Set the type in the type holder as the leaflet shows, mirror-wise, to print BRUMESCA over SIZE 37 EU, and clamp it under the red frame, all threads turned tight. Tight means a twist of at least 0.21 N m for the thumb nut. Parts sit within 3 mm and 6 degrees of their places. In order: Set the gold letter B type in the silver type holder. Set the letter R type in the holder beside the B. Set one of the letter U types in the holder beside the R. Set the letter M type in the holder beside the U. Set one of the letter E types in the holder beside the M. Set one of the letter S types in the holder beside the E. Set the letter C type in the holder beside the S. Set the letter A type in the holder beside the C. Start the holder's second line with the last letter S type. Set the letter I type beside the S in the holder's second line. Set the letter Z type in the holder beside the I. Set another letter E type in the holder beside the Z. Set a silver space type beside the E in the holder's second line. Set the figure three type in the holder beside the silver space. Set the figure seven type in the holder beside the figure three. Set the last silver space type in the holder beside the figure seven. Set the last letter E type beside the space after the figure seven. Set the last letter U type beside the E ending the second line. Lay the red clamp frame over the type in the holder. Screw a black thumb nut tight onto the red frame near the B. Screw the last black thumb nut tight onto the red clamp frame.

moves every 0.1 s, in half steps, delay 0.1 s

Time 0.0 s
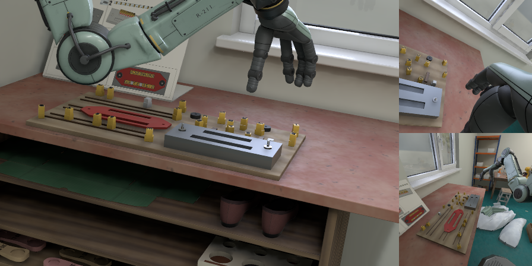C519 R546579577500600500568500573115t519487648i527625649m505626650r484626645e457568546

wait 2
B499500500
B497500500
B496500500
B495500500
B493500500
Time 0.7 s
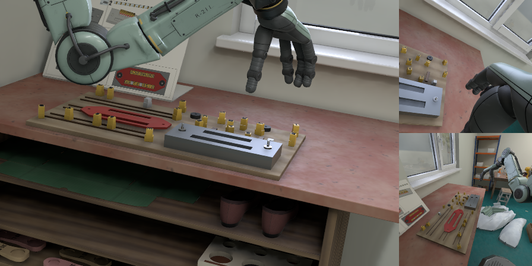C519 R545579576500600500568500573115t519487648i527625649m505626650r484626645e456568545

B492500500
B492500500
B491500500
B490500500
B490500500
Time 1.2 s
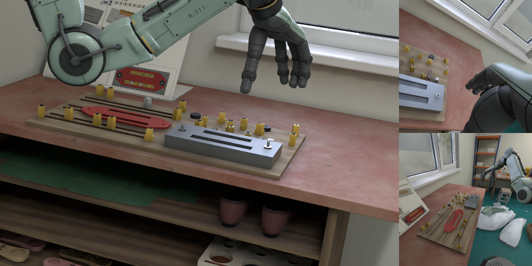C519 R543579574500600500568500573115t519487648i527625649m505626650r484626645e453568542

B490500500
B490500500
B490500500
B491500500
B491500501
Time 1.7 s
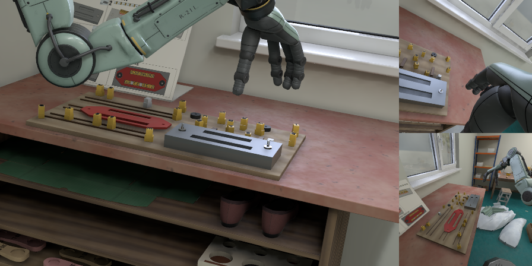C519 R538579569500600500568500573115t519487648i527625649m505626650r484626645e449568538

B491500501
B492500500
B494500500
B495500500
B496500500
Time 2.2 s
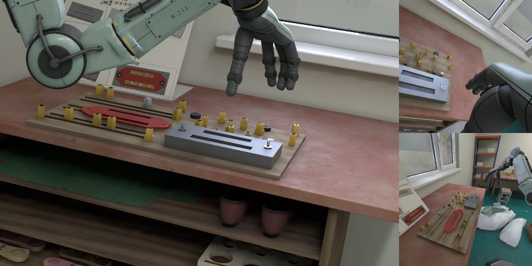C519 R535579566500600500568500573115t519487648i527625649m505626650r484626645e446568535

B497500500
hold
hold
hold
hold
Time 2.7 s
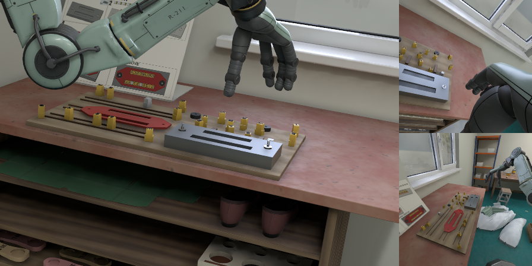C519 R534579565500600500568500574115t519487648i527625649m505626650r484626645e445568534

hold
hold
hold
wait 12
Ri499500500m500496500
Ri497500500m500472496r500482501
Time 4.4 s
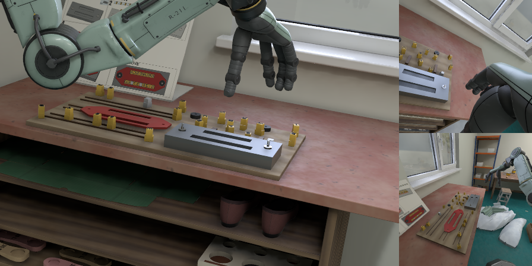C519 R535579565500600500568500574115t519487648i527625649m505626650r484626645e445568534

Ri494500500m501440475r500449490
Ri494500499m502438453r502426457
Rm502459449r503442438
Ri498501499m502484468r503474446
hold
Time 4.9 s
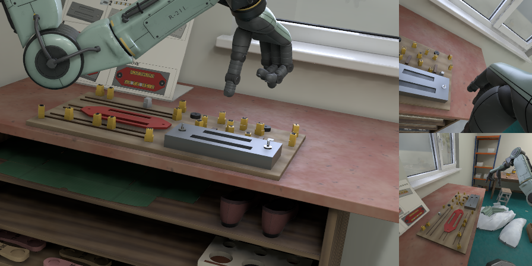C519 R535579565500600500568500573086t519487647i521622649m506561616r485560621e445568534

Rm501498493
R499500501t500501500i499501500r500500498
R484506518500506506500t500504501i499497500
R466512540498514515500t500507501i500494500
R448518562499524528500t500510501i500491500
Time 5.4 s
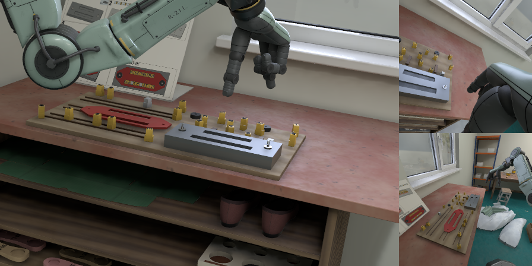C519 R533580567498600500569501572079t520488648i519619650m508553590r487548580e444568534

R438524577500534538500t500511500i500491499
R435528580504538545500t500511500i500496500
R433526575507538548500t500504500i500497500
R432526574512534546500
R432528577517532542500t500504500i500494500m500500499r500500499
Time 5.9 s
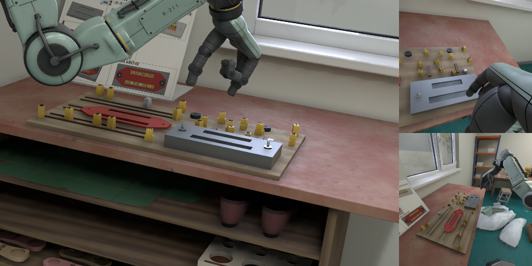C519 R515586587463593508583529548058t520503649i520609650m508553590r487548580e442569541

R439524564513524532500t500501500i499500500
R454518548509514519500t500503500i500498500
R473510527507506510500t499500500i500502500
Rm500500501r500500501
R500500500i500502500
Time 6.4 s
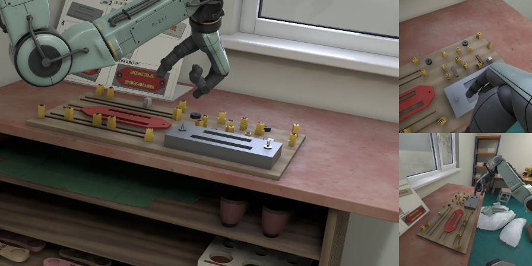C519 R499591603444579525581546536055t520505649i519606650m508553589r487548579e436570543

hold
R499500501t500501500i500499500
R479502519499496499500t500504500i500496500
R453506541497488500500t500508500i500492500
R427510562494478500500t500510500i500490500
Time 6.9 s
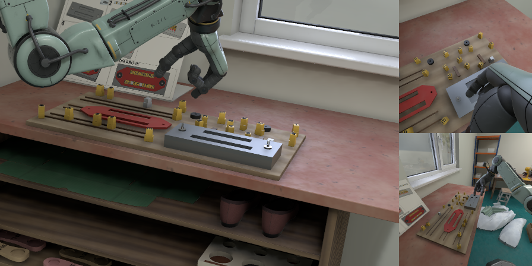C519 R498592604444579524581546537054t519506649i519606650m508553590r487548580e435570543

R408512580493470501500t500501500i500499500
R399514588493464501500t501513499i501487499m500500498r500500498
R400514587492464500500t501500500i500498500m499500500r500500499
R416510572494474500500t500504500i500496500
R439506551497484500500m500500501r500500501
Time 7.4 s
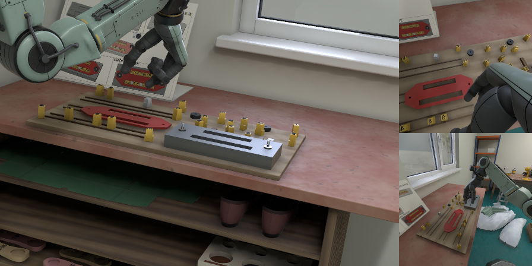C519 R473595625440580501567550555035t520518648i520592650m508553589r487548579e430570551

R466504528500492500500t500502500
hold
R500500500t500501500
hold
Rt500501500i500499500
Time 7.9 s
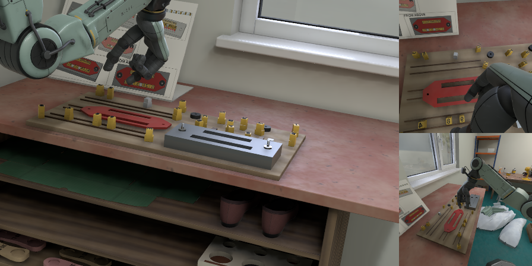C519 R464596632440580496563550560036t520518649i520594650m508553590r487548580e428570554

R477506505500490494500t500504500i500495500
R449516509501476486500t500508500i500492500
R430520510504464478500t500510500i500490500
R422522510507452472500t500502500i500497500
R422522510511446471500t501513497i502486497m500500498r500500498
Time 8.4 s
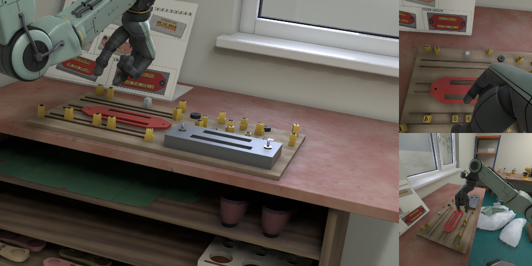C519 R457599633447584489558545568028t520523649i520589650m508553590r487548580e423572552

R426520508514446471500t500499500i500497500m500499500r499500500
R429520506518446472500t500503500i500497500r500500501
R430522504524444475500t500499501i500501501m500500501r500500501
R426522503525444480500t501518496i502483495m500500497r500500498
R422524504528444483500t499500500i500501500m500501500r500500499
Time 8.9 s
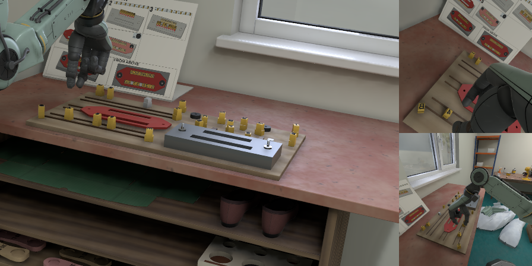C519 R438605635482597482525522594018t520529648i520581650m508552590r486548580e411575540

R429524503525452488500t499498501i499504501r500500501
R442522502519466494500r500500501
R465514503511482498500t500497501r500500501
R487506501504494502500
hold
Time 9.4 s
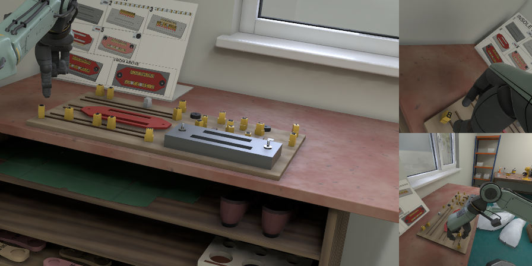C519 R419612637501600500483501599017t519531649i520581650m508553589r486548580e406575528

hold
hold
R500498500
Re500506503
Re501512504
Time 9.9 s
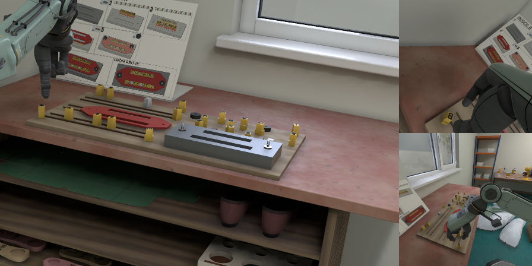C519 R419612636500600500483500598017t519531649i520581650m508553590r486548580e406575527

Re501518504
Re501522507
R500498500e502526509
Re504530510
Re504534513
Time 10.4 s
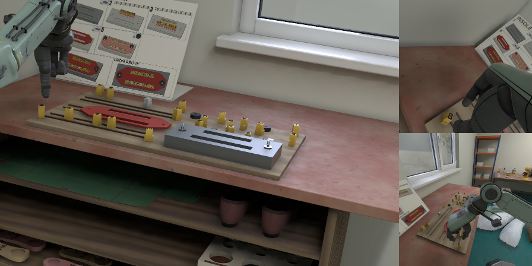C519 R419612636500600500483500598017t519531649i520581650m508553590r486548580e407580529

Re504536516
Re505538517
Re506540519
Re506540521
Re506540521
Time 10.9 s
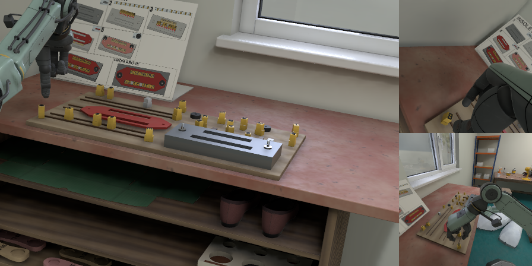C519 R419612637500600500483500598017t519531649i520581650m508553590r486548580e408591532

Re508540523
Re506540524
Re507538526
Re507536526
Re509536527
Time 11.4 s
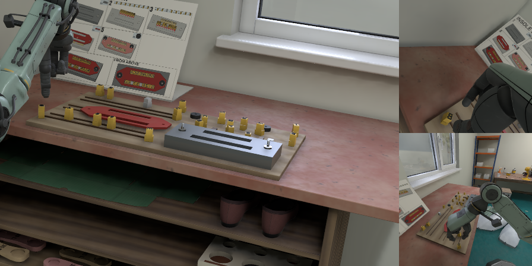C519 R419612636500600500483500598017t519531649i520581650m508553590r486548580e410602539

Re507536529
Re509534527
Re506526524
R500502500e506520519
Re504516516
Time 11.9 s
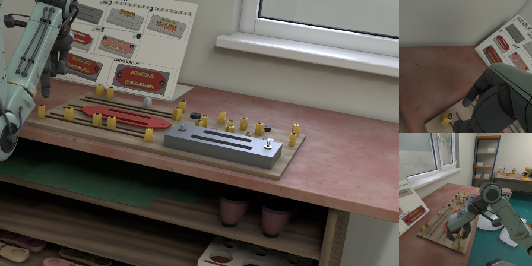C519 R419612636500600500483500599017t519531649i520581650m508553590r486548580e412611545

hold
Re502508509
hold
hold
hold
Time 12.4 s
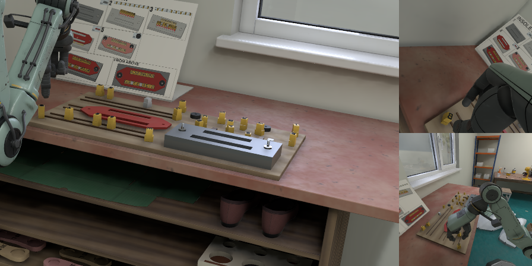C519 R419612636500600500483500598017t519531649i520581650m508553590r486548580e412614548

hold
R492534500t500504500i500498500
R484562501500502500500t500506500i500495500
R489556500t500506500
R497536500t500505500i501495500
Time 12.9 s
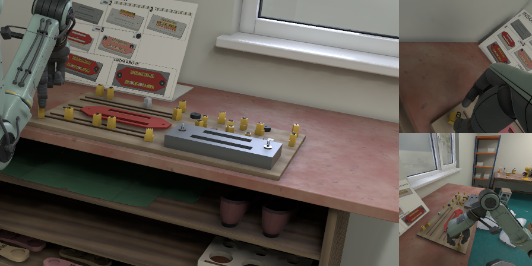C519 R417620637500600499483501599011t519535649i520578650m508553589r486548580e411615543

R500518500t500505500i501495500
Rt500505500i501495500
R500502500t500505500i500495500
Rt500500499i500495500
Rt500505499i500496499
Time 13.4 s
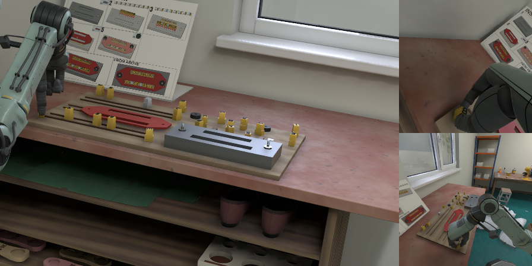C519 R417623637500600500484500599003t519540649i521572650m508553589r486548580e410615539

Rt502513496i502490496m500499497r500500497
Rt502521493i503483493m500499496r500500496
Rt502521493i503482493
Ri503481493m500500496r500500496
Rm500500496
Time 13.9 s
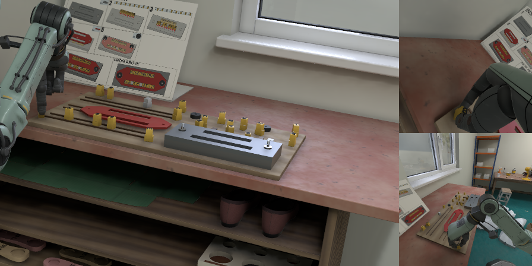C519 R417624637500600500483500599000t519542648i521570650m508552586r486548576e410615539

R500494500m500500496r500500497
R500474500m500500496r500501497
R504450504500502500500
R526432525499506499500m500500496r500501497
R555428542497510500500
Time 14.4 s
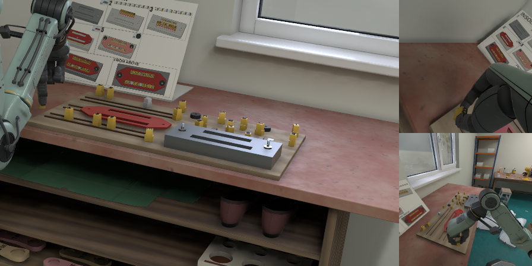C519 R417618637500600500484500599000t519542648i521570650m508552580r486549572e411615543

R591454522497512500500m500501497r500501497
R619484488497516500500
R632496466497518500500
R632498460496520498500m500501499r500502499
R629500463496520498500
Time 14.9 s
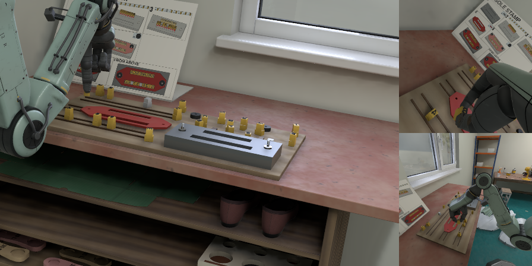C519 R444607638499600498497502600000t519542648i521570650m508553577r486550568e421611557

R630500467496520498500
R632500463494522497500
R632500460494524497500
R632500463496522498500
R630500464496522498500
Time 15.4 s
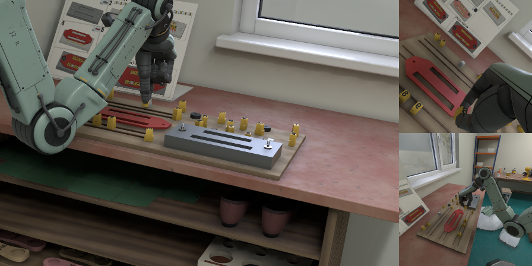C519 R484607627498600494520506598001t519542648i521570650m508554576r486552567e436608558

R630500464496522498500
R630500464497520497500
R632500463497518497500
R632504463496516498500
R623518465497514497500
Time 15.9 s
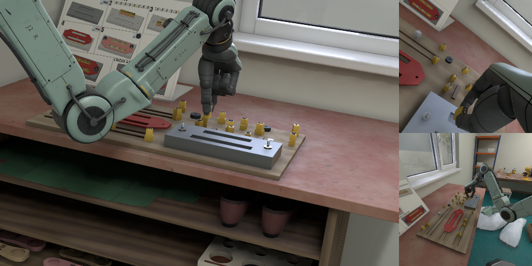C519 R517607617496600492536509593001t519542648i521570650m508554576r486552567e454600558

R609534467499510496500
R567534479499506496500
R524524491
R503514500
hold
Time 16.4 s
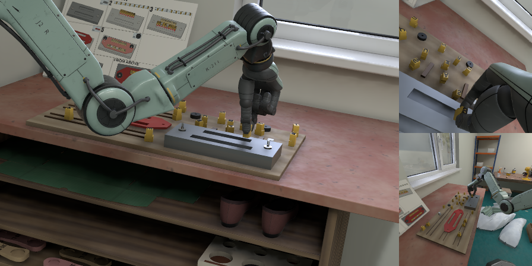C519 R540615610496599490543511590001t519542648i521570650m508554576r486552567e464594556

hold
hold
R500500500
R501504499
R503508500500502500500
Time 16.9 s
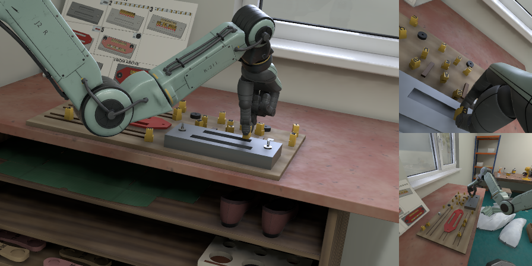C519 R540615610497599490543510590001t519542648i521570650m508554576r486552567e464595556

R504508502
R504506502501500499500
R503502503504500499500
R499504499510500496500
R496508493517500495500
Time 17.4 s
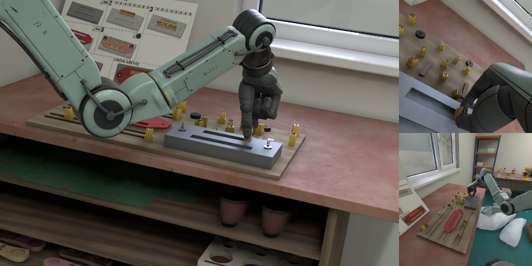C519 R541617610497600493544508589001t519542648i521570650m508554576r486552567e463595555

R498510491517500495500
R502506493512500495500
R502506496506500497500
R501502499
hold
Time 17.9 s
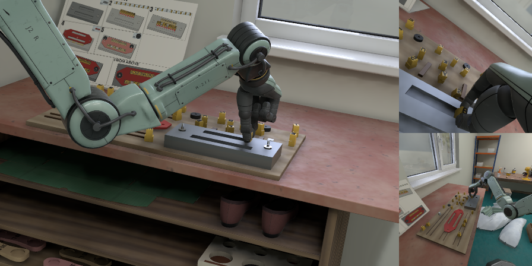C519 R541619609501600503544496590001t519542648i521570650m508554576r486552567e459599550

Rt503520493
hold
R500502500t502510497i502490497
R500502500501500501500t500499500i500499500
Ri500501500
Rt500499500
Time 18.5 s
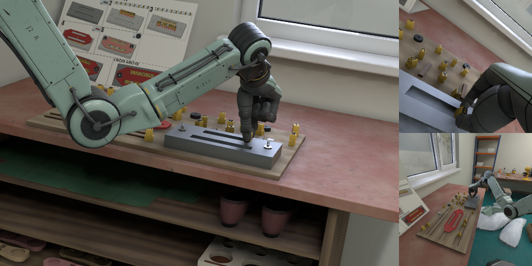C519 R541619609501600504544496590002t519541648i521571650m508554576r486552567e459599550

Rt500499500i500500499
Rt500498500i500500499
R500494500t500494500i499504499m500500501r500500501
R500480500t500488500i498509500m500501504r500498505
R499464514499516499500i499509500m500498508r500499506
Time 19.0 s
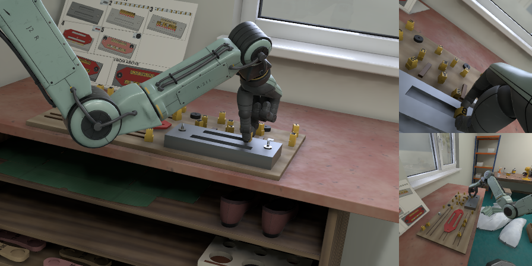C519 R541618609500600504544496590008t519538648i521574649m508554577r486552568e459599550

R500458538499546499500t500495500i499505500m500496507r500499506
R499466555500564500500i500501500m499498507r500499506
R498484562499570501500t501501500m499500506r500498505
R498496562497570500500r500498505
R499502558497570500500
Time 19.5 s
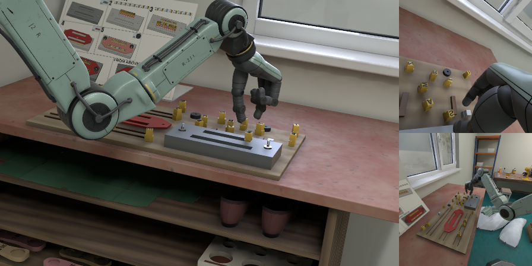C519 R541610621501600502582498557017t519531648i520582650m508552587r486549578e456598559

R499502555499570499500
R498502557499570499500
R498502557499570501500m500500501
R499502555499564501500
R499500555499556499500
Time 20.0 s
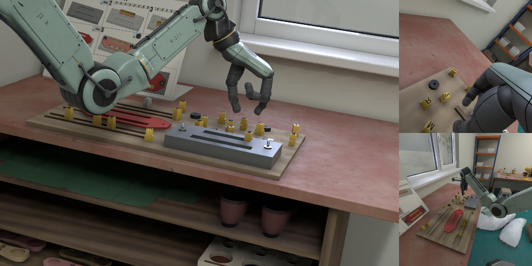C519 R541611636500600501600500494017t520531648i520582650m508552589r486548580e455592576

R498500554499552499500
R498502551500544500500
R500502544500532500500
R500500524500518500500
hold
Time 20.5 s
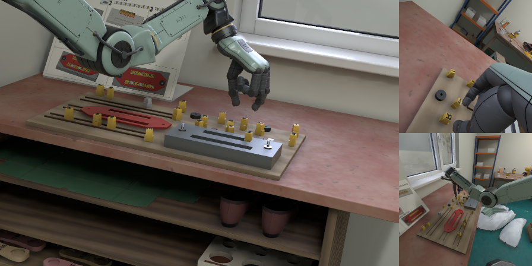C519 R540612650500600500589500455017t520531648i520582650m508552589r486548580e458576594

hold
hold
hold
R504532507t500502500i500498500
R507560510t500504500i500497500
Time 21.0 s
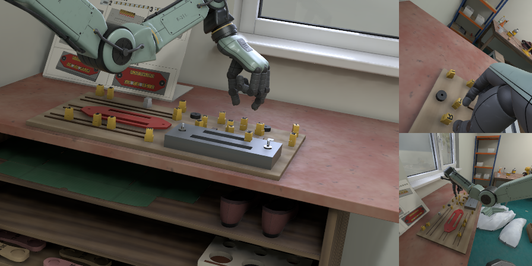C519 R541612650500600501589500454017t520531648i520582650m508552589r486548580e459575595

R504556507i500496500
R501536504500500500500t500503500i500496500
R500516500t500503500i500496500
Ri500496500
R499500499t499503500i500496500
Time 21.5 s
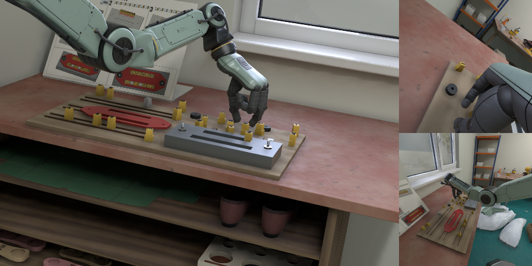C519 R541623651500600500589500454009t520536648i521577650m508552589r486548580e459574595

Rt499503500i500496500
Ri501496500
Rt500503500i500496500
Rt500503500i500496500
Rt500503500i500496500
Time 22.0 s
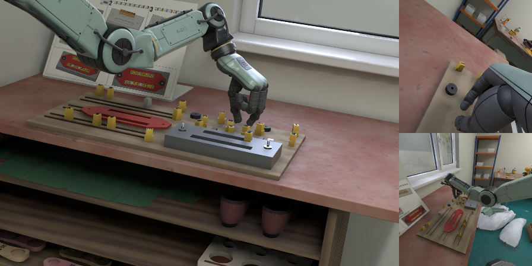C519 R541623651500600500589500454002t519540648i521571650m508552590r486548580e458575595

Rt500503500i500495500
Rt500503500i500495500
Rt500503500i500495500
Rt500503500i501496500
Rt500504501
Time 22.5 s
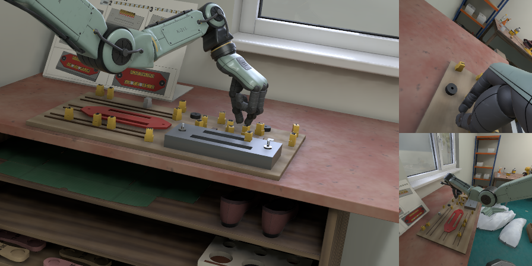C519 R541623651500600500589500454000t519544648i522564651m508552590r486548580e458575595

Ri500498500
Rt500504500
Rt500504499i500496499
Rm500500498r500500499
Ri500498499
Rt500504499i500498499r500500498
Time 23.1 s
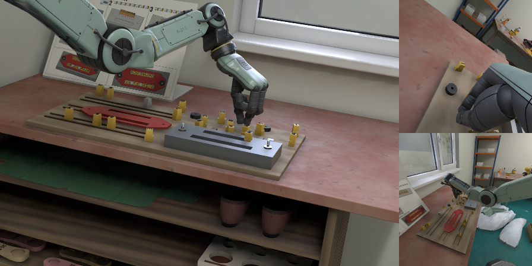C519 R541623651500600500589500454000t519547649i522562650m508552589r486548579e458575595

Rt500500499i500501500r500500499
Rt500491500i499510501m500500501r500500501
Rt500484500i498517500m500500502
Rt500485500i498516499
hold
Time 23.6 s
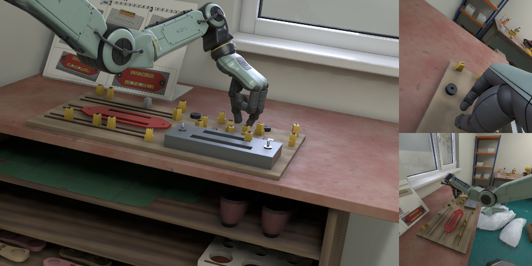C519 R541623651500600500589500454007t519537649i521574651m508552589r486548579e458575595

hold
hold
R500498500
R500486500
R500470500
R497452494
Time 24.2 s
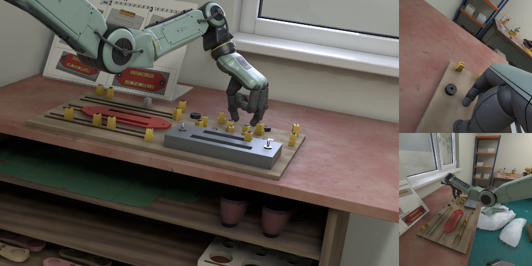C519 R541622651500600500589500454016t519531649i520581650m508552590r486548580e459575595

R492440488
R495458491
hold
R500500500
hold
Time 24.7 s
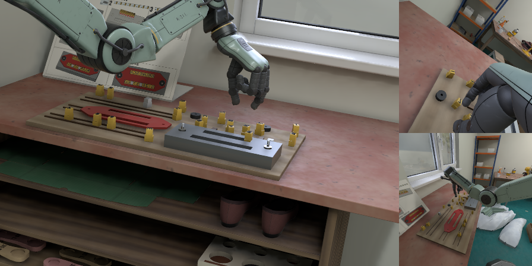C519 R540611650500600500589500454016t519531649i520581650m508552590r486548580e459575595

R500498497
R509482481503496503500
R520466460508492506500
R532458440519484515500
R540458428530472524500
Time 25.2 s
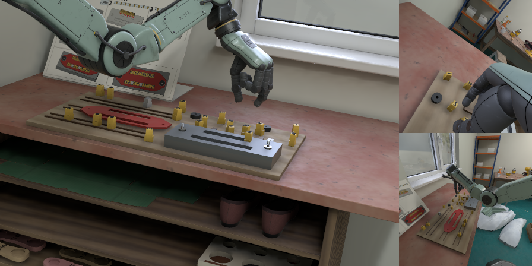C519 R542607646498600503590503457016t519531649i520581650m508552590r486548580e460576592

R540460428536466530500
R536464436534464531500
R535466443531462531500
R535468446531460534500
R535468446530460535500
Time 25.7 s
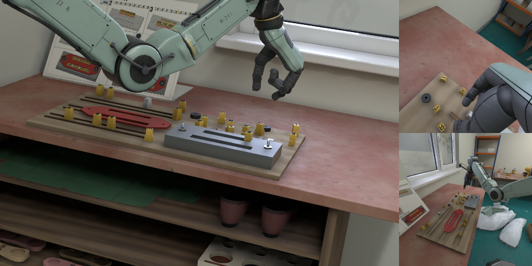C519 R550598630471592525594532488016t519531649i520581650m508552590r486548580e476576573

R532472449523464531500
R526476457516472523500
R524478464513476520500
R521478467512478519500
R520478468509484513500
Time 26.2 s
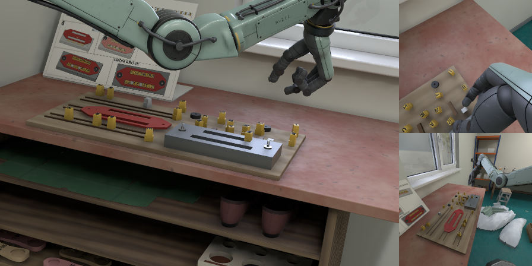C519 R557589617438574528579556527016t519531649i520581650m508552590r486548580e494559561

R515484475505490509500
R506492489
hold
hold
hold
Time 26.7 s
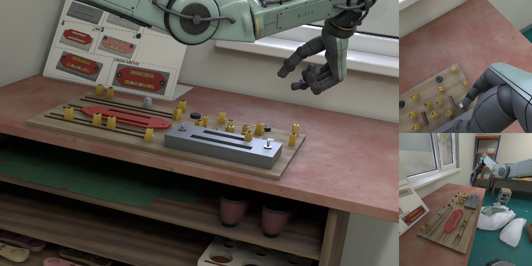C519 R560585611429566524569561539016t519531649i520581650m508552590r486548580e500548558

R494510511497484494500
R485520525493468487500
R479524536491454481500
R477524537491446476500
R476522533493442471500
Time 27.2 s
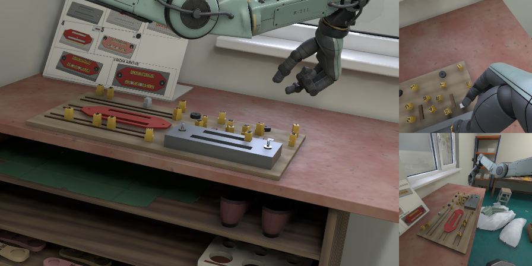C519 R558589615431572506564557551016t519531649i520581650m508552590r486548580e499545563

R478520529495440472500
R476518527500438473500
R478518526505438473500
R476520525508438473500
R477520522512438475500
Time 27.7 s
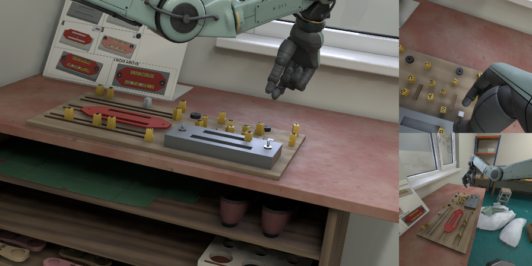C519 R553596621461588472539543582016t519531649i520581650m508552590r486548580e492552573

R477520519515436478500
R477520516516436479500
R478520515521436481500
R480522516523434487500
R480522516526432490500
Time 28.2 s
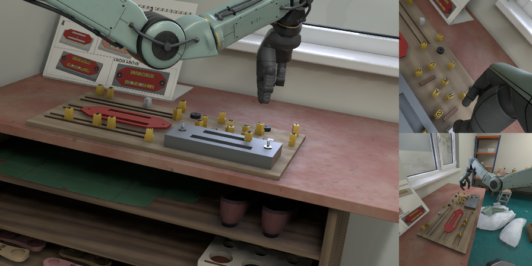C519 R548601627501597475490525596016t519531649i520581650m508552590r486548580e484566573

R480524516527432491500
R481526518526432495500
R481528518526434498500
R484526518523446501500
R487522515517462503500
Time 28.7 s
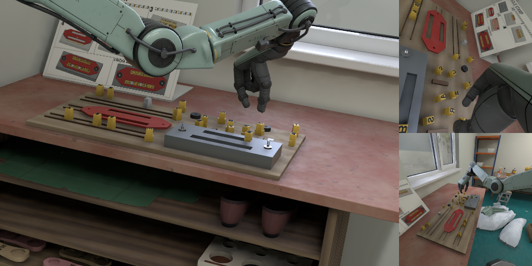C519 R543608633516599506432506573016t519531649i520581650m508552590r486548580e484567571

R493510510510480502500
hold
hold
hold
R501532501t500503500
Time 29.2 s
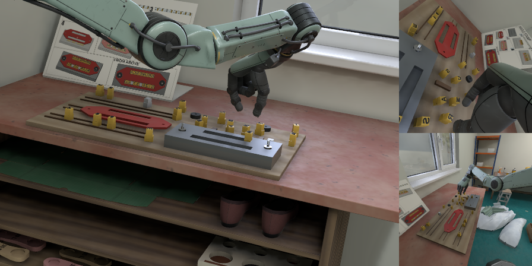C519 R541611636513598517420500560016t519531649i520581650m508552590r486548580e486564572

R501562504t500506500i500496500
R501556504
R501534501t500505500
R500516500t500504500i500496500
Rt500504500i500496500
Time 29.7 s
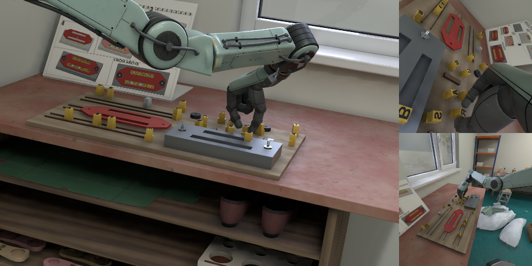C519 R541623637512598517420500560008t519537649i521577650m508552590r486548580e486564572

Rt500504500
Rt500504500i501496500
Rt500504500i501496500
Rt500502500
Rt500504499i500497499
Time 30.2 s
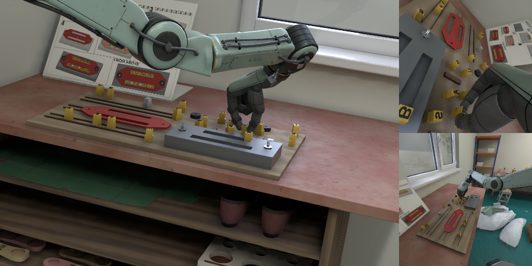C519 R541623637513598517420500560001t520542649i522572650m508552590r486548580e486564572

Rt501511496i501490497m500500497r500500497
Rt502519493i503483494m500500496r500500496
Rt502520493i503481493
R500498500i503481493m500500496r500500497
R499488499m500500496r500500497
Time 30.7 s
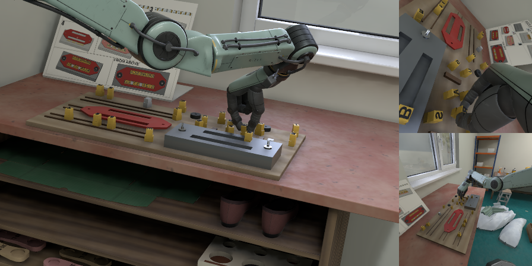C519 R541623637513598517420500560000t520544648i522571650m508552586r487548576e486564572

R500476500500502500500r500500497
R500470503500516500500m500500496r500501497
R498466507499532501500m500500496r500501497
R495470510499544501500
R497480517501556501500m500500497r500501497
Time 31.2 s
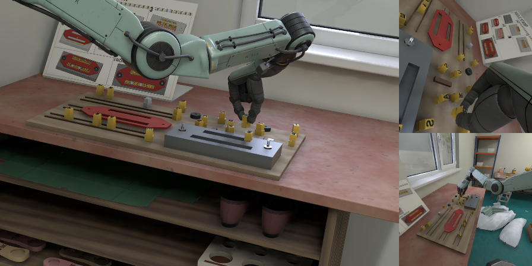C519 R541617637514598515429500570000t520544648i521571650m508553580r486549572e483569571

R495490521503566500500m500501497r500501497
R496496522501568499500
R496498522500568500500m500501498r500501498
R496498522501570499500
R498500521501570499500
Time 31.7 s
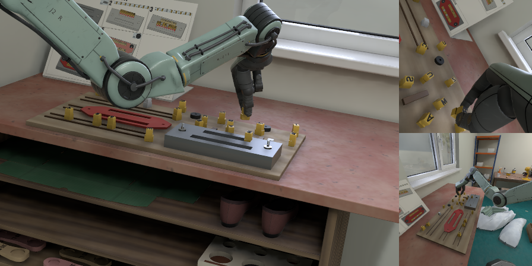C519 R541614643520598503489499599000t520544648i521571650m508554576r486551568e470584569

R496500520501570499500
R498500521501570499500
R498500521500570497500
R498502521500570497500
R499502523500570497500
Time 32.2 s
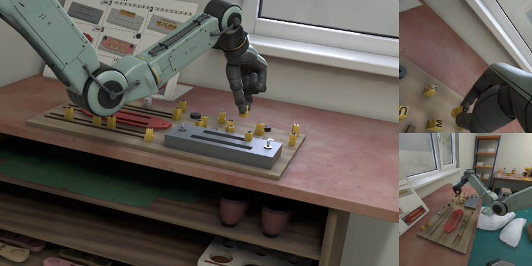C519 R540614647518598492548498587000t520544648i521571650m508554576r486551567e458591573

R499504523499568499500
R499508523499566499500
R499516520497564497500
R499526514497550497500
R500534506499534499500
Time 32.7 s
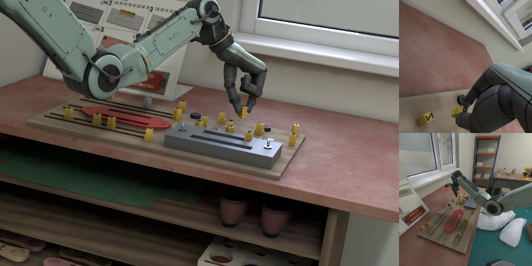C519 R539617653509598483593497536000t520544648i521571650m508554576r486551567e454587585

R500532500499518499500
R500524500
R499514501
hold
hold
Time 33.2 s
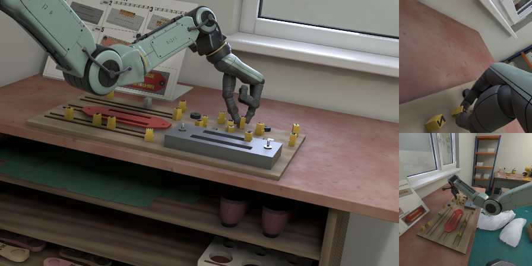C519 R539623653508598481597497525000t520544648i521571650m508554576r486551567e453585587

hold
Rt502514495i503485495
Rt501505499i501495499
R499500499503500500500t500499500i500501500
hold
R501500499500500500500t500499500
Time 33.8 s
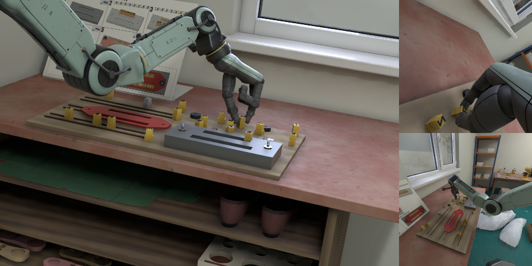C519 R539623654508598482597497525001t520543649i522572650m508554576r486551567e453585587

R501498499i499501500
R500486500t500498500i499503500
R500474500500494500500t500491500i499507500m500499503r500499504
R499470499501470501500t500489500i499509500m500500505r500497507
R499474499504444504500t500492500i499506500m500499509r500497508
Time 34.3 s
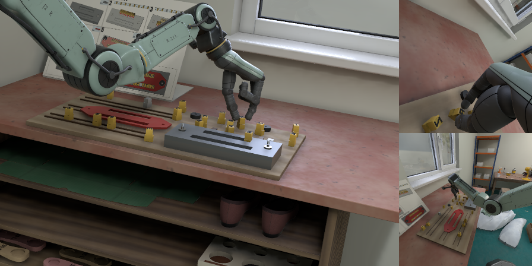C519 R539621654508598482597496525004t519541649i521575650m508554576r486551567e453585587

R502482496507432507500i500502500m500499508r500499507
R502486496508430509500t500499500m500501505r500500506
R502488496508430509500i500499500m500500503
R503488497508428509500m500500503
R504488499504428510500m500500503
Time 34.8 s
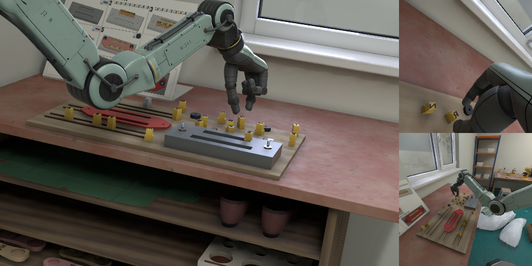C519 R539615653511599492569499573017t519531649i520582650m508553586r486548578e458589577

R507488499502428511500
R508488500502432511500m500500502
R508490500502440511500
R507492502501446510500
R507492502501456507500
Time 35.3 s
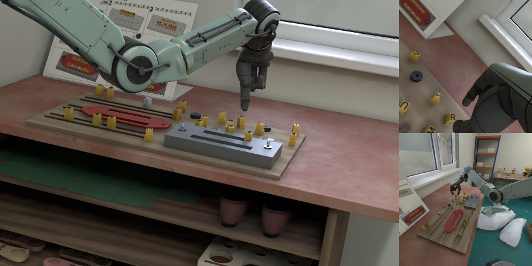C519 R540613654505600499508500600017t519531649i520582650m508553589r486548579e474576576

R508494500500468506500
R506496500500484503500
R501498501500496500500
hold
hold
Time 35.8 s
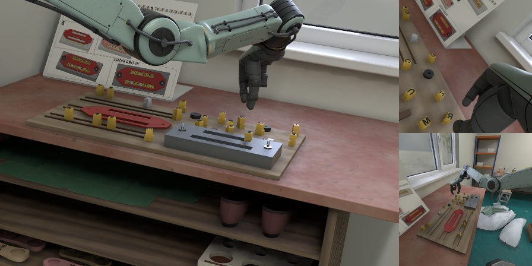C519 R542611654500600500478500597017t519531649i520582650m508552590r486548579e482564579

R492532500500504500500t500502500i500497500
R486562499500506500500t500505500i500494500
R489558500t500505500
R497534500500502500500t500505500i501494500
R499516499t500504500i501494500
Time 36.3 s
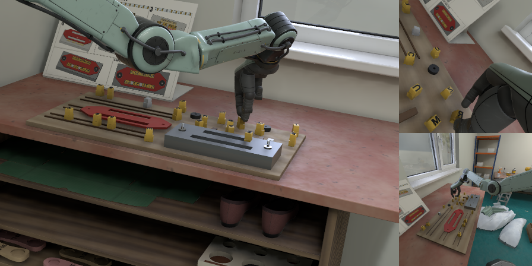C519 R540620654500600500480500598012t519534649i520578650m508552590r486548579e479569578

Rt500504500i501494500
R500500500t500504500i501494500
Rt500505500i501494500
Rt500504499i500495499m500500499
Rt501511496i502489495m500500497r500500497
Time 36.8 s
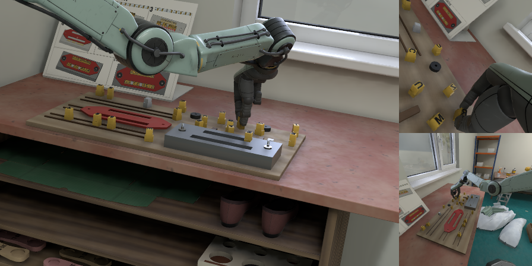C519 R540623654500600500481500598003t520539649i522570651m508552590r486548579e479569578

Rt502519493i503482492m500499496r500500496
Rt502520493i503481492m500500496
Ri503481493m500500496r500500497
Rm500500496r500500497
R500496500m500500496r500500497
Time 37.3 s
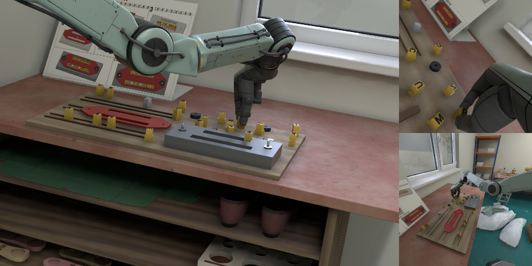C519 R540623654500600500481500598001t520541648i522569650m508552585r487548575e479569578

R500480500m500500496r500501497
R500460497m500500496r500501497
R498446486499508499500
R495438474497516500500m500500497r500501497
R493444463497522500500
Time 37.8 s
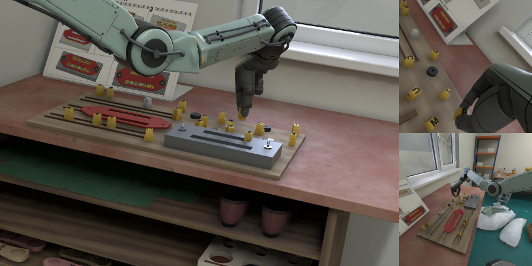C519 R540615653501600499483501599001t519541648i522569650m508552579r486549571e478571577

R494466446494528500500m500501498r500501498
R491490432493532501500
R489498423493536501500m500502498r500502499
R488500410490542501500
R487502398489546502500
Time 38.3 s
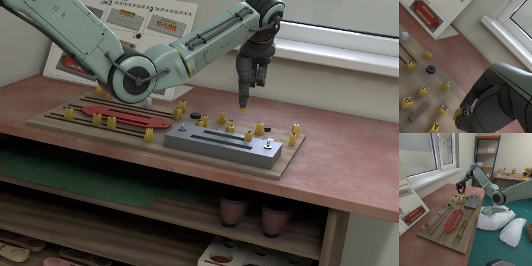C519 R537607637501600495511505599001t519541648i522569650m508554576r486551568e471584569

R493518398491540502500
R499536405491530502500
R507538439494518503500
R508528476
R504514496
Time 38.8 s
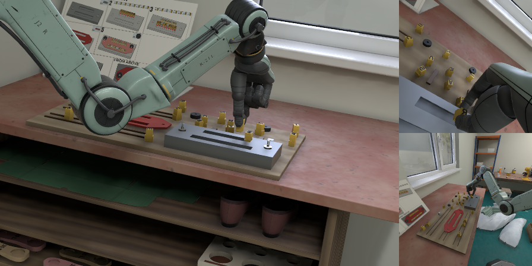C519 R536612612497599490542511590002t519541648i522569650m508555575r486552567e463595557

R500506500497500500500
hold
hold
hold
R501504501
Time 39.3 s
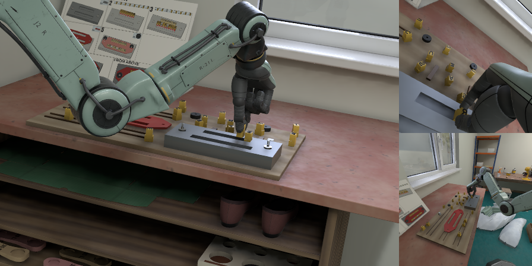C519 R537614611496599489543512590002t519541648i522569650m508555575r486552567e462595557

R503508500
R503508500500502500500
R503506500
R503504503501500499500
R500504500509500495500
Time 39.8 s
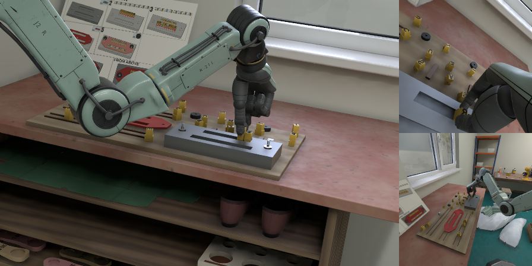C519 R537616612496599488543512589002t519541648i522569650m508555575r486552567e462596557

R497506494516500494500
R498508491517500495500
R500508492513500496500
R503506494509500498500
hold
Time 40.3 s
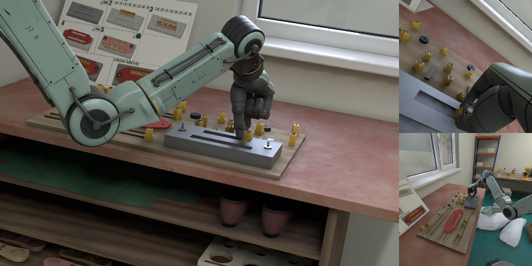C519 R537618611501600500544500590002t519541648i522569650m508555575r486552567e458600552

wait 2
Rt502512497i502488496
Rt500502499i500498499
Rt500499500i500501500
hold
Rt500499500i500501500
R500498500
R500488500t500496500i499504500
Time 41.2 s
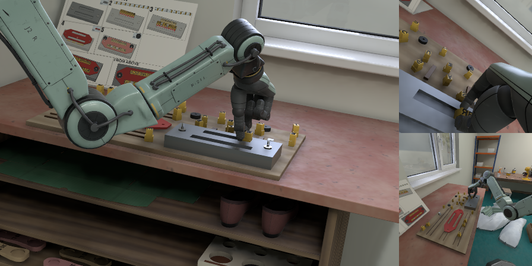C519 R538618611501600502544498590005t519539648i522571650m508555575r486552567e457600551

R497474506500496500500t500491500i498510499m500500502r500498505
R479462536497478494500i498510499m500497506r500499506
R459458568495456488500t500495500i499507500m500498510r500499506
R449474586495442486500t500499500m500497508r500499506
R445494591496434484500t500501500m499500507r500498505
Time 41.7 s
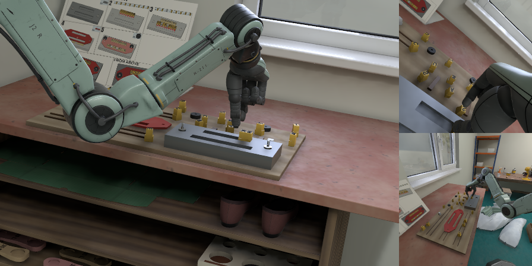C519 R535612616504600501532498595017t519531648i520580649m508553579r486551572e460597556

R447502587499430484500i500499500m499501505r500498505
R450504582502430485500m500500503
R453502579506430483500m500501502
R453502576508430485500r500500501
R452504577509430486500m500501501
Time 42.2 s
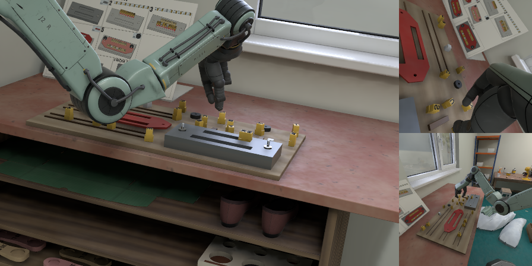C519 R520610643520598509462500592016t519531648i520582650m508552588r487548579e461592568

R453504582512430489500
R450504587513432491500
R448504591513436491500
R454502577512452492500
R467500558509470498500
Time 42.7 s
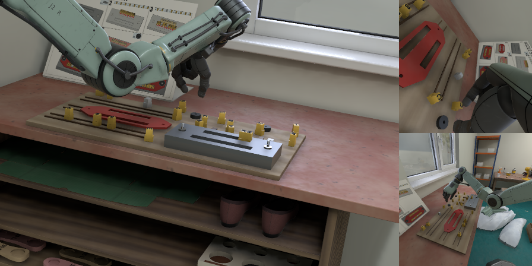C519 R506611667518593532413500549017t519531648i520582650m508553589r487549580e464581583

R483500529504486499500
hold
hold
hold
hold
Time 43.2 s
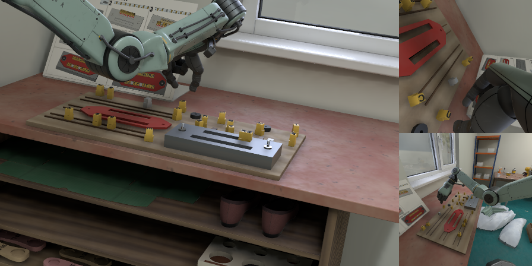C519 R501611675515591538407501536017t519531648i520582650m508553589r487549580e464577588

R500532506t500503500i500497500
R500562508t500504500i500495500
R500558506
R501536501t500504500i501495500
R499516499i501495500
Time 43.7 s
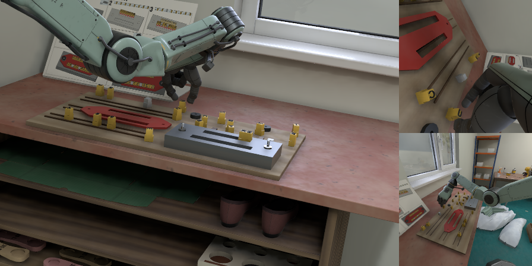C519 R501621677515592538407500536011t519535648i520578650m508553589r487549580e463577588

Rt500503500i501495500
Rt500503500i500495500
Rt500503500i500495500
Rt500504500i500495500
Rt500501500i500499500
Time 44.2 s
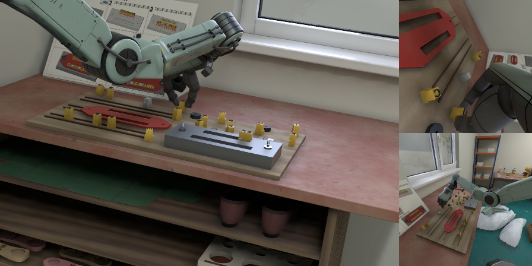C519 R501623677515591538407500536004t519538649i521571650m508553589r487549580e463578587

Rt501507498i502492497m500500498r500500498
Rt502515495i503485494m500500496r500500496
Rt502520493i503480492
Rm500500496r500500496
R501496499i503481493m500500496r500500497
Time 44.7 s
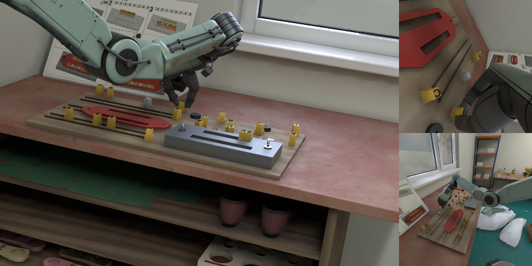C519 R501623677515591538407500536001t520540648i522569650m508553586r487549576e463578587

R500476500m500500496r500500497
R501456499500502500500m500500496r500501497
R506446483500514500500
R513446469500526500500m500500496r500501497
R514450462499532499500
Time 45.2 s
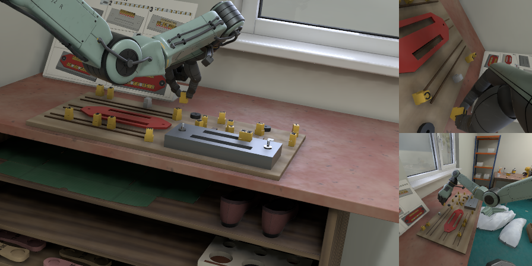C519 R502615675517591537409501541001t520541648i522569650m508553580r486549572e463579586

R520462451497540497500m500500497r500501497
R528484436497550497500m500501497
R534498428497558497500
R538500421497566497500r500501499
R539500415496574496500
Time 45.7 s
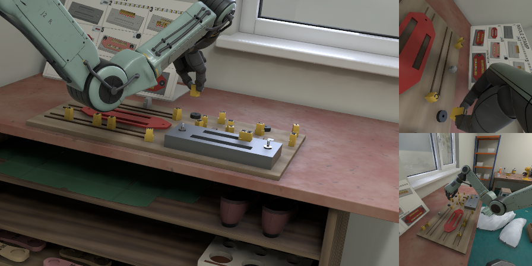C519 R509607659533591524434503575001t520541648i522569650m508554576r486551568e457591575

R540500414493578495500
R542500415492580497500
R546502411493580498500
R552504403493578498500
R558516400493570498500
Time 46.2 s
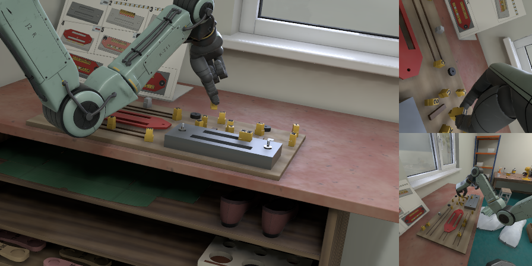C519 R520607636541591495495508600001t520541648i522569650m508554575r486551568e448601564

R557532406493556498500
R541534438494532500500
R519528477496512498500
R507516496
R500506500
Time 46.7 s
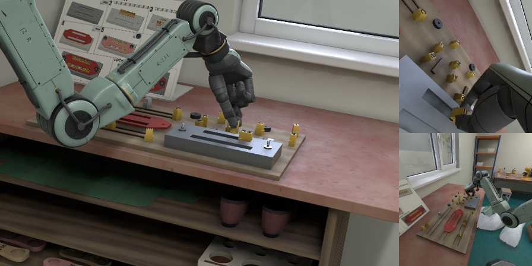C519 R533614613532590472544512589001t520541648i522569650m508554575r486551568e446603559

hold
hold
hold
R501504499500498500500
R503508497503496500500
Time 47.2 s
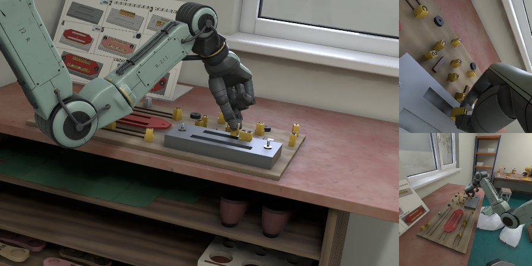C519 R533614613533590471544512589001t520541648i522569650m508554575r486551568e446604559

R503510497503496500500
R503508500503498500500
R504504504
R501504501509500498500
R497506494517500495500
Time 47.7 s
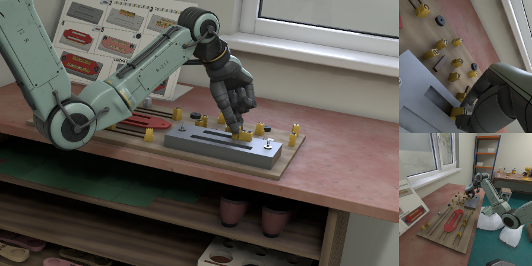C519 R534616613534591474542510590001t519541648i521569650m508554575r486551568e446604557

R496508490517500495500
R500508492513500496500
R502506496507500496500
hold
hold
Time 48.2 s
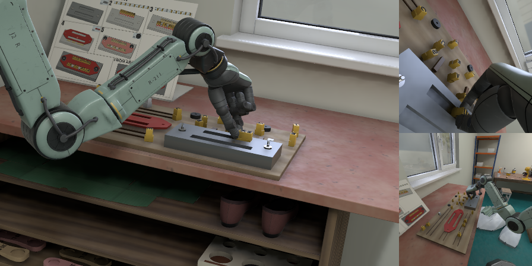C519 R534618612537592485542497591001t519541648i521569650m508554575r486551568e441608552

R501502499501500501500t502511497i502487495
Rt500503499i500497499
Rt500499500i500501500
hold
Rt500499500i500501500
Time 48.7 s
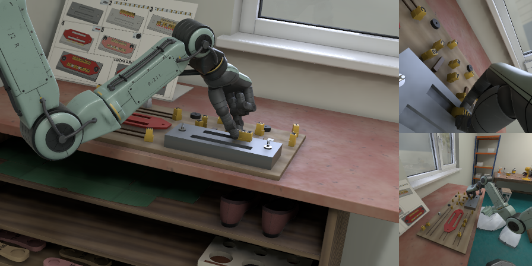C519 R534618612537592486542497591004t519539648i521571650m508554575r486551568e441608551

R500498500i500501500
R500486500t500497500i499504500
R500472503499494499500t500492500i498510499m500499505r500498504
R499462514499472499500t501491500i499510499r500497507
R496460525499446501500t500494501i499507500m500499510r500497508
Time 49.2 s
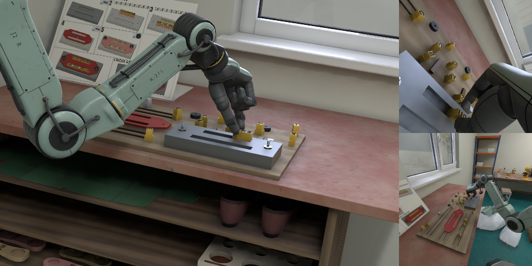C519 R534614613538591487537497593012t519534648i521577650m508553578r487550570e442607552

R497474532499434501500t501499500i500502500m500500506r500499507
R499494534500430500500t500501500m500501505r500500505
R497504535500428500500t500501500i500499500m499500503
R497502535499426501500m499500503r500500502
R500502535499426501500
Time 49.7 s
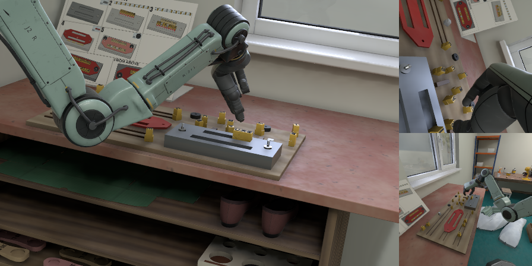C519 R533610622540591509481499598017t519531648i520582650m508553586r487548579e455601555

R501502534501428501500m500500502
R500502533501432501500m500500502
R500502533500436500500
R501502534500442500500
R500502533499448501500
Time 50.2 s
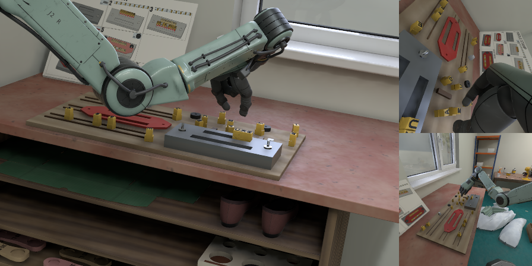C519 R532611633524591533420499560017t519531649i520582650m508552589r487548580e472586562

R502500531499452499500
R500500530499460499500
R499500528500468500500
R498500518500482500500
R498498507
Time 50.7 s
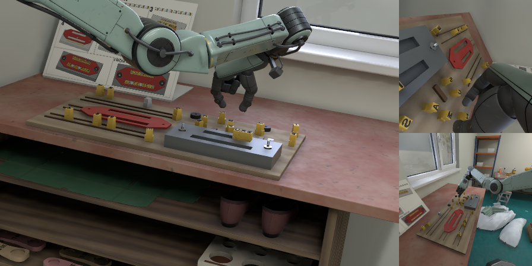C519 R532612641510591540404500526017t519531649i520582650m508552589r487548580e483568573

hold
R501498499500500500500
hold
hold
R500534506
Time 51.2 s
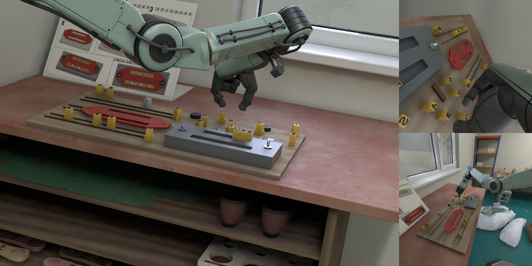C519 R532611642509591540403500524017t519531649i520582650m508552589r487548580e483566574

R500564508t500504500i500496500
R500558506i500495500
R500534503t500504500
R499516499t500504500i501495500
Rt500504500i501495500
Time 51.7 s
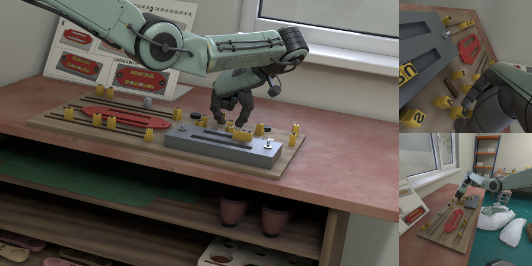C519 R532623644509591540403499524011t520535649i520578650m508553589r487548580e483565575

Ri501495500
Rt500504500i500495500
Rt500504500i500495500
Rt500501500i500495500
Rt500503499i501496499
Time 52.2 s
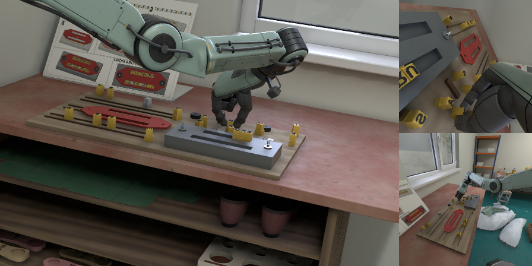C519 R532623643509591540403500524003t520539649i521571650m508553589r487548580e483566575

Rt501511497i502489496m500500497r500500497
Rt502519494i503483493m500500496r500500496
Rt502520493i503482493
R500496500t502521493i503481493m500500496r500500496
R500476500m500500496
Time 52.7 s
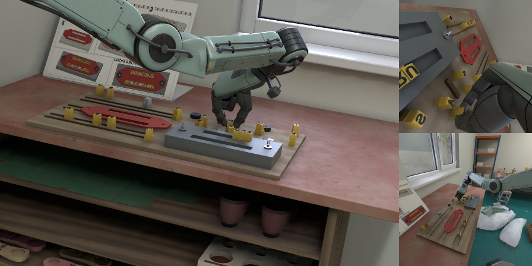C519 R532623643509591540403500524001t520541648i522569650m508553586r487548576e483566575

R500456500500502500500r500500497
R499454499499514499500m500500496r500501497
R496462496499526499500
R496466493500530497500m500500496r500501497
R496470490500532497500
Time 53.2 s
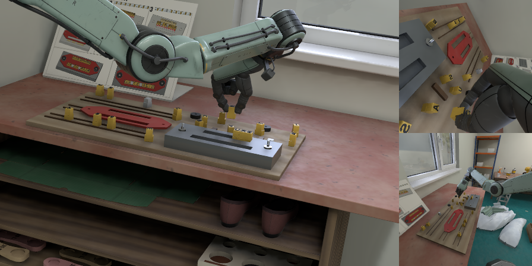C519 R532614643514592538406501534001t519541648i521569650m508553580r487549571e480571573

R494480484499538499500m500500497r500501497
R492486480499544499500
R491488478500546497500m500501498r500501498
R491492476500552497500
R491496470497562497500
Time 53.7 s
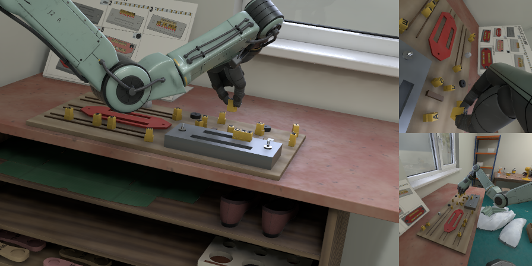C519 R531608637532591526429504571001t519541648i521569650m508554576r486551568e470586566

R490498468494570497500
R490498466494574497500
R490500463496578498500
R492502461494580500500
R497510456493580498500
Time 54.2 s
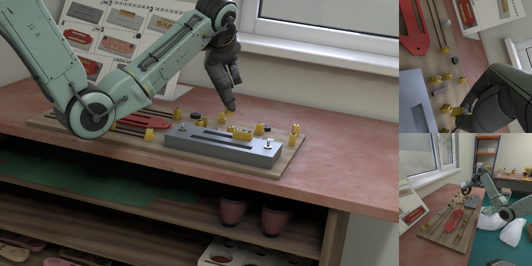C519 R528607626541591495493508599001t519541648i521569650m508554576r486551567e454599560

R502526449493574498500
R506534454494556500500
R508530473497526500500
R506522492497506500500
hold
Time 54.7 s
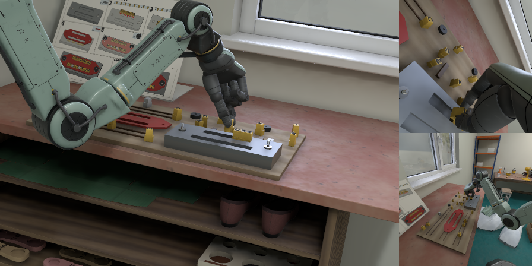C519 R529614614533591474541511591001t519541648i521569650m508554576r486551567e445604558

hold
R500500500
hold
R501502499501500499500
R501506499
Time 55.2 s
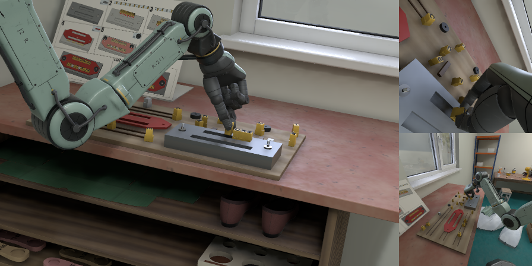C519 R530615614533590473541512591001t519541648i521569650m508554576r486551567e445604558

R502508496503500500500
R503506497504500499500
R503504503
R501504501506500497500
R500506497513500496500
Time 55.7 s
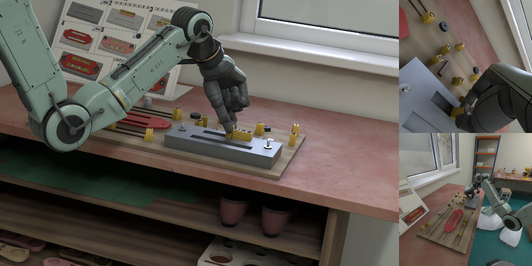C519 R530616614534591475541510591001t519541648i521569650m508554576r486551567e443605557

R498508491517500495500
R500508492514500495500
R502506493510500496500
hold
R500502500501500499500
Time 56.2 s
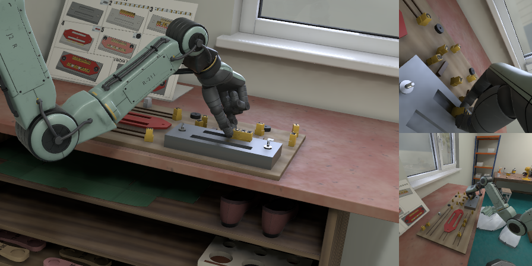C519 R530618613537592487541496591001t519541648i521569650m508554576r486551567e439608551

hold
hold
Rt502511497i502489496r500501500
Rt500501500i500499500r500501500
Rt500499500i500501500r500499500
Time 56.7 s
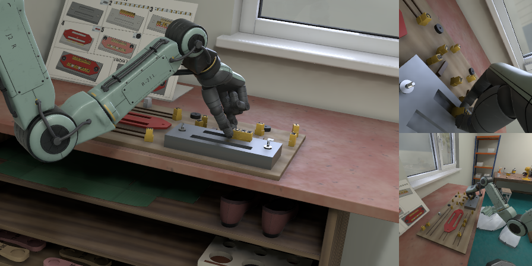C519 R530618613538592487541496591002t519541648i521570650m508554576r486551567e438609551

Rr500499500
Rt500499500i500501500
R501498499
R500486500t500496500i499504500
R494470505t500492500i498510499m500498504r500499505
R469460531501498504500t501492500i499510499m500499504r500499506
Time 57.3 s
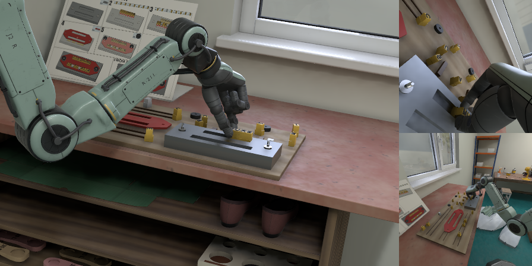C519 R530617613538592487541496591006t519538649i521572651m508554576r486550567e439608551

R440462561502496509500t500495500i499507500m500499509r500499506
R420476582504496510500i500502500m500501506r500499507
R410494591504496513500m500500504r500499506
R407500594504494516500m500500503
R410502594505494517500m500500503r500500502
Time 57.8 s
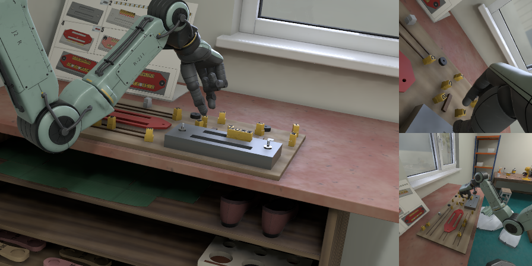C519 R513610630531594490539497592017t519531649i520582650m508553585r487548577e438607559

R410502594505494517500r500500501
R410502594505492517500m500500503
R410502594505492517500
R410502594506494519500m500500502
R410500594505494517500
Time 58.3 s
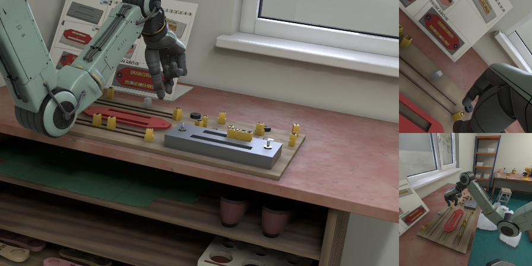C519 R487611657517598495533499594017t519531649i520582650m508552589r487548579e434603571

R410502594505494514500
R410502594505494514500
R412502590505494514500
R429500574504496510500
R450500552
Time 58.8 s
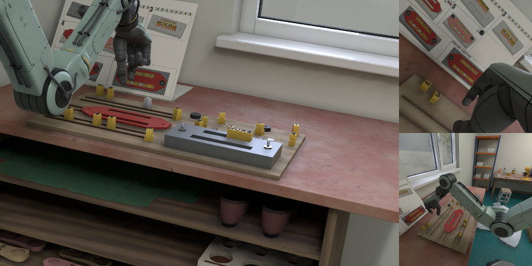C519 R463611681504600498529501596017t519531649i520582650m508553589r487548579e429597585

R475500526
hold
R503498500
R503498500501500501500
hold
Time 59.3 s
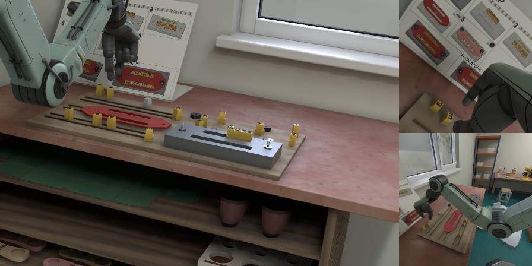C519 R454612691501600499527501596017t519531649i520582650m508553589r487548579e426595589

R499506501t501502500i500499500
R494534503t500505500i500496500
R488558505
R491554502t500505500i500496500
R497536500t500504500i500496500
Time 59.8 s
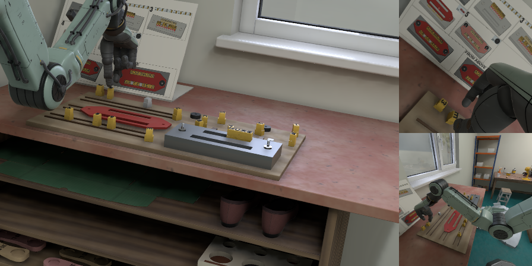C519 R453616691500600499527501596013t519534649i520580650m508553589r487548579e425597587

R500518500t500504500i500496500
Rt500504500i501495500
Rt500504500i501495500
Rt500505500i501495500
Rt500499500i500495500
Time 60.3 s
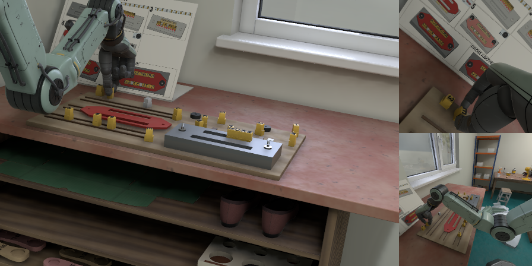C519 R452623692500600500527500596005t520539649i521574650m508553589r487548579e424598585

Rt500504499i500496499
Rt501512496i501490496m500500497r500501497
Rt502521493i503484494m500500496r500500496
Rt502521492i503482493
Rt502521493m500500496r500500497
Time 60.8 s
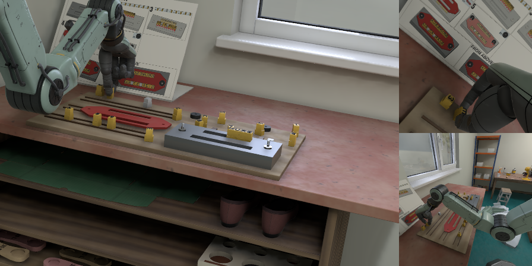C519 R452623692500600500527500596001t519541648i521570650m508553587r487549577e424598585

Rt502519493i503481493m500500496r500500497
R500490500r500500497
R500470500m500500496r500501497
R507446490m500500496r500501497
R527426473
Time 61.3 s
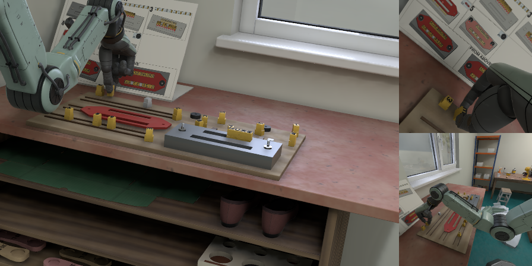C519 R452622692500600500527500596000t519542648i521570650m508553582r487549573e425597586

R552428450499504501500m500500497r500501497
R572460425496506501500
R586488410496506501500m500501497r500501498
R591500407494506503500r500501498
R591502407493506501500
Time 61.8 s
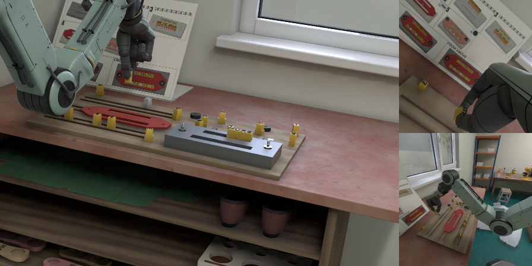C519 R467607676500600499531501595000t519542648i521570650m508553577r487550568e432598582

R590500406493508501500
R590500406494508503500
R590500406494508503500
R591500407493508501500
R591500407494506500500
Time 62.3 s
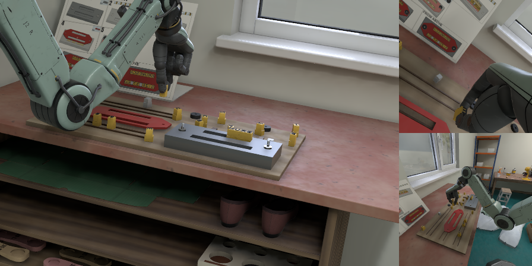C519 R492607650498600494537506593001t519542648i521570650m508554576r486551567e442600571

R590500409494506500500
R589500407496506501500
R588508410496506501500
R584526417
R568534435497504500500
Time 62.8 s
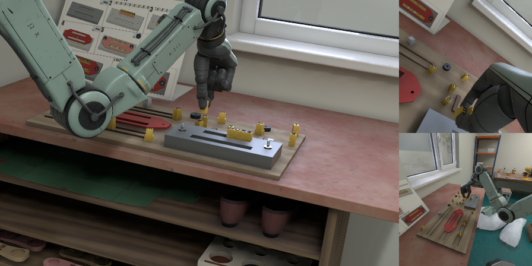C519 R517608624496600491543510590001t519542648i521570650m508554576r486551567e454599562

R537530466
R510520490
R500508500
hold
hold
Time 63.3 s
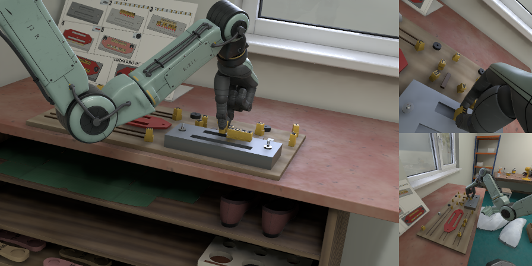C519 R527615615496599490544511589001t519542648i521570650m508554576r486551567e456599557

R500500500
R500502500
R501506499500498497500
R503510497
R503508500501500499500
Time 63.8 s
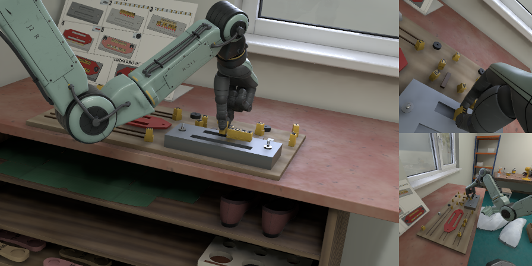C519 R527615614497599490544511589001t519542648i521570650m508554576r486551567e455600557

R503502503
R501502501506500497500
R497506497514500495500
R496508493519500494500
R498508491514500495500
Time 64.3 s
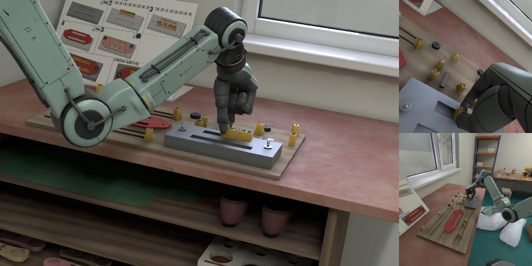C519 R528617615499600495544505590001t519542648i521570650m508554576r486551567e453602554

R502506493509500498500
R503506497504500499500
Rt503518494
hold
hold
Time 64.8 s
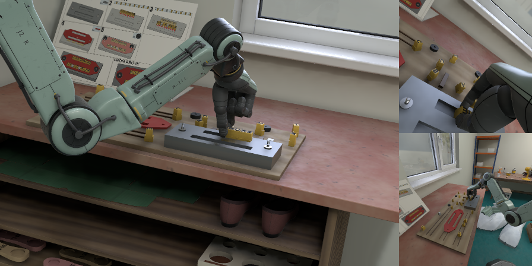C519 R528619614502600503544496590001t519542648i521570650m508554576r486551567e450604551

R500500500501500501500t503516495i503483494
Rt501507498i501493498
Rt499500500i500501500
Rt500499500
Ri500501500
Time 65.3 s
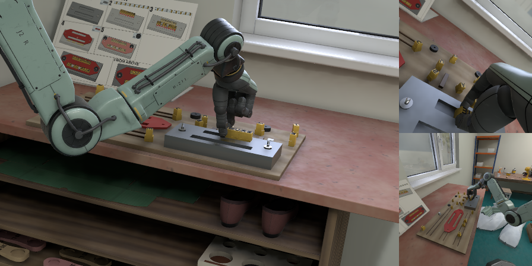C519 R528618614502600504544496590002t519541648i521571650m508554576r486551567e450604550

R500500500t500499500
R500490500t500498500i499502500
R497478503499502499500t500494500i499506500m500500502r500499502
R485464525497514500500t501492500i499509500m500499506r500499506
R471456551497526503500t500493500i499507500m500497507r500497508
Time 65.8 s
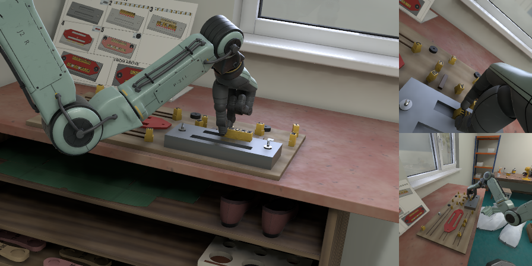C519 R528617614502600504544496590006t519539648i521573650m508554576r486551567e450604551

R455472575497536503500m500499508r500497508
R449496586496542501500m500501505r500499506
R455506575496534501500m499501505r500500504
R467504552499520501500r500501503
R483502526500510500500
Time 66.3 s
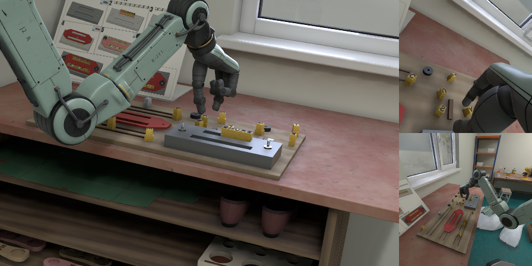C519 R516611632500600500570500571017t519531648i520581650m508553586r487548578e445603562

Rm500500502r500500501
Rm500500502
hold
R499506501t500501500i500498500
R495534507t500504500i500494500
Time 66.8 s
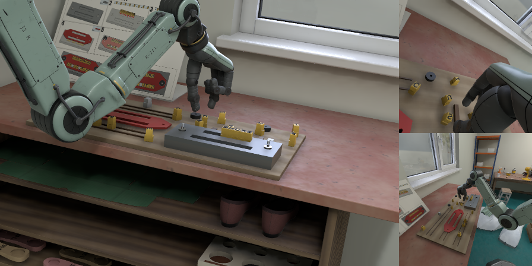C519 R514611636500600500574500568017t519531648i520582650m508552589r487548580e443603564

R493558510
R494554505t500504500i501494500
R497536503t500504500i501494500
R499516501i501494500
Rt500503500i501494500
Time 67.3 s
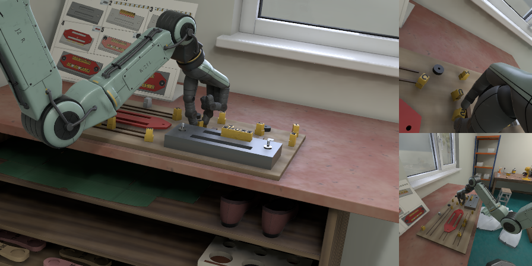C519 R513623637500600500573500568008t519536648i521574650m508552589r487548580e439606561

Rt500504500i500494500
Rt500504500i500498500
Rt500503499i500495498
Rt501510497i502488495m500500497r500500497
Rt502517494i504480492m500500496r500500496
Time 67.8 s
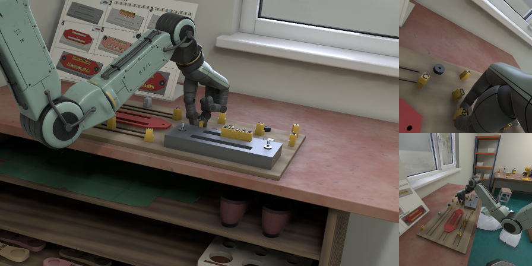C519 R513623637500600500573500568003t519539649i521570651m508552589r487548580e439606561

Rt502520493i504480492
Rm500500496r500500496
Rm500500496
R501496499r500500497
R501476499t503518494m500500496r500501497
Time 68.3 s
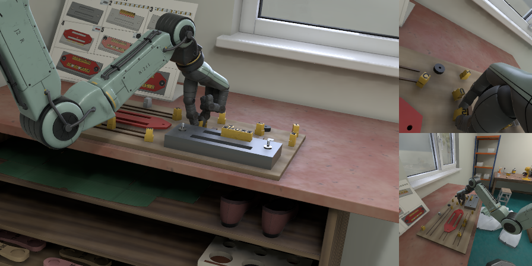C519 R513623637500600500573500568001t519540648i524568650m508553583r487548574e439606561

R502452496500496500500
R514430471494480503500m501500496r500501497
R528426439487464507500
R544468413484458506500m500501497r500501497
R550516404486462505500
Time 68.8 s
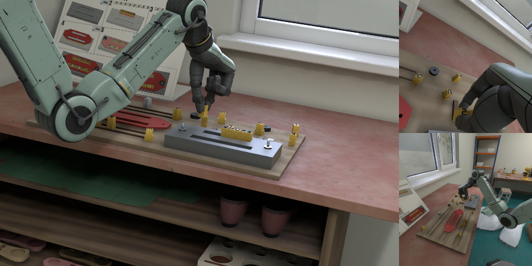C519 R515611632500600497566503575001t519540648i524568650m508553579r487550570e447602563

R535532435491476505500
R516524477t504518494m500501499r500501499
R504512499
hold
R500500500
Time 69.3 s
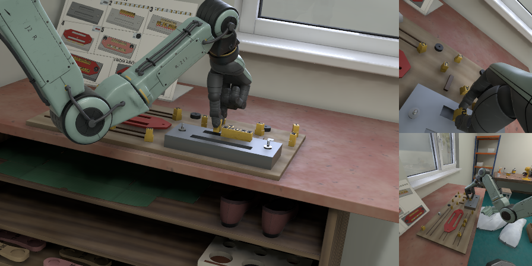C519 R524614616498599488547512588002t520540648i524568650m508554576r487551567e453601558

hold
hold
R501504499499502499500
R503508497
R504510499500502500500
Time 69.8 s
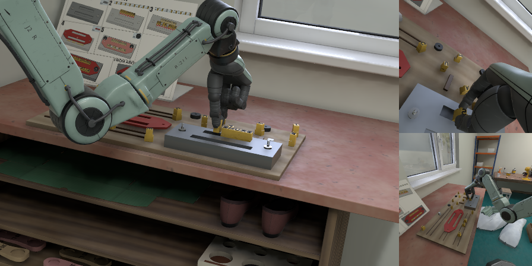C519 R524615616498599488547512587002t520540648i524568650m508554576r487551567e453601558

R504506502
R503502503503500497500
R499504499510500496500
R496508493517500495500
R498508491517500495500
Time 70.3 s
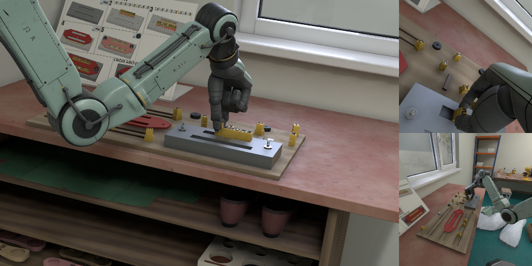C519 R525617616499600491548508587002t520540648i524568650m508554576r487551567e451602556

R500506492512500495500t504518494
R503504494506500497500
hold
hold
R500500500
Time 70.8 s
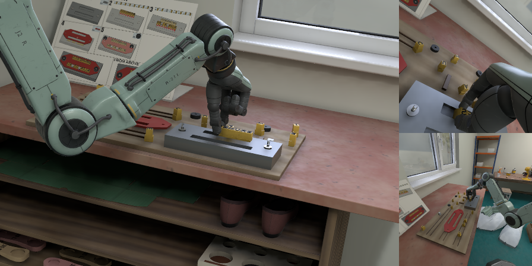C519 R525618615502600500548498588002t520540648i524568650m508554576r487551567e447605552

hold
Rt502509498i500490497
Rt500501500i500500501
R500500500501500501500t500499500i500501500
hold
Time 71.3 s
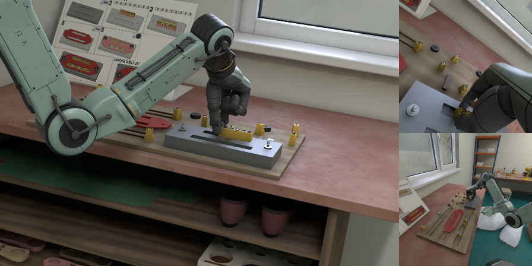C519 R525618615502600500548499588003t520540648i523569651m508554576r487551567e447605552

Rt500499500i500500499
Ri500501500
R500494500t500495500i500505500m500500501r500500501
R499480499499500499500t500490500i498512499m500499506r500498506
R489468518499488499500t499492500i497510499m500500507r500499506
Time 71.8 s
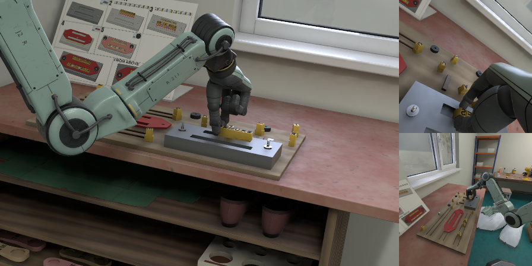C519 R525617615502600501548498588009t520536648i523573650m508554576r486551568e448605552

R473460550500464500500t499496500m500500507r500499506
R460468575499446501500t500501500m500500507r500499506
R456486585499436501500m500500503r500499506
R456500585500430503500t500501500m500500503
R454502583500428503500m500500502
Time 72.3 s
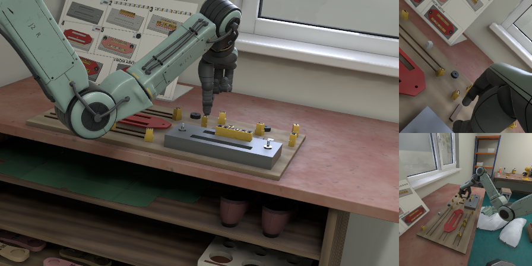C519 R515610632502600500506500600018t520531648i521582650m508554586r487549578e455599560

R454502583500430503500
R454504589500432503500
R454504586501440501500m500499502
R462502571501456501500
R473500547500474500500
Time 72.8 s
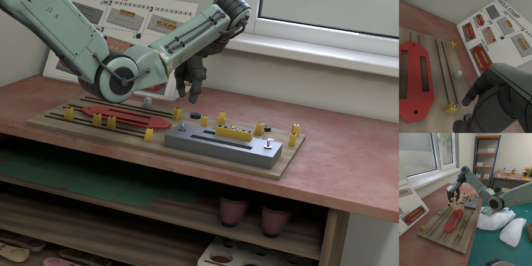C519 R503611655500600500446500584017t520531648i521582650m508553589r487549579e463585578

R488500519
hold
R501500499
hold
R497516500t500502500i500499500
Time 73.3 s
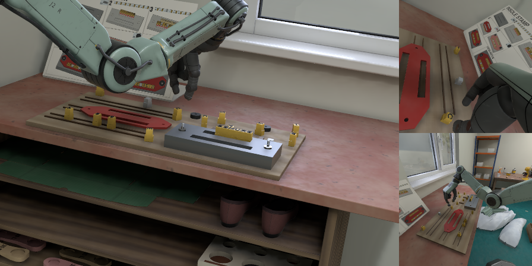C519 R501611659500600500440500580017t520531648i521582650m508552590r487549579e463581583

R490546495t500504500i500497500
R489558494
R494546497t500504500i500497500
R499528499t500503500i500497500
Rt500503500i500497500
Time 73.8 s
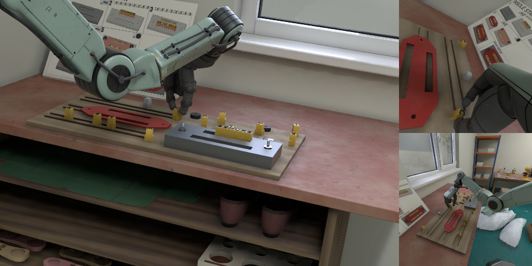C519 R499622659500600500440500580011t520536648i521579650m508552590r487549579e460585581

Rt500503500i500497500
Rt500503500i500497500
Rt499503500i500497500
Rt499503500i500497500
Rt499504500i500496500
Rt500504500
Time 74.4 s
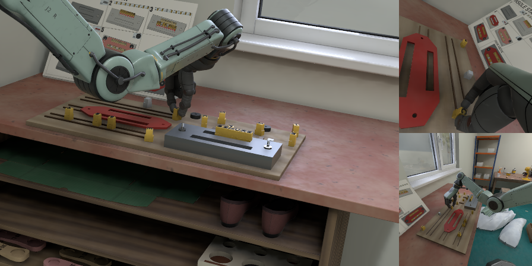C519 R499623659500600500440500580004t519540648i521574650m508552590r487549579e460586580

R500500500t500501500i500496500
Rt501503499
Rt502510497i502490497m500500497r500500498
Rt502519494i503484494m500499496r500500496
Rt502520493i503482493
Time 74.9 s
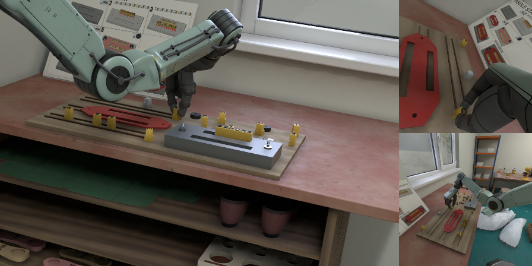C519 R499623659500600500440500580001t519542649i521572650m508552590r487549579e460586580

Rt502521493i503482493m500500496r500500497
Rt502520493m500500496r500500497
Rm500500496r500500497
Ri503481493m500500496r500501497
Rm500500496r500501497
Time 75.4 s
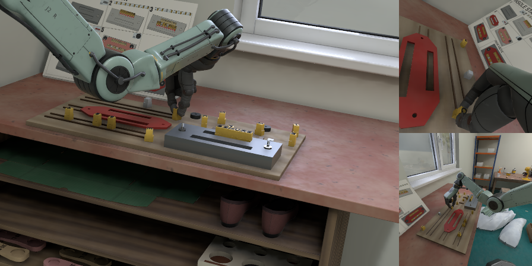C519 R499623659500600500440500580000t519543648i522570650m508552583r487549573e460586580

R500494500
R500482500m500500497r500501497
R500472500501512501500
R500466500501538501500m500501498r500501497
R500468497500558500500
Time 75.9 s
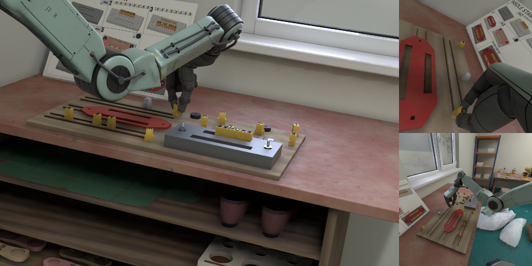C519 R499620659500600500443500582000t519543648i522570650m508552578r487551569e460586580

R500476494500566500500
R502488493501572501500t503520493m500501499r500501500
R502494493501572501500
R503496492501572499500
R503498489501572499500
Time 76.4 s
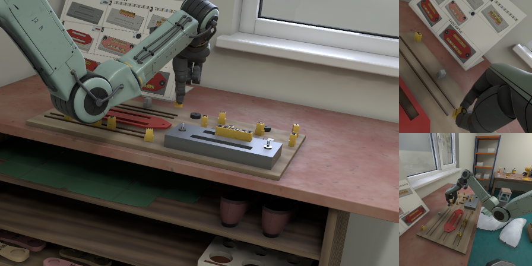C519 R499614657499600501497499600000t519543648i522570650m508554576r486552567e450597572

R502502490500572500500
R503508492499574499500
R502512493500572497500
R500514497500572497500
R499518499499564499500
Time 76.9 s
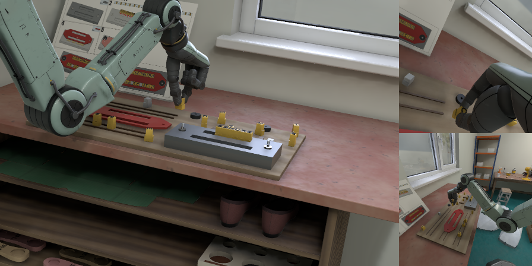C519 R500615655500600503568498573000t519543648i522570650m508554576r486552568e438603570

R500528500499548499500
R500532500499530499500
R500528500499514499500
R500520500
R500510500
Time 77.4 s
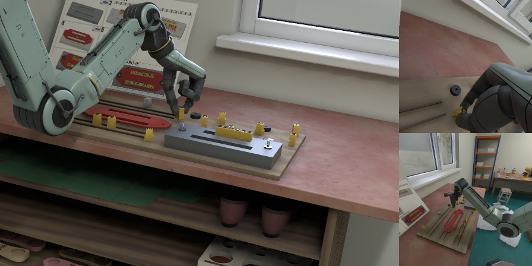C519 R501622654502600503591497541000t519543648i522570650m508554576r486552568e433604571

hold
hold
Rt502511497i502490497
Rt500501500i500499500
Rt500499500i500501500
hold
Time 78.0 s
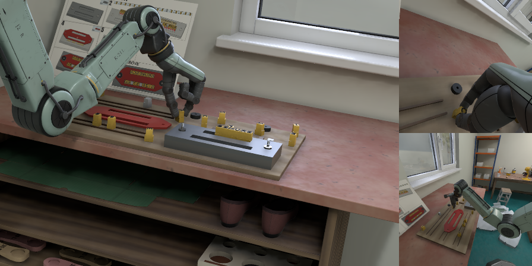C519 R501623654502600502591497541001t519543649i522571650m508554576r486552568e432604571

Rt500500499i500501500
R500500500t500499500
R500488500t500496500i499504500
R500474500500494500500t500490500i498509499m500498504r500498505
R500470500499470501500i498509499m500497506r500497508
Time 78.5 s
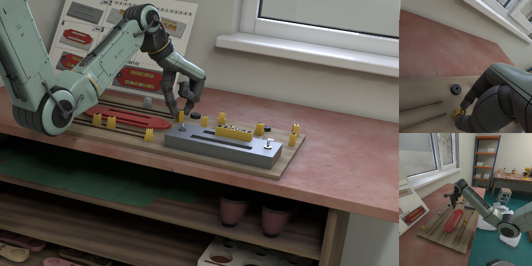C519 R500621655502600502591497542006t519539649i521574650m508554576r486552568e433604571

R500474500499444501500i499505500m500500507r500497508
R501480499499432501500m500500505r500499506
R501484499499428501500r500499505
R503486500501426501500m500500503
R503488500501426501500
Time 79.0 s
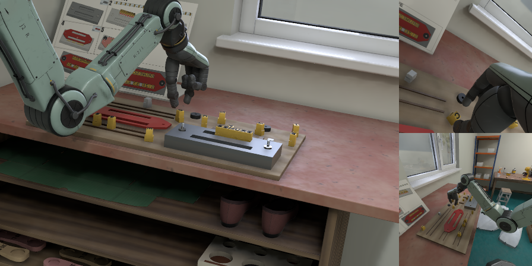C519 R500615655501600501554499584016t519531648i520581650m508552584r487548578e439603569

R503488500499426501500m499500503
R504490502499426501500m499500503
R507490502499426501500
R508490503499430501500m500501503
R508492506501442501500
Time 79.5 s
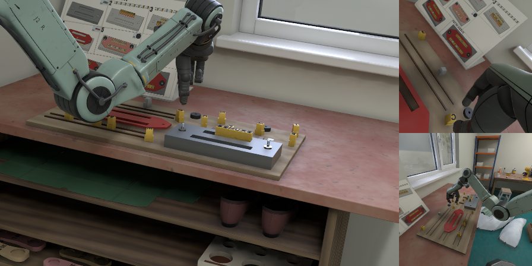C519 R501613655501600500486500599016t519531648i520581650m508552588r487548580e452595573

R508494503501458501500
R504496502499478501500
hold
R500500500500500500500
hold
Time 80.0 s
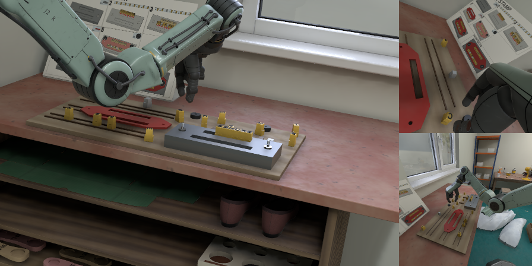C519 R503612656500600500460500592017t519531648i520581650m508553590r487548580e460587578

R500506500t500501500i500498500
R493532498t501504500i501495500
R486558497500502500500
R487554498t500504500i500495500
R496534498t500503500i500495500
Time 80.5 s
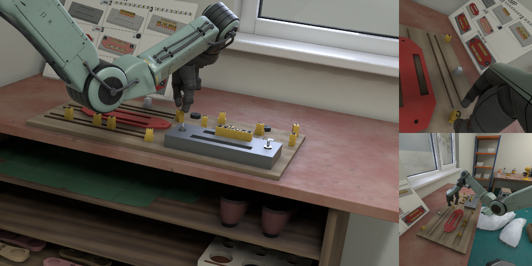C519 R501620655500600500461500592011t520534648i521577650m508553590r487548580e458590576

R500516500t500503500i500495500
Rt500503500i501495500
R500500500t500503500i501495500
Rt500503500i501495500
Rt500504500i500499500
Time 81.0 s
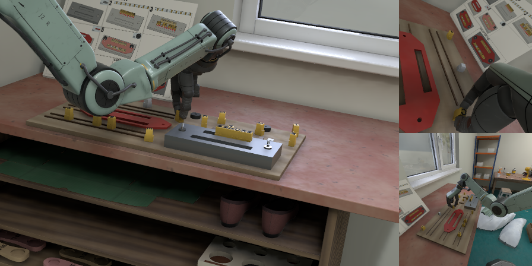C519 R501623655500600500461500592005t520538648i522571650m508553590r487548580e456592575

Rt500504499i500495498m500500499
Rt501511497i502488496m500500496r500501497
Rt502517494i504480492r500500496
Rt502519493i504480492m500500496
Ri503480492m500500496r500500497
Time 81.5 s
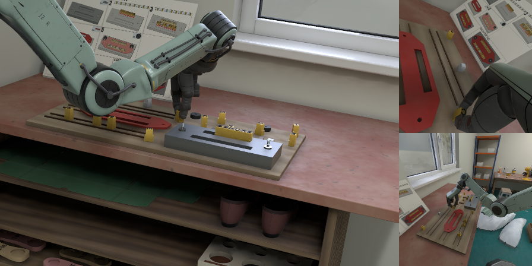C519 R501623655500600500461500592001t520540648i523569650m508553586r487549576e456592575

Rt502519494m500500496r500500497
R500490500m500500496r500500497
R500472500m500500496r500501497
R505448490500508500500r500501497
R514426471496526498500m500500497r500501497
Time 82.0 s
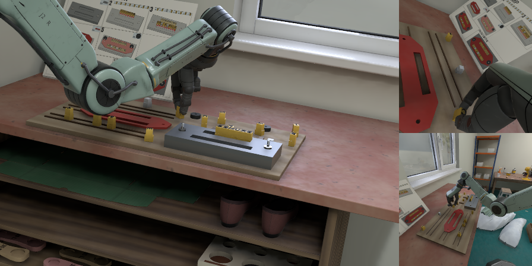C519 R501619655500600500462500593001t520540648i522568650m508553580r487549572e457591575

R525428444493544498500m500500497r500501497
R537460419493558498500
R545490404490566498500m500501498r500501498
R548500399489570500500
R549510403490564501500
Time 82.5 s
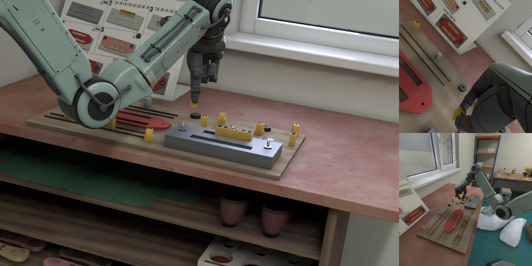C519 R510607635500600494511506599002t520540648i522568650m508554577r487550568e455596567

R552528409490550501500
R544538430493534501500
R524532464496516501500
R510520488
R501510499
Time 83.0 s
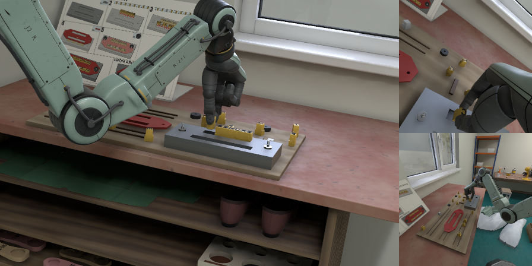C519 R520613617496599489544511589002t520540648i522568650m508554576r487551568e453601558

R499502501499500499500
hold
R500500500
R501502499
R503506500500502500500
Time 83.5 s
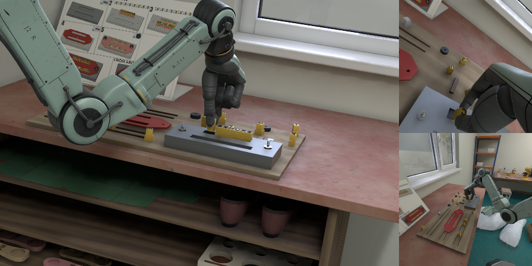C519 R520615617496599488544512589002t520540648i522568650m508554576r487551568e452601558

R504508499
R504508502499502499500
R504504504
R501504501506500497500
R499506496514500495500
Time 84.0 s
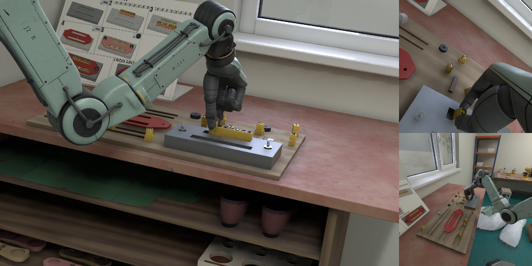C519 R521616618497599489545512588002t520540648i522568650m508554576r487551568e452601558

R498508491519500494500
R499506493516500496500
R500506494510500496500
R502504496t503520494i503481493r500501499
R501502499
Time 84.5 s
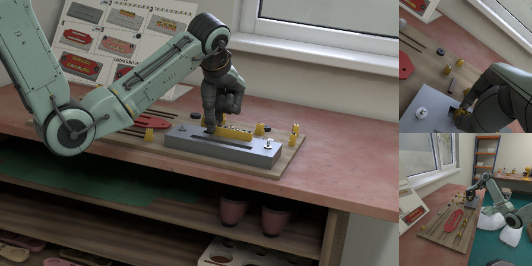C519 R521618616501600501545498589002t520540648i522568650m508554576r487551568e447605552

hold
hold
R500502500501500501500t502515495i502484494
Rt501506498i501494498
Rt500499500i500501500
hold
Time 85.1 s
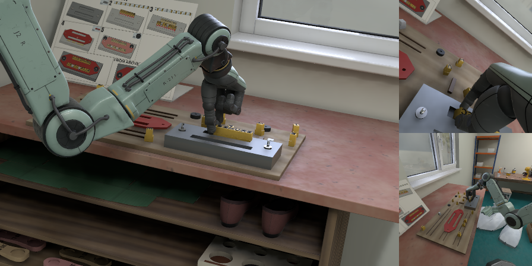C519 R521618616501600502545498589003t520540648i522569650m508554576r486552567e446605551

Rt500499500i500501500
R500500500
R500490500t500498500i500502500
R501476501500504500500t500494500i499508500m500500502r500499503
R507462507500526500500t500491500i498511499m500498508r500498506
R512458516497550500500t500493500i498508499m500499505r500499508
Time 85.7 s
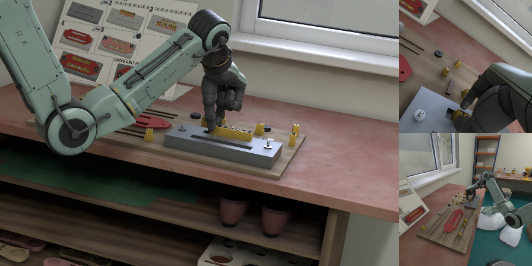C519 R522615616500600502549498587010t519535648i522575650m508554577r487551568e447605552

R515474525497562500500t500497500i499504500m500499508r500499507
R519492529500566500500m500500506r500499506
R520500528500568500500t500501500m500500506r500498505
R520502528499568499500r500499503
R520504531499568499500m500500502
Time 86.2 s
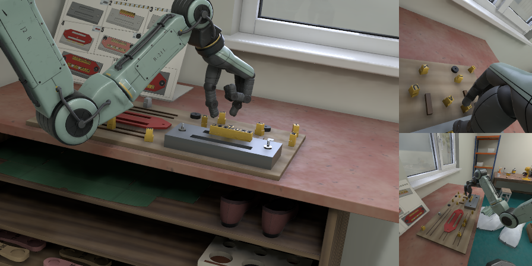C519 R527610623500600501590500543017t519531648i520582650m508552588r487548579e446603561

R521504532499566499500
R519504529499554499500
R516504523500538500500
R509502513500520500500
hold
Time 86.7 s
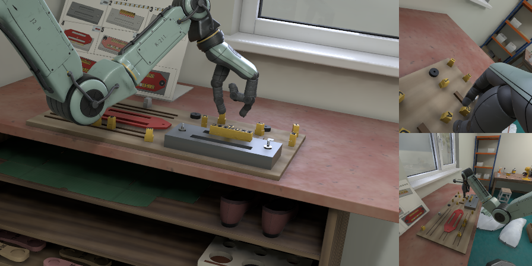C519 R531611630500600501600500497017t519531648i520582650m508552589r487548579e449597573

hold
R500500500
R501506501t500501500i500497500
R502532509t500504500i500494500
R504558513
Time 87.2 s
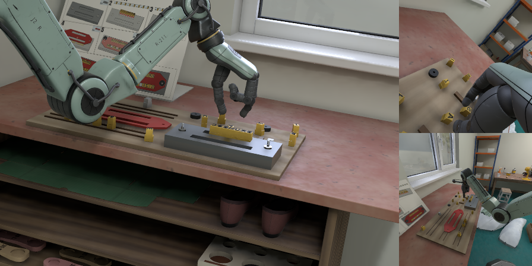C519 R532613631500600500600500494016t519532648i520580650m508552589r487548579e449596574

R501554510t500504500i501494500
R500536503t500504500i501494500
R500518500i501494500
Rt500503500i501494500
Rt500504500i501494500
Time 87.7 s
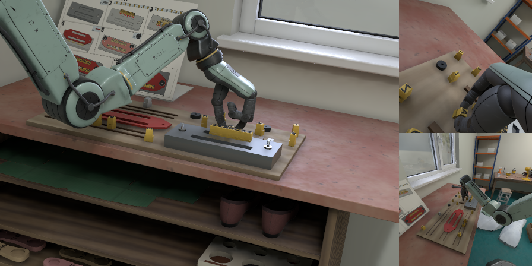C519 R532623633500600500600500494005t520538648i521571651m508552589r487548579e447598572

Rt500504500i501494500
Rt500501500i500497499
Rt500507498i501490496m500500499r500500499
Rt501515495i502483493m500500496r500500496
Rt502521493i503480492
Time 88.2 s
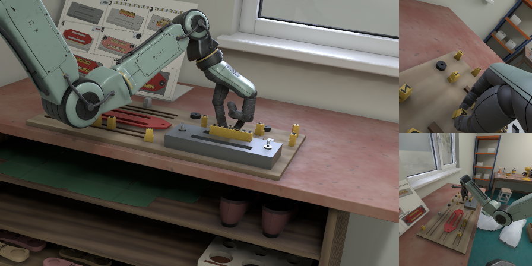C519 R532623633500600500600500494002t519539649i522567650m508552589r487548579e447598572

Rm500500496r500500496
Ri504480492m500500496r500500497
R500496500m500500496r500500497
R500488500m500500496r500501497
R500478500500496500500m500500496r500501497
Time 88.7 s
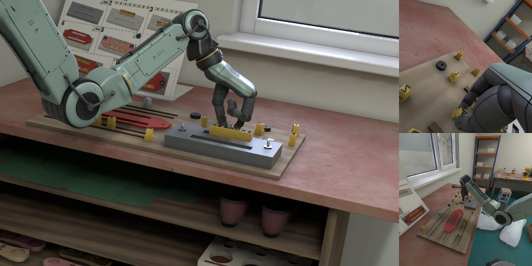C519 R532623633500600500600500494000t519540648i524567650m508552582r487548573e447598572

R500468500500474500500
R500464500500452500500t503519494m500500497r500501497
R500470497500438500500
R501480499500430500500t504519494m500501498r500501498
R503494500500428500500
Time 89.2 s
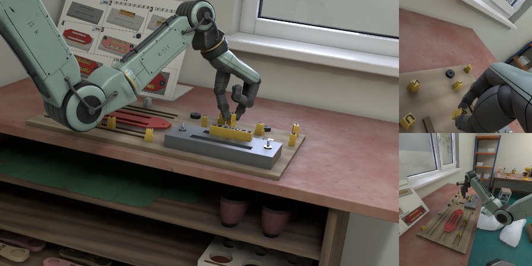C519 R532615633500600500596500526000t519541648i524567650m508553578r487550569e448599569

R504504502501428499500m500501498r500502499
R503512500503428500500
R501514499501432501500
R501522499501446501500
R500532500503464500500
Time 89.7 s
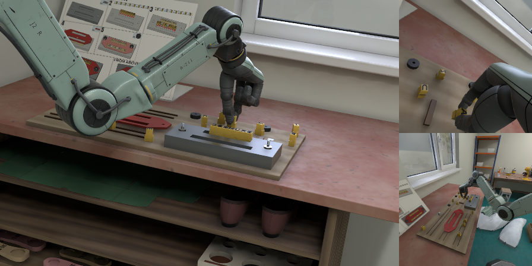C519 R533617633501600500558500581001t519540648i524567650m508554575r487552568e455598563

R500532500501482501500t505519494
R499524499
R499512499
hold
R500500500
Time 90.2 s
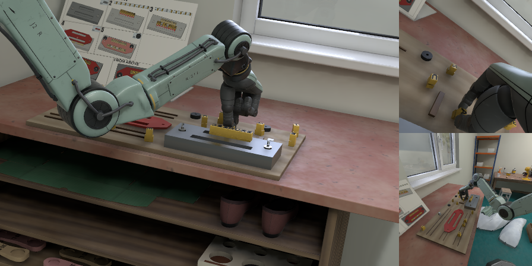C519 R533623633500600501543499590001t521540648i524567650m508554575r487552568e456598561

hold
Rt503515495i501485494
Rt501505499i500495499
Rt500499500i500501500
hold
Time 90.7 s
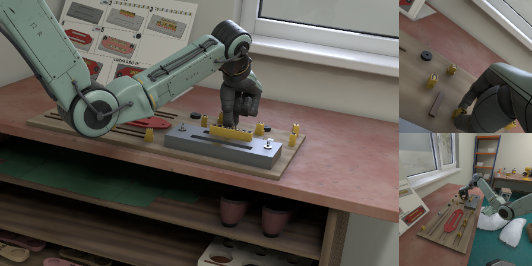C519 R533623633500600501543499590001t521540648i524568651m508554575r487552568e456598561

Rt500499500
Rt500499500i500501500
R500498500t500497500i500503500
R500486500t500493499i499509499m500499504r500498503
R500474500500504500500t499491500i497512499m500499507r500497507
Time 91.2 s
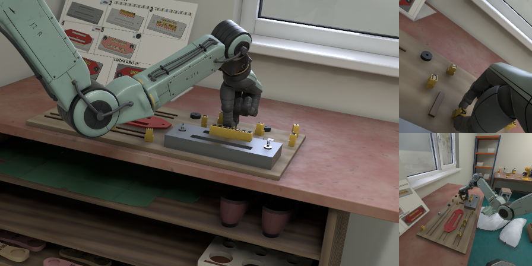C519 R533623633500600501543499590005t521537649i524570651m508554575r487552568e456598561

R500470500500530500500t499494500i497509499m500501508r500497508
R500474500500558500500t499498500m500500507r500498508
R499480501500570500500t500501500i499501500m500500507
R499484501499574499500t500501500i499500500m500500503r500500503
R500488500497576500500m500500503r500500502
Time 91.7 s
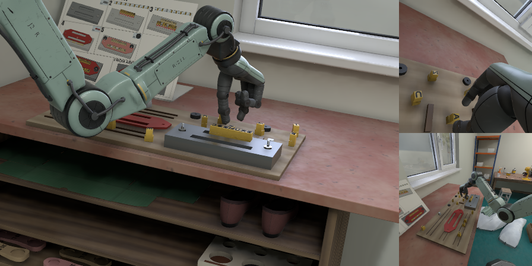C519 R533616632500600501573499568018t520530648i521581650m508553586r487548578e452599563

R500490500499576501500m500500502
R499488499499576499500
R497486497499576499500
R496488496497574500500
R496490496497572500500
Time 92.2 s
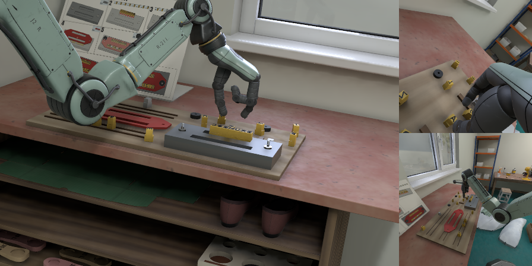C519 R533613632500600501600500494017t520531648i520581650m508553589r487548580e449597573

R495492494499560501500
R496496493499542501500
R497498494497522500500
hold
hold
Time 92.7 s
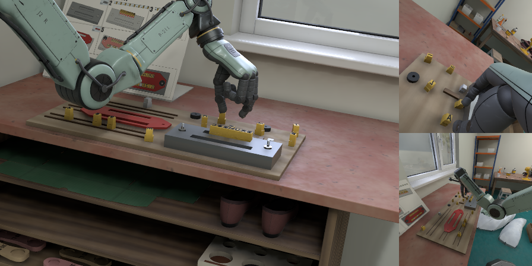C519 R532611630500600500589500455017t520531648i520581650m508553589r487548580e451591581

R500500500500500500500
hold
R500504500t500501500
R502532509500494500500t500504500i500497500
R505560514500492500500
R502556509500494500500t500504500i500497500
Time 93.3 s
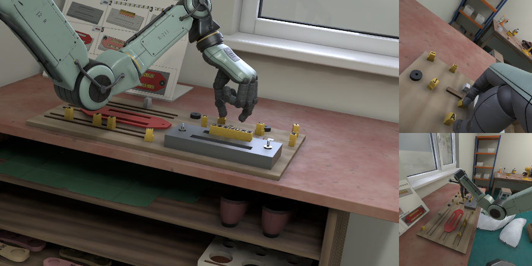C519 R532616631500600500590500457015t520533648i520580650m508553589r487548580e451591581

R500536503t499503500i500497500
R500518500t499503500i500497500
Rt499503500i500497500
Rt500503500i500497500
Rt500503500i500497500
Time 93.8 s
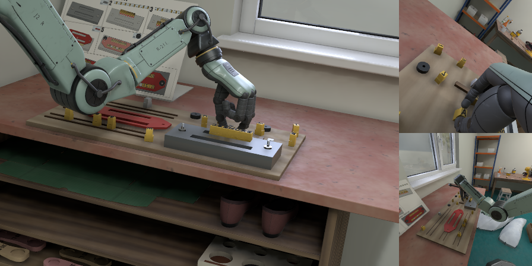C519 R532623632500600500591500459008t519537648i521576650m508553589r487548580e449593579

Rt500504500i500496500
Rt500504500i500496500
Rt500504500i500496500
Rt501500500i500501500
Rt501507498i501493498m500500499r500500499
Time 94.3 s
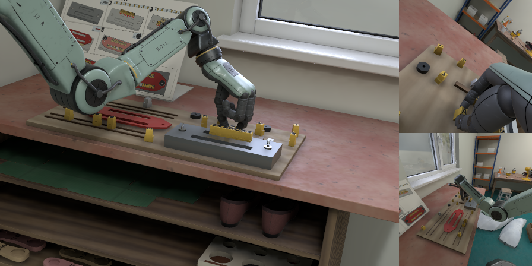C519 R532623632500600500591500459003t519541649i521572650m508553589r487548580e449593579

Rt502515495i503486495m500500496r500500496
Rt502520493i503481493
Rm500500496r500500496
Ri503482493m500500496r500500497
Rm500500496r500500497
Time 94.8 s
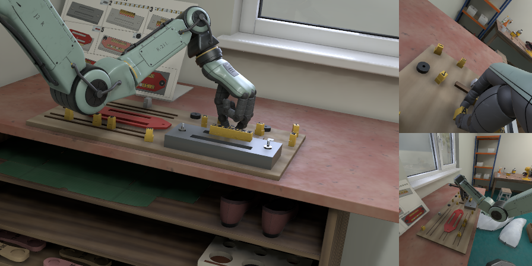C519 R532623632500600500591500459000t520542648i521571650m508553585r487548576e449593579

Rm500500496r500500497
Rm500500496r500501497
hold
R500496500m500500497r500501497
R500480500m500501497r500501497
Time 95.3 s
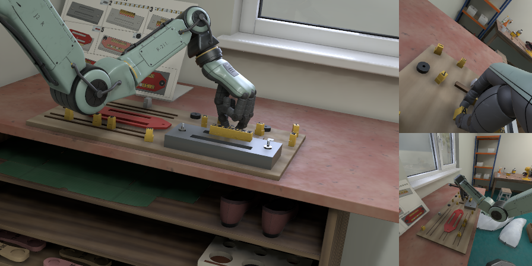C519 R532623632500600500591500459000t520543648i522571650m508553579r487549571e449593579

R497460500500496500500
R496444498500476503500
R493438495501452504500m500500499r500502499
R486452488501438504500
R480470481498434504500
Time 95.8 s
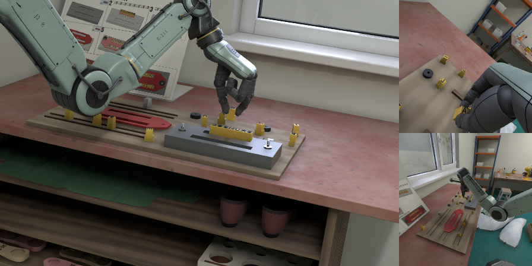C519 R531610632498600500599502484001t520543648i522571650m508554576r487551568e450594578

R474486481498432504500
R472492482500430506500
R473496479498430507500
R473500479497430506500
R471502478497432506500
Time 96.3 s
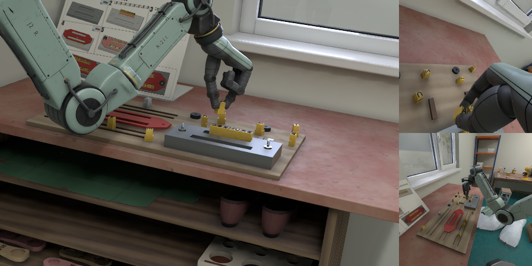C519 R523607626496600495587506548001t519543648i522571650m508554576r487552567e449599567

R470506476497432506500
R471520472498438504500
R476534471498448504500
R488534478498470504500
R502526490500490503500
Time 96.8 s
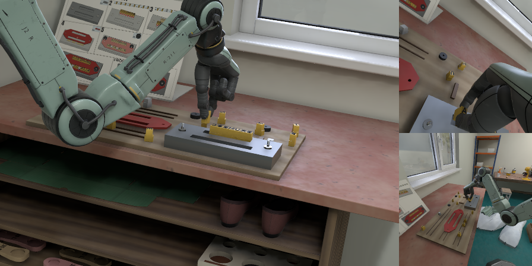C519 R516611619498600491550509586001t519543648i522571650m508554576r487552567e449602558

R503514497
hold
R500500500t503519494
hold
hold
R504502499
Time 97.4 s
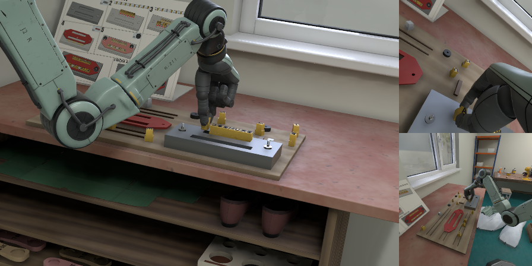C519 R517615618497599490545510588001t520543648i522571650m508554576r487552567e449603557

R507504496499502499500
R506506497
R500508500
R500506503
R501504504503500500500
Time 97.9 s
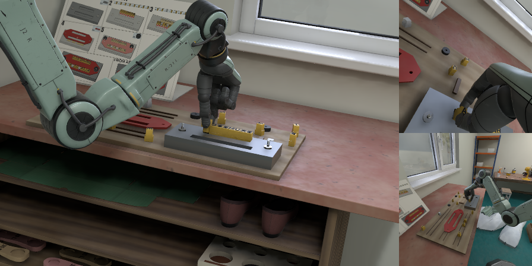C519 R518616617497599490546510588001t520543648i522571650m508554576r487552567e449603557

R500504500510500496500
R498506491516500494500
R496508490517500495500
R497508494513500496500
R499506496507500499500
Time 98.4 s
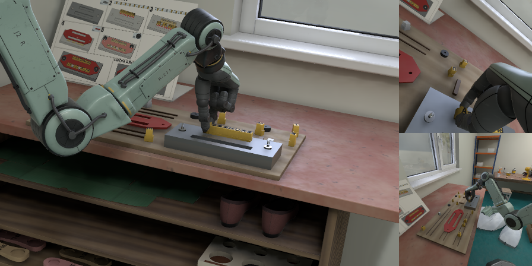C519 R518617617500600498547502589001t520543648i522571650m508554576r487552567e445606552

hold
R500500500501500499500
R500500500
hold
Rt502512496i501489496
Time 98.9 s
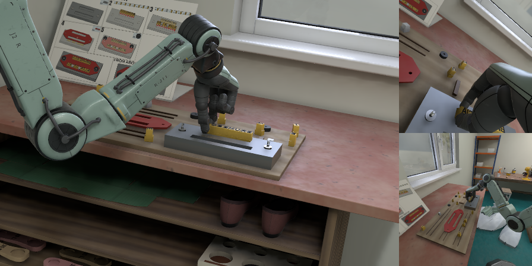C519 R517618617502600504546496589001t520543648i522571650m508554576r487552567e443607550

Rt500502500i500498500
Rt500499500i500501500
hold
R500502500499500501500t500499500i500501500
hold
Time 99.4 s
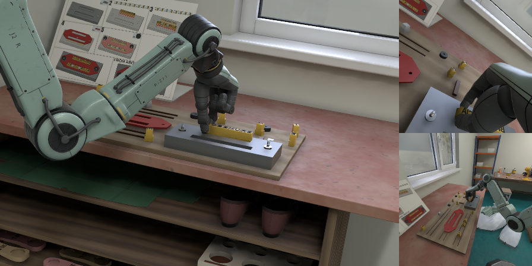C519 R517618617502600504546496588003t519541649i522573650m508554576r487552567e443607550

R500494500t500496500i500504500
R500480500t500490500i498509500m500500502r500498505
R506468500500512500500i498509500m500498509r500497508
R520460504500542500500t500494500i498505500r500497508
R534464507499566501500m499498509r500499506
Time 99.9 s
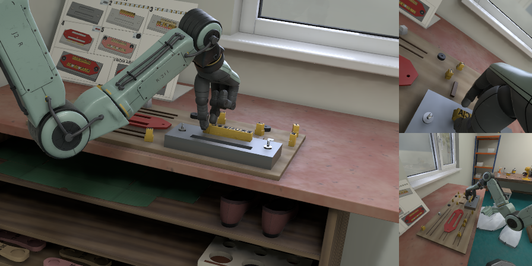C519 R518615617501600503550497587015t519533649i521581650m509553578r487550572e444606552

R541482509497574500500i500499500m499500506r500500505
R544498509497576500500m499501504
R545504507499576501500m500501502r500500502
R545504507499578501500m500501502
R548504508497578500500
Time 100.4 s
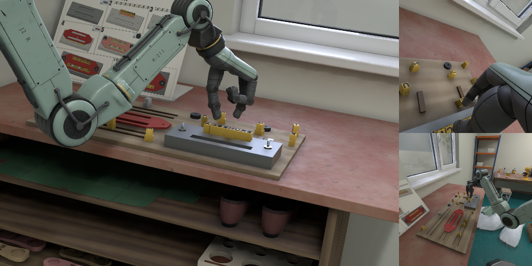C519 R529610619500600501594499535017t519531649i520582650m508552588r487549579e446603561

R546504509497570500500
R542504507499556499500
R534502504499538499500
R515500502499518499500
hold
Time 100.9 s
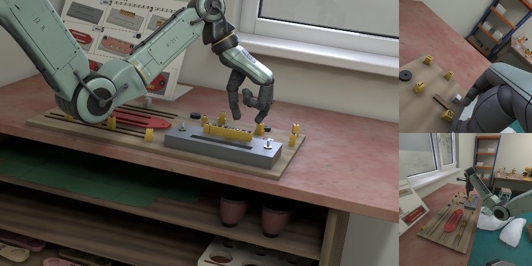C519 R540611620500600501598500480017t519531649i520582650m508552590r487549579e454594572

hold
R500500500
R503514503t500503500i500497500
R504544510t500505500i500495500
R504560513500498500500t500505500i500495500
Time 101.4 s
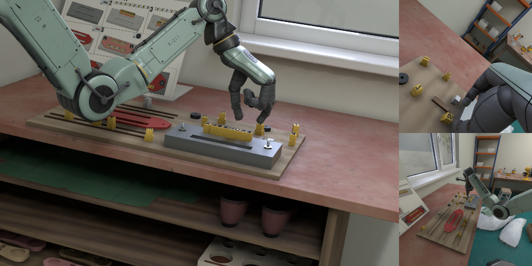C519 R541612621500600500597500475016t519531649i520581650m508552590r487549579e454594573

R502548509t500505500i500494500
R501528501t500504500i501494500
R499514499t500504500i501494500
Rt500504500i501494500
Rt500504500i501495500
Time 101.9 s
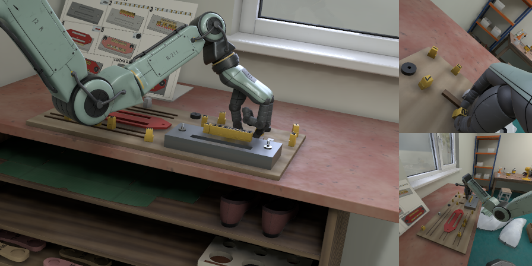C519 R542623622500600500597500476005t520539649i521572650m508553590r487549579e452596571

Rt500502500i500499500
Rt501506498i501493498m500500499r500500499
Rt501514495i502486494m500499496r500500496
Rt502520493i503479492
Rm500500496r500500496
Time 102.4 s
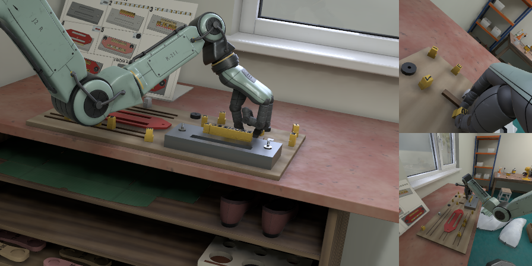C519 R542623622500600500597500476001t520541649i522570651m508553589r487549579e451596571

Rm500500496r500500497
Rt502520493m500500496r500500497
R501494499m500500496r500500497
R501484499m500500496r500501497
R500468500500490500500
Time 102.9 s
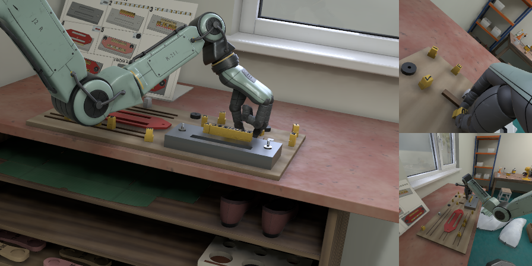C519 R542623622500600500597500476000t519542648i522569650m508552582r487549573e452596571

R499450501500468500500m500500496r500501497
R500442503500446500500
R502452509500434500500
R505470514500430500500m500501498r500501498
R506490524501428499500
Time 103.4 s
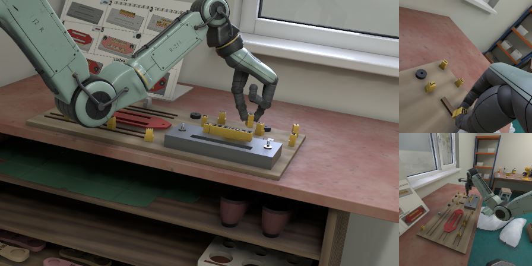C519 R542612623501600500600499506000t519542648i522569650m508553578r487550569e454596568

R506510527501428499500
R505528517503428500500
R503540506503434500500
R503550500503450500500
R500548500503470500500
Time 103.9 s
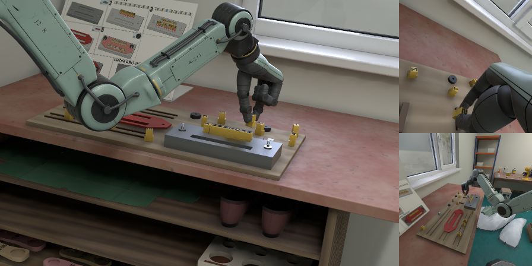C519 R543613628501600500573499568000t519542648i522569650m508554576r487551567e459595563

R499538501503486500500
R499524499
R499512499
hold
hold
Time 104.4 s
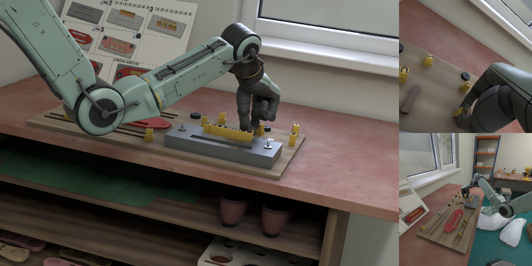C519 R543623628502600502558498582000t519542648i522569650m508554576r487551567e459597560

Rt502516495i503483494r500501500
Rt501507498i501493498
R500500500501500501500t500499500i500501500r500499500
Rr500499500
Rt500499500i500501500
R500498500
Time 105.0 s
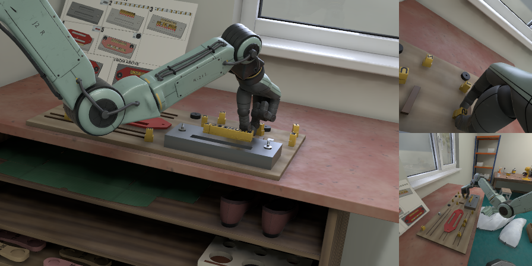C519 R543623628501600502558498581003t519540648i521570650m508554576r487551567e459596560

R500486500t500498500i499502500
R500474500499506499500t500494500i499507500m500500502r500499502
R500470500497530500500t501490500i499511499m500500505r500499506
R499474501499556501500t501492500i499509499m500499505r500497508
R499480501499570501500t500497500i499505500m500499509r500498508
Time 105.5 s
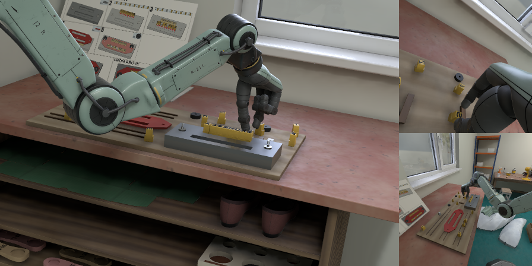C519 R544619628501600501566498575011t519534649i521576650m508553578r487550569e459596561

R499486501499574501500r500499506
R500488500499576499500t500501500m500501505r500501504
R500488500497576500500i500499500m500500503
R500488500499574501500m500500503
R499490499497574500500r500500501
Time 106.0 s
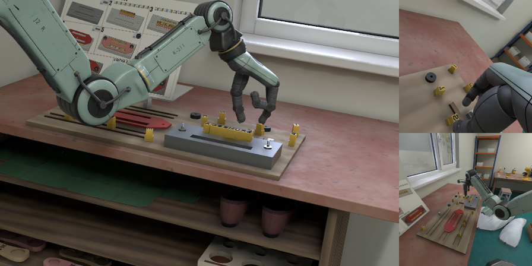C519 R543614628500600501600500507017t519531648i520582650m508552587r487549579e454595570

R497490497497574500500
R494488497499572501500
R493490495499558501500
R495494494497542500500
R496498496497522500500
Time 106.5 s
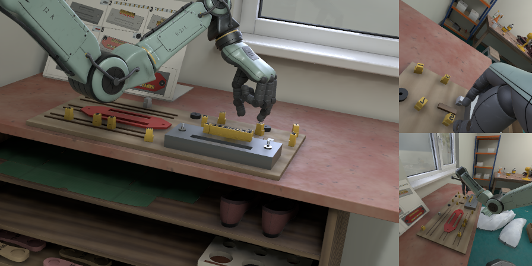C519 R542612627500600501587500450017t519531648i520582650m508552589r487549580e457587581

R499498499499506501500
hold
hold
R506534503500500500500t500501500i500497500
R510564507t500504500i501494500
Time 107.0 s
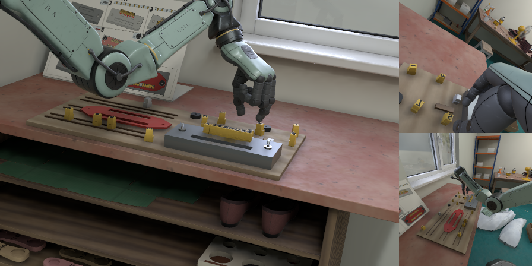C519 R542611627500600500581500442017t519531648i520582650m508552589r487549580e458585583

R505560506
R503538503t500504500i501494500
R500518500t500504500i501494500
R499504499i500494500
Rt500504500i501494500
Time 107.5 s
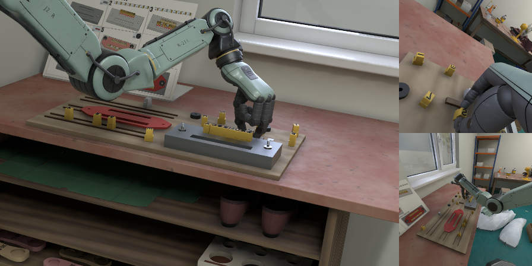C519 R543623628500600500581500442007t520537649i521573650m508552589r487549580e458586582

R500500500500502500500t500504500i501494500
Rt500501500i500498500
R499500501500500500500t501506498i501492497m500500499r500500499
Rt501514495i502485494m500500496r500500496
R500500500t502520493i504480491
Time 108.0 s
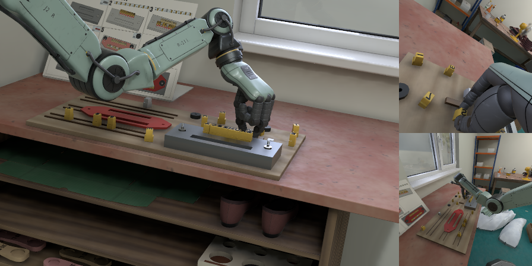C519 R543623628500600500581500441003t520538649i522568650m508552589r487549579e457586582

Ri503481493m500500496r500500496
Rt502520494m500500496r500500497
Rm500500496r500500497
Rm500500496r500500497
Ri504480492m500500496r500501497
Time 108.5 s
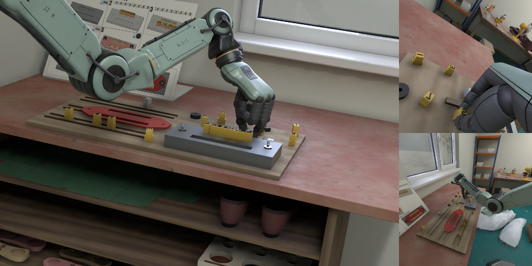C519 R543623628500600500581500441001t519540648i522568650m508553583r487549574e457586582

R500486500
R500464500m500500497r500501497
R499446496501484501500t503518494m500501497r500501497
R498440489501458504500
R497446479501442504500
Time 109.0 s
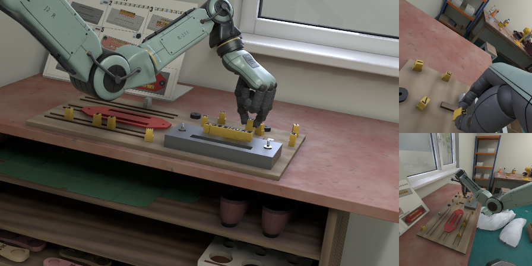C519 R543615627499600500586501450001t519540648i524568650m508553577r487550569e458586582

R494464467501434504500m500501499r500501499
R493482460500430506500
R493492460500428506500
R493496460500426506500
R492500459498424507500
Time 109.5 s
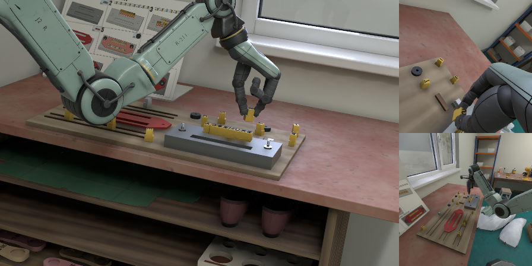C519 R541607618495600498599505513002t519540648i524568650m508554576r487551568e457594569

R490500457497422506500
R492502456497422506500t504519494
R492506453497424506500
R496520446497428506500
R501532445497436506500
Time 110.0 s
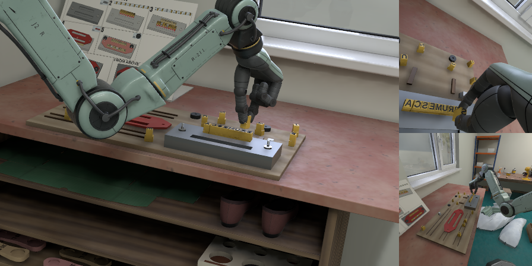C519 R539608607495599491569510572002t520540648i524568650m508554576r487551568e461597556

R504532463498462504500
R506526483
R503514497
R500504500499500501500
R500500500t505519494
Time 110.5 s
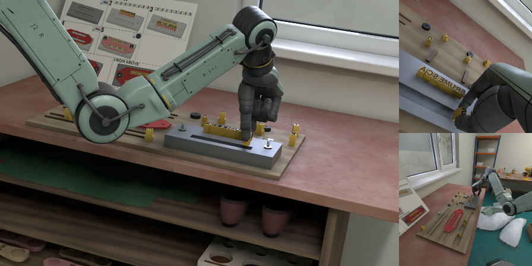C519 R540615598496599488543512589002t520540648i524568650m508554576r487551568e463597551

hold
hold
R501504499500504497500
R503506497502506496500
R503508497502506496500
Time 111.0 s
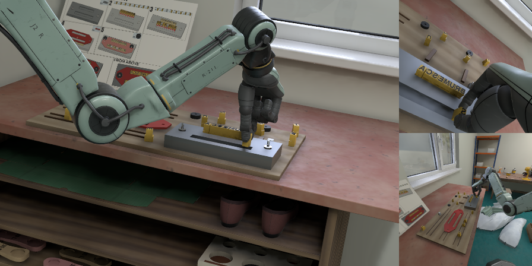C519 R540615598497599488544513589002t522540648i524568650m508554576r487551568e463597551

R503506500
R501504504503500500500
R500504500509500498500
R499508493516500494500
R498508491519500494500
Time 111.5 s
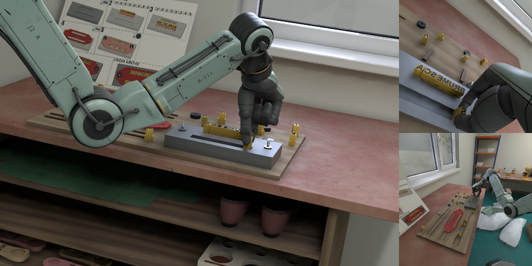C519 R541617598500600493547506588002t522540648i524568650m508554576r487551568e461599549

R499508493513500496500
R503506494506500497500
hold
hold
R500500500501500501500t502515495i501484493
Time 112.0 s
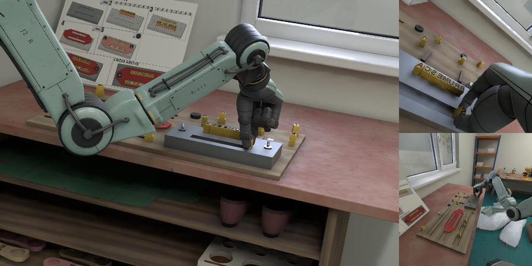C519 R541618597503600501547498588002t522540648i524568650m508554576r487551568e457602545

Rt501506499i500494498
Rt500499500i500501500
hold
Rt500499500
R500498500i500501500
R500486500t500498500i500502500
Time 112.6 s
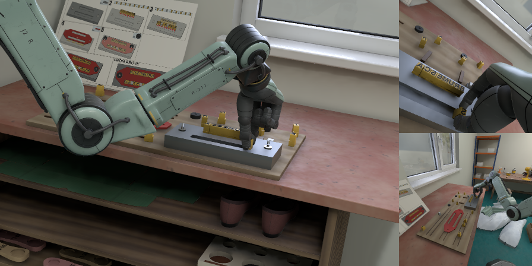C519 R541618597502600502547497588005t521538649i523570651m508554576r487551568e457601545

R503472506499500499500t500493500i499508500m500499503r500499503
R520462536496494493500t499491500i498511499m500499507r500499506
R541460571493486487500i497509499r500499506
R554478597491478481500t499498500m500500507r500499507
R559496608488474475500t499501500m500500507r500499506
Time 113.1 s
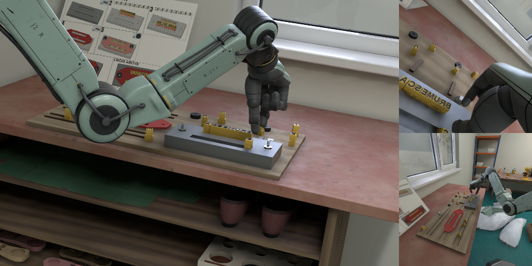C519 R548610608509600498540498592019t521529649i521581650m508553582r487550573e463596551

R561504610488474473500m500500503r500499505
R558504607493474471500m500500503r500499503
R555504601495476474500m500500502
R553504593497478476500
R546504580498484480500
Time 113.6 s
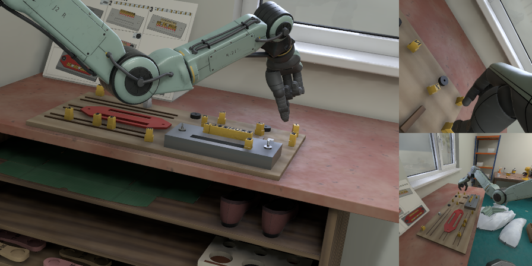C519 R563611634530595494518501598017t520531649i520582650m508553588r487548579e474582568

R538504565501490486500
R524500541503492492500
R508500514502496496500m500499501
hold
hold
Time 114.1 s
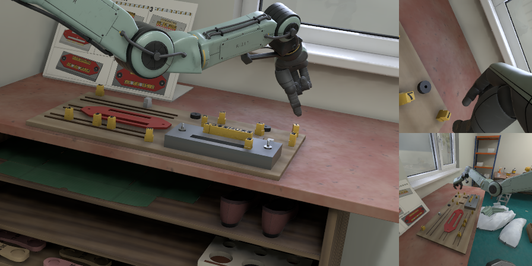C519 R572611649540592496509501600017t520531649i520582650m508552589r487548580e479570576

R501506499i499501500
R506534500t500504500i500498500
R508560500t500505500i500496500
R506554500
R503534500t499504500i500496500
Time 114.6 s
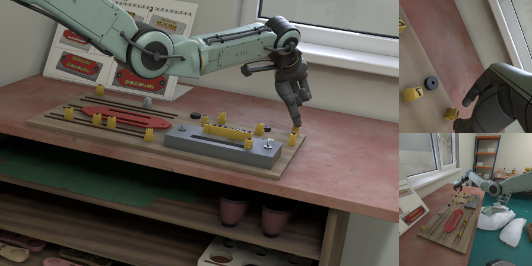C519 R573620649540592496509501600012t520534649i520580650m508552590r487548580e479570576

R500516500t499504500i500496500
Rt500504500
Rt500504500i500496500
Rt500504500i500496500
Rt500505500i500496500
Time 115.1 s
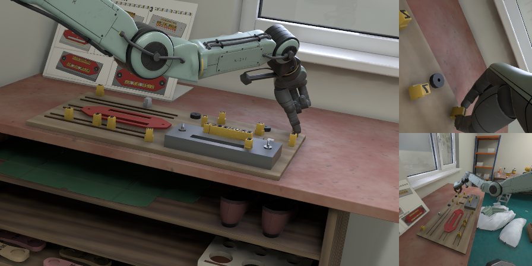C519 R574623649540591496509500600005t519539649i521575650m508552590r487548580e479570575

Rt500505500i501496500
Rt500503499i500497499
Rt501510496i502490496m500500497r500500498
Rt502518493i503483493m500499496r500500496
Rt502520493i503481493
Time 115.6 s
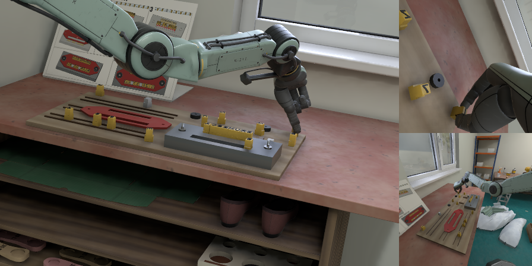C519 R574623649540591496509500600001t519542648i521572650m508552588r487548579e479570575

R500496500i503482494m500500496r500500496
R500476500m500500496r500500497
R497454497m500500496r500500497
R485442484500504500500m500500496r500501497
R474440469497508500500
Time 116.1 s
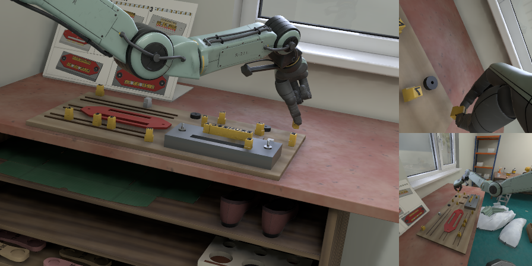C519 R573616649541591496509500600000t519543648i522571650m508552582r487548573e479571575

R466446460496508501500m500500496r500501497
R457470447496510501500
R449492439496512501500m500501497r500501497
R443500433494514503500
R437500422493516504500
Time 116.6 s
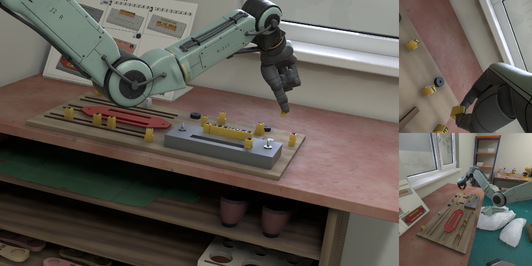C519 R561607634540591490519502598000t519543648i522571650m509552577r487550569e471584569

R428500417493518504500m500502499r499502499
R423502411491520502500
R422504404490520504500
R430518404491516505500
R444534410493512504500
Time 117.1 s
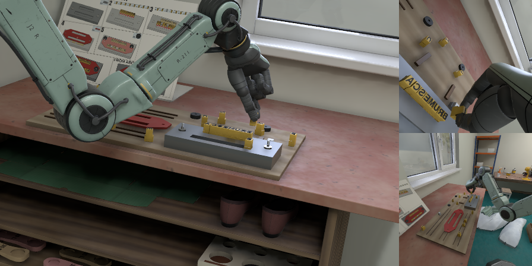C519 R543607612536591480533507594001t519543648i522571650m509554576r486552567e455600558

R470536444496508504500
R495528477
R504516496
hold
hold
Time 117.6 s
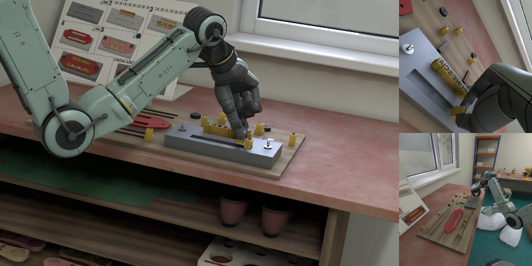C519 R535614599533591475539511591001t519543648i522571650m509554576r486552567e446606551

Rt503518493
R500502500
R501506499501502499500
R503508497503504497500
R503508497503504497500
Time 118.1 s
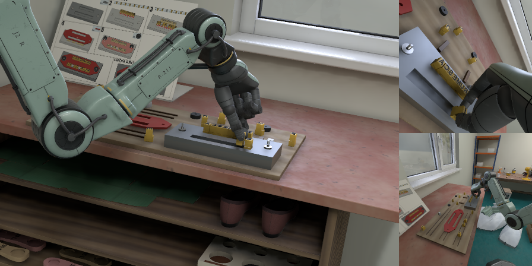C519 R536615599533591475540510591000t520543648i522571650m509554576r486552567e446606551

R501504501
R501502504503502497500
R500504500510500496500
R499508493517500495500
R499508490517500495500
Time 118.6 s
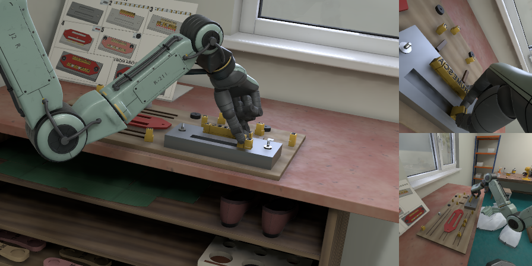C519 R536617599535591479542505591000t520543648i522571650m509554576r486552567e443607549

R500506492512500495500
R500506494506500497500
hold
hold
hold
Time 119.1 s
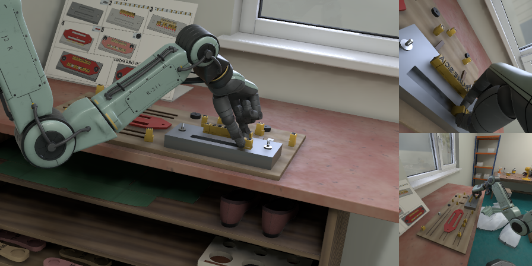C519 R536618598538592488542495591000t520544648i522572650m509555576r486552567e439609545

Rt501510497i501489496
R500500500t500501500i500499500
R500500500501500501500t500499500i500501500
R500500500
R500500500500500500500t500500499i500501500
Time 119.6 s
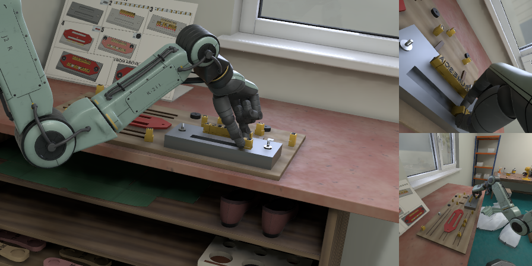C519 R536618598537592488542495591003t520542648i522573650m509555576r486552567e439609545

R500498500t500499500
R500484500t500496500i500504500
R500470506499494499500t500490500i499509499m500498504r500498505
R493462537499470499500i499508500m500499504r501497508
R487462572497444500500t500494500i499504500m500498509r501497508
R487478583497430500500m499499509r500499506
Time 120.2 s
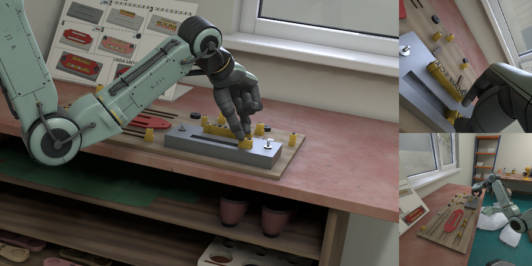C519 R536613601539592492532495595014t520534648i521581650m509553579r486550572e443608547

R490496583499424501500t500499501m499500508r500499505
R490502577499424501500m500500504
R489500573500424500500m500501502
R489502570500426500500
R492502568500430500500m500500501
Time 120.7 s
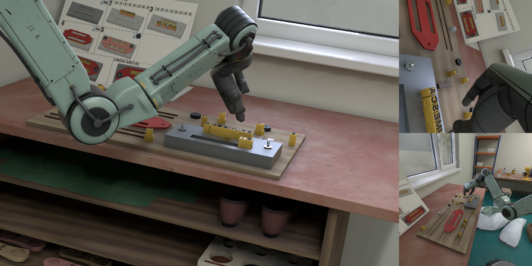C519 R533610622538591514470498595017t520531649i521582650m508552588r487548579e459598556

R493502563500436500500
R493502558500442500500
R494500555500448500500
R494500552500458500500
R494500549500464500500
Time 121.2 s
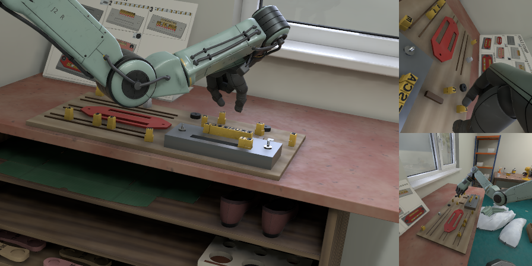C519 R530611643522591534417499556017t520531649i521582650m508552589r487548579e474581569

R495500545499468499500
R496500542499470499500
R496500542501474499500
R496500537501482499500
R496500520499490499500
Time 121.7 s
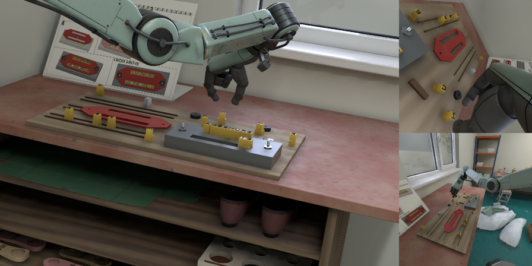C519 R528612656511591539404499528017t520531649i521582650m508552589r487548579e482563581

R498498507
hold
hold
hold
R500498500e500510497
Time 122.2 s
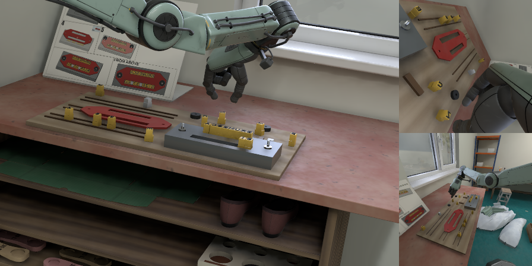C519 R527611659510591539403500523017t520531649i521582650m508552589r487548579e483558584

Re500518497
Re501524499
Re501526499
Re503526500
R500500500e503524500
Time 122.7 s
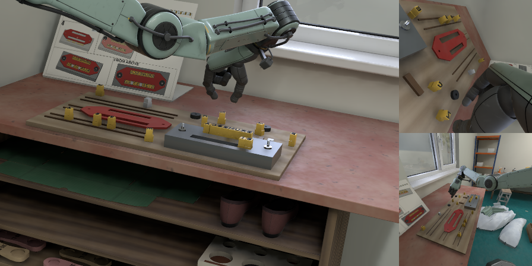C519 R527611658510591539403500523017t520531649i521582650m508552589r487548579e483563584

Re503518500
R500502500
hold
hold
hold
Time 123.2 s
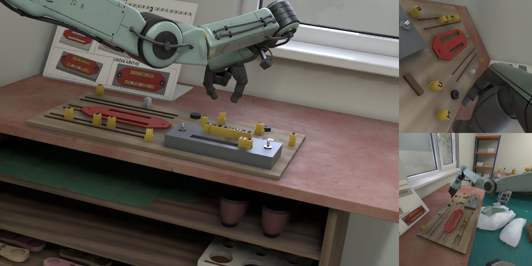C519 R527611659510591539403500523017t520531649i521582650m508552589r487548579e483566584

R500532503t500502500
R500562506t500505500i500496500
R500556506t500505500
R500534503t500505500i500496500
R499516499t499505500i500495500
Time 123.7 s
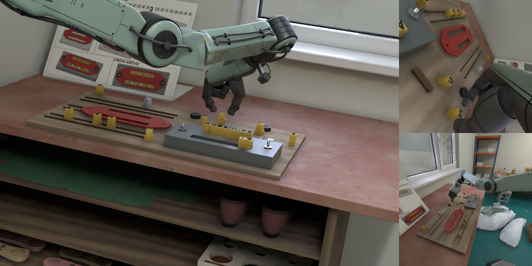C519 R527621659509592539403500523012t520535649i521579650m508552589r487548579e483566585

R499504499
Rt500505500i501495500
Rt500505500i500495500
Rt500505500i500495500
Rt500501500i500499500
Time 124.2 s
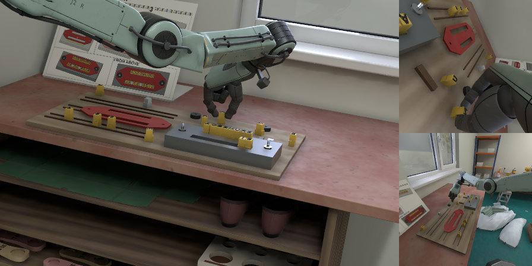C519 R527623659510591539403500523003t519541649i521573650m508552589r487548579e483566585

Rt501508497i501493497m500500499r500500499
Rt502516494i503486494m500500496r500500496
Rt502521492i503481493
Rm500500496r500500496
R500496500m500500496r500500497
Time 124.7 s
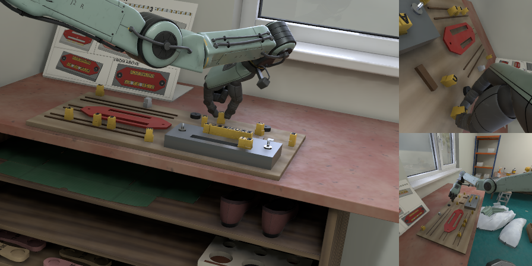C519 R527623659510591539403500523000t520543648i522572650m508552587r487548577e483567585

R500480500t502518494i503481493m500500496r500500497
R500462500500502500500m500500496r500501497
R500452494500510500500m500500496r500501497
R499450487500518500500
R499452484500520500500m500500496r500501497
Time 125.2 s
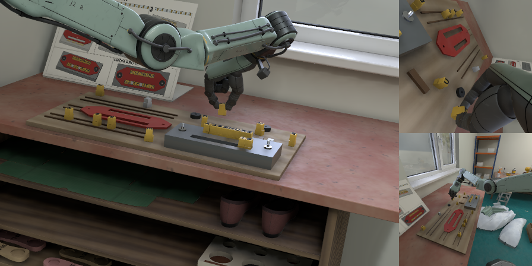C519 R527616659511591539404500527000t519544648i521572650m508553581r487549572e482569584

R498466477500524500500
R499482466499530499500
R499490460500532497500m500501498r500501498
R499492457500534497500
R499496452499540499500
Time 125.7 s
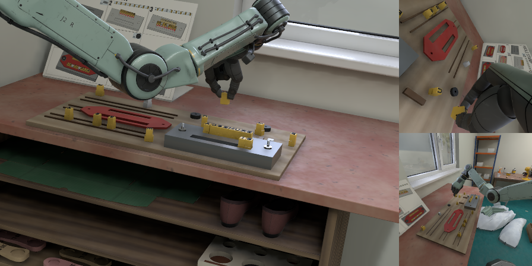C519 R527608652521591535412502548000t519544648i521572650m508553577r487550569e476583576

R499500449499546499500
R499500446499552499500
R500500441496560498500
R500502435496566498500
R500502432496572498500
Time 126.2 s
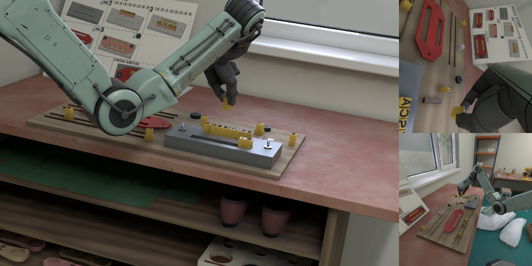C519 R528607635537591518447505585000t519544648i521572650m508554575r487551567e466599565

R503500429496574498500
R503500424494574500500
R506504418494572500500
R512520413494566500500
R518534413493556501500
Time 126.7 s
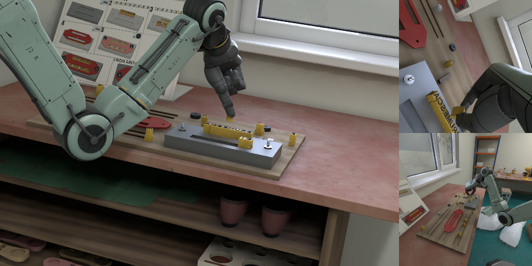C519 R529608613539591487515507599000t519544648i521572650m508554575r487551567e453610558

R516534444494532500500
R511526479
R504514499
hold
hold
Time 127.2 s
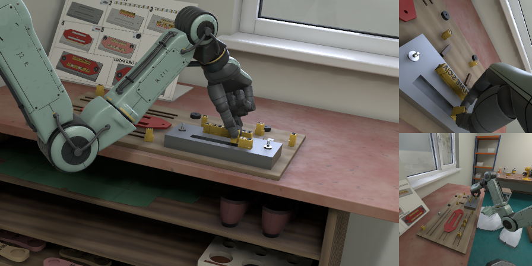C519 R532614600534591475540510591000t519544648i521572650m508554575r487551567e448614553

hold
R501500499
R501504499500502500500
R504508499
R504510499501502499500
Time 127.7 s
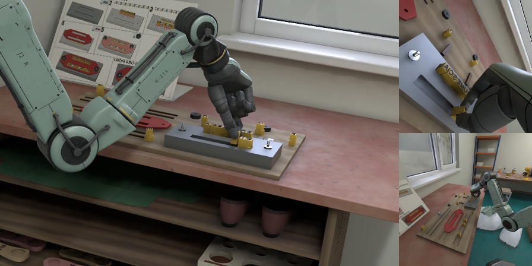C519 R532615600534591475541510591000t519544648i521572650m508554575r487551567e448614553

R503506500
R503502503504500499500
R500504500510500496500
R497508494516500494500
R498508491516500494500
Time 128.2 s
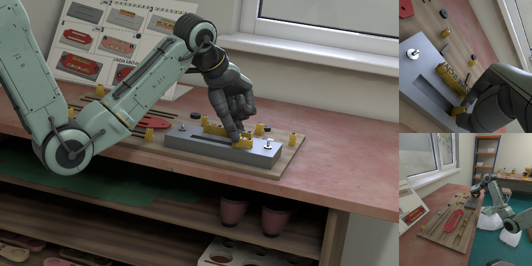C519 R533617600536591480541504591000t519544648i521572650m508554575r487551567e446615552

R500508492513500496500
R502506496507500499500
hold
R501502499
hold
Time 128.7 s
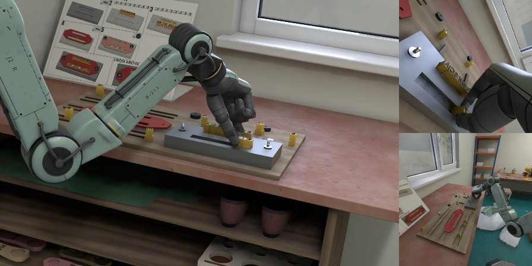C519 R533618599538592487541496591000t519544648i521572650m508554575r487551567e442618547

hold
Rt502511496i502488496
Rt500502500i500498500
R500502500501500501500t500499500i500501500
hold
Rt500500499i500501500
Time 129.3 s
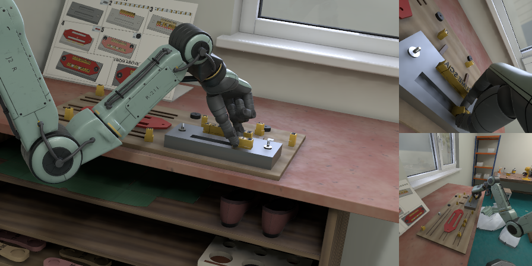C519 R533618599538592487541496591002t519542649i521572650m508554575r487551567e442618547

R501500499t500499500i500501500
R501490499499500499500t500496500i499504500
R496476501499498499500t500489500i499509499m500500502r500498505
R468462510499494499500t500490500m500499508r500497507
R440454517500490500500i499505500m500499506r500498509
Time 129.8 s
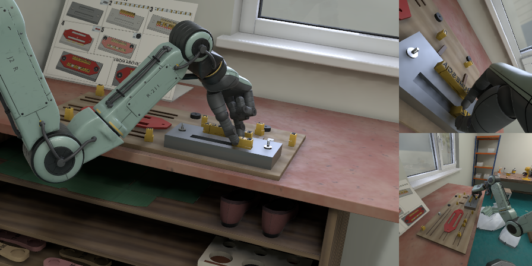C519 R533616599538592487541496591009t519538648i521577650m508554576r487550568e443617548

R413472523499486501500i500500501m500498509r500499507
R397494530496482501500m499500507r500500505
R391504530496480501500
R391506530497480503500m500500503
R391506530497480503500m500500502r500500501
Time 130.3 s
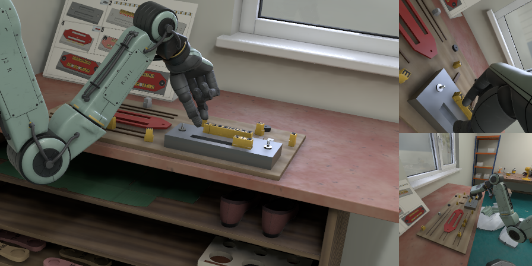C519 R509610606540591491527498596017t519531648i520582650m508552588r487548579e434620548

R394504530499482501500
R413504523499486501500m500501501
R439504516499492501500
R469504507
R491502502500498503500
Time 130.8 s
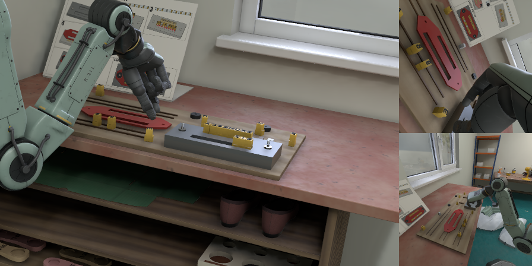C519 R485611612541591495514499599017t519531648i520581650m508552589r487548579e422623546

hold
hold
R504532502t500501501i500497500
R507562502t500504501i500494500
R506558500t500505500i500494500
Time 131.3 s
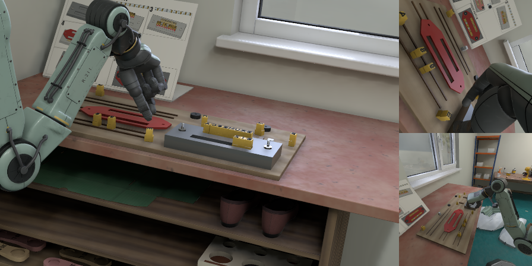C519 R483612613541591495513500599017t519531648i520581650m508552590r487548579e420623544

R501536499t501506500i501494500
R500518500t500506500i501494500
Rt500505500i501494500
Rt500505500i501494500
Rt500506500i500494500
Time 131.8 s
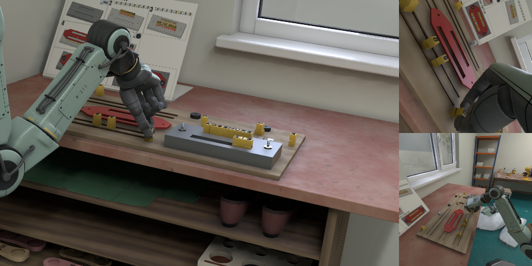C519 R484623613540591495513500599004t519538649i521571651m508553590r487548580e415625539

Rt500504499i500496499
Rt501511496i502489495m500500497r500501498
Rt502518493i503481492m500499496r500500496
Rt502521493i504479492
Rt502520493m500500496r500500496
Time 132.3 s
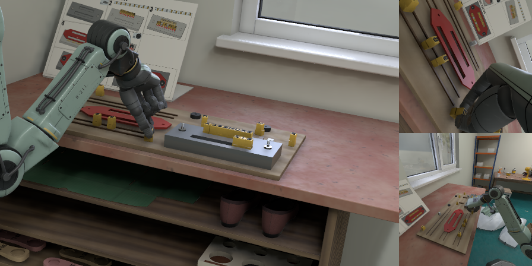C519 R484623613540591495513500599001t519541649i522568650m508553587r487549578e415625539

Rm500500496r500500497
R500498500m500500496r500500497
R500490500m500500496r500501497
R500474500500504500500
R510442505500516500500t503519494m500500496r500501497
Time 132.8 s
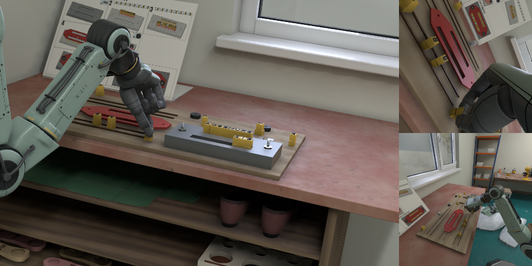C519 R484623613540591495513500599000t519542648i523568651m508552582r487548573e416625540

R526418514500530500500
R558442531500546500500m500501497r500501497
R589478546500560500500
R600494549500566500500
R596498548501566499500t504519494m500501499r500502499
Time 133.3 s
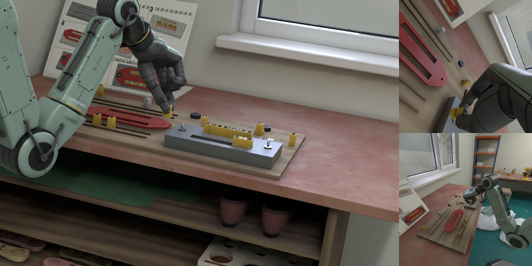C519 R496609619536592482546500589000t519542648i523568651m508553577r486550568e429619557

R589498543502562496500
R586498540502558496500
R579506538502552496500
R572518534500546497500
R565526529500540497500
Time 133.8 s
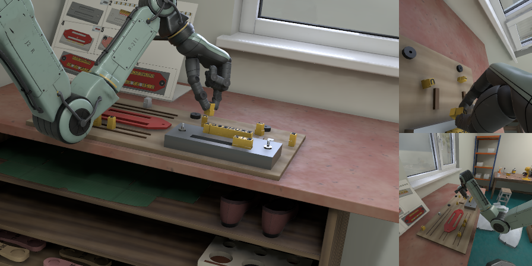C519 R520609630520592465588499548000t519542648i523568651m508554576r486552567e443607577

R540544517502530496500
R514562506502520496500
R500554500
R499532499
R500514500500500500500
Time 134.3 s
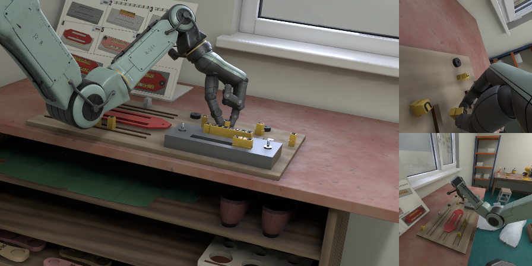C519 R529620634511591461597498525000t520542648i523568651m508554576r486552567e446603582

hold
R500500500
hold
Rt504515495i502484494
Rt501506498i500494498
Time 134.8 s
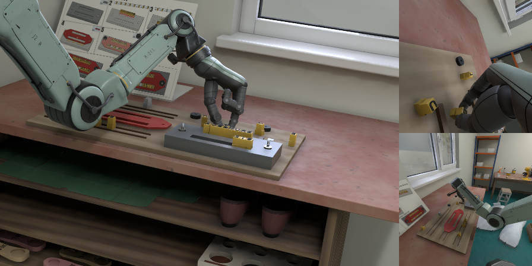C519 R529623634512591461597498525000t520542648i523568651m508554576r486552567e446603582

R500500500501500499500t500499500i500501500
hold
Ri500501500
Rt500499500
Rt500498500i500502500
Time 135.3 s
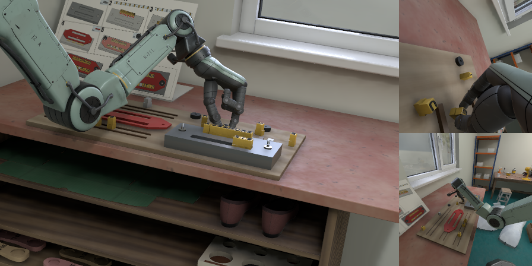C519 R529623634512592462597497525003t520540649i523570651m508554576r486552567e446603581

R500488500t500493500i499507499m500499503r500499503
R500474500500496500500t500490500i498510499m500498508r500499506
R499470499506474503500t500492500m500498509r500499506
R499474496512446508500t500497500i498505500m500499508r500499506
R499480493515436511500m500500506r500498505
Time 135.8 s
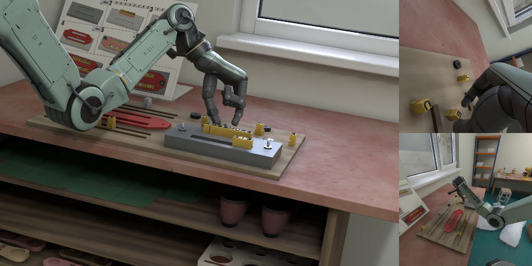C519 R529620634514592463596498529014t520532649i522578650m508552581r487551571e446604580

R499486493515436511500m500500503r500498505
R500490494514436512500m500501502r500498504
R502490496511436515500m500501502
R504490496511436517500
R506490495509434519500
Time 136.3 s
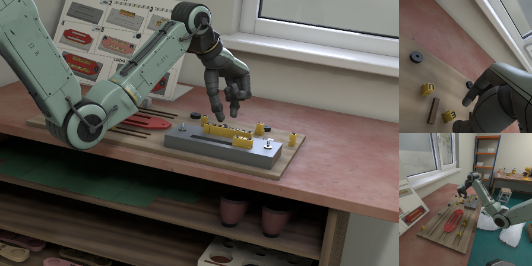C519 R529615634520597487558499582017t520531649i520581650m508552589r487548579e451608568

R506490495506434519500
R509490498505432520500
R510490499502432520500
R511490500499444517500
R510492502499460514500
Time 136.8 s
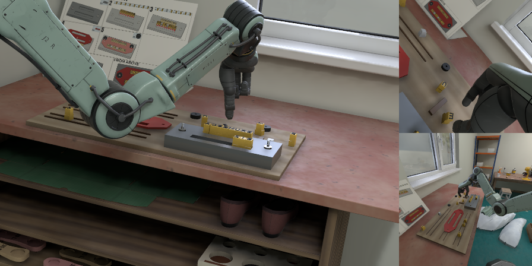C519 R530613634508600500503500600017t520531649i520581650m508553590r487548580e468598566

R506496500500480508500
R501498499500494503500
hold
hold
R490534501t500502500i500498500
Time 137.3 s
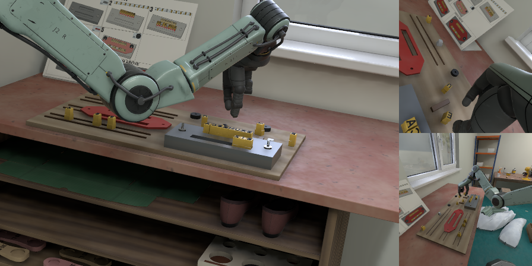C519 R531611634500600500478500597017t520531649i520581650m508553590r487548580e475590568

R482564501500502500500t500505500i500495500
R484558501
R496534501t500505500i501495500
R500518500t500504500i501495500
Rt500504500i501495500
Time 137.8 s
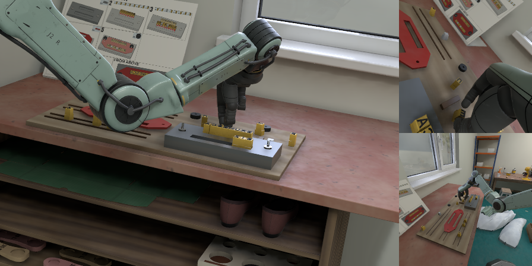C519 R528622634500600500479500598010t520536649i521577650m508553590r487548580e470596566

Rt499504500i500495500
Rt499504500i500495500
Rt499502500i500495500
Rt501504499i501496499
Rt502512496i502489496m500500497r500501497
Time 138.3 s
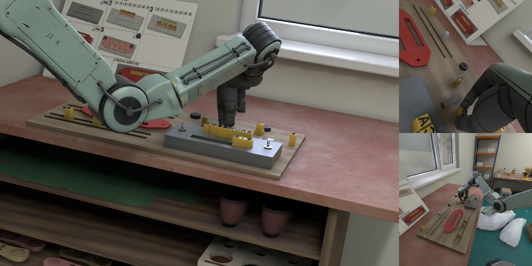C519 R528623634500600500479500598003t519539649i521571651m508553590r487548580e470596566

Rt502519493i503483493m500499496r500500496
Rt502520493i503481492
Rt502520493i503480492m500500496r500500497
R500496500m500500496r500500497
R500476500m500500496r500500497
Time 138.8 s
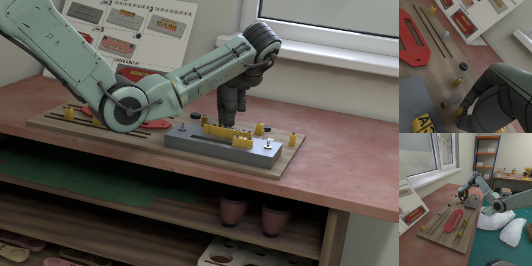C519 R528623634500600500479500598000t520541648i522569650m508552586r487548576e470596566

R499454496500504500500m500500496r500501497
R498436474496520498500m500500496r500501497
R498428450493538498500
R496446425492554500500m500500496r500501497
R495478404489564502500
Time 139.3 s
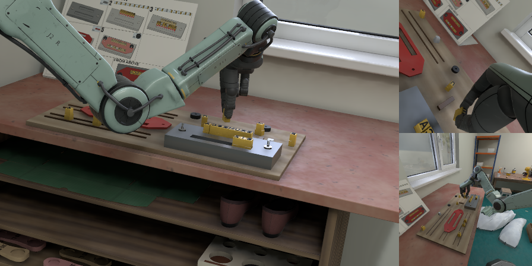C519 R528612630501600498489502599000t519541648i521569650m508552580r487549571e470596565

R500512394489562502500
R507532393490554504500m500502499r500501498
R510536423493534504500
R510530466496512501500
R506518492
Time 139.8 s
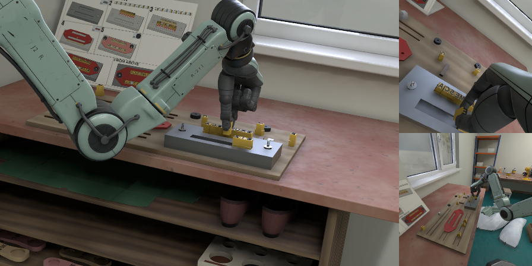C519 R529612602496600491543510590001t519541648i521569650m508554576r487551568e461607553

R501508501497500500500
hold
hold
hold
R501502499
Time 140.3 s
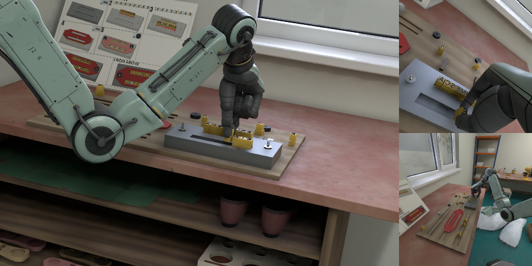C519 R529615601496599490543511589001t519541648i521569650m508554576r487551567e461607553

R503506497
R503510497
R503508500501502499500
R503504503
R501502501507500496500
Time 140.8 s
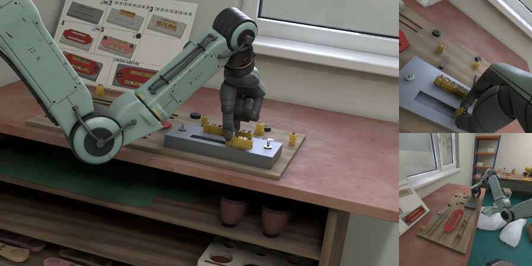C519 R530616601496599490544511589001t519541648i521569650m508554576r487551567e460608552

R499506496516500494500
R496508490519500494500
R499508490513500496500
R502506496509500498500
hold
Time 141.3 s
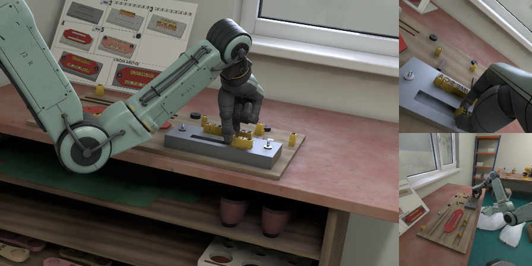C519 R530618600500600501544499590001t519541648i521569650m508554576r487551567e456612548

hold
hold
R501500499t501513496i502487496
Rt500503499i500497499
Rt500499500i500501500
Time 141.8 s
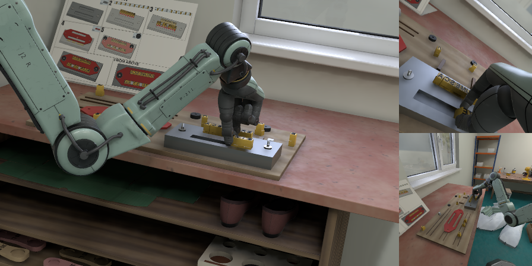C519 R531618600501600503544497590001t519541648i521570650m508554576r487551567e455612547

hold
Rt500499500
R500498500t500499500i500500499
R500486500t500496500i499503500
R501472501500504500500t500492500i499509500m500498504r500498504
R511460509499530501500t500491500i498510500m500499504r500497507
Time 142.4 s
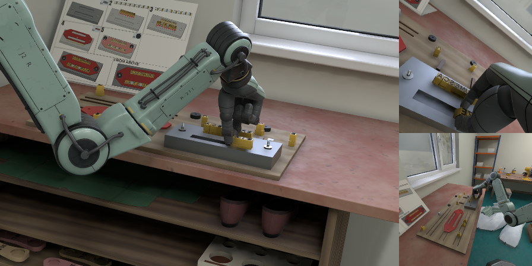C519 R531617600501600503544497590006t519538648i521572650m509554576r487551567e455612547

R523460519499558501500t500495500i499507500m500499508r500498509
R532476525499570501500m500500504r500499507
R536494527497572500500r500500505
R536502527497574500500m499500503r500500503
R534504525499576499500i500499500r500500502
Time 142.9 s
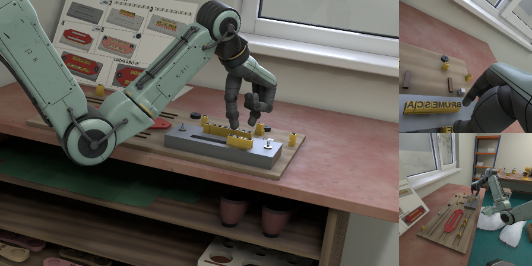C519 R536610604500600502578499562017t519531648i520582650m509553583r487548577e457609555

R534502525499576499500
R536502527499574499500m500500503
R538504530497574500500
R538504530497572500500m500500503
R536502527499558499500m500500502
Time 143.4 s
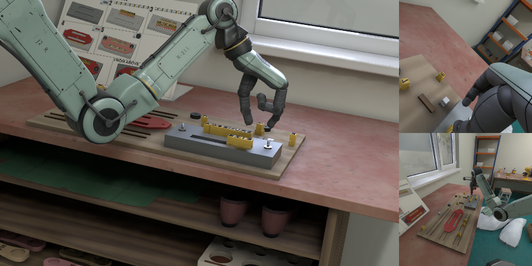C519 R547611612500600501599500488017t519531648i520581650m508552587r487548579e460602569

R530502521499542499500
R517502512499522499500
hold
R500500500500500500500
hold
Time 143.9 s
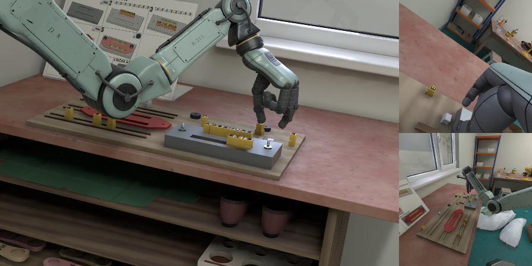C519 R554611617500600500590500456017t519531648i520581650m508552589r487548579e465593578

hold
R504536507t500501500i500498500
R507568513t500504500i500495500
R505562509
R503536503t500504500i501495500
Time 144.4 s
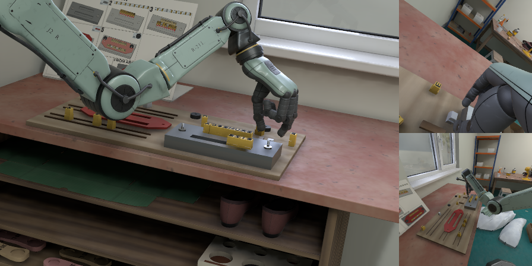C519 R555619618500600500590500456015t519532648i520580650m508552589r487548579e464594577

R500516500t500503500i501494500
Rt500503500
Rt500503500i500495500
Rt500503500i500495500
Rt500504500i501495500
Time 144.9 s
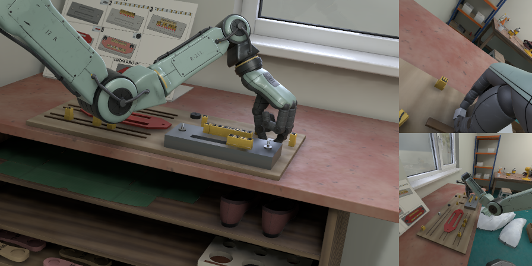C519 R555624619500600500590500456006t520537648i521572650m508552589r487548579e463595577

Rt500501500i500499499
Rt500506498i501492497m500500499r500500499
Rt501514496i502485495m500500496r500500497
Rt502520493i504480492r500500496
R500500500i503481493m500500496
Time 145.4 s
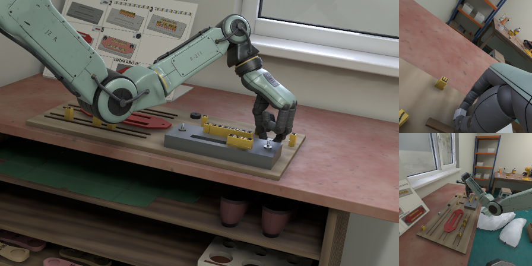C519 R555624619500600500590500456002t519539648i522569650m508552588r487548578e463596577

R500498500t502520494i503481493m500500496r500500497
R500480500m500500496r500500497
R499458499500496500500m500500496r500500497
R490438495500474503500m500500496r500501497
R481430491501450504500r500501497
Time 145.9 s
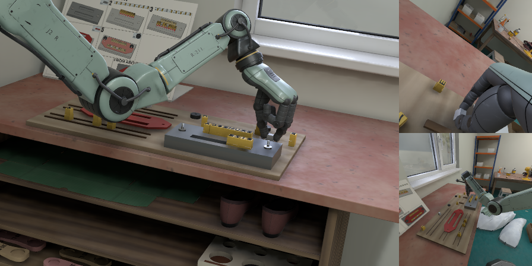C519 R555619619500600500590500457001t519540648i522568650m508553582r487548573e464595577

R467448482500436506500m500500497r500501497
R457474477500430506500t503519493m500501497r500501497
R454490477501426507500
R454498480498426507500
R454500480497428508500m500501499r500502499
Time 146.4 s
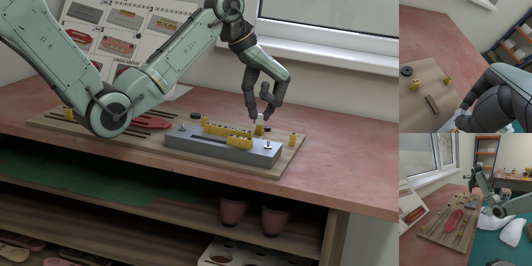C519 R545608614496600499599504516001t519541648i522568650m508554577r487550569e462601567

R454500480497428508500
R453502478497426506500
R450506475497428506500
R450520470497434506500
R453534467497442506500
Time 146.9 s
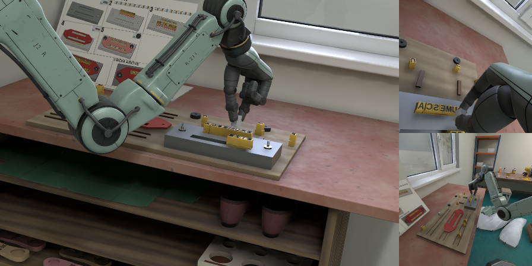C519 R532608608496599491565510575002t519541648i522568650m508555576r487552568e462605558

R474534478498466504500
R496526490
R503516497
R501504499499500501500
R500500500
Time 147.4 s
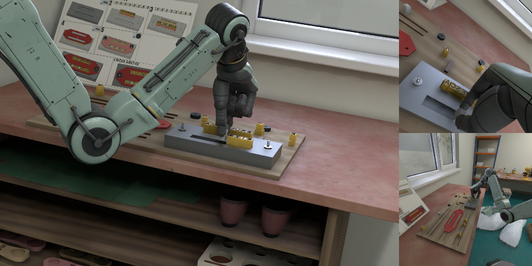C519 R526615603497599488542512590002t519541648i522568650m508555576r487552568e459608553

hold
hold
R501504501501502501500
R503508500t504518494
R504510499500502503500
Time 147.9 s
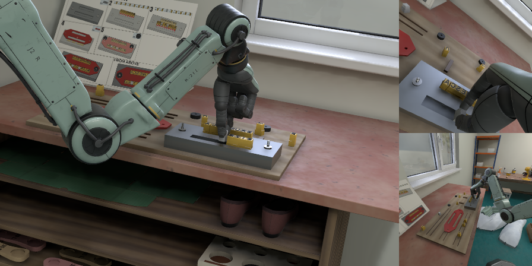C519 R527616603496599488543512590002t519541648i522568650m508555576r487552568e459608553

R504506502501502501500
R503502503506500497500
R499504499512500495500
R496508493519500494500
R498510491517500495500
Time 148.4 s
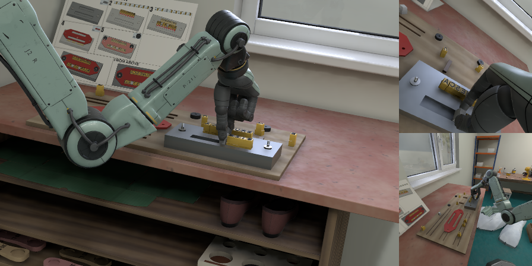C519 R527617603497600495543506590002t520540648i522568650m508555576r487552568e457610552

R502508493510500496500
hold
hold
hold
Rt501511497i502488496
R500502500501500501500t500502499i500498499
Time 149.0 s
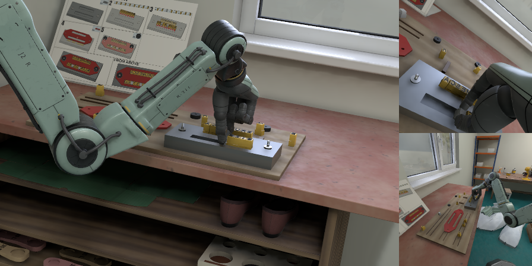C519 R527619602500600501543499590002t520540648i522568650m508555576r487552568e454612548

Rt500499500i500501500
hold
Rt501500500i500501500
R500498500t501500500i500501500
R500484500t500497500i499505500
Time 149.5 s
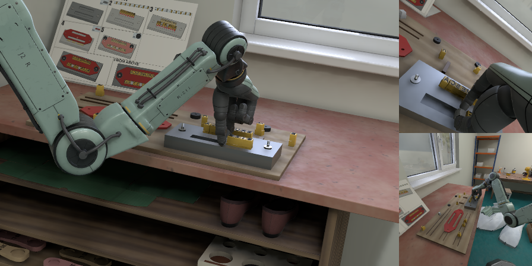C519 R527619602499600502543498590005t520538648i522569650m508555576r487552568e454612548

R495466507499498499500t499492500i498511499m500501504r500498505
R469458534497488497500t499490500i498512499m500498508r500497508
R439460567499474496500t499494500i499508500m500496508r500497508
R420478590499464496500t500499500i500502500m500498507r500499506
R411494598497458494500t500502500m500501504r500500504
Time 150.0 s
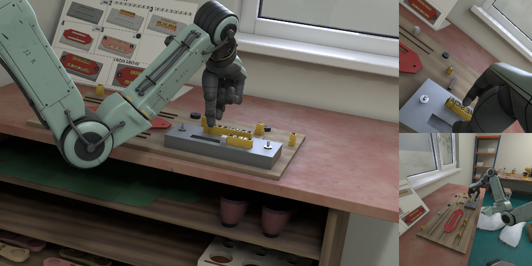C519 R518610612502600501531498595019t519529648i520582650m508552584r487549575e456611552

R410500600497454494500i500499500m500502504r500500503
R410502600500450494500m500500503r500500502
R410502600500446494500m500500502
R408502601502444493500m500500502
R408502601503444494500
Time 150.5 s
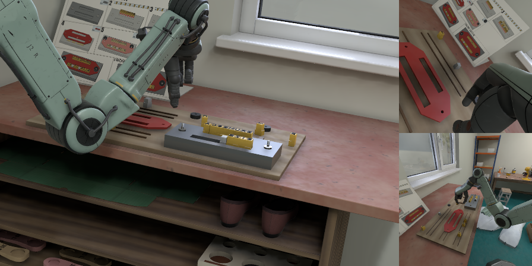C519 R493610640508600501483500599017t520531648i520581650m508553589r487549579e450609566

R408502601505442493500
R410502600506444495500
R411502598506446495500
R410502600506448495500
R410502600507452496500
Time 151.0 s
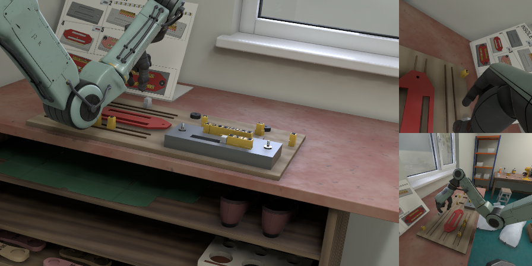C519 R468611668512599509435501576017t520531648i520581650m508553590r487549579e445603583

R410502600506456497500
R414502596506462497500
R430500578507474499500
R451500556506484500500
R475500529503492500500
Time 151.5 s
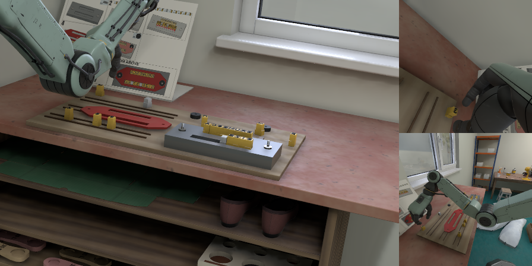C519 R445611693510598517413501550017t519531648i520581650m508553590r487549579e438591600

hold
hold
hold
hold
hold
R500532503t500502500i500497500
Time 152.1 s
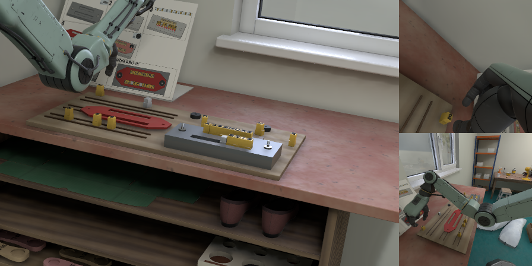C519 R443611695510598518412500548017t519531648i520581650m508553590r487549579e437590603

R501562504t500504500i500496500
R500558503i500496500
R500536500t500504500i501495500
R500516500t500503500i501495500
Rt500503500
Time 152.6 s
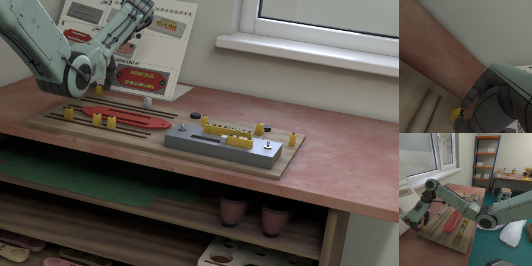C519 R443623696510598518412500548011t520535648i521577650m508553590r487549579e436593600

Rt500503500i500496500
Rt500503500i500496500
Rt499503500i500496500
Rt500504500i501495500
Rt500503499i501497499
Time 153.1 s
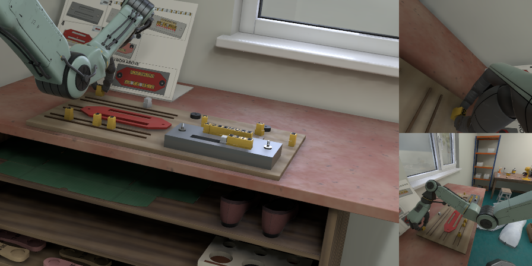C519 R444623696510598518412500548004t520539649i521571650m508553590r487549579e436593600

Rt501510497i502489496m500500497r500500498
Rt502517494i503483493m500499496r500500496
Rt502519494i503481493
R501496499t502519494m500500496r500500496
R501476499m500500496r500500497
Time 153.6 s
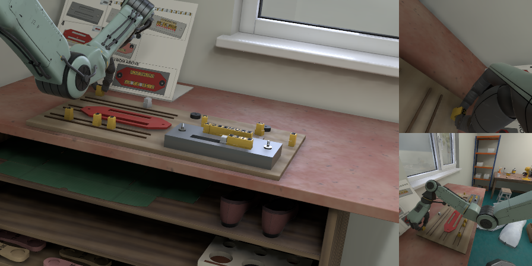C519 R444623696510598518412500548001t520541648i522569650m508552586r487549576e436593600

R502450496500502500500m500500496r500500497
R518430478500512500500m500500496r500501497
R539424453499522499500
R561450427499532499500m500500496r500501497
R577482410497540497500
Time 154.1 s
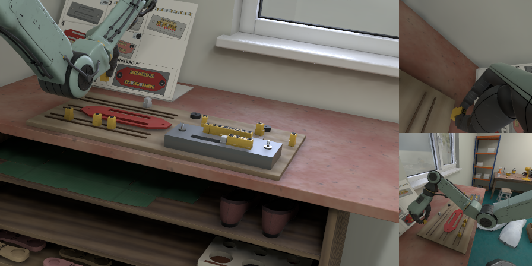C519 R447611692511598518415500553001t520541648i522569650m508553581r487549572e438593599

R582500403496544498500m500500497r500501497
R582502403496548498500
R582502403494552497500m500501498r500501498
R582502403494554497500
R583502404493554498500
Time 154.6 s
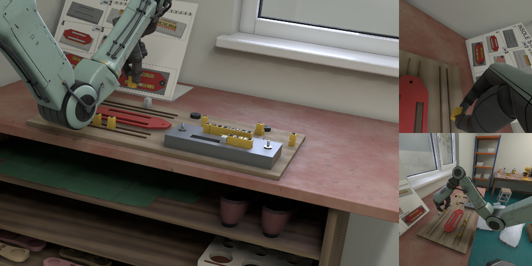C519 R468607667519598510444502583001t520541648i522569650m508553577r487551568e442604582

R583502404493556498500
R585500403493556498500
R585500403493554498500
R585502403493552498500
R585502403493550498500
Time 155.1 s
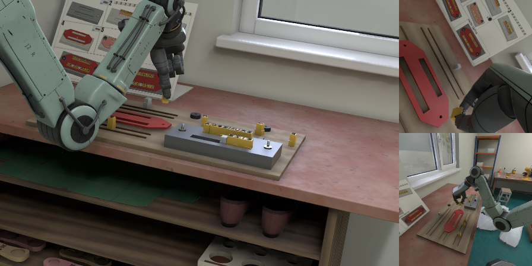C519 R493607637520598493498507600001t520541648i522569650m508554576r487551567e445610569

R586500404494546500500
R584504406494540500500
R583520410494534500500
R574534421496526498500
R547534451496514498500
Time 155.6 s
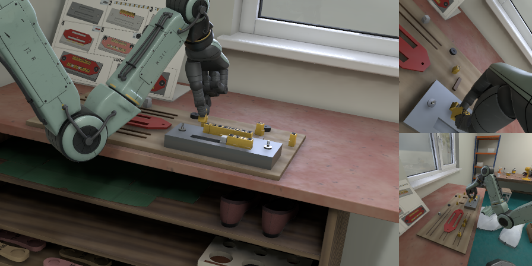C519 R516609610514597482538511592001t520541648i522569650m508554576r487551567e451611559

R521526481t503518494r500501500
R506514497499500499500
R500504500
hold
hold
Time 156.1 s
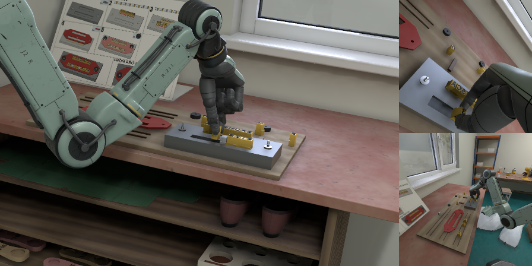C519 R523614604513597480543512589001t520541648i522569650m508554576r487552567e451612555

R500500500
R501504499501498499500
R504508499501496499500
R504508499501496499500
R503506500501496499500
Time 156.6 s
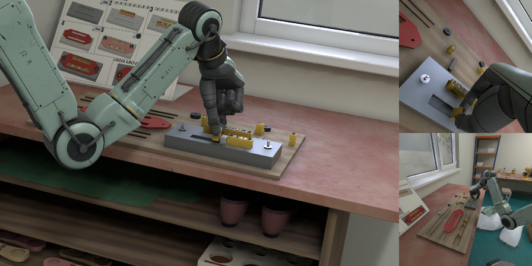C519 R523615604514597481542511590001t520541648i522569650m508554576r487552567e451613554

R503504503501498499500
R501504499510500496500
R497506494517500495500
R498508491517500495500
R500508492512500495500
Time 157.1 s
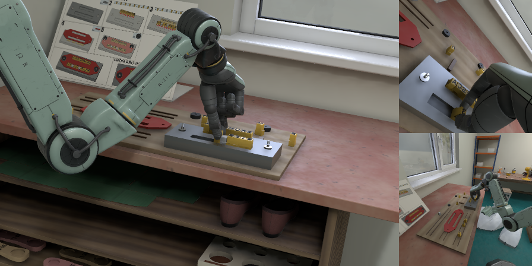C519 R524617603518598488541504591001t520541648i522569650m508554576r487552567e448615551

R503506494507500496500
hold
hold
hold
Rt502510497i502490496
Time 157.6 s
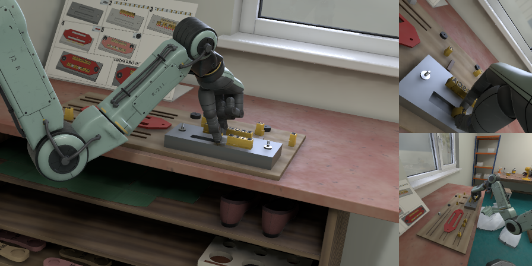C519 R524618603520598495540497591001t520541648i522569650m508554576r487552567e445617548

R500500500500500503500t500501500i500499500
Rt500499500i500501500
R500500500500500500500
Rt500499500i500500499
R500498500t500499500i500501500
R500484500t500496500i499504500
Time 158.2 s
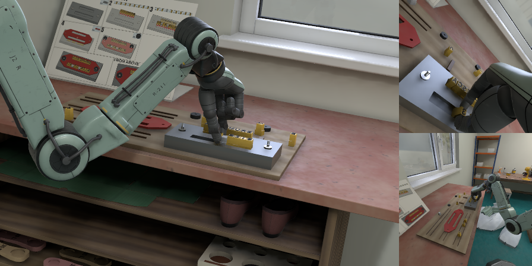C519 R524618603519598495541497591004t520539648i522571650m508554576r487552567e445616548

R503468506499496499500t500491500i498510500m500499506r500498505
R521462535497470494500t500492500m500499505r500497508
R543468567496442490500t500496500m499499509r500497509
R549482577498428489500r500499507
R547498574498426489500m500501505r500500505
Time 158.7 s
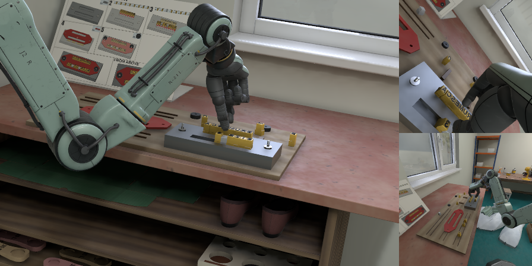C519 R527611608523597497525497597016t520531648i520580650m509552581r487549573e455611553

R541502565500432489500m500500503r500500503
R537502558503436489500i500499500m500500503
R535502552505442490500m500500503
R531502548506454492500
R529502544505460493500
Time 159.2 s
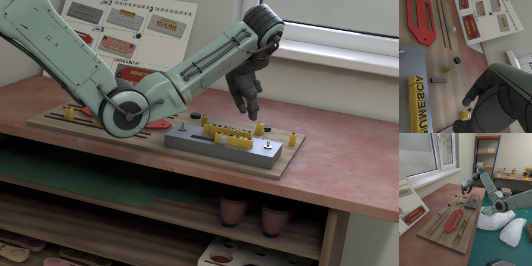C519 R541611629530594515456500590016t520531648i520582650m508552588r487549579e473595562

R528502542505462493500
R528502542505466493500
R527502541504474496500
R520500531503484497500
hold
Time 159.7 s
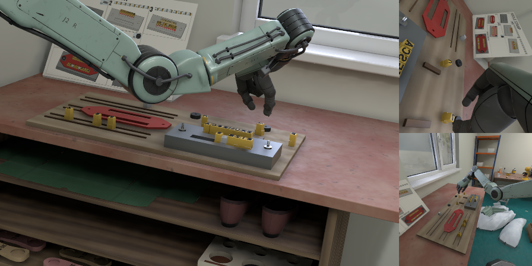C519 R549612641528592529428500570016t520531648i520581650m508552589r487549580e484579569

hold
R499498499500500500500
hold
hold
R503534503t499503500i500496500
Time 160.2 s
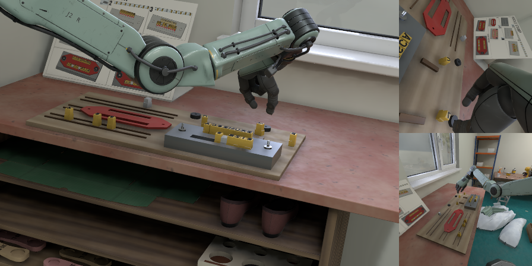C519 R550611643527591530426500568016t520531648i520581650m508552589r487549580e485576571

R504562507t500504500i501495500
R503558506i501495500
R503534503t500504500i501495500
R500516500t500503500i500495500
Rt500503500i500495500
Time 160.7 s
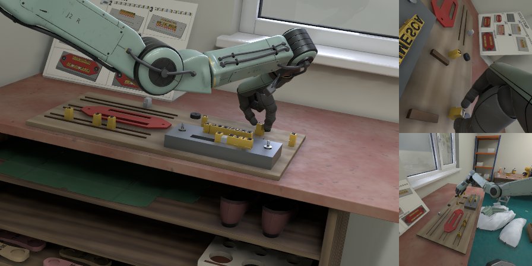C519 R551623644527592530426500568010t520535648i521576650m508552589r487549580e485577571

Rt499503500i500495500
Rt500504500i501495500
Ri501495500
Rt500501500i500498499
Rt500507498i501491497m500500499r500500499
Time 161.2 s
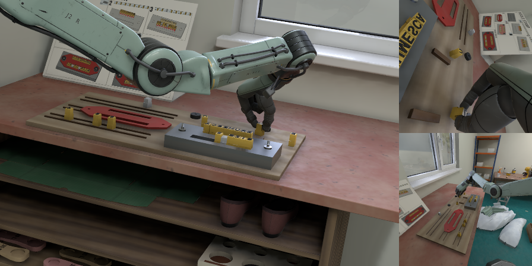C519 R550623644527591530426500568003t520539649i522571651m508553589r487549580e485577571

Rt501515495i502484494m500500496r500500496
Rt502520493i504480492
Rm500500496r500500496
R500496500t502519494i503480492m500500496r500500497
R500476500m500500496r500500497
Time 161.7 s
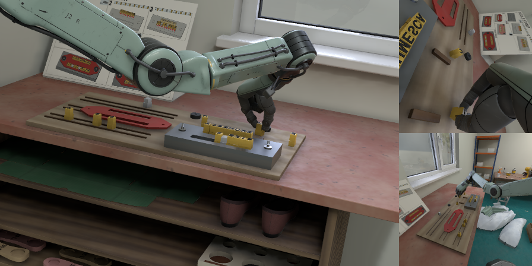C519 R551623644527591530426500568001t519541648i523569650m508553585r487549576e485577571

R499456499m500500496r500501497
R490450493499510499500m500500496r500501497
R484450485499520499500
R481454482499524499500m500500497r500501497
R477466478497528500500m500501497r500501497
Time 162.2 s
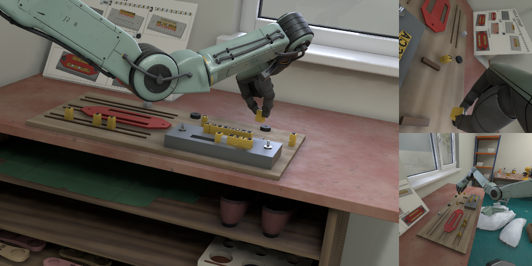C519 R549614643530591528430501572001t519541648i522569650m508553580r487550571e482581569

R469484472497532500500
R464494467496534498500m500501498r500501498
R465496465496536498500
R461498460496542498500
R458500457496548498500
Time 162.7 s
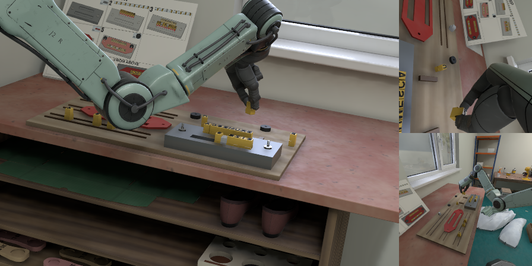C519 R541607634538591514458504591002t519541648i522569650m508554576r487551567e471595565

R455500454494552500500
R447500448493560501500
R440502438492568500500
R439514428490566501500
R442532420491560502500
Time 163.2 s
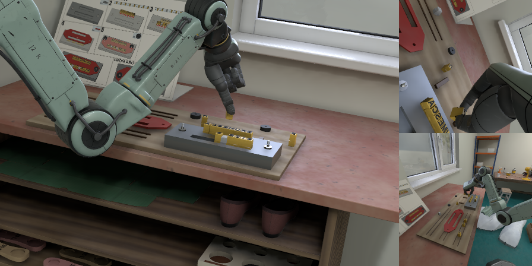C519 R527607618539591488512508599002t519541648i522569650m508554576r487551567e453609561

R463536439494540503500
R491530473
R505518493
R503508500497500500500
hold
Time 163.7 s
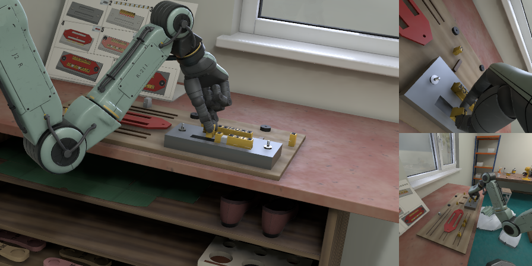C519 R519614605532591474540512591002t519541648i522569650m508554576r487551567e442616555

R500500500
hold
R503502500t503519494
R504506499
R504510499501502499500
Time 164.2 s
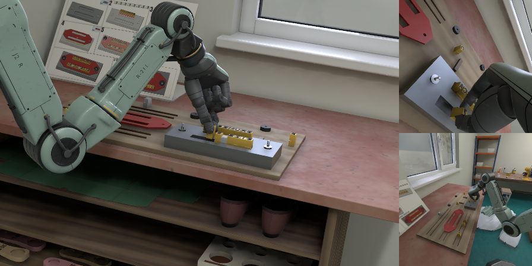C519 R519615605532591473540512591002t519541648i522569650m508554576r487551567e442616555

R501506501
R501502504504500499500
R500504500510500496500
R499508493516500494500
R498508491517500495500
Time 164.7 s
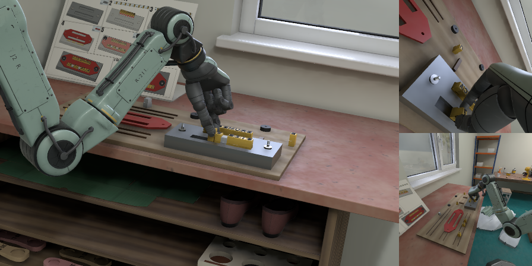C519 R520617605534591477542508591002t519541648i522569650m508554576r487551567e440617553

R499506493513500496500
R502506496507500496500
hold
hold
hold
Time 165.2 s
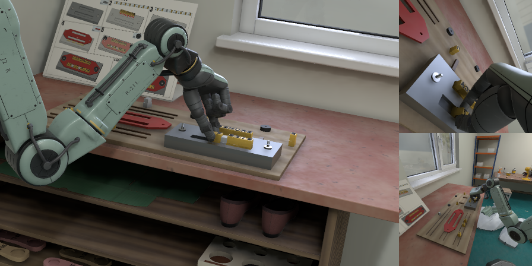C519 R520618604537592486542497591002t520541648i522569650m508554576r487551567e435620548

R501500499500500503500t502512496i502488496
Rt500502500i500498500
Rt500499500i500501500
hold
R500502500t500499499i500500499
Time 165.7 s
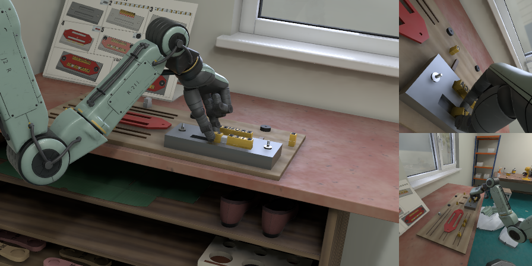C519 R520618604536592486542498591004t519539649i521571651m508554576r487551567e435620548

R500500500t500499500i500500499
R500486500t500496500i499504500
R497472506t500491500i498510500m500500502r500498505
R480462535500502500500t500492500i498511500m500498508r500499506
R462460568500506503500t500496500i499507500m500499506r500499506
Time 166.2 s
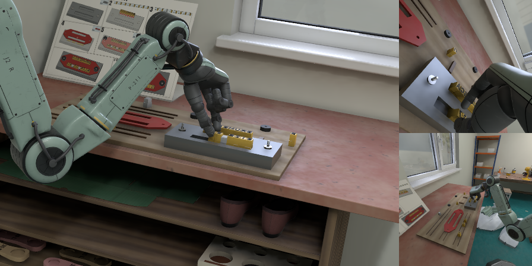C519 R519614605536592486542498591013t519533648i521577650m508554577r487550570e437619549

R450474593503510506500i500502500m500499509r500499507
R443494607504512507500r500499506
R441500609502514509500m499500506r500499505
R440500609502514509500
R440502609505514509500m500500503
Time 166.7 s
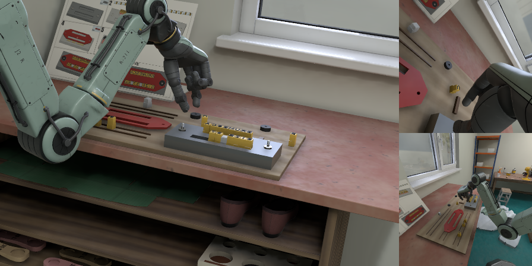C519 R504610632528594484552499585017t519531648i520582650m508552588r487549579e437615564

R439504608507514507500
R441502607507514507500m500500501
R441500607507514507500
R442502608505512506500
R444502604505510506500
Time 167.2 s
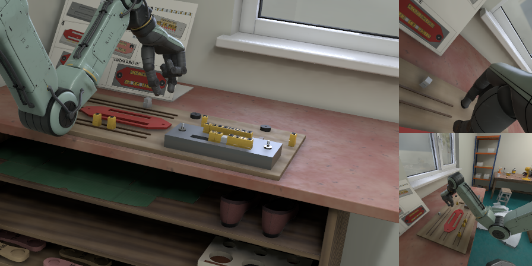C519 R489611660520597484563500578017t519531648i520582650m508552590r487549579e432608582

R454500583504506504500
R467500558503504503500
R483500529
R497500508
hold
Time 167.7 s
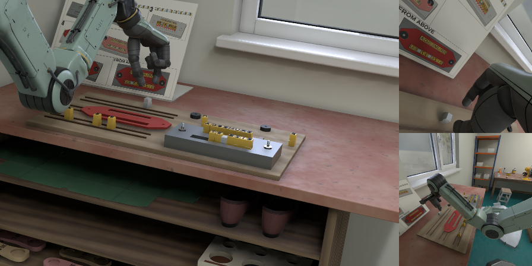C519 R477611680515598485568501574017t519531648i520581650m508552590r487549579e429600595

hold
hold
hold
R503534497t500502500i500497500
R504566499t500504500i500495500
R504560499
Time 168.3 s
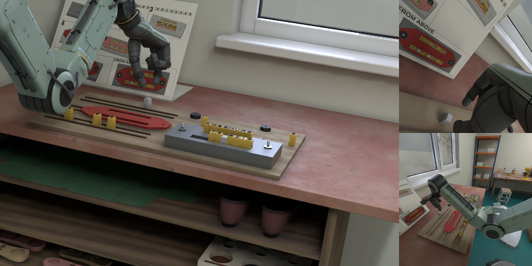C519 R478612680515598486567500574017t519531648i520581650m508552590r487549579e428601593

R501536499t500503500i500495500
R499518499t500503500i500495500
Rt500503500i501495500
R500500500t500503500i501495500
Rt500503500i501495500
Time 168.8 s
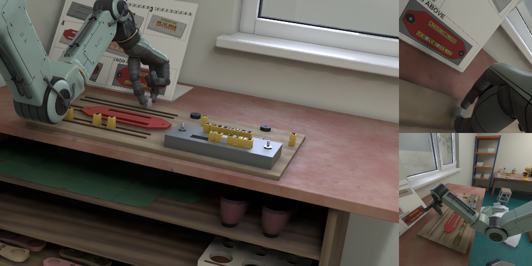C519 R478624680515598486568500574007t519537648i521573650m508552590r487549579e427604590

Rt500503500i500495500
Rt500504500i499500500
Rt501506499i501493498m500500499
Rt501513496i502486495m500500496r500500497
Rt502518494i504479492
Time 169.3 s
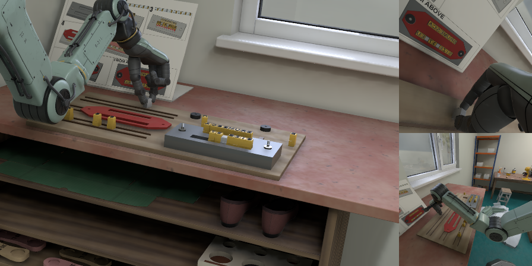C519 R478624680515598486567500574003t520539649i521571651m508552590r487549579e427604590

Rm500500496r500500496
R500496500t502519494i504479492m500500496r500500497
R500476500m500500496r500500497
R502450496m500500496r500500497
R514430471500496500500m500500496r500501497
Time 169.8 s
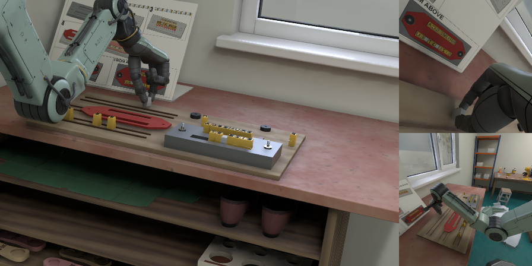C519 R478621680515598486567500574001t519540648i523568650m508552583r487549574e428604590

R531424439499492501500
R546450408496488504500m500500496r500501497
R557484388494486505500
R560500379493484504500m500501497r500501497
R560500379493484504500
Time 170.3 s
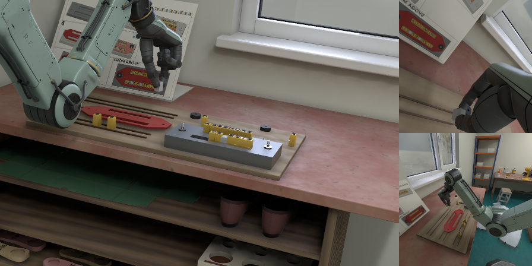C519 R487607661515598486561502579001t519540648i523568650m508553577r487550570e435606584

R559500378493484504500
R559502378491482505500t504520493m500501500r500501499
R560502379491484505500
R561504381491486502500
R560520385493488501500
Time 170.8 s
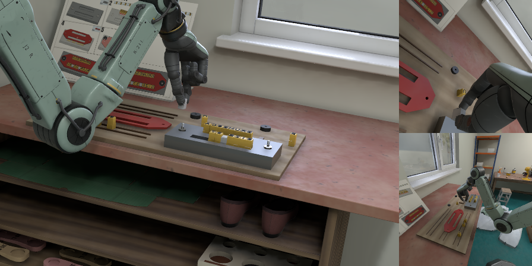C519 R502607631514597483548508587001t519541648i523568650m508554576r487551568e444611568

R556532399496490501500
R539532436
R519528477
R506516497
hold
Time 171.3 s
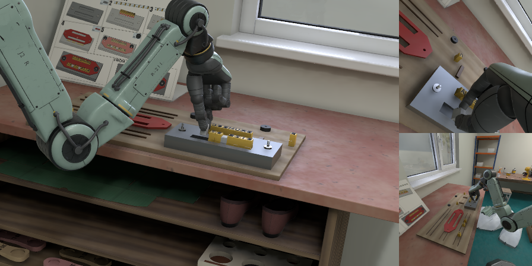C519 R516614606515597481540512591001t520541648i523568650m508554576r487551567e447614555

R499500501
hold
hold
R501504499499506499500
R504508499499510499500
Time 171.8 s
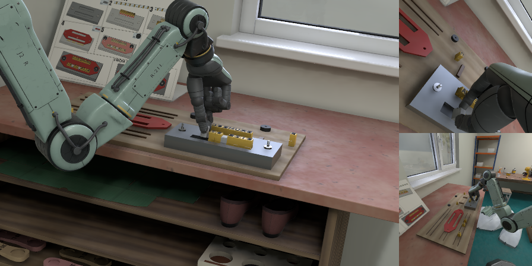C519 R516615606515597480540512591001t520541648i523568650m508554576r487551567e447614555

R504508499500510497500
R503504503
R501504504504502499500t505519494
R500506500512500495500
R498508491517500492500
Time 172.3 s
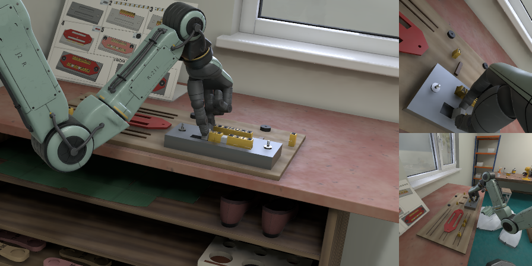C519 R517617606515597480547511588001t520541648i523568650m508554576r487551567e445615555

R499506490517500495500
R502506493511500498500
R502506496504500499500
hold
hold
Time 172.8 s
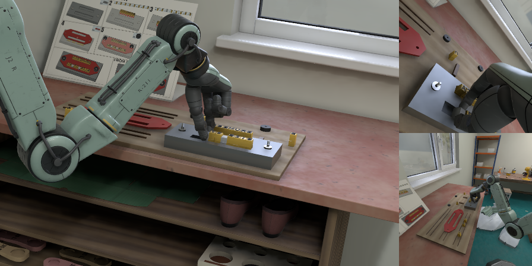C519 R517618605519598492547498589002t522540648i523568650m508554576r487551567e440618549

Rt502513496i501487495
R501502499t500503499i500497499
Rt500499500i500501500
R500502500501500501500
Rt500499500i500501500
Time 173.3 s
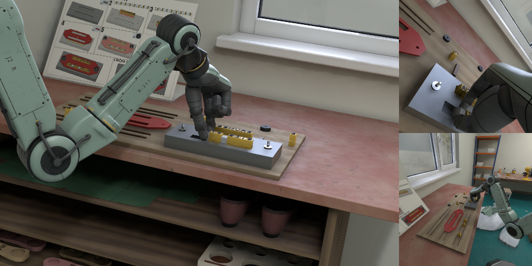C519 R517618605519598492546498589003t521539649i523570650m508554576r487551567e440618549

R500500500
R500486500t500496500i500504500
R506470503499504499500t500492500i499510500m500499505r500498504
R538462517500530503500t499491500i498511499m500500507r500497507
R571460533504558507500t499495500i498508500m500500507r500497508
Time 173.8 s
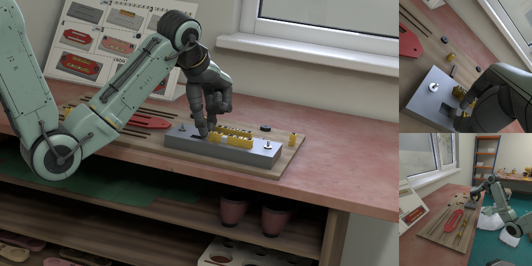C519 R517616605519598492547498588008t521537649i523572650m508554576r487551568e442617550

R586476540505572509500t499499500i498503500m500500507r500499507
R588494539507576507500t499501500m500500503r500500505
R582500536508576503500m500500503r500500504
R577500533508576500500m500500502
R574502533508574500500
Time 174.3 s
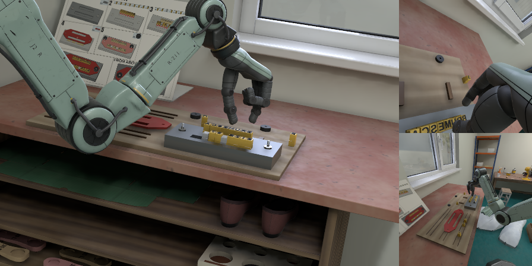C519 R539610615504599490591501540018t520531649i520582650m508554586r487548579e456606565

R572502531509570498500m500500502
R565502527507560496500m500500502
R558502525507550496500
R554500523506544497500m500499501
R553500525506540497500
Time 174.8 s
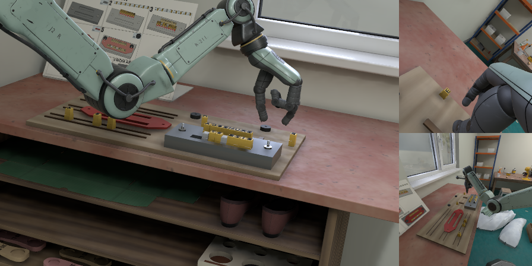C519 R557611623499600497598501480018t520531649i520582650m508553589r487548580e467591578

R551502523504532496500
R539502516503522497500
R520500506
R504498502500502497500
hold
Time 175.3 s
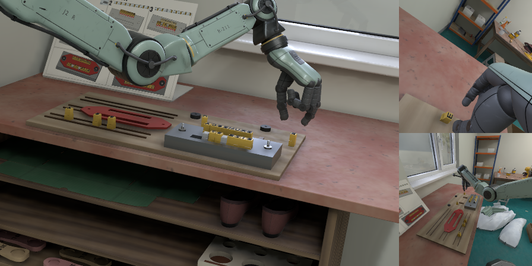C519 R568611628499600500590501456017t520531649i520582650m508552589r487548580e475577585

R500500500
R503514503t500503500i500496500
R507542507t499505500i500494500
R507560510i500494500
R504550507t500504500i501494500
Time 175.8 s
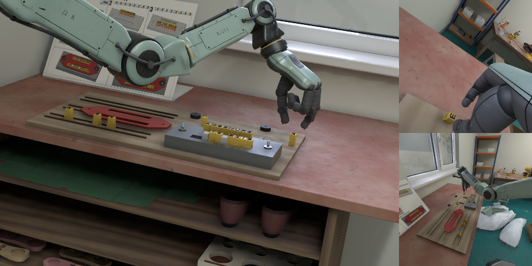C519 R569616629500600500590500456013t520533649i520579650m508552589r487548580e475577586

R500530503t500504500i501494500
R500512500t500504500i501494500
Rt500504500i500494500
Rt500504500i500494500
Rt500501499i500497499
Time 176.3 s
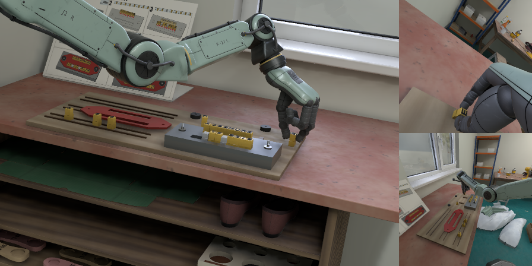C519 R570623630500600500590500456003t519539649i521570651m508552589r487548580e474578586

Rt501509497i502490496m500500498r500500498
Rt502516494i503484493m500500496r500500496
Rt502521493i503481492
Rm500500496r500500496
Rt502519494m500500496r500500497
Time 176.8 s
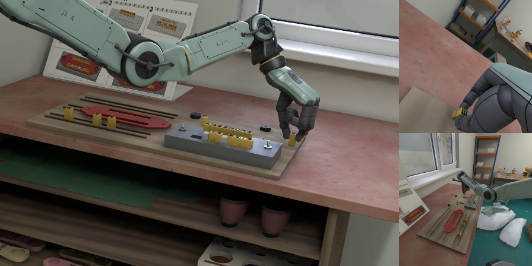C519 R570623630500600500590500456000t519540648i522568650m508552586r487548576e474578585

Rm500500496r500500497
R500494500m500500496r500501497
R500484500
R500474500500492500500m500500496r500501497
R500466500500468500500
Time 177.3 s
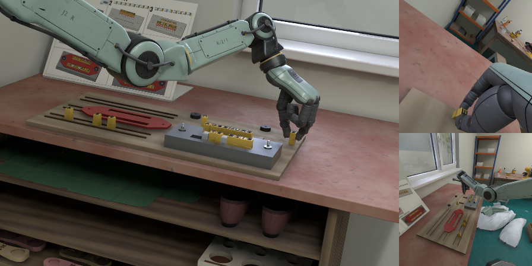C519 R570622630500600500590500456000t519541648i522568650m508553581r487549572e474577586

R499468499500446500500m500501497r500501497
R497476497500434500500
R496486498501428499500
R496490498501428499500m500501499r500502499
R494494497501428501500
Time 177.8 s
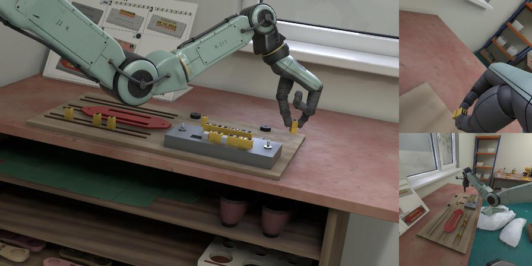C519 R569615629501600500600499505001t519541648i522568650m508554577r487550568e473587577

R492498497503428500500
R492504497503428500500
R494506497503428500500
R496508498503428500500
R499512499501428501500
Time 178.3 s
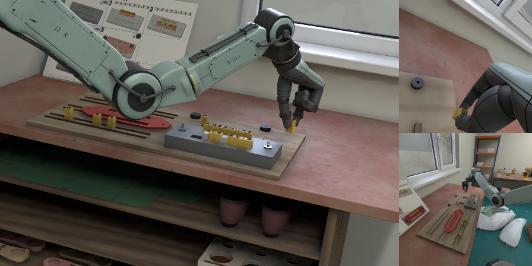C519 R567615629502600500573499568001t519541648i522568650m508554576r487552568e477589567

R499516499501434501500
R500522500504452502500
R500528500503468503500
R499528501501484501500
R500522500
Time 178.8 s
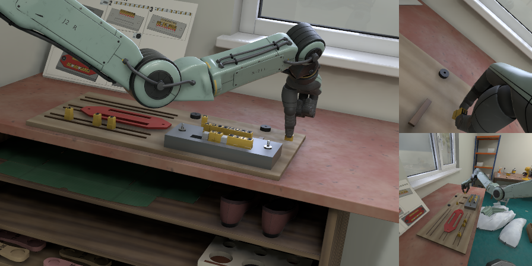C519 R567620629501600502531498595001t519541648i522568650m508554576r487552568e485580564

R499512499
hold
hold
hold
Rt502513497i502488496
Rt500503499i500497499
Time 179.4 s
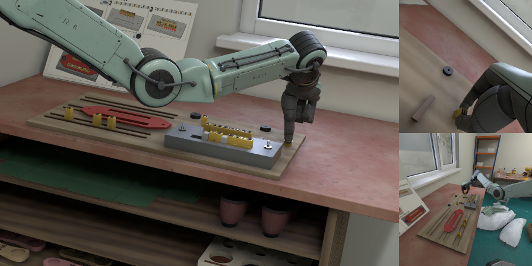C519 R567623629501600502527497596001t519541648i522568650m508554576r487552568e485581564

Rt500499500i500501500
hold
Rt500499500
R500498500i500501500
R500486500t500497500i499503500
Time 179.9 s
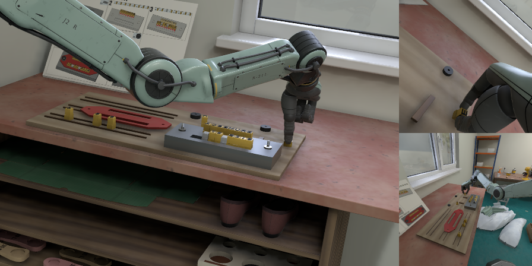C519 R567623629501600502527497596004t519539648i522570650m508554576r487552568e485581564

R500474500500504500500t500492500i498511500m500498504r500498504
R500472500497524497500t501491500i499511500m500499504r500499506
R497480500496546496500t501494500i499508500m500499509r500499506
R497484503495558494500t501499500m500500504r500499507
R498488504493564493500t500501500
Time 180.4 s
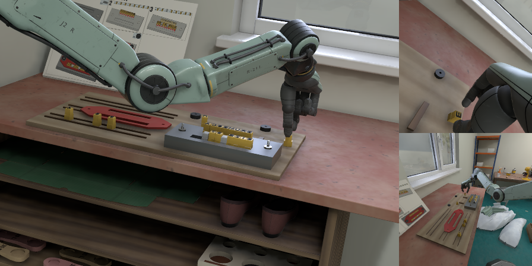C519 R567618628503600501544498590018t519530648i520581650m508553581r487551573e481585564

R498490504493570493500m500500503r500498505
R498490504492574494500m500500503
R498488504489576494500
R500490506487576495500m499500503
R501490504487572498500
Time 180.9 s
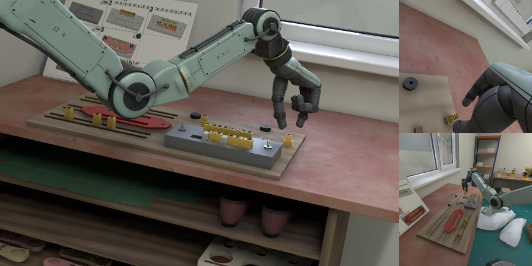C519 R567615629505600493587499548017t519531648i520581650m508553586r487548579e472590573

R501488504487570498500
R501488504489566500500m500500502
R501488504490552501500
R500490503493536501500
R499494501497518500500
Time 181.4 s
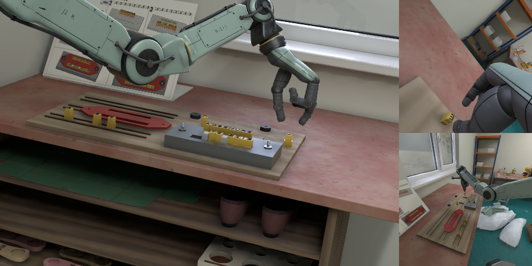C519 R567612629496598481598500480017t519531648i520581650m508552589r487548579e475575588

hold
hold
R500534497i500499500
R500564494499496501500t500503500i500495500
R500560494t500504500
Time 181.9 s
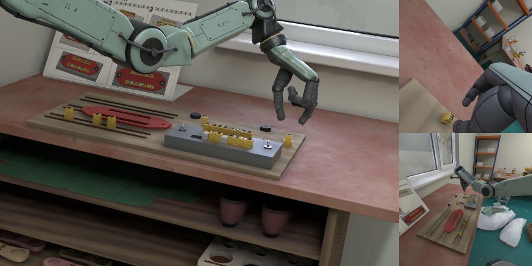C519 R567612629495598481596500473017t519531648i520581650m508552589r487548579e475572589

R501534499t500504500i501494500
R500514500t500504500i501494500
R500504500t500503500i501494500
Rt500503500i501494500
Rt500503500i501494500
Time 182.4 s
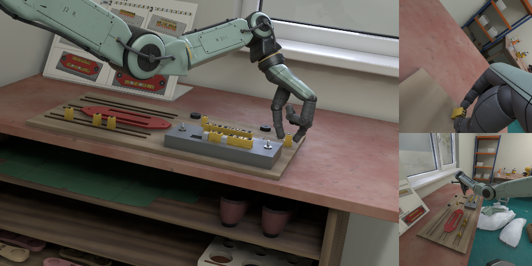C519 R567623628494598480597500474007t520536648i521573650m508552590r487548579e475574588

Rt500504500i501494500
Rt500501500i500499499
Rt500506498i501492497m500500499r500500499
Rt501514496i502485494m500500496r500500497
Rt502520493i503479492r500500496
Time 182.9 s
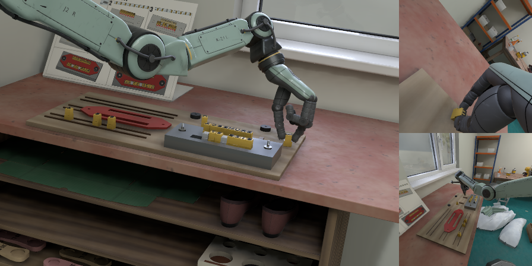C519 R567623628494598480597500474004t520538649i522569650m508552590r487548579e475575588

Rm500500496
R500496500m500500496r500500497
R500480500m500500496r500500497
R497460500500498500500m500500496r500500497
R487446495500490500500m500500496r500501497
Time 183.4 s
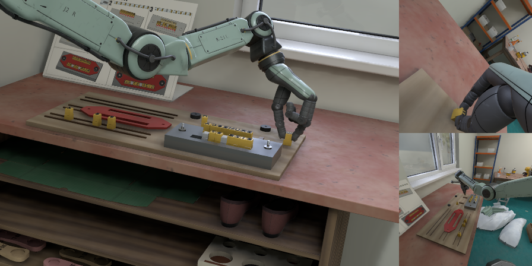C519 R567622628494598480597500474001t520540648i522568650m508553583r487548574e475574588

R476442492500480500500r500501497
R471446489500474503500m500500497r500501497
R460464486500468506500m500500497r500501497
R448486482498464504500
R444496481498462504500m500501498r500501498
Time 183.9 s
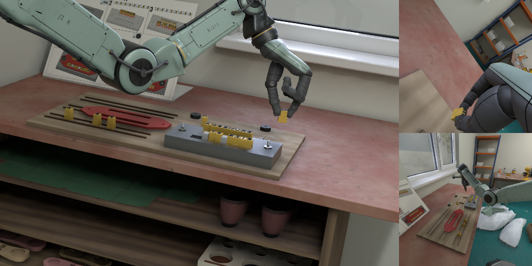C519 R560608626497598480600502494001t520540648i522568650m508553578r487550569e471583584

R437496479498456507500
R429498476497446508500
R422502474495440507500
R416502471495434507500
R411502468495432507500
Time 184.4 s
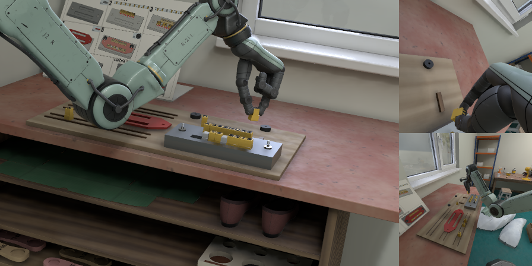C519 R544607621503597478594505535002t520540648i522568650m508554576r487551568e460600573

R404502466494430508500
R401510464494434508500
R408528460494444505500
R429538465494460505500
R470532479497482506500
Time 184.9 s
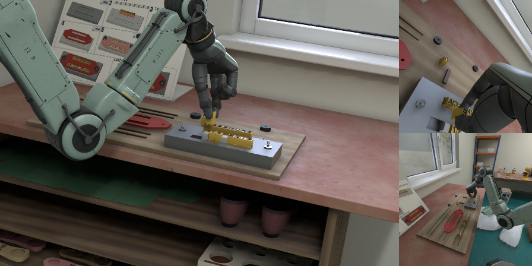C519 R519608611514597478554511583002t520540648i522568650m508554576r487551568e448612560

R499520493
R504512499
hold
hold
hold
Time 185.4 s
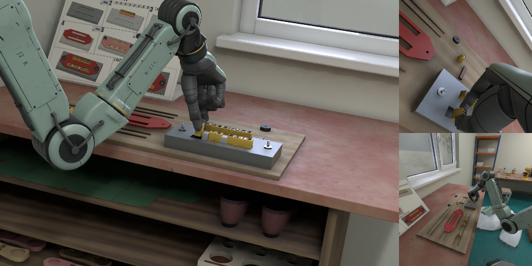C519 R513615607515597478543514589002t520540648i522568650m508554576r487551568e445614556

hold
R503506500501500501500
R504510499503502500500
R504508499
R503502503501500499500
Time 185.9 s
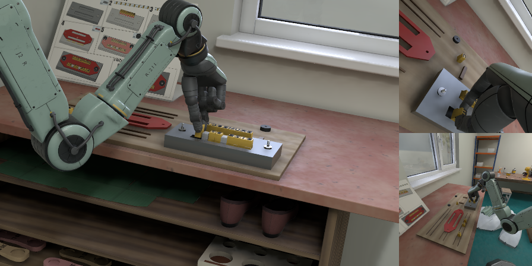C519 R513616607514597479543513589002t520540648i522568650m508554576r487551568e445615556

R501502501509500498500
R499506496514500495500
R496508490517500495500
R498508491514500495500
R502506493509500498500
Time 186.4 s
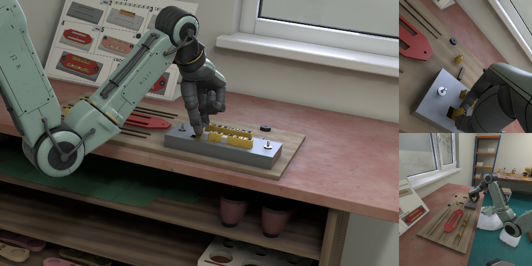C519 R513617607517598488544503590002t519540648i522568650m508554576r487551568e441617551

R503504497504500499500
R501502499
hold
hold
Rt502513496i503486495r500501500
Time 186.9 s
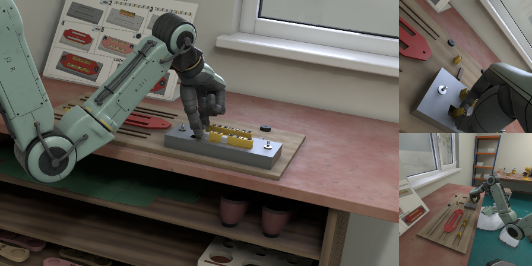C519 R514618606519598493544498590002t519540648i522568650m508554576r487551568e439619549

Rt501504499i501496499r500501500
Rt500499500i500501500r500499500
Rr500499500
Rt500499500
R500498500i500501500
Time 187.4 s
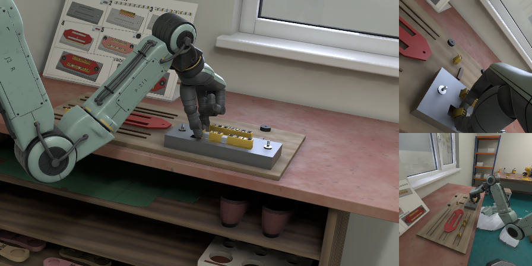C519 R514618606519598493544498590004t519538648i522569650m508554576r487551568e439619549

R500486500t500497500i499503500
R500470506500504500500t500492500i498510499m500500502r500499504
R503462533501528504500t500491500i498512499m500501505r500499506
R506464560504556507500t500494501i499509500m500499506r500500508
R506478574505570509500t500499500m500499509r500499507
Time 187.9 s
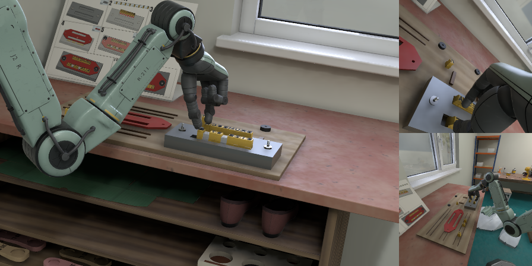C519 R514613609517598492552499585015t519531648i521578650m508554578r487549571e442617553

R504494575508572509500t500502500r500499506
R506502571511572506500i500499500m500500506
R506502568510574505500r500500502
R504502572510572502500m500500502
R504504575511568500500
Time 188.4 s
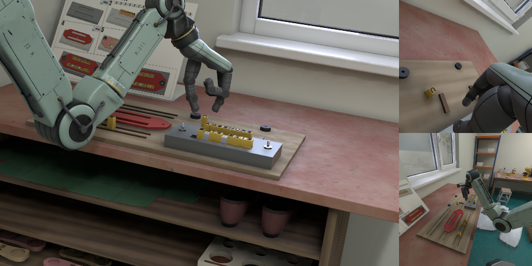C519 R515610631501600494597500525017t519531648i520582650m508553588r487548579e444610571

R503504568508556500500m500500501
R501502557506540500500
R500500533504520499500
R501500510501506499500
hold
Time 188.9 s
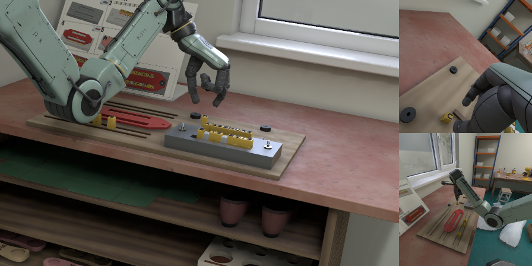C519 R516611646500600500599500487017t519531648i520582650m508553589r487549579e445601586

hold
R501532507t500502500i500497500
R504562513t500504500i500495500
R502558509i500495500
R500536503t500503500i501495500
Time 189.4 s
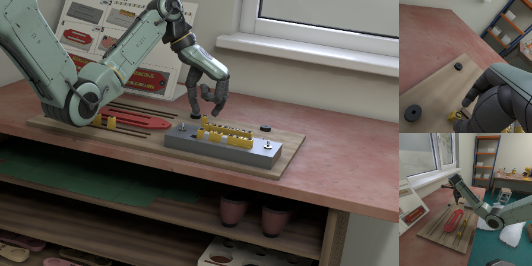C519 R516620647499600500599501487013t519534648i520579650m508553589r487549579e444602584

R499516499t500503500i501495500
R499504499i501495500
R500500500t500503500i500495500
Rt500503500i500495500
Rt500503500i500495500
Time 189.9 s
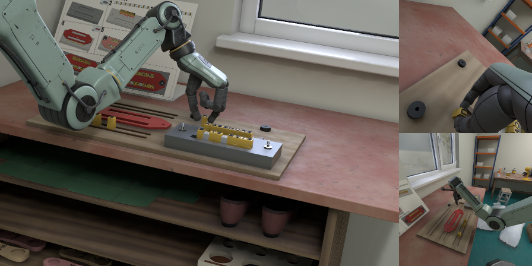C519 R516623647500600500599500487005t520538648i521571650m508553589r487549579e442604583

Rt500503500i501494500
Rt499500500i500498499
Rt501507498i502491497m500500498r500500499
Rt502515495i503485494m500499496r500500496
Rt502521493i503481492
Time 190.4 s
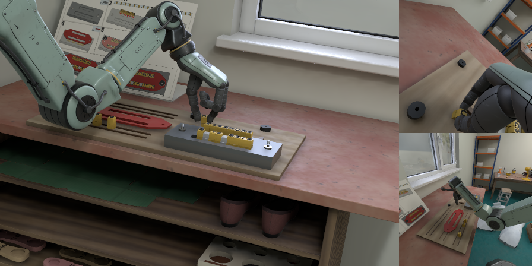C519 R516623647500600500599500487003t519538649i522568650m508553589r487549579e443604583

R500498500i503481492m500500496r500500496
R500488500i503480492m500500496r500500497
R500476500500496500500m500500496r500500497
R500464497500474500500m500500496r500500497
R499460496500450500500t503519494m500500496r500501497
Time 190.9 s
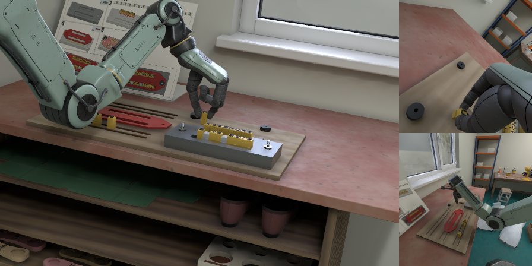C519 R516620647500600500600500491000t519540648i522567650m508552582r487549573e443603584

R499470490500436500500
R498484486500428500500m500500497r500501497
R498492486501426499500
R499496484501428501500m500501498r500501498
R499498484501428501500
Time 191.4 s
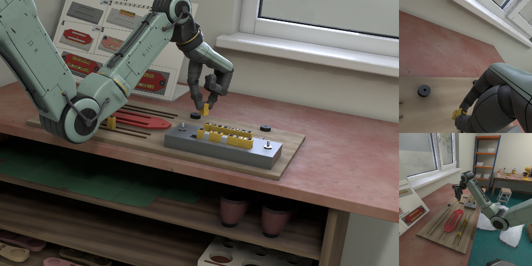C519 R516614644501600499585500553001t519540648i522567650m508553578r487550569e445607574

R499502484501428501500m500501498r500502499
R498504483501428501500
R496506484501426501500
R498510486501426501500
R499516487500430503500
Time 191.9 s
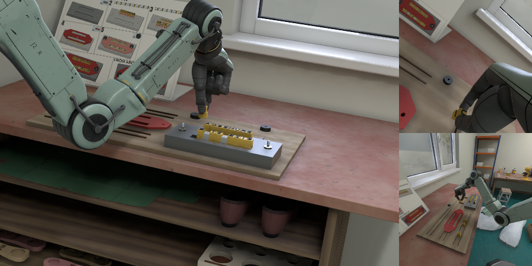C519 R515615640502600500530500595001t520540648i522567650m508554576r487552568e453607567

R500526494500446503500
R500534497501462501500
R499530499501480501500
R500524500
R500514500
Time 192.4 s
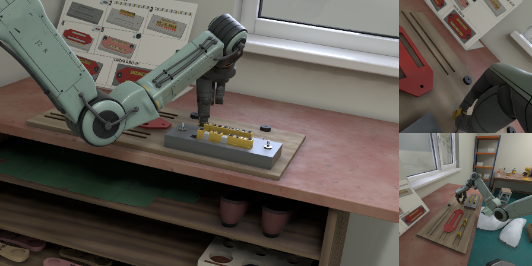C519 R515622639501600501492499600001t520540648i522567650m508554576r487552568e459604566

hold
hold
Rt502515496i502486495
R500500500499500501500t501505499i501495499
Rt500499500i500501500
hold
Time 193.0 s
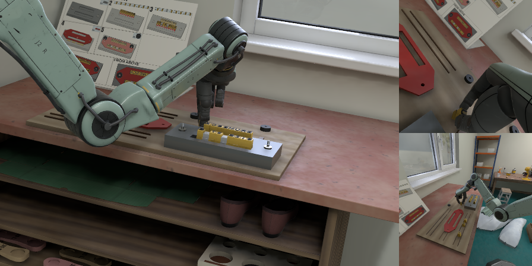C519 R515623639500600500492500600002t519540648i522568650m508554576r487552568e459604566

Rt500499500
R500498500t500499500i500500499
R500486500t500497500i499503500
R500474500501506499500t500493500i498509500m500499503r500499503
R499472499500530494500t500491500i498513500m500499505r500499506
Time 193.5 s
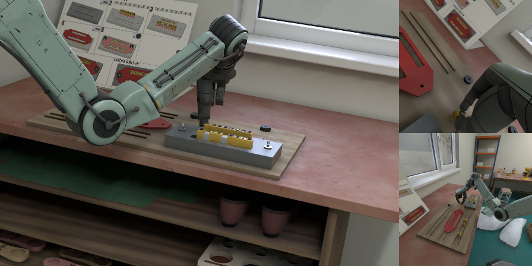C519 R515621639500600500493500600006t519537648i521571650m508554576r487552568e459604566

R497478500499554493500t500494500i499509500m500497507r500499506
R497482503498568491500t500498500m500499508r500499507
R497488503496572490500t500501500m500501505r500498505
R497490503495574488500m500500504r500498505
R500490503493574490500m500500503
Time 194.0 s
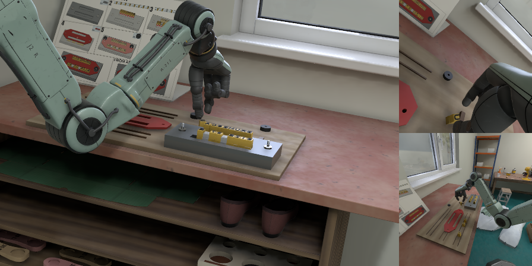C519 R515616639506600496548500588017t519530648i520581650m508552585r487549577e450609566

R500490503492574491500m499500503
R500490503490574493500
R500490503489572494500m500501502
R500488503489570494500
R500488503490558495500
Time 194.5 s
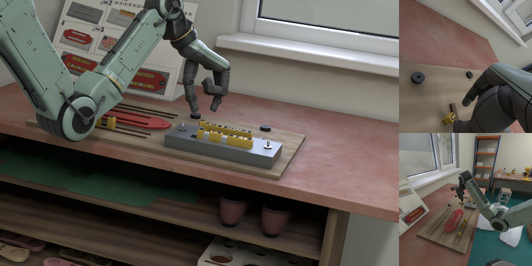C519 R515613639506599484593500536017t519531648i520582650m508552589r487548579e443607576

R500490503493542498500
R499494501496522498500
R500498500
hold
hold
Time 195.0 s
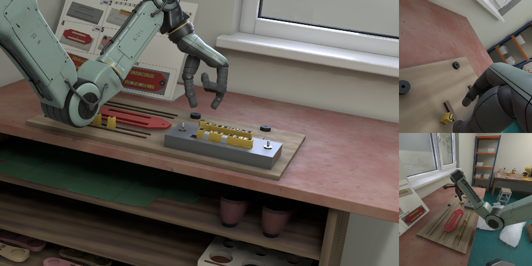C519 R515611639502598480599500510017t519531648i520582650m508552589r487548579e443602584

R503534497500504500500t500501500i500498500
R503564494500508500500t500504500i500495500
R502558496t500504500i500495500
R500534497500502500500t500504500i500494500
R499516499t500504500i501494500
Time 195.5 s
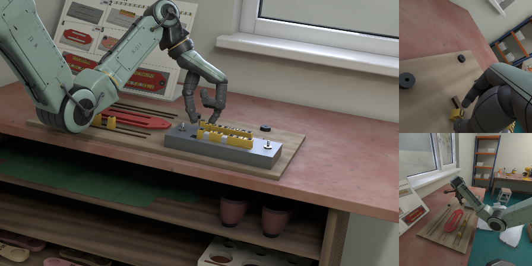C519 R515621638502598479600500507012t519534648i520578650m508552589r487548579e442605581

Ri501494500
Rt500503500i501494500
Rt500504500i500494500
R500500500t500504500i500494500
Rt501500500i500498499
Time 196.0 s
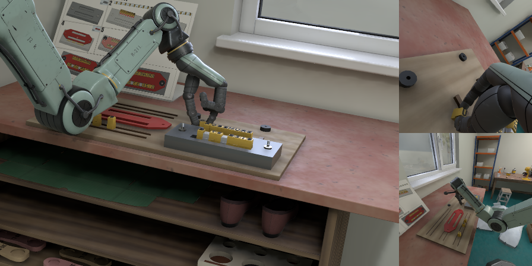C519 R515623638502598479600500506004t519538649i521570651m508552589r487548579e441606581

R500500500t501507498i502491497m500500499r500500499
Rt501515495i503484493m500500496r500500496
Rt502520493i504479492
Ri503480492m500500496r500500496
R500496500t502520493m500500496r500500497
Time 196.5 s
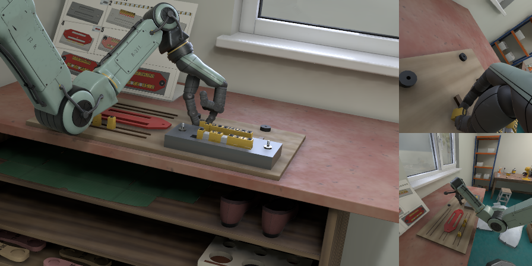C519 R515623638501598479600500506001t520540648i523568650m508553586r487549576e441606581

R500478500t502519494i503480492m500500496r500500497
R500456497500496500500m500500496r500500497
R495434483500474503500m500500496r500501497
R489426464498448507500
R484448447495434507500m500500497r500501497
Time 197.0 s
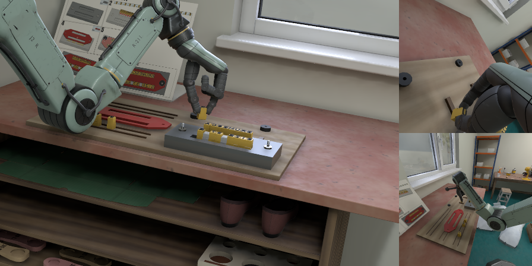C519 R514614637503598479599501515001t519540648i523568650m508553580r487549571e443605581

R481478436494430508500
R480494431493428510500m500501497r500501498
R480504428493426507500
R485520422493432507500r499502499
R490534422494444505500
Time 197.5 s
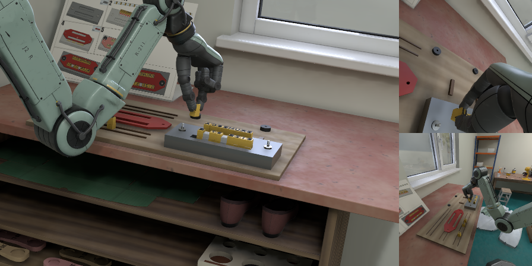C519 R509608618513597478563509577002t519540648i523568650m508554576r487551568e444611567

R499534449496466504500
R504526480
R503514497
hold
hold
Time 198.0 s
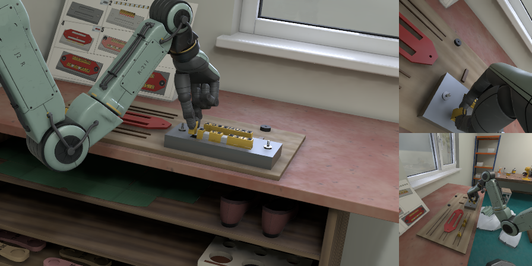C519 R509615609515597479545513588002t519540648i523568650m508554576r486552568e443615557

hold
R501502499
R506504497501500499500t504519494
R507506496
R504508499
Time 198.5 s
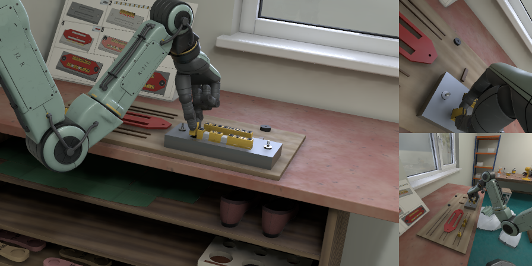C519 R510615608515597479545512588002t520540648i523568650m508554576r486552568e443616556

R501508501
R501504504501500499500
R500502503506500497500
R499506496513500496500
R498508491519500494500
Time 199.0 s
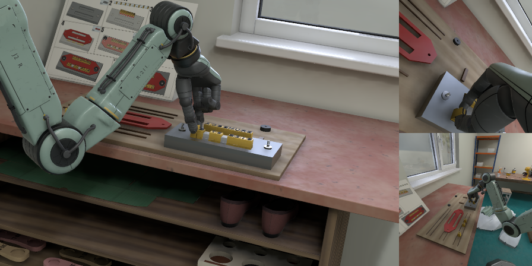C519 R511617609517597482545509589002t520540648i523568650m508554576r486552568e441616555

R498508491516500494500
R497506494510500496500
hold
hold
hold
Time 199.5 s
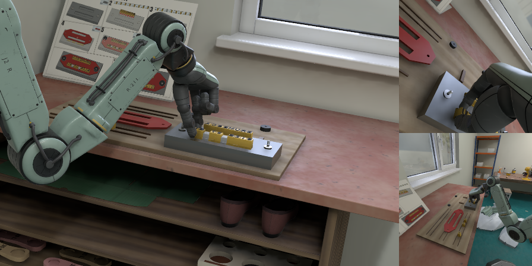C519 R510618608520598492545498589002t520540648i523568650m508554576r486552568e436620549

R501502499501500501500t502512497i501488496
Rt500502499i500498499
Rt500499500i500501500
hold
R500500500t500499500i500501500
hold
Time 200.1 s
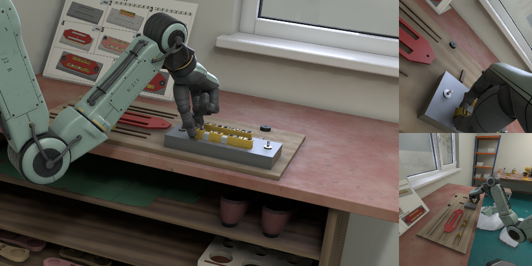C519 R510618607520598493545497589005t520538648i523570650m508554576r486552568e436620549

R500492500t501496500i500504500
R499478501
R494454505t500497500m500500501r500500501
R490436510499500499500t499500500i499503500m500499506r500498505
R481446518m500498509r501497508
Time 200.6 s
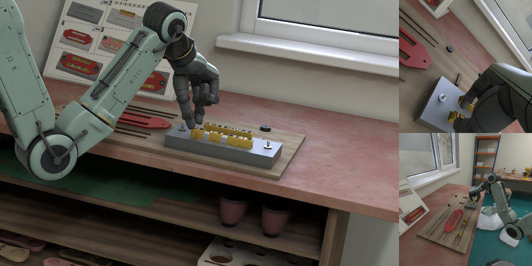C519 R510611608520598493546497589010t520534648i523574650m508554576r486552568e439618551

R475470523t499502500m500498509r501497508
R482488516i499501500m500498505r500499506
Rm500500503r500500504
Rm500500503r500500503
hold
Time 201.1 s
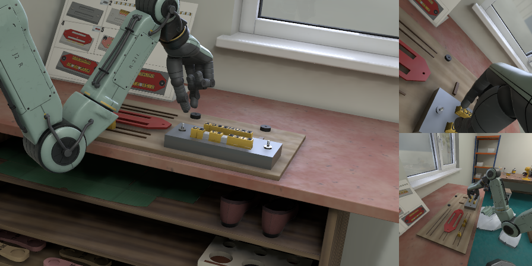C519 R506605612520598492545498589008t519536648i521576650m508551586r486549578e442616556

hold
Rt500495501i500507501m499500505
Rt500480503i501522502m498506526
Rt500463502i504536502m498532552
Rt500459498i507538498m498557553
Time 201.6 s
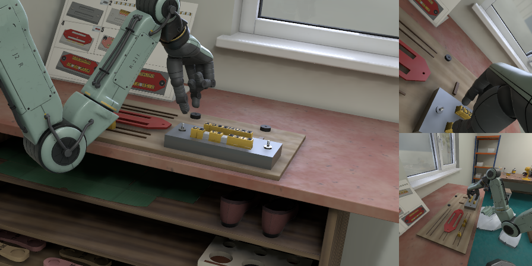C519 R506605612520598492545498589027t519525651i521590652m507552604r487548579e442616556

Rt500469496i508527496m501567534
R500498500i506514497m502542511
Rm502523501
hold
hold
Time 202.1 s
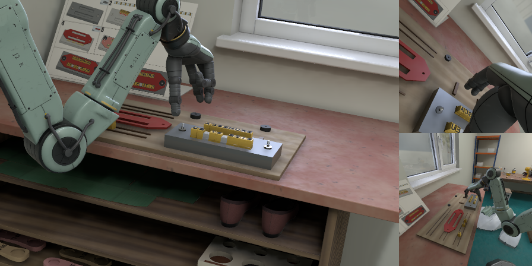C519 R506605612520598492545498589115t519488647i530624649m508622650r487548579e442616556

R479504519500500503500t500507501i500495501m500495500
R457510542503498506500t500511501i500491501m500491500
R437514561504494510500t500513501i500488501m500488500
R425516572505492512500t500512500i500489500m500488500
R423516576505490514500t500511500i500490500m500489500
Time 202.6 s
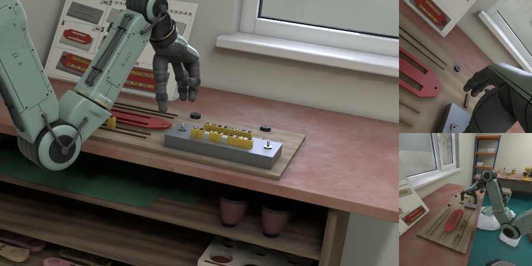C519 R495607622515599495543498590096t519499649i530614650m508614650r487548579e438616558

R423516576506490516500t500507500i500490500m500489500
R422516578506490516500t500507500i500496500m500495500
R425518575505490514500t500505500i500496500m500495500
R438514560504494510500t501500500i500501500m501500500
R457508542503496506500t500504500i500497500m500497500r500500499
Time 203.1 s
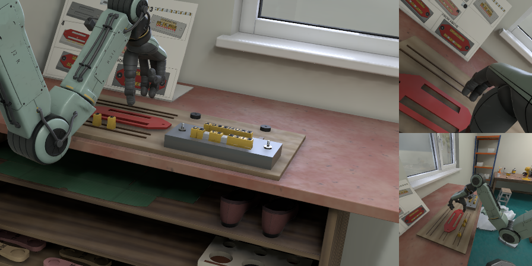C519 R475612642503600499535500593074t519510649i530604650m508603650r487548579e432616565

R479502522503498503500t500501500i500499500m500499500r500500501
R494500505t500501500i500501500m500499500
Rt500508500i500497500m500496500r500500499
Rt500499500i500499500m500499500r500500499
R500506500t500502500i500499500m500499500
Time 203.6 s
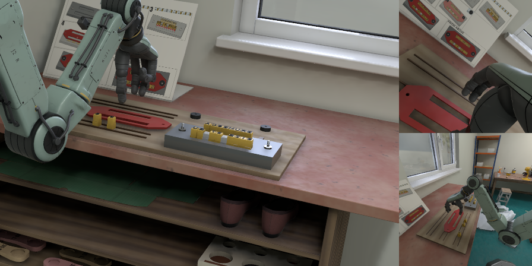C519 R469613647500600500534500594066t520515649i530602650m508599650r487549579e430616566

R500532500t500496500i501499500m500501500r500500501
R501556499m500501500
R501552499
R500534500i500499500
R500516500
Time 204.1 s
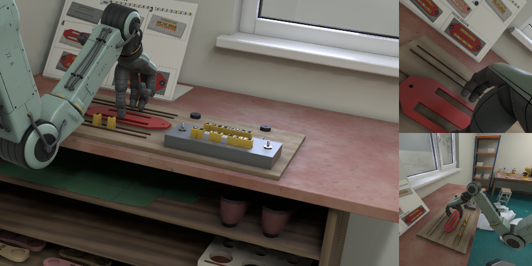C519 R469623647500600500534500594069t520512649i531601650m508600650r487549580e427619561

R500506500
hold
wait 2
R500502500
hold
R500502500
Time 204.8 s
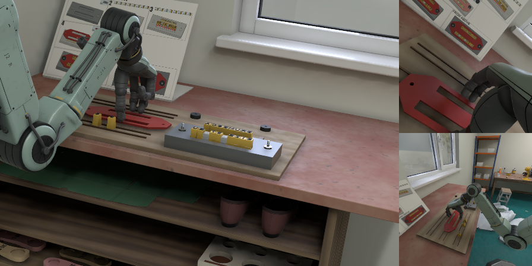C519 R469624648500600500534500594069t520512649i531600650m508600650r487549580e426619560

R500502500
hold
R499502499
hold
R500502500
Rt500502500i500499500m500498500
Rt500505500i500495500m500495500
hold
R500504500t500505500i500495500m500495500
Rt500499500i500495500m500501500
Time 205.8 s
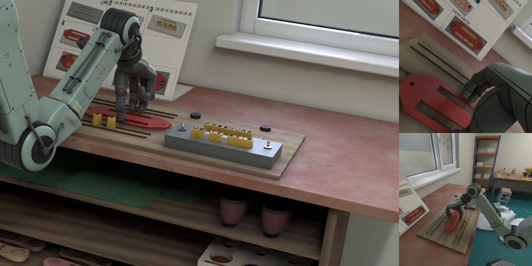C519 R469625648500600501534499594064t520514649i531596650m508599650r487549580e426619560

Ri500495500m500501500
Ri500495500
Rt500510499i499495499m500495499r500500499
Rt501521497i499490498m500489498r500500496
Rt502530495i498486498m500486497
Rt502530495r500500496
Rr500500497
Rr500500497
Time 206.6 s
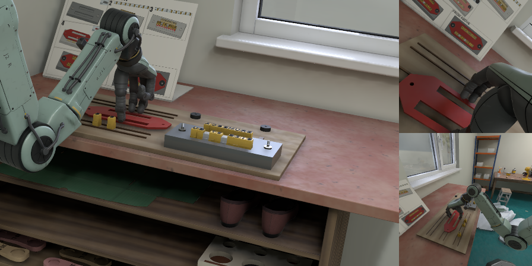C519 R469625648500600501534499594063t519514649i531595650m508599650r487549576e426619560

Rr500500497
Rr500501497
R500498500500500500500
R500484500r500501497
R501466499
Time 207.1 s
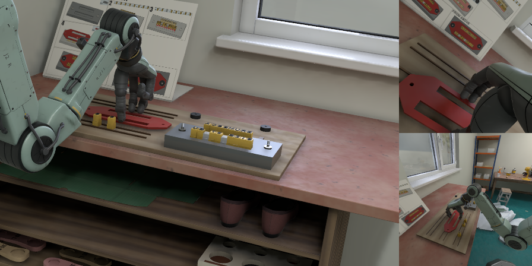C519 R469624648500600501535499594063t518515649i531595650m508599650r487549571e426619560

R501444499r500501497
R504432496
R516448491
R533472480r500501499
R560490461
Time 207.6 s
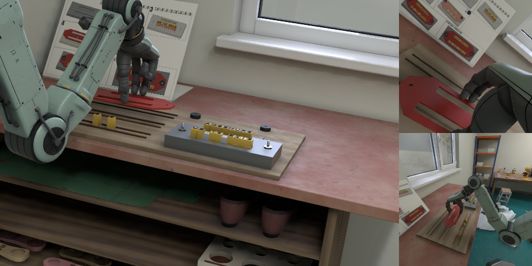C519 R471612646501600501534499594063t518515649i531594650m509599650r487551568e431616566

R584496444
R594500437
R594500437
R593500439
R593500439497500500500
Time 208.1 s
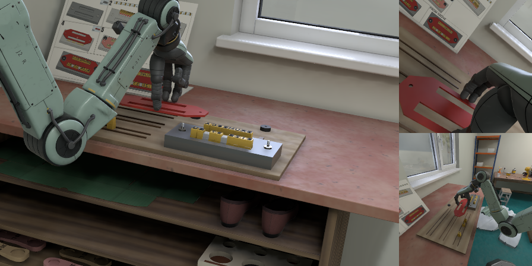C519 R490611633500600501534499594063t518515649i531594650m509599650r487551567e442614561

R594500437
R594500437
R594500437
R590498441
R564498457
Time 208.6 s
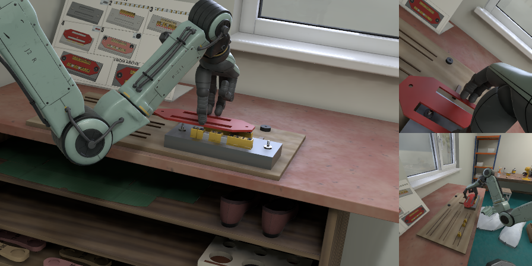C519 R519611614499600500534500594063t518515649i531594650m509599650r487551567e456610555

R535500476
R513500491
R501498499
hold
R500498500
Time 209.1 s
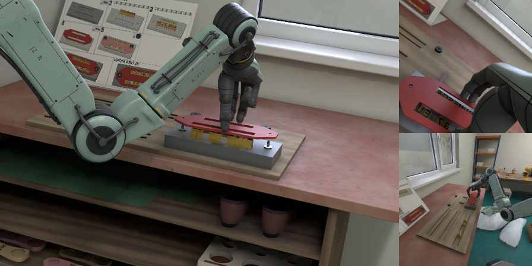C519 R529611608500600500534500594063t518515649i531594650m509599650r487551567e461607552

hold
R501502501501502501500
R501506501501504504500
R500508500
R500510500
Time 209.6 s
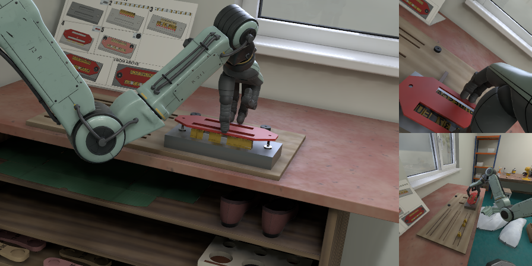C519 R529612608498600500536500593063t518515649i531594650m509599650r487551567e461607552

R500510500
R499510499
R499510499
R500510500
R500508500
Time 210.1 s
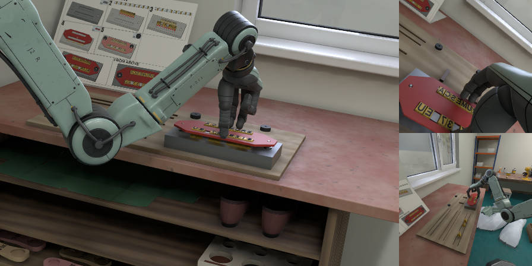C519 R529615608498600500536500593063t518515649i531594650m509599650r487551567e460608552

R499508501
R499510501
hold
hold
R500502500501500501500t503529495
Rt503521498i499492499m499490499r500499503
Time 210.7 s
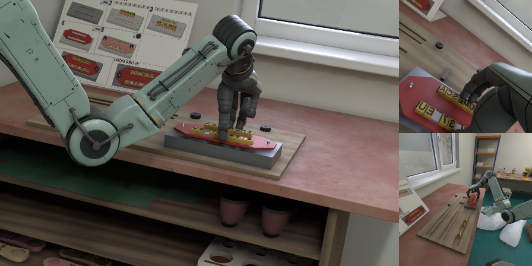C519 R529617608498600500536500593063t518515649i531594650m509599650r487551567e459609551

Rt502507500i500501500m499497500r500497508
R500500500t502498500i500506500m500502500r500498508
R500494500t502496500i500507500r500499507
R501482501m500502500r500500506
R504458507499500499500
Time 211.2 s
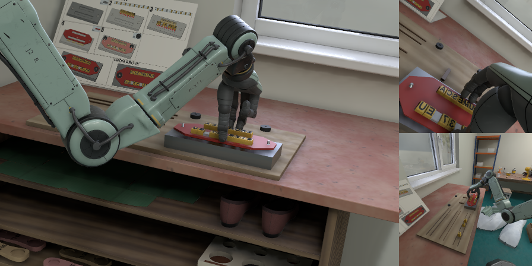C519 R529617608498600501536500593067t519514649i530599650m508600650r487549575e459609551

R508442514t500499500
R513452523
R516474529
R509490519
R503496506
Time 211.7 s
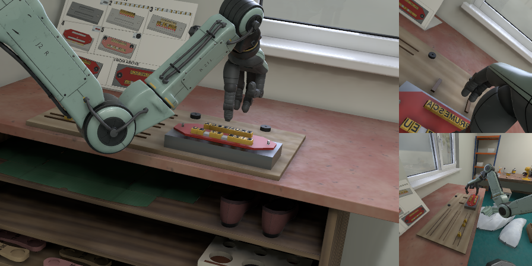C519 R531606612498600501536500593071t520511649i530601650m508601650r487549580e466603556

hold
Rt500501500
hold
Rt500498501i499503501m499494498
Rt500490501i496511501m498478488
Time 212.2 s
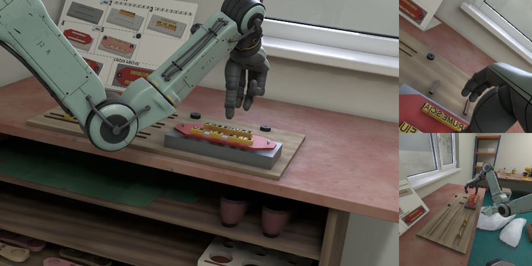C519 R532605613498600500536500593071t520511649i530601650m508601650r487549580e466602557

Rt500482500i493515500m499456463
Rt500480498i493519497m500459452
Rt500485498i493514497m502476455
hold
hold
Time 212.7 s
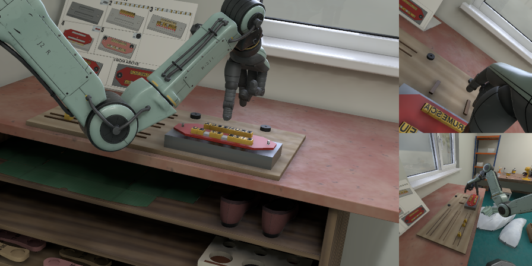C519 R532605613498600501536500593079t520490648i522623649m507553601r487549580e466602557

Rm500500496
R503500503t500501501i500498501
R517504525t500505501i500495501
R535508552t500508501i500492501
R549512580500498500500t500511501i500490501
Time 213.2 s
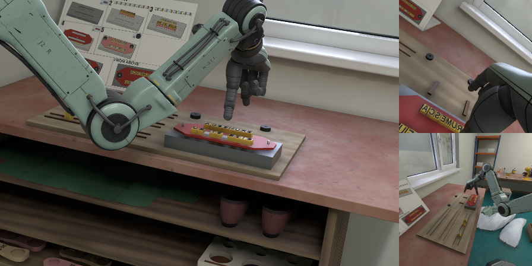C519 R533605614498600501536500593082t519487647i520624649m508553590r487549580e467601558

R560514594t500510501i500490501
R559514593500498497500i499490500
R555512586502498496500t500505499i499489500
R549512574503498494500t500503498i500489496
R543512567t500506499i501489490
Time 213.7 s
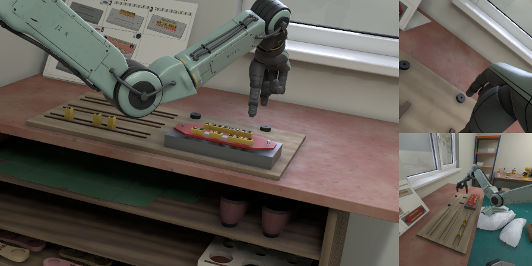C519 R549609639497600499534501594059t520502650i519607650m508553590r487549580e477587570

R540514561502500496500t500508499i502490485
R533522551t500508496i502491484
R519540529502498496500t500510489i502491490
R507544510t502511483i501496496
R501526501t502510484i501496499
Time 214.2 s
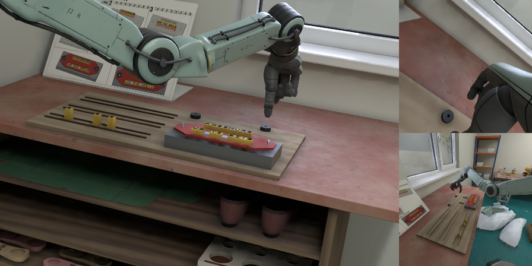C519 R558616654499600499532501595038t520514645i522589631m508553590r487549580e483574578

Rt502509490i501497500
Rt499500501i500498499
Rt500503501i501494498m500500498r500500498
Rt500499499i500499500m500499500r500499500
Rt501503497m500500501
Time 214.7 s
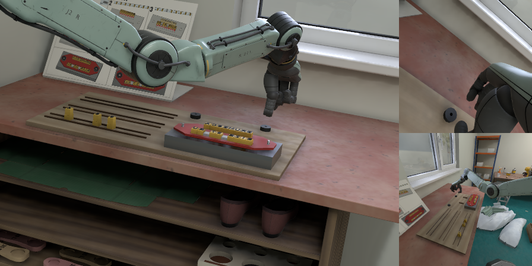C519 R558619654500600500532500595026t521523632i523584630m508553589r487549579e482575578

R499506501m500500501r500500501
R494526503t500504499
R490542504t500505498i500495498m500500498r500501499
R490546504t500501500i500501500m500500499r500500499
R494540503t500501500i500501500m500500501r500500501
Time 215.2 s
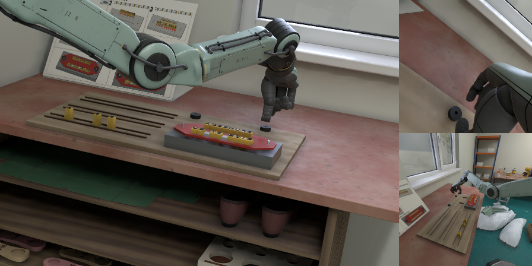C519 R557624654500600500532500595020t522528629i523583630m508552589r487549579e481577578

R497532500m500500501r500500501
R500518500r500500501
R500508500
Rt500499500
hold
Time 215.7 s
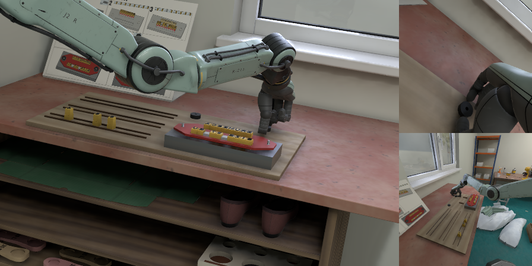C519 R557632655500600500532500595020t522529629i523584630m508552590r487549580e480578578

hold
Ri499501501
hold
R500502500
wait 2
Rt500502500i500498501
Rt500505500i500495500
hold
Ri501495500
Rt500502500i501495500
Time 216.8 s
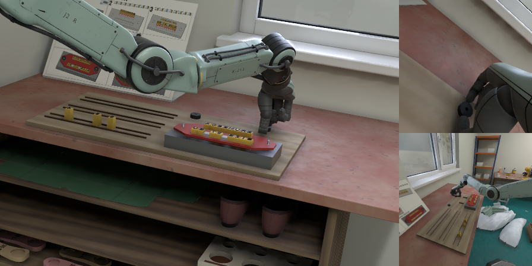C519 R557631655500600500532499595017t522531629i523581630m508552589r487549580e480578578

hold
Rt500502500i499500500
Rt500499499i500499499r500500499
Rt500502499i500497499m500500497r500500497
R500500500t501503498i501494498m500500496r500500496
Ri501495499
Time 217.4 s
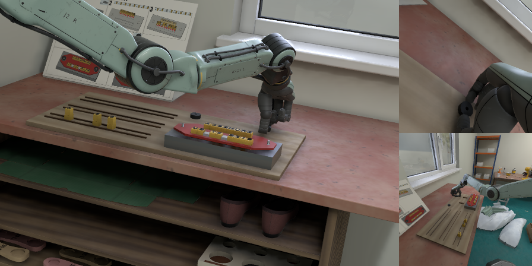C519 R557632655500600500532500595013t522533628i523578630m508552589r487549579e480578578

Rt501505499i501494499m500500496r500500497
Rt500505499m500500496r500500497
R500500500m500500496r500500497
Rt500506498i501494498m500500496r500500497
R500496500m500500496r500501497
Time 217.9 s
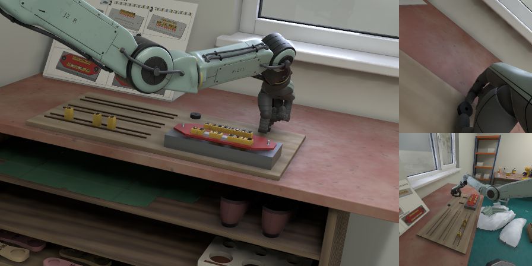C519 R557631655500600500532500595011t523534629i524576630m508552582r487549574e480578578

R500488500
R500468497m500500497r500501497
R499430490
R498414472500498500500m500501498r500501497
R494442432500496500500
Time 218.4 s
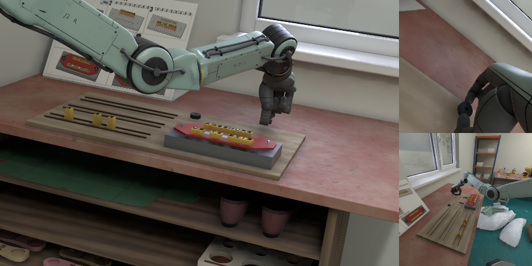C519 R557623654500600500532500595010t523535629i524576631m508553577r487550569e480578577

R493478398499494501500
R490496384500492503500
R492500382500492503500
R490502384497492503500
R490502384497494503500
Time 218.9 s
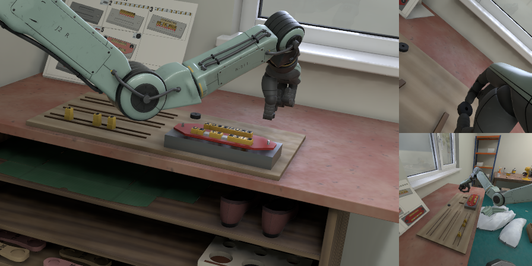C519 R555615628501600501527499596011t523535629i524576631m508554576r487551568e478590563

R490506384499494501500
R493508395
R496514433498498504500
R497518473
R499512493
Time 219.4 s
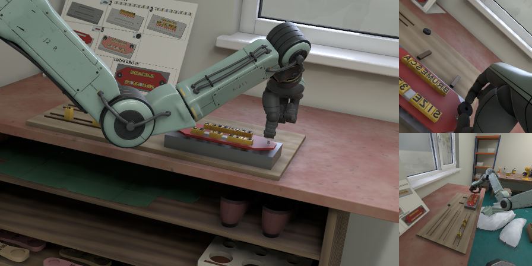C519 R552617601501600501523499597011t523535629i524576631m508553576r487551567e475597549

R500504500
hold
hold
hold
R500504500
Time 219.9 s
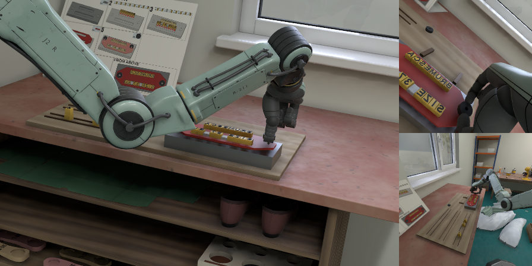C519 R552618600500600500522500597011t523535629i524576631m508553576r487551567e475597549

R501506499500500497500
R500508497
R499510499
R500510500
hold
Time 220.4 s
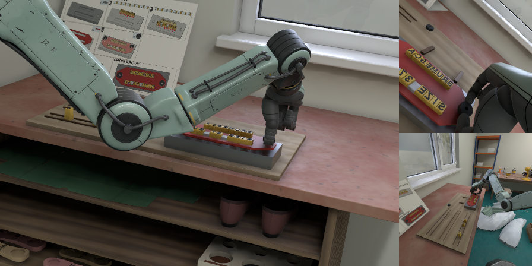C519 R552620599501600500522500597011t523535629i524576631m508554576r487551567e474598548

hold
R500500500501500501500t500504499r500501500
Rt500502499i500497499
Rt500499500i500500501r500499500
R499500499i500501500r500499500
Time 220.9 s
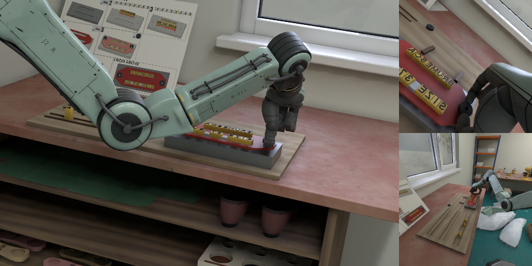C519 R552621600500600501522499597011t523535628i524576631m508554576r487551567e474598548

R495500491t500499500
R492502483t500499500i500501499
R502502479499500501500t500498500i500500499
R515502478t500497500i500500499
R521502473i500497498
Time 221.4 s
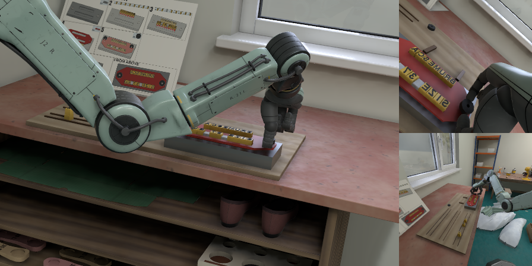C519 R551621598500600501522499597016t522534628i523583632m508554576r487550567e474599547

R518502475i501495498
R512502510i501494498
R507500548i501494498
R491498546i500498500m500500501r500500501
R475500520i500501501m500499506r500499506
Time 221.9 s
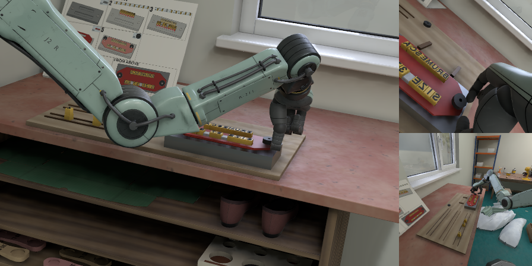C519 R556621599499600500522500597017t522531628i523580630m508553576r487550567e477595549

R468500510i500502501m500500507
R468500516i500502500m500499506r500499506
R472502529t503502499m500500503
R479502530
R488502492
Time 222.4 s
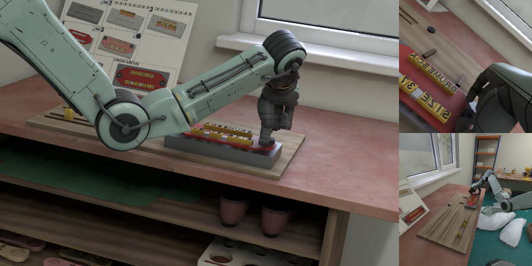C519 R549621603500600500522500597019t523529630i523582630m508552584r487549575e473599550

R496500446
R511500449t499500500m500500502r500499502
R524498478500500500500m500500504r500499503
R530500491r500500503
R533502483r500500502
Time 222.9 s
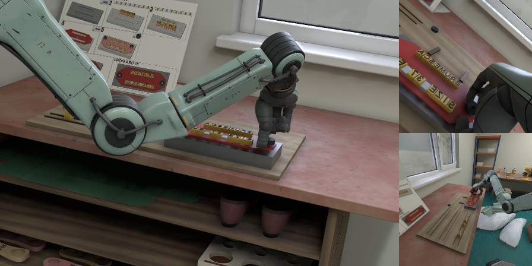C519 R549621598500600501522500598018t523531628i523585631m508553586r487548577e473600548

R528500471i500496499m500500501
R519500474i500495499
R511500512i500493499
R505500553
R490500548
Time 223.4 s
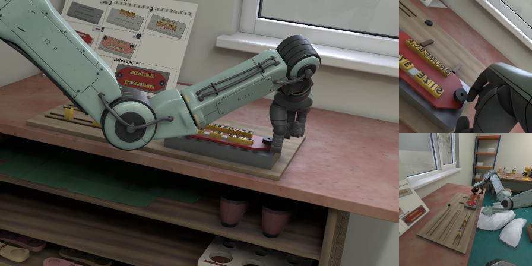C519 R556621595500600500522500597017t523531628i523582630m508553588r487548578e477596547

R475500520i500501500m500500501r500500501
R468500510i500502500
R468500516
R473502527
R479502530t502502499
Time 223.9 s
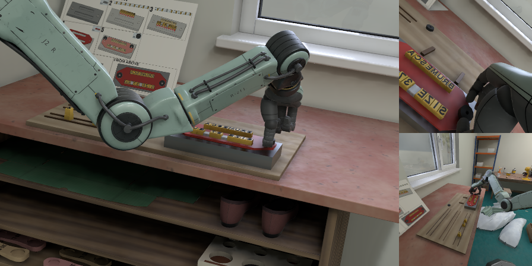C519 R551621602500600500522500597019t521529630i523581630m508552589r487548579e473599550

R488502492t500503498
R496502446
R511500449t499500500
R524498478
R530500491
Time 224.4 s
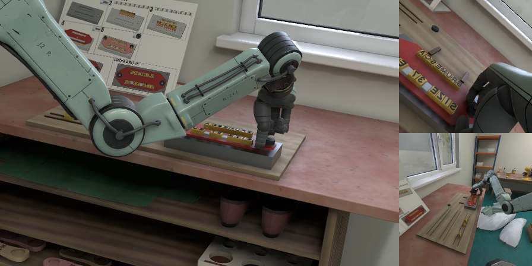C519 R548621598500600500522500598017t523531628i523583631m508553589r487548579e471601548

R533500483
R528500471i500496499
R519500474i500495499
R511500512i500494498
R505500553i501495499
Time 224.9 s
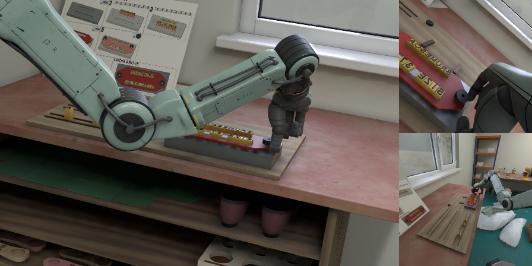C519 R555621594500600500522500597019t522531629i522584631m508553589r487548579e476597546

R491500549
R475500520i500501500
R467500509
R468500516
R473500527t503502499i500501501
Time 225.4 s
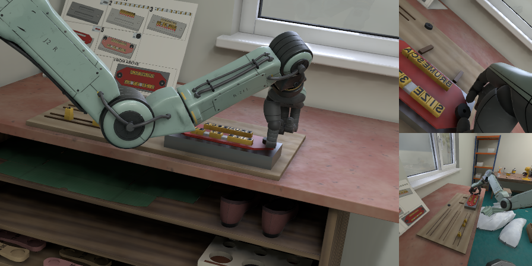C519 R552621601500600500522500597019t520529629i523581630m508553589r487548579e474598549

R479500530
R488502492t501503498
R495500447
R511500449t499501500
R524498478t499500500
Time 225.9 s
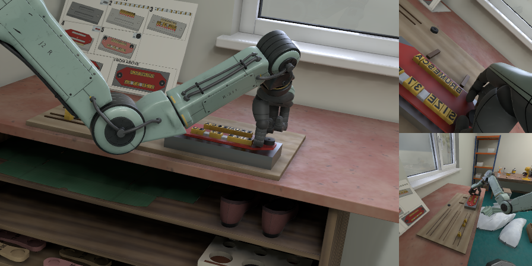C519 R547621600500600500522500597017t524531628i523582631m508553589r487548579e471601548

R530500491
R532502484t499499500i499497498
R527502473i499496498
R519500474i500495498
R512500510i501494498
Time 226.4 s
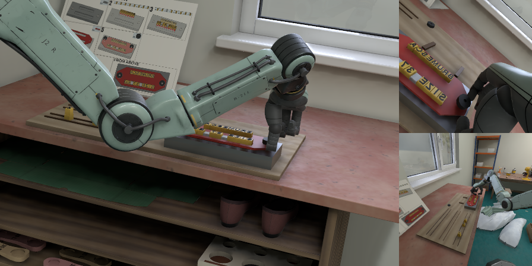C519 R554621595500600500522500598020t522531628i522586631m508553589r487548579e476598546

R508498553i500494498
R505498547i500498500
Ri500501501
R500500500
hold
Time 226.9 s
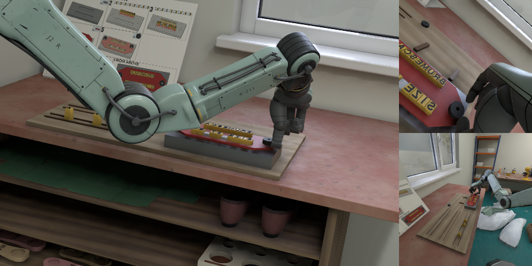C519 R557621601500600499522501597017t522530629i523580630m508553589r487548579e478595550

R496500501
R484502504
R473500503
R467500509i500501500
R468500519t503501500
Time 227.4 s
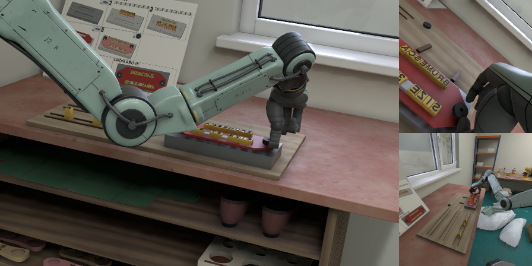C519 R555621601500600500522500597018t520530629i523581630m508553589r487548579e475597549

R473502527
R480502529t503503499
R489502491
R495500447
R509498451t499500500
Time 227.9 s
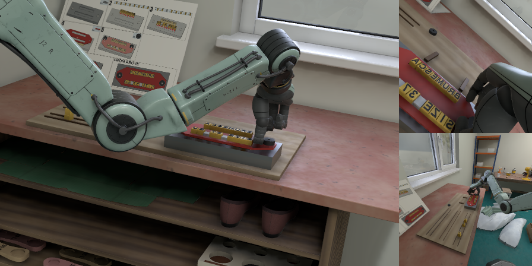C519 R548621605500600500522500598018t524530629i523582630m508553589r487548579e471600550

R524498478
R532502490
R533502483i499496499
R527500473
R519498474i500494499
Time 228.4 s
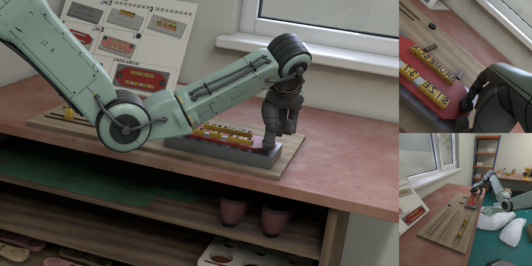C519 R552621597500600500522500598019t523531629i523586631m508553589r487548579e475598547

R512500513
R505500553i501494498
R490500548i500498499
R475500520i500501500
R468500510i500502501
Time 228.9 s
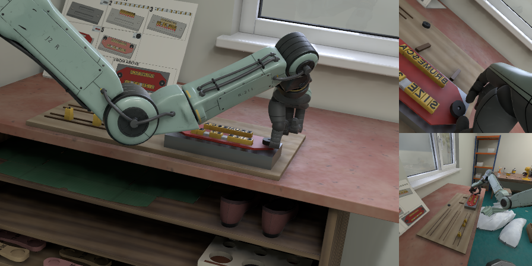C519 R555621601500600500522501597017t522530629i523580630m508553589r487548579e477596549

R468500516
R472502529t502502499
R479502530t502502498i500501500
R489502491t500503498
R496502446
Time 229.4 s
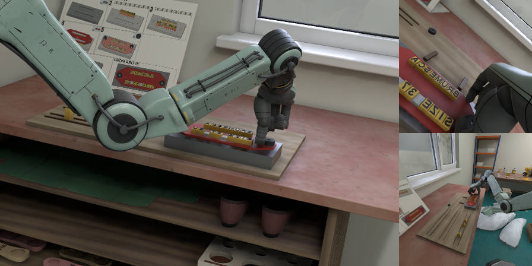C519 R548621605500600500522500597018t523530629i523581631m508553589r487548579e472600551

R511500449t499500500
R524498478
R530500491
R532500484i499496499
R527500473
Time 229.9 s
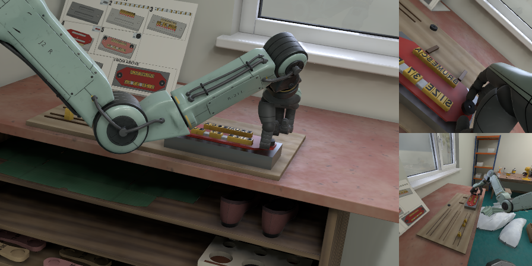C519 R551621598500600500522500598019t522531628i523585631m508553589r487548579e474599547

R521500473i500495499
R514500512i501493498
R505500553
R490500548i500498499
R475500520i500501500
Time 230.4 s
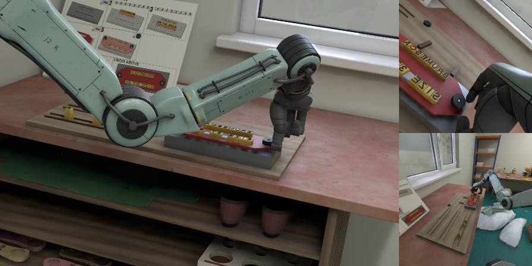C519 R556621599500600500522500597016t522531628i523580630m508553589r487548579e477596549

R468500510i500502500
R467500517i500502501
R472502529t503501500
R479502530t503502499
R488502492
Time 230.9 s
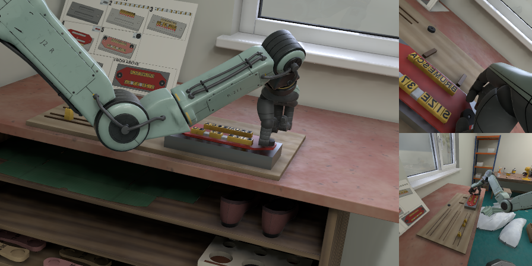C519 R549621603500600500522500597019t523529630i523582630m508553589r487548579e473599550

R496502446t500502499
R511500449t499500500
R524498478
R530500491
R532500484
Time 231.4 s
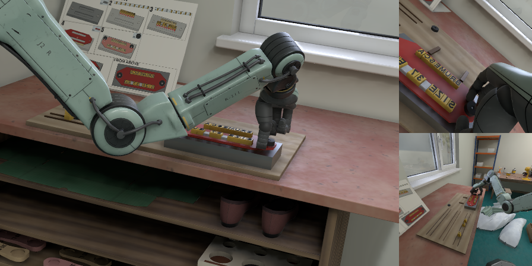C519 R549621598500600500522500598019t523531629i523585632m508553589r487548579e472600548

R527500473i499496498
R521500473
R512500510i500494498
R505500553i500494498
R491500549i500498500
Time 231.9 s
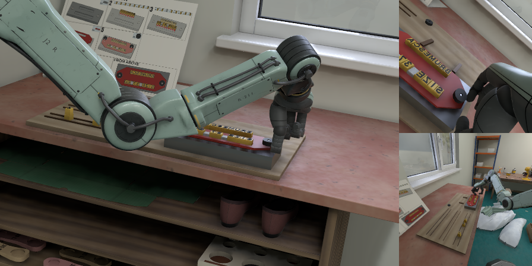C519 R556621595500600500522500597018t523530629i523582630m508553589r487548579e477596547

R475500520i500501500
R467500509i500502501
R467500517
R472502529
R479502530t502502499
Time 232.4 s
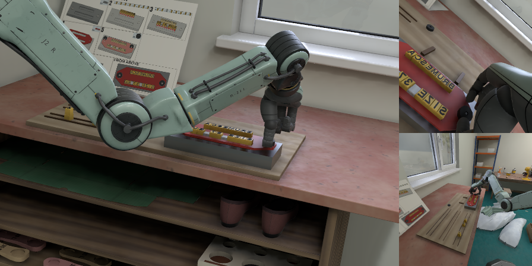C519 R552621601500600500522500597018t521529629i523581630m508553589r487548579e473599550

R488502492t500503498
R496502446
R511500449t499500500
R524498478
R532500490
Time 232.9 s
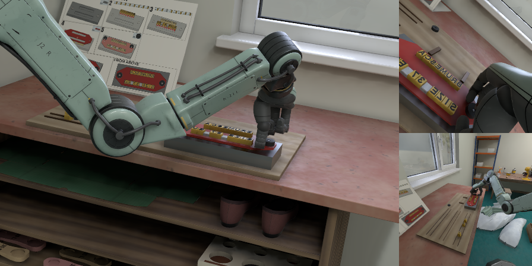C519 R548621598500600500522500598017t523531628i523583631m508553589r487548579e471601548

R532502484i499497499
R520502484
Ri500496499
R500500494i500495499
R497500500i501494498
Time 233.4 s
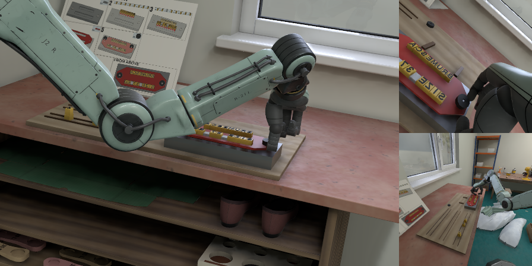C519 R554621596500600500522500598020t522530629i522586631m508553589r487548579e475598547

R499500496i501493498
R505502485i501493498
R509500481i501493498
R511500512i501492498
R507502548i501493498
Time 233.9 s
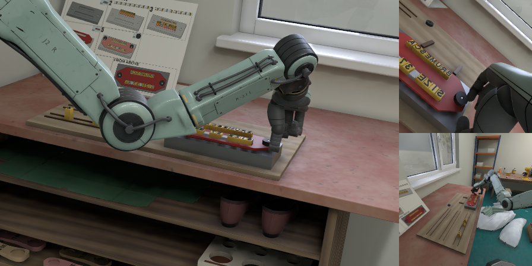C519 R555621595500600500522500597019t522530629i522585631m508553589r487548579e476597546

R490500545i500497499
R475500520i499503501
R468500510i499504501
R468500516i499504501
R472502529t504501499
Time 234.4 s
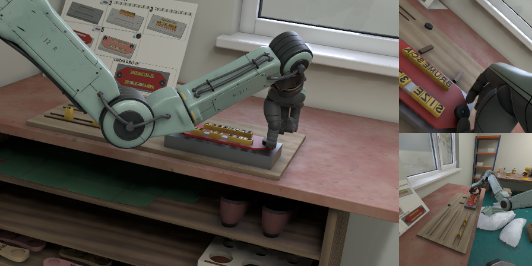C519 R553621601500600500522500597017t519530629i523580630m508553589r487548579e475598549

R478504532t504502499
R483502497i500501500
R493502452t501503498
R511500449t499500499
R526498476t499500500
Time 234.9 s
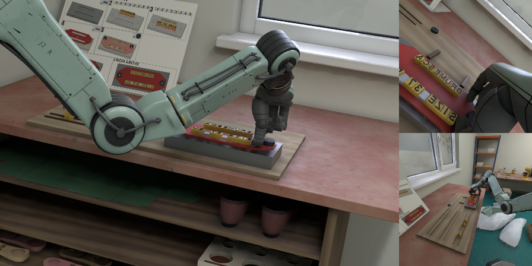C519 R547621600500600500522500598017t524531628i523582630m508553589r487548579e471601548

R532500490
R535500484t499499501i499497500
R527502473
R520500471i500495499
R508500503
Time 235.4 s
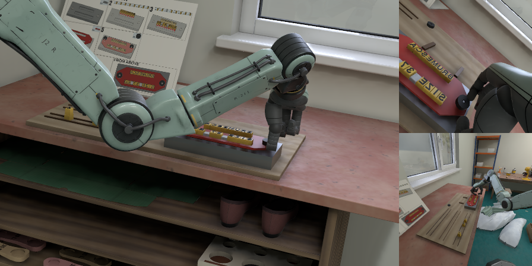C519 R554621596500600500522500598019t523531629i522586631m508553589r487548579e476598546

R499500537i501494499
R484500536
R474500519i499500500
R480500505i500502500
hold
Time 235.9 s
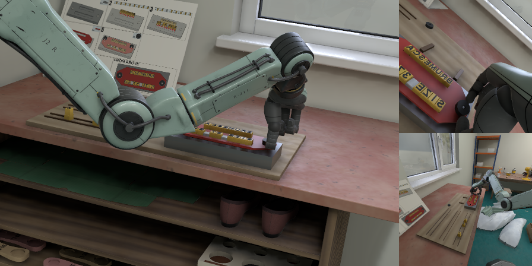C519 R553621599500600500522500597017t522530629i523579630m508553589r487548579e475598548

Ri500502500
hold
hold
hold
R500500500500484500500
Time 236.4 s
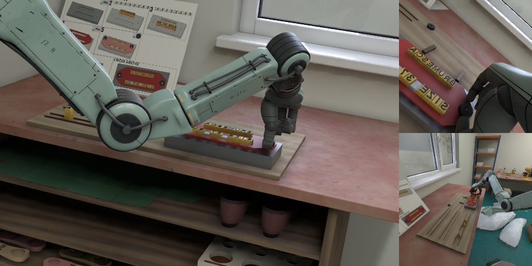C519 R552621599500600500522500597018t522530629i523582630m508553589r487548579e474599548

R499500501500466500500
R500500500500454500500
R500502500500444500500
R499500501500440500500
R499500501500442500500
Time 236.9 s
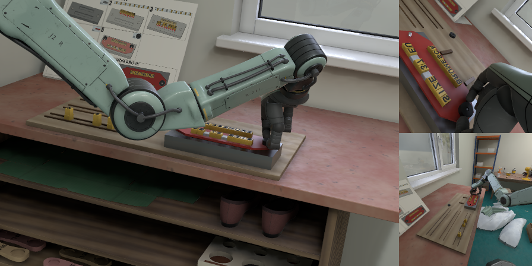C519 R552622599500600500488500599018t522530629i523582630m508553589r487548579e481591550

R499500501500452500500
R499500501500466500500
R499498501499482501500
R500498500
hold
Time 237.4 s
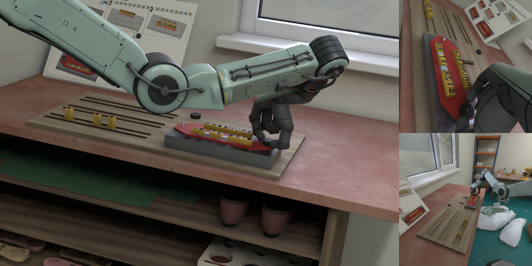C519 R551622600500600500451500587018t522530629i523582630m508553589r487548579e489580553

hold
Rt500502500i500499500
Rt500505500i500495500
hold
Ri500495500
Rt500497500i501495500
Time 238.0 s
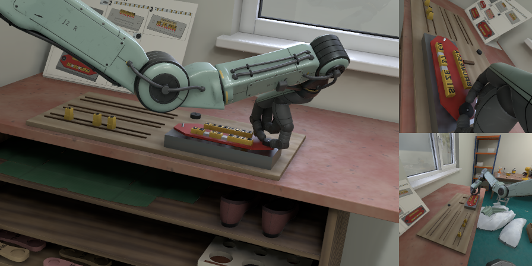C519 R551622600500600500451500587013t522534629i523578630m508553589r487548579e489580553

R500500500500504500500t500501499i500497499
R500500500500522500500t501509495i502490495m500500497r500501497
R500500497500540500500t502518492i503484491m500500496r500500496
R499500499501548499500t502519491i503482490
R500500500501550499500t503520492i504480490m500500496r500500497
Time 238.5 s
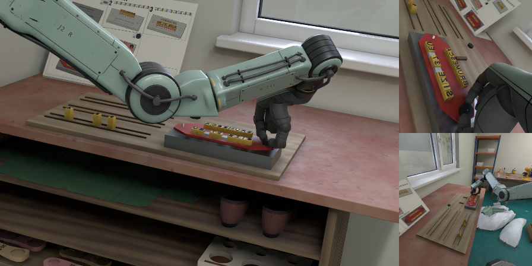C519 R551622600500600500470500595010t521535628i524576630m508553586r487549576e486585552

R500500500500552500500m500500496r500500497
R501502499500550500500i504479489r500500497
R499502499501550501500m500500496r500501497
R497502500500550500500t506520491m500500496r500501497
R500502500500550500500
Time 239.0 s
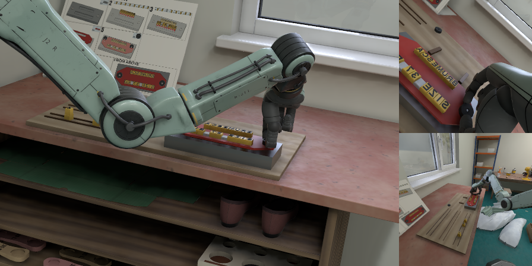C519 R551621600500600500519500598009t517536629i527575631m508553580r487549572e476597549

R501502499500550500500m500500497r500501497
R501502499500550500500
R500504500499552499500t509520490m500501498r500501498
R501504499499552499500t510519490r500501498
R501502499500548500500
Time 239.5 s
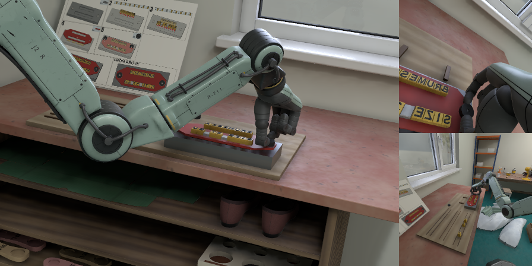C519 R551621600500600500562499578009t517536629i527575631m508553576r487551568e466605549

R501502499499530501500
hold
hold
R500500500500500500500t511520490
hold
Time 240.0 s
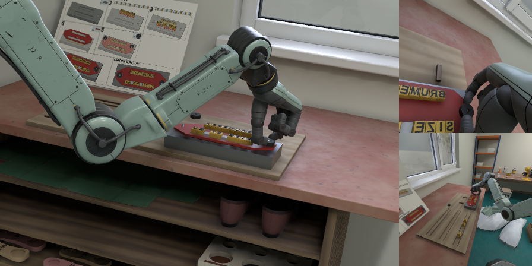C519 R551621600500600500574500567009t517536628i527575631m508554576r487551567e462607551

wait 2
R501502499t510517492i500482490
R501504499500504500500t505507497i500492496
Rt499500500i501500500
Rt500499500i502500500
Ri501501500
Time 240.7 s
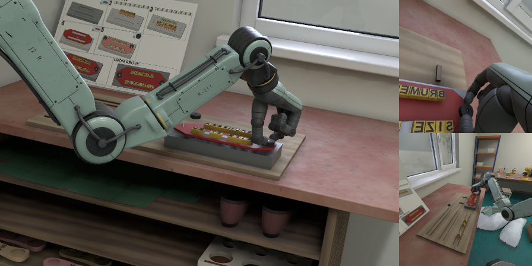C519 R551621600500600501574500567010t518536629i526576631m508554576r487551567e462607550

Rt500498500i500501500
Rt500497500i500503500
R499498501t501493500i499508499m500499503r500499502
R495474507t503491501i497508499m500499507r500498506
R489450521t504495500i497505499m500498509r500497508
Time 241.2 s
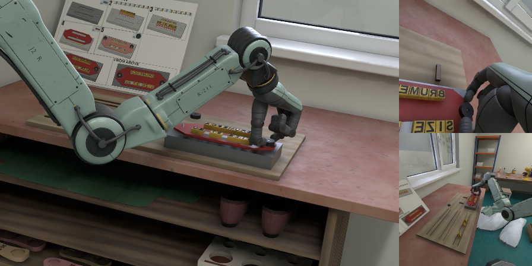C519 R551621599500600500575500566016t517532628i527580631m508553576r487551567e462607550

R468458554t503500500i497501500m500499508r500498508
R447480587500498500500t502502500m500500506r500499507
R439496602t501502500m500501504
R439502605499496501500m500501503
R438508604500496500500
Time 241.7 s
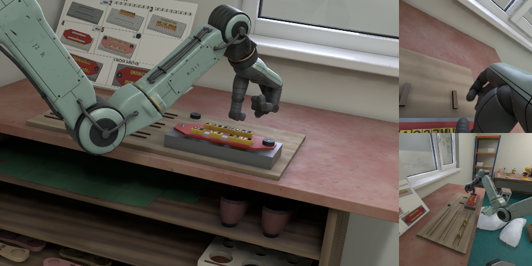C519 R539614620500600500574500567021t522528629i523584631m508552588r487548579e460606559

R439510602
R439514602500496500500
R439514602
R439514602
R441512598501498499500
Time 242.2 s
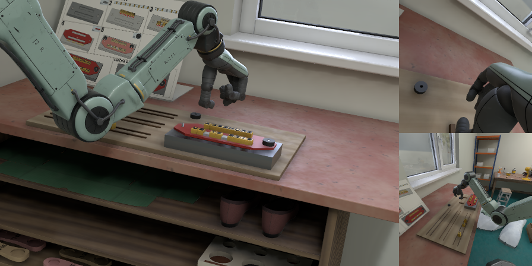C519 R522617649500600499573501569021t522529629i523584631m508553589r487548579e452605572

R453508579
R467506555r500500501
R482504528
hold
hold
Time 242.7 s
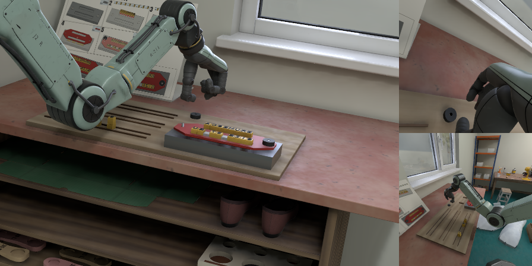C519 R513619665500600499572500569021t522529629i523584631m508553589r487548580e447603581

hold
R497520506
R493542510
R493548507
R496544504
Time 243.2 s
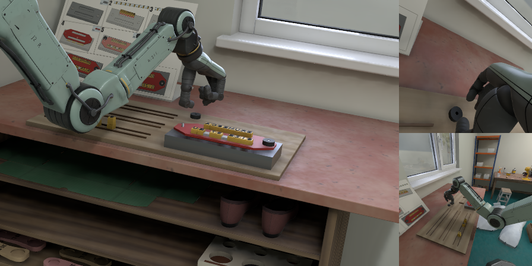C519 R512624666500600500572500569021t522529629i523584631m508553589r487548580e446604580

R499534501
R500520500
R500510500
hold
hold
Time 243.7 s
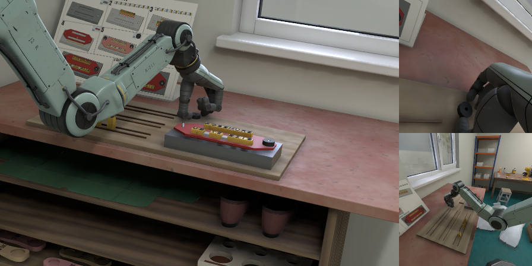C519 R512631666500600500572500569021t522529629i523584630m508553589r487548580e444606579

hold
hold
Ri499500500
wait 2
Rt500503500i500497500
Rt500505500i500495500
hold
Ri500495500
Ri500495500
Rt500501500
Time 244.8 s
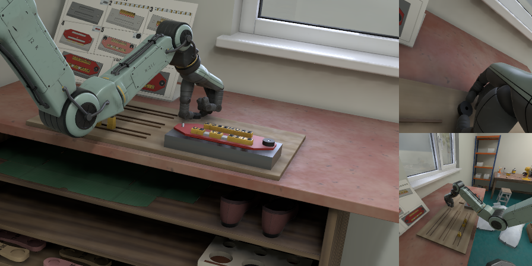C519 R512631666500600500572500569014t522533629i523580630m508553589r487548580e444606578

Rt500499500i500499500
Rt500500499i500499499m500500499r500500499
R499500499t501503498i501497498m500500496r500500497
Rt501505498i501495498r500500496
Rm500500496
Rt501505499i501494499m500500496r500500496
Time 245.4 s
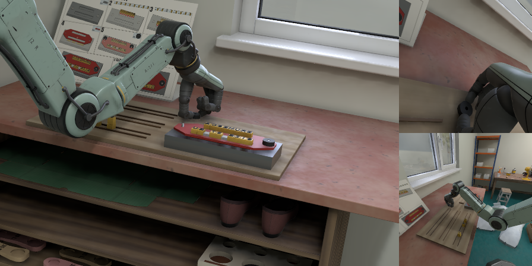C519 R511631666500600500572500569011t522534628i524577630m508553586r487548577e444606578

Rt500505499m500500496
Rm500500496r500500497
Rm500500496r500501497
R500492500t500505498r500501497
R500476500m500500497r500501497
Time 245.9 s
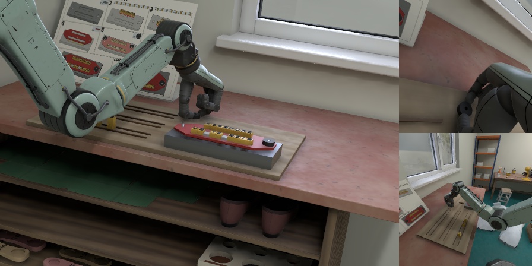C519 R511631666500600500572500569011t522535629i524576631m508553580r487549572e444606578

R499448490500496500500m500501497r500501497
R495418472500490500500
R493424439499484501500
R487460400500476503500i501494497r500502499
R482490375500470503500
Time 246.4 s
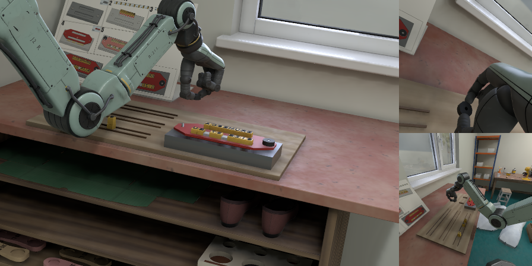C519 R510616659501600500567499574011t522535628i524576631m508554576r487550569e447605578

R481500368499468501500
R481502368499470501500
R480506369497474503500
R484510395497482503500
R492516442
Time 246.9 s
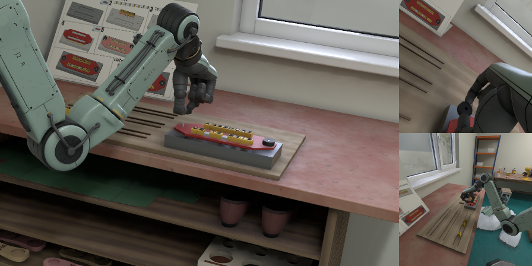C519 R505616621501600501543498590011t522535628i524576630m508554576r487552568e443615556

R497518476
hold
hold
R501500499499500501500
hold
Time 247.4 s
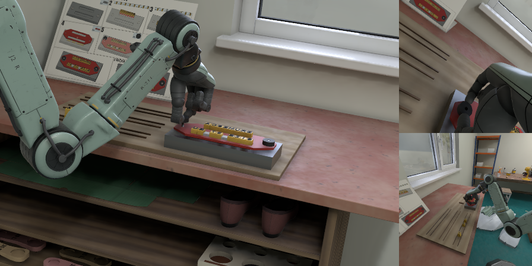C519 R504618616500600500541500591011t522535628i524576630m508554576r487552568e441617552

hold
R500504500
R500508497499500499500
R500510497
R500510500
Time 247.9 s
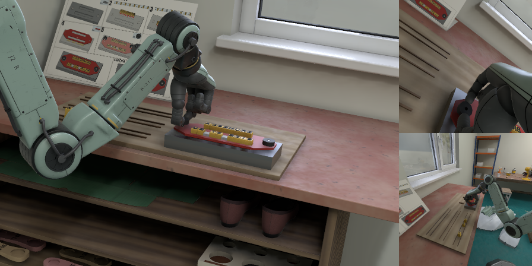C519 R504619615500600499541500591011t522535628i524576630m508554576r487552568e441617551

R500508500
hold
hold
Rt501503499i501495499
R500500500501500501500t500501500i500498500
Rt500499500i500500499
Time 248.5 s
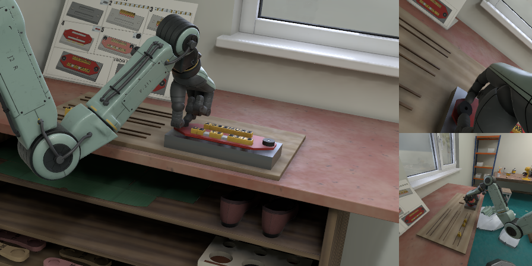C519 R504621615500600499541500591011t523535628i524576631m508554576r487552568e440618551

R499500499i500501500
R490502493t500499499i500501499
R486500485t500499500i500501500
R498500480t500496500i500501499
R511502476t500497500
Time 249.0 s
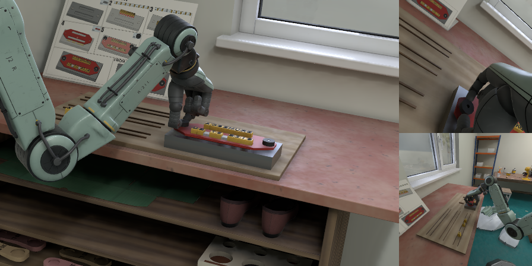C519 R503621614500600500541500591015t522534628i523582631m508554576r487552568e439618550

R514502471
R512502472i501494498
R514502509i501492497
R515500549i501493497
R500498547i500496499
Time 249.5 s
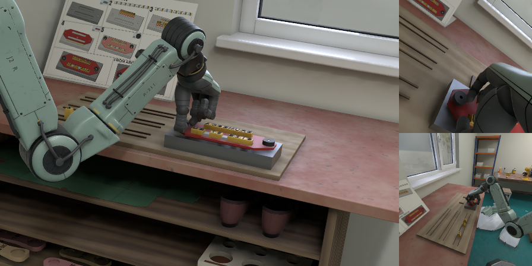C519 R507621612499600500541500591017t522531628i524580629m508554576r487552568e441618549

R481500523i500502501m500499506r500498505
R471500516i499503502m500499507r500499506
R472500523r500498506
R479500533t503502500m500500503
R486502532i500501500
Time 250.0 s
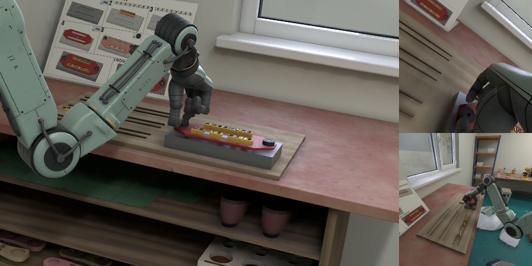C519 R503621618499600500541500591019t521529629i523581630m508553583r487550573e440618552

R488502492t500503499
R485500448
R499498449m500500502r500500502
R518498475t499499500m500500504r500499503
R527502486r500499503
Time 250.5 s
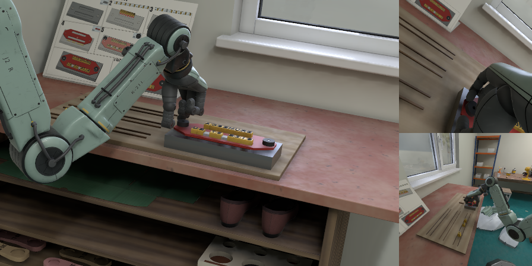C519 R500620614500600501541499591018t523532629i523585631m508553585r487549576e437619550

R529502479i499496499
R523500468i500495499r500500501
R514500471i500493499
R514500512i501492498
R516500550i501493498
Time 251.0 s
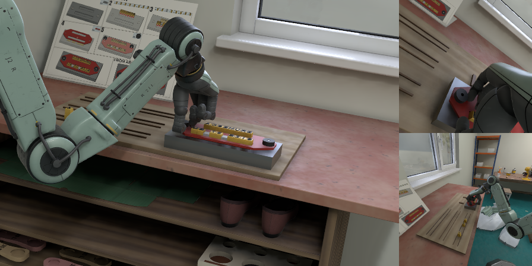C519 R506621609500600500541500591019t522530629i522583631m508553588r487548578e440618548

R500502547i500497499
R481500523i500502500m500500501r500500501
R471498516
R471500522t502502499
R479500533t503503499i500502501
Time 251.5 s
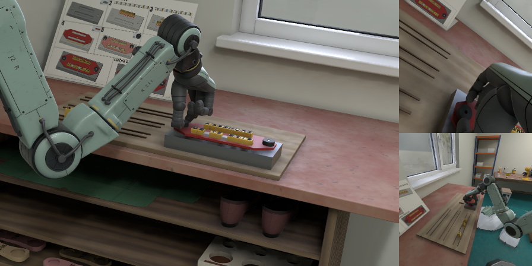C519 R504621617499600500541501591019t520529630i523580630m508553588r487548579e440617552

R488500531t502503498
R488500490
R485500448t500503499
R499498452t500501500
R519498477t499499501m500500501
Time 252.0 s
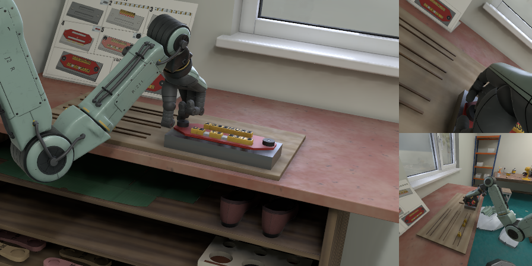C519 R499621617500600500541500591017t523531628i523582631m508553589r487548579e437619550

R527502486
R529504479i499496498
R521502470i499495498
R512500472i500493498
R514500512i501492498
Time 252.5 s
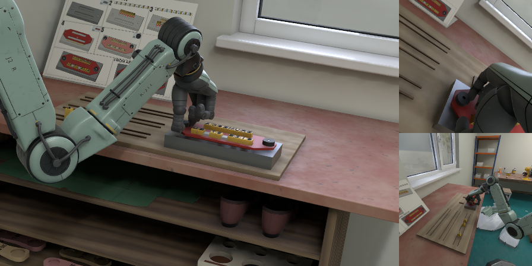C519 R505621610500600500541500591020t522530629i522586631m508553590r487548579e439618549

R516500550
R500500547
R481500523i500502501
R473498514r500500501
R472498520t502503499
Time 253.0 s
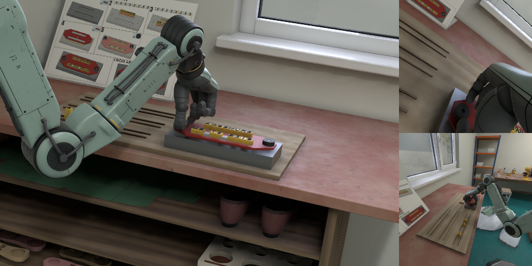C519 R505621617500600499541501591019t520528630i523580630m508553590r487548579e441617552

R479500530t503503498
R487500531t502504498
R486500491
R484500450t500503499
R499500452t499500500
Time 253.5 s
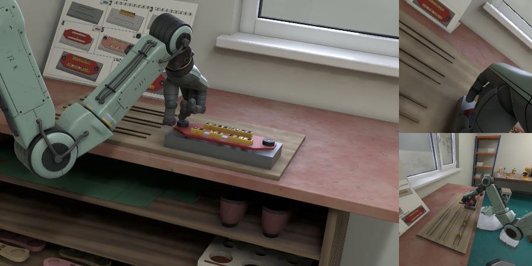C519 R500621619500600500541500591016t523532628i523581631m508553590r487548580e438618552

R521500475t499499500
R530502486
R529502479
R520500468
R512500472i500494498
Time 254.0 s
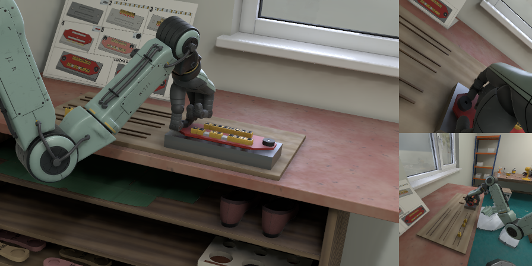C519 R505621612500600500541500591019t522531628i523586632m508553590r487548580e439618549

R514500512
R518500549i501493497
R514502542i500498499
R506500516i500501501
Ri500503501
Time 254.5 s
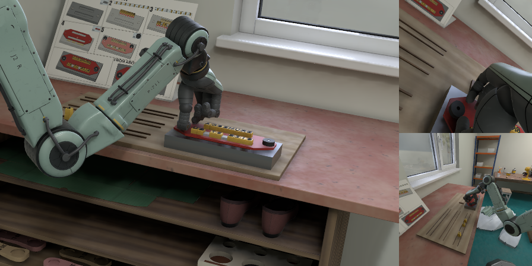C519 R508621616499600499541501591017t522530629i523579629m508553590r487548580e443617552

hold
R497500500
R486502505
R474502510
R470502517
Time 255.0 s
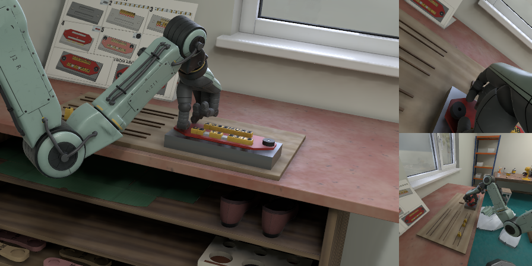C519 R507621616500600500541500591018t519530628i523582630m508553590r487548580e442617552

R471502524t504500500
R479502533t504501500
R487502531
R488502490
R485500448t500502499
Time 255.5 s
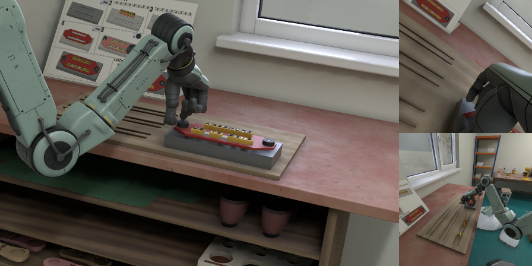C519 R501621622500600500541500591019t524529629i523582630m508553590r487548580e439618553

R499498452t499501499
R519498477t498500500
R529502484i499498500
R529502479
R521500470i499495499
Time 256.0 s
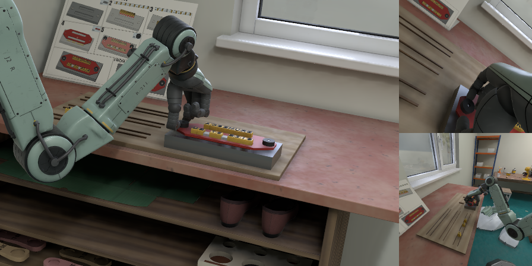C519 R503621613500600500541500591020t522531629i523586631m508553590r487548580e438619549

R512500472i500493499
R514500512i501492498
R516500550
R500500547
R481500523i499502500
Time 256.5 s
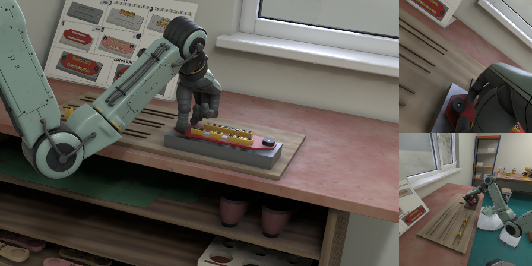C519 R507621616499600500541501591016t522530629i523579630m508553590r487548580e442617551

R471498516
R472498520t503503499
R479500530i500501500
R487502531
R488502492t501504498
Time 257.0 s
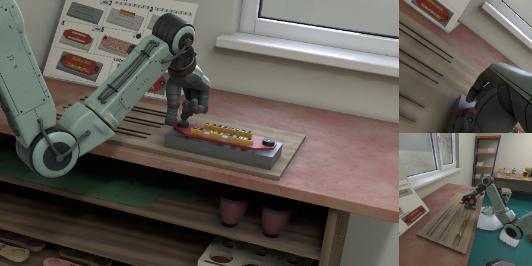C519 R501621621500600500541500591019t523529629i523582630m508553590r487548580e439618553

R485500448t500503498
R499498452t499500500
R518498475
R529502484
R529502479
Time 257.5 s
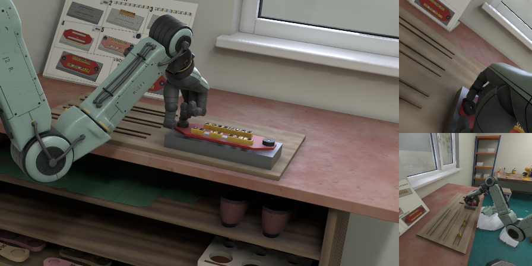C519 R500621614500600500541500591018t523532628i523585631m508553590r487548580e437619550

R521502470i500495499
R512500472t500499500i500494499
R515500511i501493499
R518500549i501493498
R500500547i500497499
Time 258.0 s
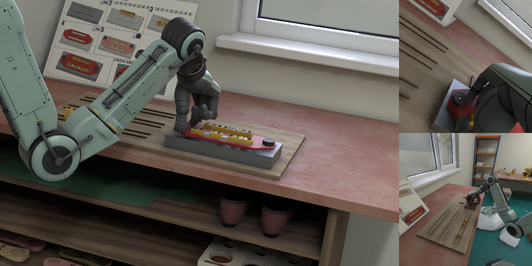C519 R507621611500600500541500591018t522530628i523582630m508553590r487548580e441618549

R479500525i500501500
R470500514i500503501
R471500522t502502500
R480500532t503502500
R488502531t502503499
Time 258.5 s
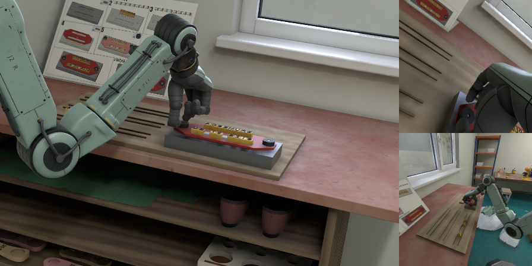C519 R502621618500600500541500591020t521528630i523582630m508553590r487548580e439618552

R488504492
R485502448t500503499
R499498452t499500500
R518498475
R529502484i499498499
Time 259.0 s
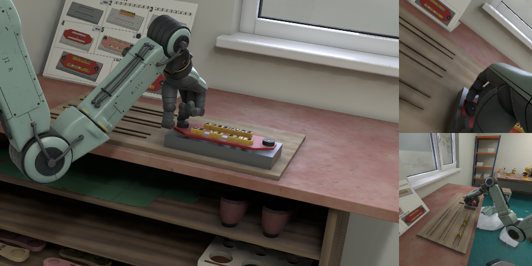C519 R500621614500600501541499591018t523532629i523585632m508553590r487548580e436619550

R529502479
R521500470i500495499
R512500472i501494499
R514500512i501493498
R516500550i501493498
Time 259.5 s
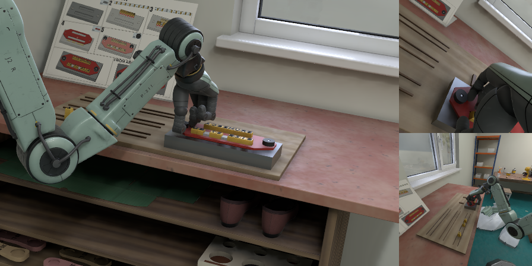C519 R506621609500600500541500591019t522531629i522585631m508553590r487548580e440618548

R500500547i500497499
R481500523i500501501
R471498516i499503501
R471500522
R478502532t504502499
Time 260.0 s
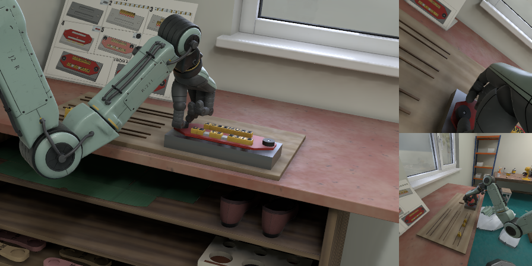C519 R504621617500600500541500591018t519529630i523581631m508553590r487548580e440617552

R485504533
R485502498t504504497
R485500451
R501498450t500500499
R519498474t498499501
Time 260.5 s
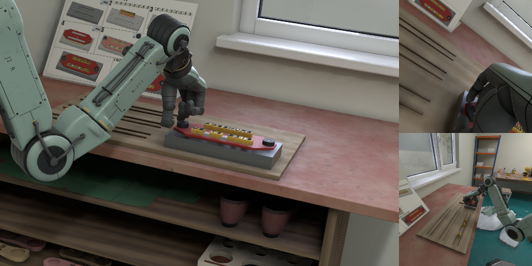C519 R499621615500600500541500591017t524531628i523582631m508553590r487548580e437619550

R527502486t498499501i500498499
R529504481
R518502481i501495499
R508500488500502500500i501494499
R499500496
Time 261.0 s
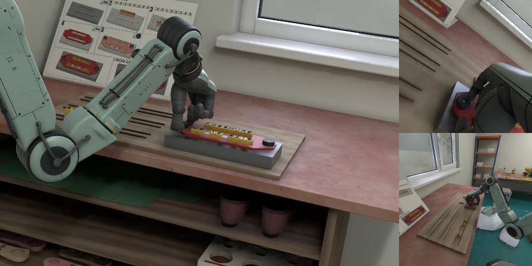C519 R504621612500600500541500591020t522530629i522586631m508553590r487548580e439618549

Ri501492498
R499502496
R502500485i501492498
R505500479i501492498
R514502509i501491497
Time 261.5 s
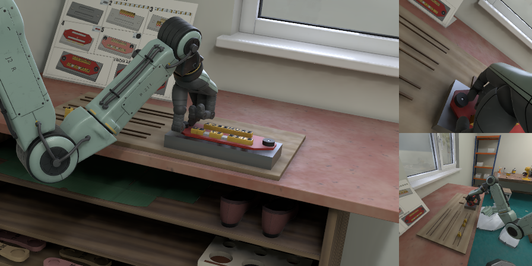C519 R506621610500600500542500591019t522530629i522584631m508553590r487548580e439618549

R515502546i501492497
R498500545i500497499
R481500526i499503501
R471498516i499505502
R471500522t504501499i499505501
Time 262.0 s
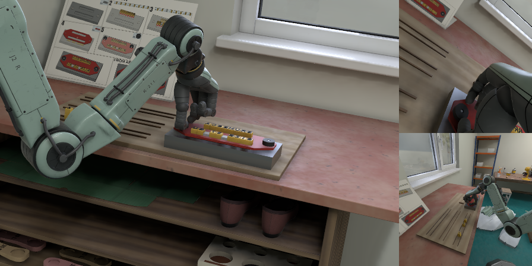C519 R505621617500600500541500591017t519529630i523578629m508553590r487548580e441617552

R478502532t505502499
R485502533t505502498i500501500
R488502508t504504497
R494502470t501502498
R507498461t499500500
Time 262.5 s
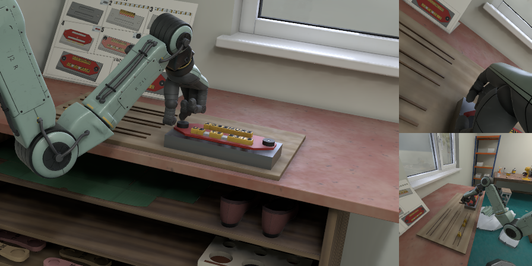C519 R500621621500600500541500591017t524531628i523582630m508553590r487548580e438618553

R522498474t498499501
R520500492
hold
hold
hold
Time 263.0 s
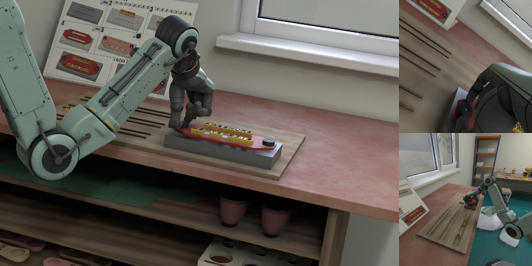C519 R503621616500600500541500591017t523531629i523582630m508553590r487548580e439618551

hold
hold
R500502500500482500500
R500502500500462500500
R500502500500448500500
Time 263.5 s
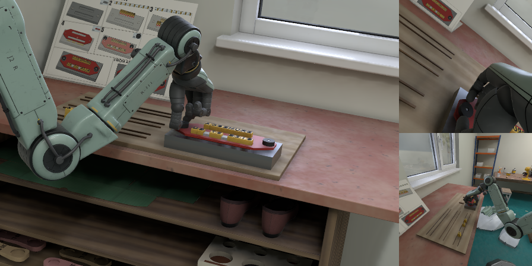C519 R503621616500600500536500593017t523531629i523582630m508553590r487548580e440618551

R499502501500440500500
R499502501501448501500
R500500503501462501500
R500500500500480500500
hold
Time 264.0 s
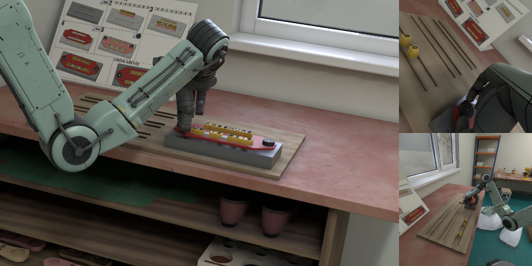C519 R503622616500600501489499599017t523531629i523582630m508553590r487548580e449614553

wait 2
Rt499503500i500497500
R500500500499500501500t499505500i500496500
Rt500505500i501496500
Ri500496500
Rt500498500i500500501
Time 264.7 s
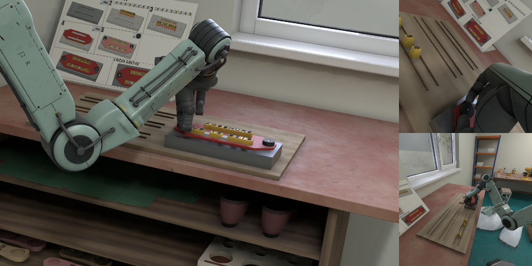C519 R503622616500600500487500599012t522534629i523579630m508553590r487548580e450613553

R500500500500504500500t501505497i501493497m500500498r500500498
R500500500500524500500t502513494i503486494m500499496r500500496
R500500500500546500500t503519491i504481490
R500500500501554499500t502518492i503483491m500500496r500500496
R500500500500554497500t503520491i502481490m500500496r500500497
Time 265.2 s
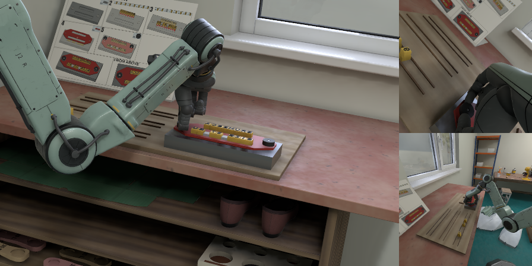C519 R503622616499600500505500600010t521535628i525576630m508552586r487549577e446615552

R500500500499556499500m500500496r500500497
R501500499500556500500i504480490m500500496r500500497
R501500499500556500500m500500496r500501497
R501502499500556500500
R501502499500554500500t505520491m500500497r500501497
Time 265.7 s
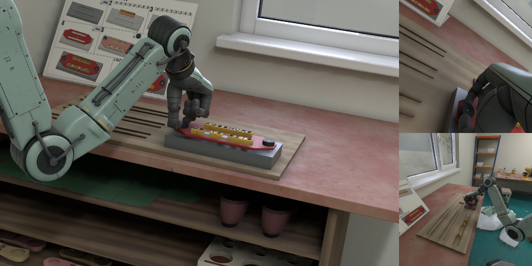C519 R503622616500600500555500583009t520536628i524577631m508552580r487549572e436619550

R501502499497554500500
R501502499497556500500i503480489m500501498r500501497
R501502499500558500500
R502502496500556500500
R502502496499556501500t508520491m500501499r500501499
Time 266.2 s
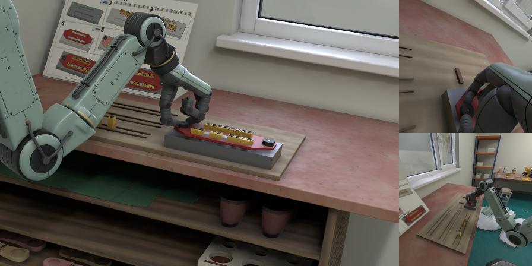C519 R503621616500600501590499544009t518536628i526576631m508553577r487550568e430620553

R502502496499556501500
R502502496499554501500
R502502493499534501500
Rt509520490
hold
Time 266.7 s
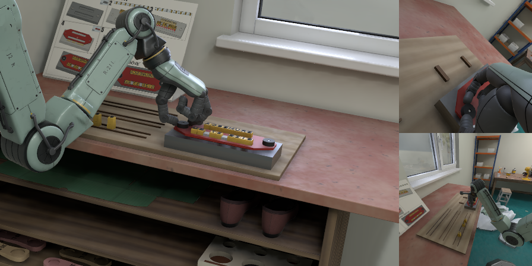C519 R503621617501600501600499500009t518536628i527575631m508554576r487551567e430618559

hold
R500498497500500500500t510520490
hold
hold
hold
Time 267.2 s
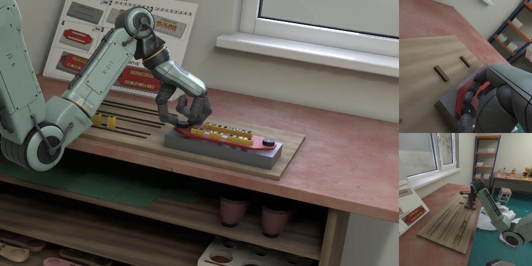C519 R503621617501600501600499501009t518537628i527576631m508554576r487551567e430619559

R500500500500500500500
Rt510520490
hold
hold
R500500500500500500500
hold
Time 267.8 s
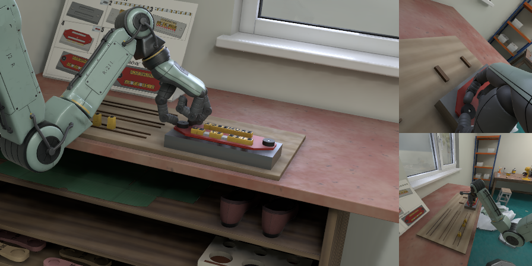C519 R503621617501600501600499501009t522537628i527576631m508554576r487551567e430619559

hold
hold
R502502496499504501500t507516493i501483490
R502502490500506503500t503506498i500494497
Rt499500500i499500500
Rt499499500i499501500
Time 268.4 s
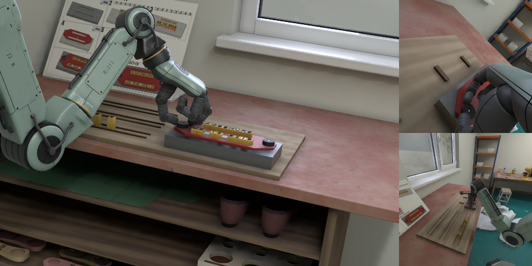C519 R503621617500600501600500500009t523536629i528575631m508554576r487551567e430618559

Ri499502500
R502502493t499498500
Rt499497500i500503500
R500500500t499493502i499507500m500499503r500499503
R499486501t500489501i498512499m500499508r500498507
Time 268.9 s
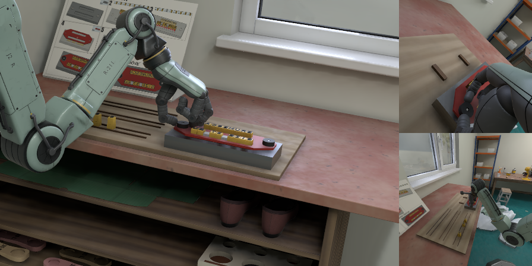C519 R503622616500600501600500499013t522534629i526578631m508554576r487551567e430619559

R503466500499500499500t501492501i498513499m500498509r500497508
R520434489497492494500t501497499i496507499m500499509r500498508
R541412476499484487500i497500500m500500506r500499506
R567418460502476485500i498497500
R587438447502468482500i500497500m500501502
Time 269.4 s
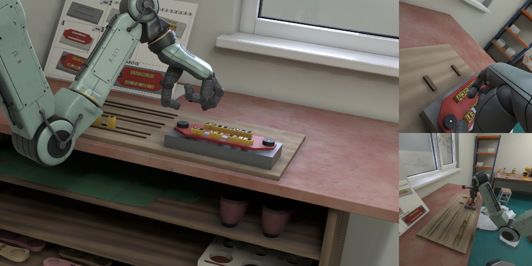C519 R508608613505600500600494505027t522525629i522590630m508552587r487548577e436616563

R593450444502466490500m500500501r500500501
R590452447501466499500i500499500
R593454450498468507500
R594452448494470514500
R584454452492476515500
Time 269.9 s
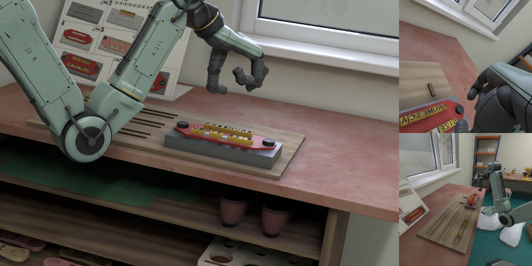C519 R530594600511599504594488533026t522525629i522587630m508552589r487548579e457608558

R567464463495484513500
R539478477498492507500
R514490492
R501498499500500497500
R499500501
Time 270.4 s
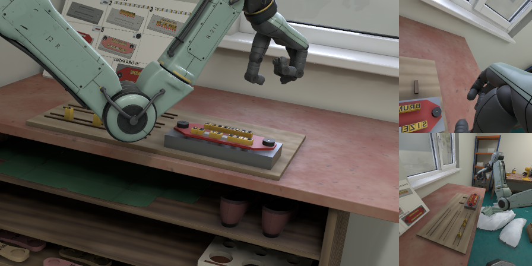C519 R547585590499600500587501549025t522525629i522587630m508552589r487548580e475596554

hold
hold
hold
hold
hold
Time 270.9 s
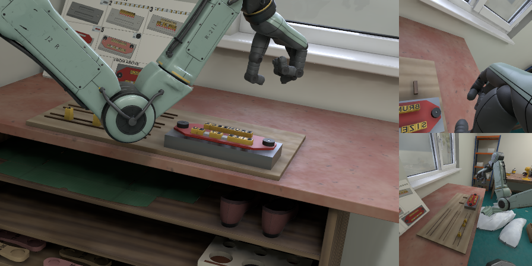C519 R547585590500600500587500549025t522525629i522587630m508552589r487548580e475596554

hold
hold
hold
hold
hold
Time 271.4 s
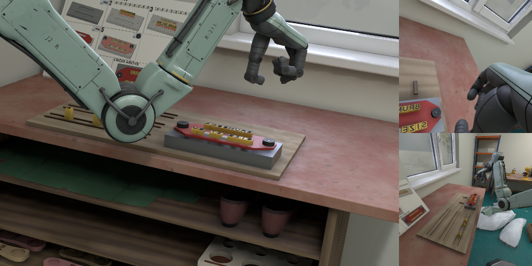C519 R547585590500600500587500549025t522525629i522587630m508552589r487548580e475596554

done
